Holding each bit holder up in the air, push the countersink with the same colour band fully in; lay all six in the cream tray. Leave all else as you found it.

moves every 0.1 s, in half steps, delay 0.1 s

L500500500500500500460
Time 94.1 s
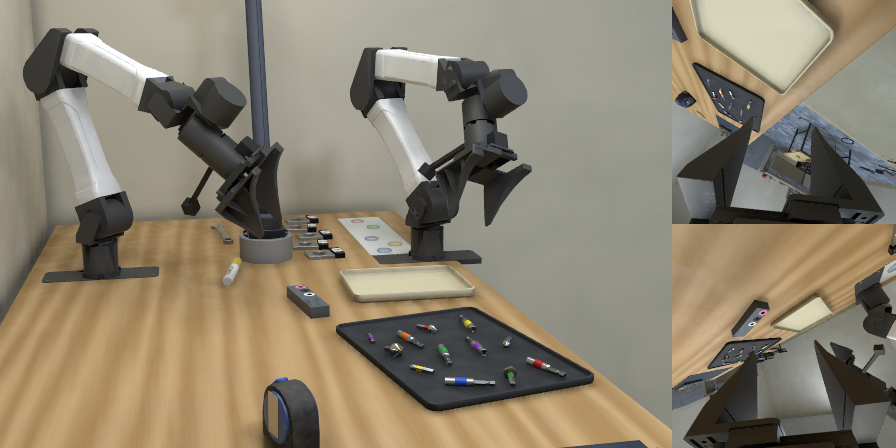C512 R474582596571570495529477593075 L561577608505578438589525539075

R510494504514502497500 L510494483498490499460
R523484509536504491500 L526484455494474494460
R537476493559512487500 L518484422497468493475
R550468460581526487500 L496488387500474496500
R563462421594538485500 L472492358505484496500
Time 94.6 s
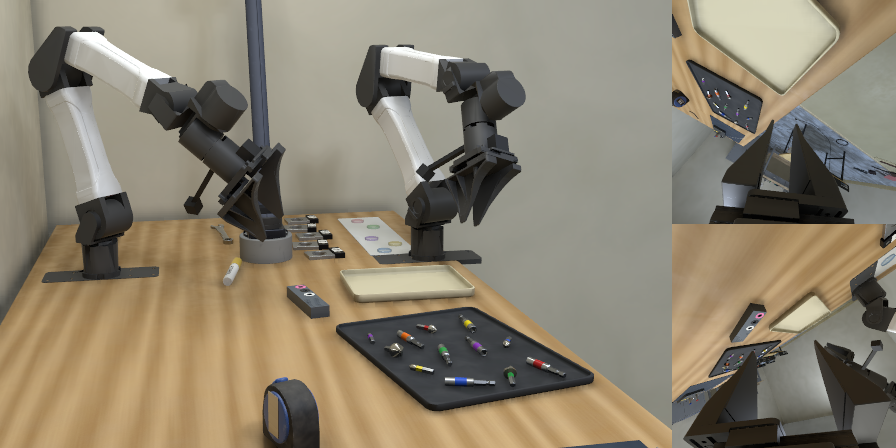C512 R476582596572570501532465588075 L559579605506581441587525543026

R569462392604546484500 L451504339512492496500
R569468373609550483500 L438516333516494493500
R563474363609550483500 L432526336518496490500
R555482360602544483500 L433532349521496485500
R549490363589538482500 L434536363525496482500
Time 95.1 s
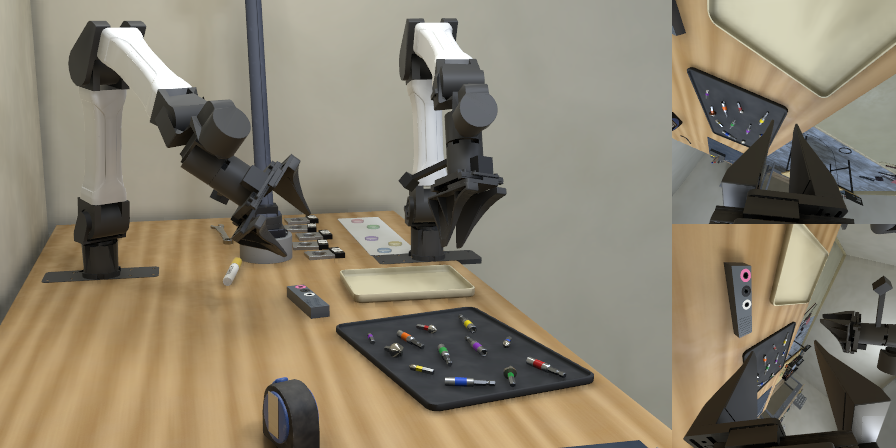C512 R488579570579559513548425546075 L546584580504589455589517541026

R540496381569528484500 L433536365524498480500
R532500409547520484500 L429536367520498479500
R523498439 L429540372516500482500
R517492468518506490500 L434544382511500486500
L452544407509498489500
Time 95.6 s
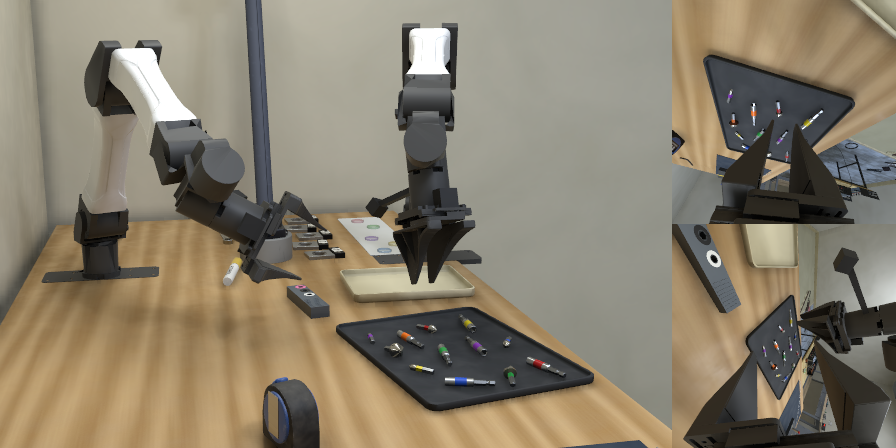C512 R494581551585550517548413512075 L531590551509592462592507538026

L471538437
L488528469
L501516491509496494500
R506496487
hold
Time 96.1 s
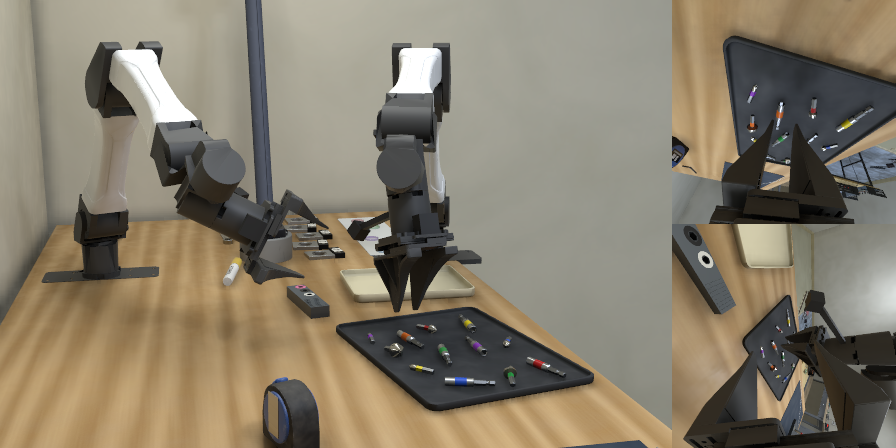C512 R495580550586548517547412509075 L525595539511592463593504538026

R506496487501500494500 L503508502
L502522489499500494500
L499540471490506494500
L499560467488510493500
L501578475491512492500
L504584490501510491500
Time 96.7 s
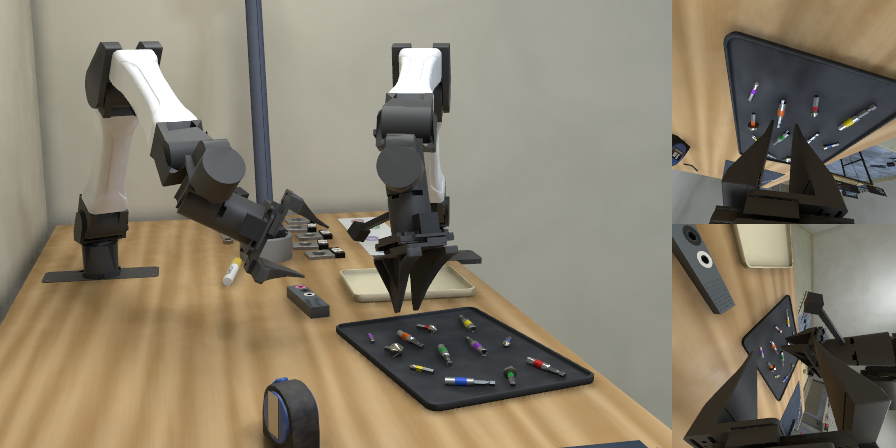C512 R495580550586548517547412510075 L525596538511591461593505537026

L505574496
L505554496503504495500
L505538496
hold
L505528496500502496474
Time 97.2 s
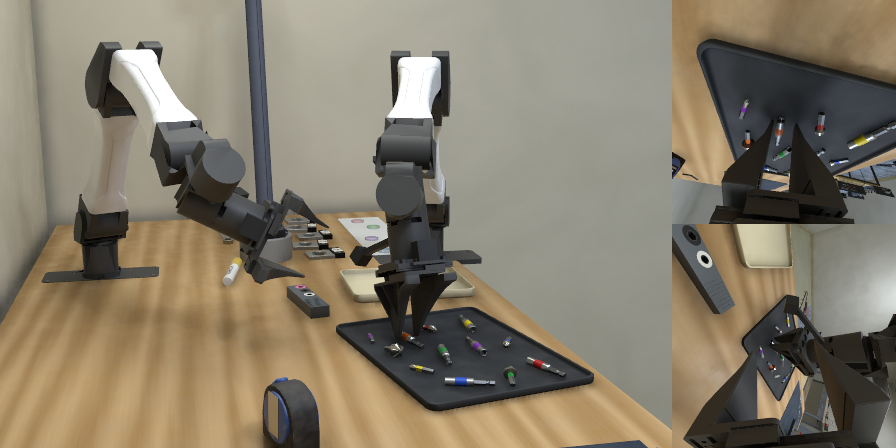C512 R495579550586548517547412510075 L526604537511591461594503534026

hold
hold
hold
hold
hold
R498506487507502504460 L492486502500510500500
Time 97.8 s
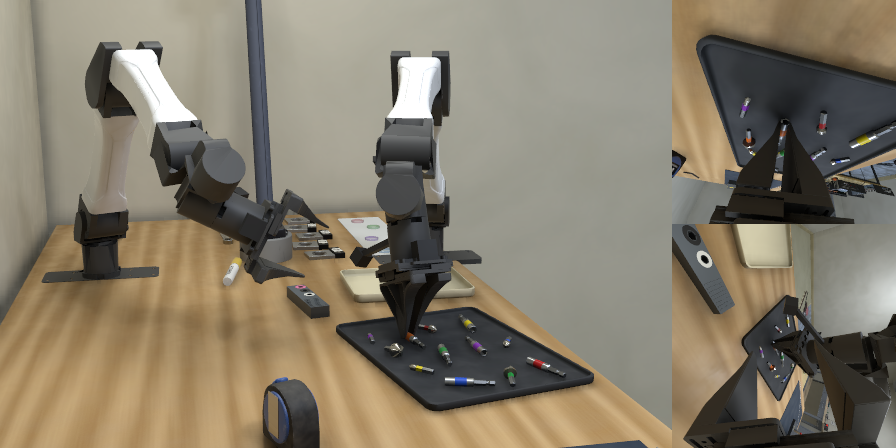C512 R495579550586548517547412510075 L526604536511591460594504534009

R495514485512502512460 L479446504498520503500
R510516473510502513460 L458422512492538509500
R523518463 L434402523486556515500
R536524457507504511500 L411378534473570521500
R542526458504504509500 L400368544465574523500
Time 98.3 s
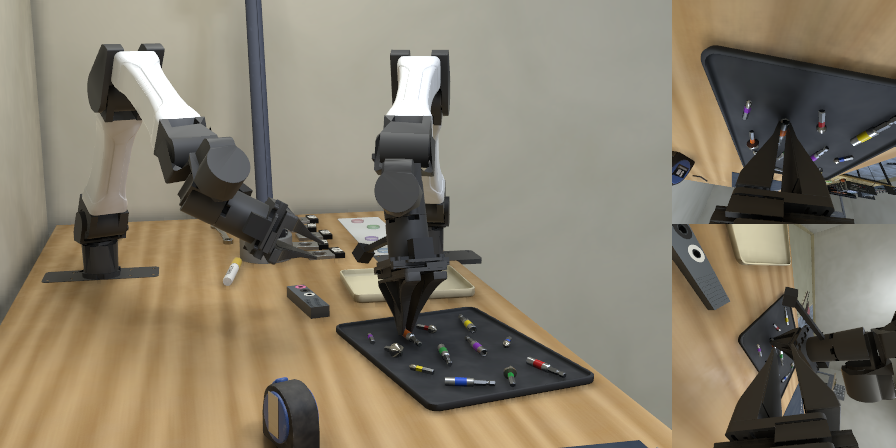C512 R497578547585549518548413508020 L524601537507591460597504526009

R540528466500504507500 L409390549467566520500
R538526476500504504500 L428422538473552514500
R530524490500502504500 L451456522
R522520495501502503500 L472478511489522507500
hold
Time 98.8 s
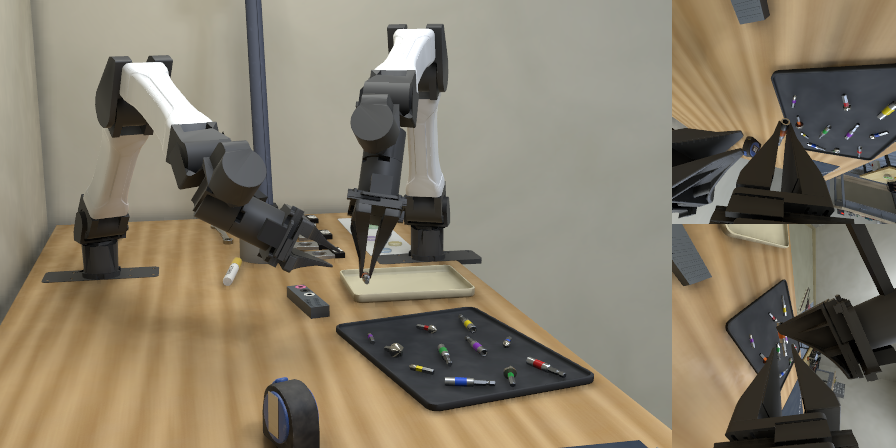C512 R503580541585550517549413509020 L510583546484584449599514492009

hold
hold
hold
R513524498512502507500 L492482498491506504500
R517532503525502513500
R527538498528500512500
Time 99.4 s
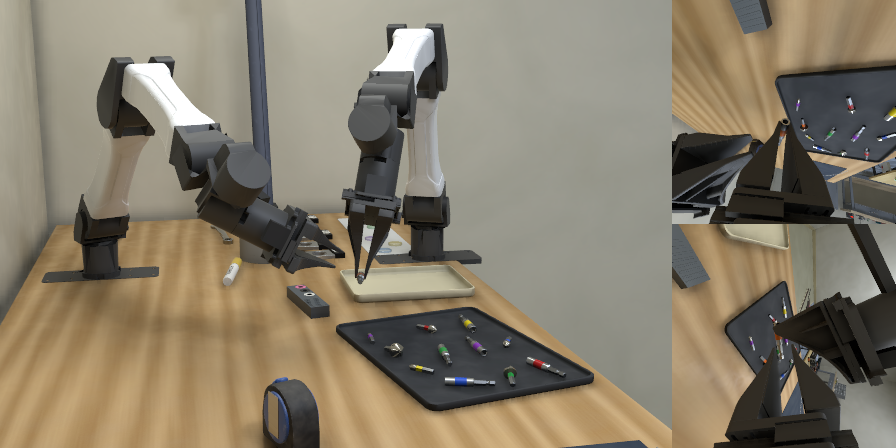C512 R504580542585550517549413508020 L509584546481584449598515489009

R534542495529498511500
R534536498525496506500
R529528502
R521516504 L492480498
R516514508515498502500
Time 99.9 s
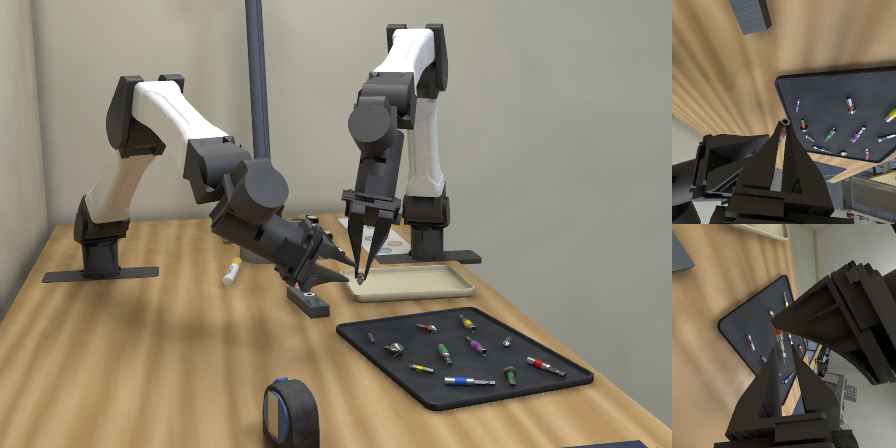C512 R508585538583551521552415502020 L509584546481584449598515489009

R515514507
R515518507
R518524502510500504500
R522528499505500503500
R525530497501502503500
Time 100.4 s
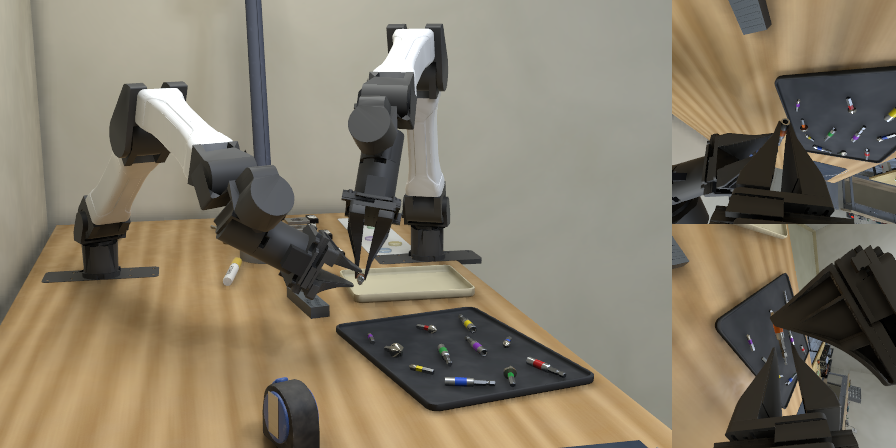C512 R510585536583551522552415500020 L509584546481584449598515489009

R528532496498502503500
R528534496
R526532495
hold
hold
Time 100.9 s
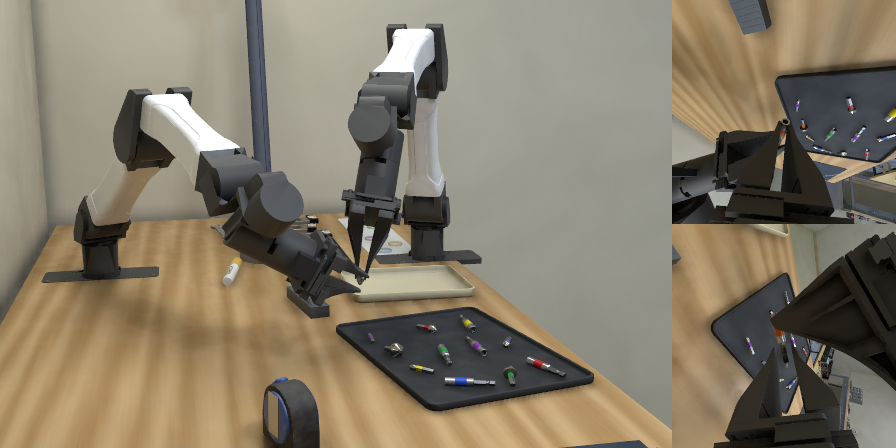C512 R513587536583551522552415500020 L509584546481584449598515489009

R514522492
hold
hold
R513522494499502502480
hold
hold
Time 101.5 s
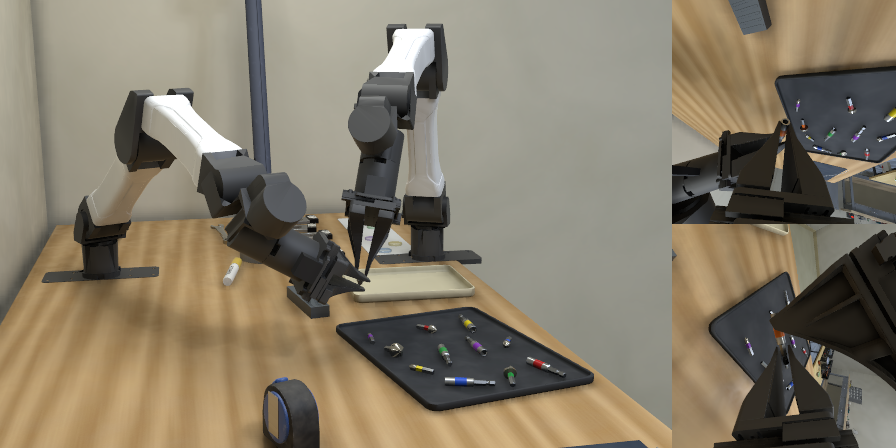C512 R513587536583551522552415500006 L509584546481584449598515489009

hold
hold
hold
L492480498491504504512
hold
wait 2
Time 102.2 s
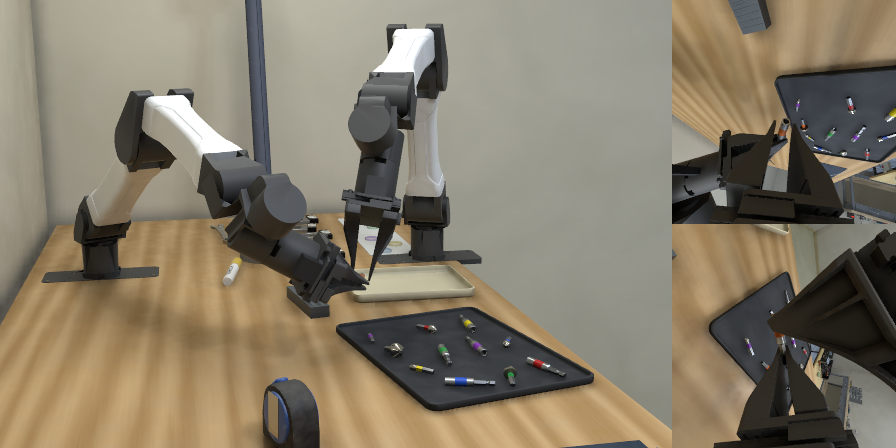C512 R513588536583551522553415500005 L509584546481584449598515488021

L495474504493504503500
L501464514499504502500
R508502491494502499500 L504452521
R499476486487500494500 L509442524
R494462487485500491500 L510436522496504502500
R490456494486498489500 L507434516493504503500
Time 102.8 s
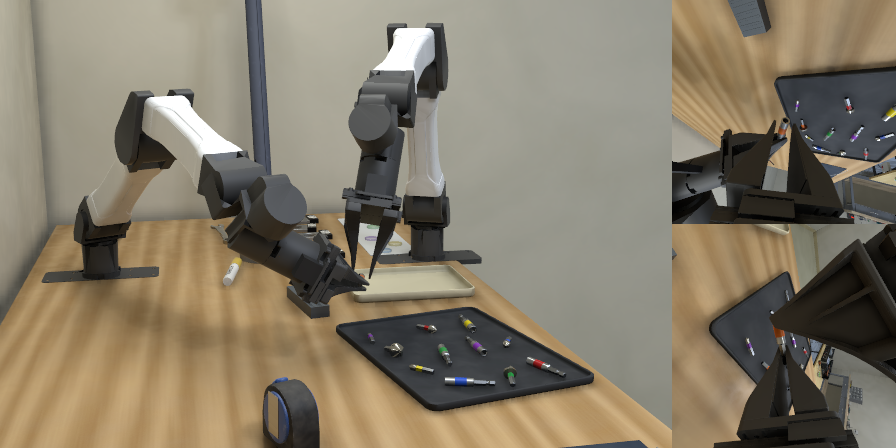C512 R513588536583551522552415500005 L510583548482585450598515489021

R488456504 L504440509
R483460513490496489500 L501450506
R479456515
R477456514
R475454513
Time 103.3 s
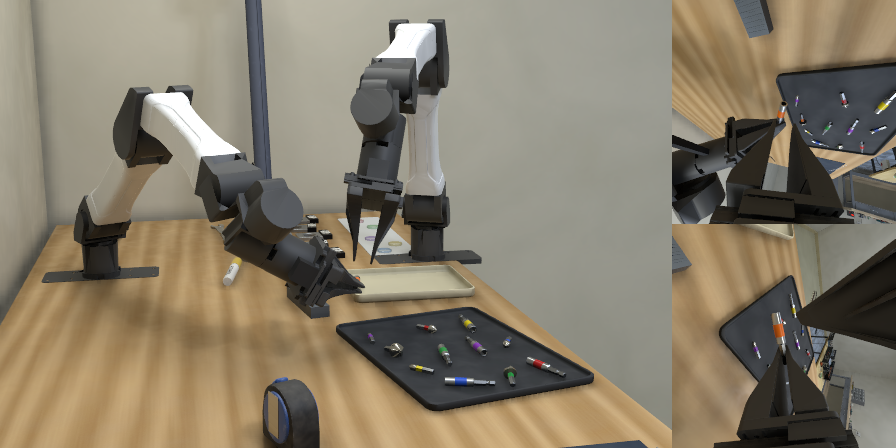C512 R511588538583551521552415501005 L511579549482584449598515489021

R474454512
R472454511
R468454513
R465456518488496485500 L507480493498490503513
R460460527 L521506478503466502500
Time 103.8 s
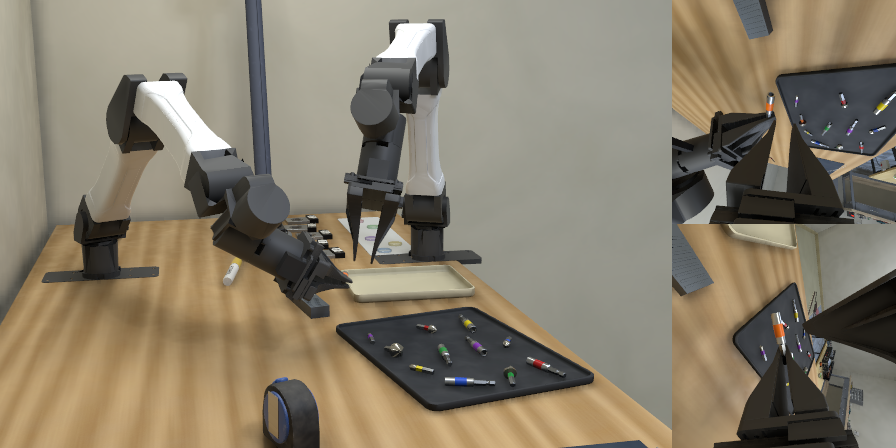C512 R506588542583551521552415501005 L511579549482584450598514489021

R454462533 L534530453511444502500
R444466541487496487500 L544552424513424501500
R435464545487496487500 L550578399516418501500
R425462550 L555594391516420501500
R418462553490496487500 L554592393514432499500
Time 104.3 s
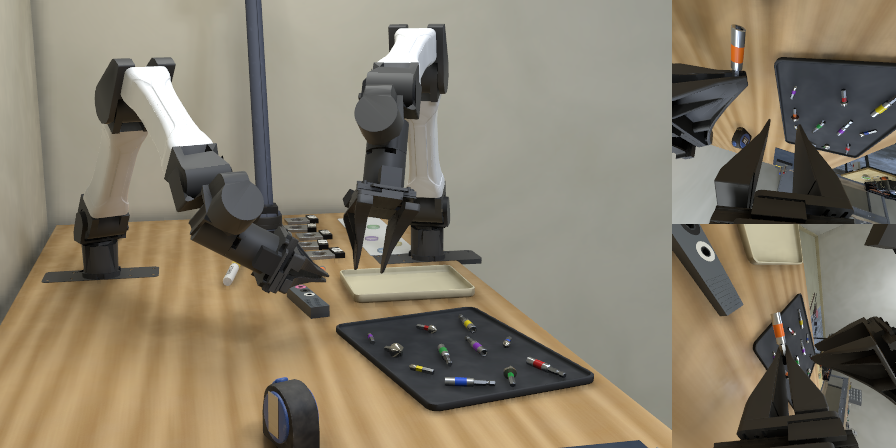C512 R497588550583551522552415501005 L514583540491585448598517512034

R415466558493498489500 L549578401510446499500
R423474556495498490500 L540560419507462500500
R439478549496498491500 L525544447506480501500
R457480535 L515530472508492502500
R477480519
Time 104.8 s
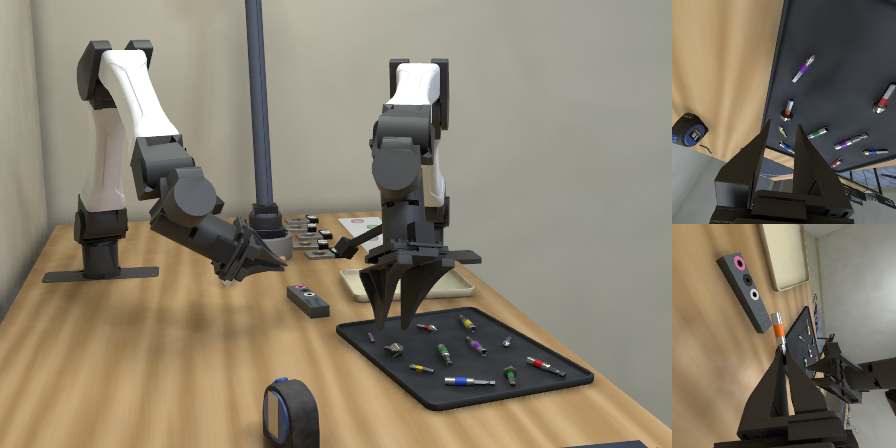C512 R482587560583551521552415500005 L521596522504587451590518539034

hold
hold
R496478502494498491500
hold
L502516504506498501500
L503516502
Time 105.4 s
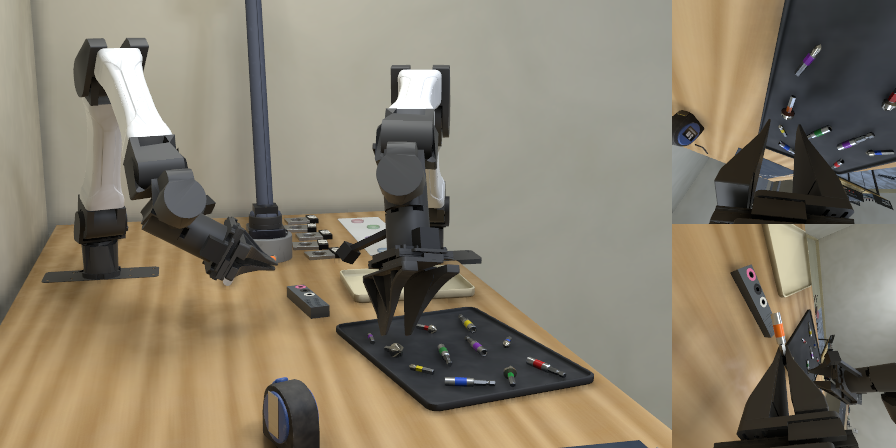C512 R480588563583551522552415500005 L521597520504587452590518540034

hold
R500482493474492493500 L501508498500498504500
R507492481438478494500 L496492488489498507500
R521494478403460494500 L493510489
R538488481376444492500 L490552496496498507500
R553478498367434491500 L488560500501498506500
R557470521374430488500 L486548496500498504500
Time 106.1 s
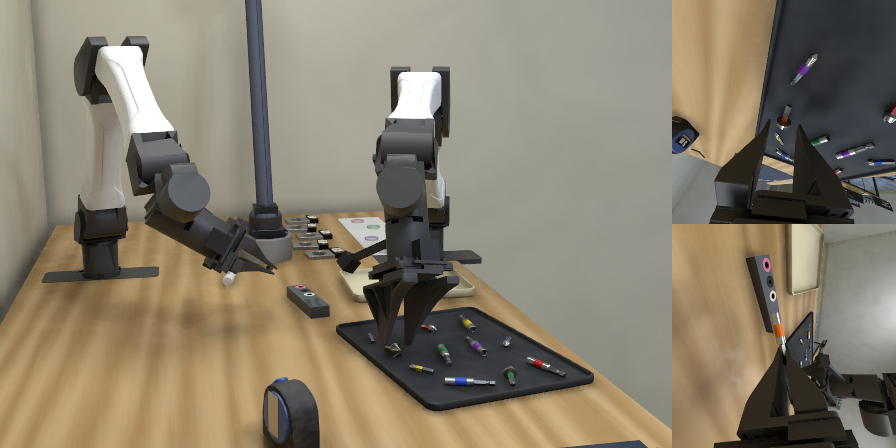C512 R480590563582555519549417526005 L521601521504588453590517540034

R550470529392438488500 L489542498502500504500
R538472526417452489500 L493546503505498503500
R524482515443468493500 L496546507505498503466
R510494504 L496546507
R501500498478492498500
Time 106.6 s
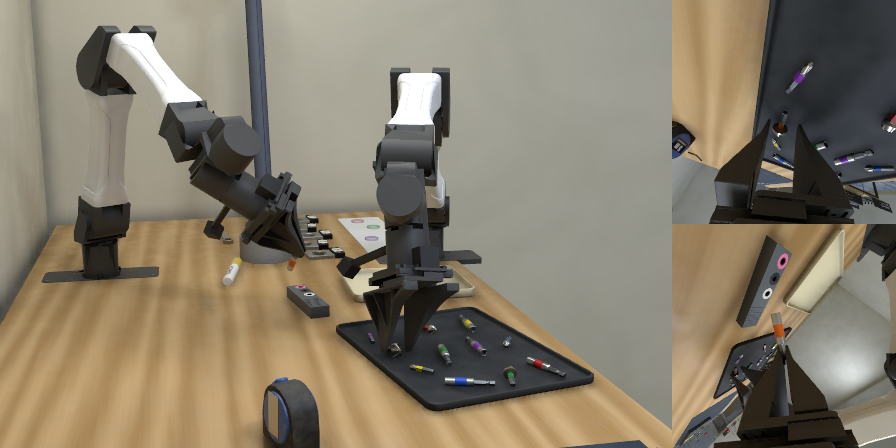C512 R490585570579558517525443579005 L521603522504588453590517541028

R499498494
hold
hold
hold
R513484480460486489500 L493492512505502508500
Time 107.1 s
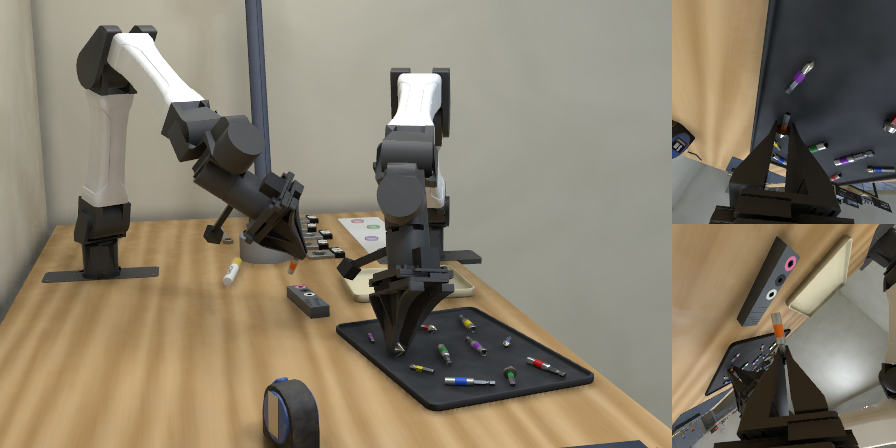C512 R490586570579559517522447582005 L521603521504588453590518541017

R525478466430472480500 L488446519503508514500
R540468461397456472500 L476428539506516525500
R552456466373444466500 L458418564511526540500
R560444476357436461500 L448398585511536554500
R563434482346434459500 L445386600508542566500
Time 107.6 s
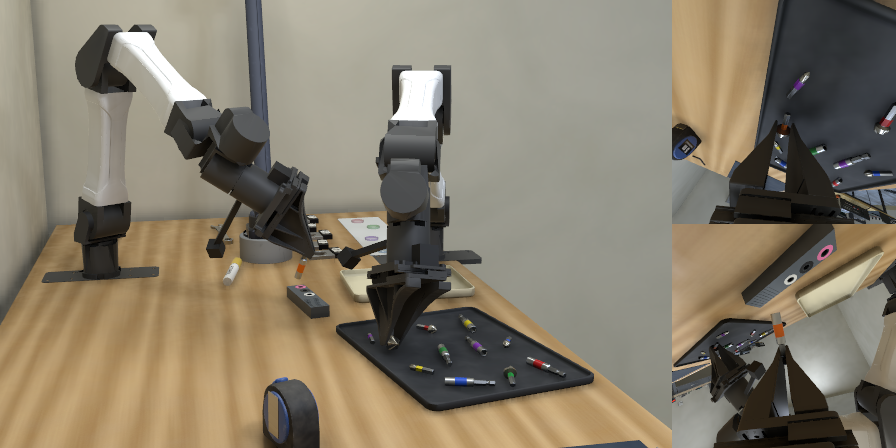C512 R494585568582556511502478598005 L518599525494589456590524537017

R564426488339434457500 L450388608505544576500
R562418491332438456500 L456396607501542578500
R559412496331442454500 L466414606502538574500
R556414504335446455500 L474428596500530566500
R552444511351450460500 L479442576496524552500
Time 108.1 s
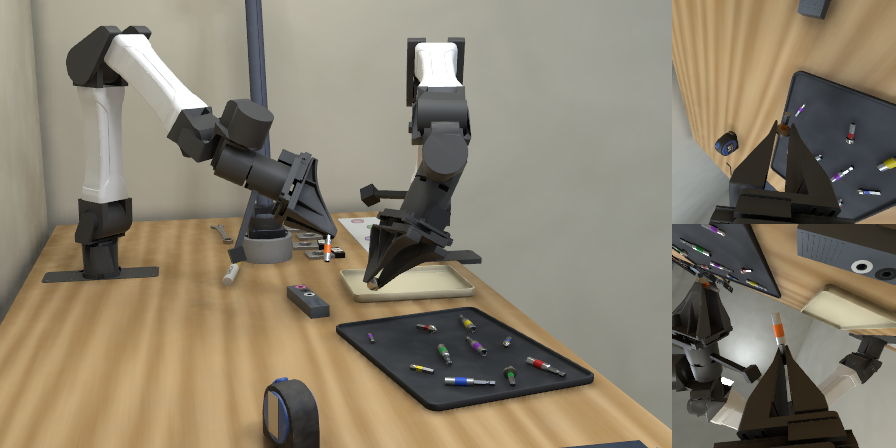C512 R503580571590543505469556577005 L514585542455582465580555524017

R546480517372454468500 L484452556493518538500
R536506510400462476500 L487460532
R529522499428470484500 L489464514
R526512481449480487500
R525486471464488485500
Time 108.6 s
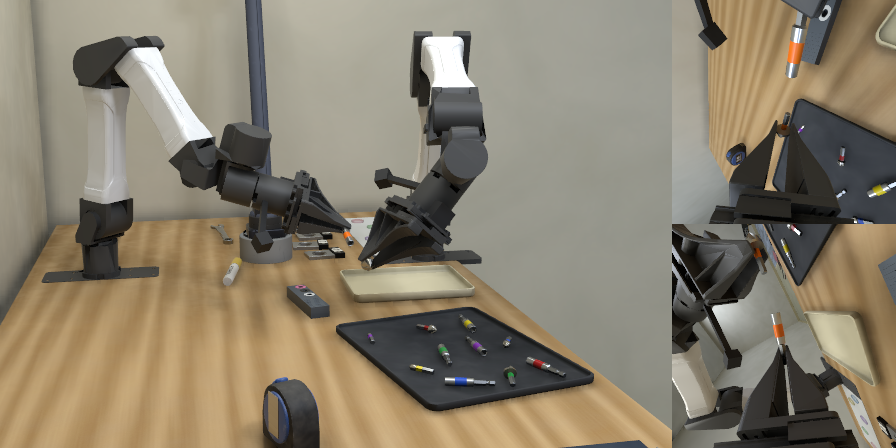C512 R508581574594534506466591524005 L512582551439574471571567521017

R523470474474492484500
hold
hold
hold
R510486492500498493500 L491480518500506504500
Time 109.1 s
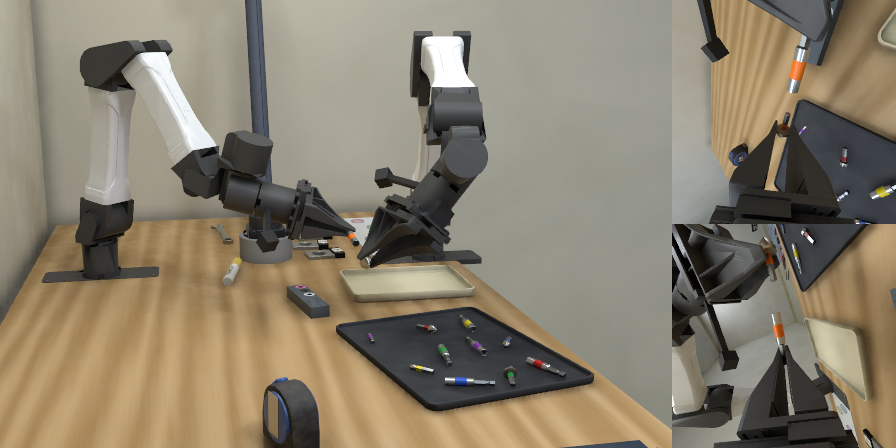C512 R510581572595531505468594514005 L512581551438573471570568520017

R504498493509502496500 L482484536509508505500
R504500493513504498500 L478484547516508505500
R503502495515504498500 L479486557520510505500
R503500495517504499500 L478486559520510505500
R505500496515504498500 L477486556519510507500
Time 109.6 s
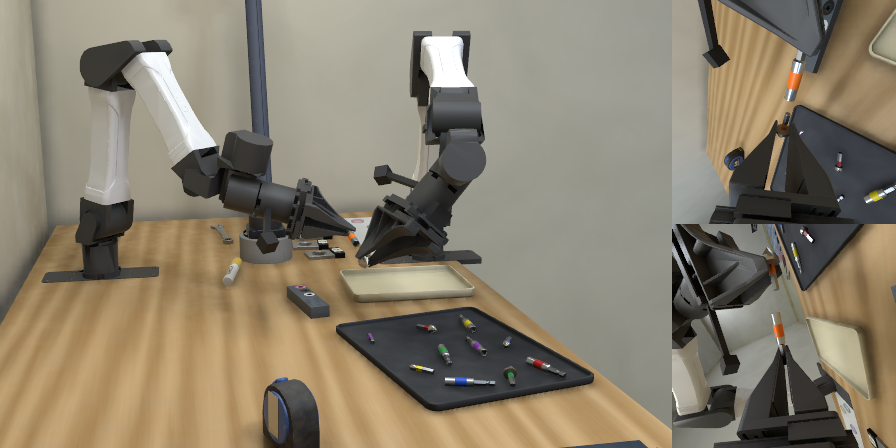C512 R510581572595531505469593518005 L510582554437574476570567523017

L481484547
hold
R506496494
hold
R506496494504500498500
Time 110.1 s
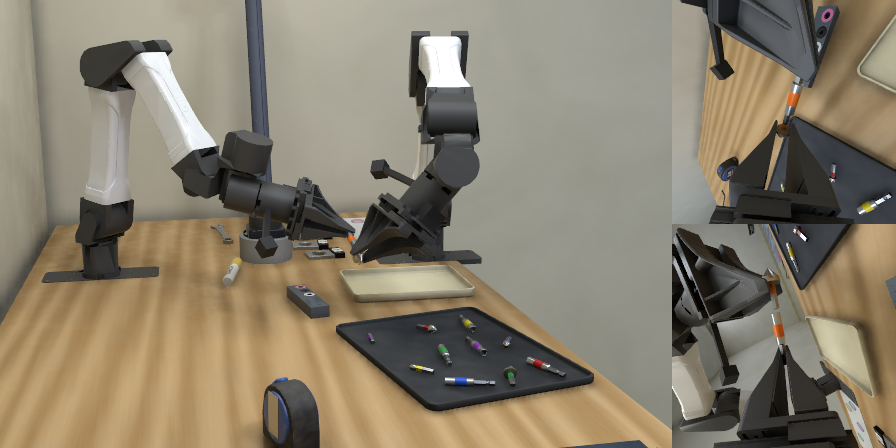C512 R510582572595531505469592523005 L509582558436575482570566526017

R506496494508502498500 L493486524505504503500
R508498495511502497500 L497488524506502501500
L497488524
hold
R508496495
hold
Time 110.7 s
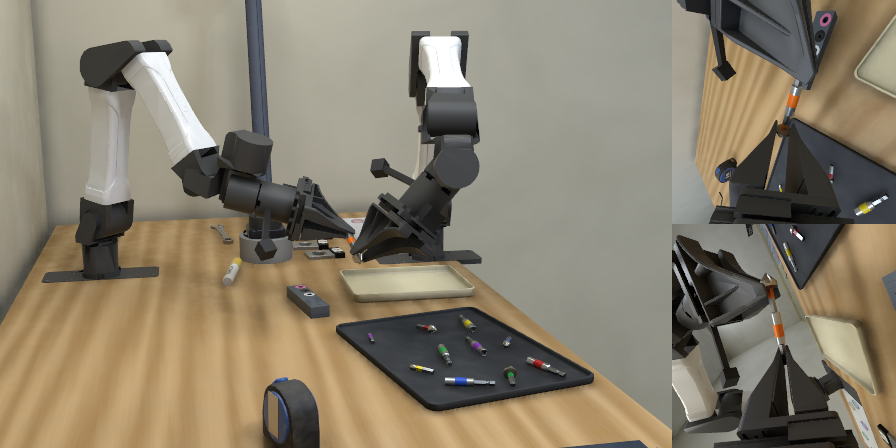C512 R510582572595531505469591527005 L509582559436575483570566527017

hold
R508494498502498497500 L497488517499504502500
R510494499502496497500 L498488515497506501500
R509492501
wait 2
R509492501502496497500 L498488515497506501500
R511492502 L498488515496506502500
hold
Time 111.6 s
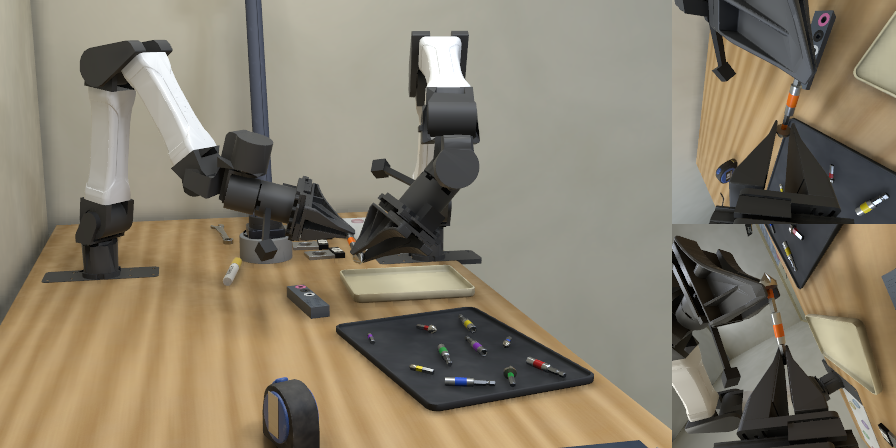C512 R510582572595531505469591527005 L509582559436575483571566526017

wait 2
R508494498 L496488518502504501500
R508494495502498497500 L495486523505502503500
R507494493502500497500 L495486527
R504496486501504498500 L493484531510502504500
R496496465496514500500 L484482544516504508500
R486492442493524500500 L477476556523504512500
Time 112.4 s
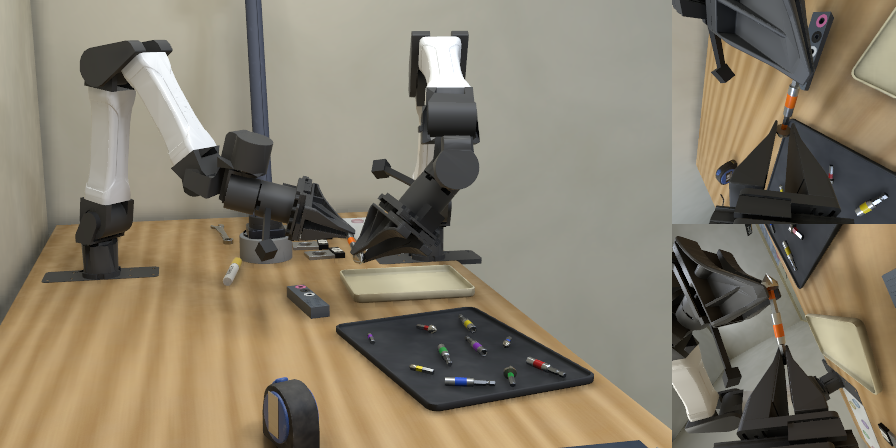C512 R510582572595531505469591527005 L509582560436575484571566526017

R481474432487528494500 L472454549519504523500
R476456424487532487500 L469432535512502533500
R474446423485532482500 L469422528511502540500
R474440423487532480500 L467414522507502542500
R473440422487534480500 L469412521505502541500
R472440419487536483500 L470410519504504540500
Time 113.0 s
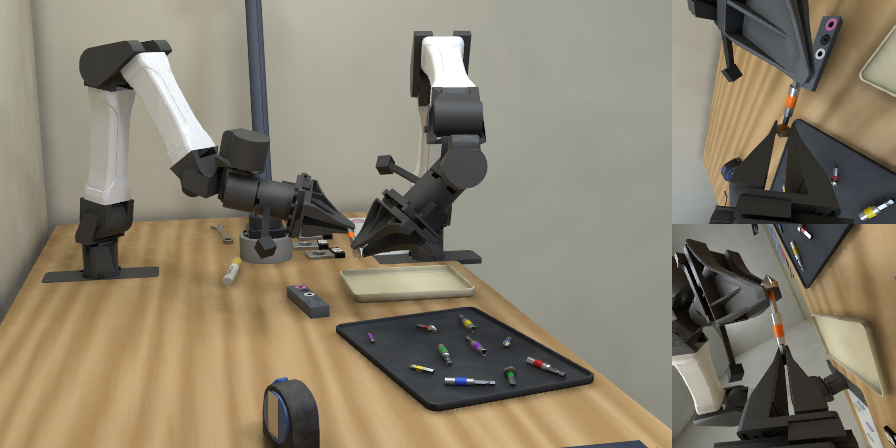C512 R509579570596527502474593527005 L508579559430569483564572526017

R472446424489536484500 L478412517501502533500
R471450426 L481414516500502531500
hold
hold
hold
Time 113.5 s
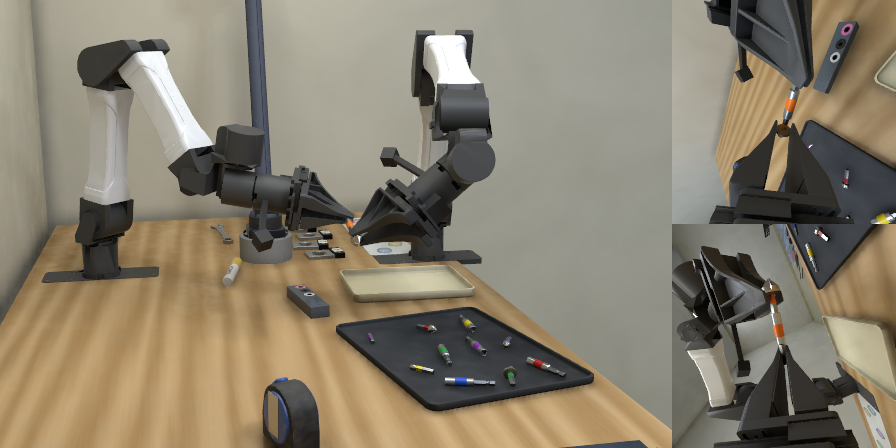C512 R509575568598522499479594527005 L508574558425563481558578525017

hold
R468506422494536506500 L476470562525508513500
R463538407494544517500 L467494599544512508500
R448550379494558525500 L457488631561516512500
R431560349492572528500 L446474660574520517500
R412562326490584531500 L439458679586520520500
R398558308486592534500 L436440691595522525500
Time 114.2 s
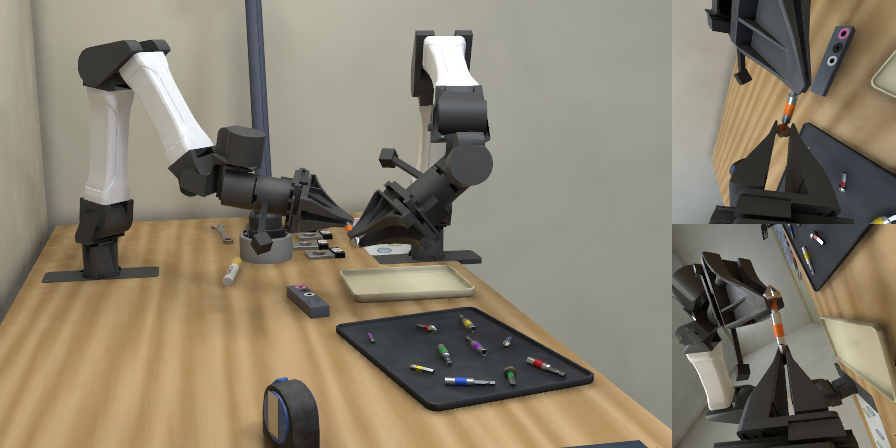C512 R509577567597525498477593527005 L506575560425564484559576526017

R397552309486592531500 L436434691597520529500
R398548315485590528500 L435432690
R397532312485592521500 L434422676589518534500
R399516318486590515500 L438416654579516539500
R424510357489572510500 L452436621559514529500
R454506403491548506500 L466460582538510519500
R479500454496524502500 L486480538517506506500
R499496497498502499500 L505494496498500496500
R507490519501492498500 L511498474486498492500
R511486535502484497500 L516502458481496488500
R513486536502484497500 L515502457480496487500
R510488530 L513500463483496490500
R504490509501496498500 L503496480490498494500
R500494493498502499500 L495494497497502498500
R500494488498504499500 L493492500499502497500
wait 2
R501494494498502499514
hold
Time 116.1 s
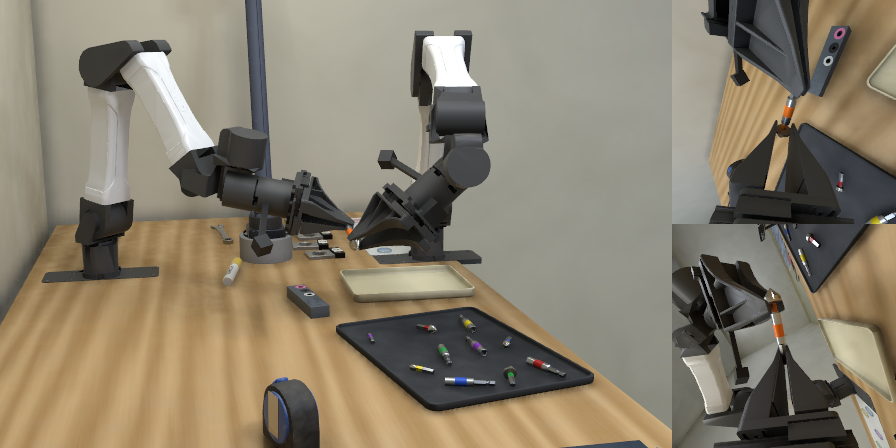C512 R510578568597525500476593528005 L507577559426566483561575526017

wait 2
R500494496
R491496504500498500500 L498492499
R479498511502494501500 L503496502497500493500
R469496512 L528514515494502480500
R459494510 L559532534489502460500
R456490506 L588542559485504441500
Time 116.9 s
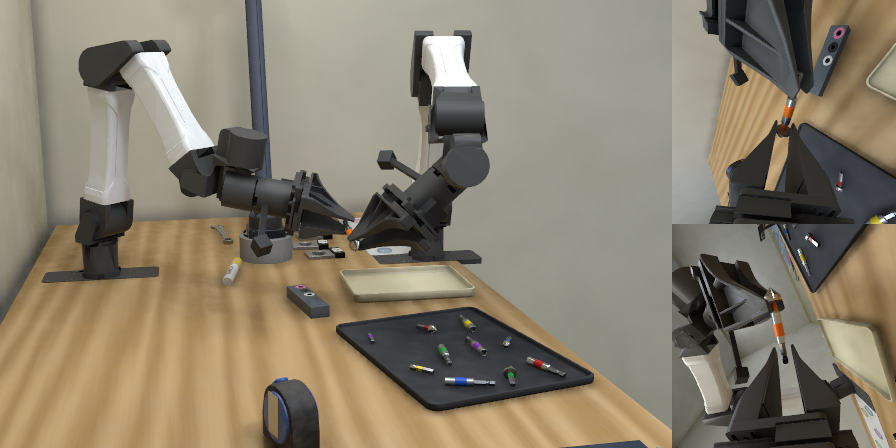C512 R509578568597525500476593528019 L508577559427567483562574526017

R462490505 L610542584481504427500
R472492507499496502500 L630534599478506418500
R480498509499496502500 L642530609477508411500
L647532616479510407500
L650536616482510407500
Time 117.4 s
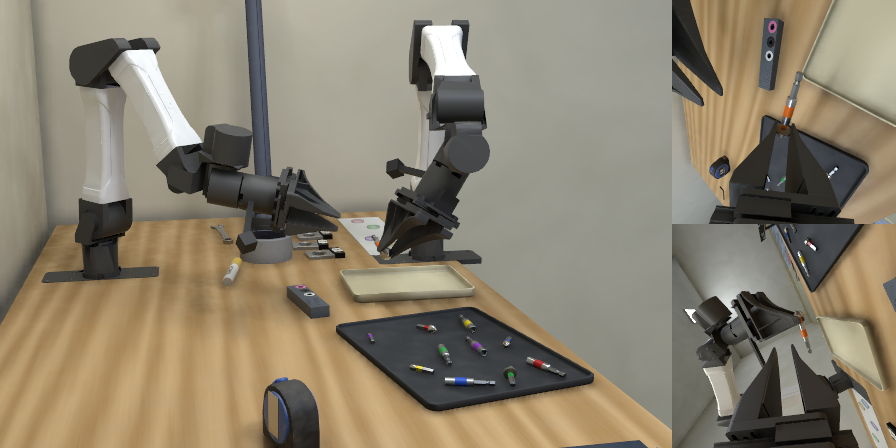C512 R504576568597525500476593528019 L522584573454586478584551520017

L642534594478508414500
L629532565471506421500
L602538537471506437500
L574550517473506453500
L549568512485506467500
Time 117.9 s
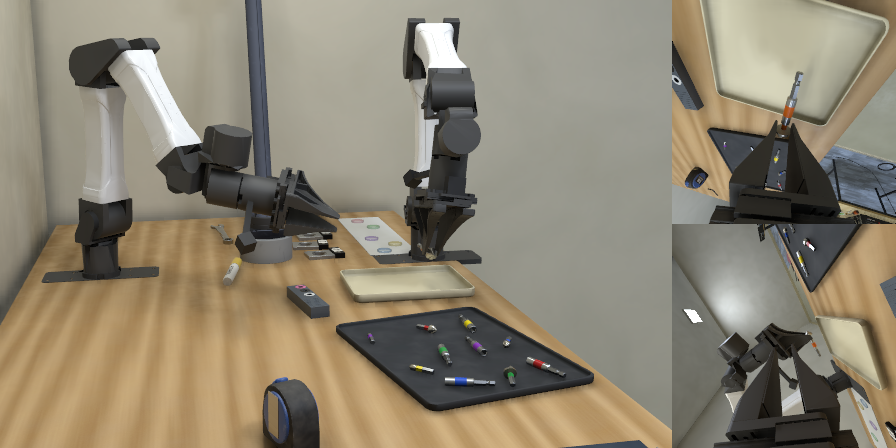C512 R504577568597525500476593528019 L542590593493595471599511513017

L532580513495504478500
L521572511499504486500
L516556505499502490500
L513542498500502493500
L509530496499502494500
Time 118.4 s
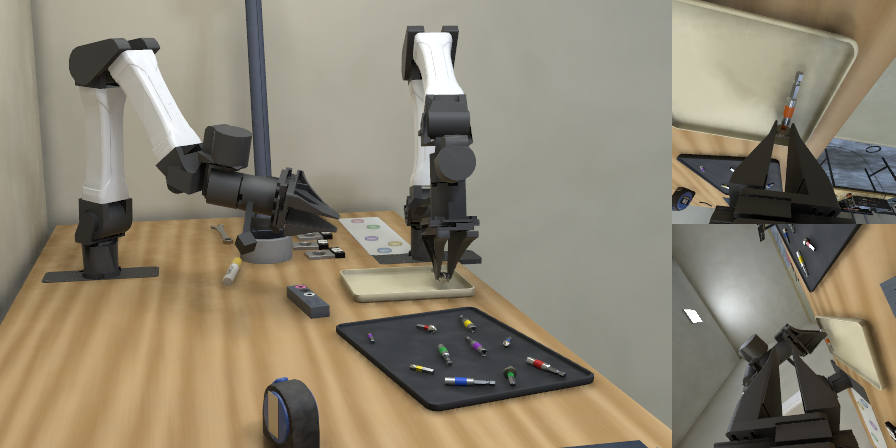C512 R504577568597525500476593528019 L547602599504596471599499511017

L510522495
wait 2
R506518506498484508500 L508520495499502494513
R522534499497472512500 L508516498
R542546474495464516500 L509494512505502496500
R563550443495462516500 L509468524508500495500
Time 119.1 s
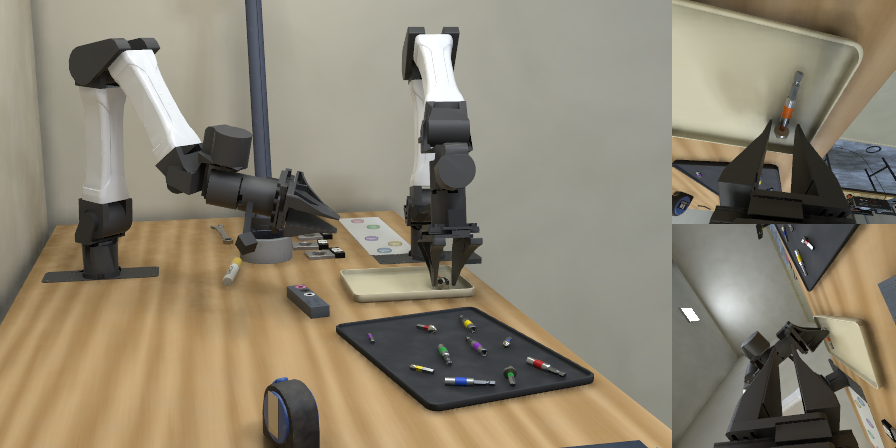C512 R504578569596527503473593527019 L547604599504596471599499511030

R569550418494466510500 L510446513503500495500
R568546408494472506500 L511426490494500494493
R555540419494478501500 L511422432478500494500
R541532441 L511432382469500493500
R523524467499486502500 L509456353468498494500
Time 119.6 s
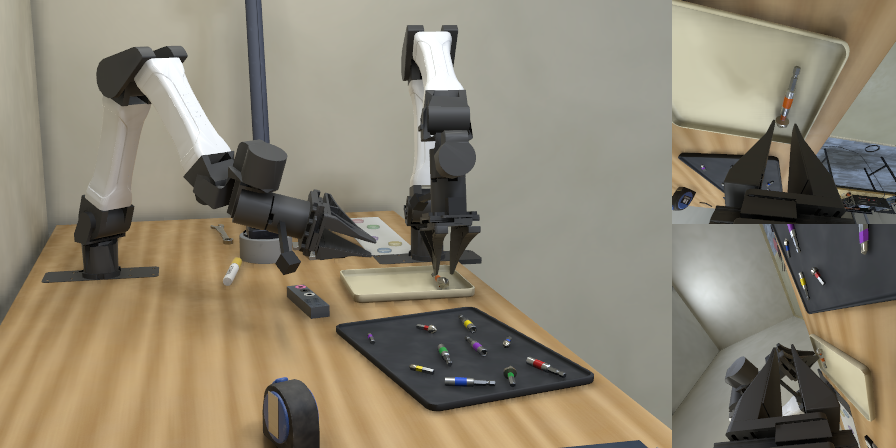C512 R517583552594531515466593517019 L548598598505595469599499511023

R512516488 L509480332471498494500
L509494322471496494500
L510498320471496494500
L508496324471496494500
L507498333473496495500
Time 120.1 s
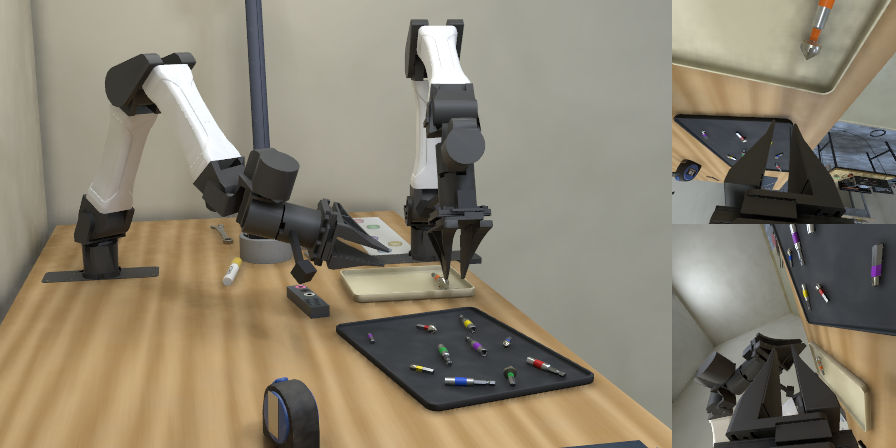C512 R520584549593532518466593514019 L549595574506591459599499511023

L508506350
L510514373483496494500
L510516400489498495500
L510514426
L508508449
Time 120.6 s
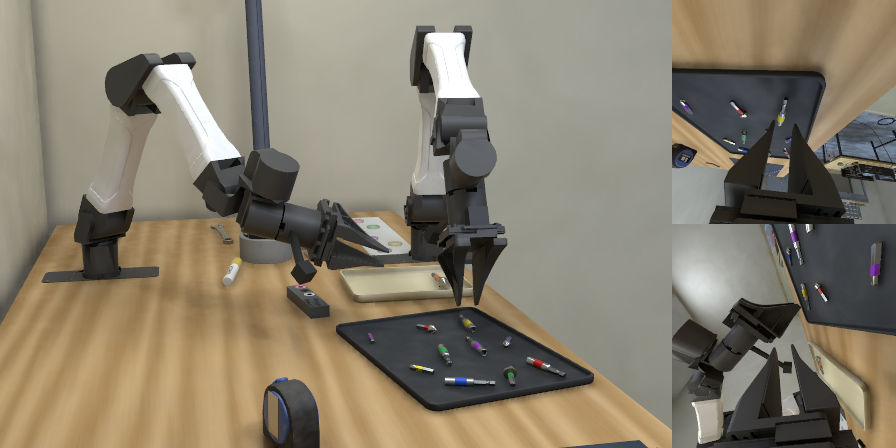C512 R520584549593532518465593514019 L550598551508587451599498512023

hold
hold
hold
L504502467492496498500
L503510462492494498500
L504532474497494498500
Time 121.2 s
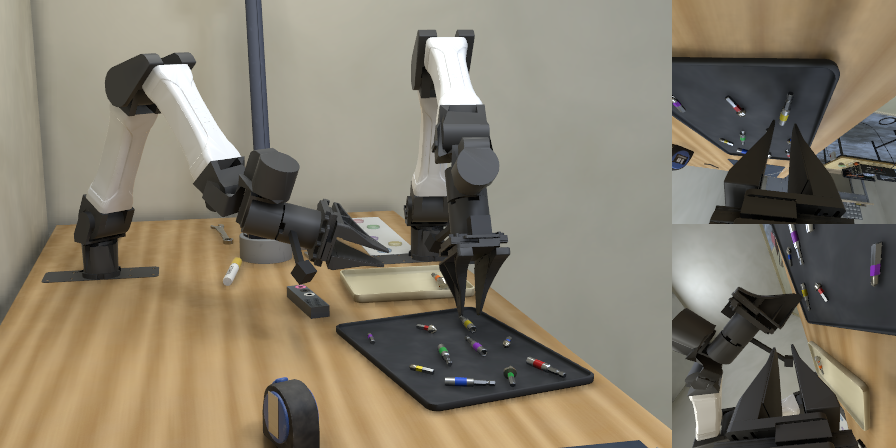C512 R520584549593532518465593514019 L550599548508587451599498512023

L507550493504494498500
L506550501507494497500
L506546506
hold
hold
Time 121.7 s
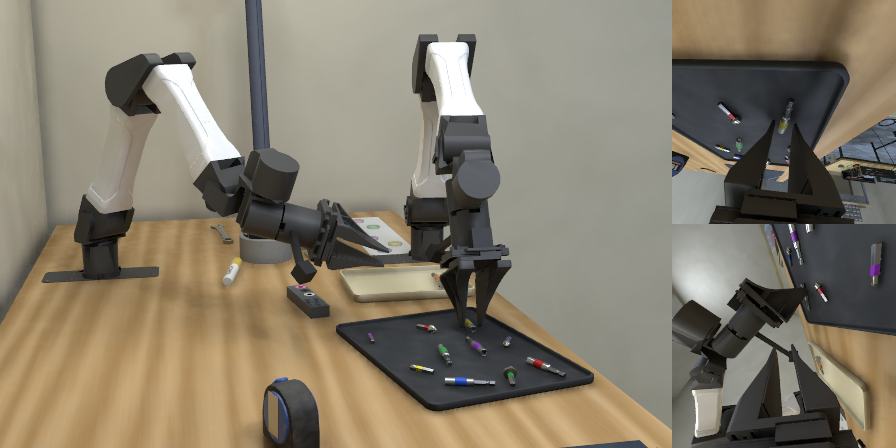C512 R520584549593532518465593514019 L550604546508587452599498513023

L504530505504496498476
hold
L503530507506496499500
hold
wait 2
L496496514505494503500
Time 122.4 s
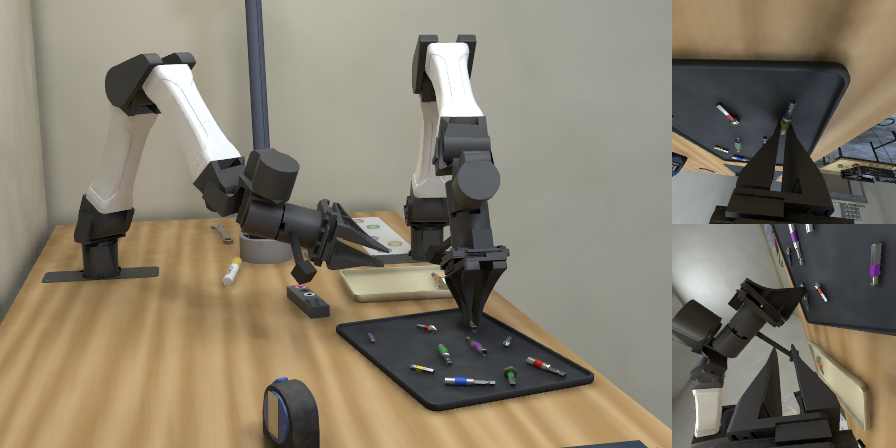C512 R520584549593532518465593514019 L551604546509587452599498513009

L486464519504492509500
L464442525504486524500
R501512494502496501500 L439422523505480541500
R507510485499492497500 L418394508502474558500
R514506473495490492500 L404374483496468568500
R529500464488488488500 L404386469497466566500
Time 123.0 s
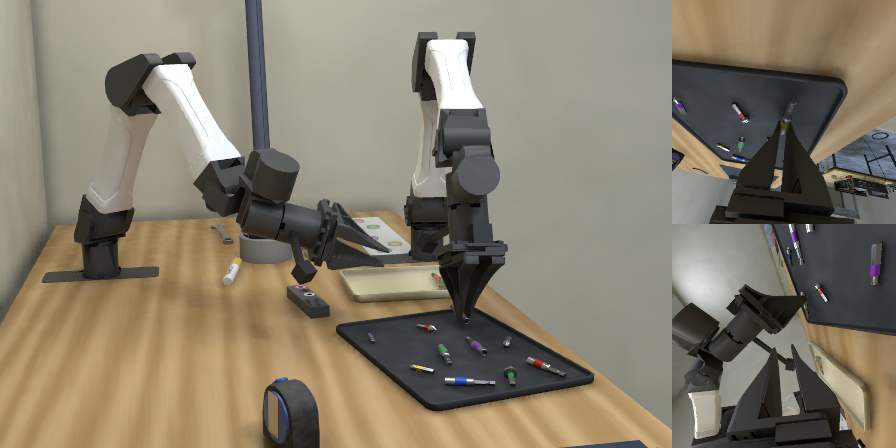C512 R520584549593532519466593514019 L546600549503590456598507520009

R543498461485490486500 L412412467503468560500
R548502471487494487500 L426438475507476549500
R544506482491498492500 L442460483509484539500
R533508492494500494500 L457486494
hold
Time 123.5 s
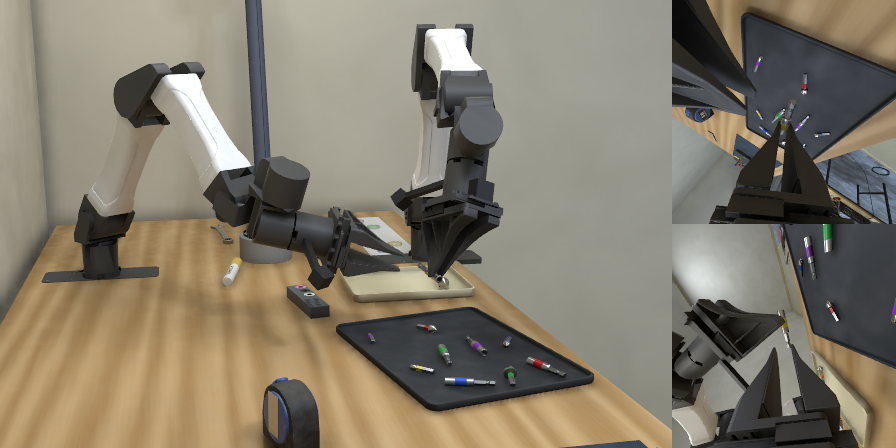C512 R526584543594528520470595508019 L535583541484585449587536533009

R520504498497502498500
hold
hold
hold
R517518496499504506500
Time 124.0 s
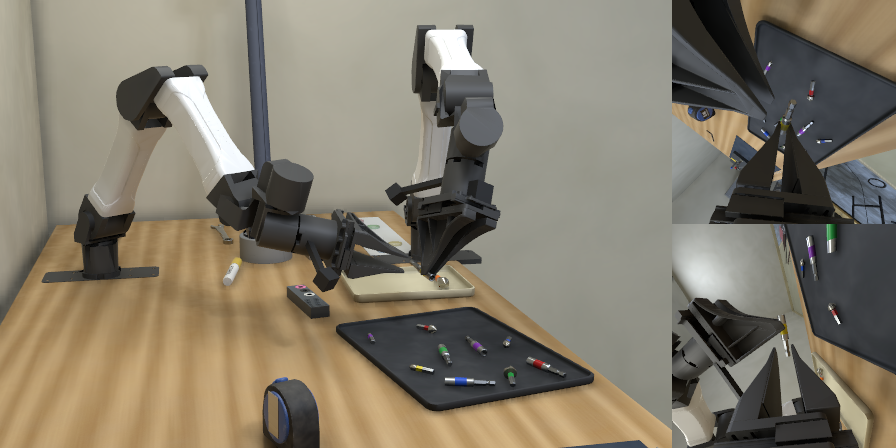C512 R527585544594528520470595508019 L533583541481585452584540536009

R519532500499506513500
R531534510501506514500
R541536521
R542530523501502510500
R537520516500502504500
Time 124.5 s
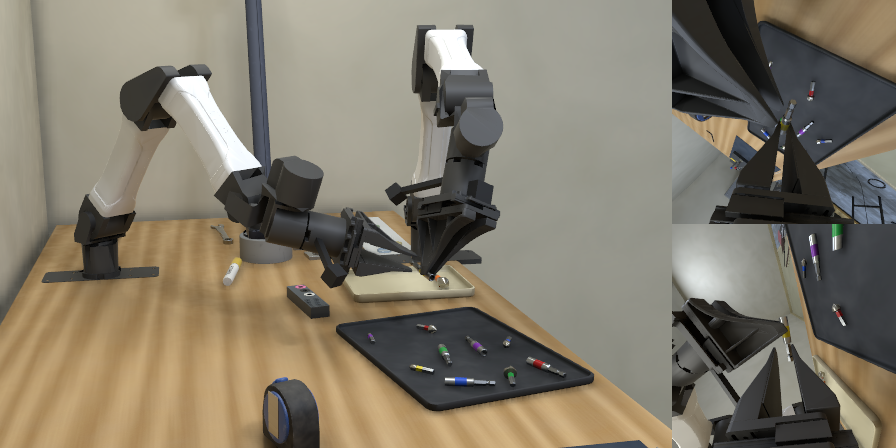C512 R531585545594530519468595507019 L533583541481585452584540536009

R526514504
hold
hold
hold
R511512493501504503481
hold
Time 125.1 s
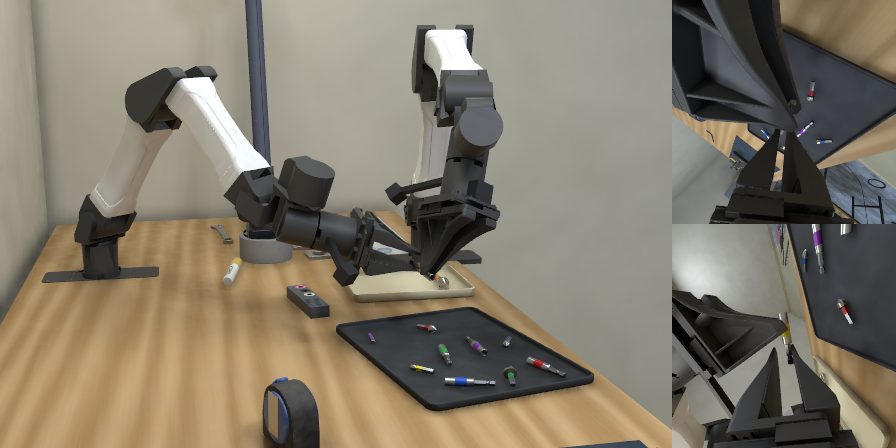C512 R534586547593531519468594506019 L533583541481585452584540537009

hold
hold
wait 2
L485504502506500506512
hold
hold
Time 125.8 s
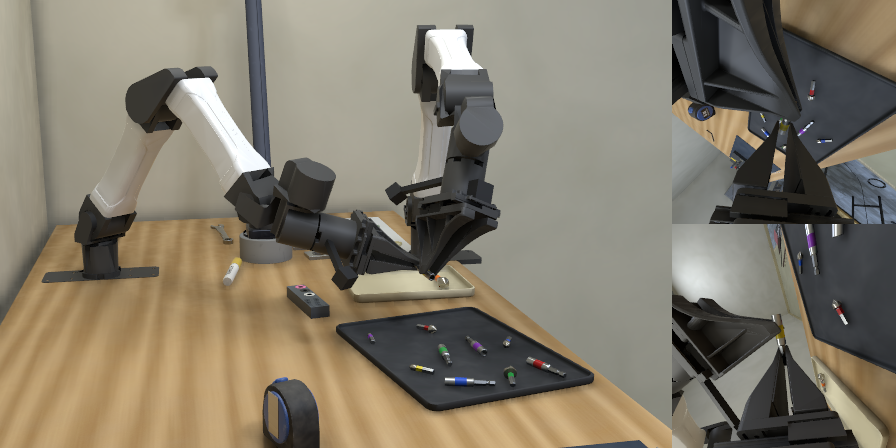C512 R533587547593532519466594507005 L533583541481585451584540537021

R512504496
R502488501496500495500 L501504503507498500500
R484456507490496487500 L530506504511492490500
R453438518484494483500 L551506489512478477509
R415436535484494483500 L564508462508462460500
R387430557 L554518432502450443500
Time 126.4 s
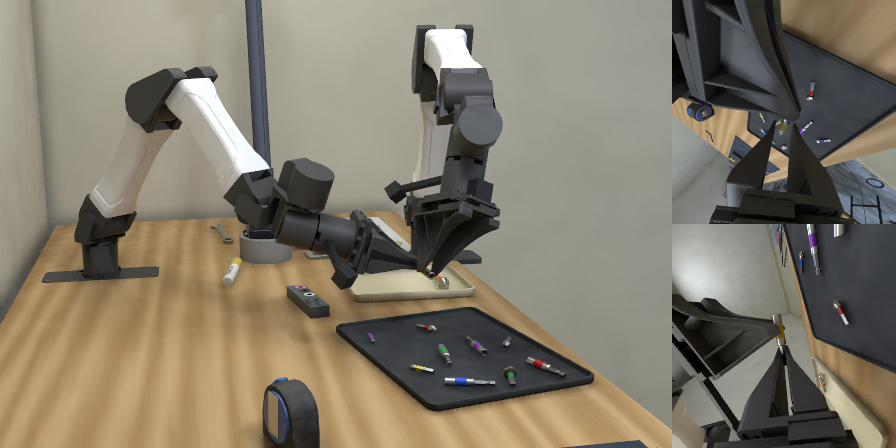C512 R532587547593531519467594507005 L534582541483586452584538538025

R370430570485494482500 L532536407497444432500
R367444583488496485500 L497556395495448429500
R372466593492496490500 L464576391493456432500
R390482587495496492500 L451586400493466439500
R414488567495496492500 L454586415494474452500
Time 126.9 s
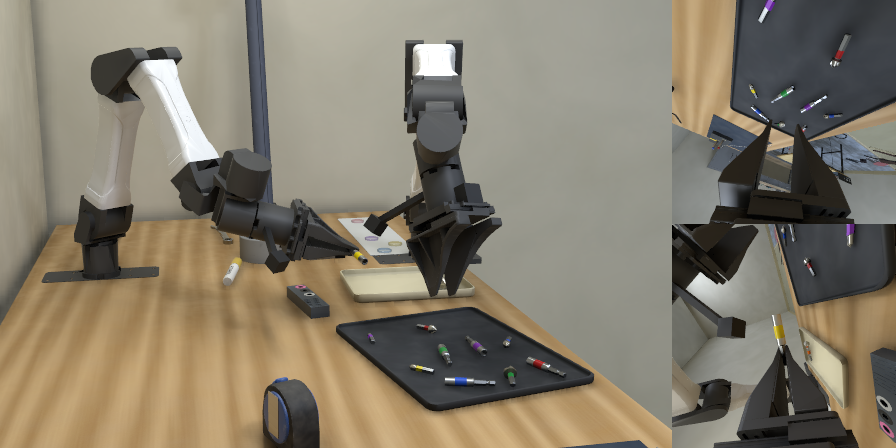C512 R508585561593531519467594507005 L535586524521583449582514556030

R444486541 L472574436496480465500
L491554457
R490472505 L506536475
L513520482500488488500
L512514488
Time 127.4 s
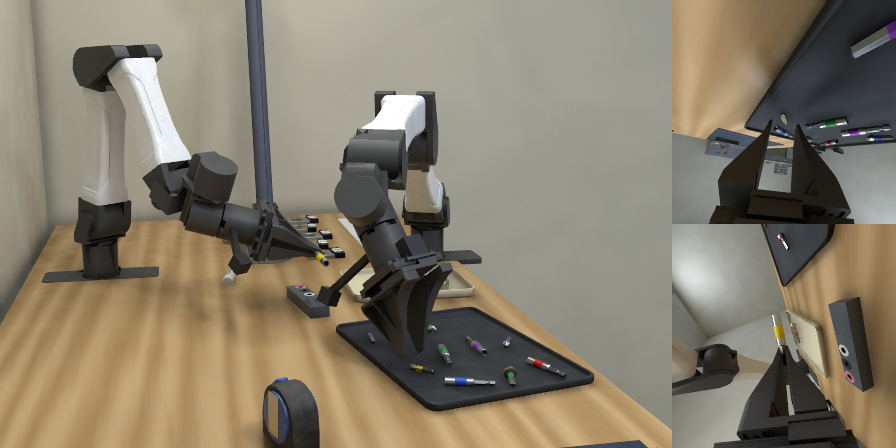C512 R497588570593532520466594509005 L525599510540575447578502562030

L509514494501492494500
L510518499503494495500
hold
hold
R494496494493516507500 L507502497496500500500
R494516494492532521500 L505484489488504504500
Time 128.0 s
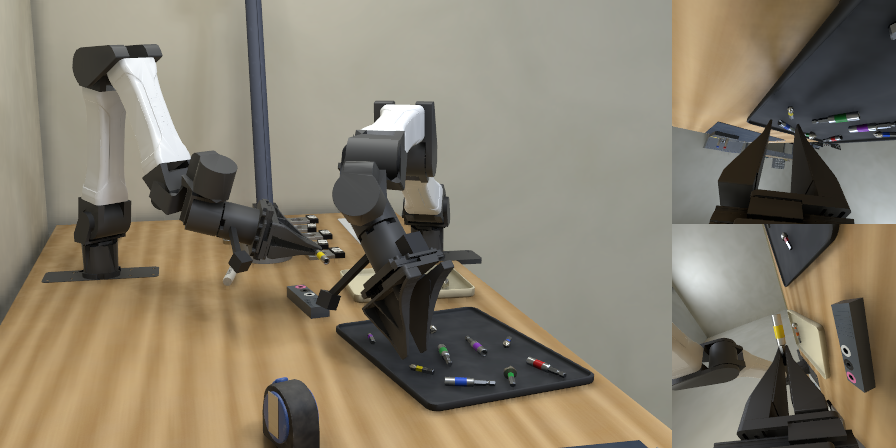C512 R497587570593531519467594508005 L526598507542573446577503564030

R508518514487540529500 L506490490490506505500
R524514545483538532500 L508488491490506505500
R538506580480526528500 L507508488495506504500
R543496597480516521500 L510548499506504501500
R541482582484512511500 L513564513514502499500
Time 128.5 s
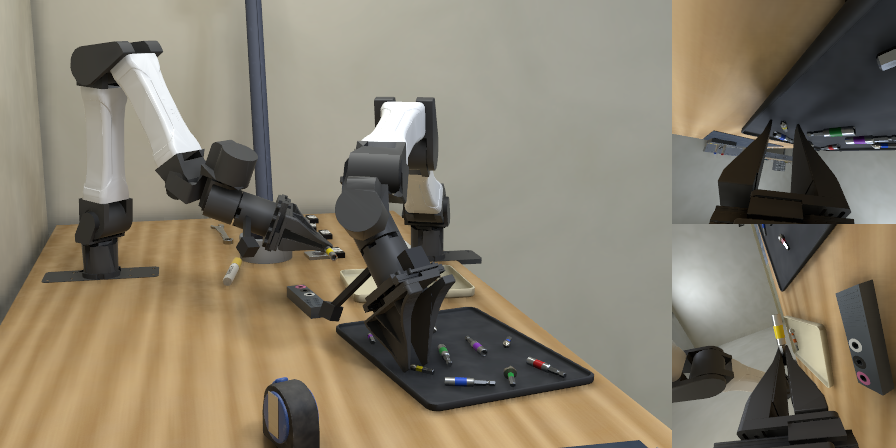C512 R502588577591541507458591504005 L527602509541574447578502563030

R538470556486508503500 L517570522520502498470
R526464523489510498500 L518570525521502496500
R520460498
L519568526
hold
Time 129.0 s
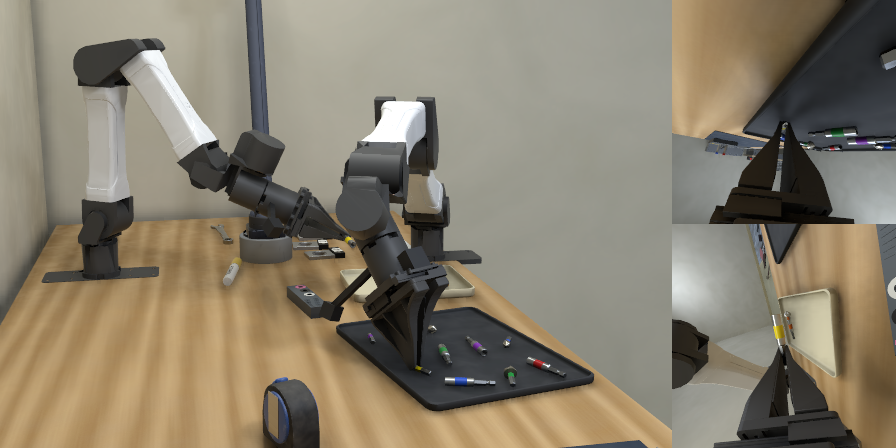C512 R508587592588547505453588498005 L527603508541574447578502562007

hold
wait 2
L507506523513502498500
L494452522506506499500
L485430533512522500500
L476418546523542500500
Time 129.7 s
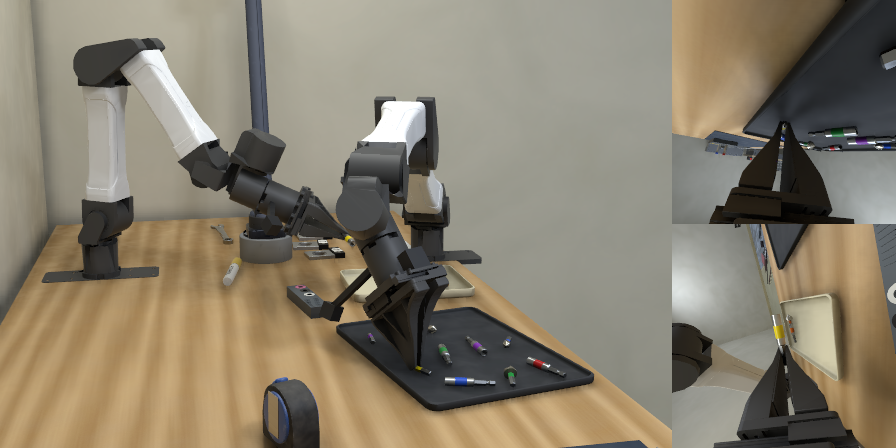C512 R508587590588547503453588498005 L526602509541574447579501562006

L482410557533566499500
L492406559539586501500
L506422570546606502500
L521446581549618504500
L531464587545628507500
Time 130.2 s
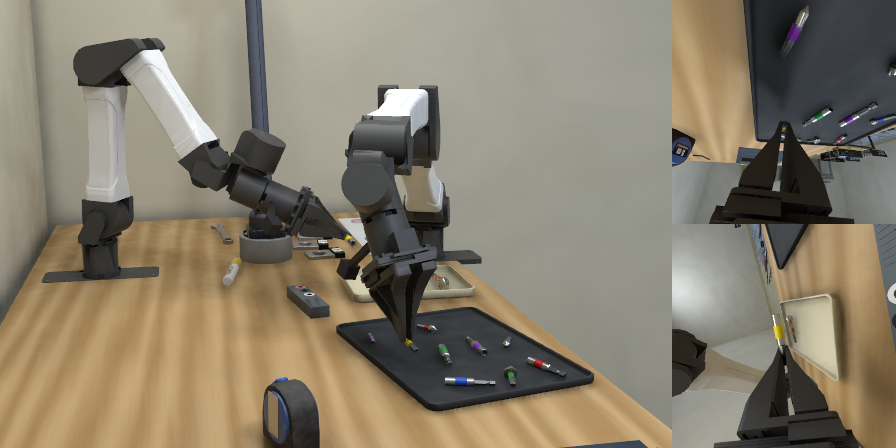C512 R508587590588547503453588498005 L525595517523584452595490529006

L532478590538636507500
L520484583523644512500
L508480571507648519500
L503472568490650524500
L504466566476648532500
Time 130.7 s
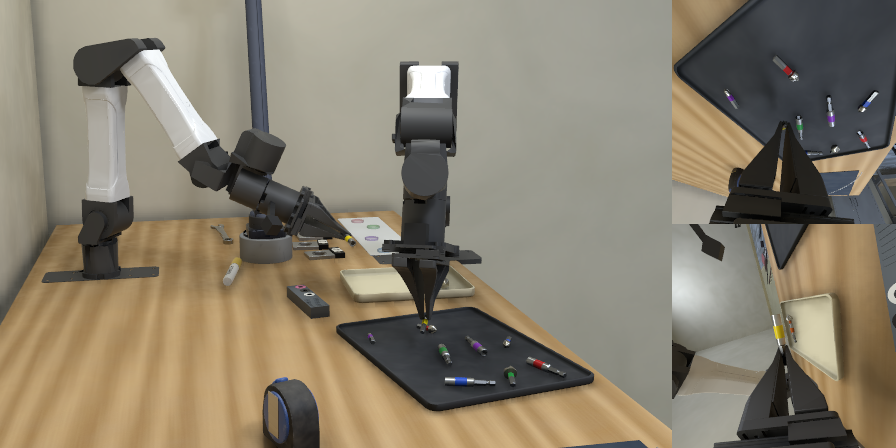C512 R508587590588547503453588498005 L532595532490594468591496459006

L510462565459642536500
L514462561448630539500
L521470553440610536500
L527482545440590533500
L525502536447566526500
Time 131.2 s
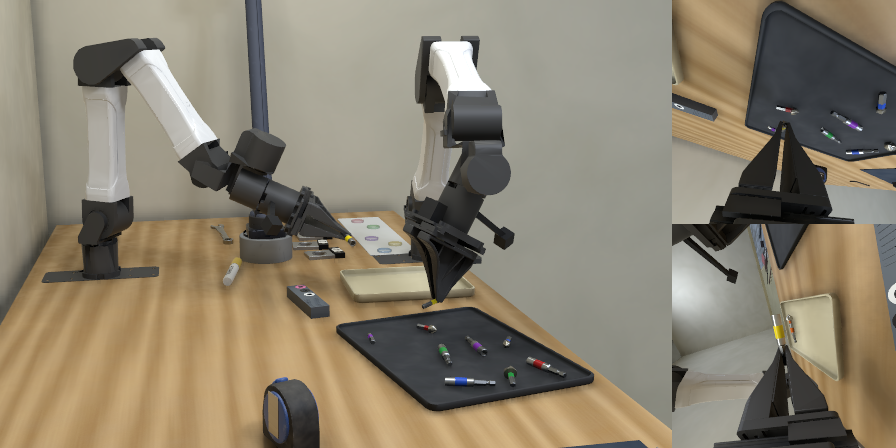C512 R508587590588547503453588498005 L539594548453585477546501411006

L518522528457544520500
L506548520474530515500
L497564517488518512500
L492552505492512509500
L493540500495508509500
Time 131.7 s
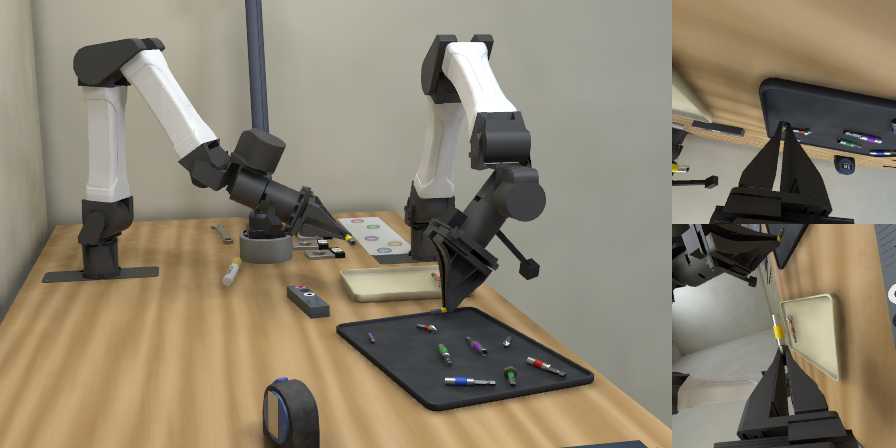C512 R508587590588547503453588498005 L543602557441578478527494404006

L493532500
hold
hold
hold
L498516499500502504516
hold
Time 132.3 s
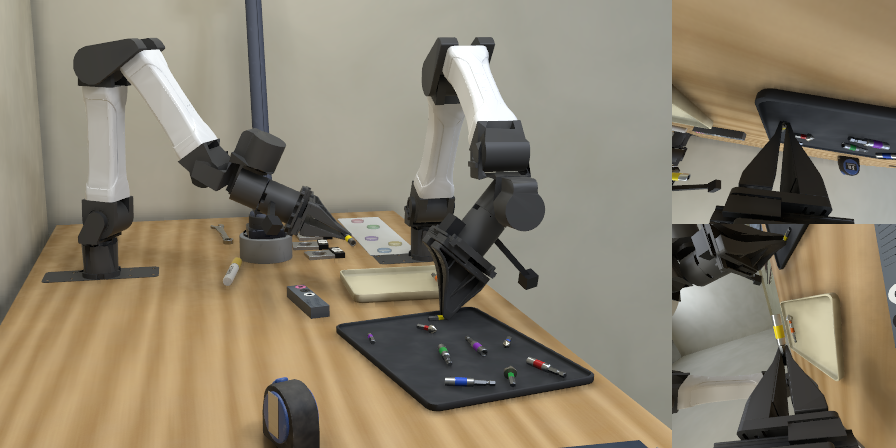C512 R508587590588547503453588498005 L542604557439576479525493403006

hold
hold
L499512502502500504500
L502490513510492504500
L504468524522478502500
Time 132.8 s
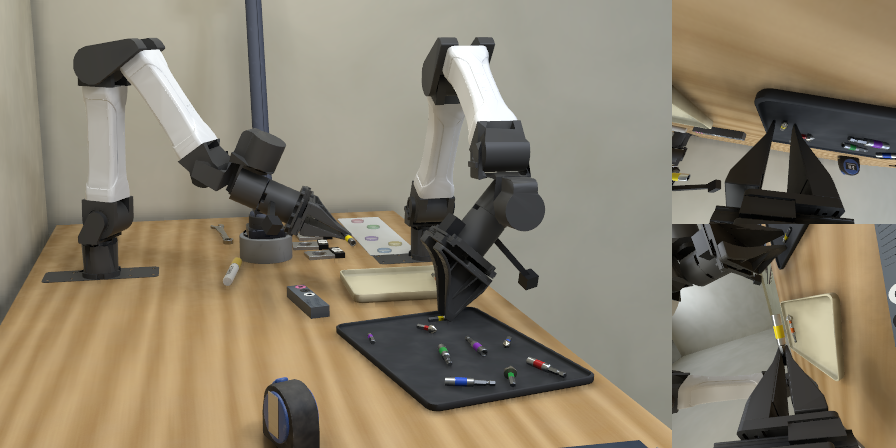C512 R508587590588547503453589498005 L542604557439576479525493403022

L508468533542458500500
L511472535561438496500
L514470523572416490500
L510474518580398488500
L504488517587382488500
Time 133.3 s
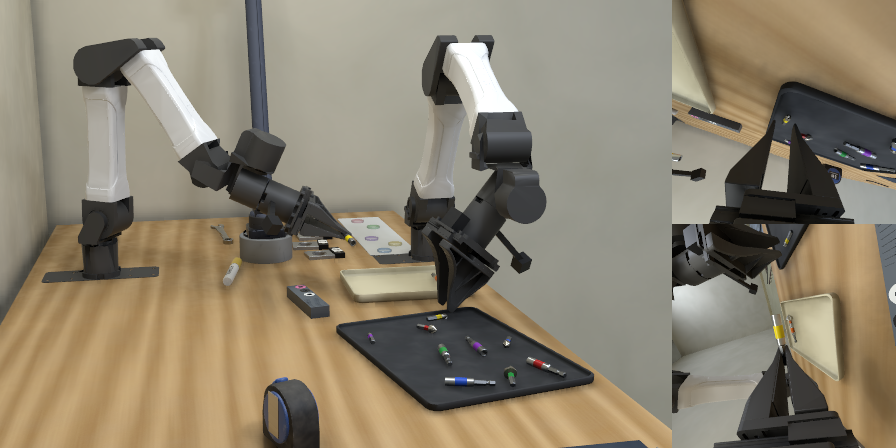C512 R508587590588547503454589498005 L543600559442580481543510410022

L498500518592370488500
L496506514590360487500
L500504507585354484500
L505504503579348483500
L511500497570344482500
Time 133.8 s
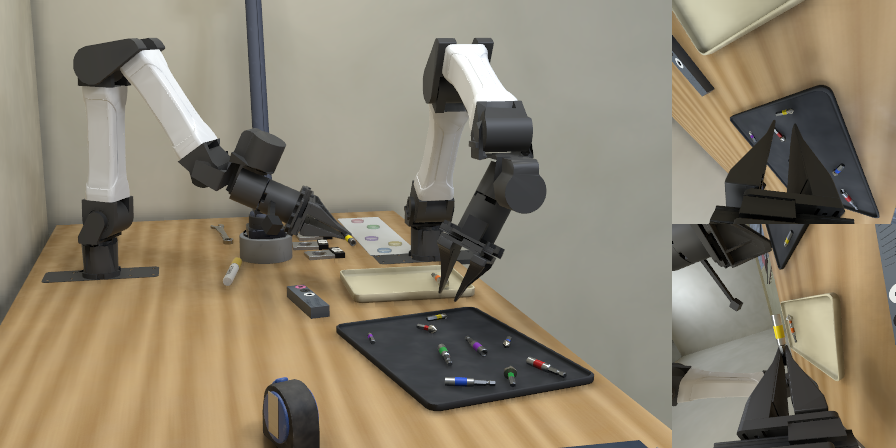C512 R508587590588547503454589498005 L543598559458589484587535466022

L514488497560340483500
L514474497551338482500
L510480499546336479500
L508486502542336477500
L511488502535334474500
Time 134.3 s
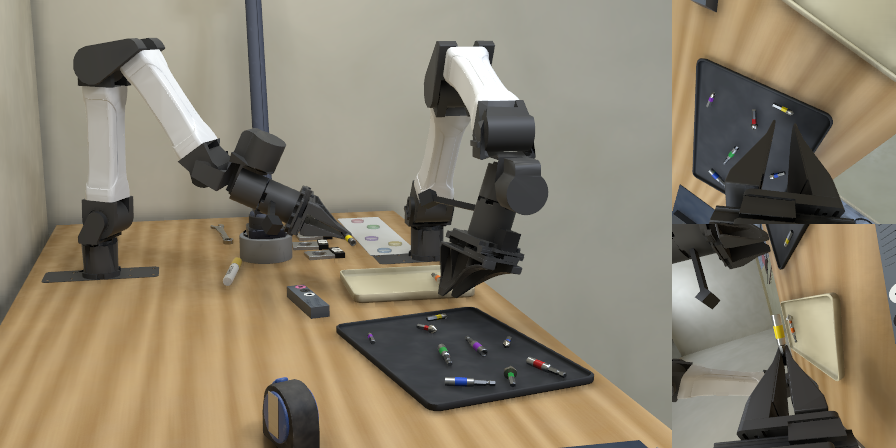C512 R508587590589546503454589498005 L544597558477597489581526552022

L516488505527336475500
L517488499515344476500
L515488491502360478500
L511492490496386479500
L508498491492412483500
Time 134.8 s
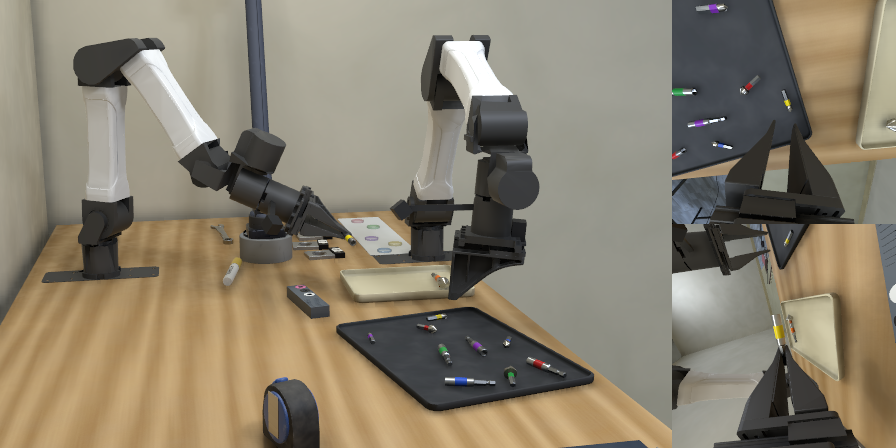C512 R508587590589546503454589498005 L545596558496600494514507599022

L506504490491440485500
L506508494493460489500
L506504494
hold
hold
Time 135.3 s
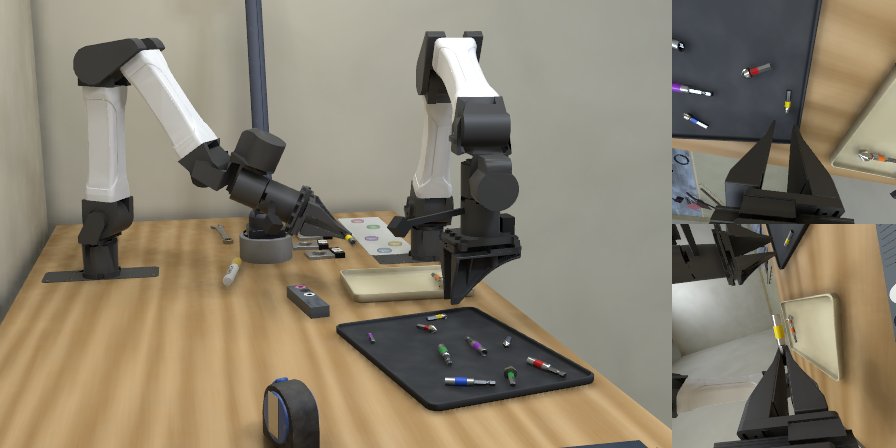C512 R508587590589546503454589498005 L545599559505600496479505598022

hold
L491492485488486500500
L477492481487478506500
L469498481487476506500
L468504487489480507500
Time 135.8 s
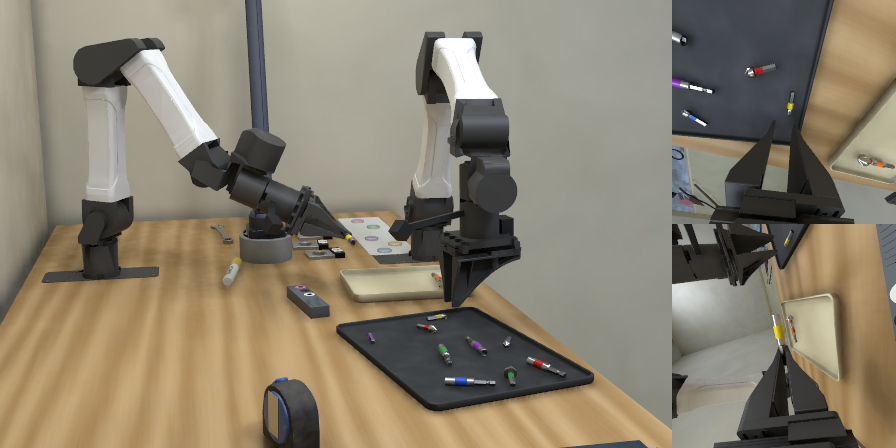C512 R508587590589546503454589498005 L544600558505600495474506596022

L475520491494484506500
L484536499500490504500
L492538502502492504500
L495540504503494502500
L499540506504496500500
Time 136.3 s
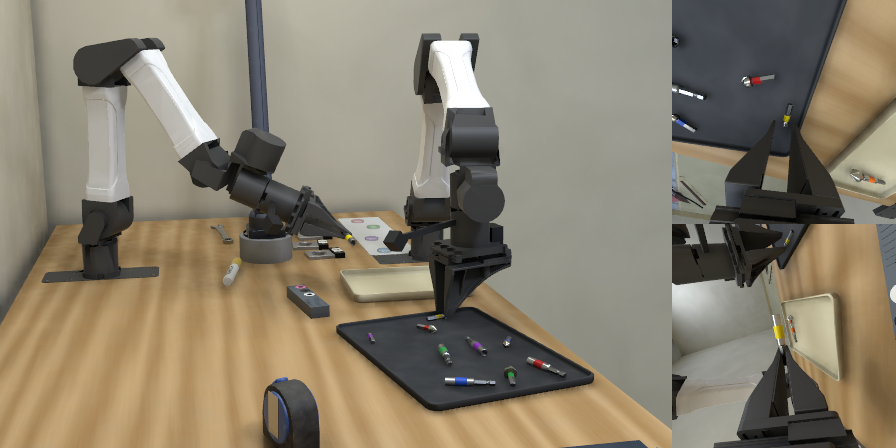C512 R508587590589546503454589498005 L541603559505600495467506594022

L500540507507498497500
L503536507
L505532508506498494500
L505530508506498494477
L505530508
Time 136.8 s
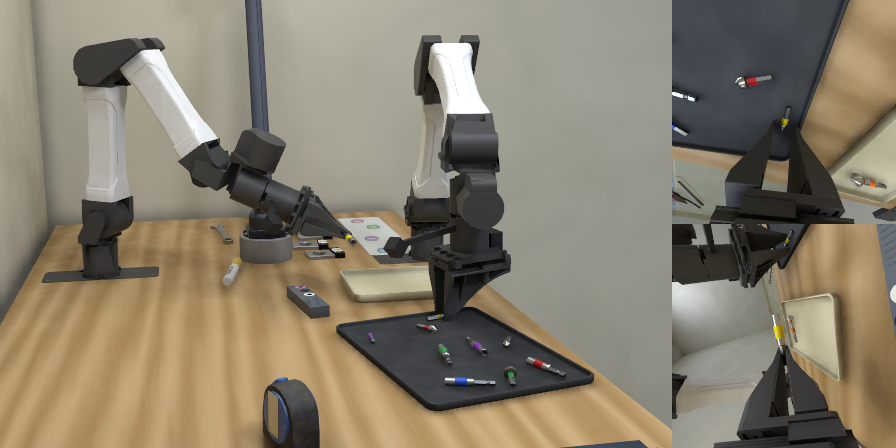C512 R508587590589546503454589498005 L541605559505600497466505594022

hold
L504530512
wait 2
R498500477525530501500 L492490514507502504500
R491522461551558508500 L479454515503508514500
R493522446575582504500 L463424510497516531500
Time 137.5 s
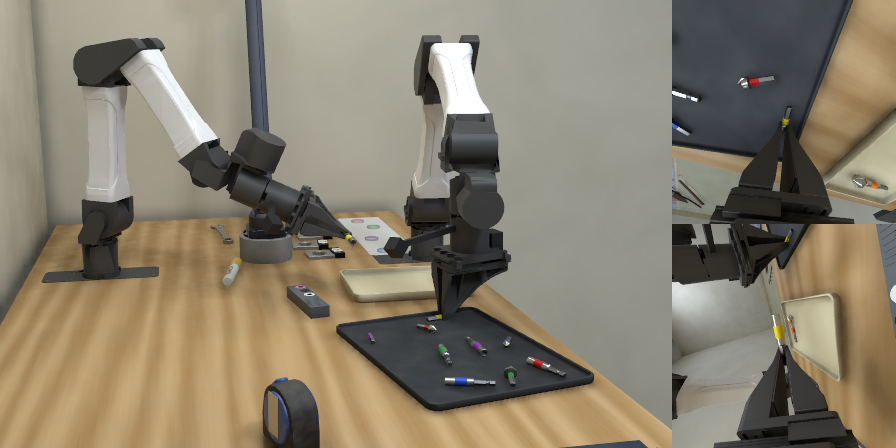C512 R508587590589546502454589499005 L542605559505600496466506594006

R501510437589600496500 L452400498490524548500
R509498428599610484500 L456390480479526565500
R514488424604618472500 L473394467472522572500
R518482422606620462500 L496410460467518569500
R520480418607622453500 L509428459465514561500
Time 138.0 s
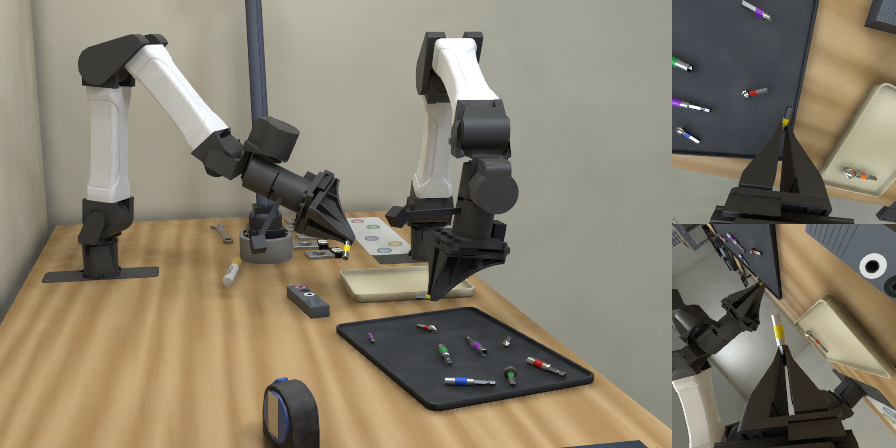C512 R510586581587546481471577556005 L538596558484598493472502596006

R521482417607620444500 L509452475472510549500
R518482410606620434500 L505476489481508538500
R522474408603616420500 L499492494
R524464407597612407500
R526460408592608397500
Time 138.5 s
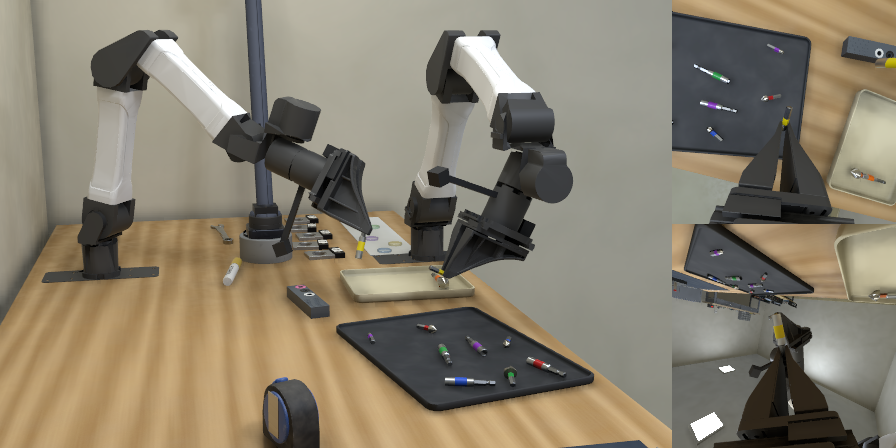C512 R515579568579539453537531588005 L542588555459589481473508596006

R527456406585606388500
R528452402581604381500
R524452400574600376500 L496514500
R520460402564594377500
R519470408553584387500
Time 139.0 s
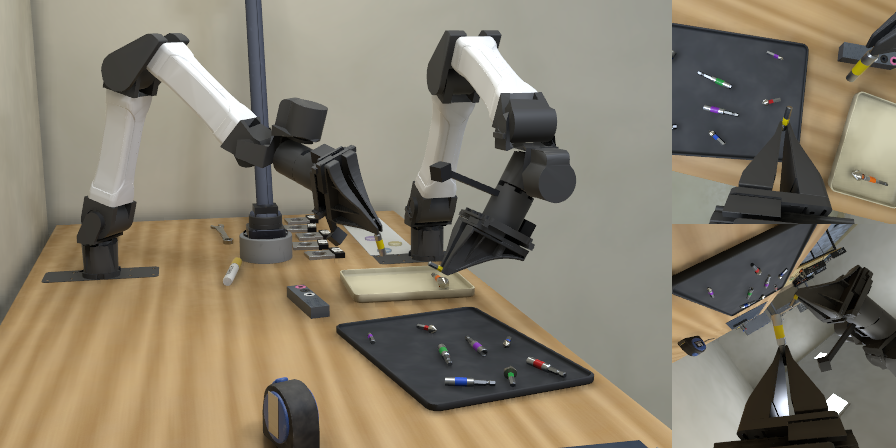C512 R519576555563530429576462552005 L541587554457588480474509596006

R529486431541566408500
R540498454529550426500
R542500474
R541498487509522463500
R532492494
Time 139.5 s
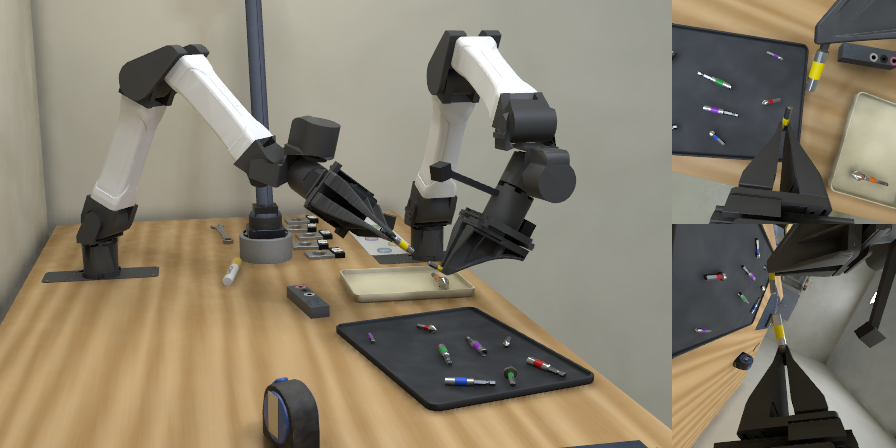C512 R523577545548525416561421511005 L541587554457588480474509596006

hold
hold
hold
R507486493498508492500 L487508494495506504500
R499488490497510493500 L477502488490510505500
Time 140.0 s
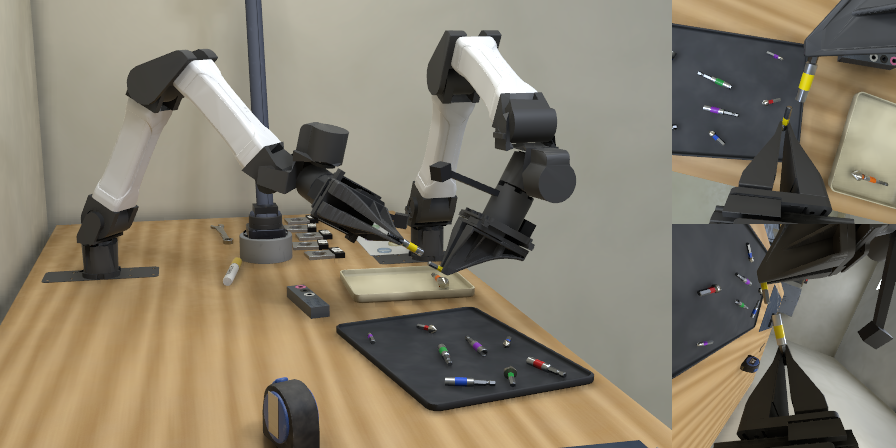C512 R525578545546524414556417506005 L541587554457588480474509596006

R495488485497514493500 L468498483487512506500
R492488483496516495500 L465496481484512507500
R488488481496518495500 L462494481484514507500
R487488480496518495500 L464494482483514508500
R487488480496518495500 L467494482483514508500
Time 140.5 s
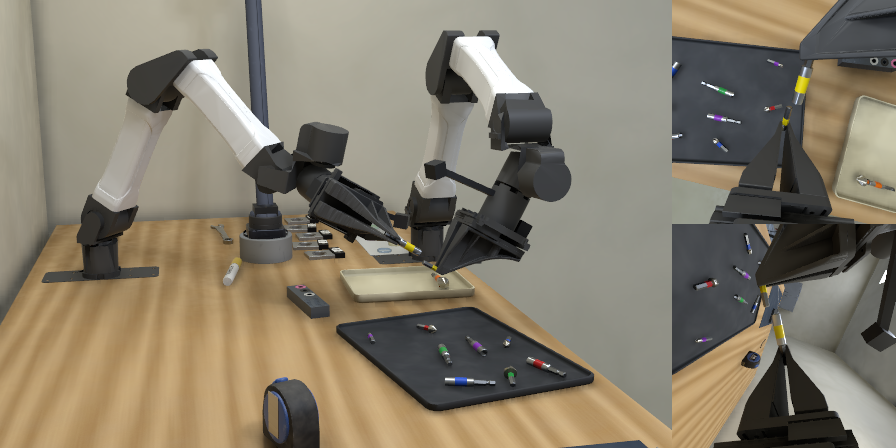C512 R524578544542523412556417505005 L538586553455587478478513597006

R485488482496518495500 L469492481483512508500
R489488484496516495500 L474496484
L479498489
R496490491 L484500492491508504500
hold
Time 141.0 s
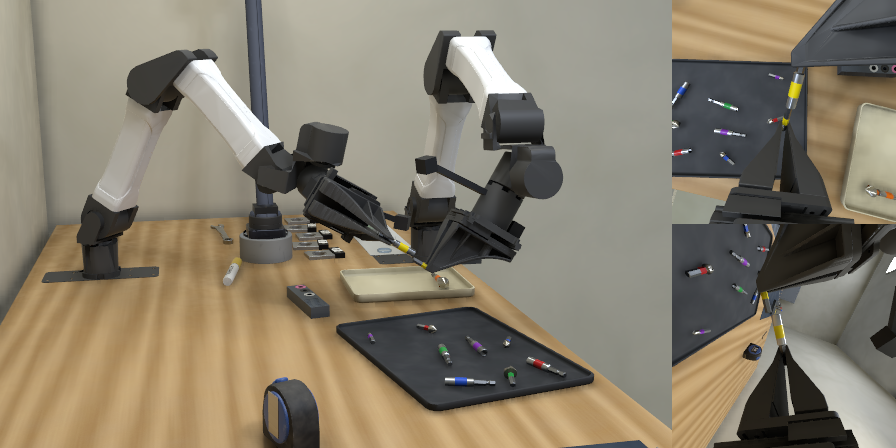C512 R521577542536522409557418502005 L534584550452584475481519596006

hold
R503492495496502500500 L489502498497504505500
R504494498494500506500 L488502500499504506500
R504496498492498509500
R502496497493498512500 L488502500
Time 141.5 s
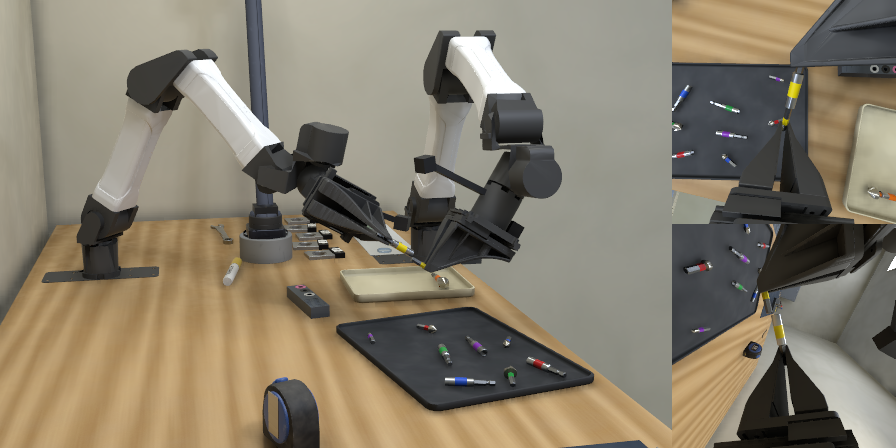C512 R521577541535522409557418502005 L534584550452584474482520596006

L488502500499502506500
hold
hold
R503492495496504500500 L488500497502498508500
R500490493 L487500494504494512500
R500490493497506498500
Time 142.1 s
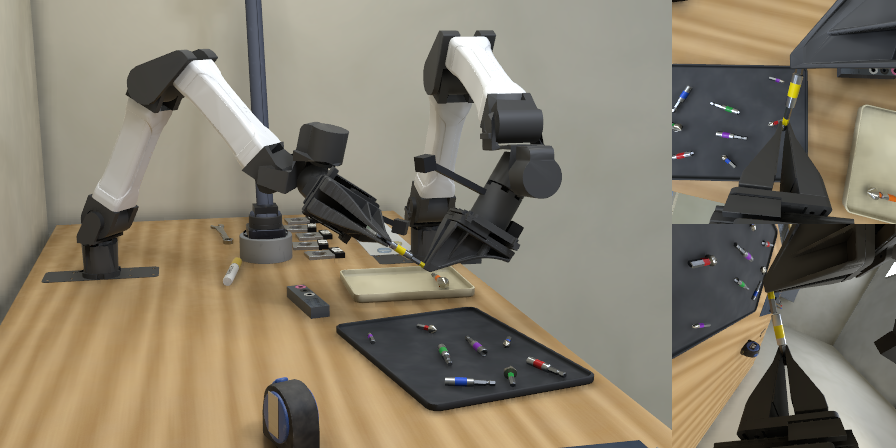C512 R521577541535522409561421504005 L534584550451583474482519596006

L489500495
hold
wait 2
R501490494499506494500 L492504498501498506500
R501488494499506490500 L494506499
L494506499502500504500
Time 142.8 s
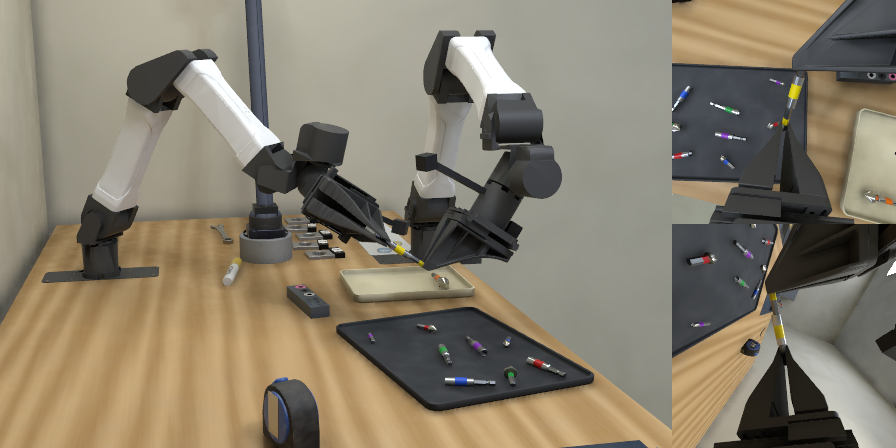C512 R520577541534522408561421504005 L533583550450582474479518596006

R503488495499506490500
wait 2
R503490495499504494500 L491502499500500507500
R505492496498502496500 L489498498
R507494500 L487496499499502509500
R510500506499498497500 L482490498498502511500
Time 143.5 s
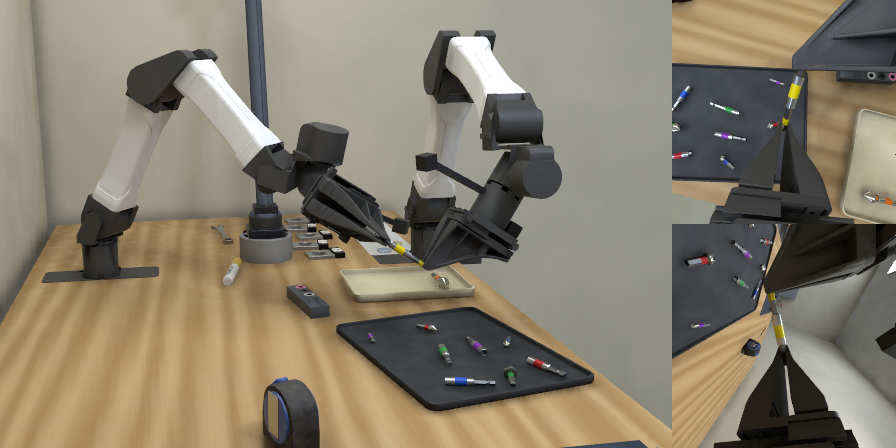C512 R520577541534521408560420503005 L533583550450582474479518596006

R521518523505488503500 L469470500494506517500
R529538537510480506500 L455448496486510522500
R525548527513488506500 L452428480469514516500
R519552512515498502500 L449410464454520509500
R520546505514498499500 L444406465453522508500
R526538507513494498500 L440408475458522512500
R538522533509476501500 L443436505482518522500
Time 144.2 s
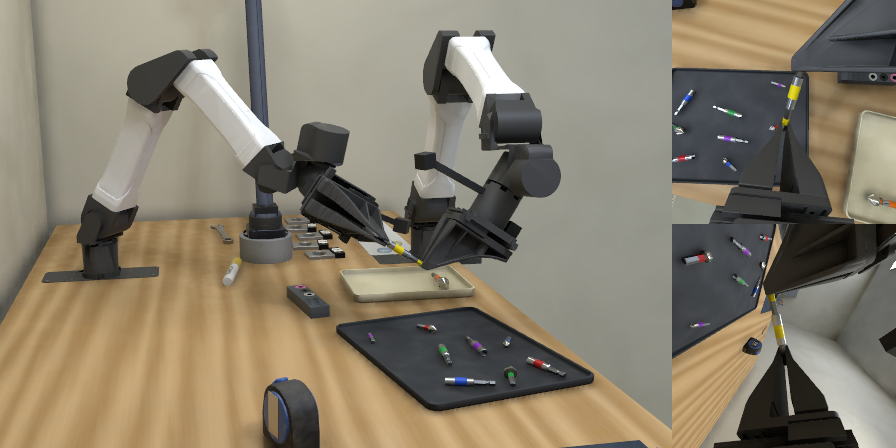C512 R520577540532522408559419501005 L532582548449581471481522596006

R551510562505460503500 L448466534507516535500
R558512578503450507500 L455478550518512539500
R560516589502444508500 L459480559525510544500
R561520596501442510500 L459480562528510546500
R557524598502442513500 L461482560528508546500
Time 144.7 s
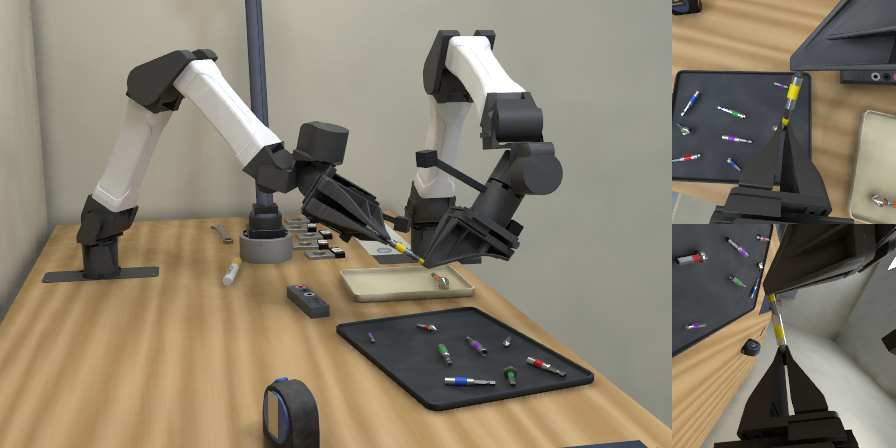C512 R521576541536521409558419504005 L533582549448581472480521596006

R553530594503446514500 L463482552525506544500
R546532589504450512500 L468478544520504540500
R541532582 L466474533
hold
hold
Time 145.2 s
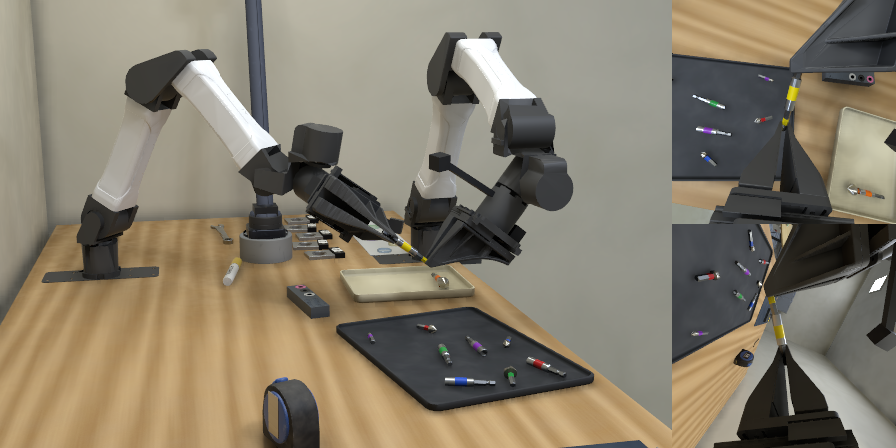C512 R524577546547520414560421514005 L534583555442579481478507597006

hold
R537530574504460512500 L459468521507506535500
R540530581501452514500 L461466530510506537500
R543532587499448516500 L462466535513504541500
R542534589499446516500 L464464536514504542500
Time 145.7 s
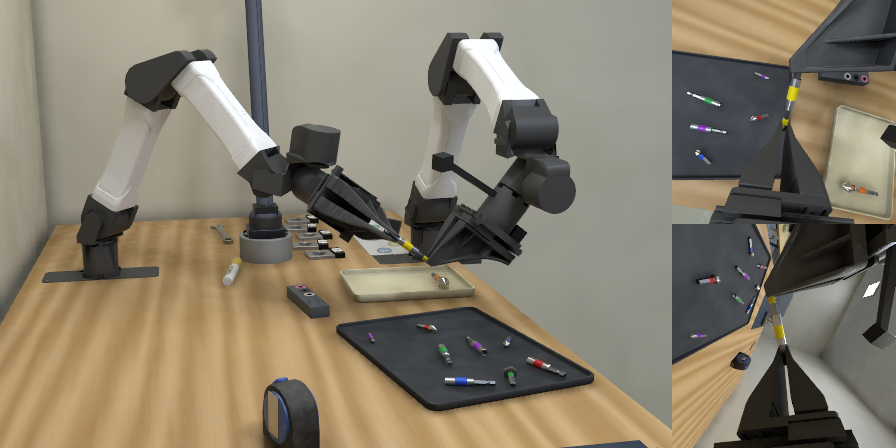C512 R525577547550519416559421518005 L535583557441579483478504597006

R535538585501450517500 L465466530513502541500
R526542580503454518500 L465466526511502540500
hold
R521544569 L464466513505500534500
hold
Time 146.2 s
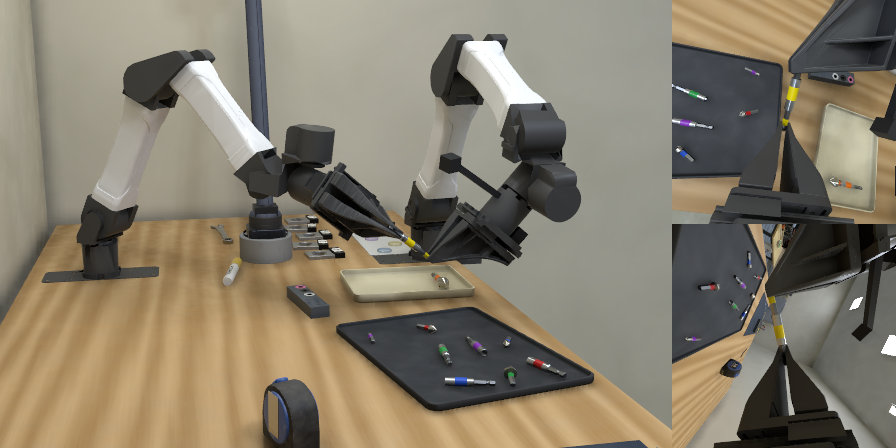C512 R526577550558517420559424526005 L535583561437577488477496597006

hold
R524540569504462517500 L463462510502500534500
R527534575499454516500 L462458516505502538500
R527534578497450517500 L461456521507502542500
R526536580496448518500 L463456522506500544500
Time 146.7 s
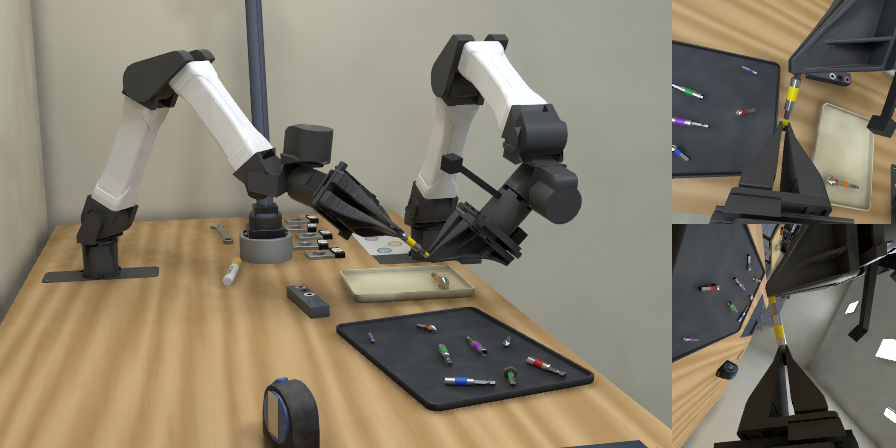C512 R526576551561516422559425530005 L536583562436576490477494597006

R521542576498452518500 L465458518507498542500
R516546573500456519500 L469458516505496541500
hold
R512550564 L468460506
hold
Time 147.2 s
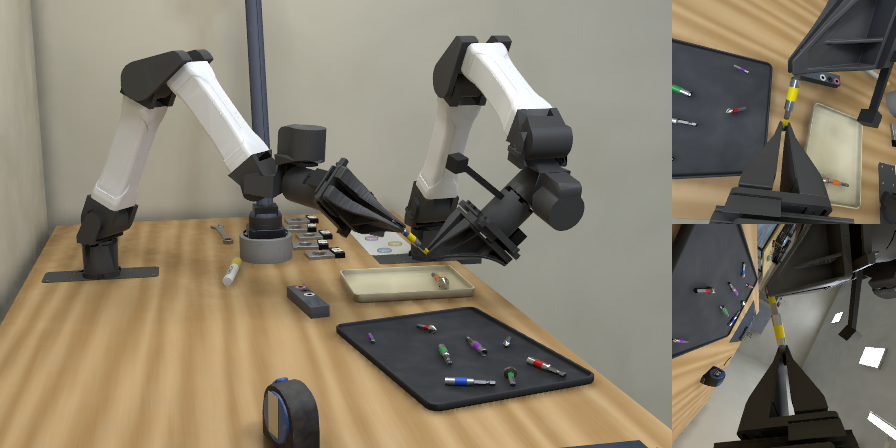C512 R527575553568513428556428540005 L536583566432573492478489597006

hold
R514544565503464518500 L466458505501496536500
R517538572496458518500 L466454510504496540500
R517536576493452519500 L468452513504496543500
R517538579491450518500 L468450513504496543500
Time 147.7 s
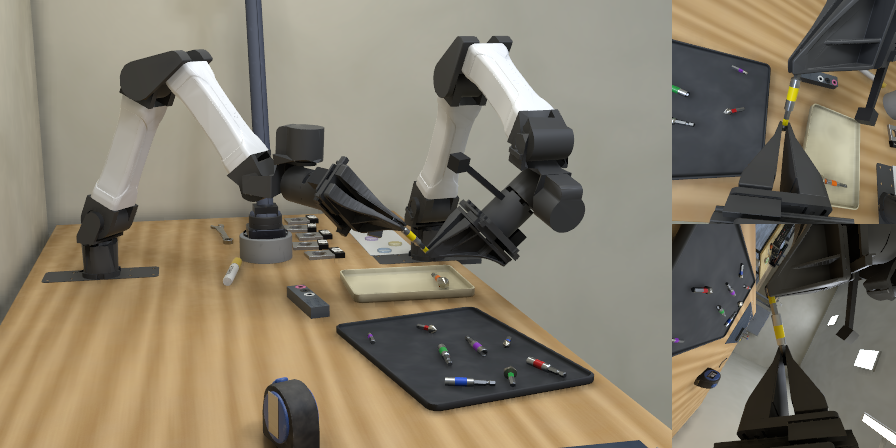C512 R528575554570512430555429544005 L536583566430571493478488597006

R512546576495454520500 L469454512504496543500
R510554572497458520500 L470458510505494541500
R507558568 L472460507
hold
R505558560506470520500
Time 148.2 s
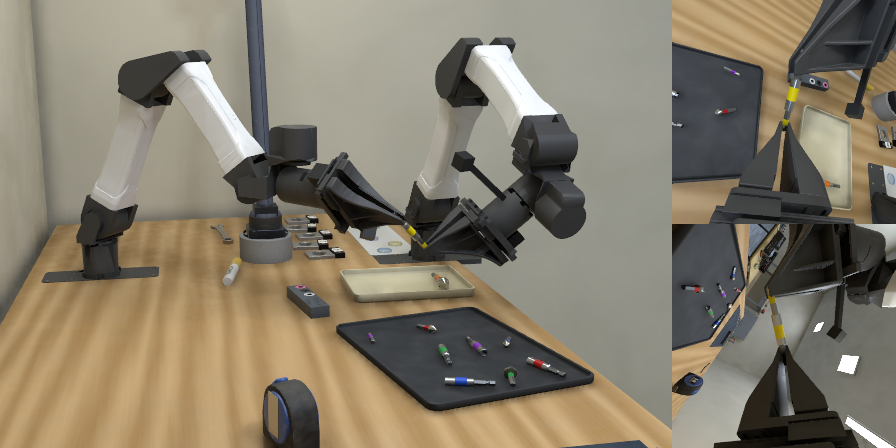C512 R528573557576507436551433554005 L535582569426567495479484597006

hold
hold
R506612567521480534500 L470438477490494524500
R504662582534484547500 L464416464479494522500
R497714611547476562500 L450388455471494532500
R488760645556468577500 L438360452467492543500
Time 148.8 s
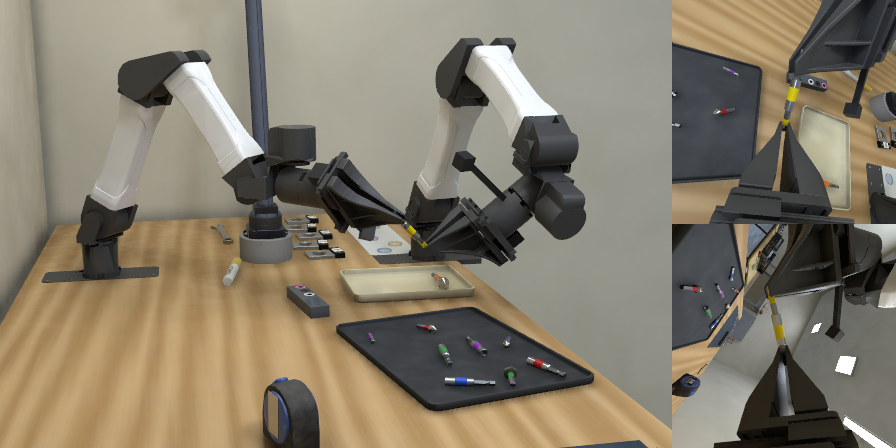C512 R528573557577507436551434554005 L535582569425566495479484596006

R475794675563458588500 L428332449459492555500
R464820703570450597500 L420310451456494564500
R467818710569444594500 L415302455454496568500
R472810713565440592500 L416300458455496569500
R468792713561434587500 L423308464464492574500
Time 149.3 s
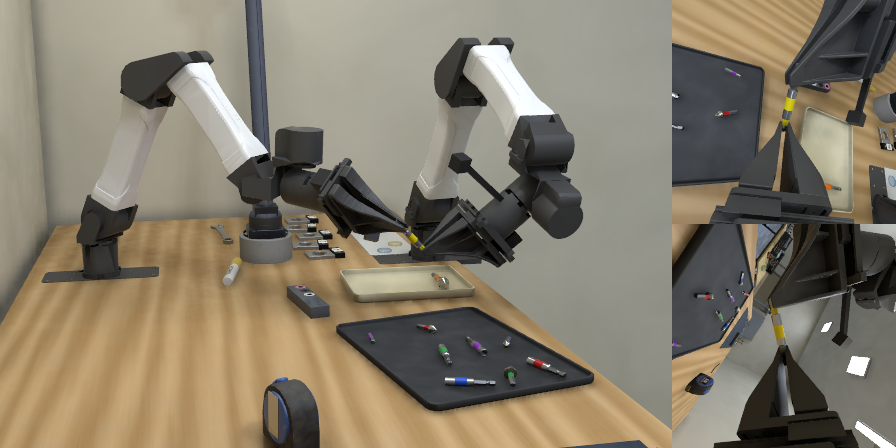C512 R529578557574514434556432548005 L533581567426567494479486597006

R468774708555432583500 L428320472471490578500
R481712660541446563500 L441358478478492562500
R498636602526464542500 L457404485486496541500
R501558548510484518500 L476450497495498520500
R500488500498502499500 L492490505502500501500
R494452475492510490500 L504510509505502491500
R490426463487516483500 L512522512507502485500
R488420462485516482500 L512524512507502485500
R491426469486514484500 L510520511
R500452488491506492500 L501506506502502492500
R505480503495500497500 L494494501499500497500
R506486506496498500500 L493490500498500499500
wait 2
R502486501496500500514
hold
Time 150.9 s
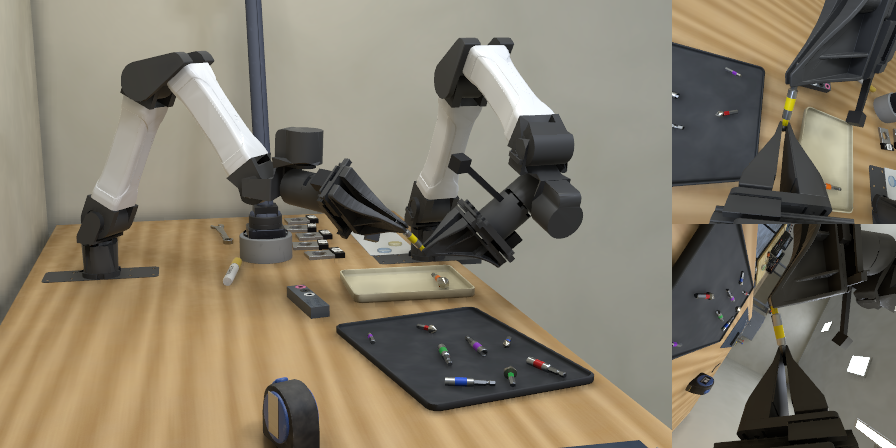C512 R529576556573512432555431547006 L534582568427568495478484596006

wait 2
R500482500497502498500
R494472501494504494500
R488460504495504490500 L497494505498504496500
R480458513 L504500524484524483500
R473460525495504490500 L513506543471548468500
R472462530 L523512561457574455500
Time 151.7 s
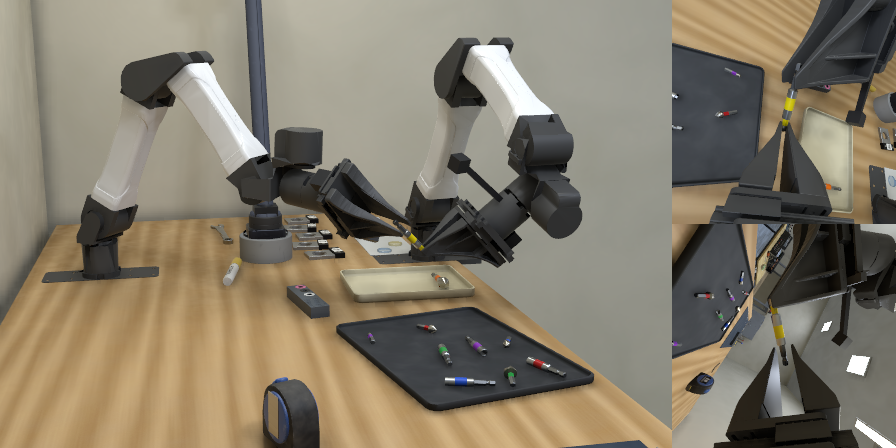C512 R528576556573511432555431547019 L534583568427569495479485597006

R477462530496502491500 L531514568446594446500
R485466521 L536518571440608442500
R488468512 L541524567437616438500
L546522566438622436500
L550522564441626436500
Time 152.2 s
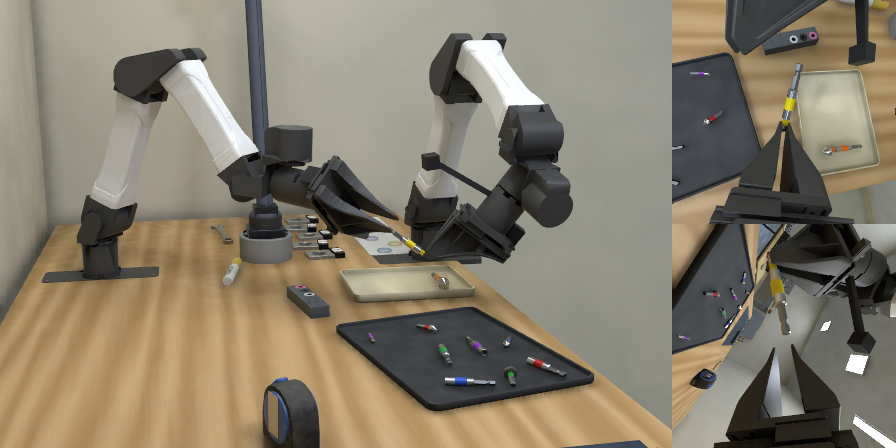C512 R524575560573511432554431547019 L537587578447585505522509597006

L550524564447626434500
L549524561451626435500
L540522550454620437500
L530522539456610442500
L519530526459592452500
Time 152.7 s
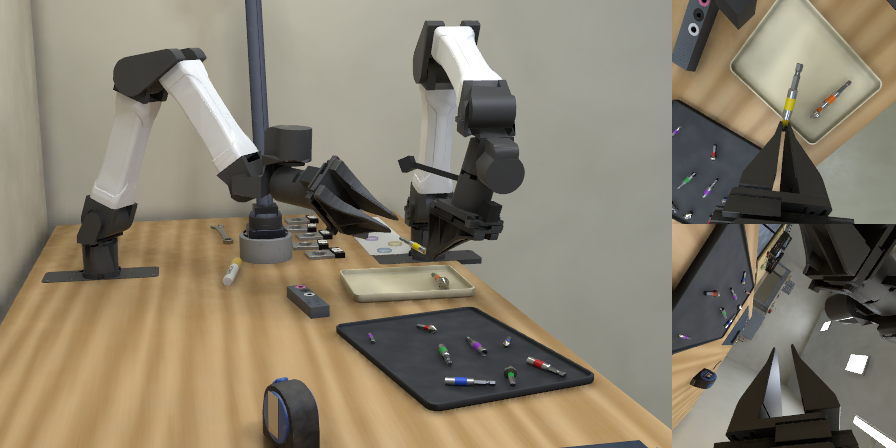C512 R524575560573511432554431547019 L540590590481598503582514555006

L515544518466572463500
L513566517481550474500
L513582517493532481500
L513578513498518487500
L512564507501512491500
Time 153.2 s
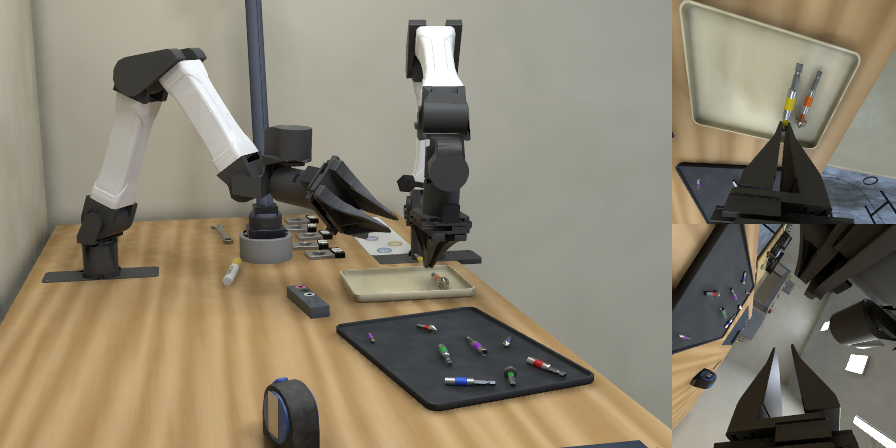C512 R524575560573511432554431547019 L540598598499600496599502515006

L509548501502508492500
L507536497
hold
hold
L506514501
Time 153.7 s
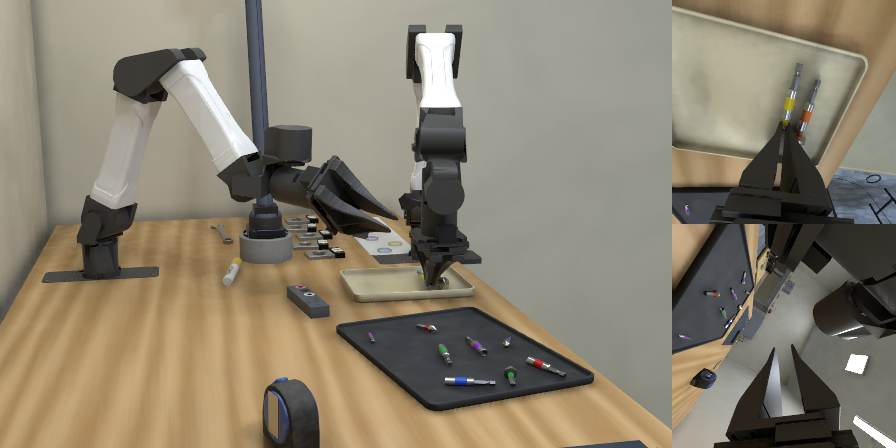C512 R524575560573511432554431547019 L541605600501600497599500512006

hold
R496470507501500491500 L506514501500504496510
R508480521521480489500
R514494534545460488500 L507510504
R502524523573448488500 L508488514505504496500
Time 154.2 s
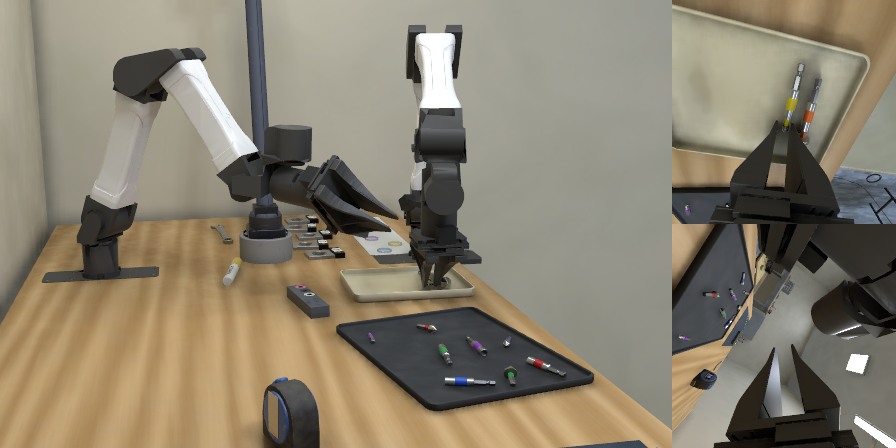C512 R525575560574511434553429547019 L541606600501600497599500512016

R483550497598446490500 L509464520506504494500
R459544456612454487500 L508442502499504494500
R446532427619462482500 L504426470487506494508
R438534410615472481500 L498428405471508494500
R436536406605478482500 L493446350459510494500
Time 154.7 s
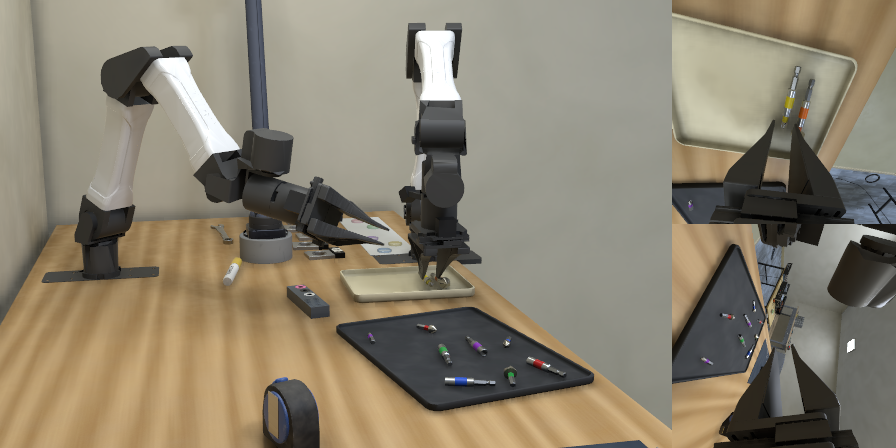C512 R520579549587528460537409519019 L541601599501600497599499512024

R446534424585484484500 L490466322458512493500
R463528449562488487500 L491486309459512491500
R482520480 L489496301457512490500
R496514500 L488494295454512491500
L486488290451512491500
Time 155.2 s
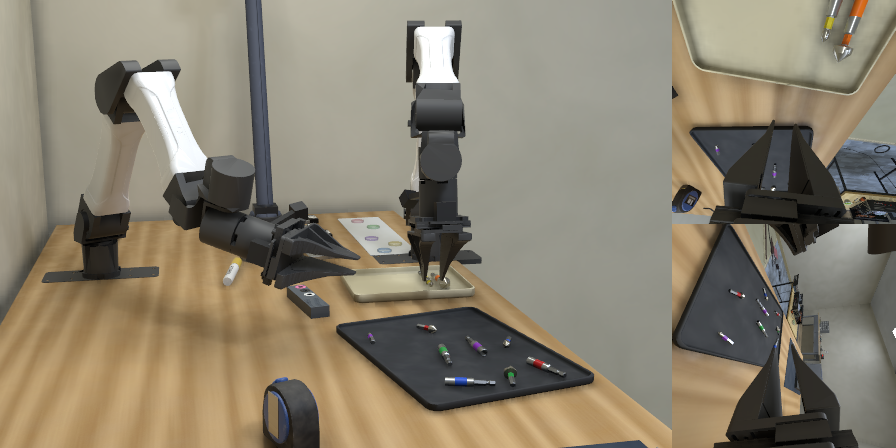C512 R510583533591533474530406485019 L539595571503597475600499507024

L488486291451510491500
L491490302456510492500
L492498314462508493500
L493510336469506493500
L495520359
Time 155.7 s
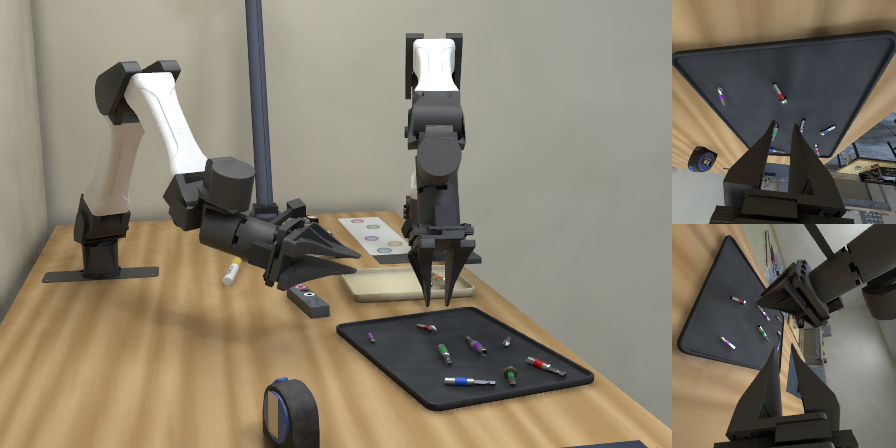C512 R510582534592532477529406484019 L537594538503588453600498503024

L501530402490502494500
L508532441500502493500
L512526472504500493500
L512518488
hold
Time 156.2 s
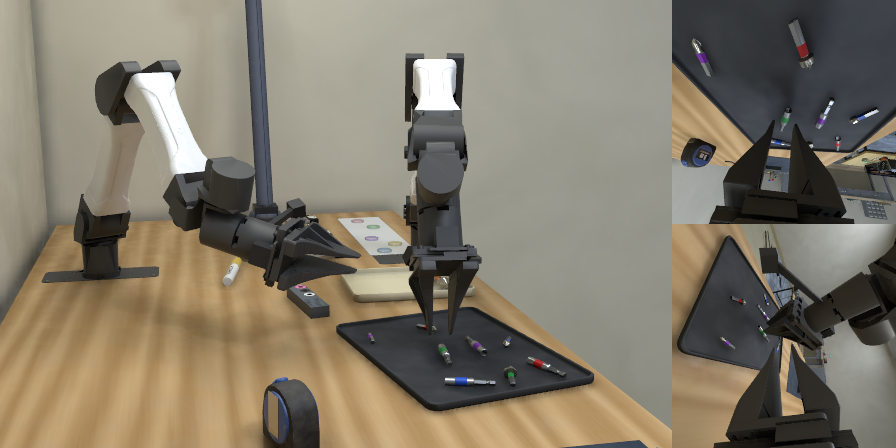C512 R510582534592532477529406483019 L536598524503586449600498503024

hold
L510528495501500494500
L513544490500502496500
L512558491
L513570494504502498500
L512572500
L511566505508502498500
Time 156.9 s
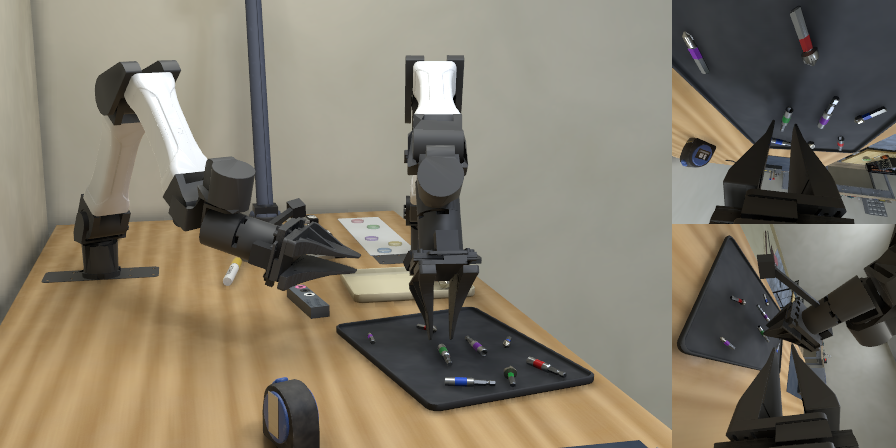C512 R510582534592532477529406483019 L537600522503585447600498503024

L510554506508502498500
L509542508508502498500
L509544508508502498475
hold
hold
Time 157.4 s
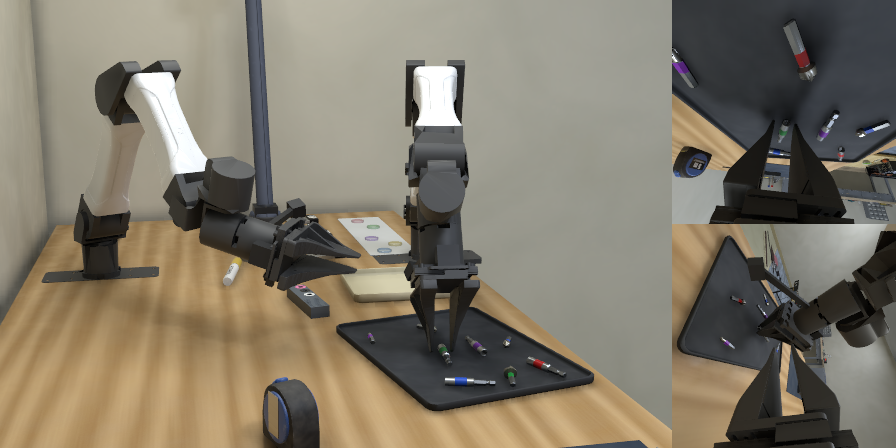C512 R510582534592532477529406483019 L537603523503586449600498503023

hold
hold
hold
R502524504512492507500 L496492514506512499500
R506534501516488512500 L485444521504528500500
R525536487515486514500 L468412532503550499500
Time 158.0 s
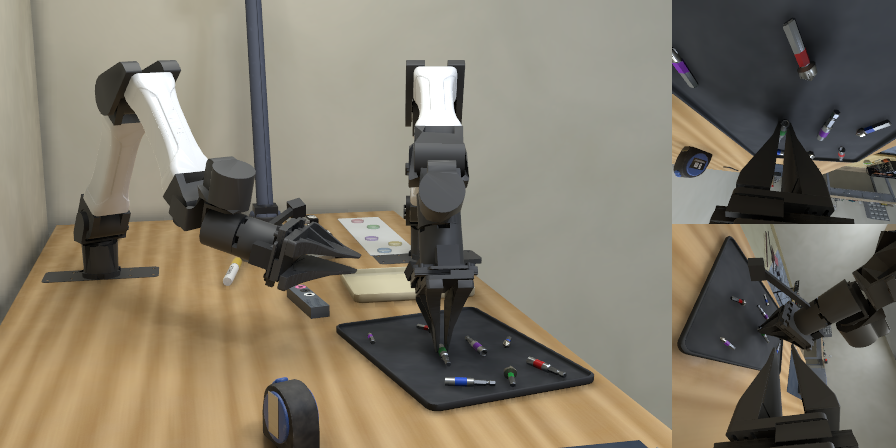C512 R510582534592533478529406483019 L537603523503586449600498502009

R543536472512484512500 L453382542499570497500
R554532463506486509500 L442354537489582498500
R556530459504488505500 L433336525478586501500
R547532466504494505500 L434348516476576501500
R537536474506500506500 L448378512477558502500
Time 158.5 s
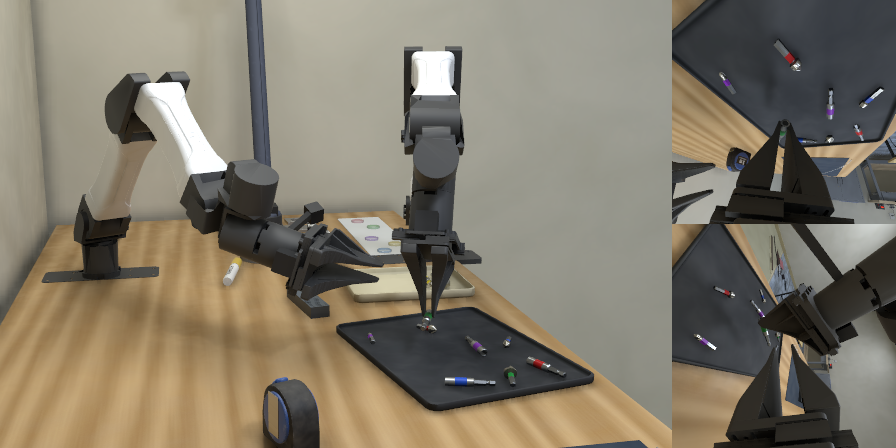C512 R519583525592535482532407483019 L531590528488586451595495468009

R525536490 L466420514486540501500
R517534499 L480452513
R512530503507502507500
hold
hold
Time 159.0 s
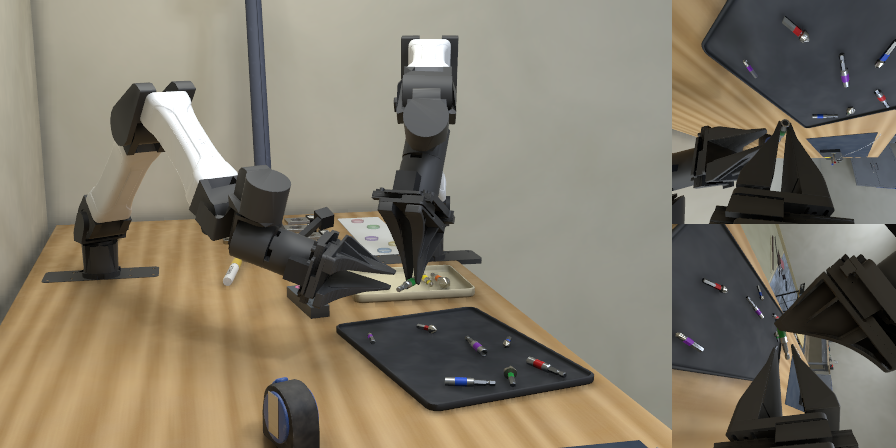C512 R521584523592536483533407482019 L526581529479583448588492452009

hold
R511530497507496507500
R513534494509492508500
R525536490507488507500
R533538492504488505500
R530538497504492505500
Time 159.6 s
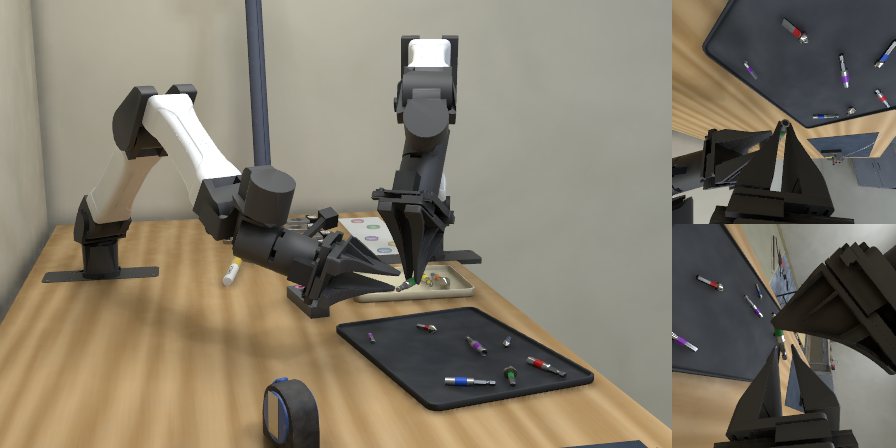C512 R523585520591537484534408482019 L526581529479583449587492452009

R525540501
R518536509506496506500
hold
hold
hold
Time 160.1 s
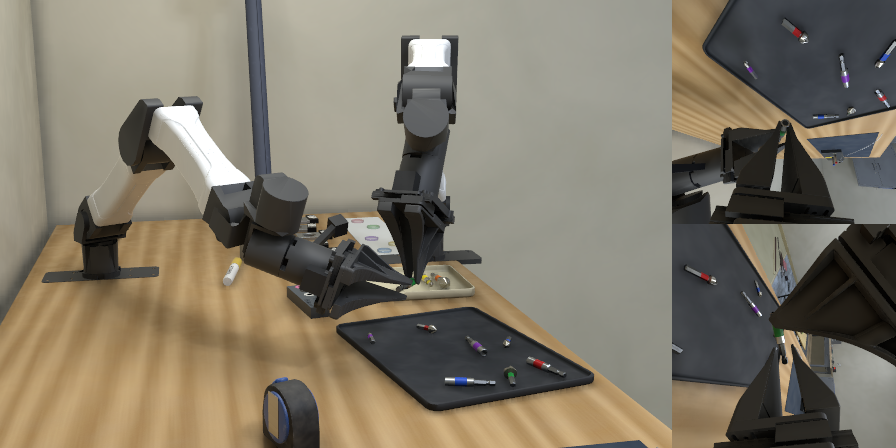C512 R527586518592537485535408482019 L526581529479583449587492452009

R507524507502498504481
hold
hold
hold
hold
hold
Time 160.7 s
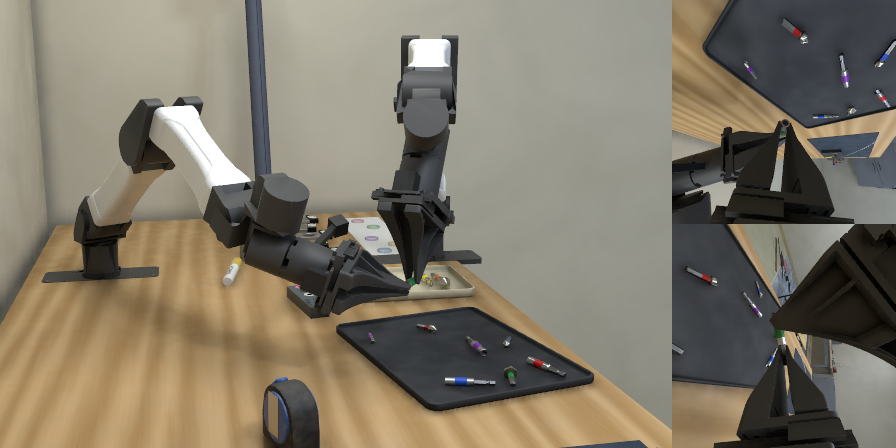C512 R527586518591538485535408482006 L526581529479583449587492451009

L490468505495506504512
hold
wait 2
L495464509496506502500
L502458515
R510496499488502500500 L506448520497504501500
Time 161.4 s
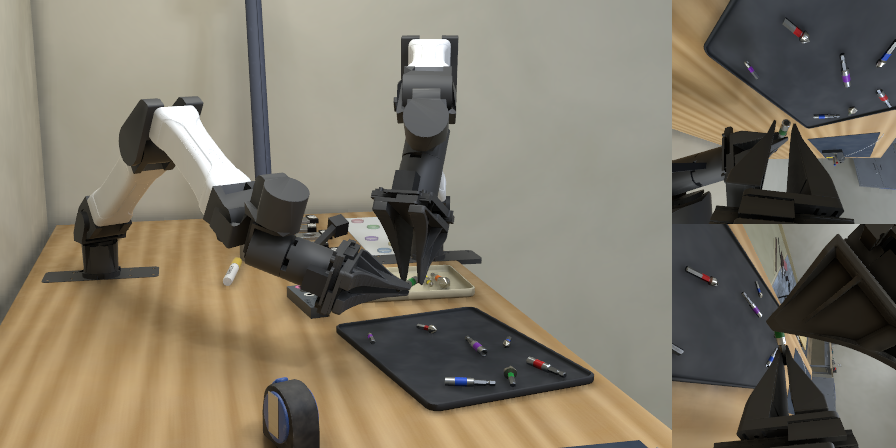C512 R527586518591538485535408482005 L526581529478583449587493451021

R513448482462508493500 L507438523496504502500
R510416480439514488500 L505432519493502503500
R500400493423520488500 L505428510489502503500
R484388514416524488500 L513444487486492503511
R472376530409528488500 L525476452483478501500
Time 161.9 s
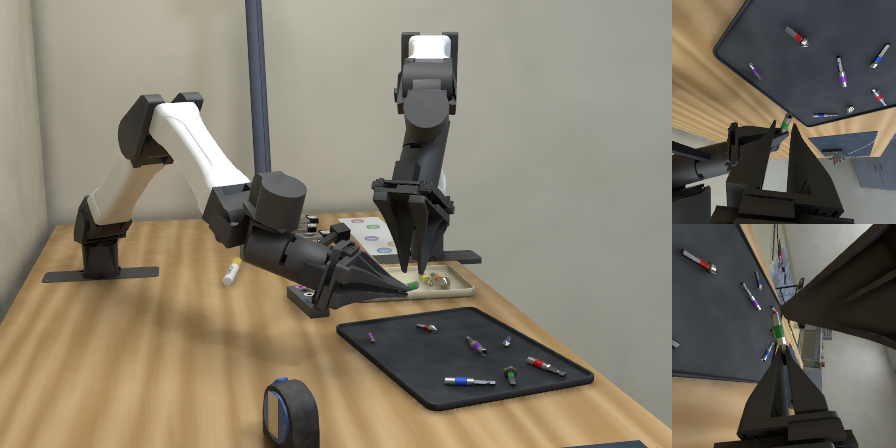C512 R526586518591535475534406495005 L527577531479583449587493451021

R463368541402534487500 L544506424482464503500
R451360545396540485500 L565530399479452504500
R440364555396548485500 L583556380481442505500
R430370567397554484500 L600578376483438504500
R426386586409554484500 L606586382488440504500
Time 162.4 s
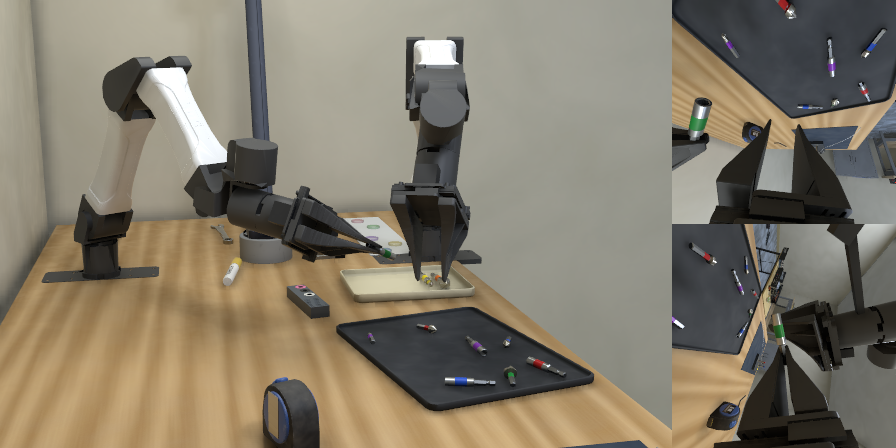C512 R517575531585517450536412530005 L535580521487580441594492468032

R429408604424546486500 L604582388489448503500
R437428602442536488500 L594574405492456502500
R447444587457528490500 L582566428497466501500
R461452556469520490500 L561556451502480501500
R473452525 L538540465502492501500
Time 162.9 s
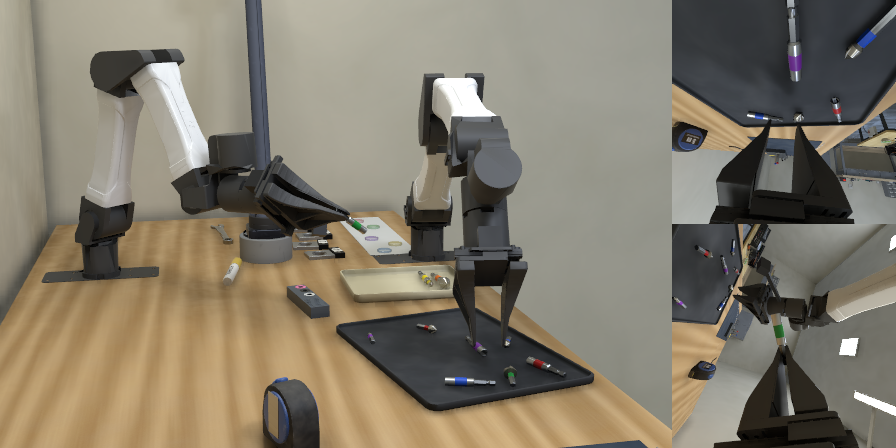C512 R507571553576498435541424551005 L551596506501579438599493493032

R481454505 L520528479503500502500
hold
hold
L501520503
hold
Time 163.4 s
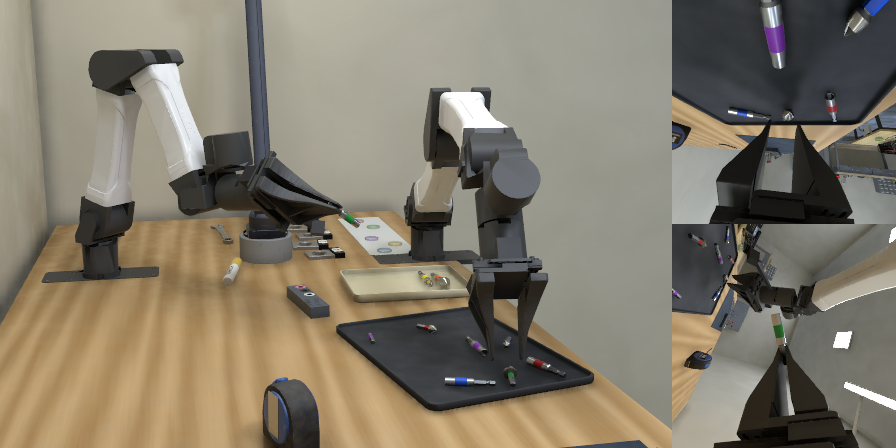C512 R505569555573493432542426553005 L555597502502577436600493495032

L506532501504500500500
L515546495503496499500
L520562494502492497500
L520576494504492498500
L520584498
L517582503510494499500
L515576514513494498500
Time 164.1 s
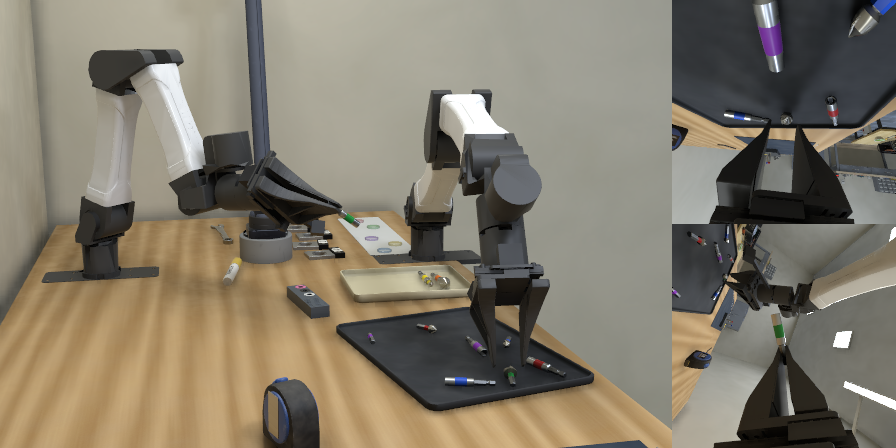C512 R505569555573493432542426553005 L556600501503577436600493496032

L511568523517494499500
L512572531521494501467
hold
L516572531
hold
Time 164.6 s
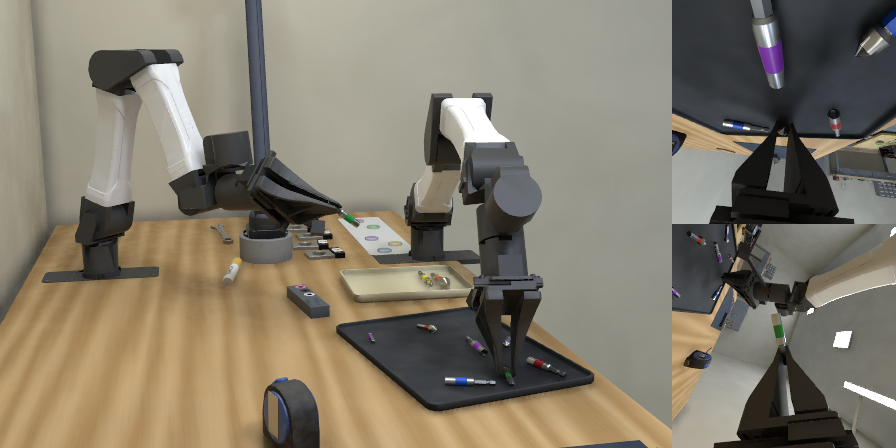C512 R505568555573493432542426553005 L555603501502578437600494496014

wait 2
L515506526511498497500
L511448523503502495500
L503426533504518493500
L493416550510538492500
L484420575516564489500
L476430596519586488500
L475442614519604488500
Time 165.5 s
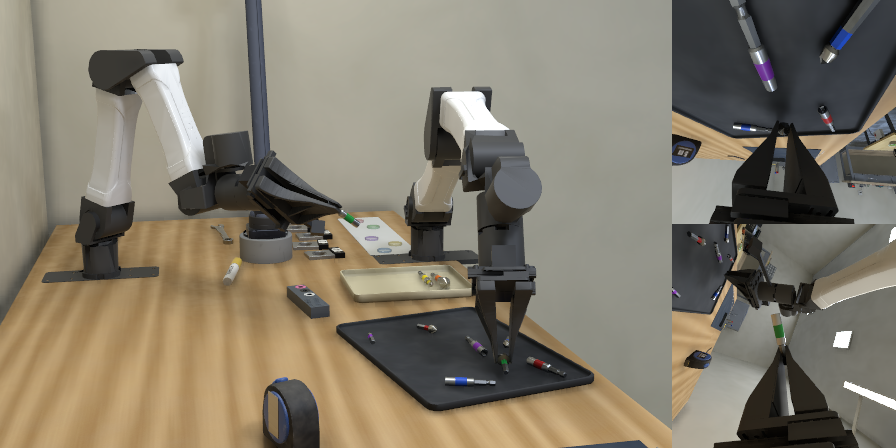C512 R505568555573493432542426553005 L554598507497581442598491481014

L470462632521618489500
L468478640518628494500
L464486642511634502500
L463482644501632510500
L463476640492626516500
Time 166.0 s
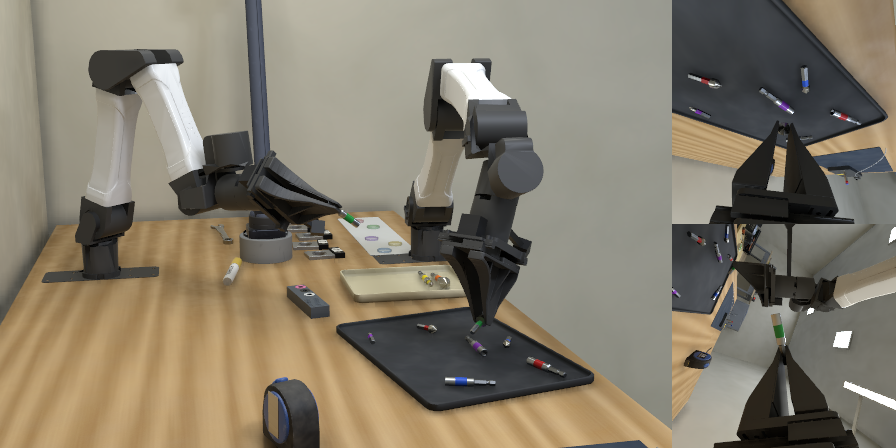C512 R505568555573493432542426553005 L550594527471588462568491427014

L470474625482608522500
L477480606476590523500
L485498578476566520500
L489520552478546517500
L491550537487530513500
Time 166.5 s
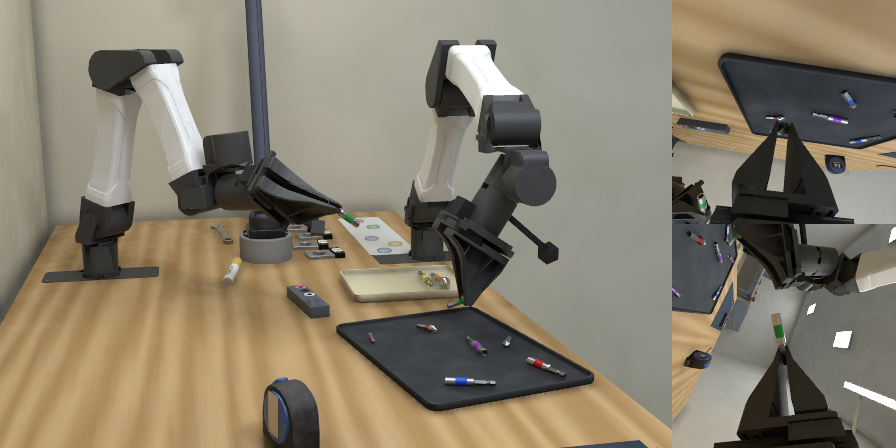C512 R505568555573493432542426553005 L548595547448583481523492403014

L492568528495518511500
L494556513496512507500
L496540500
L497528493495504504500
hold
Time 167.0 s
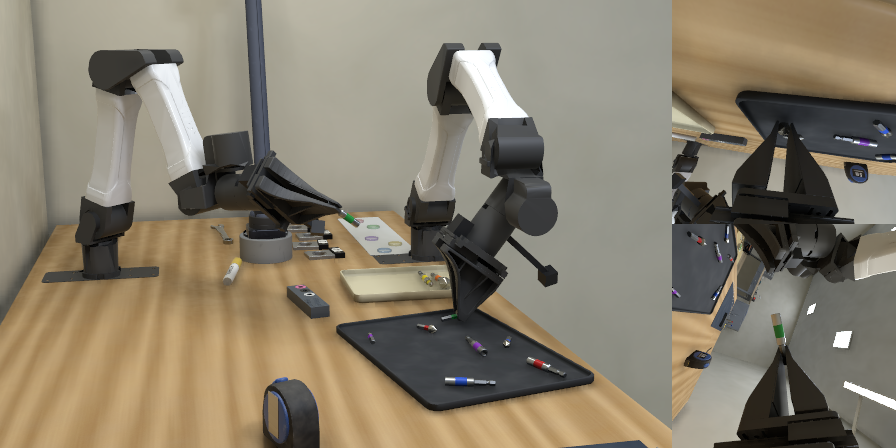C512 R505568555573493432542426553005 L547604553443581486514493401014

hold
hold
L496520500501502506516
hold
hold
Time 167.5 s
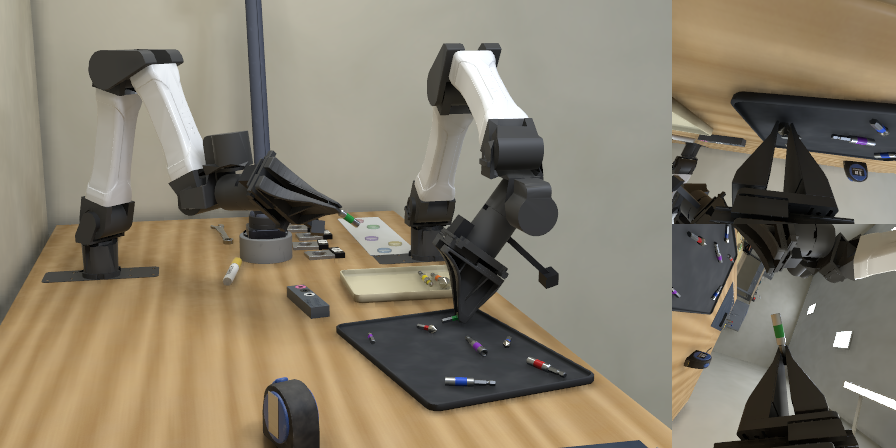C512 R505568555573493432542426553005 L548604553444581486514492401025

hold
L497512501
L498486511507494504500
L501458522515482502500
L509442527526462495500
L521434527541438487500
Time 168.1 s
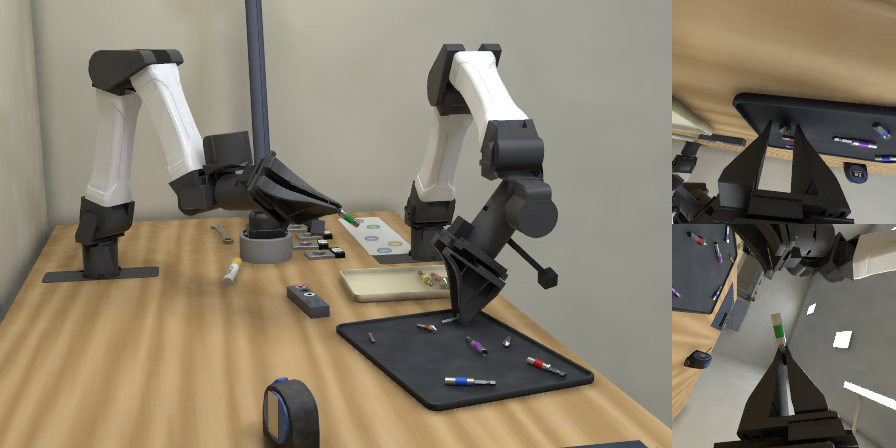C512 R505568555573493432542426553005 L547604554443581487516496401030

L524444517552412480500
L520464513564392476500
L511480509569374476500
L498492508570362477500
L492506505569352479500
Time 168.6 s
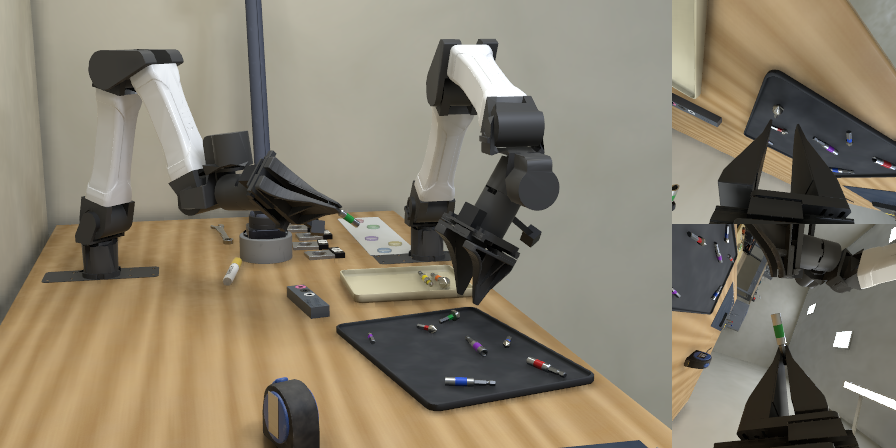C512 R505568555573493432542426553005 L550596554456589485560517422030

L493510503564344480500
L498502487548338483500
L503492472533336485500
L504486470521334485500
L504484470514332485500
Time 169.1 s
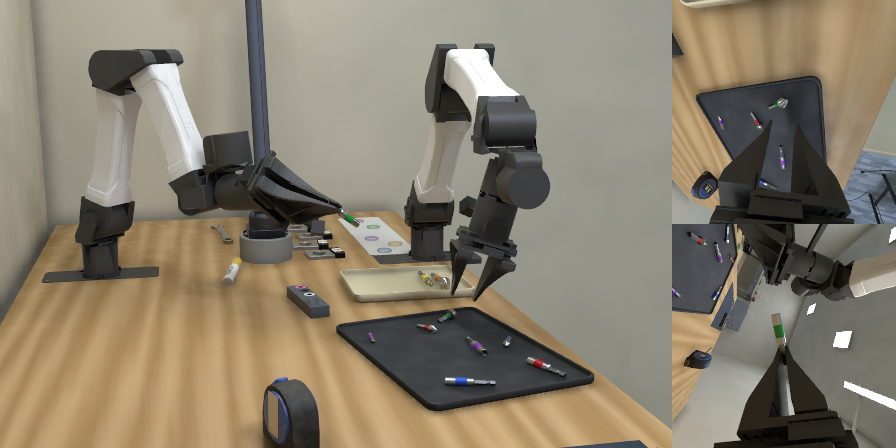C512 R505568555573493432542426553005 L548596554476596485597524498030

L507482469506330487500
L509482475498328487500
L512476477490328489500
L515474472480330490500
L515474472475340491500
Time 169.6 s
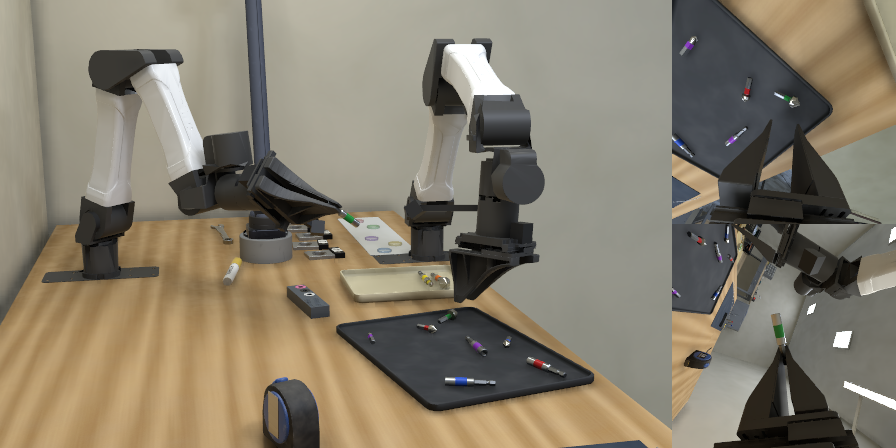C512 R505568555573493432542426553005 L549596553499599483562514577030

L513478475469356493500
L506486483471382494500
L501496491475410494500
L499502497480438495500
L501504498484458495500
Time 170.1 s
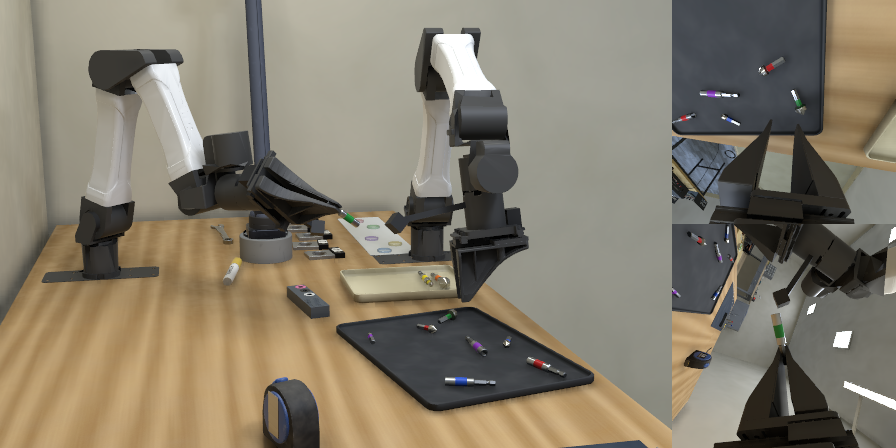C512 R505568555573493432542426553005 L548596554515597481499520598030

L504500498
hold
hold
hold
R479468508 L497492493498536496500
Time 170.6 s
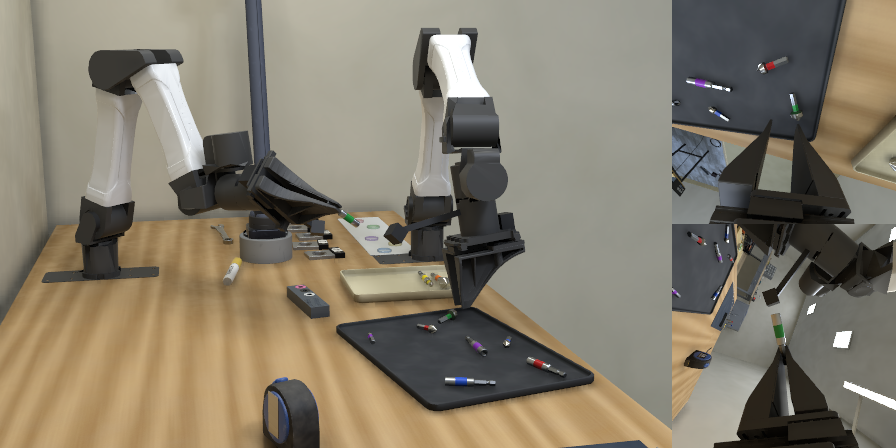C512 R505568555573493432542426553005 L548598555518596481487521597030

R466468514 L490500501505576496500
R455470524 L491500504508614491500
R453472527493500493500 L489496498509640489500
R465474523 L490494489505656484500
R477474514 L494494487503666480500
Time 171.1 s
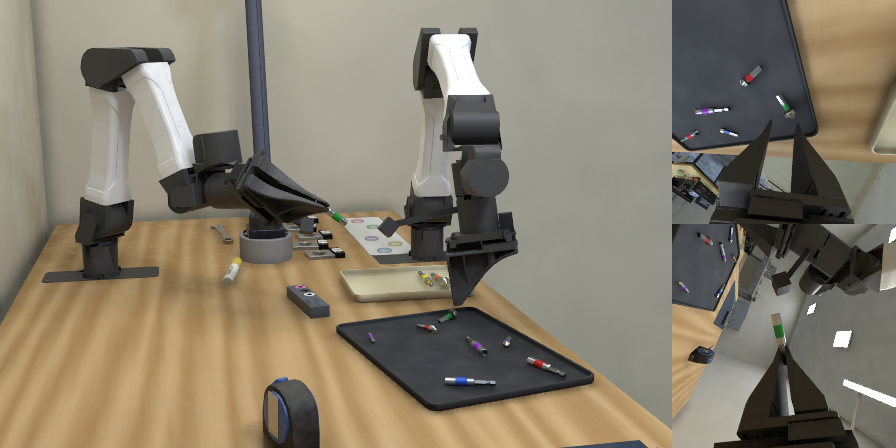C512 R500569558573494432543426553005 L547598556514597478529517594030

L497494486500672477500
L497494482495674474500
L499484483490676470500
L494478487486676470500
L492474483480678467500
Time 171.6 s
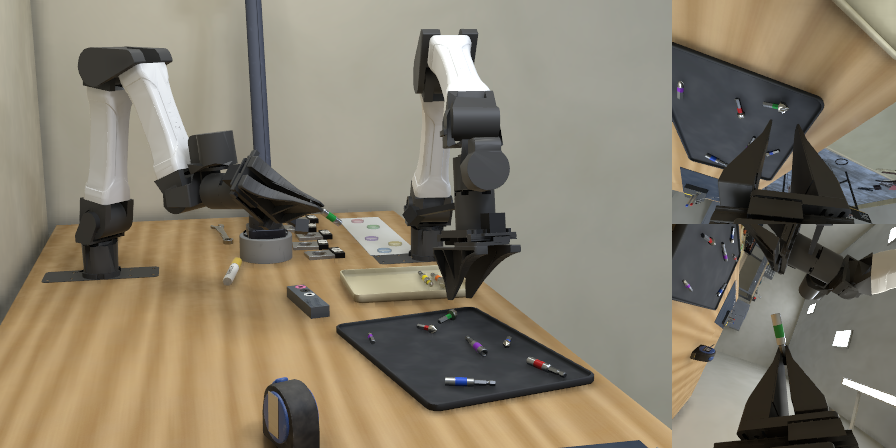C512 R498569559573493432542426553005 L547597557504596472593506535030

L490472478476674466500
L487470475471664468500
L484472481469648469500
L483484490471624475500
L482496498477596481500
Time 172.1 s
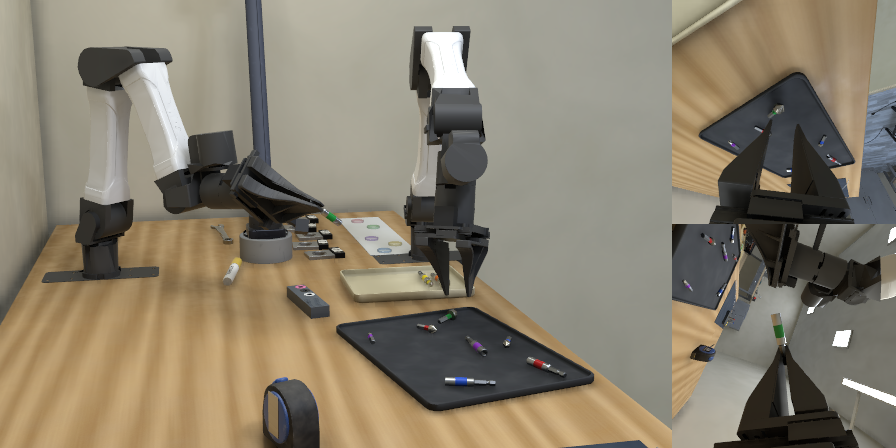C512 R498569559573493432542426553005 L546595556493594467586489449030

L483506504482568487500
L483508504488546493500
L485502498
hold
hold
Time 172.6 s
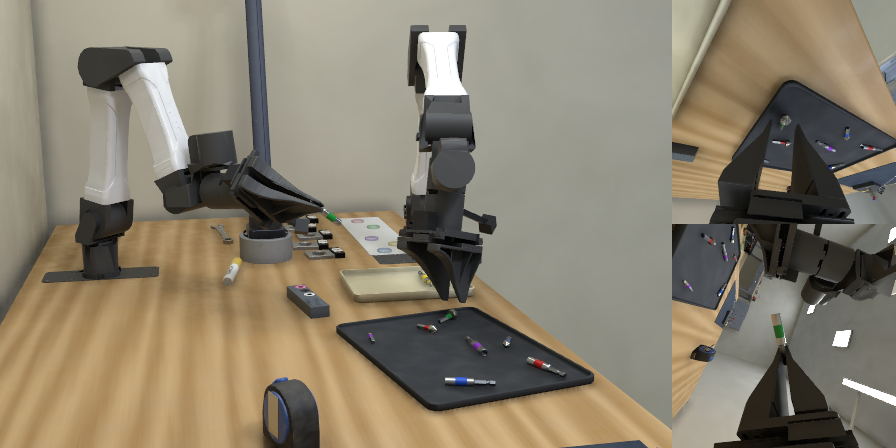C512 R498569559573493432542426553005 L545598559489594467564482425030

hold
L490504487492510502500
L490520482493512500500
L488530481496512500500
L487538483
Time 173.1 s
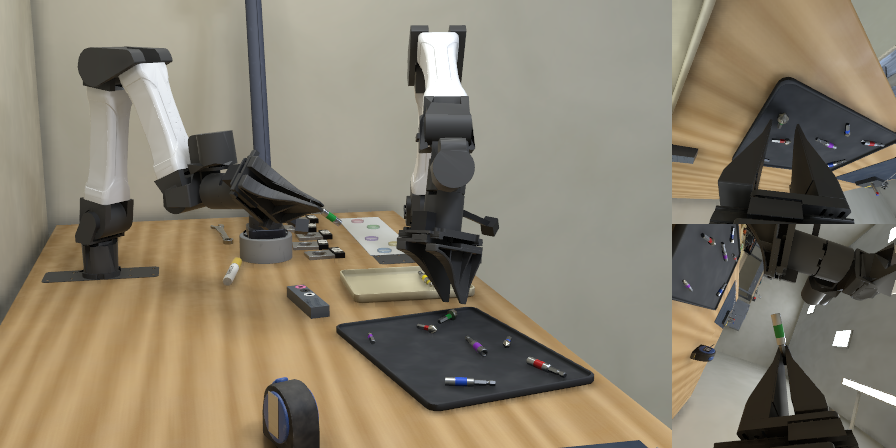C512 R498569559573493432542426553005 L545598557488593465561479424030

L487542487
L488546493
L491546499
L491544504503506502500
L490542505505506503500
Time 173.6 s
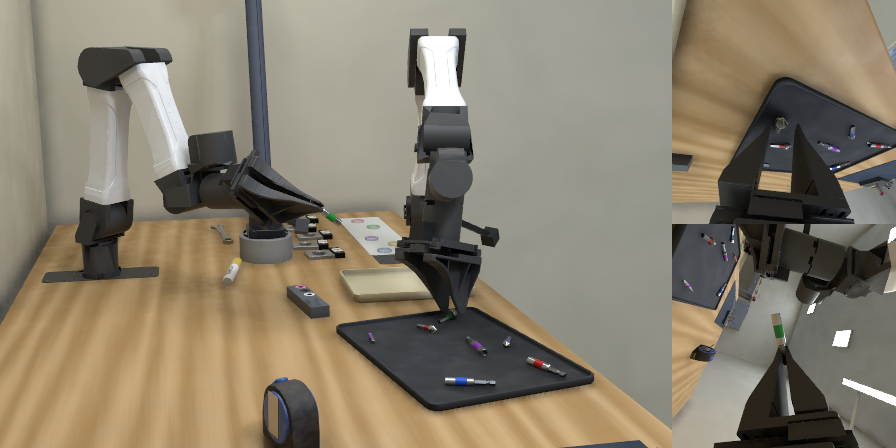C512 R498569559573493432542426553005 L544602556488593465560478423030

L488538504
L488532504505506503500
L488532504505506503470
hold
hold
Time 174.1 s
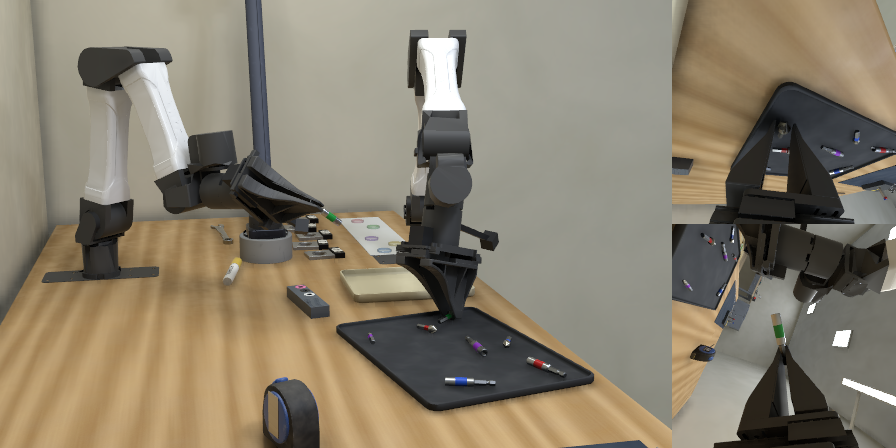C512 R498569559573493432542426553005 L544604557487593466560480422015

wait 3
L494496510504508500500
L495466520507514500500
L497448528510530499500
L497436536514548497500
L497440528518574497500
L494452517521596496500
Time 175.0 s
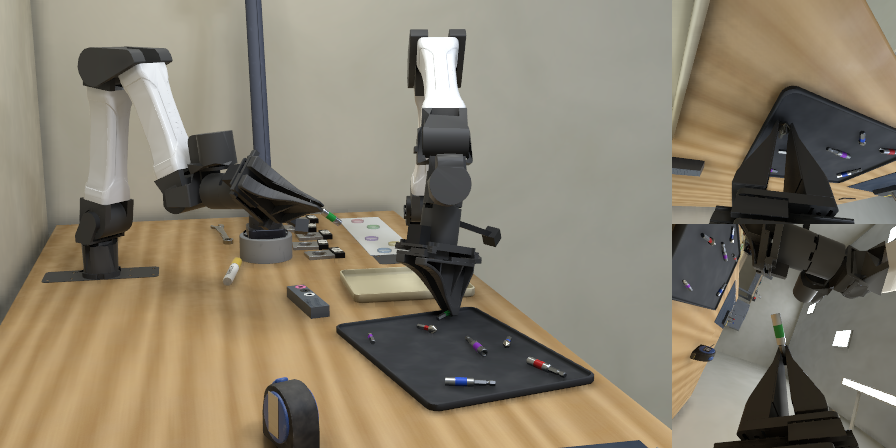C512 R498569559573493432542426553005 L544602559486595472554483417014

L493466503521612501500
L496484491521618504500
L502508478519610507500
L504522470514596508500
L504540470508574510500
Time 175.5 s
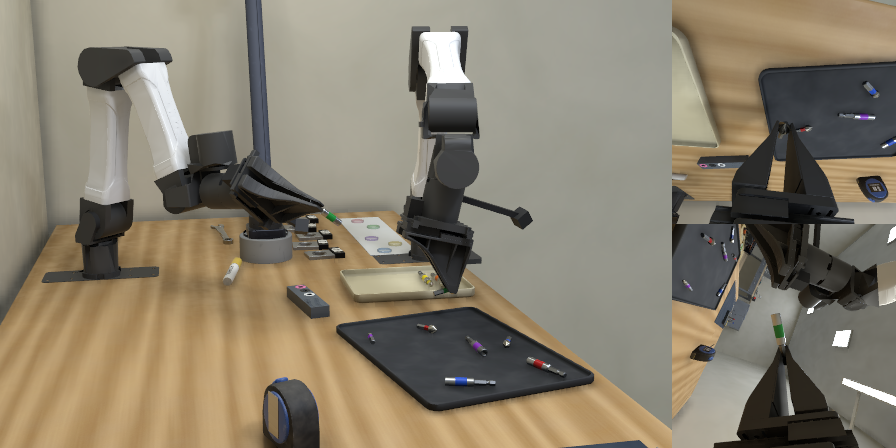C512 R498569559573493432542426553005 L544595556478597487503488401014

L502556478504552509500
L497564493505534508500
L494562506507520507500
L494554510507512507500
L494548510
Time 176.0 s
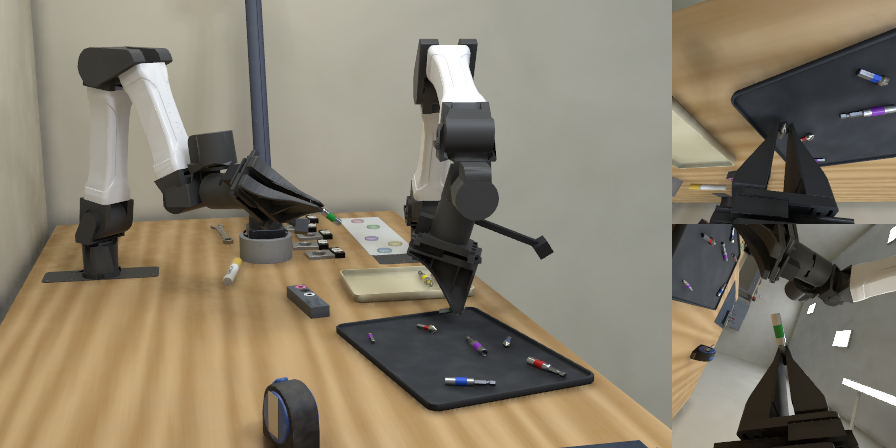C512 R498569559573493432542426553005 L546601552474597498474491404014

hold
L496530502
hold
hold
L497524501502502504516
hold
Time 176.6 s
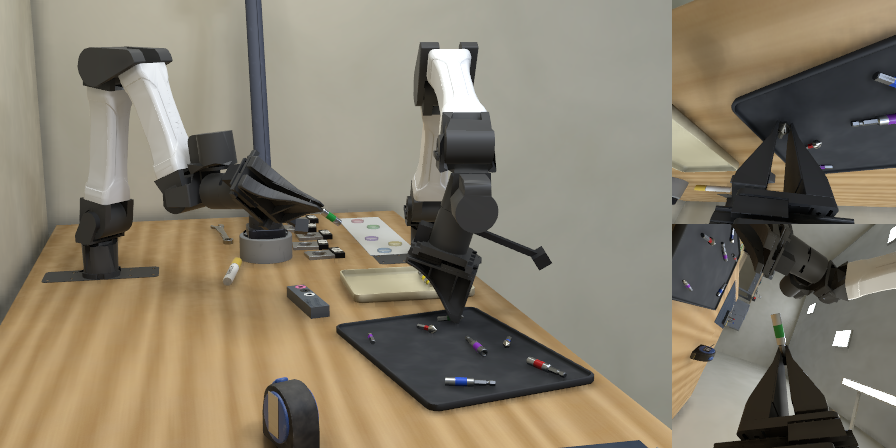C512 R498569559573493432542426553005 L545605554473596501472493404014

hold
hold
L499504506503494502500
L501470517506482501500
L508444521509458496500
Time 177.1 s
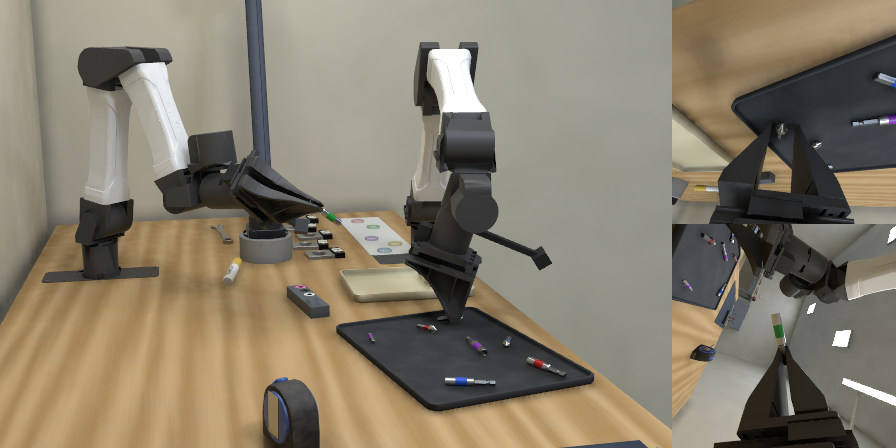C512 R498569559573493432542426553005 L545605554473596501472493404030

L515430518509430489500
L514430504509400482500
L511452486506374478500
L505472480508352479500
L496488483508338484500
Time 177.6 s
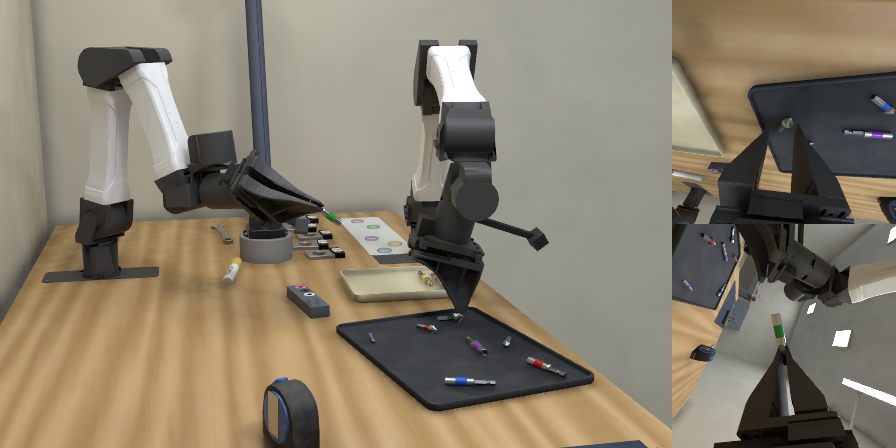C512 R498569559573493432542426553005 L547599555478597498505499400030

L496502483507328488500
L499510483502320492500
L501502479496316495500
L500484477487314499500
L501474472479314504500
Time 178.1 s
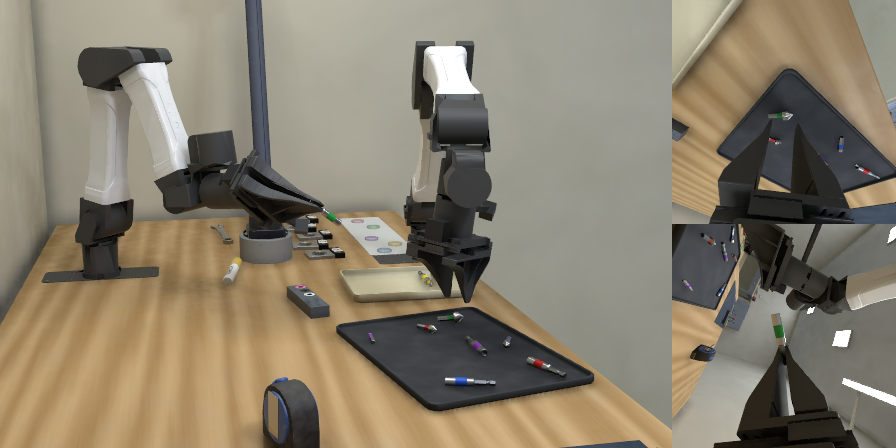C512 R498569559573493432542426553005 L546597555490599489581501441030

L502474466472314507500
L509472463468312511500
L512472465463312515500
L514470466459320517500
L516472470456332518500
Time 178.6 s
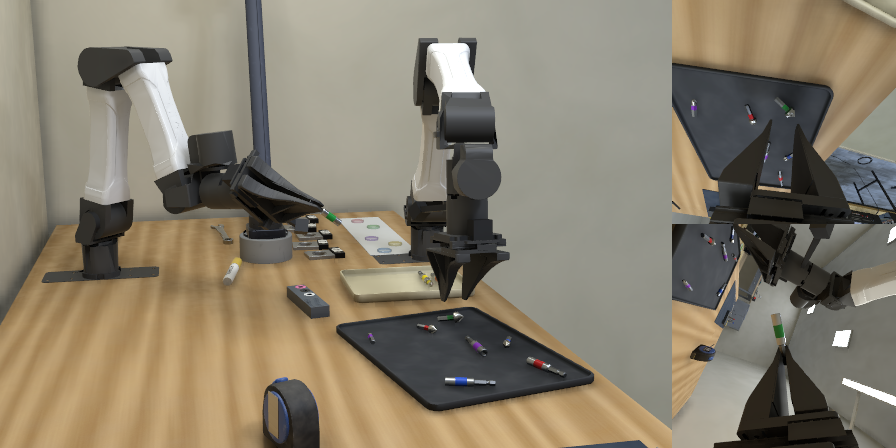C512 R498569559573493432542426553005 L546596553504598480593503536030

L514478478457354516500
L509488489464384513500
L506498499470414510500
L505506503478442505500
L504506500485462502500
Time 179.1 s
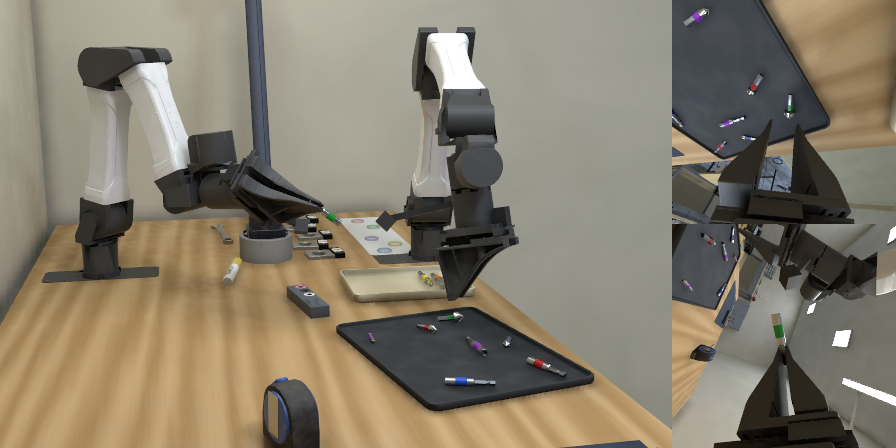C512 R498569559573493432542426553005 L546596554515595473542518589030

hold
hold
hold
hold
L504510486492494498500
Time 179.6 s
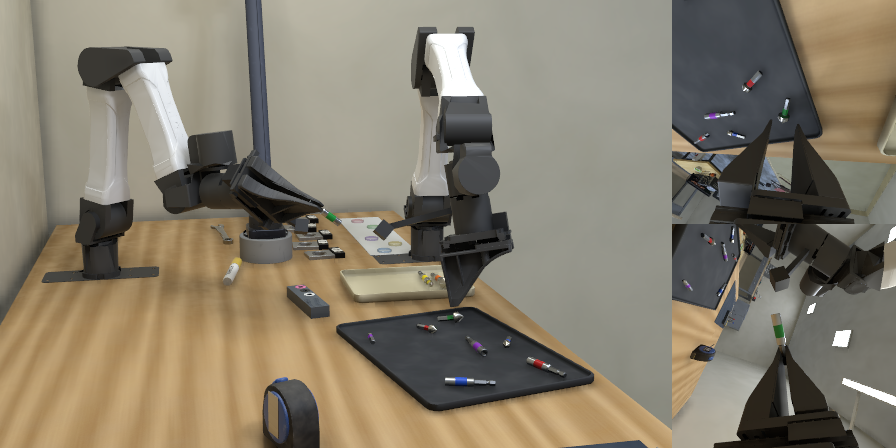C512 R498569559573493432542426553005 L546598556517595473528521594030

L503532483495494497500
L507548488498492496500
L511558497502492497500
L512560503
L512554507507494497500
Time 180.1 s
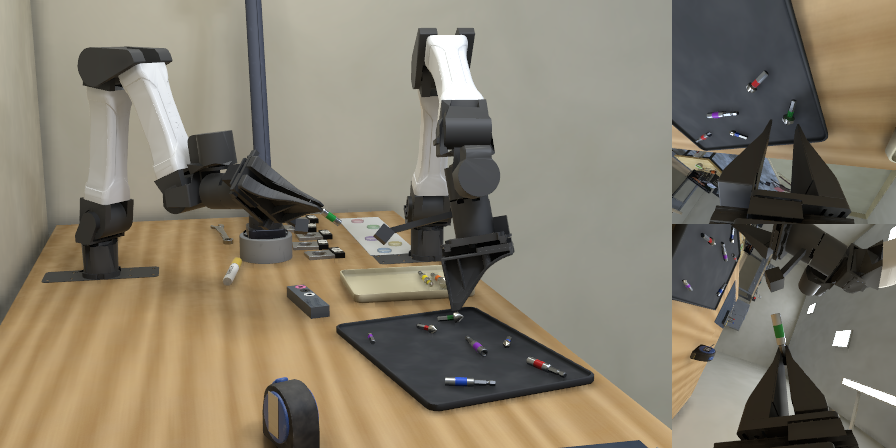C512 R498569559573493432542426553005 L546600554518594471527523593030

hold
L510526499502496497500
L510526499502496497470
hold
hold
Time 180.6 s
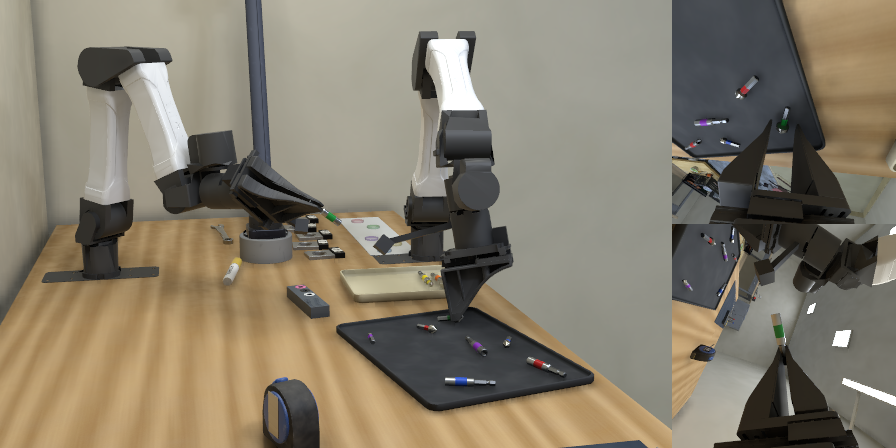C512 R498569559573493432542426553005 L547604555518595474526521594022

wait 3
L494494513503496502500
L477466526504496512500
L461442530507492530500
R496478502493500496500 L443420531508488552500
R511502493495498509500 L431410514508482571500
R527526479495498523500 L428406491509474585500
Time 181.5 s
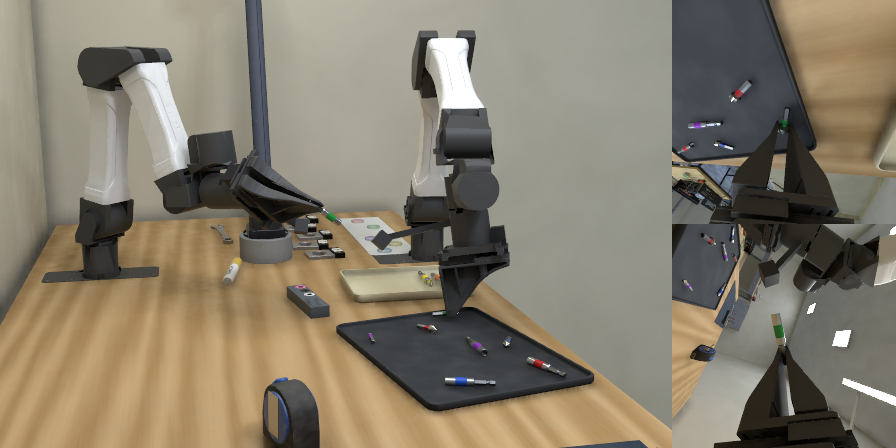C512 R498569559573493432542426553005 L544602558512597478524519595014

R546524456494498529500 L431400474508468594500
R564512434489500529500 L434398469511466601500
R576494415485502524500 L442404469514464603500
R578478407482504517500 L447412472517466602500
R576478415483506513500 L455424477518470593500
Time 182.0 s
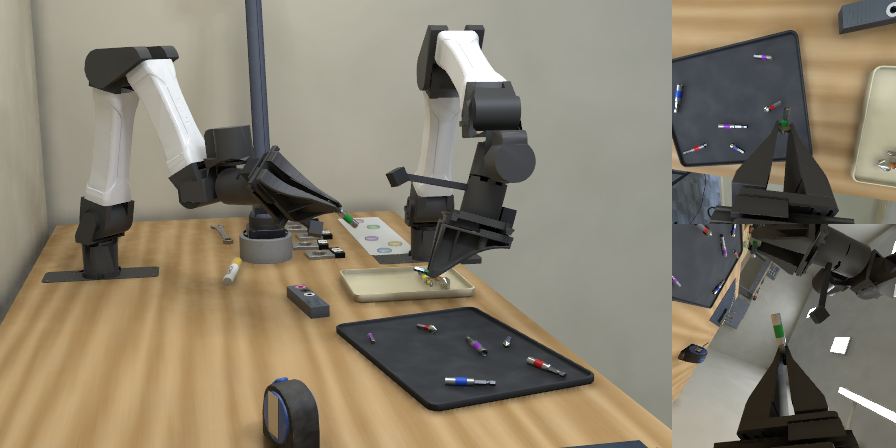C512 R506567552573496432548433556005 L536586553471592475498525597014

R570484433485506509500 L463434480515474579500
R552494457490506505500 L471456482512480561500
R535502477492504502500 L481476486508486545500
R522506488 L487490490507490530500
hold
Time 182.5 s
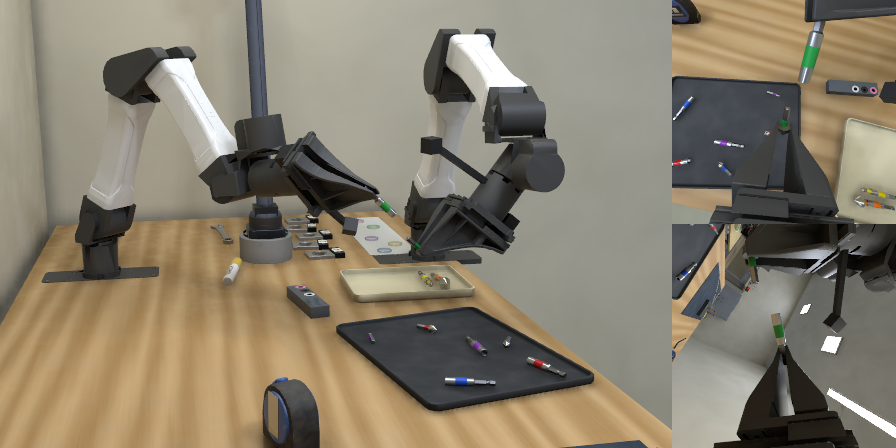C512 R518561541571490431550438561005 L531577550441576474477515596014

hold
R509496494496504500500 L499510494
hold
hold
R515496507494494501500 L498506511504502509500
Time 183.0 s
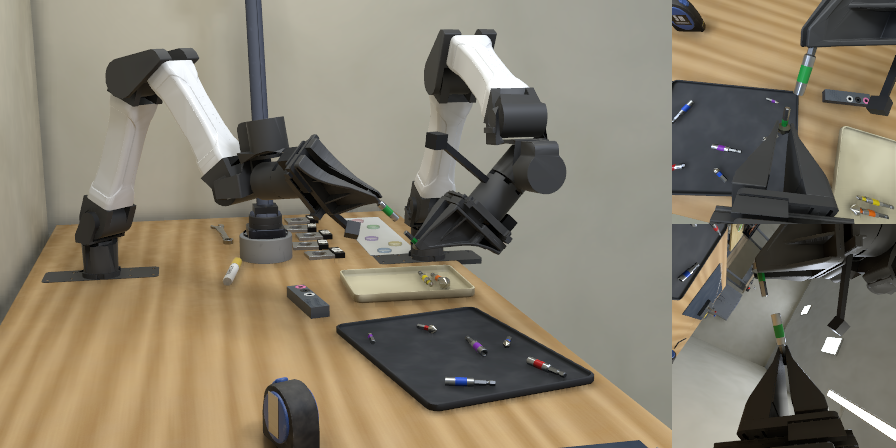C512 R519562541571490431551439561005 L530575550437573473475513596014

R521494520492486502500 L496500526505506510500
R525494527491482504500 L496498533507510511500
R528494531488478504500 L495498539509512512500
R528494534488476504500 L494496541510512513500
R530494535488474504500 L492494540509510515500
R529494537488474504500 L494492536508510517500
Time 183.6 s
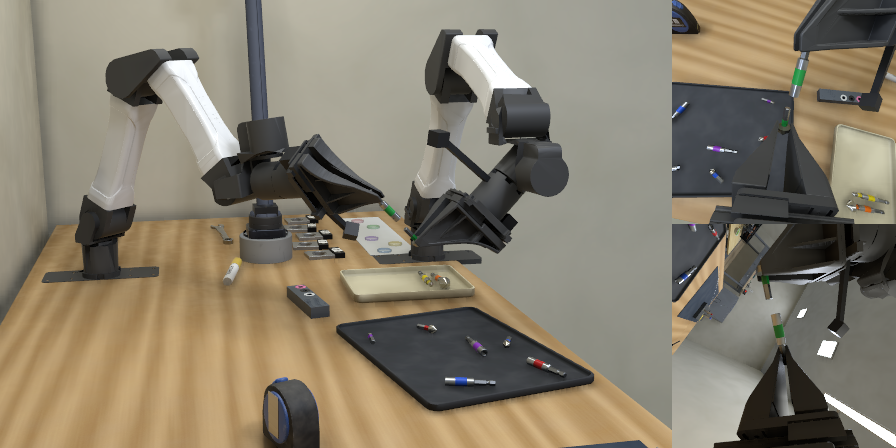C512 R520562543575490435549441565005 L530575553434571476477511597014

R527494536488476504500 L493492534507510516500
R524494529489480503500 L494494529508508514500
R520494524492484502500 L494496522
hold
hold
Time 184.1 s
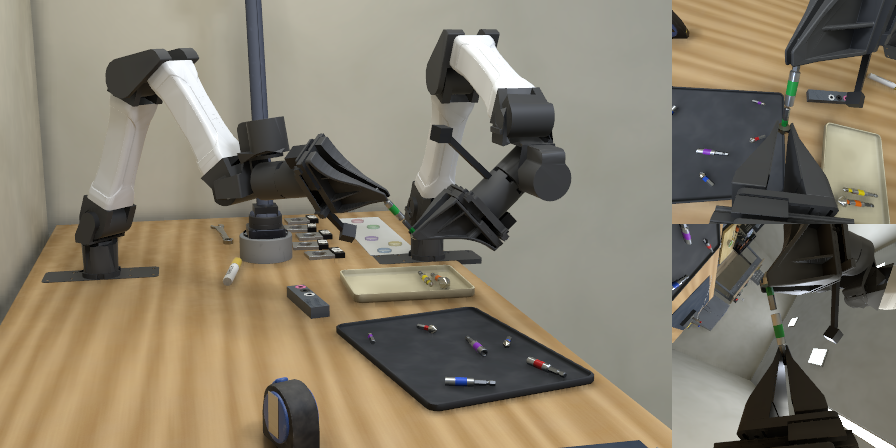C512 R522562546581490442544445571005 L530573557430569481481509598014

R513494510496494500500 L498502508503502507500
R512494507496496500500 L498504503502502504500
R510494506
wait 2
L496498502502502508500
L493494500501502510500
R512498507497496501500 L491490499500502512500
R513510513501494503500 L489484498499502513500
R515548528508490514500 L482464496494502517500
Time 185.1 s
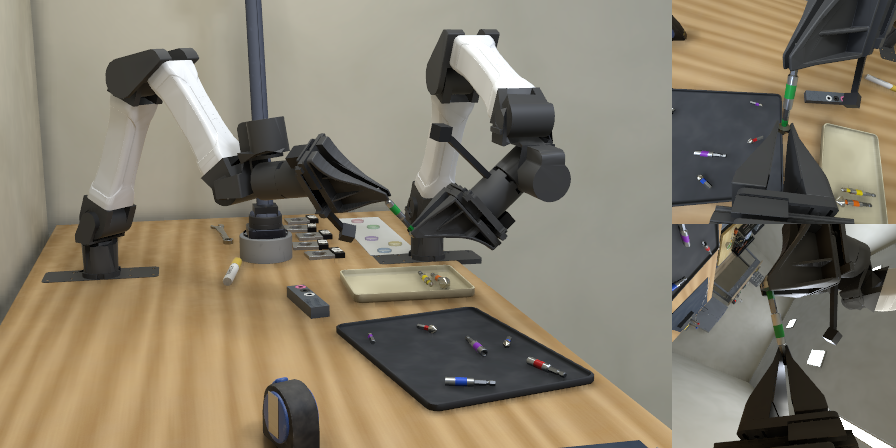C512 R522562547582490443543445572005 L529573557429568481482508598014

R518584547515482526500 L473444495489504526500
R518582563508470526500 L470444507492506532500
R517572576498460527500 L469448521497508538500
R515564582491452525500 L469448528500510542500
R512560587489450526500 L469450531501510545500
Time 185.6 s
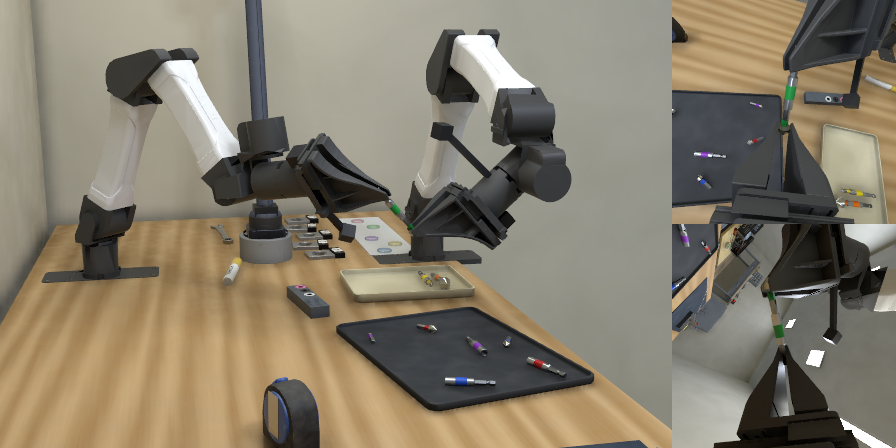C512 R523562548583490445542446573005 L529572557428567481483509598014

R508562587489450526500 L466452528
R505562583490452524500 L468452525500508542500
R505564583490452524500 L470450522498506541500
R505564580490454524500 L472450518496506540500
R503568575494458525500 L473452517497504538500
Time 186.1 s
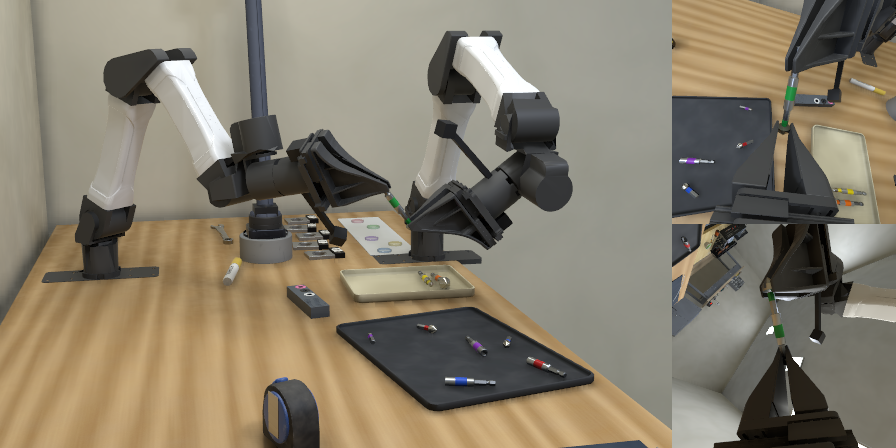C512 R523560553590485459532458585005 L528571562423562486487506599014

R500570566499462525500 L478458512499502537500
hold
L480460506
hold
hold
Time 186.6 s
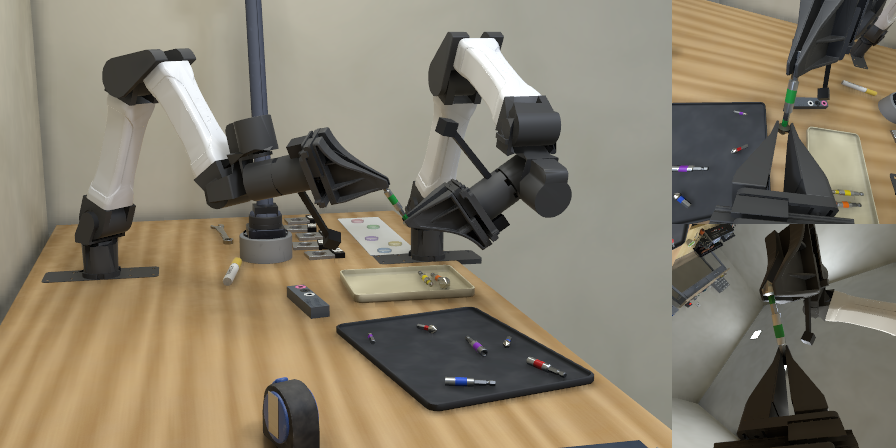C512 R523559556593483468524466591005 L527570564420558488490506599014

R510634548531486538500 L475432487490496527500
R516696550547494553500 L468404476483496527500
R508758575562490571500 L457368474477496537500
R494818605576486589500 L447334475471498550500
R471862635588478606500 L436306477466500563500
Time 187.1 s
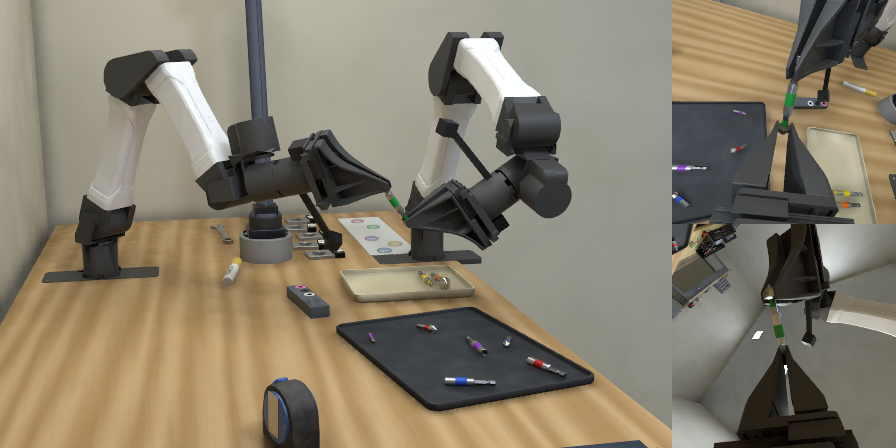C512 R524561556593485466527465590005 L527570564420559488489505599014

R451896663595472617500 L428284484461502575500
R450898673596466618500 L426284487462504577500
R452888677595462617500 L425286492
R448874679588456613500 L426288499465504584500
R450850673580452606500 L430298504469504584500
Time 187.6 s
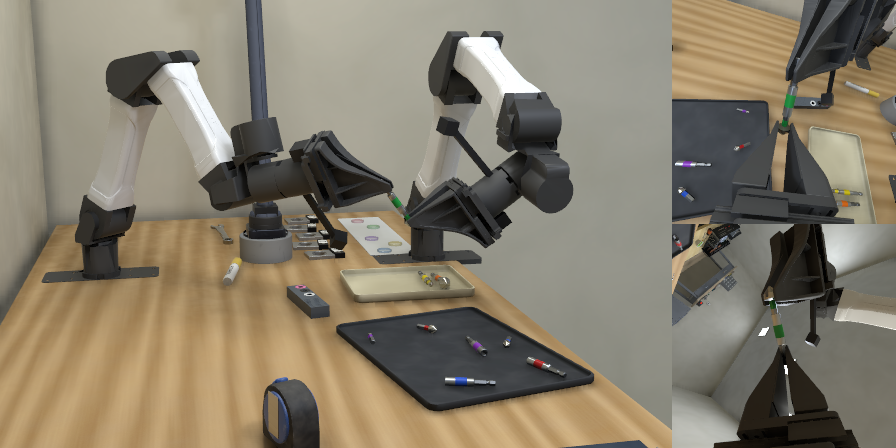C512 R524563555592486463530462587005 L527569562421559486487505599014

R473784631562462583500 L440342503477504568500
R494696583541474556500 L453394499483504546500
R496592537521486527500 L474446500491504525500
R490504501503498502500 L493492500499502506500
R486458489495504490500 L503514502502502497500
R479428485487506483500 L508528502504502490500
R481424486487506483500 L508530502505502489500
R485430493 L506526501504502490500
R493462503494500494500 L500512500500500496500
R498494511501496503500 L493496500498500503500
R500502512501496506500 L491494499
R500502512 L491494499
R499502509
hold
R498516511505496508500 L489488498497500505500
R502592527518492528500 L476456493494500517500
R503676549534488552500 L462418489490498531500
R499740574552482567500 L453374485479500546500
R492798605570476585500 L444332484466502559500
R477858648584466604500 L435300488460504569500
R460904687593456620500 L426278494457506577500
R449912701589446623500 L427286504466506582500
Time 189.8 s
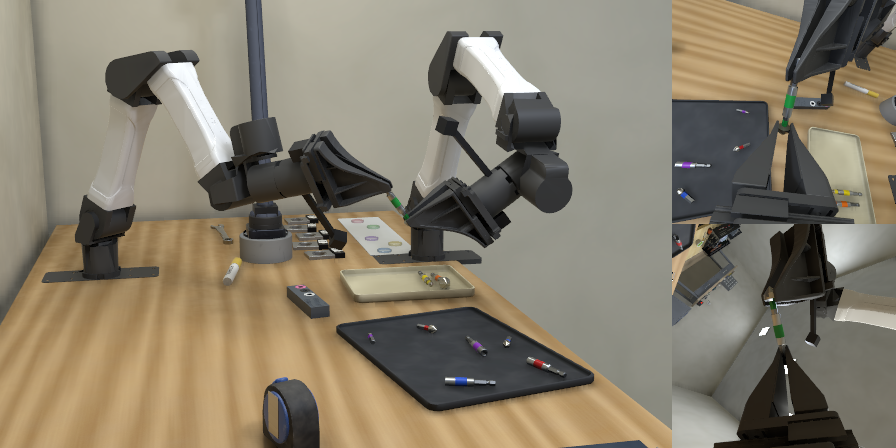C512 R524562554591485462530461587005 L527569562421560487487505599014

R439910709584440622500 L428298514474506588500
R432894702582440619500 L431296514478504592500
R429882696581444616500 L435292510480500598500
R437874682585452613500 L434282500474500596500
R443872672590460614500 L435274488467498592500
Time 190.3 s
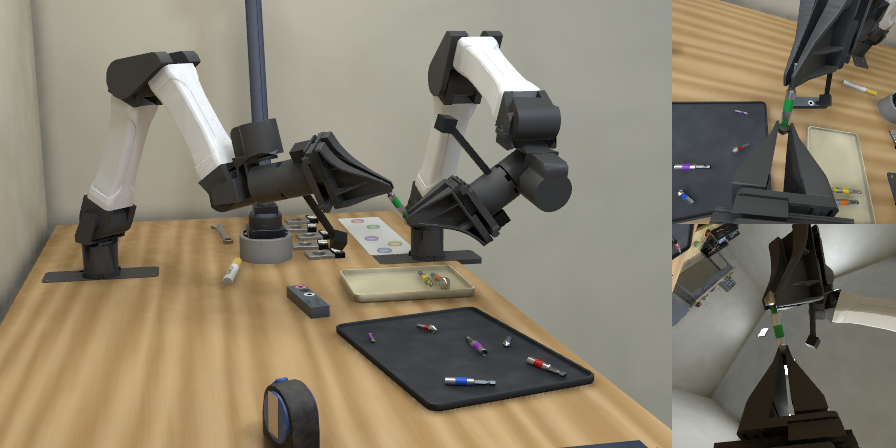C512 R524565556592488464529462588005 L526568563420559488489506599014

R448878672590462617500 L431280486464500586500
R456864668588462613500 L431294486466500578500
R475788625569470590500 L444344484471500559500
R494688578546480559500 L459402486479500539500
R499586537524492526500 L481458488488500516500
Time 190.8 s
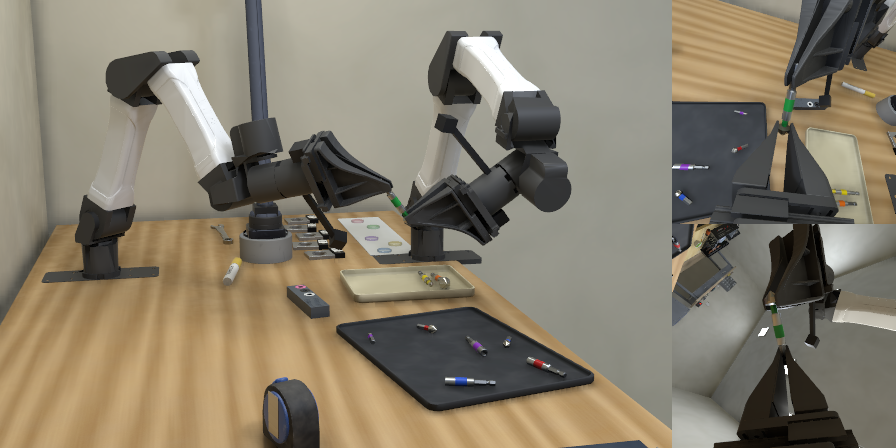C512 R524563555592486463529461587005 L526568563420559488488505599014

R495490504503502499500 L502506489497500498500
R491442492491506485500 L512526491500500488500
R487412487483510478500 L519540493503500483500
R487412487483510478500 L518540494
R490420489484508481500 L515536495
R497452498490504489500 L507520497501500491500
R506484506497500498500 L498504496498500499500
R507490507497498501500 L498502496
R506490506 L498502496
hold
R505490503
R505490503498500499514
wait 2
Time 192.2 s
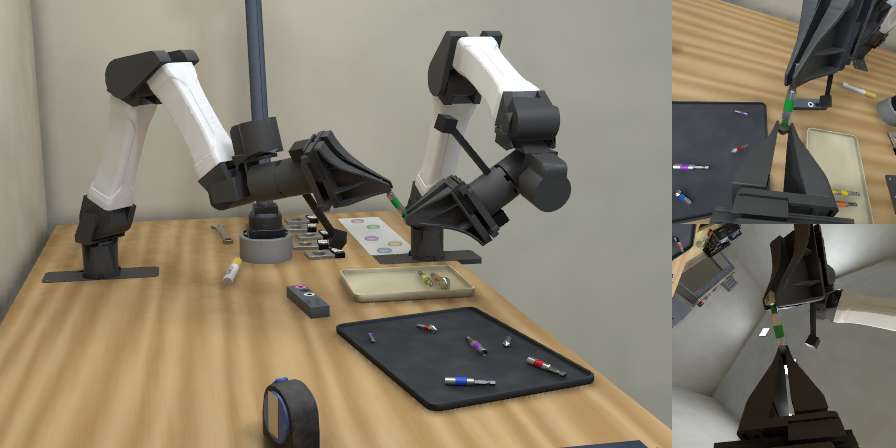C512 R524560554591483461530460587009 L527569563421560488488504599014

hold
R501486506
R488470516493496493500
R469458528491494488500 L500504500495504497500
R444464541 L505512519484520481500
R425474550495494490500 L512520542472542462500
R424474552496496491500 L521532558457564443500
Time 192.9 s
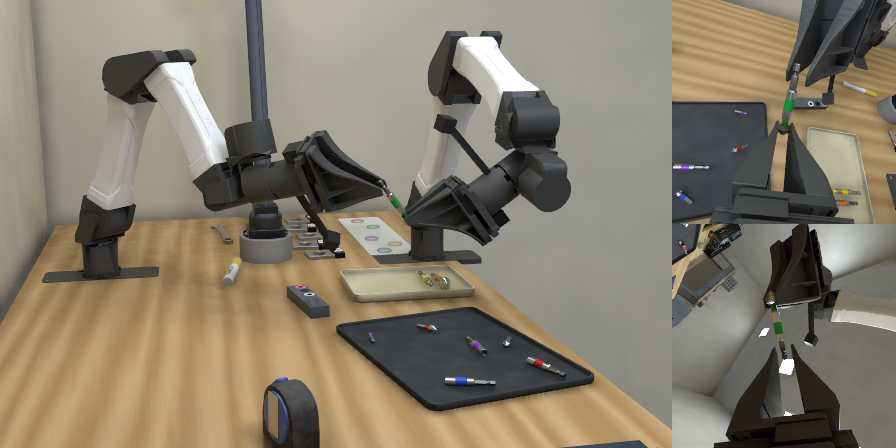C512 R520561556591483461530460587019 L527570564422561489491506599014

R432474542 L529538567448580433500
R451472526498498492500 L536546567440592426500
R470472514 L543552564437600423500
L547552562436604421500
R489476507497496493500 L550554559439606420500
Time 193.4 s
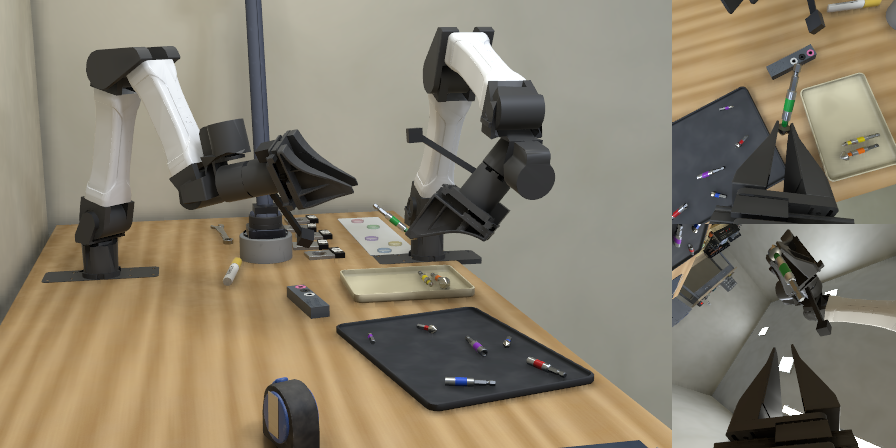C512 R511561562591483461529460587019 L530578573445583499538526589014

L551556558443608418500
L551552550447606418500
L543546541447602423500
R490476505 L534542533450594429500
L522546525456580442500
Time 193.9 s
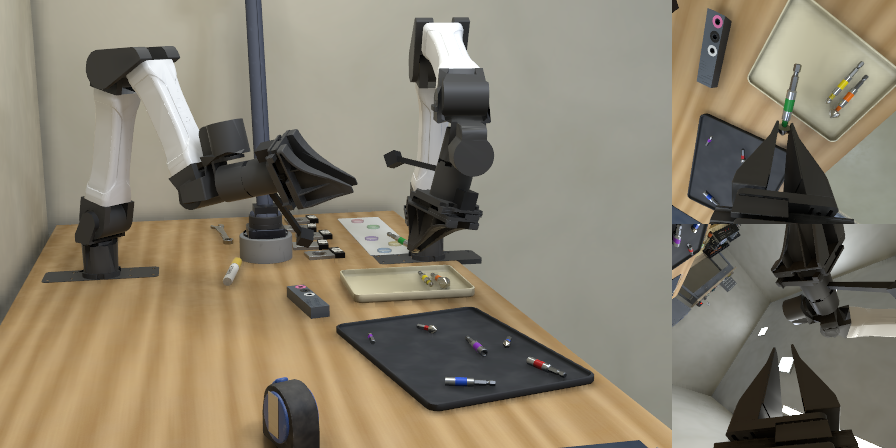C512 R511561562591483462529460587019 L533587586482598496589518542014

L513556517463564456500
L513574513478544470500
L514588511492528479500
L516582508498516485500
L514570504499510490500
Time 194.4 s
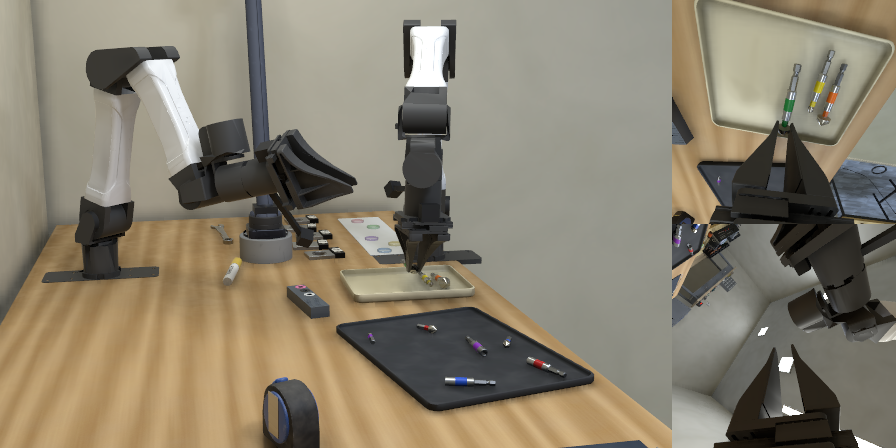C512 R511561562591483462529460587019 L534599595499599489599502510014

L511554502500508493500
L508540502500506493500
L506526499
hold
hold
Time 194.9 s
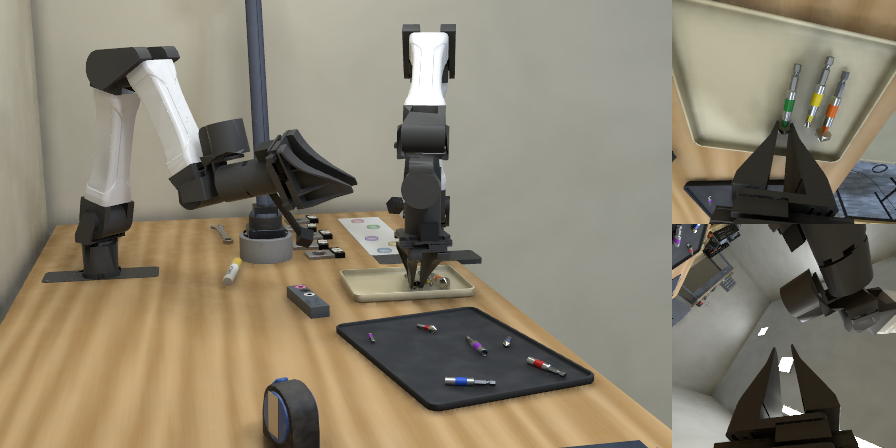C512 R511561562591483462529460587019 L534605596501600490600500508014

R495500516527486502500 L506518499498504496513
R499524525555476513500 L506514499500504496500
R487538525586472517500 L509492508503502495500
R475544518607472521500 L513466513507500493500
R461534506621478518500 L515442498501494491500
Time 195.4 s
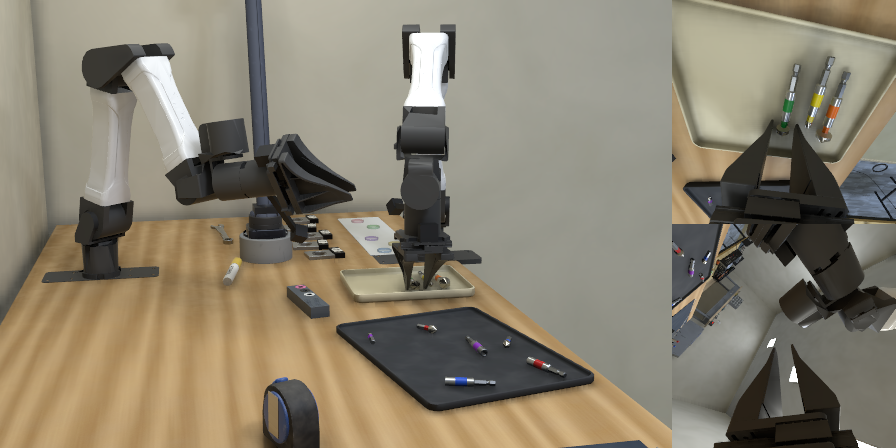C512 R510565563594494466526446580019 L534605596501600490600500508027

R453526497632484515500 L515424467490486489515
R449532492644490514500 L514428417477480488500
R451542488651496513500 L514442375466474486500
R451542484653500512500 L510462342460468485500
R456544480649506510500 L509486322460464485500
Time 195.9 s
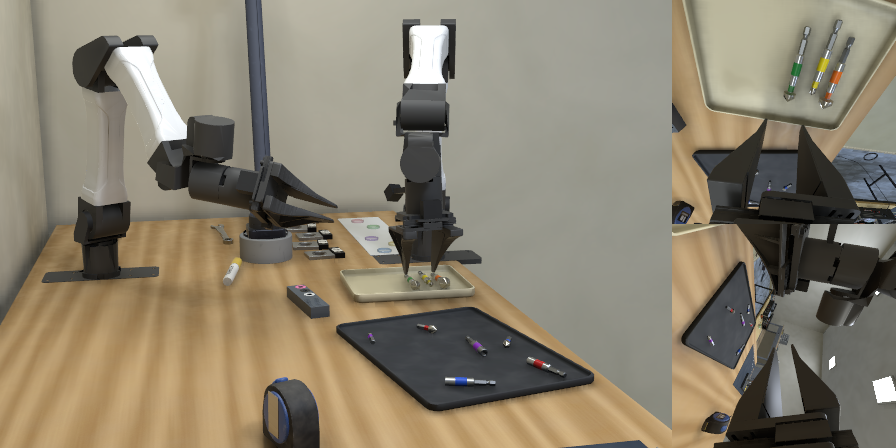C512 R502571558594522476529409529019 L536595586505598481599497514042

R455546477636508508500 L509500310458462484500
R460538478618510507500 L511500300454460483500
R469524478589510503500 L512494294450460486500
R478514479566506500500 L514488290450458486500
L516488298449458487500
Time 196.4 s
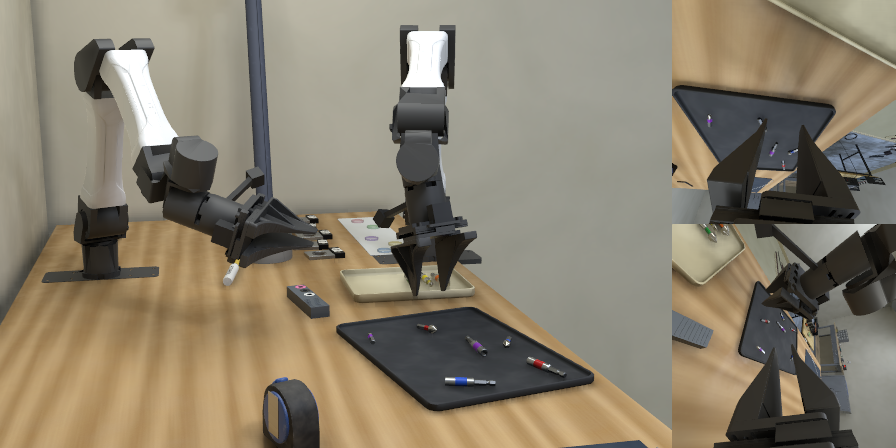C512 R495577551592538488532411467019 L537595556518592465594494533042

R493506496529500499500 L518490307451458488500
L518496318454458491500
R498502499 L516504325457460490500
R499502497 L514512340465464492500
L514520358474468493500
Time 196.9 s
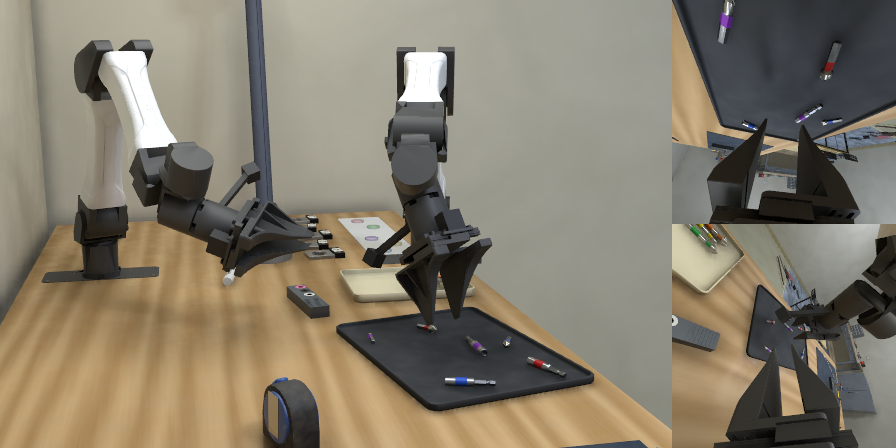C512 R493578551592539492532416457019 L538594524531580448586500552042

L512526381480474495500
L512528404487480494500
L512538442499488494500
L511540471506494494500
L510542492512498496500
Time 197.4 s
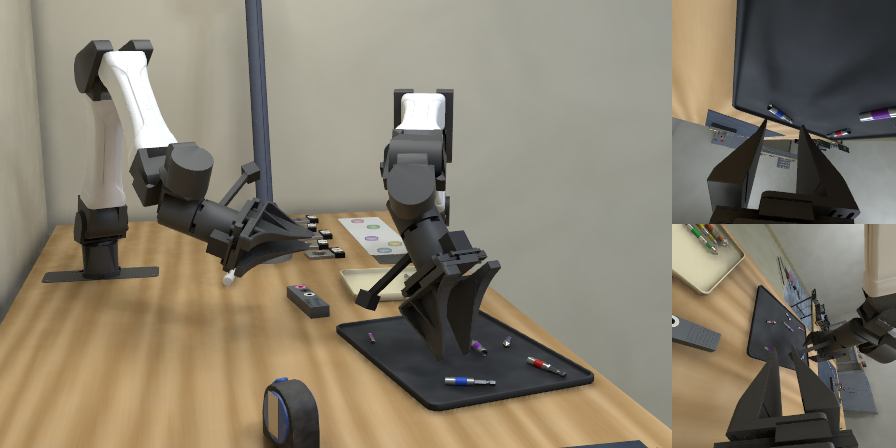C512 R493578551592539492532416457019 L538595501537570439580509559042

L509532496512500496500
L509526496
L509528496509502496500
L509532501511502497500
L508530498
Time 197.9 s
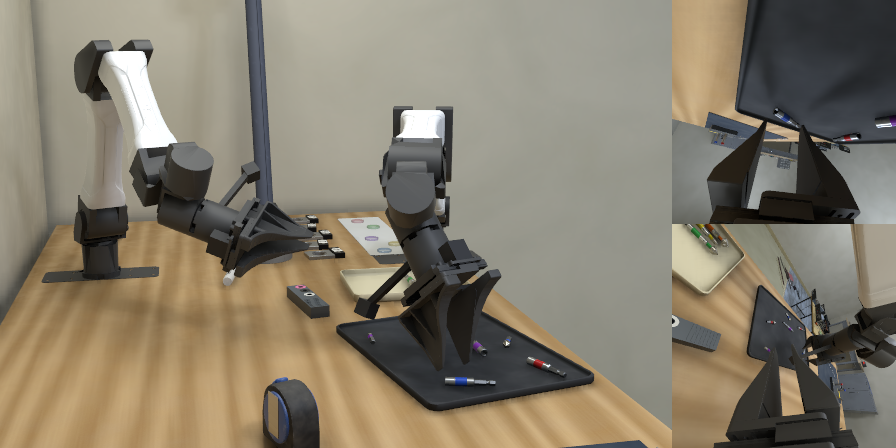C512 R493578551592539492532416457019 L538597499538571440580508559042

L507530497510502499500
L507534500
L509538505
L507534507
hold
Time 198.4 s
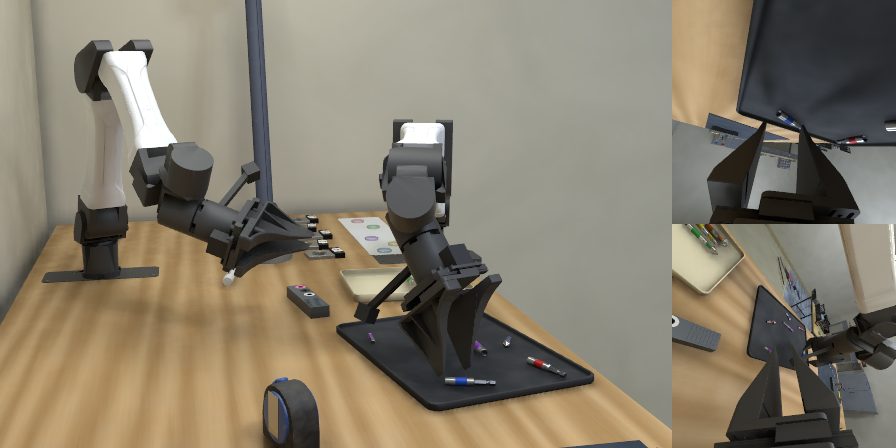C512 R493578551592539492532416457019 L537598496537571440580508559042

L506528509510502499500
hold
hold
L499484490491500506500
L494458475478496512500
L493452472474496515500
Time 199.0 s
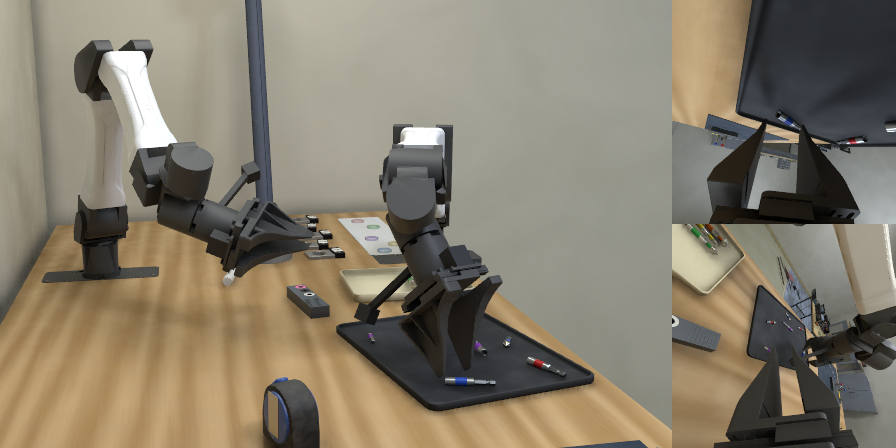C512 R493578551592539492532416457019 L538600497538572442580506559042

L496448469
L499476467479498511500
L501522472491500506500
L503554488502500504500
L503572502511502502500
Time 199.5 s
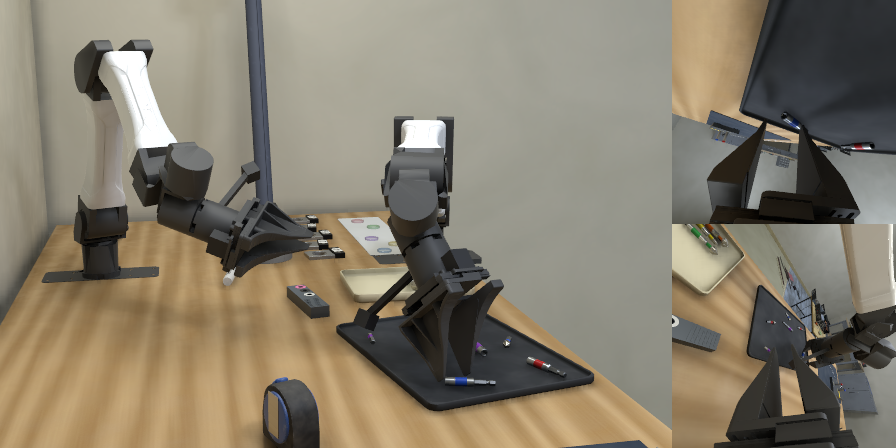C512 R493578551592539492532416457019 L537599495536569438579512560042

L504578517519502500500
L504580531523502500500
L505584534526502500500
L505582534524502499460
L505582534524502499460
L499580528522504502472
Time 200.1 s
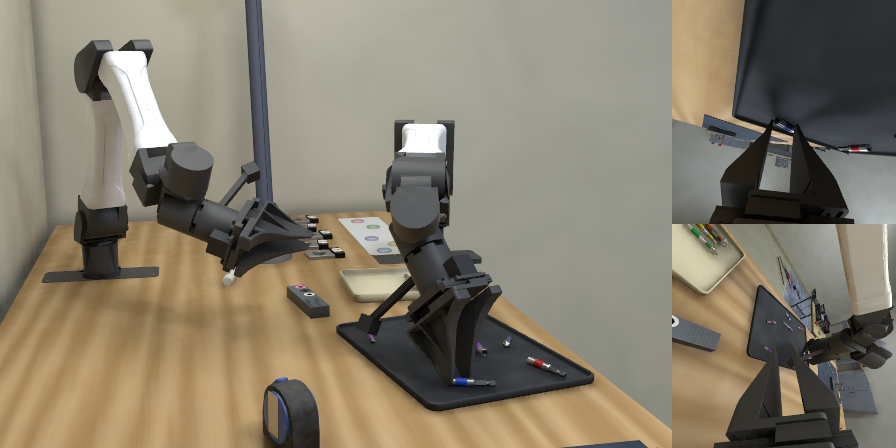C512 R493578551592539492532416456019 L539602496538571440579509561017

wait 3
L488516523511504505500
L482462526506508506500
L477442537510518504500
L473432551516530501500
L477422556519540500500
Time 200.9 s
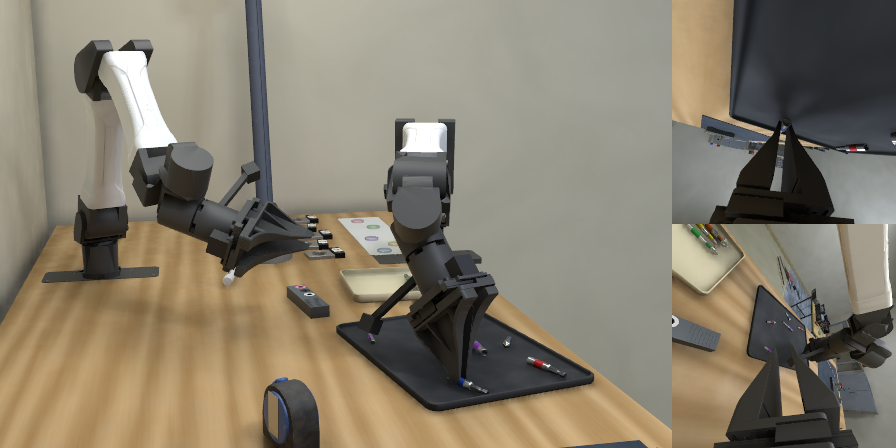C512 R493578551592539492532416456019 L538601497537571441580509560009

L482414557516546501500
L481416554513550501500
L482426552511554502500
L479440560515558502500
R503504495509500501500 L479454569520562503500
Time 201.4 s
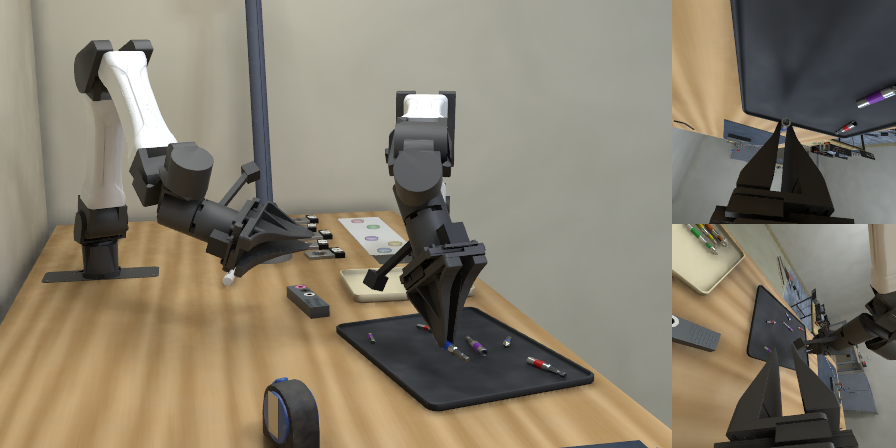C512 R493578551592539492532416456019 L535592505525577441590503543009

R515514488511502505500 L479458572520566503500
R532524475514506511500 L479458576518572502500
R562530453516504512500 L476452584517578503500
R587534431515504514500 L473444589513586506500
R610532417510502511500 L471438593509590508500
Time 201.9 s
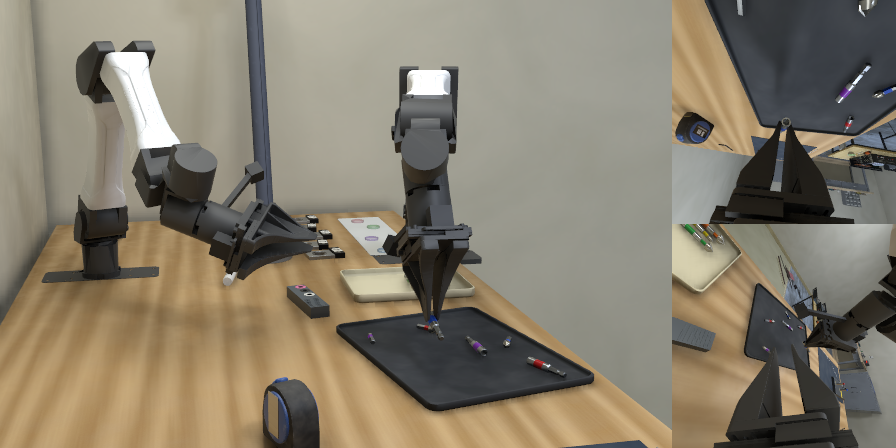C512 R496578548591540493533417455019 L532588516506584445599500511009

R617530413506502509500 L471436597505590510500
R613530419503502507500 L475438597501584510500
R603532432504502505500 L480442593498572511500
R579538455504502505500 L487450579499556509500
R555542475 L493460561498540508500
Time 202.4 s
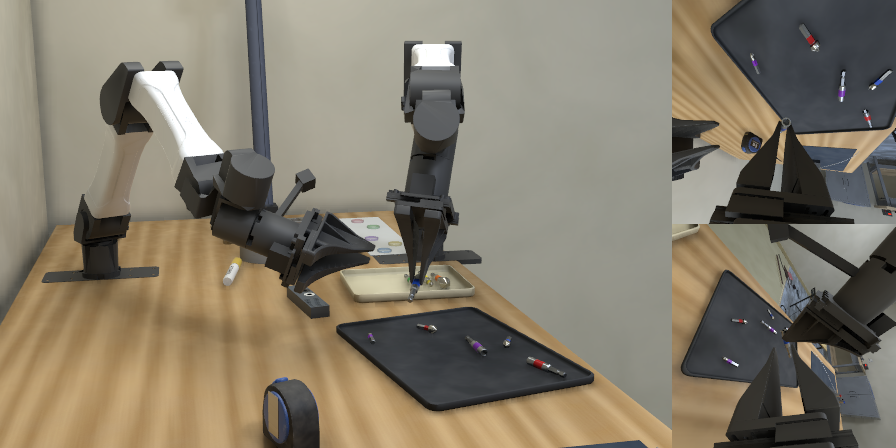C512 R517578532592539493533416457019 L528580530479585452594504467009

R532542489509502508500 L495470542
L497482531500518504500
hold
hold
hold
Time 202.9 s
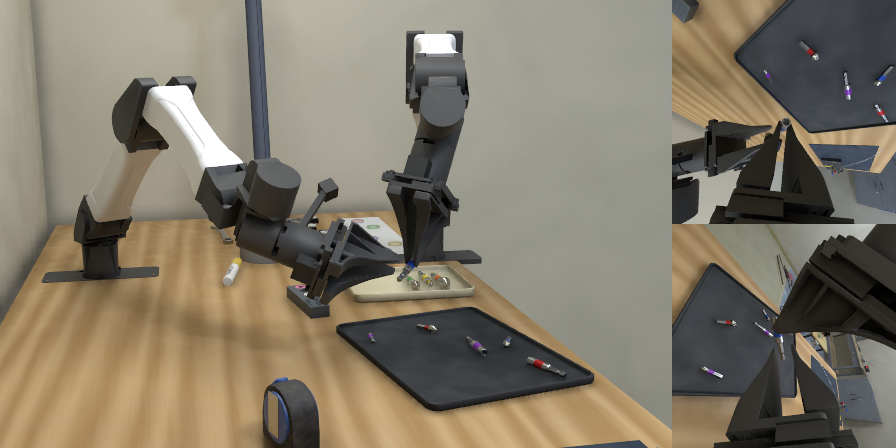C512 R523581529592540494534416458019 L527577535470584455588506453009

hold
R517524496507500500500
R524528496511498497500
R530540490512502500500
R529550487511504505500
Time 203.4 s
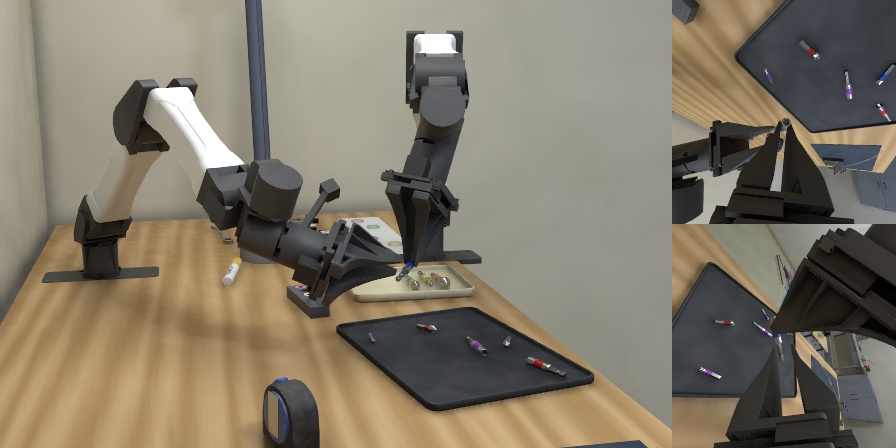C512 R524581528592540494533416457019 L527577535470584455588506452009

R526544492
hold
R515522498
hold
hold
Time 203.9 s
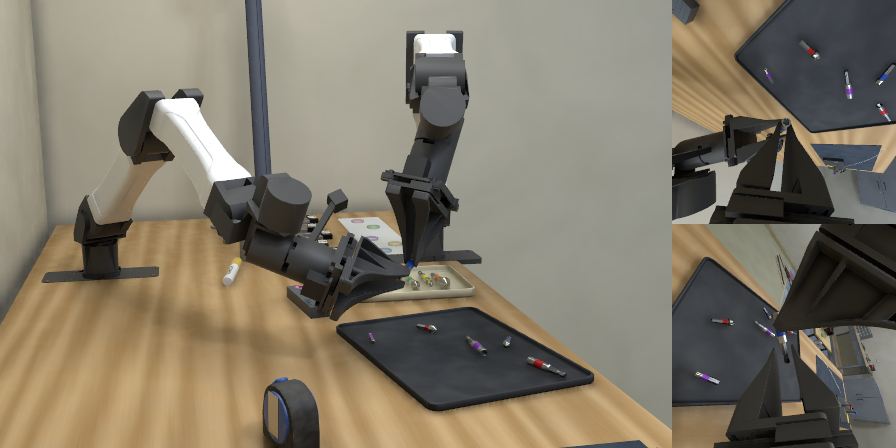C512 R526585527592540495533417455019 L527577535470584455588506452009

R510524499507504504481
hold
hold
hold
hold
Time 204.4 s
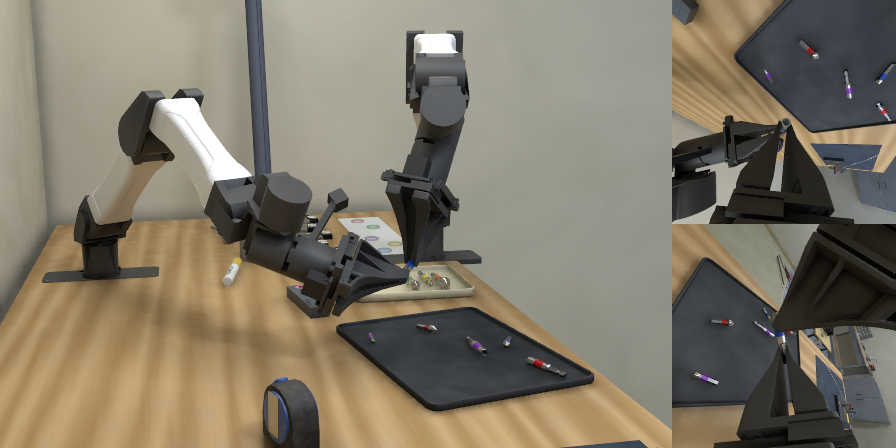C512 R527584527592540495533417454005 L527577535470584455587506452009

hold
L500486519501502503512
hold
hold
hold
L503474514499504502500
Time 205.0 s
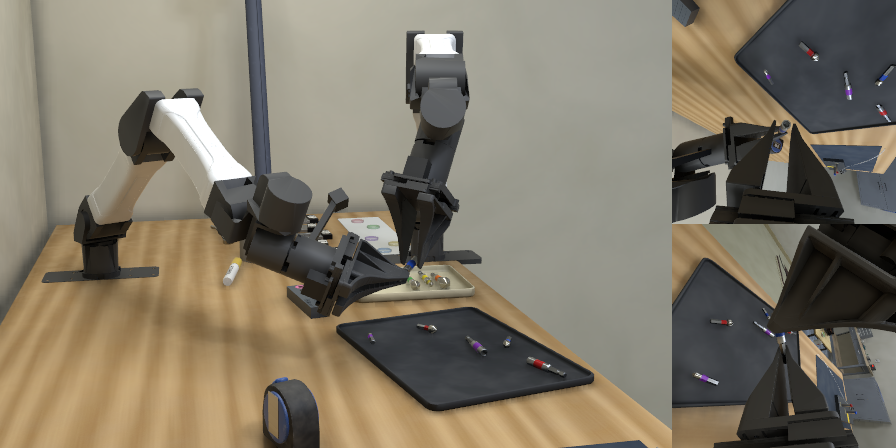C512 R527584527592540495533418454005 L527577536470584455587506452021

L506460509496504500500
R507508504481494505500 L525464497493500493503
R503482511437478506500 L552482476491494485500
R501472524398460510500 L585512458490488478500
R502476543368444513500 L615550451491480473500
R508464556349434513500 L631590451495478471500
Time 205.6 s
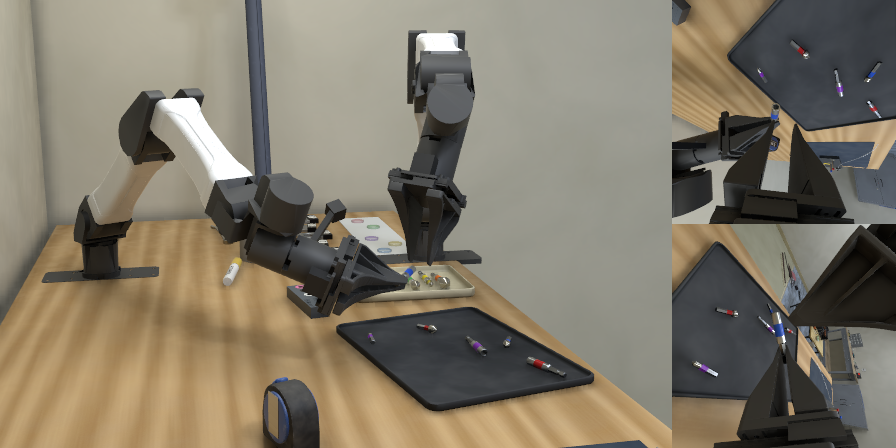C512 R526587528591542494539412474005 L532576535474585454589502454024

R515440563339428509500 L635622456501478472500
R518426565341428506500 L627642473509482475500
R519424568355434502500 L615636484513486480500
R517434560380446501500 L593602482508490486500
R513448548410462501500 L566556473499496494500
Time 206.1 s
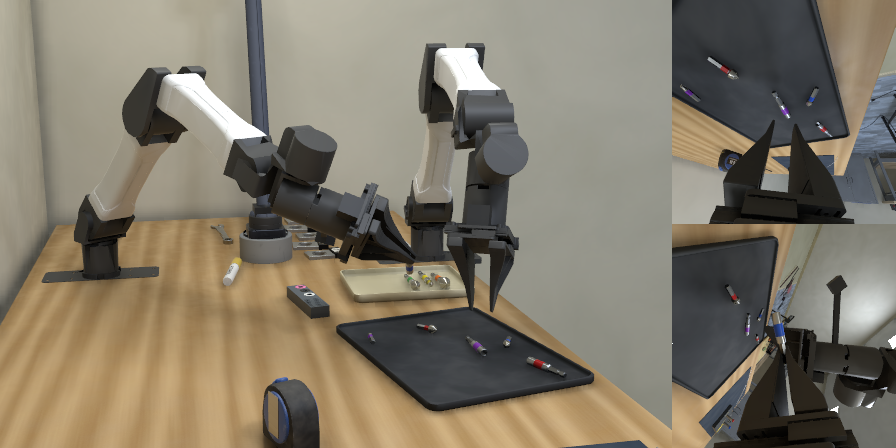C512 R530580540592540497534427559005 L553594530490589455594493465024

R507462530437476499500 L540524469491500499500
L522508469
R496478502
L502502473
hold
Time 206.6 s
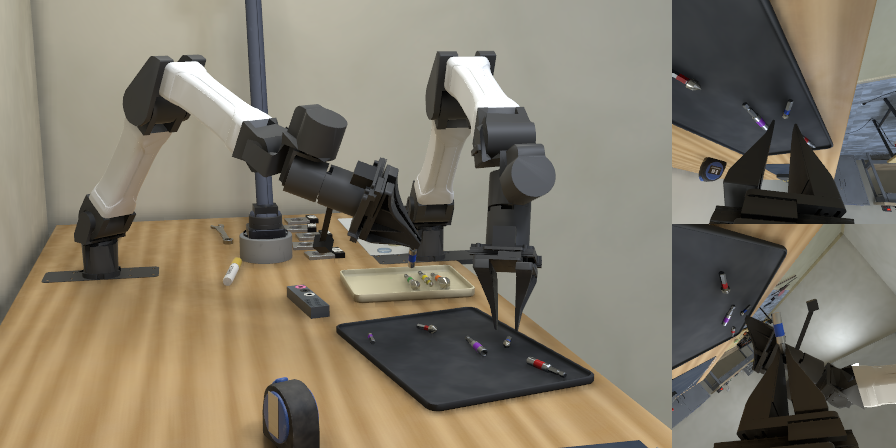C512 R531577546592539499524447582005 L560598529492589454594492468024

hold
hold
R504466490455490496500 L502524485497508501500
R508462486422480494500 L502544489499510502500
R513460498391466494500 L495560492502510501500
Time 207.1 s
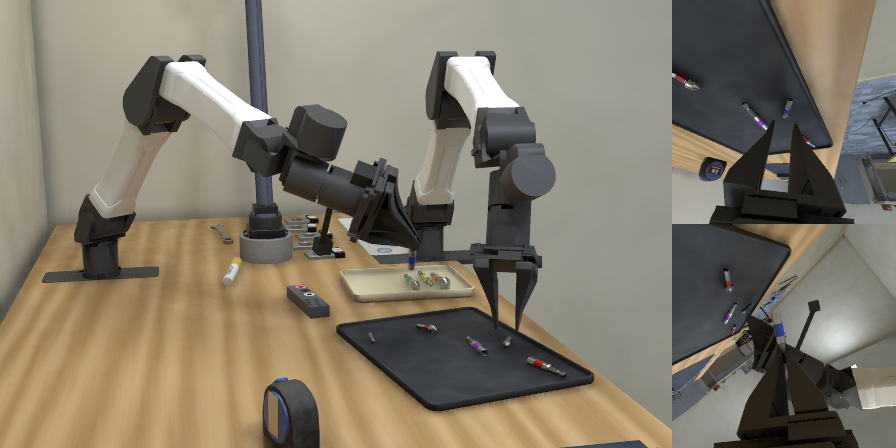C512 R531578545592539498522452585005 L560598529492588454594491467024

R515456521377458494500 L489570498506510501500
R518454547378454496500 L490572505
R519452561390456496500 L489564507510508504500
R516454557412464495500 L492552509508506502500
R510458541433474494500 L491544511510506504476
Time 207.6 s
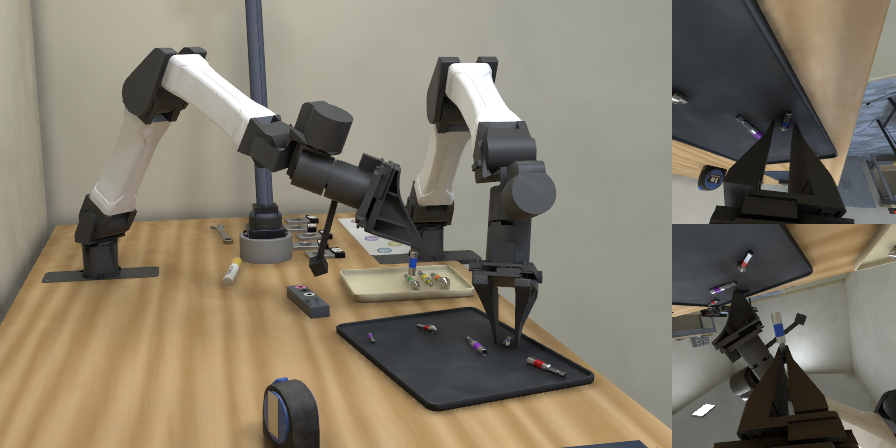C512 R532579553592540500499503600005 L560604528491589455593491465024

R505462519 L490546513
hold
hold
L497544512
hold
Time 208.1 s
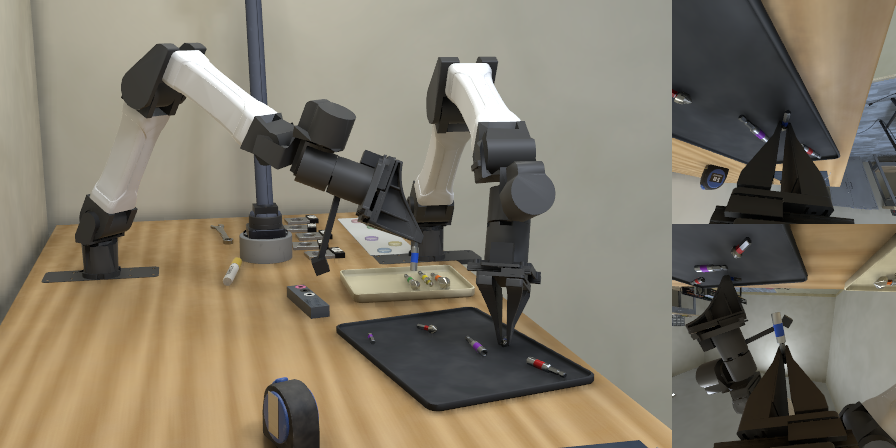C512 R533579558592540501489521597005 L559604528490589456593493464008

hold
hold
R507454485456494492500 L493496512504502505500
R511448479424488491500 L486454515502498513500
R518444485391478494500 L466426521503488530500
R526442504369468495500 L442406533507478549500
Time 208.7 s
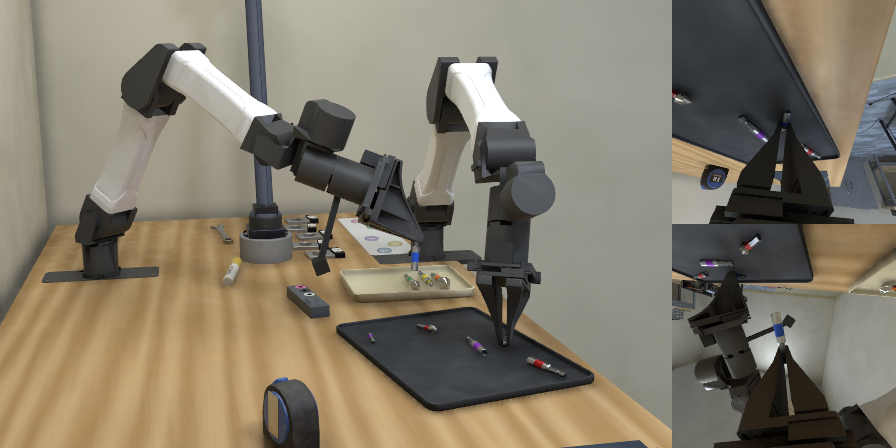C512 R533579556592540499488530595005 L559603528490589455593493465008

R533446527356460498500 L423394549511464570500
R535456545352456500500 L415386562514454584500
R531498557362452507500 L414386574521448593500
R525536558379454513500 L420400584526446596500
R519546542403462513500 L431422582527452589500
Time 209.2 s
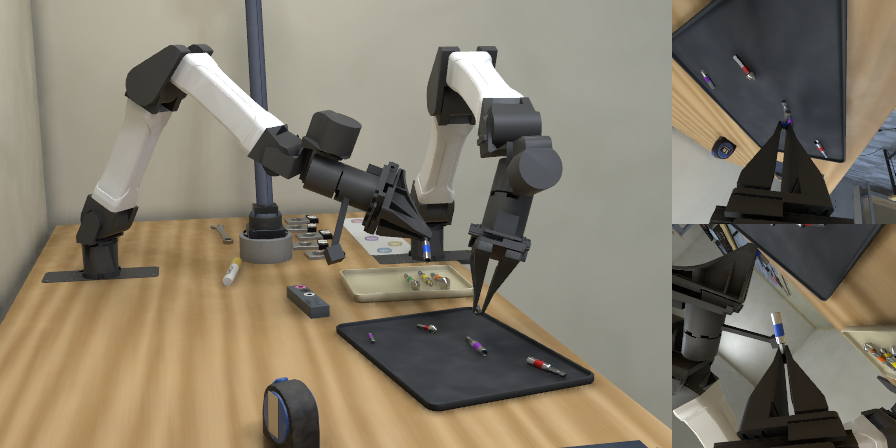C512 R538581563591540495467580551005 L550592534470585456595524480008

R516546519427472512500 L443438570524460578500
R517534492452482506500 L456448553517470560500
R513524475470488503500 L468452532509480543500
R510514476 L478458517
R511502479 L487464506496492518500
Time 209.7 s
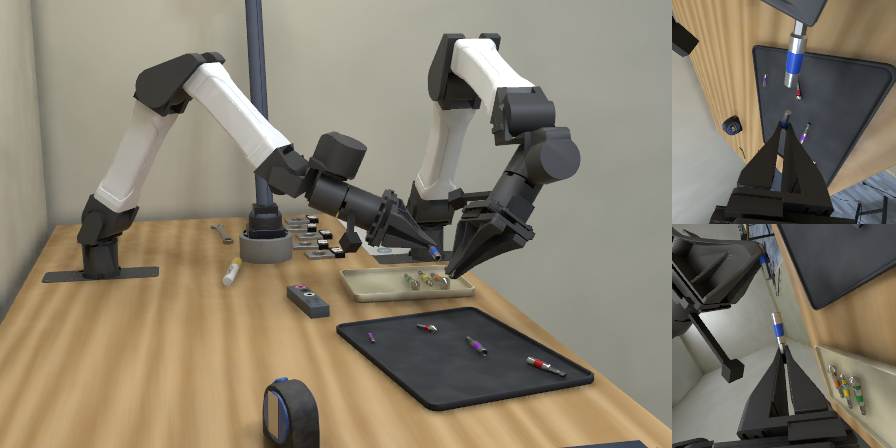C512 R540587569590544495456589511005 L543585546448575458580560507008

hold
L494474501
hold
hold
R508496491500500496500 L499486506493502507500
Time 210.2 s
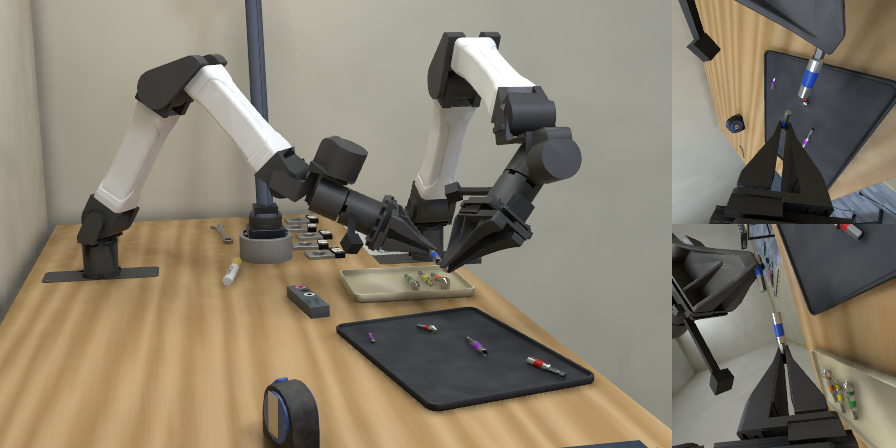C512 R540588568589545495455589507005 L541583547445572458576564510008

R508496495505502496500 L499498516495506509500
R507496497508504495500 L500504523495506511500
L500506526494508513500
R508496495509504496500 L499502525495508516500
L497494520493508515500
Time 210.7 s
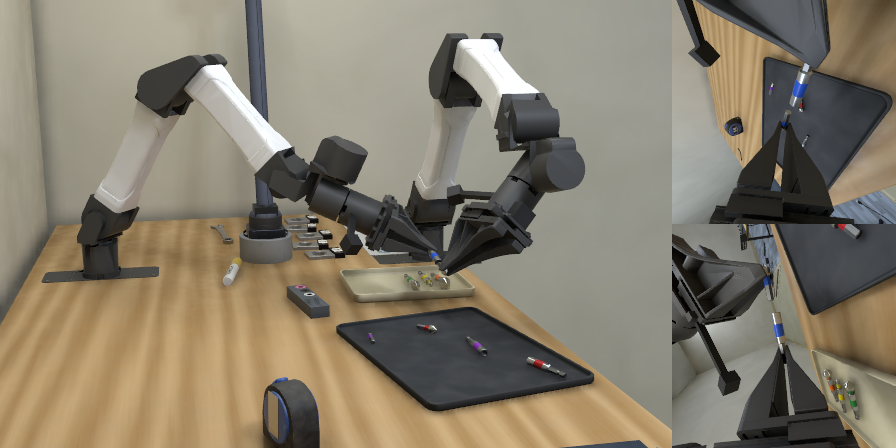C512 R540588568589545495456589509005 L541586551441571461573567511008

L496490514
R506494494505502496500 L495490511
L496492510493504507500
L496490507
hold
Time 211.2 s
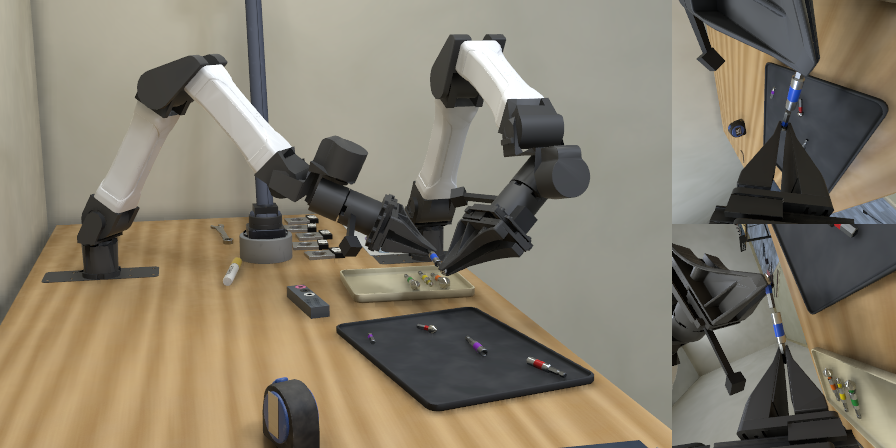C512 R540588568589545495456589511005 L541586552437568461570570509008

L498488503493502503500
R509492494498498496500 L496488510496504502500
R509492494492496498500 L495488516499504502500
L496488518502504501500
hold
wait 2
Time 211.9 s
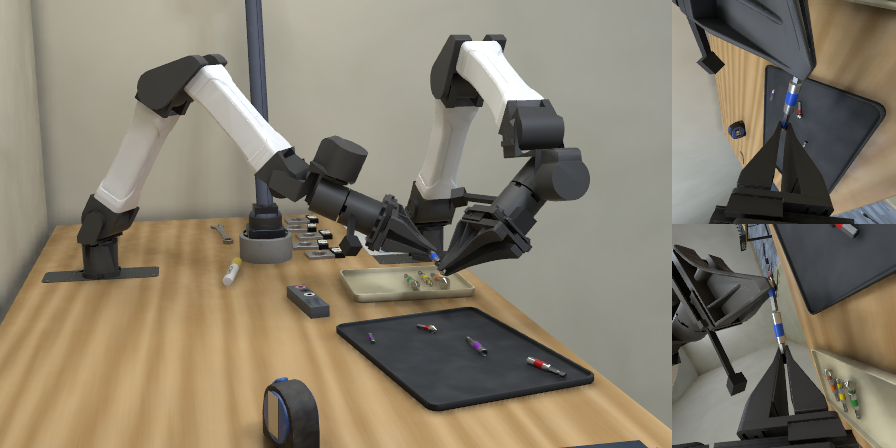C512 R540588568589545495456589510005 L541586553437568463570571510008

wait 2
R507494493499500497500 L499484497496498502500
R506496494505502496500 L500480488494496501500
L501480487
L501480487492496502500
L502480485492496502500
hold
L501480487
hold
L502480489493498500500
L498482499499498502500
L496484510505498503500
R506494490499502497500 L493484515509498505500
R503494483499504497500 L491486518510498506500
R491490457494516499500 L483488534518500509500
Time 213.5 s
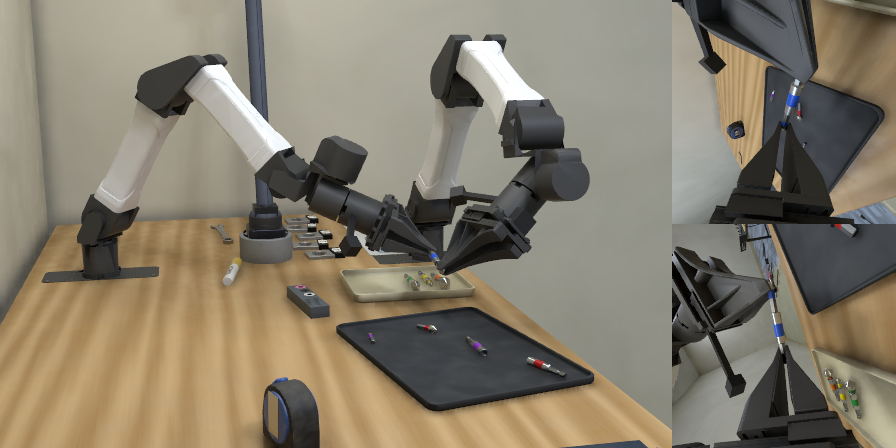C512 R540588568589545495456589511005 L540586554436568464569571512008

R479484431489526498500 L475486548527500514500
R474464420490528489500 L473472540523498524500
R474442416493530481500 L472456527518496532500
R473430415494530475500 L473448521515494537500
R474424416495528474500 L472444518513494541500
R473424418495526474500 L473444521514494542500
R474428420497526475500 L476448523517494541500
R473436425 L480450525519494538500
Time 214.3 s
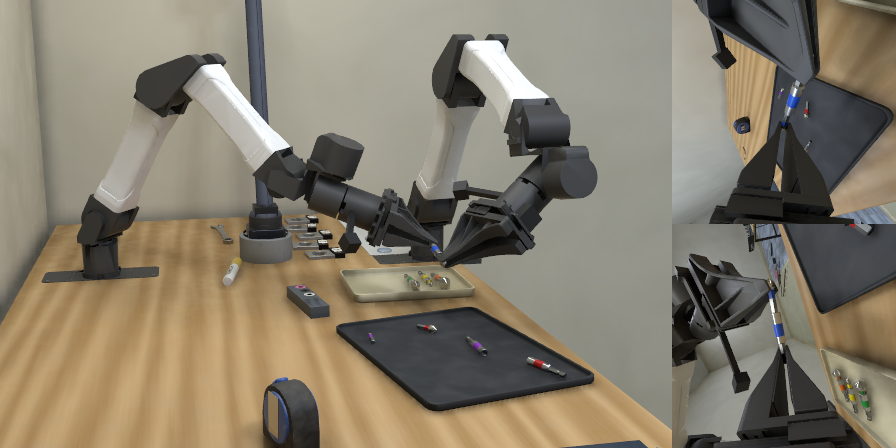C512 R540584566592539493462592513005 L540583553432562461562577513008

R471442428495524481500 L483454527521494534500
hold
L479466530
hold
R468462433496522491500
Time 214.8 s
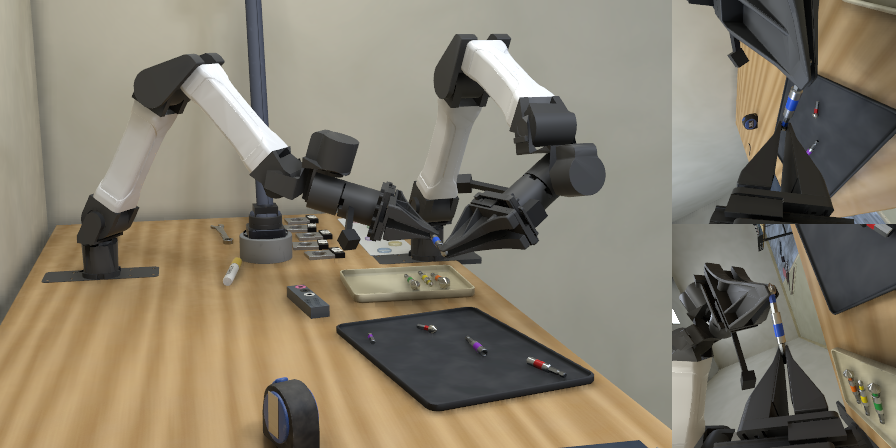C512 R540581564594534492468594514005 L541579553428556459556582514008

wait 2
R458500408491536504500 L467488557530506516500
R447530380485548517500 L456498583537510513500
R424538341482564522500 L442494610551514517500
R400540300477580526500 L431486636565514524500
R377536269474594526500 L423478652575514530500
R356528245470604526500 L417470665587512535500
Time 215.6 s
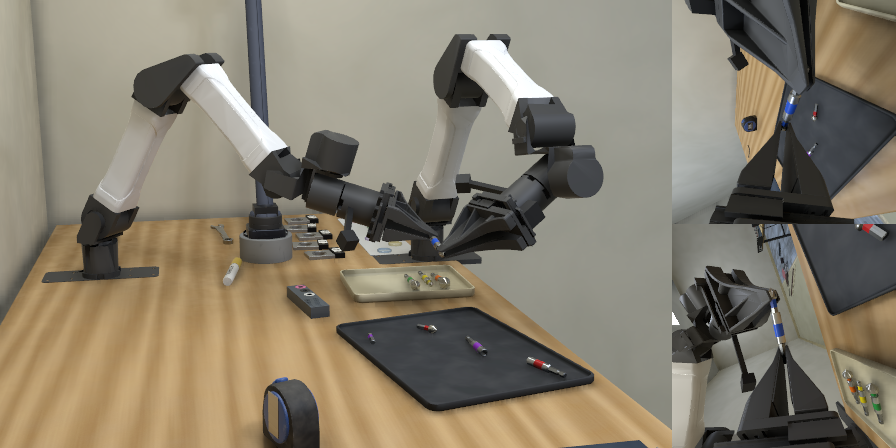C512 R540582563593535491466593514005 L539580554427557461556582514008

R355520247469604523500 L416468662586512536500
R358514250469602521500 L415468657
R357502252471600513500 L419456647584508542500
R362490262475594506500 L423446633581504548500
R396488311479574504500 L438458605562502536500
R433488369485550502500 L456474572539502524500
R465486434493524500500 L477484533517502510500
R493486493498504499500 L498492496497500498500
R504484524501492498500 L509494477486500492500
R513486541501486498500 L518496464480500487500
R514488542503484499500 L517496461480500487500
R513488536501488498500 L514494466
R502490508498498499500 L508494479488500493500
R495492490497506501500 L500494493495500497500
R493492484 L499494494497502498500
hold
R494492487497506501500
hold
L499494494
R495492492497504501514
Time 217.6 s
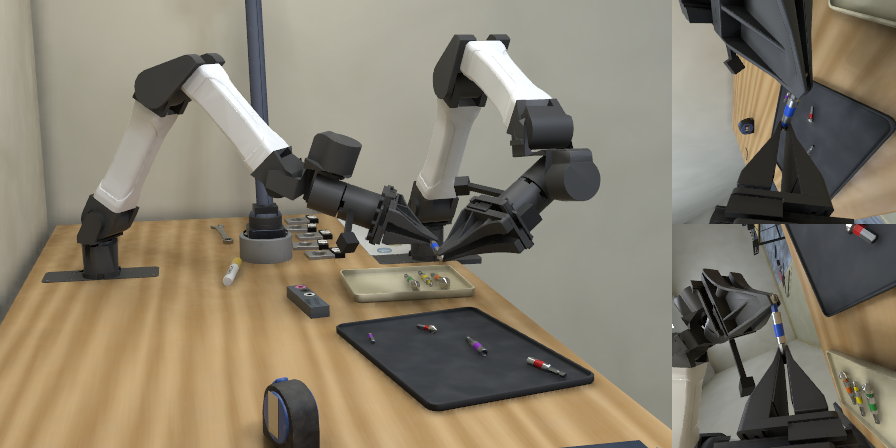C512 R540583565592537492464592514005 L539581554428558462558580513008

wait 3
R495488492496504500500
R491470499494500494500
R482452506492496490500 L500498500499500494500
R463444510491494488500 L506510520508500479500
R441436515 L514526546518500459500
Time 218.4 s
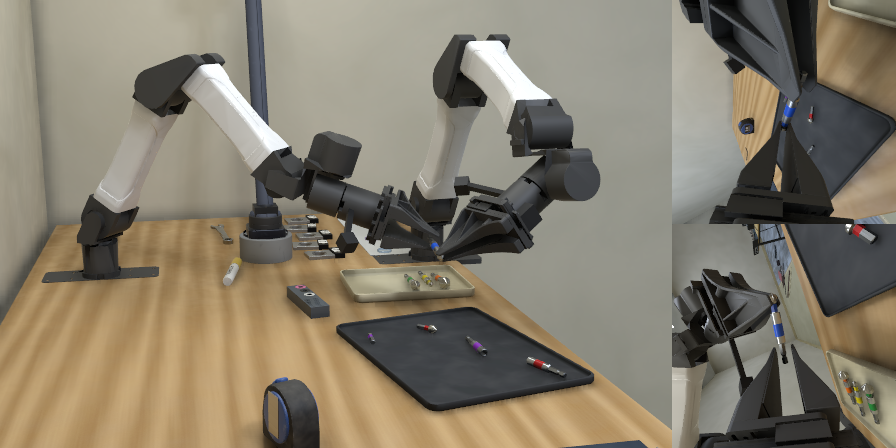C512 R540583565592537492464592515019 L539581554428558462558580513008

R417432520 L513534574523502439500
R401436524493496489500 L507534599526502424500
R391448529 L499524608520496414500
R392460530495498492500 L496518606511490406500
R411470527 L491518607503482403500
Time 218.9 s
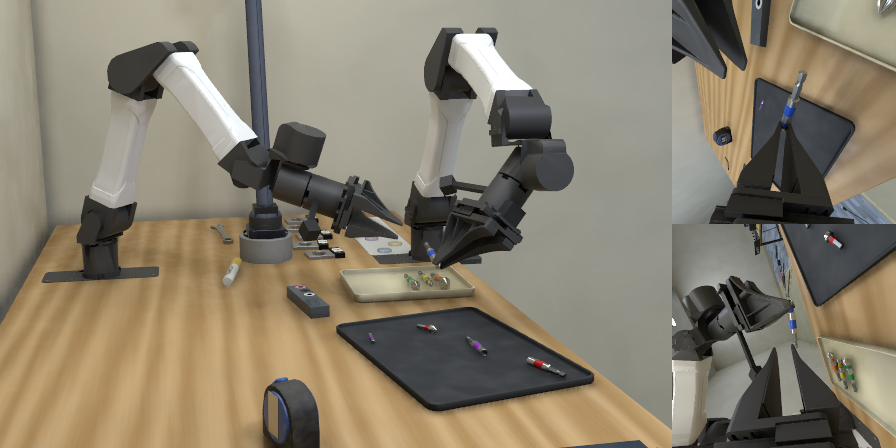C512 R524579569593537492465592514019 L539586563447579469578560518008

R433476522496498495500 L491520602490478405500
R459478513 L480522593474482416500
L472524584463488430500
L467534564459496449500
L471544543463500465500
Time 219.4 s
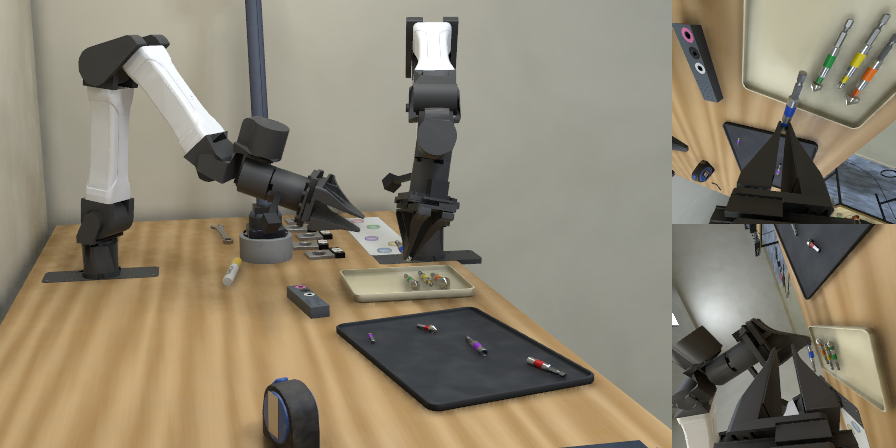C512 R512578573593537491464592514019 L529589587489594468597517516008

L486562522474498477500
L502574508487496483500
L512570500493492489500
L514558497495492492500
L509546496496494495500
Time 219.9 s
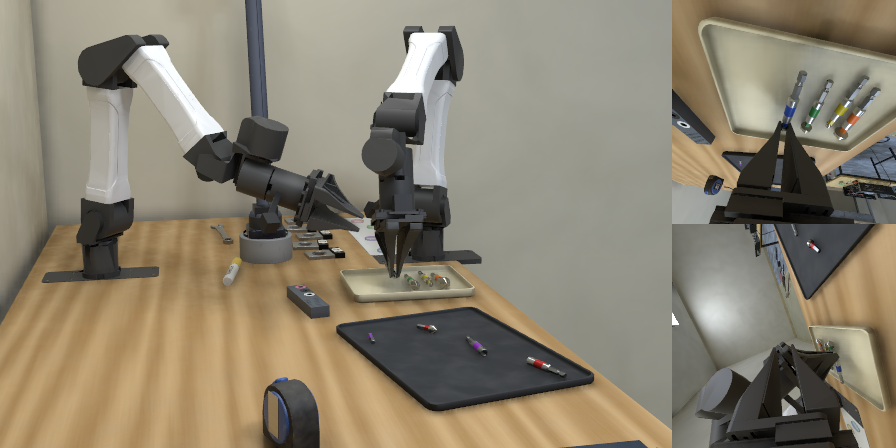C512 R512578572593537491464592514019 L525601598502592461599502510008

L507532497498494496500
hold
hold
R503504502512488500500 L504510493494496499500
R510526499525482506500 L502500492493496500513
R510536469536482506500 L502498492
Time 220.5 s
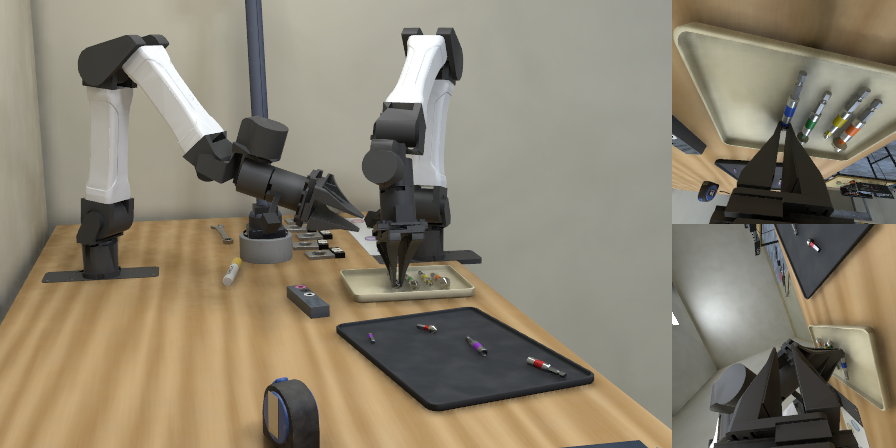C512 R512578573593537493464592514019 L526604598504592461599501511008

R510542431543486506500 L503498495
R500544397542494505500 L509488508499496497500
R488542378538500503500 L513476517506498494500
R486536393532502501500 L510454511506506499500
R487528419526500500500 L505436496503512502503
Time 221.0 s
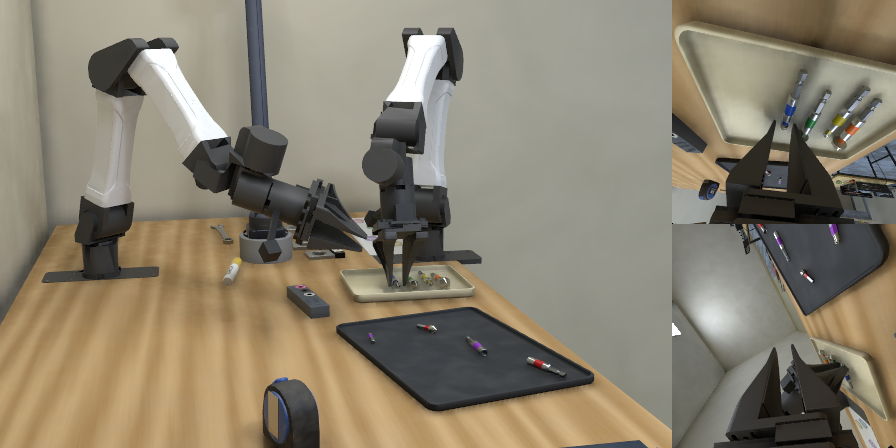C512 R512582555592538500463589529019 L526603599504592461599501511021

R493522458 L500428458497514505500
L501434423491512506500
R503514502512494500500 L511456387488506504500
L523478357489502503500
L535496341490498501500
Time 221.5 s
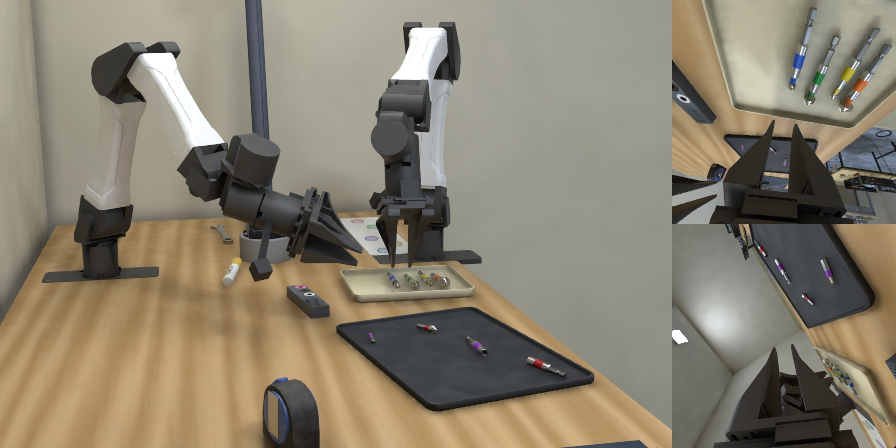C512 R511584546593537501464587534019 L528593588502591458600502509024

L540498328488498500500
L542494321486498501500
L543494327488498500500
L546504341494498499500
L548512358501498498500
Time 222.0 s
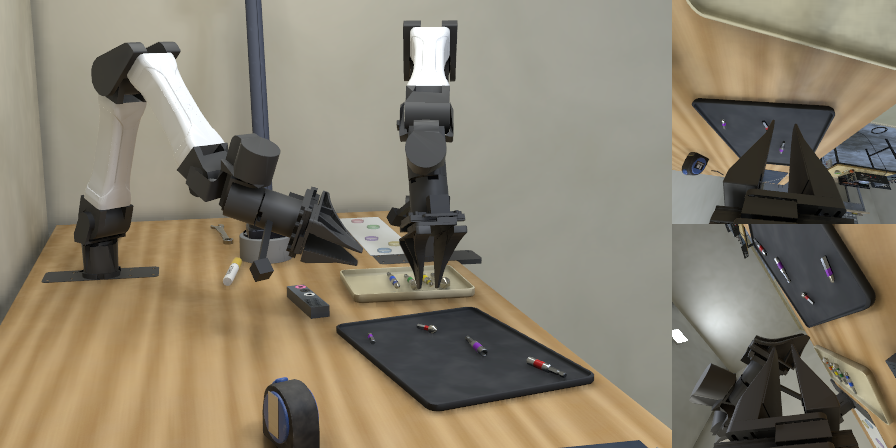C512 R511584547593537502464587534019 L537594560507590456599500516024

L556518363503496495500
L560520368504496493500
L552524382503498495500
L540530400504500498500
L525532436506502501500
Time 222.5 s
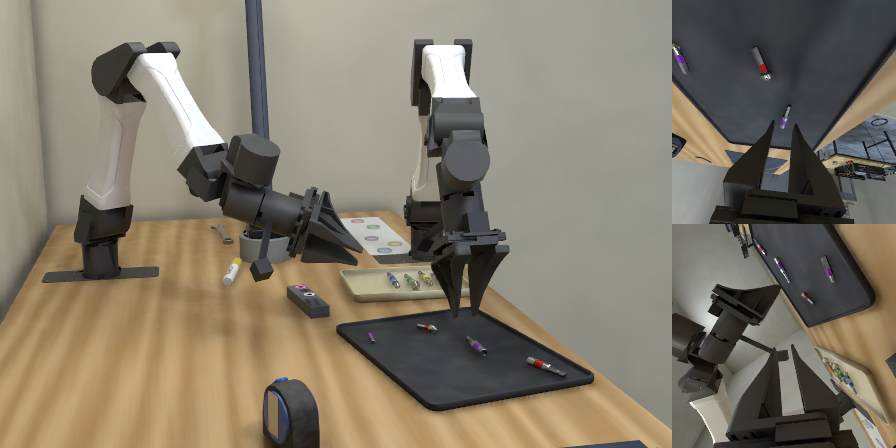C512 R511584547593537502464587534019 L547595532511587452598499521024

L513534463
L506528487
hold
hold
hold
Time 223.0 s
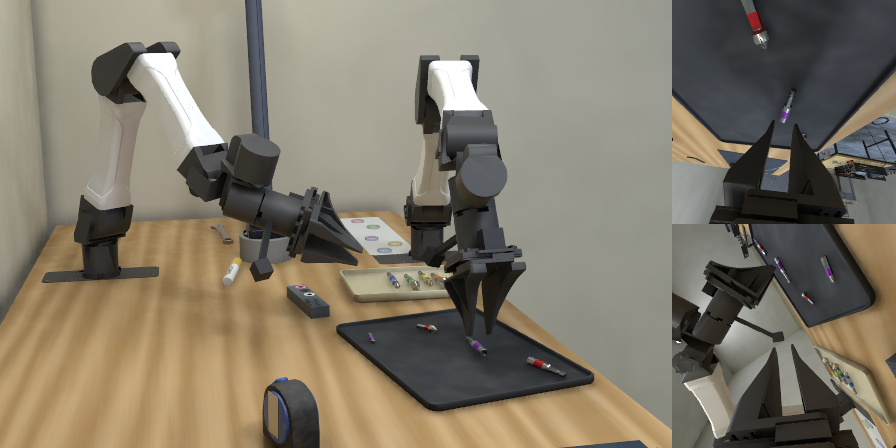C512 R511584547593537502464587534019 L550598524512587452598499521024

L501528494502506501500
L503544488500506500500
L505558489
L504570493503506499500
L502574501506506501500
L501566506508504502500
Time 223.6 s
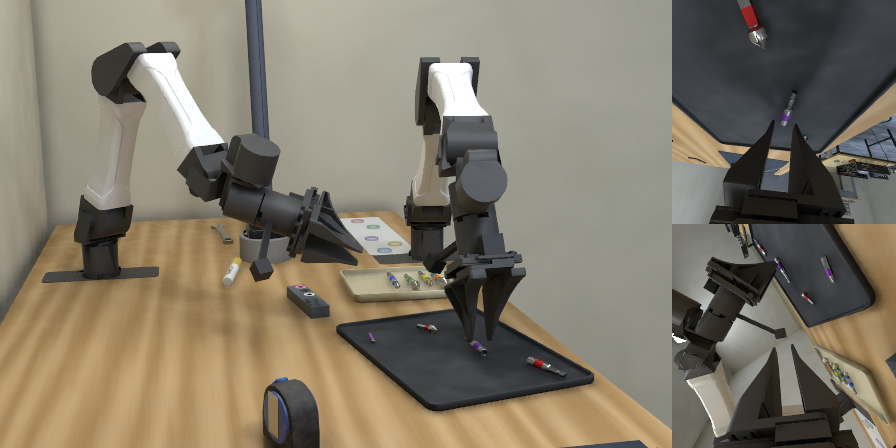C512 R511584547593537502464587534019 L550601523512586451598498520024

L501552506508504502500
L501544506508504502500
L501544506508504502475
hold
hold
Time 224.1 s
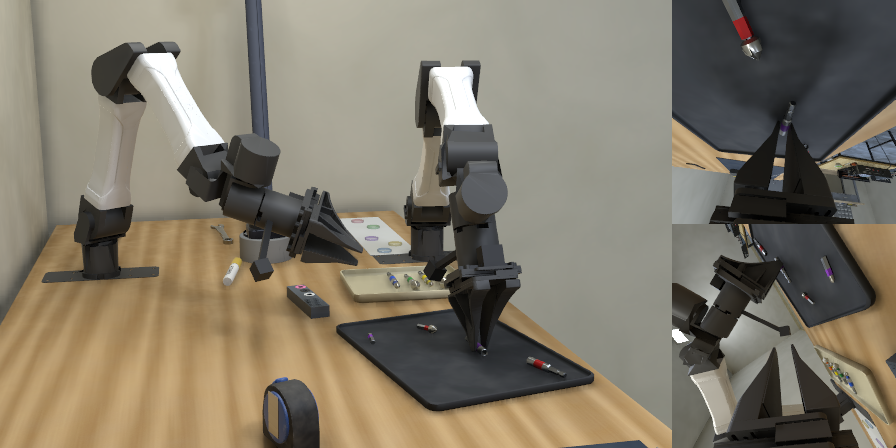C512 R511584547593537502464587534019 L550604524511587452598498519010

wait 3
L492498514507502504500
L479456522504502509500
L457434535508500521500
L433418548514498534500
L407400560517496548500
R503512499 L382386561518496558500
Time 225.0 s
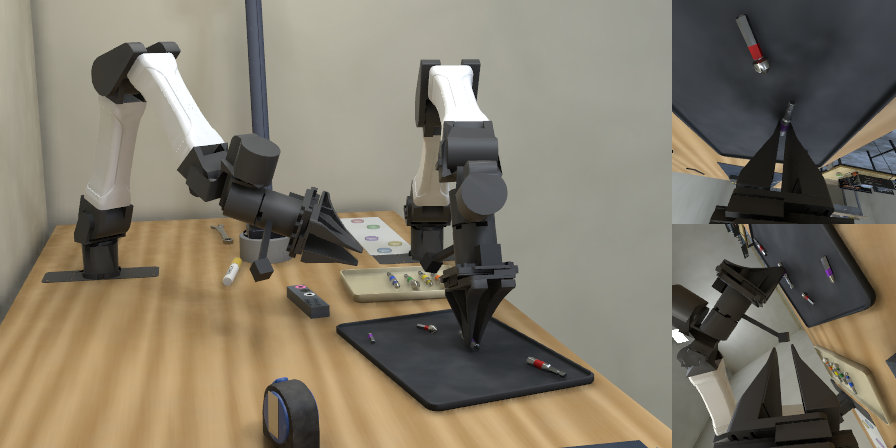C512 R511584547593537502464587534019 L546602528505590458598503519009

R499506490502494497500 L362388568521496565500
R498500477497490493500 L349402569527498566500
R500498462494490491500 L358430563532498559500
R507496450490494489500 L376454553532498550500
R520498463492496490500 L403468539528498538500
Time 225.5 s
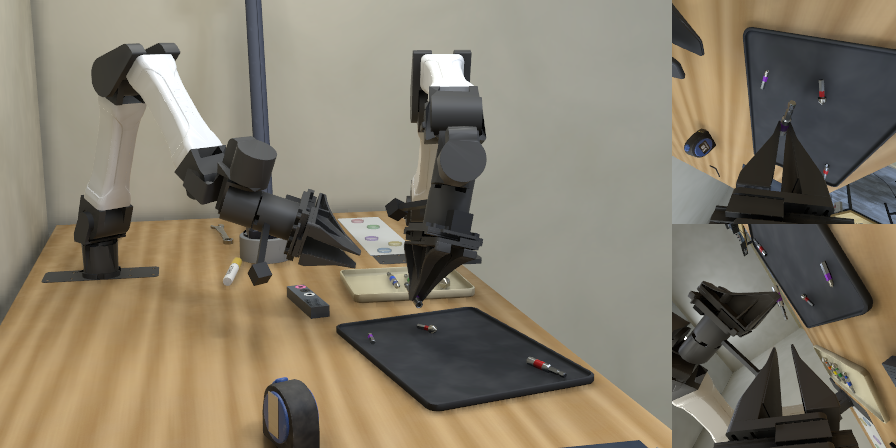C512 R510584544593536503465587534019 L526589535478592468593530522009

R531502484494498494500 L431482528523498528500
R531502496 L456498522
R524500499 L472506518
R520498498498500496500
hold
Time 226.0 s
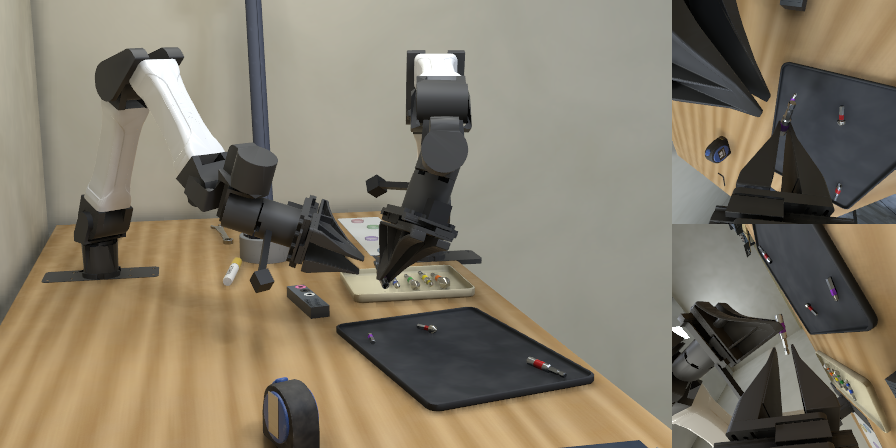C512 R512585542594535503466588533019 L517585539467591474589540524009

R517498496
hold
R524500496495498497500
R532500498492496498500
R545508499
R553514502496498500500
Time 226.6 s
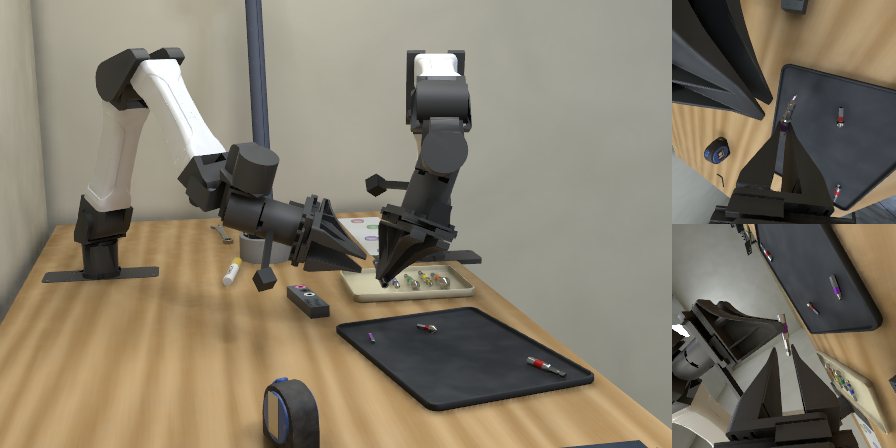C512 R513585542594534503467589532019 L517585539466591474588540525009

R552516504
R545516504
R531510500498502499500
hold
hold
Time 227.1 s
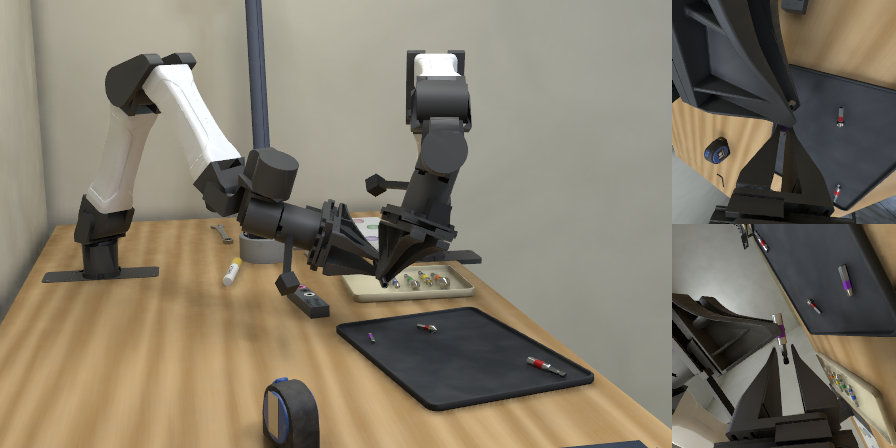C512 R519587544594535506465589530019 L517585539466591474588540525009

R515500488
R513500490498504499481
hold
hold
hold
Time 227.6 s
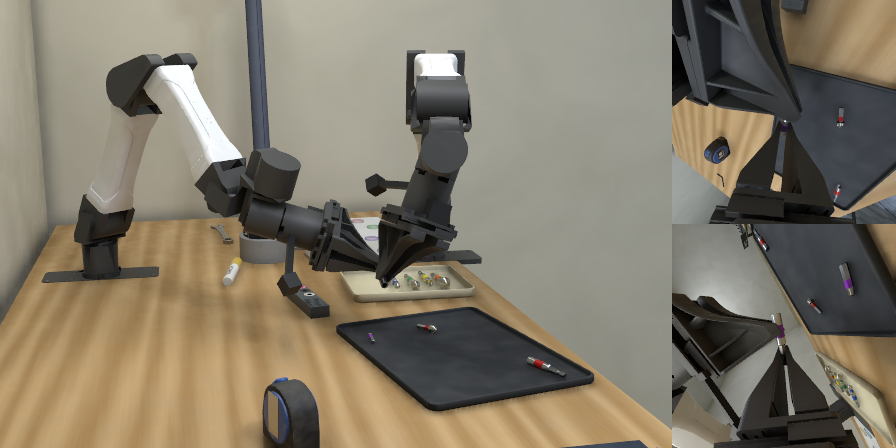C512 R520587544594535506465589530006 L517585539466591474588540525009

R513500490497504498500
hold
hold
L488506504509500505512
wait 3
L490510508
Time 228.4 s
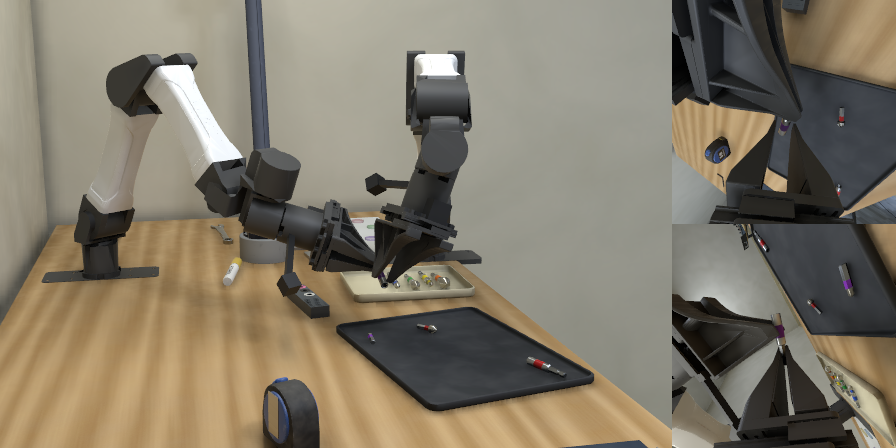C512 R520587544594535505465589531005 L517584539466591475588540525021

L506510513513502498500
R511498493495502497500 L522512518516506489500
R503480499485504498500 L531518514517508476503
R492462514475504499500 L535528505514512462500
R481462542466504502500 L527542502513518452500
R469462577463502507500 L514554504514522450500
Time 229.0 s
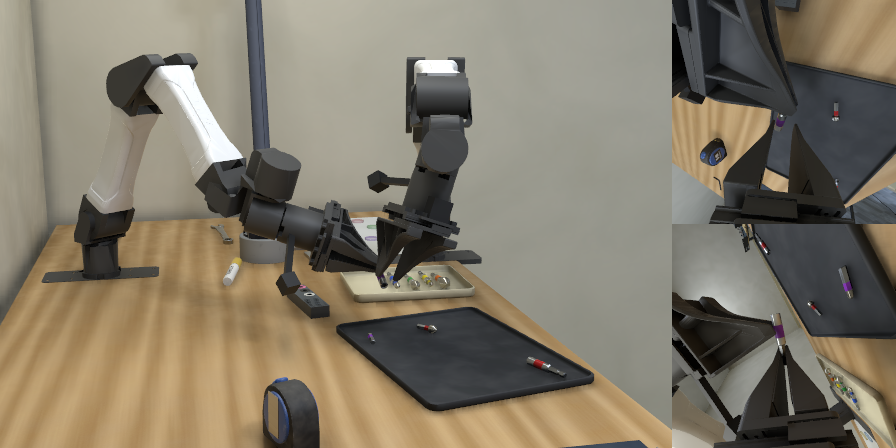C512 R519587544593536504465589529005 L519584538472593478591533524024

R463460606458500507500 L499560509516524451500
R461464624457500509500 L494562517518524455500
R458474634457498509500 L496556518515520460500
R456482637460498511500 L499550516515518464500
R455484630463496507500 L499540509509516470500
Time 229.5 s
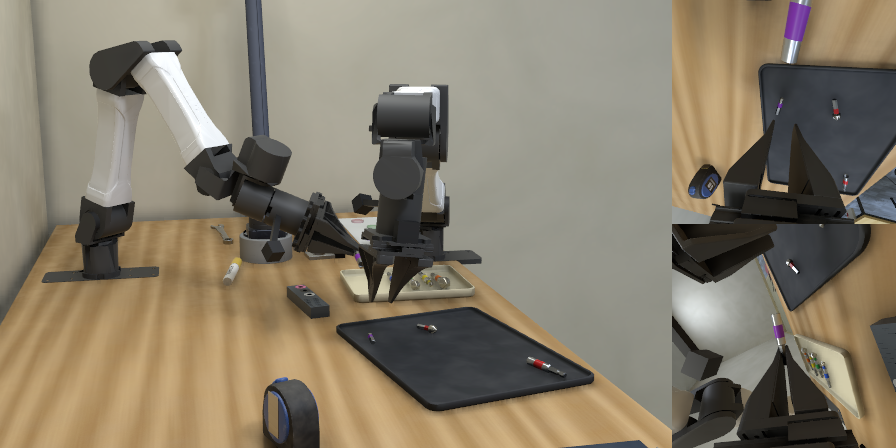C512 R511587569590544501456589513005 L516593538491598484598511514024

R458482618466494505500 L499542502506512475500
R465480591473494502500 L495554504
R475482564477496500500 L493558500504504486500
R485482533483498497500 L493558500505500489500
L496558500505498491500
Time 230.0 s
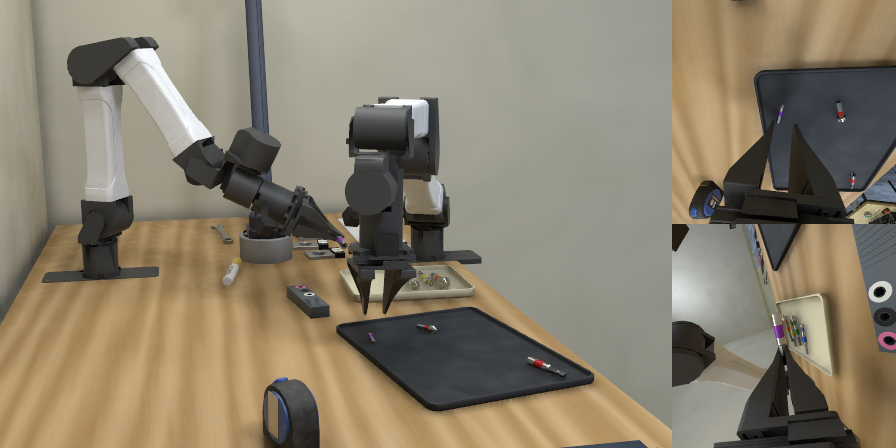C512 R505588591587549503451587499005 L514597538499599486600502509024

hold
R498484496
hold
hold
R499482497491502495500 L488514485492502502500
L478502479486508508500
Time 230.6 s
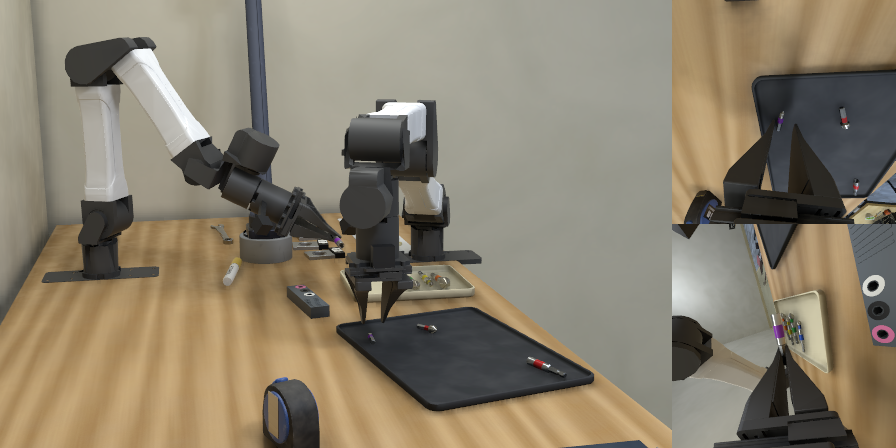C512 R504588592587550502450587498005 L513600538501599487600500508024

L477506484488508509500
L479500489488508509500
R500482500 L483498490490508508500
L485508491494506506500
L487528494501506503500
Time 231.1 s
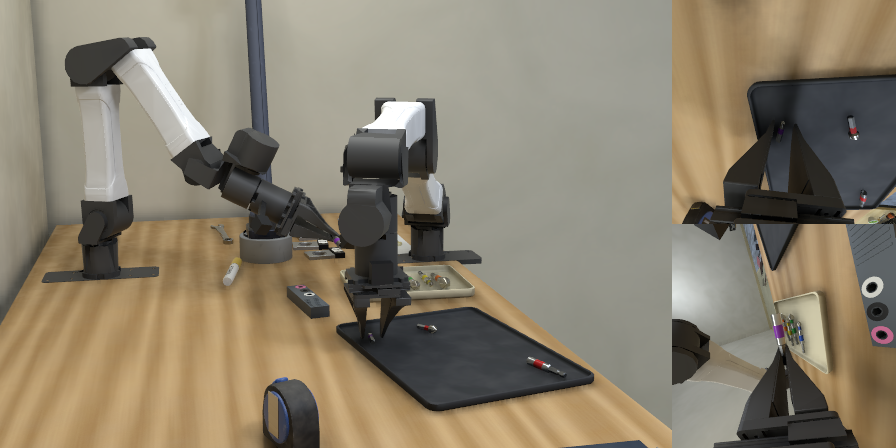C512 R504588591587550502450587498005 L513605538500599488600501507024

L490542496503506502500
L492544498504506500476
L492544498
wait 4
L501522517511504497500
L506500532517504496500
L506482532517506496500
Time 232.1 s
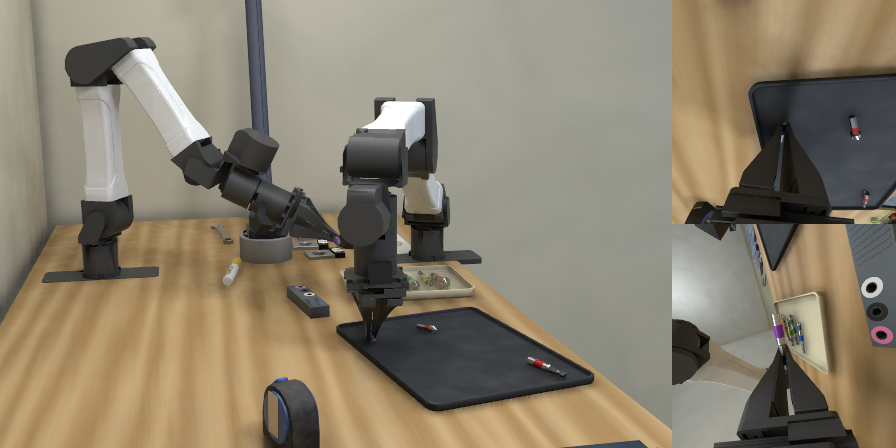C512 R504588591587550501450587498005 L512606538499599488600501506006

L506466525514510497500
L509458508504526500500
L514462499501544503500
L524460496493568500500
L528452493487586499500
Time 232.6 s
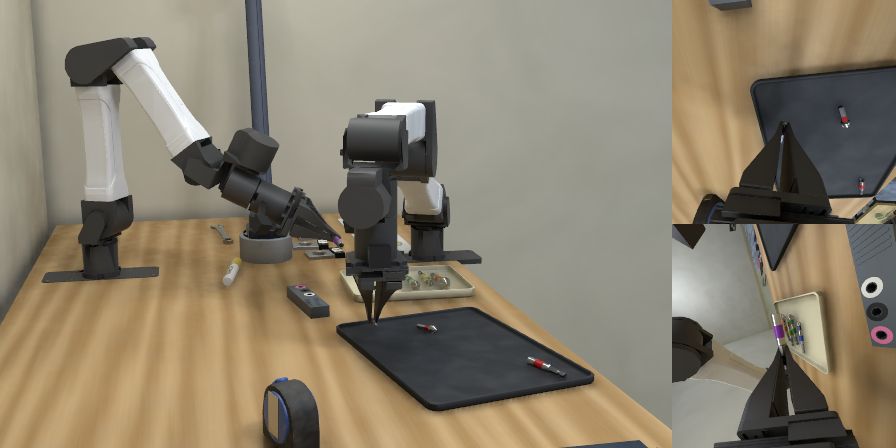C512 R504588591587550501450587498005 L514599539499599488600501501006

L533452499488596497500
L537448501485600498500
L535450496482600498500
L537462493484600499500
L536474487484604499500
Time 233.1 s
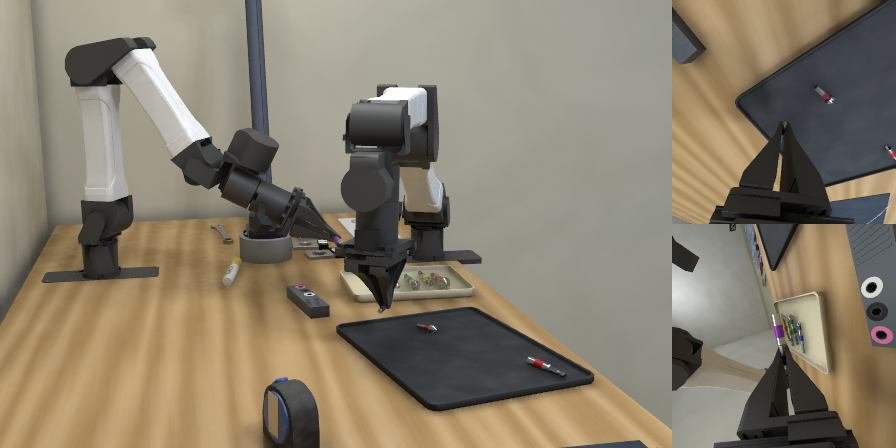C512 R504588591587550501450587498005 L519596542498599490589498455006

L538482484483612497500
L540488485484624495500
L542482486482636496500
L543478487480646495500
L546476491479652496500
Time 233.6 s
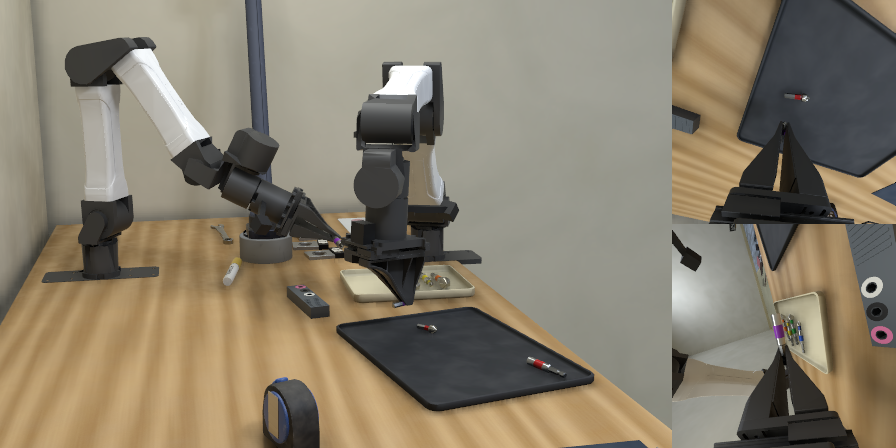C512 R504588591587550501450587498005 L527596545496600492548495412006

L550480495479642496500
L548488499478624498500
L542508500481594500500
L531528503487568502500
L516554505495546504500
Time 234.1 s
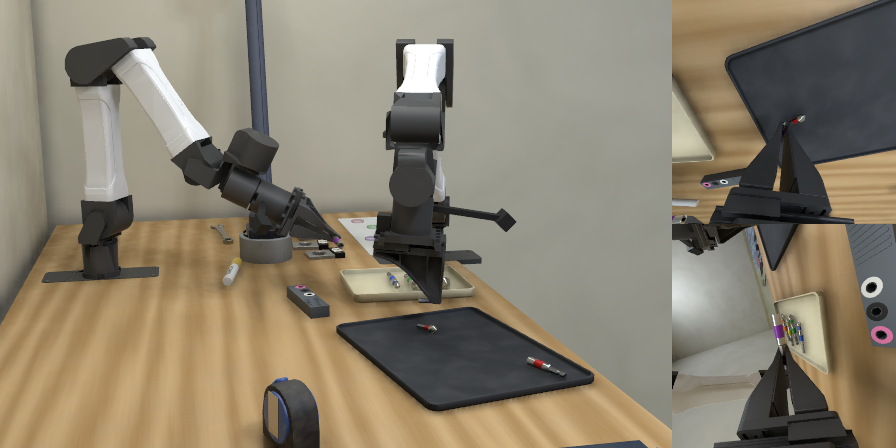C512 R504588591587550501450587498005 L538596550493600493479492403006

L506572509502530504500
L499564509502518504500
L495548504502510504500
L497534498
hold
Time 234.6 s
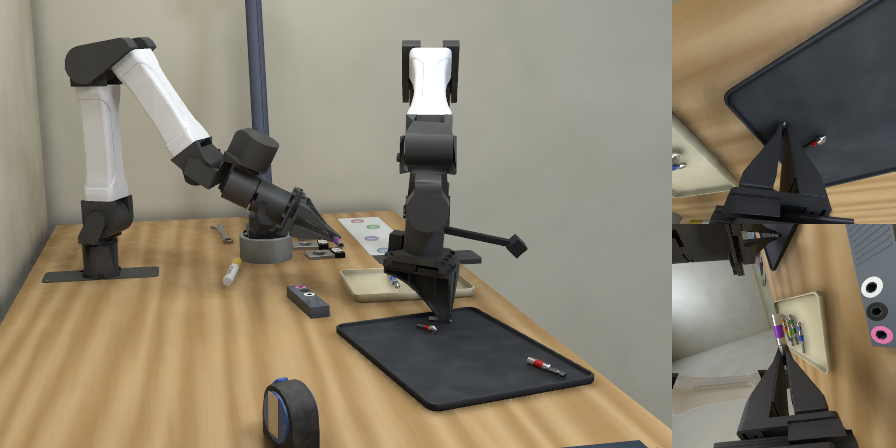C512 R504588591587550501450587498005 L541605553493600497462495408006

hold
L496528495500504504514
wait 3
L495508497500496504500
L499476509500478504500
L503462518504454500500
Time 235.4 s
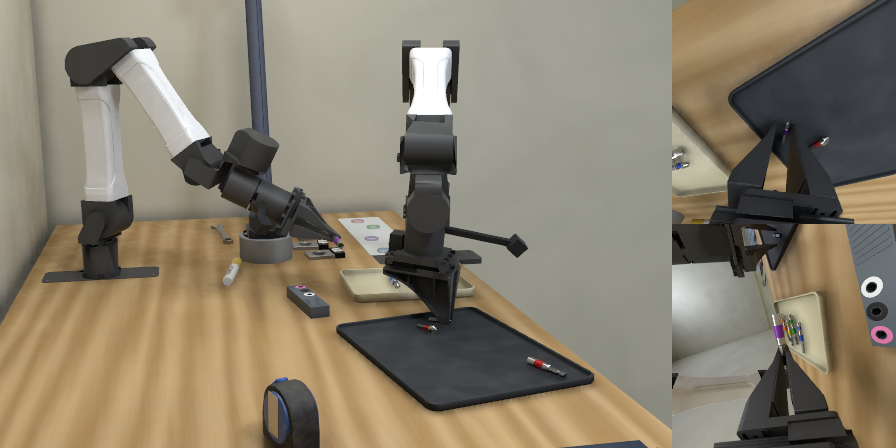C512 R504588591587550501450587498005 L542605554493600499462496407020

L506464525508424495500
L507466523510396492500
L505470515508372491500
L503484514511352490500
L503500518512338491500
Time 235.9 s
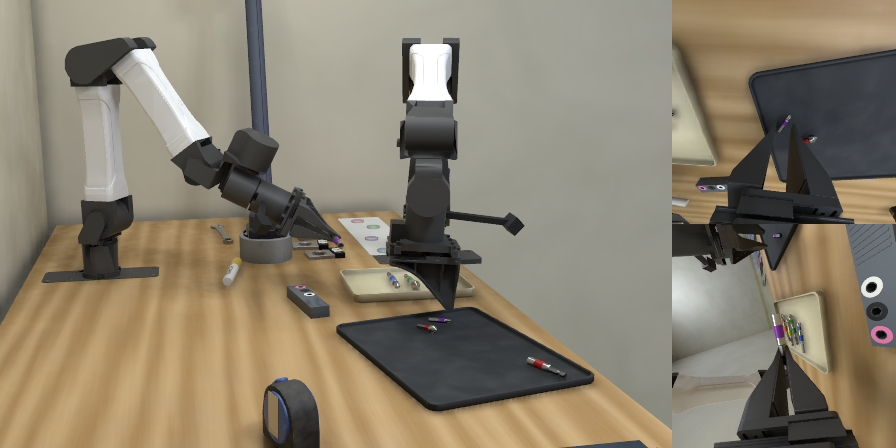C512 R504588591587550501450587498005 L542599555494600496505496400020

L500506519511328493500
L499504516509324494500
L499500509506320494500
L503500499503318495500
L502494492498316499500
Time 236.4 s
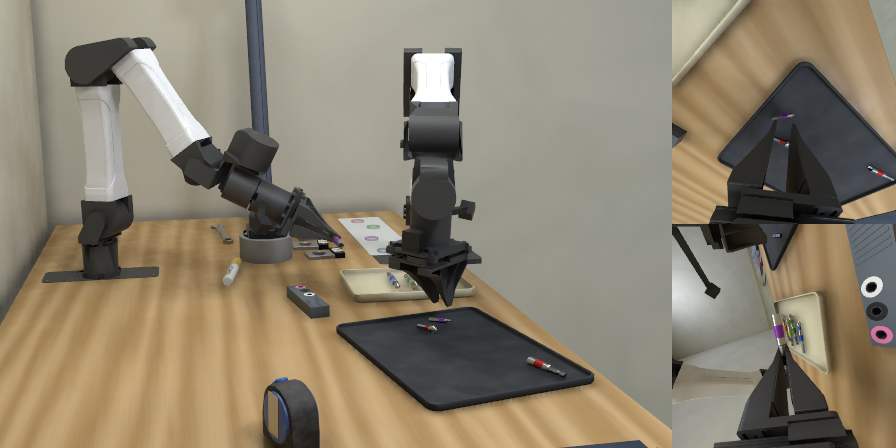C512 R504588591587550501450587498005 L541599555498600495582499442020

L502484485492318502500
L501478479487318506500
L502480471484318507500
L505480465481324507500
L510480469481336507500
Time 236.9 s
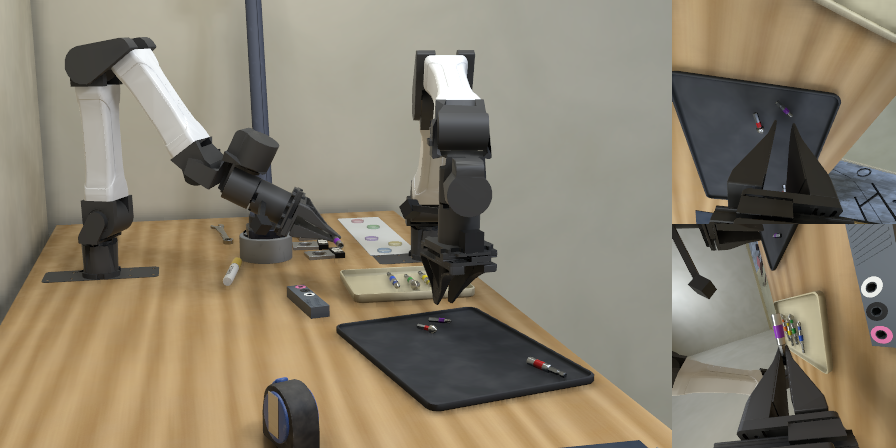C512 R504588591587550501450587498005 L541598553502600492593501536020

L515482476481358505500
L518488485483384504500
L519494493486414501500
L517500499488440500500
L514500497489462498500
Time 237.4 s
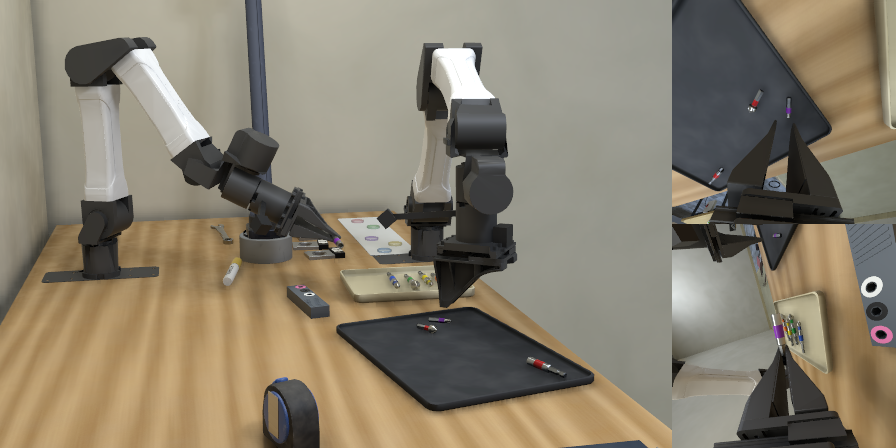C512 R504588591587550501450587498005 L543598553504600492548505588020

L511496493490476496500
hold
hold
hold
L509492482488486497500
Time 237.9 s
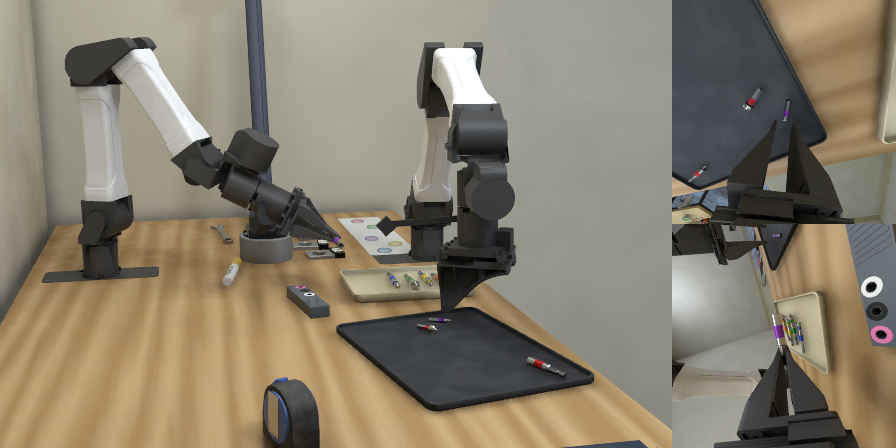C512 R504588591587550501450587498005 L543600554505600493538505592020

L507504481487480499500
L510536492494480499500
L513562506504482498500
L514560508505486496500
L513548506505490496500
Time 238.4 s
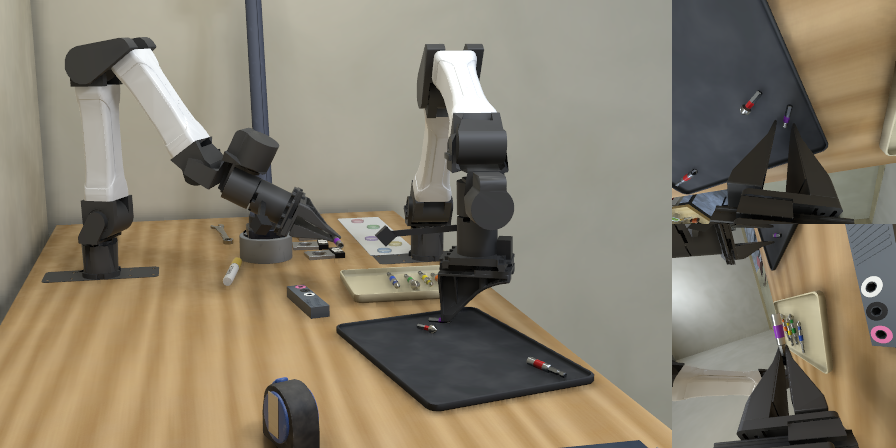C512 R504588592587550501450587498005 L543604554505600493533505594020

L512540503
L512536503505494496500
L512536503505494496480
hold
hold
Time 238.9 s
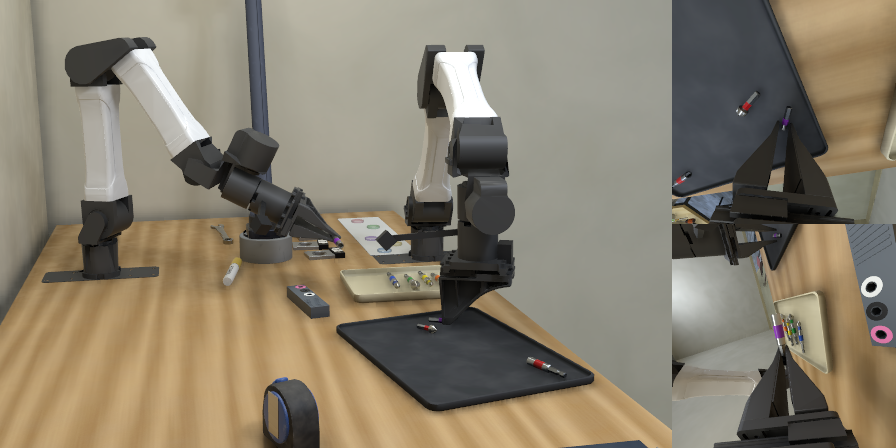C512 R504588592587550501450587498005 L543606554505600494531505595006

hold
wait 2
L510536504505494496514
hold
hold
L513536510
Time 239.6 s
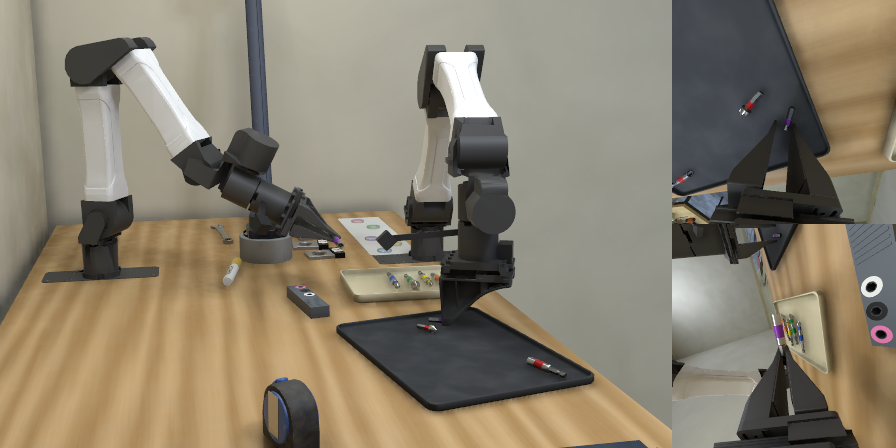C512 R503588592587550501450587498005 L543606554504600493531506595020

L508516510505496496500
L500480507502498497500
L491456506500500500500
L485446505498500503500
L485438502497500505500
L487438494492500505500
L487442490
L486450492491500504500
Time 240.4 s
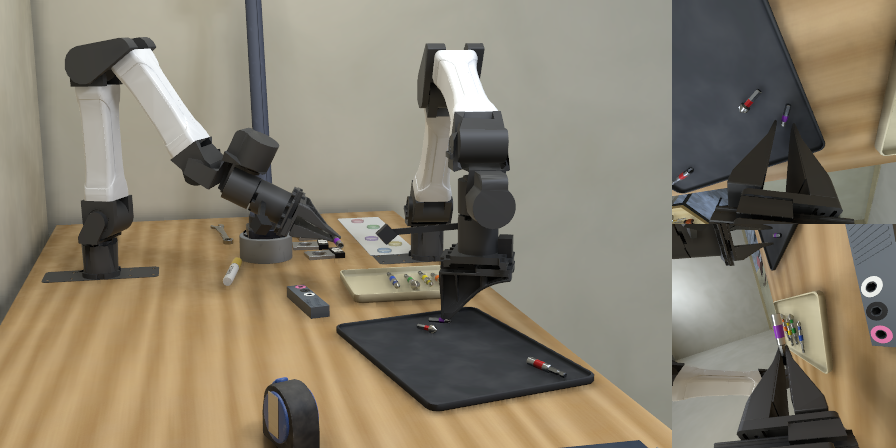C512 R503588592587550501450587498005 L542602555504600494531505595020

L488458493
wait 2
L497486493492504498500
L502508492491508495500
L505530496497510493500
L505548503501510494500
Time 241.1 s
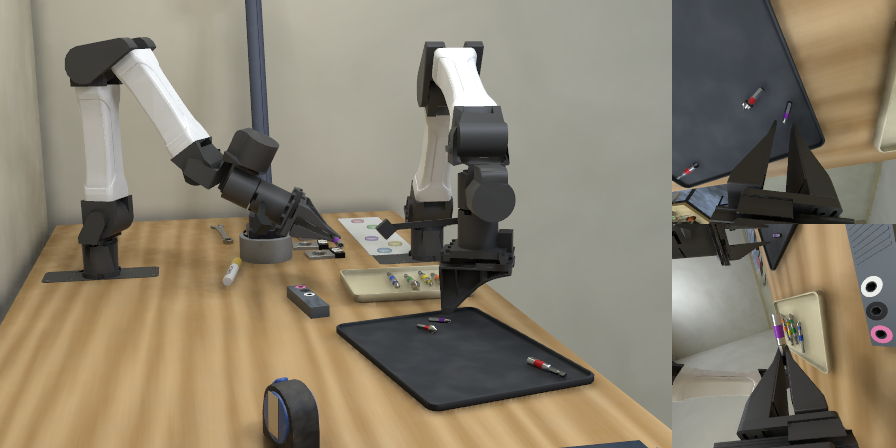C512 R503588592587550501450587498005 L542601554504600493532506595020

L505552508503508495500
L506550509506506494500
L507548511
L506542509508504495500
L507536507
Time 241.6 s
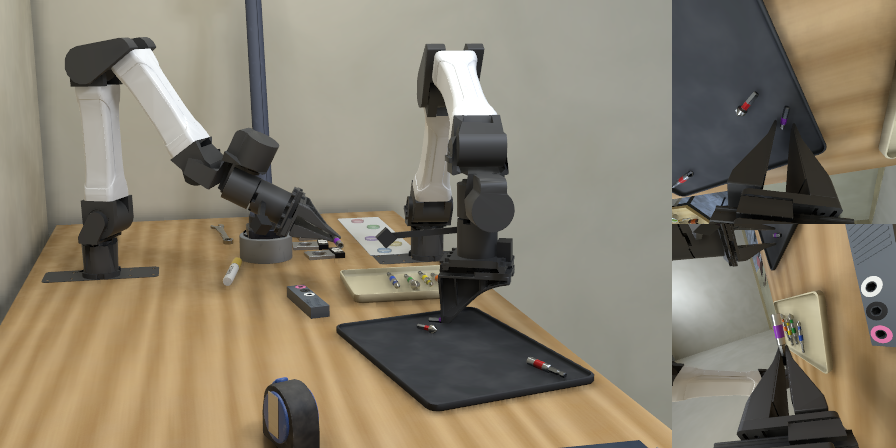C512 R503588592587550501450587498005 L543605555505600493534505594020

L505536508506504494480
hold
hold
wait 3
L498494508503508499500
L486454508499516506500
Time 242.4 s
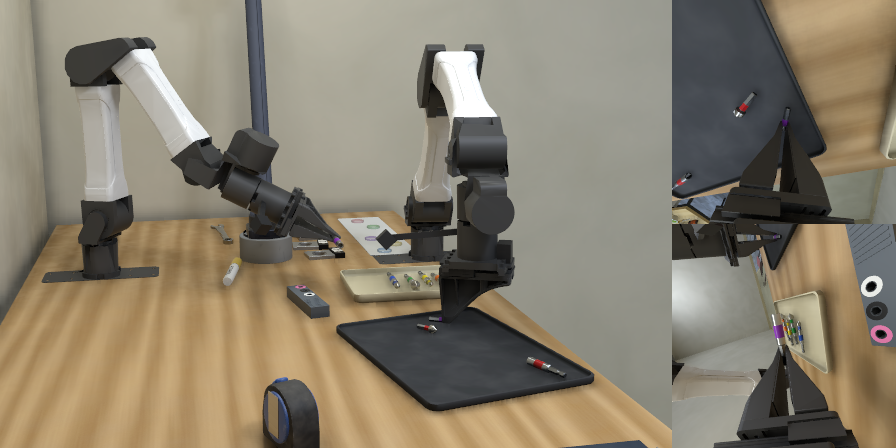C512 R503588592587550501450587498005 L543606555505600494534504594006

L467424503491528523500
L448402501481542538500
L430392495466556552500
R504478500495498492500 L418394499453568561500
R518464509505490480500 L414400510444578564500
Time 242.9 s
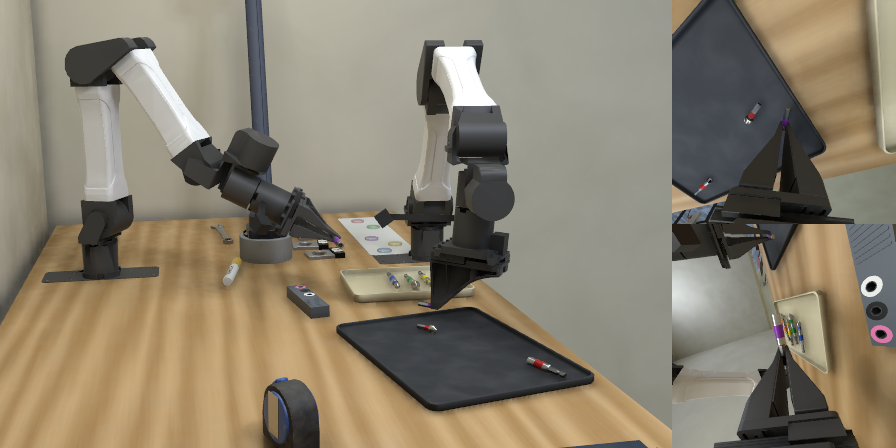C512 R503588592587550501450587498005 L537598556490599489547514587006

R534446517518482464500 L414414525440582564500
R551428505523476451500 L417422531436584562500
R557426488525476447500 L420422531433582560500
R550454465522480457500 L426422529433572552500
R543474454517486468500 L432428531438562544500
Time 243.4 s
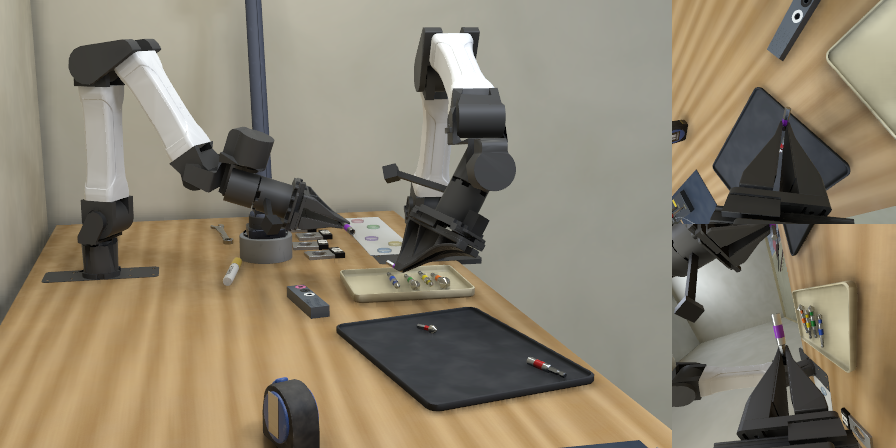C512 R508583591593535511464593503005 L524586561451584476565553554006

R537474455509490475500 L447442529448548534500
R531470461 L460456523461536525500
L473468514
R518472485 L481478507
hold
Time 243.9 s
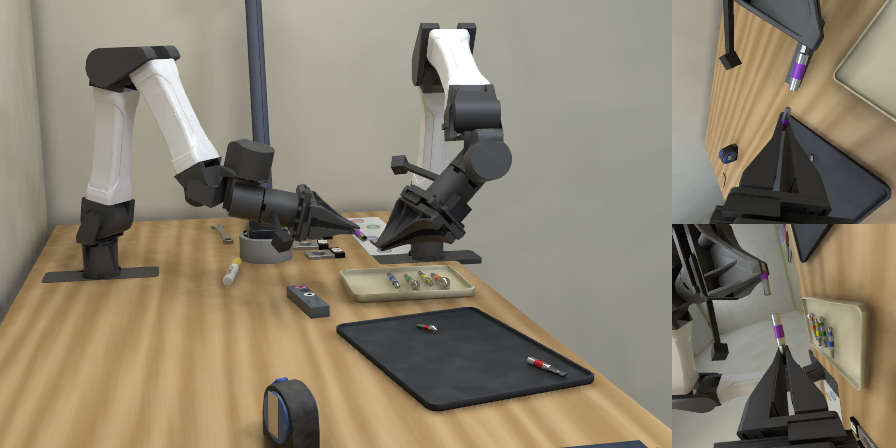C512 R512582583595527515472596507005 L517580566433570474564572527006

hold
R510486495500498493500
hold
hold
R508480491504500490500 L488482504490506508500
R506476487506502490500 L485478505491506511500
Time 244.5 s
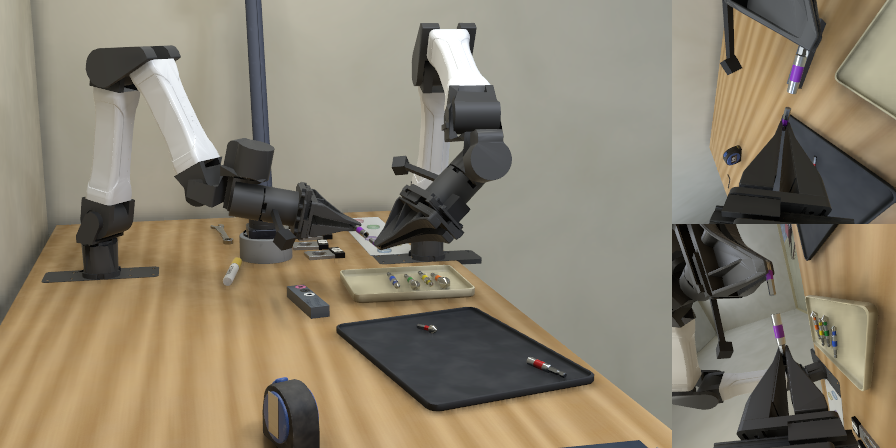C512 R513581584595525516474596507005 L517579566432569473564573525006

R505470484510502487500 L482474506492506514500
R503466483511504486500 L481472507492508516500
R503464483511502486500 L481470507492508516500
R503464483511502486500 L481470507492508516500
hold
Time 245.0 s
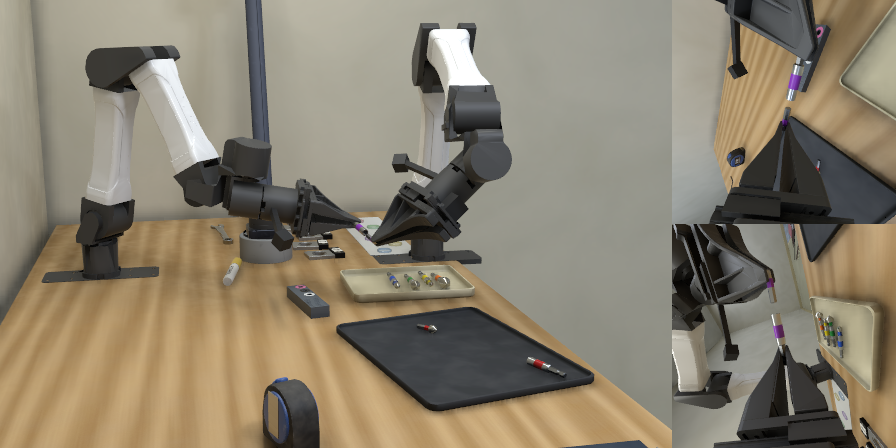C512 R512580582597522515476597511005 L515578566429565474561576524006

hold
hold
hold
R506482501501496494500 L496488514498504503500
R507486507501494494500 L498492522503504502500
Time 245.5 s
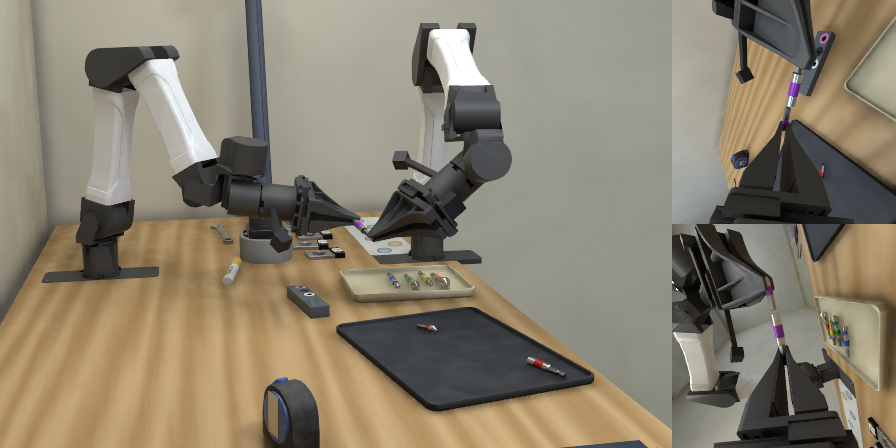C512 R512578581597519514478596515005 L514576567426562475558578523006

L499492525
R507488507
L498492522503504502500
hold
hold
hold
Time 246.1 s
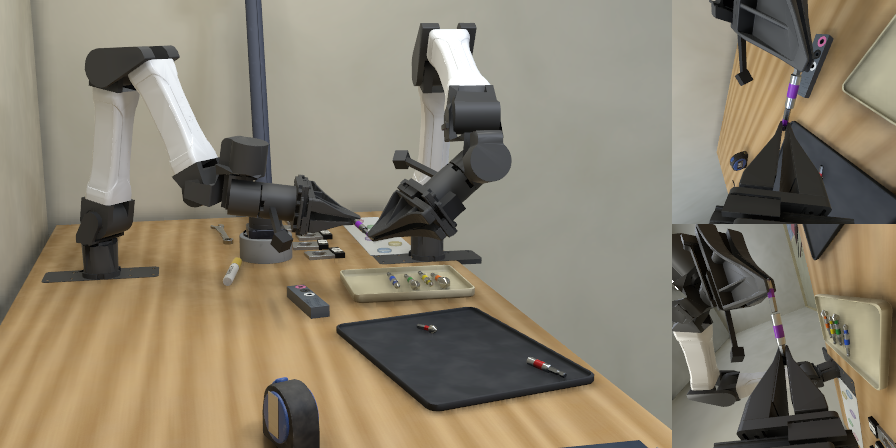C512 R512578581597519515479596515005 L515577568426563476558578524006

R506490501500496496500 L496490518505502503500
R505490496500498496500 L495490520507502504500
R504490493499500497500 L494490522
R503490488499504497500 L490490524509502505500
R497492467497514498500 L481486538517504510500
R492488444495524497500 L474476550523504516500
R487464429495532490500 L470452540517506527500
R482438418495538481500 L466426528507506535500
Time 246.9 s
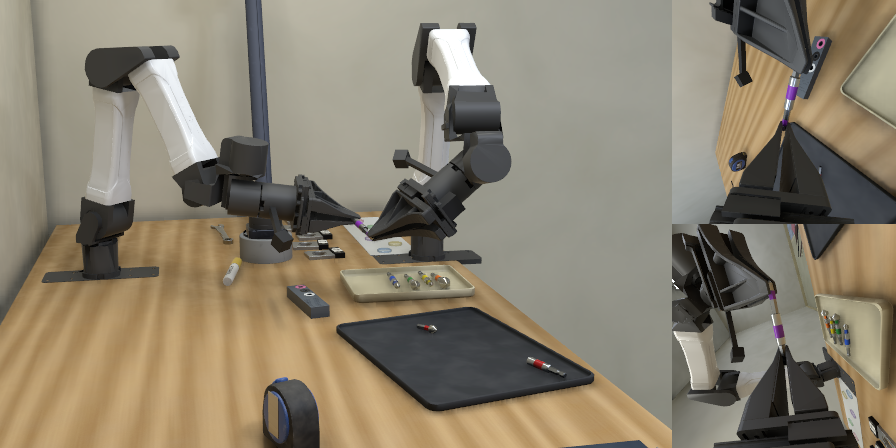C512 R512578581597519514479596516005 L514576568425563477558578525006

R481426416496540476500 L466414521501506540500
R478420414496540472500 L465406518498506541500
R474420416496538472500 L466404517498506541500
R473422418496538472500 L470404519497506538500
R471424421498536473500 L471406520500508538500
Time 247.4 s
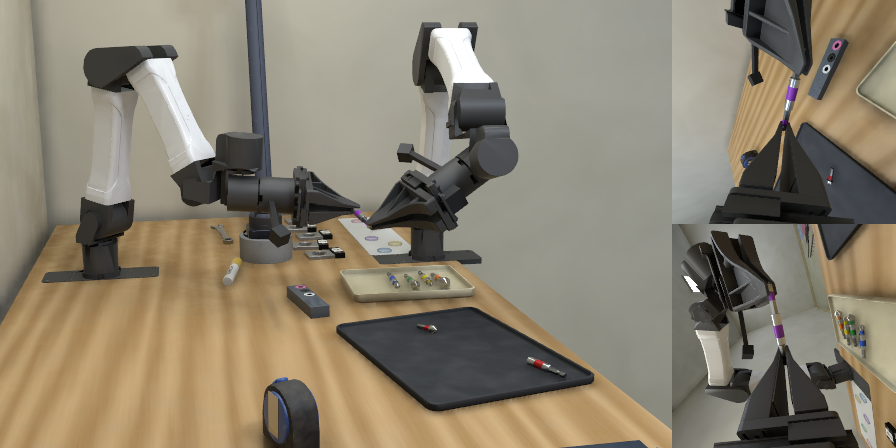C512 R512573578599511510487597519005 L513571566419553474549584521006

R473426422500536474500 L473408521500508535500
R474430423499534476500 L477412519500508531500
R475436426499532478500 L481418519498506527500
L482428522
L484436523
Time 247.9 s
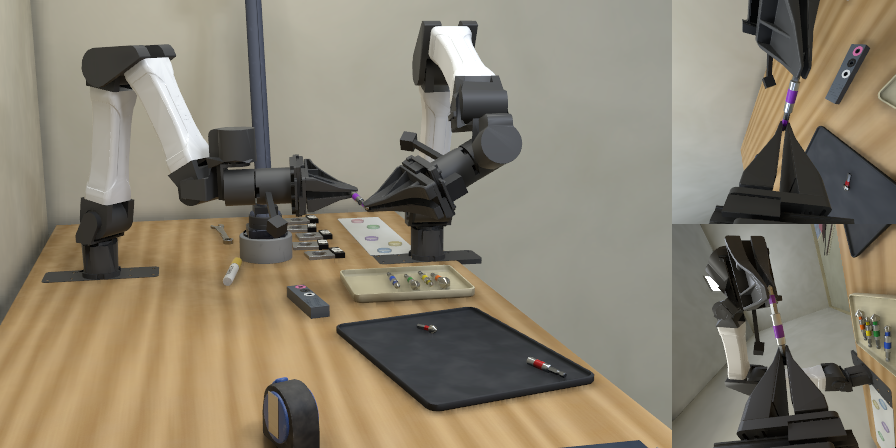C512 R512566575600502507497598520005 L512564565415545473541589518006

R477460434498530487500
hold
L484448526
R478474433497532493500 L482454529504508517500
R478508421499538506500 L476480546515510514500
R480542403498546518500 L468504567529514513500
R466558371500562523500 L457500593545520518500
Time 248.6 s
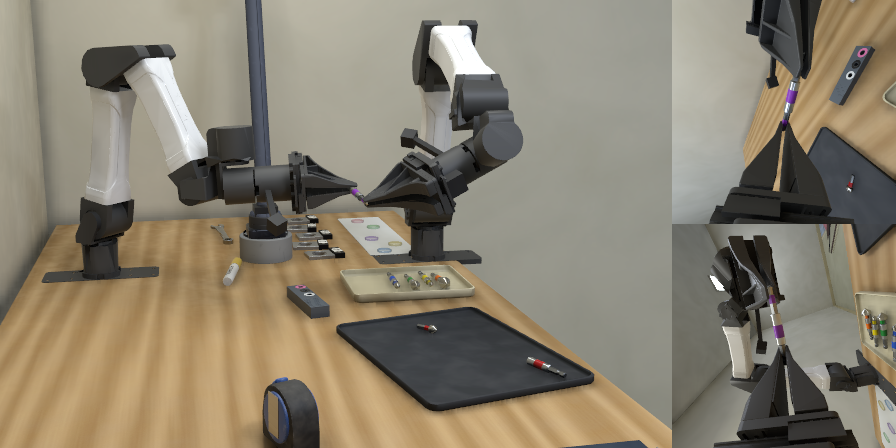C512 R512565575600500506498598521005 L512562565414543473539590518006

R449566339500576526500 L444488618561524526500
R429568318499588528500 L439474634572524532500
R412568303501598529500 L436464642580524538500
R412562303500598526500 L437464644584524540500
R413556306 L437462644
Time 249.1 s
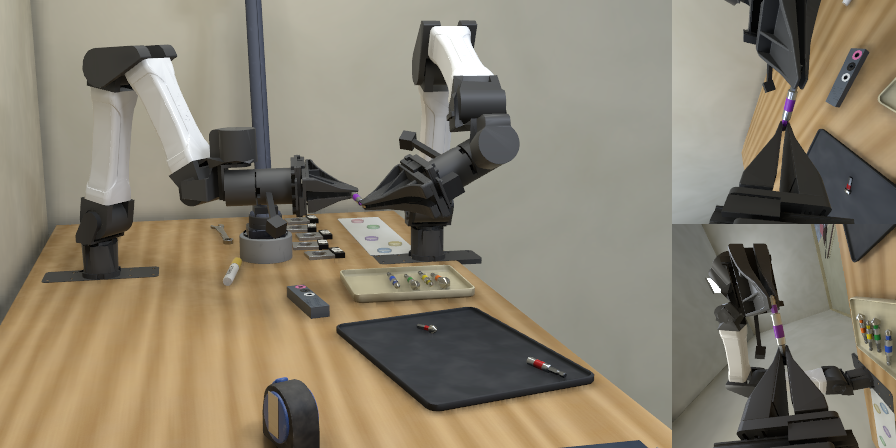C512 R512567574600504504495598519005 L510563567413544475540590518006

R410542303503598518500 L438440635578524545500
R409528308504594512500 L439422622567522548500
R430522347504574509500 L450440596552518537500
R454516396503550507500 L465466565535512524500
R476510448502524504500 L484488530515506509500
R493504493502502501500 L501504498501498498500
R500500519502492501500 L511510479492494490500
R505498534502484501500 L517514466487492487500
R507498537502484501500 L515514467
R506498532 L513514471
R501500510501496503500 L503508483494496494500
R498502492501504503500 L496504495499498497500
R497502489 L496502500501500498500
R497502489501506503500
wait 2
R497502493501504503514
hold
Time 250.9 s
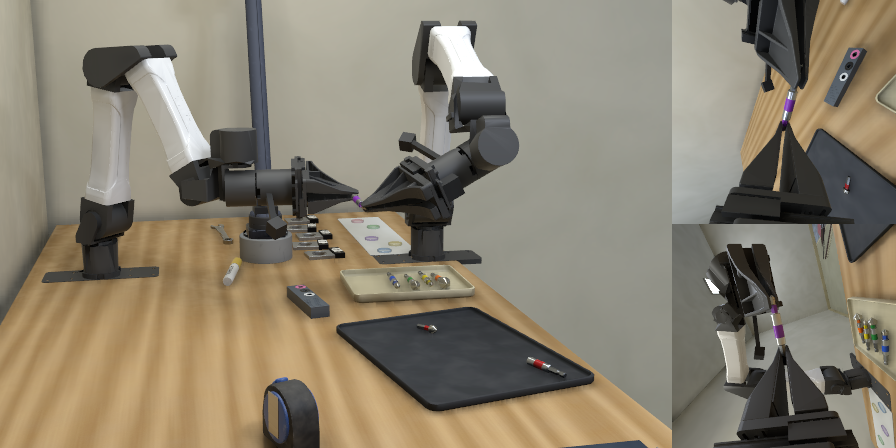C512 R512567575600504506495598520005 L511565566415546475542589517006

hold
R499500494
R496498495499502502500
R487484502498498496500
R475470506495494492500 L500506500501498494500
R465470507495494490500 L513520513505498477500
R455472505 L527536528509498454500
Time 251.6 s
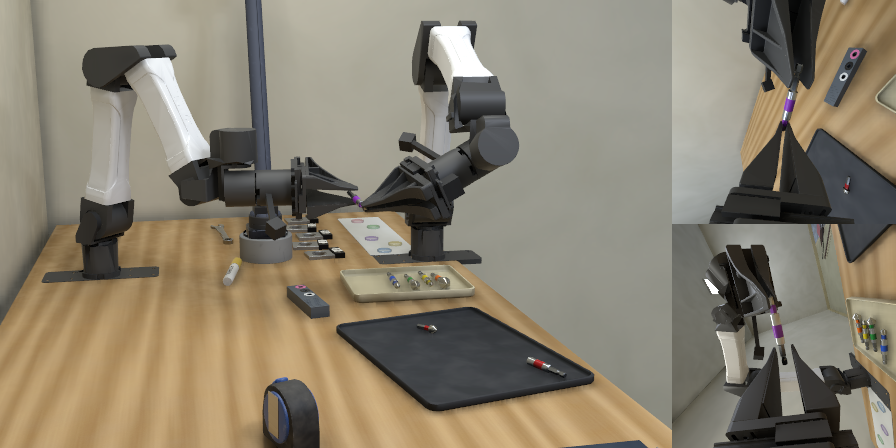C512 R511567575600504506495598520019 L512565566415546475543589518006

R457476502495496492500 L539550547513500433500
R462476500495498492500 L548560563515502415500
L552564579515508406500
R483472504 L557570591517510400500
L557570594516508397500
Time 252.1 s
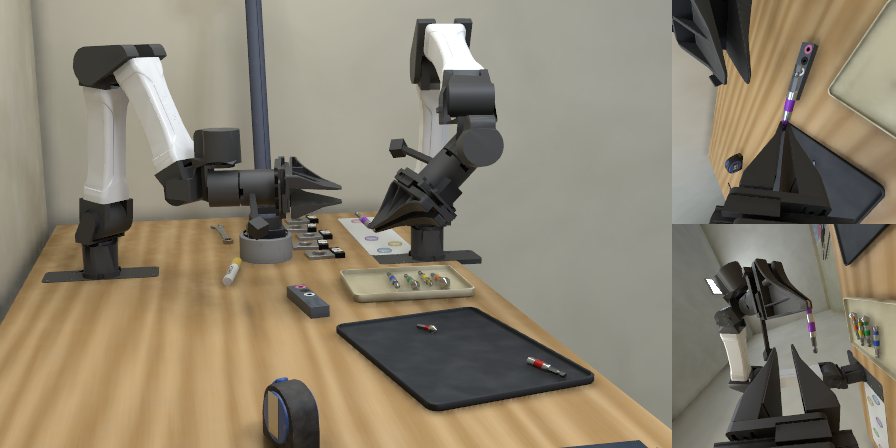C512 R506567574600503506496598520019 L516575573436574480570567524006

R490484505 L557574591515506396500
L548572579506508403500
L537568558495510412500
L524578538490512428500
L512592522487512445500
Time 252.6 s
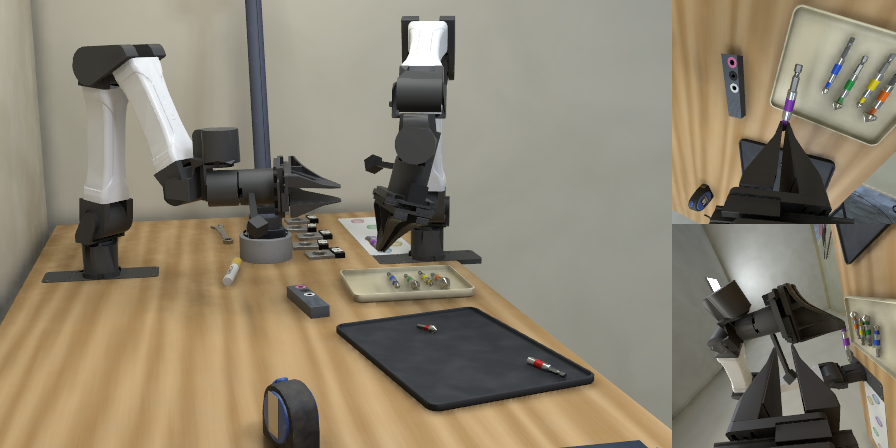C512 R505566574600503506496598519019 L519587587479597490596522517006

L510596506488508462500
L512590500490504475500
L514580497494500482500
L513570498498498487500
L510554499
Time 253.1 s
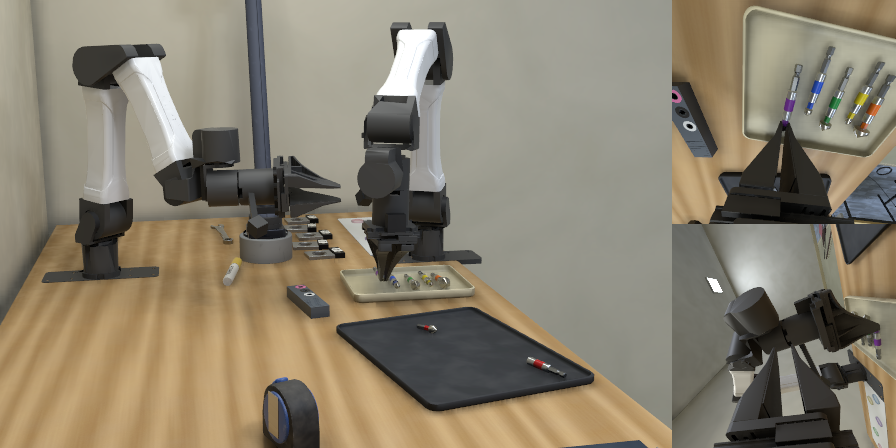C512 R505566574600503506496598519019 L520602593498599490599503510006

L507540500500498493500
hold
L504524498
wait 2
R495508504535498508500 L501510494496496500500
R498528503575498520500 L499498490493496500513
R499538497611500529500 L499496490
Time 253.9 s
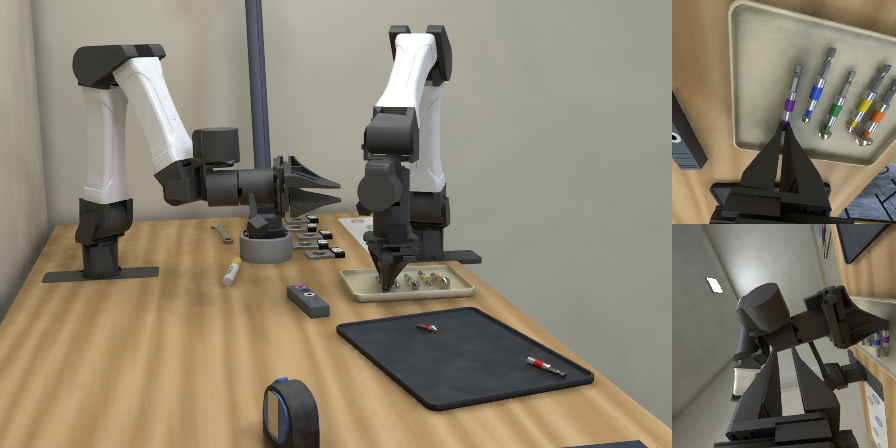C512 R505567574600503507496598520019 L521605593500600491599501510006

R502534489635504532500 L500492493
R503534480652512535500 L504478505499498497500
R499542478665518538500 L508460514503500495500
R498542477671522539500 L513442501499502494500
R496544476675524540500 L520426475491506495509
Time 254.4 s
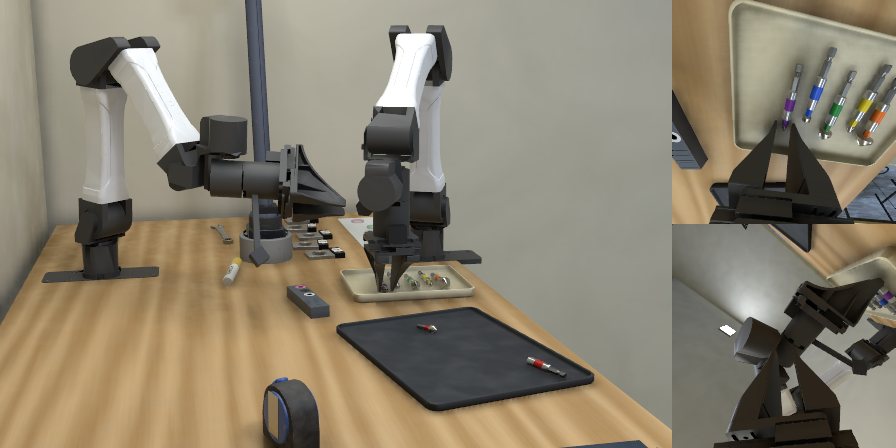C512 R507571570599513508486565574019 L521605594500600491599501510019

R493546477680526540500 L530428432482502496500
R491540476679530537500 L543444395477498495500
R493532472677532536500 L565464357469490493500
R498528468677534534500 L580484328465484492500
R501528463675538533500 L590502320466480491500
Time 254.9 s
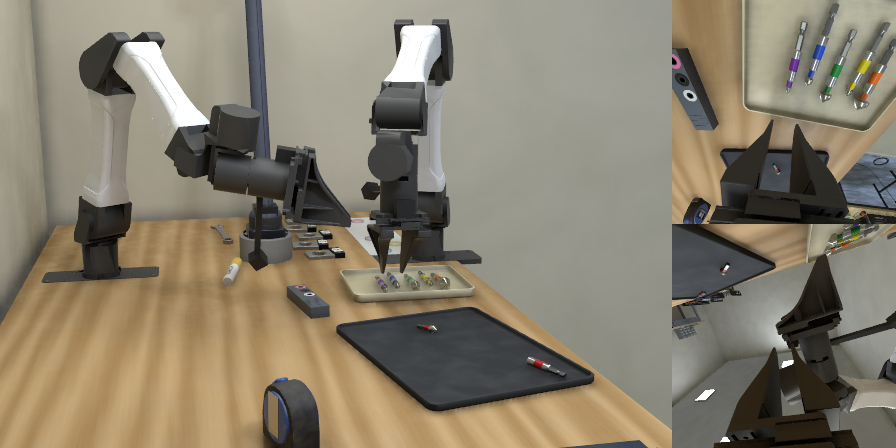C512 R508574561597523507497481598019 L525594582500598482599503513028

R502530459675540533500 L592506317464478490500
R504532455672540530500 L595500315462478489500
R505532454664540528500 L597496316463476487500
R505534454645538524500 L600496322463472487500
R504534455624534520500 L604500327466468486500
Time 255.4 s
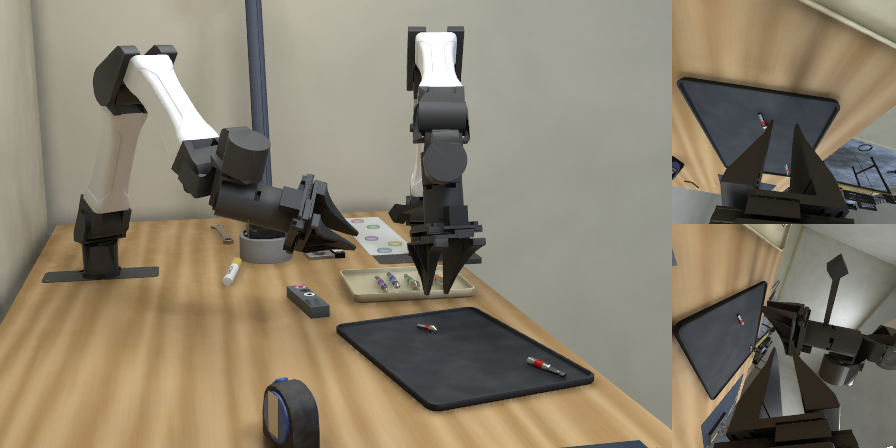C512 R510578550595530509523414545019 L541595554507594467596502527028

R503530464596526517500 L603504336471468487500
R502522473568518511500 L598506344475470487500
R501514484545510507500 L588514361481474488500
L576524385491480492500
L564532415498486492500
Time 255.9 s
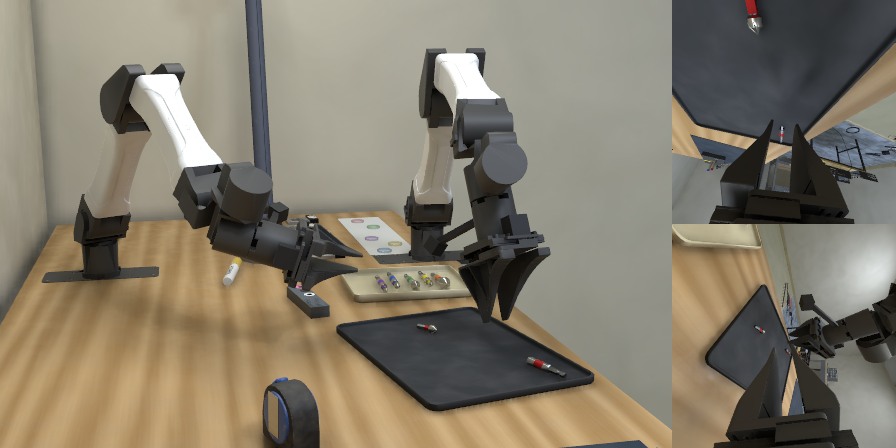C512 R511583544593534510535407493019 L558595525519586453591503542028

L552542445507494493500
L537544478
L523538498514500497500
L513528506
hold
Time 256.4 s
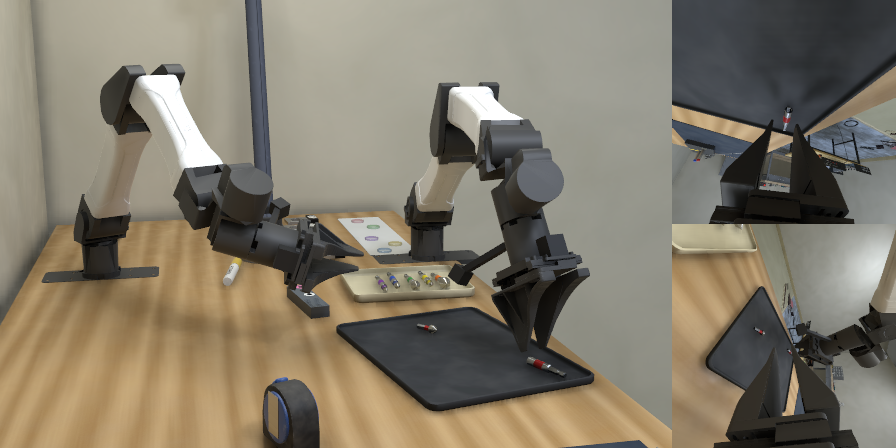C512 R511583544593534511535407489019 L566598511523583450589503546028

hold
hold
L517532499503498495500
L521546492500498493500
L525560494501498494500
L525574501504498493500
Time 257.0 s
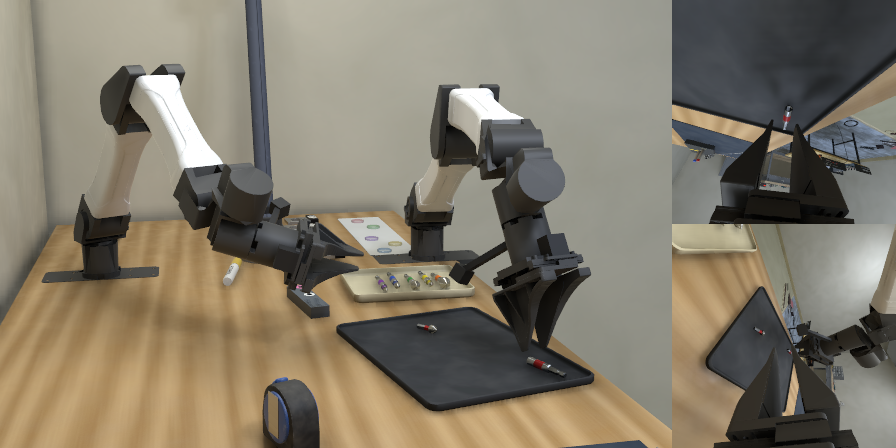C512 R511583544593534511535407489019 L566598510523583450589503546028

L523568505506498494500
L520560505507498497500
L513556513511500497500
L510556522514500499500
L509556524515500498472
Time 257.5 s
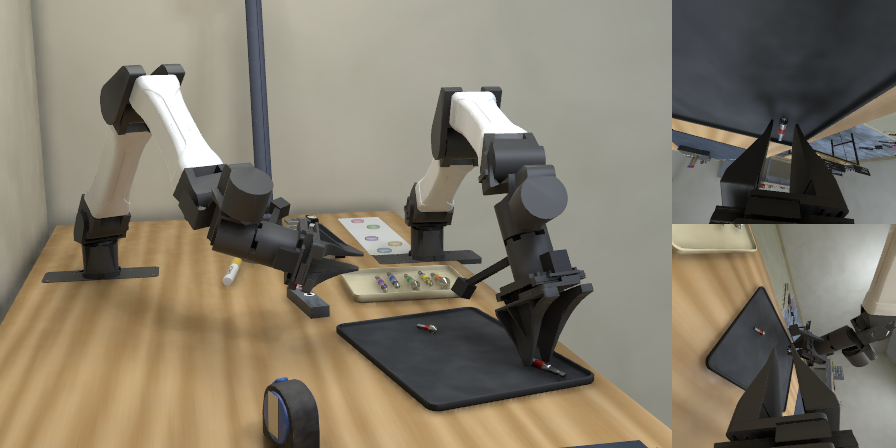C512 R511583544593534511535407489019 L567603511524584451589502546028

hold
hold
hold
hold
hold
L498494515504502500500
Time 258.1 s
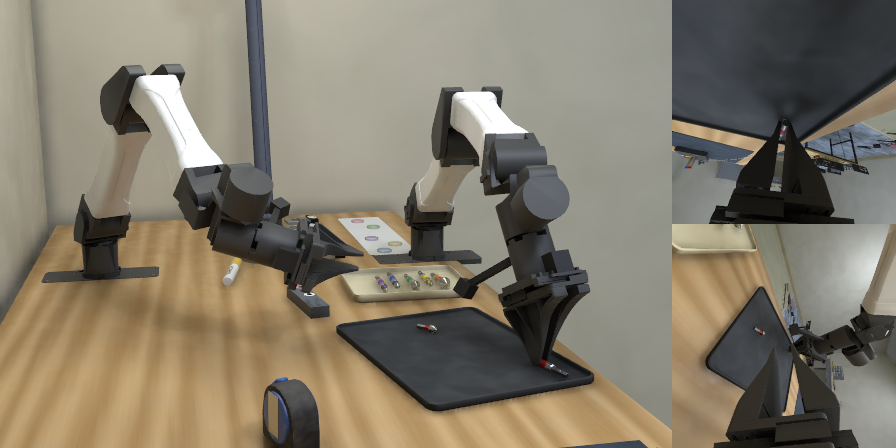C512 R511583544593534511535407489019 L568603511525584451589501546009

L493444512496506500500
L476426520494516501500
L453416530494530501500
L426404539490546501500
L398400543483558501500
L368410562485568502500
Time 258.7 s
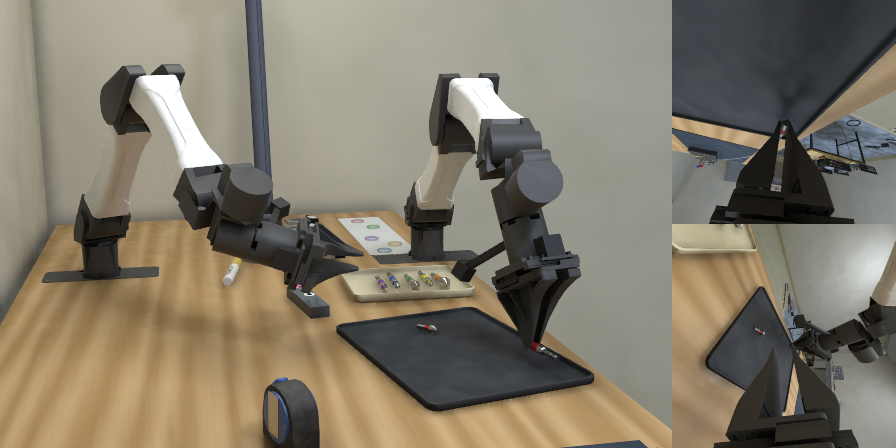C512 R511583544593534511535407489019 L564597516520585451592501538009

R499512494510500504500 L351420578485572502500
R504526493510500511500 L348430587487574502500
R516540489510502518500 L355436594488574500500
R534542476507502519500 L367442590490568501500
R547544466504502517500 L381446582487560502500
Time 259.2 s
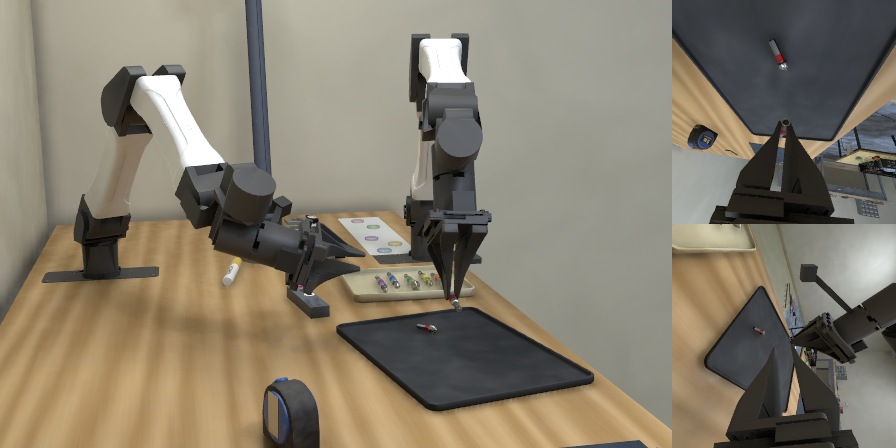C512 R512583543593535512537408487019 L538587534499584446600502500009

R549544469 L406456569490548501500
R545542483504502512500 L431468559493536503500
R532540498 L458478538494524501500
R521536504
hold
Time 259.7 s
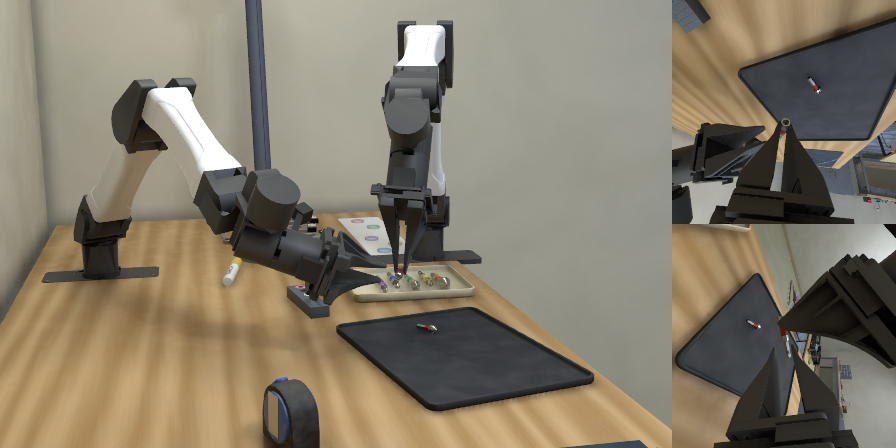C512 R519585538592539511540409487019 L523582546486584447597502477009

hold
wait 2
R519528495509504508500
R530534493512506512500
R539538491
R541540495510504511500
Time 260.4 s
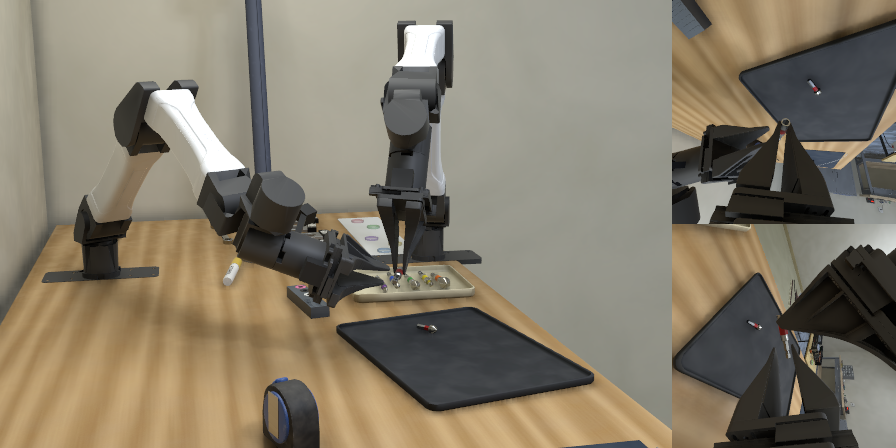C512 R521586537591539511541410486019 L523583546486584448597501476009

R531540500
hold
R511532502507504507500
hold
hold
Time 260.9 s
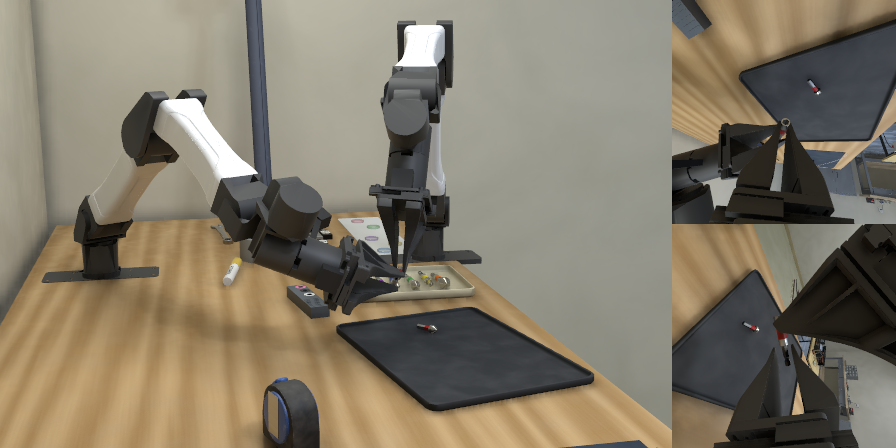C512 R525588537591541512542411485019 L523583546486584448597501476009

R507524500506504506481
hold
hold
hold
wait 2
L493484503493506503512
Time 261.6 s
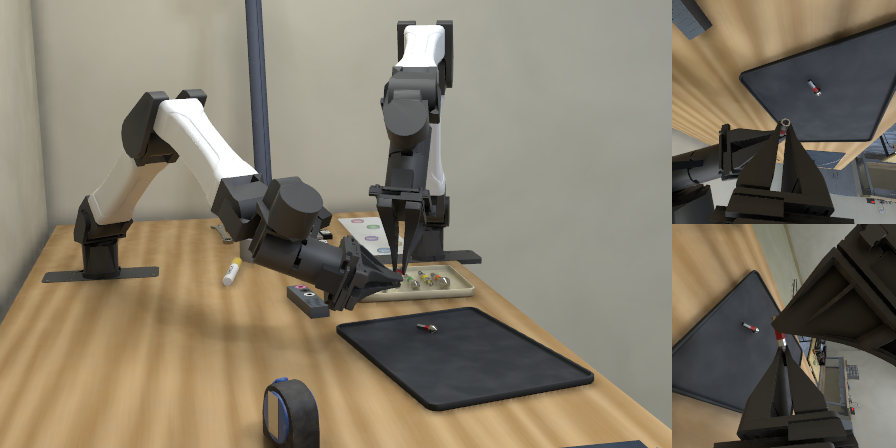C512 R525588537591541512542411484005 L523583546486584448597501476009

hold
R506526499
hold
L496478507496504502500
L499466513499504502500
R506506494490504501500 L503454518
R506474487462508493500 L504444521
R498450485437512487500 L503436518497500505500
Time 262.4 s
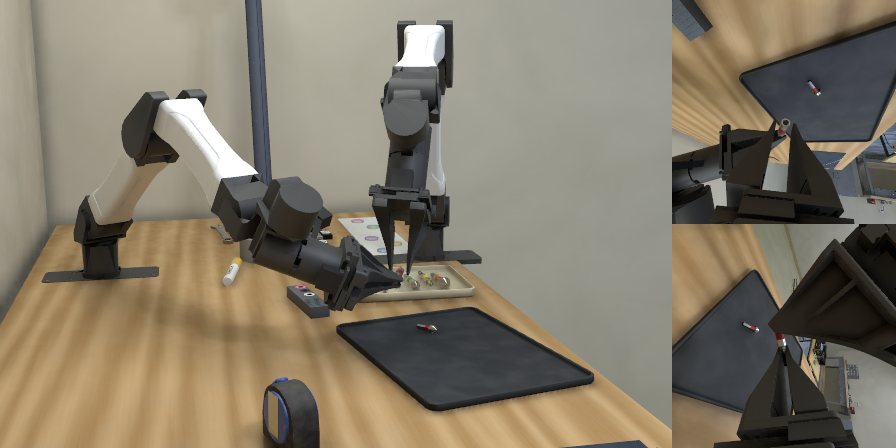C512 R525588537591541511542411484005 L523583547486584448597501476021

R487434490421516487500 L501432514496494507500
R476406497408520486500 L505454510502476508505
R467382501397524484500 L515494507514446508500
R455376505390530484500 L527530502523416509500
R442382511388536487500 L538556495529390511500
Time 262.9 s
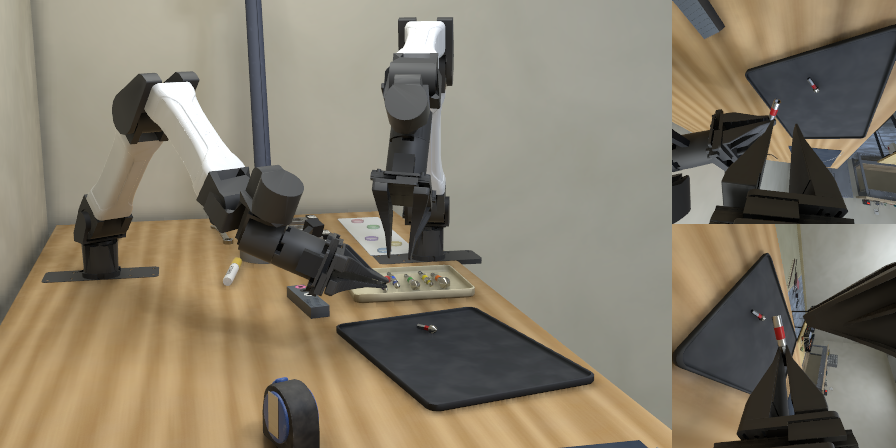C512 R519587539591541493542409506005 L524578549487585449598504481026

R431392516390546488500 L547582484531378507500
R415398523391554489500 L554596477529376506500
R404402535396558490500 L555592475522388502500
R392404546402562487500 L553582474517408499500
R390412557414558487500 L550570479511430497500
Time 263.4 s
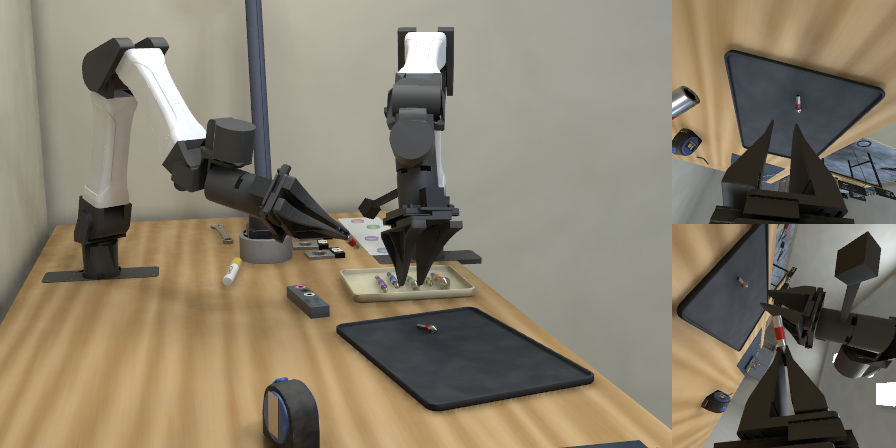C512 R505575549587525457544421543005 L529590546508592461592508539026

R395426567428550486500 L544564485507452497500
R411442565444540489500 L536550491
R433456552 L525536494
R456466534472522492500 L515528495500488496500
R471470513
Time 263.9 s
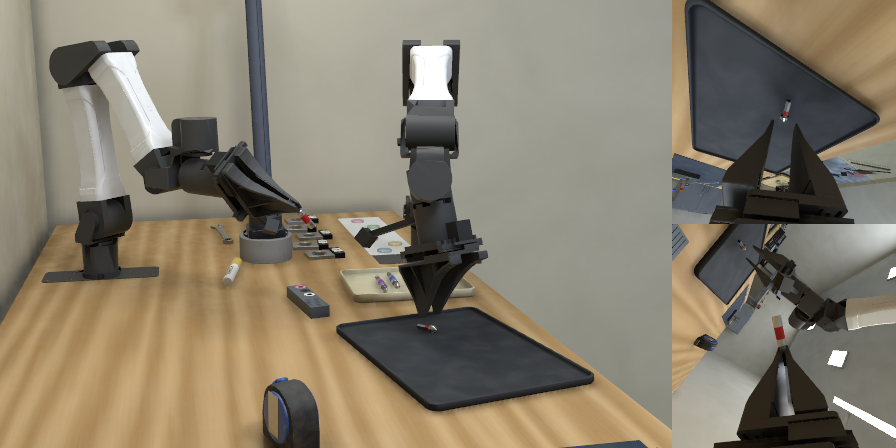C512 R489570565576504435553438558005 L535599544518593469578506563026

hold
hold
hold
hold
hold
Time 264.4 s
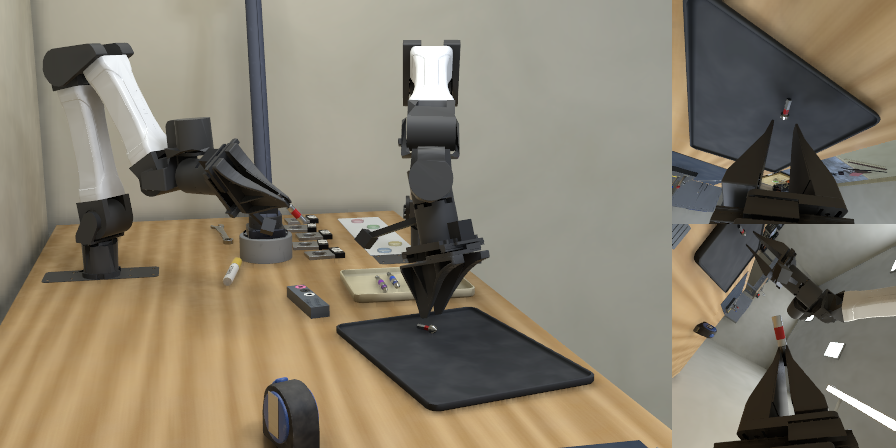C512 R486569566572499431555441559005 L536599544519593469577506564026

L500534493501500498500
L494542491500506500500
L494556494502506501500
L499566502505506503500
L500564507508504502500
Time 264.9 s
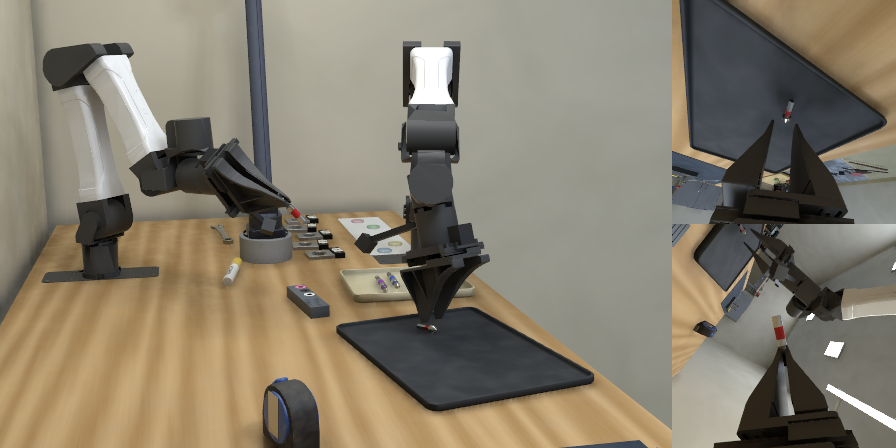C512 R486568566572499431556441559005 L535601543518593468577507563026

L499554509508504502500
L497540505
L496534502505504503474
hold
hold
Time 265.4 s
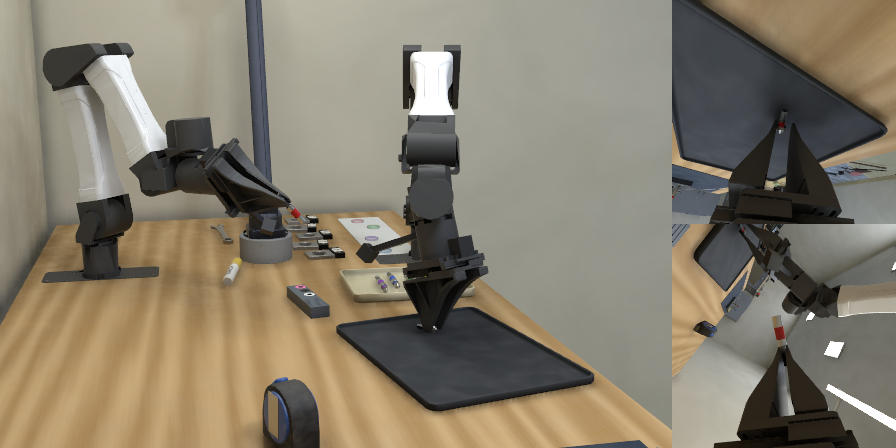C512 R486568566572499431556441559005 L536604544519594470578504563011

hold
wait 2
L479490511504494512500
R494488499498506496500 L466452524505484522500
R494518480518520497500 L454426526506466539500
R498552457542538497500 L444404526508448556500
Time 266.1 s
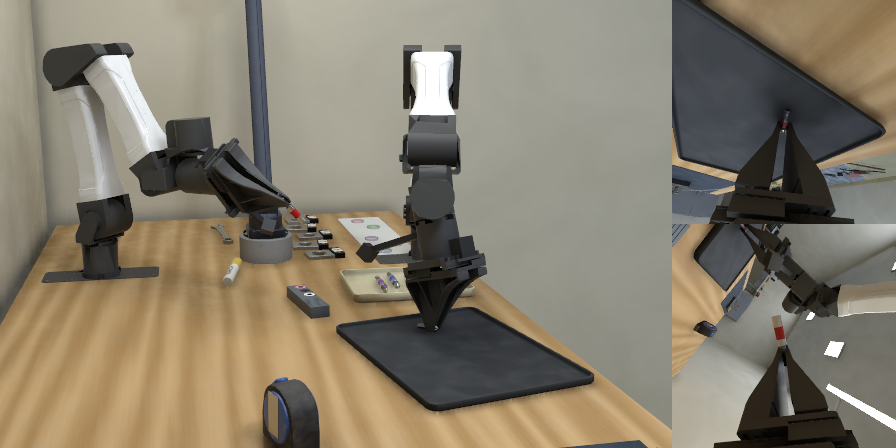C512 R486568566572499430556441558005 L535604545517594472576505565010

R514568431559556496500 L443386516505426571500
R537572410565568493500 L446382511508408582500
R567554398559570487500 L454398521521394588500
R589534397547568482500 L457420532533390588500
R598528410534558483500 L464438536538398582500
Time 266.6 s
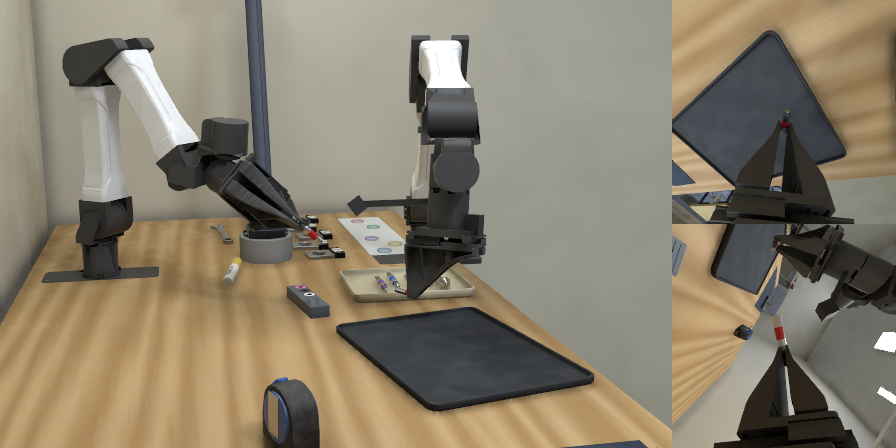C512 R493575554551518416565427524005 L529592548491597479538523590010

R593528433523544486500 L469452539539412571500
R569534460 L475464541534432556500
R545536481511520497500 L480470532526452542500
R523532493 L484472523515468528500
hold
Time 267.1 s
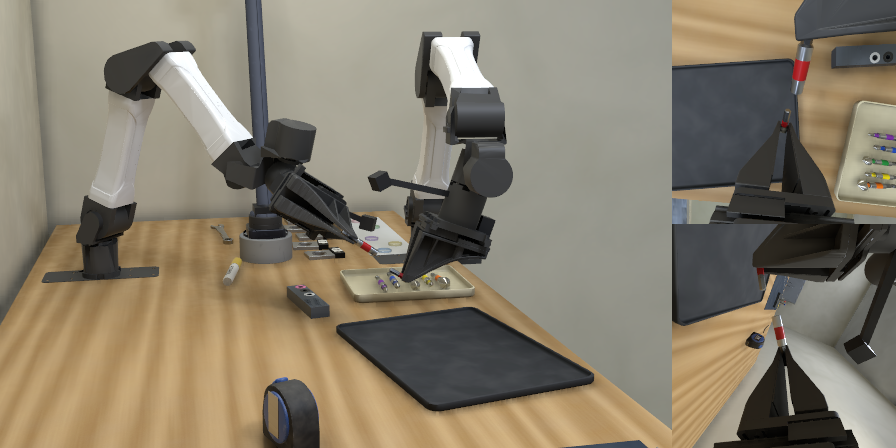C512 R509578543536524410561421503005 L526588552467594486490511599010

R507510497
R507504497
hold
L497480512
L494480513501496506500
R504510500504504498500 L485484512502498504500
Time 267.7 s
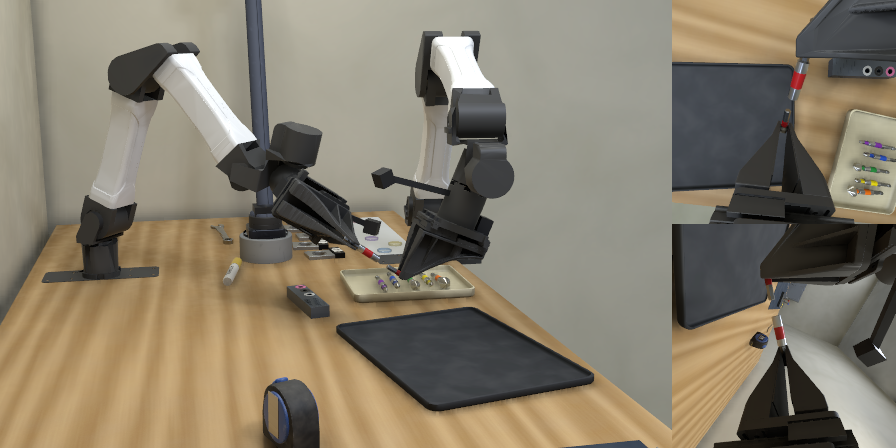C512 R509579543534526410562421501005 L525587552464592487485508599010

R502516504508506498500 L475488513504500505500
R501522506511506497500 L468488513
R499526506511506497500 L466488514
R500520504509506496500 L468488513
R502516504
R502514504506504499500 L487490510502498504500
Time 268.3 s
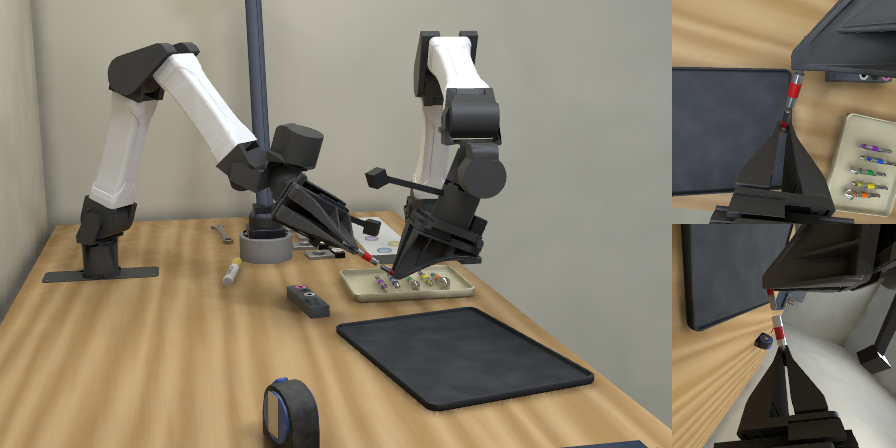C512 R509581544533528410561420497005 L522587553464592488486507599010

hold
hold
hold
R502508501500502504500 L492488509502496504500
R503508499496500510500 L493488507
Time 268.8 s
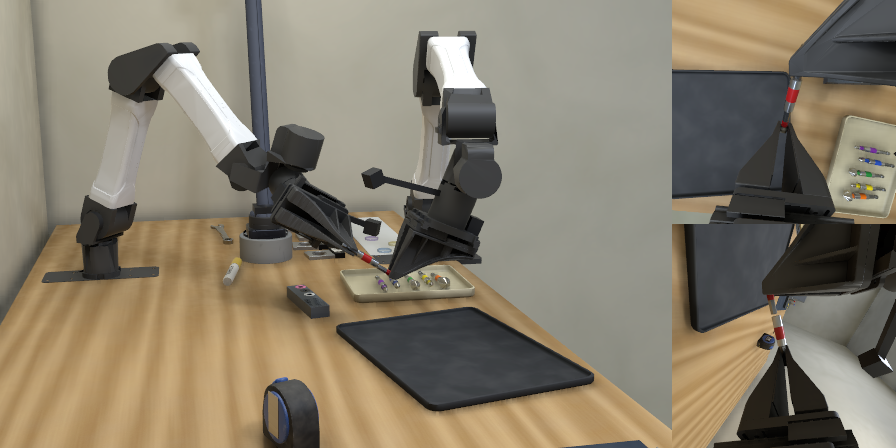C512 R509582544533530410560420496005 L521587553463592488486507599010

hold
L493488507502496504500
R503506499498500508500
hold
hold
R506504499500502500500
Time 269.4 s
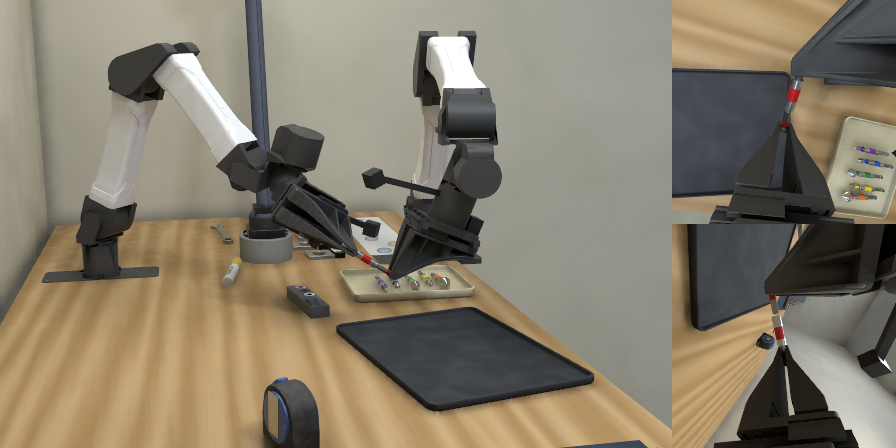C512 R509582544533530410562421497005 L521587553463592488485506599010

R506502499502504497500 L492488509
R506502499501504494500
hold
hold
R506502499 L493490512501504503500
L493490512499506502500
hold
hold
L493490512499506502500
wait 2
R504502498 L487486510499504506500
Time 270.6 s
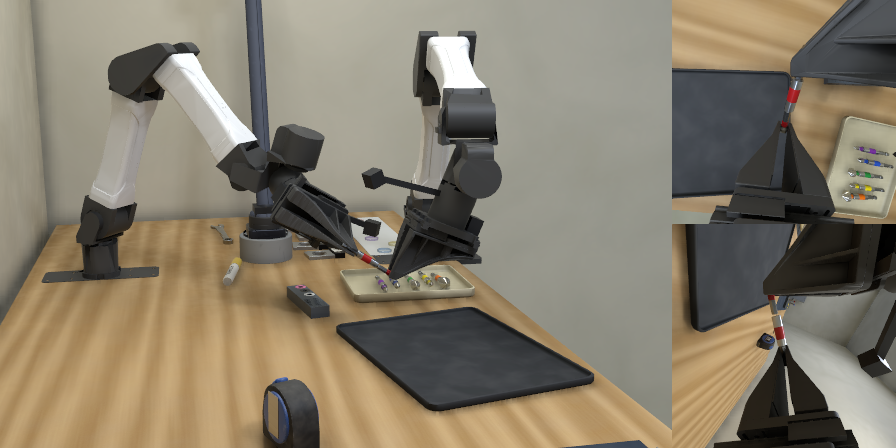C512 R509582544533530410560420496005 L521587553463592488485507599010

R504502498501502498500 L481482512498504511500
R504502500 L479478511
R509506505503498499500 L474474508497504512500
R520518524506488501500 L462462497491506518500
R531530540512480503500 L446444485484510526500
R532536532513482501500 L437424473472512523500
R533536523514486499500 L431412467466514521500
R540524539512476500500 L434434490480516528500
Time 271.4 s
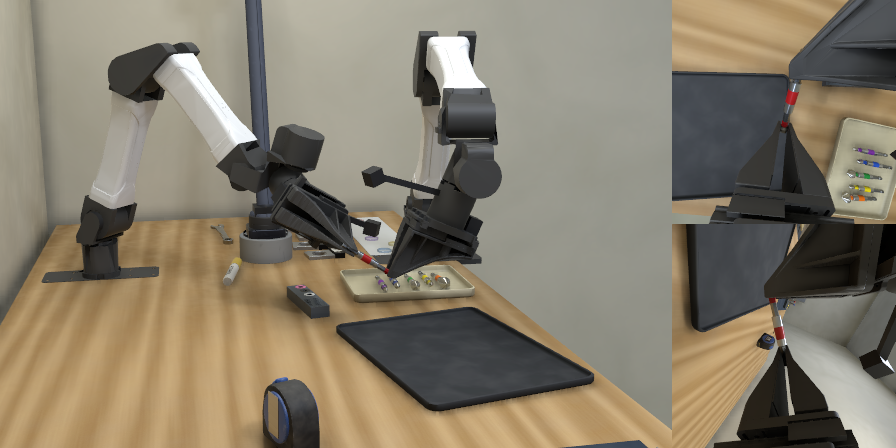C512 R509582544534530411561421496005 L520586553462592488485507599010

R549512561508464498500 L440460517500516535500
R557510575506454501500 L447466533511514540500
R562512585505448503500 L450468542516512543500
R563514593502442504500 L451468550521512546500
R558518597503442507500 L451470550523510547500
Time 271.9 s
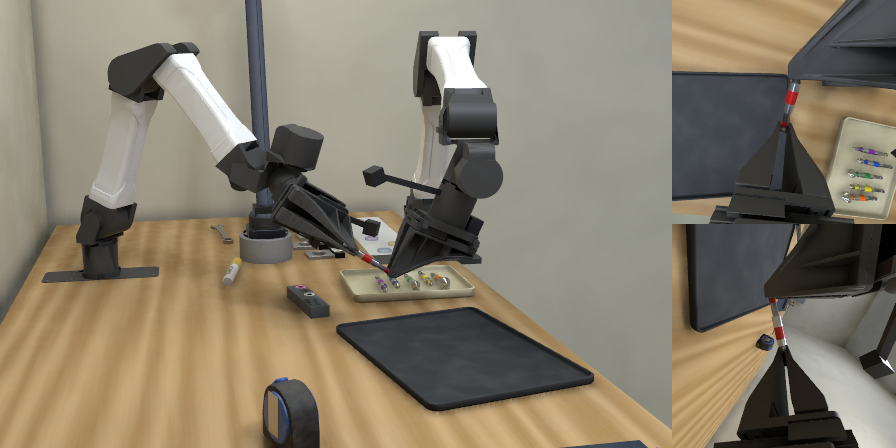C512 R510582545536530412561421498005 L520586553460591489486506599010

R551524597505446508500 L455472543521508546500
R543528594505450508500 L460474534518506544500
R540528588506454509500 L460472527
L458470519
L458470512503504533500
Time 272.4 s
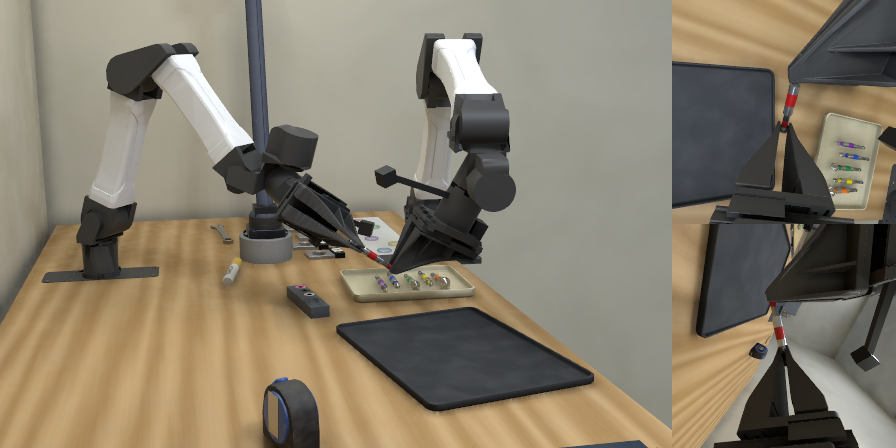C512 R512582549546528416562422507005 L521587559453588499485493599010

R535528573
hold
R533534572512468507500 L452464501497504531500
R530564570519474512500 L438434476479504530500
R529596572528478520500 L420400451462504531500
R537626600538468526500 L395366445450508542500
R546654632546458533500 L375334444442514556500
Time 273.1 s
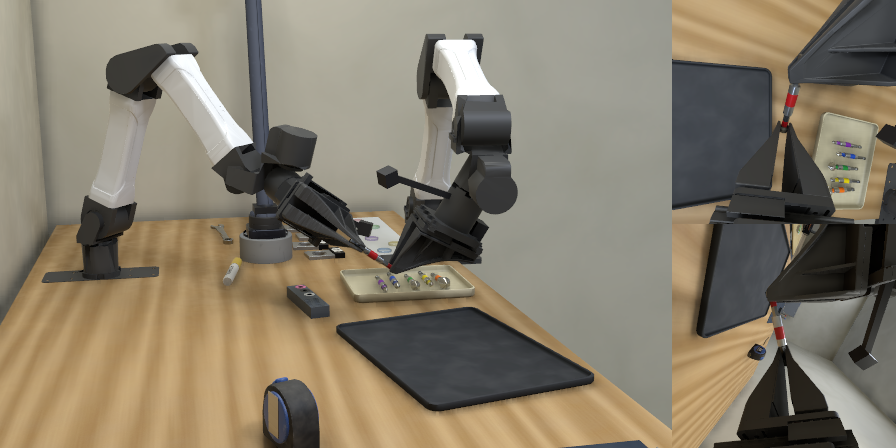C512 R512582550546528416563422508005 L521586559453588499485493599010

R552672664555446536500 L363304448436520569500
R553686688559436538500 L353278452433526578500
R556684692560430537500 L348270461434530581500
R557678690558428536500 L344270467437532583500
R555670701556420535500 L348284479447532587500
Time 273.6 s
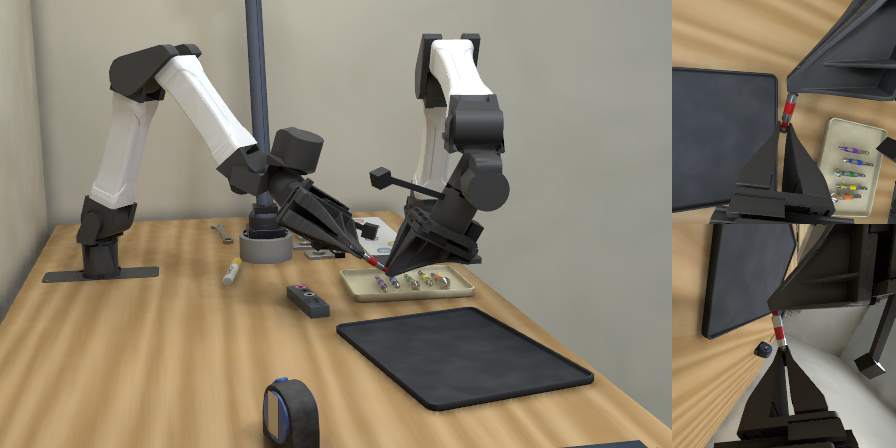C512 R512584549542531415563423503005 L519586556454589495485498599010

R551658703550416533500 L356308489457530589500
R543620658538432526500 L388352492469522570500
R531576602524454517500 L423402492479514546500
R515526552510478506500 L460450496491508523500
R500482507498498499500 L494492501499502502500
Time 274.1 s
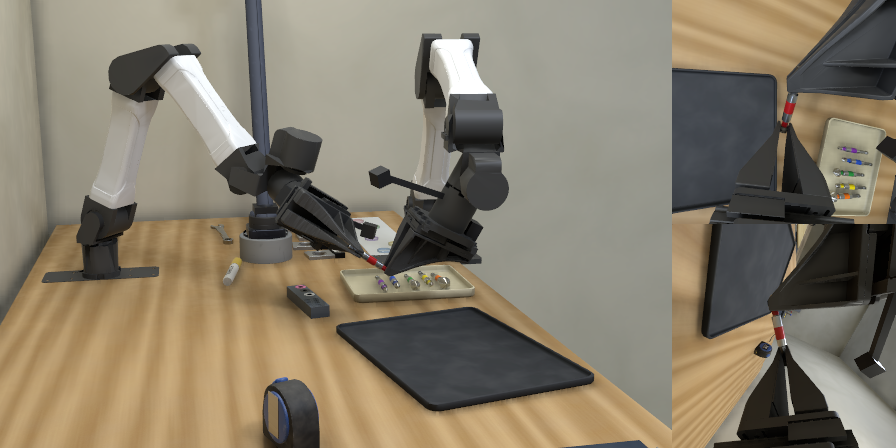C512 R511584549542530415562422503005 L519586557454588496485497599010

R487460487494508494500 L516510505505500491500
R478448475489514491500 L527520510507498485500
R479446473489516491500 L529520511508498484500
R481450477 L524516507
R494464494493504496500 L505502503501500491500
R503478507497498498500 L489488498496502500500
R504482509498496499500 L488484497494502501500
R504482509
L491486499
R501482506
R501482506498498499514
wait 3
R499482506
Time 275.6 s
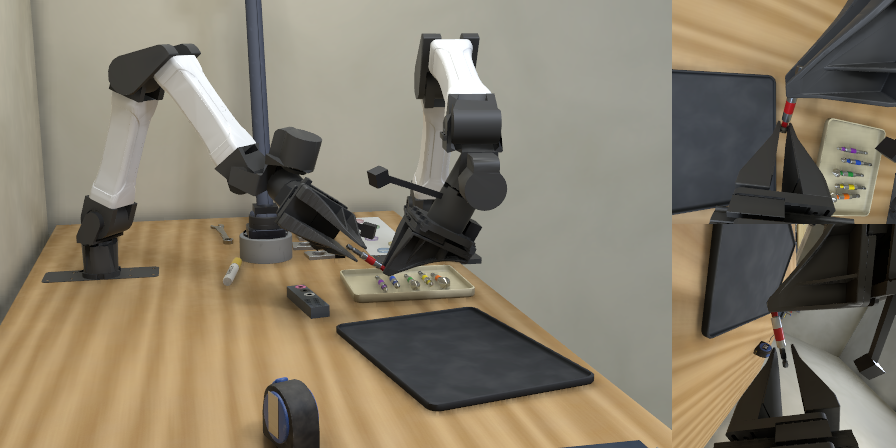C512 R511583548541530414562422502019 L519587557455589497485496599010

R490482513499504497500
R477480519499508497500 L497488501500500500500
R457478513499514497500 L505492508509504501500
R434474500499518497500 L518496509517506499500
R409468465497526493500 L534494479515512495500
R389466429496532491500 L548498445504520490500
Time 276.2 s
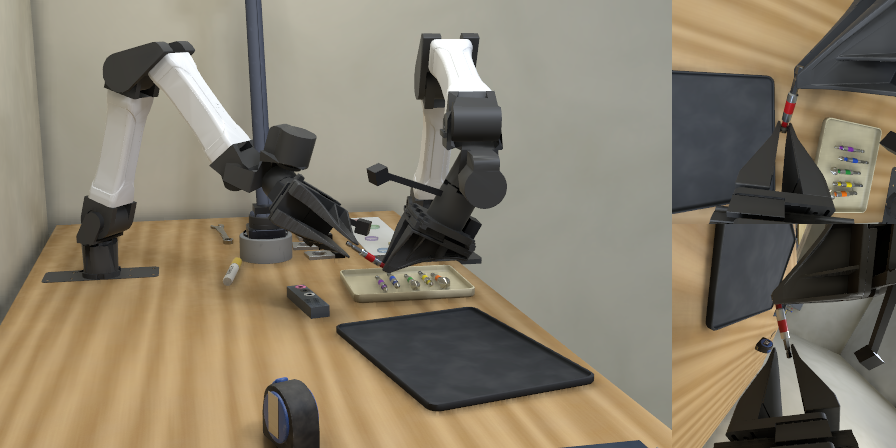C512 R507582549538529412562421501019 L520586557454589499486494599010

R369476400497536493500 L560504429485534482500
R360484381498538496500 L558508440467554470500
R371492381498536499500 L540502489452578459500
R391498391498530499500 L515498540446600450500
R415500413498522499500 L500506587446616443500
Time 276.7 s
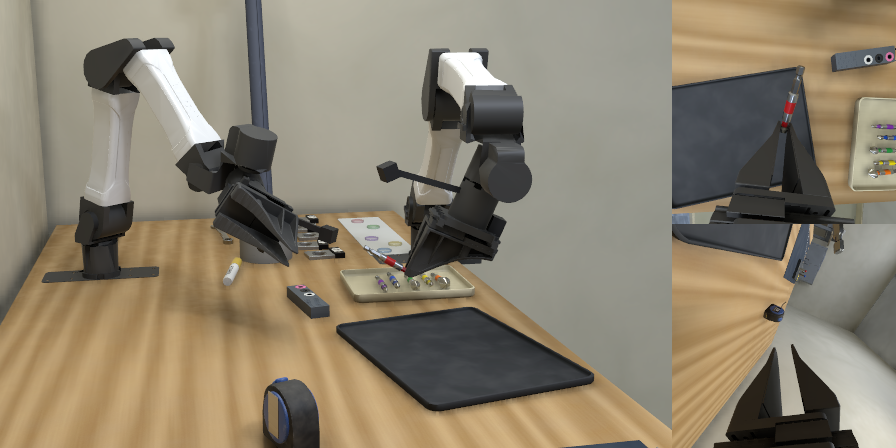C512 R485581531518530406561422487019 L527585546464593495508508599010

R438500436498516499500 L483504619444628438500
R468500461 L476500631443632437500
L476504626443632437500
L474516622445626440500
L469524615446618446500
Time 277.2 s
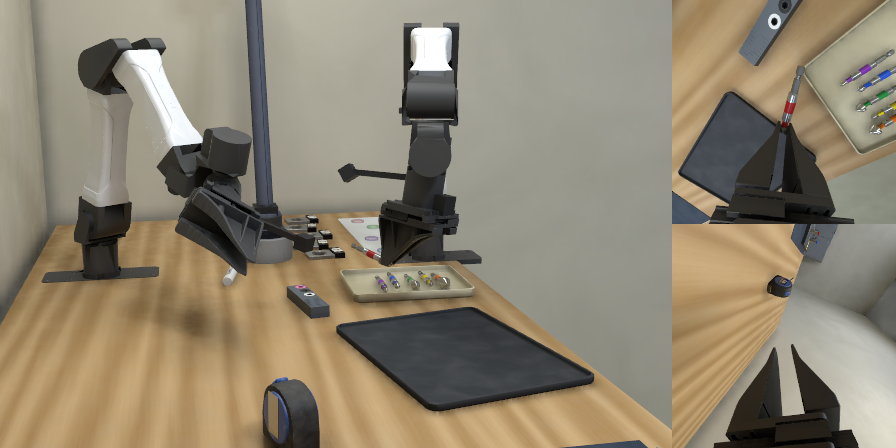C512 R474581521508530405559422480019 L519587572488599489574516565010

L465536598451602458500
L468548579458582469500
L483570551473556479500
L497586528484536483500
L508582510492518486500
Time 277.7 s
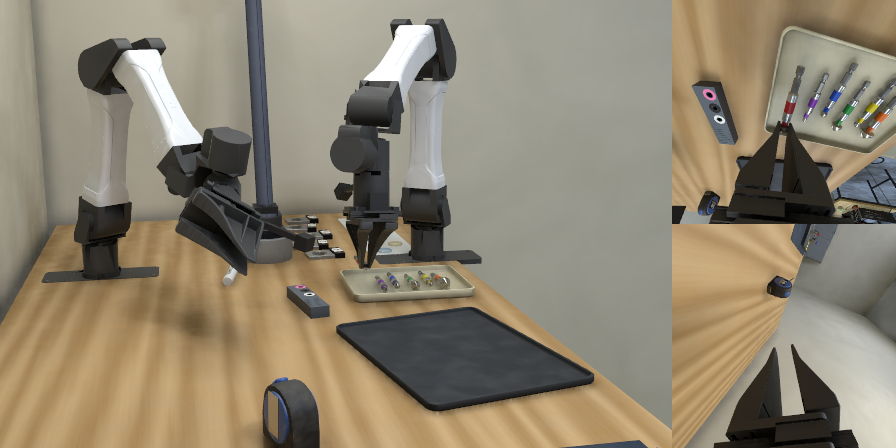C512 R474581521508530405559421481019 L512597595498597476599505514010

L511566497495510490500
L510550492495506492500
L507536493496504495500
L507526493498504496500
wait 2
L504512493495504497500
L504500493491504499513
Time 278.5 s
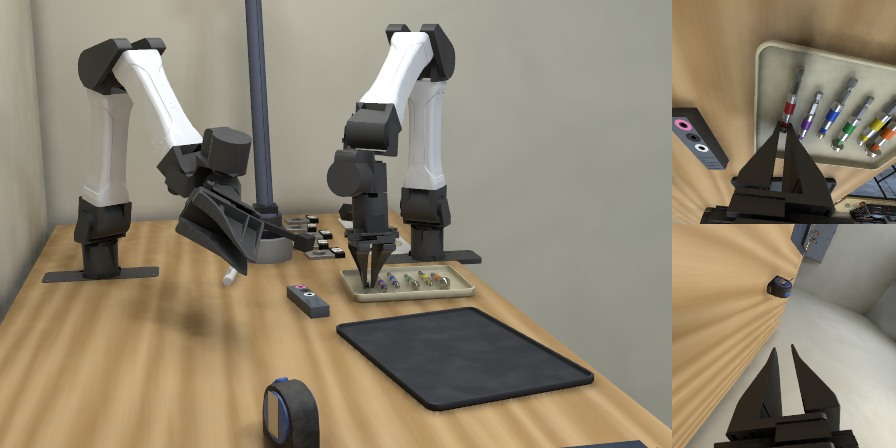C512 R474581521508530405559421481019 L514605597501597477600501509010

L504498493
hold
L503498495493502500500
L505496496494502499500
L512486507500502496500
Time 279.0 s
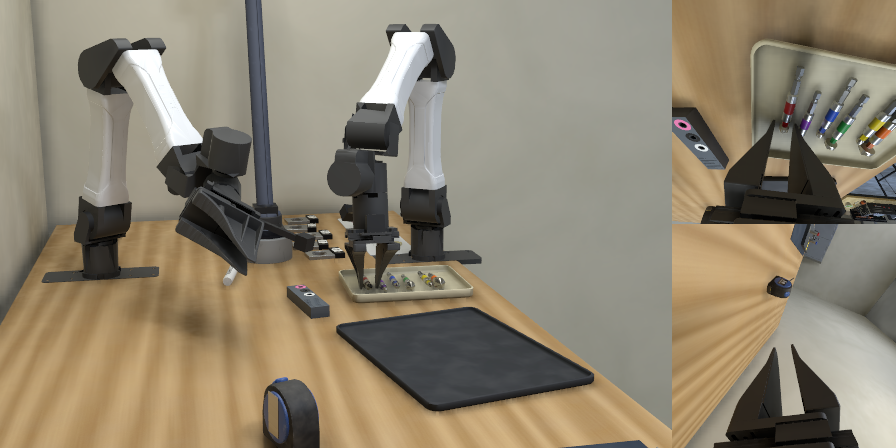C512 R474581521508530405559421481019 L514604597501597476600501509023

L519472519507502493500
L523452528512502488500
L524428534515502488516
L517398522
L510378513501502494500
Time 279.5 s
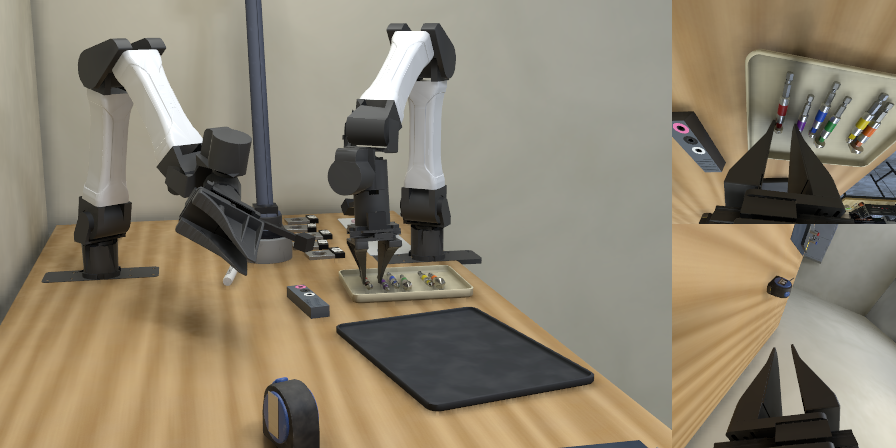C512 R474581521508530405559421481019 L515602600503598481600498509030

L504370505495502497500
L501374498491502499500
L499394497491502499500
L500418496493500500500
L504446500
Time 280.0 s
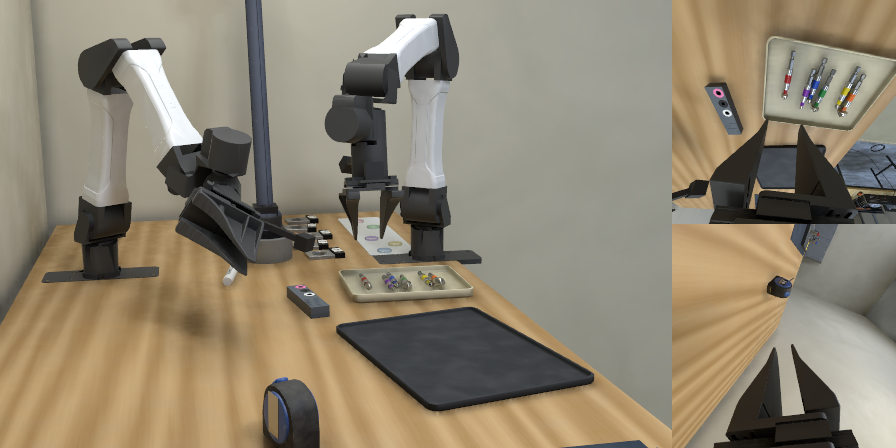C512 R474581521508529405559421481019 L513582597501597476600501508039

hold
hold
hold
hold
hold
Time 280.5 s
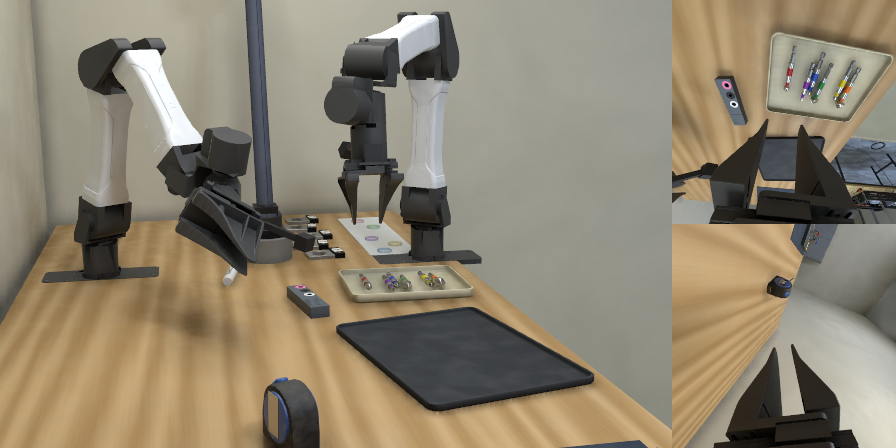C512 R474581521508529405559421481019 L513577597501597476600501508039

hold
hold
hold
hold
hold
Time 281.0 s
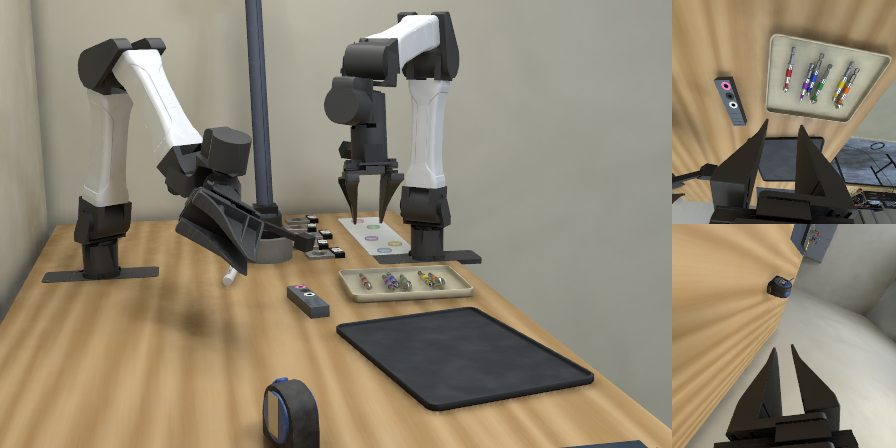C512 R474581521508529405559421481019 L513577597501597476600501508039

hold
hold
hold
hold
hold
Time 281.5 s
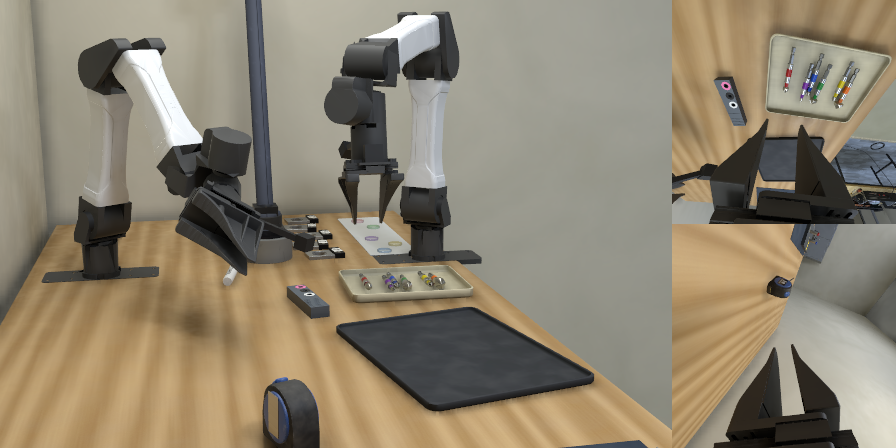C512 R474581521508529405559421481019 L513577597501597476600501508039

done
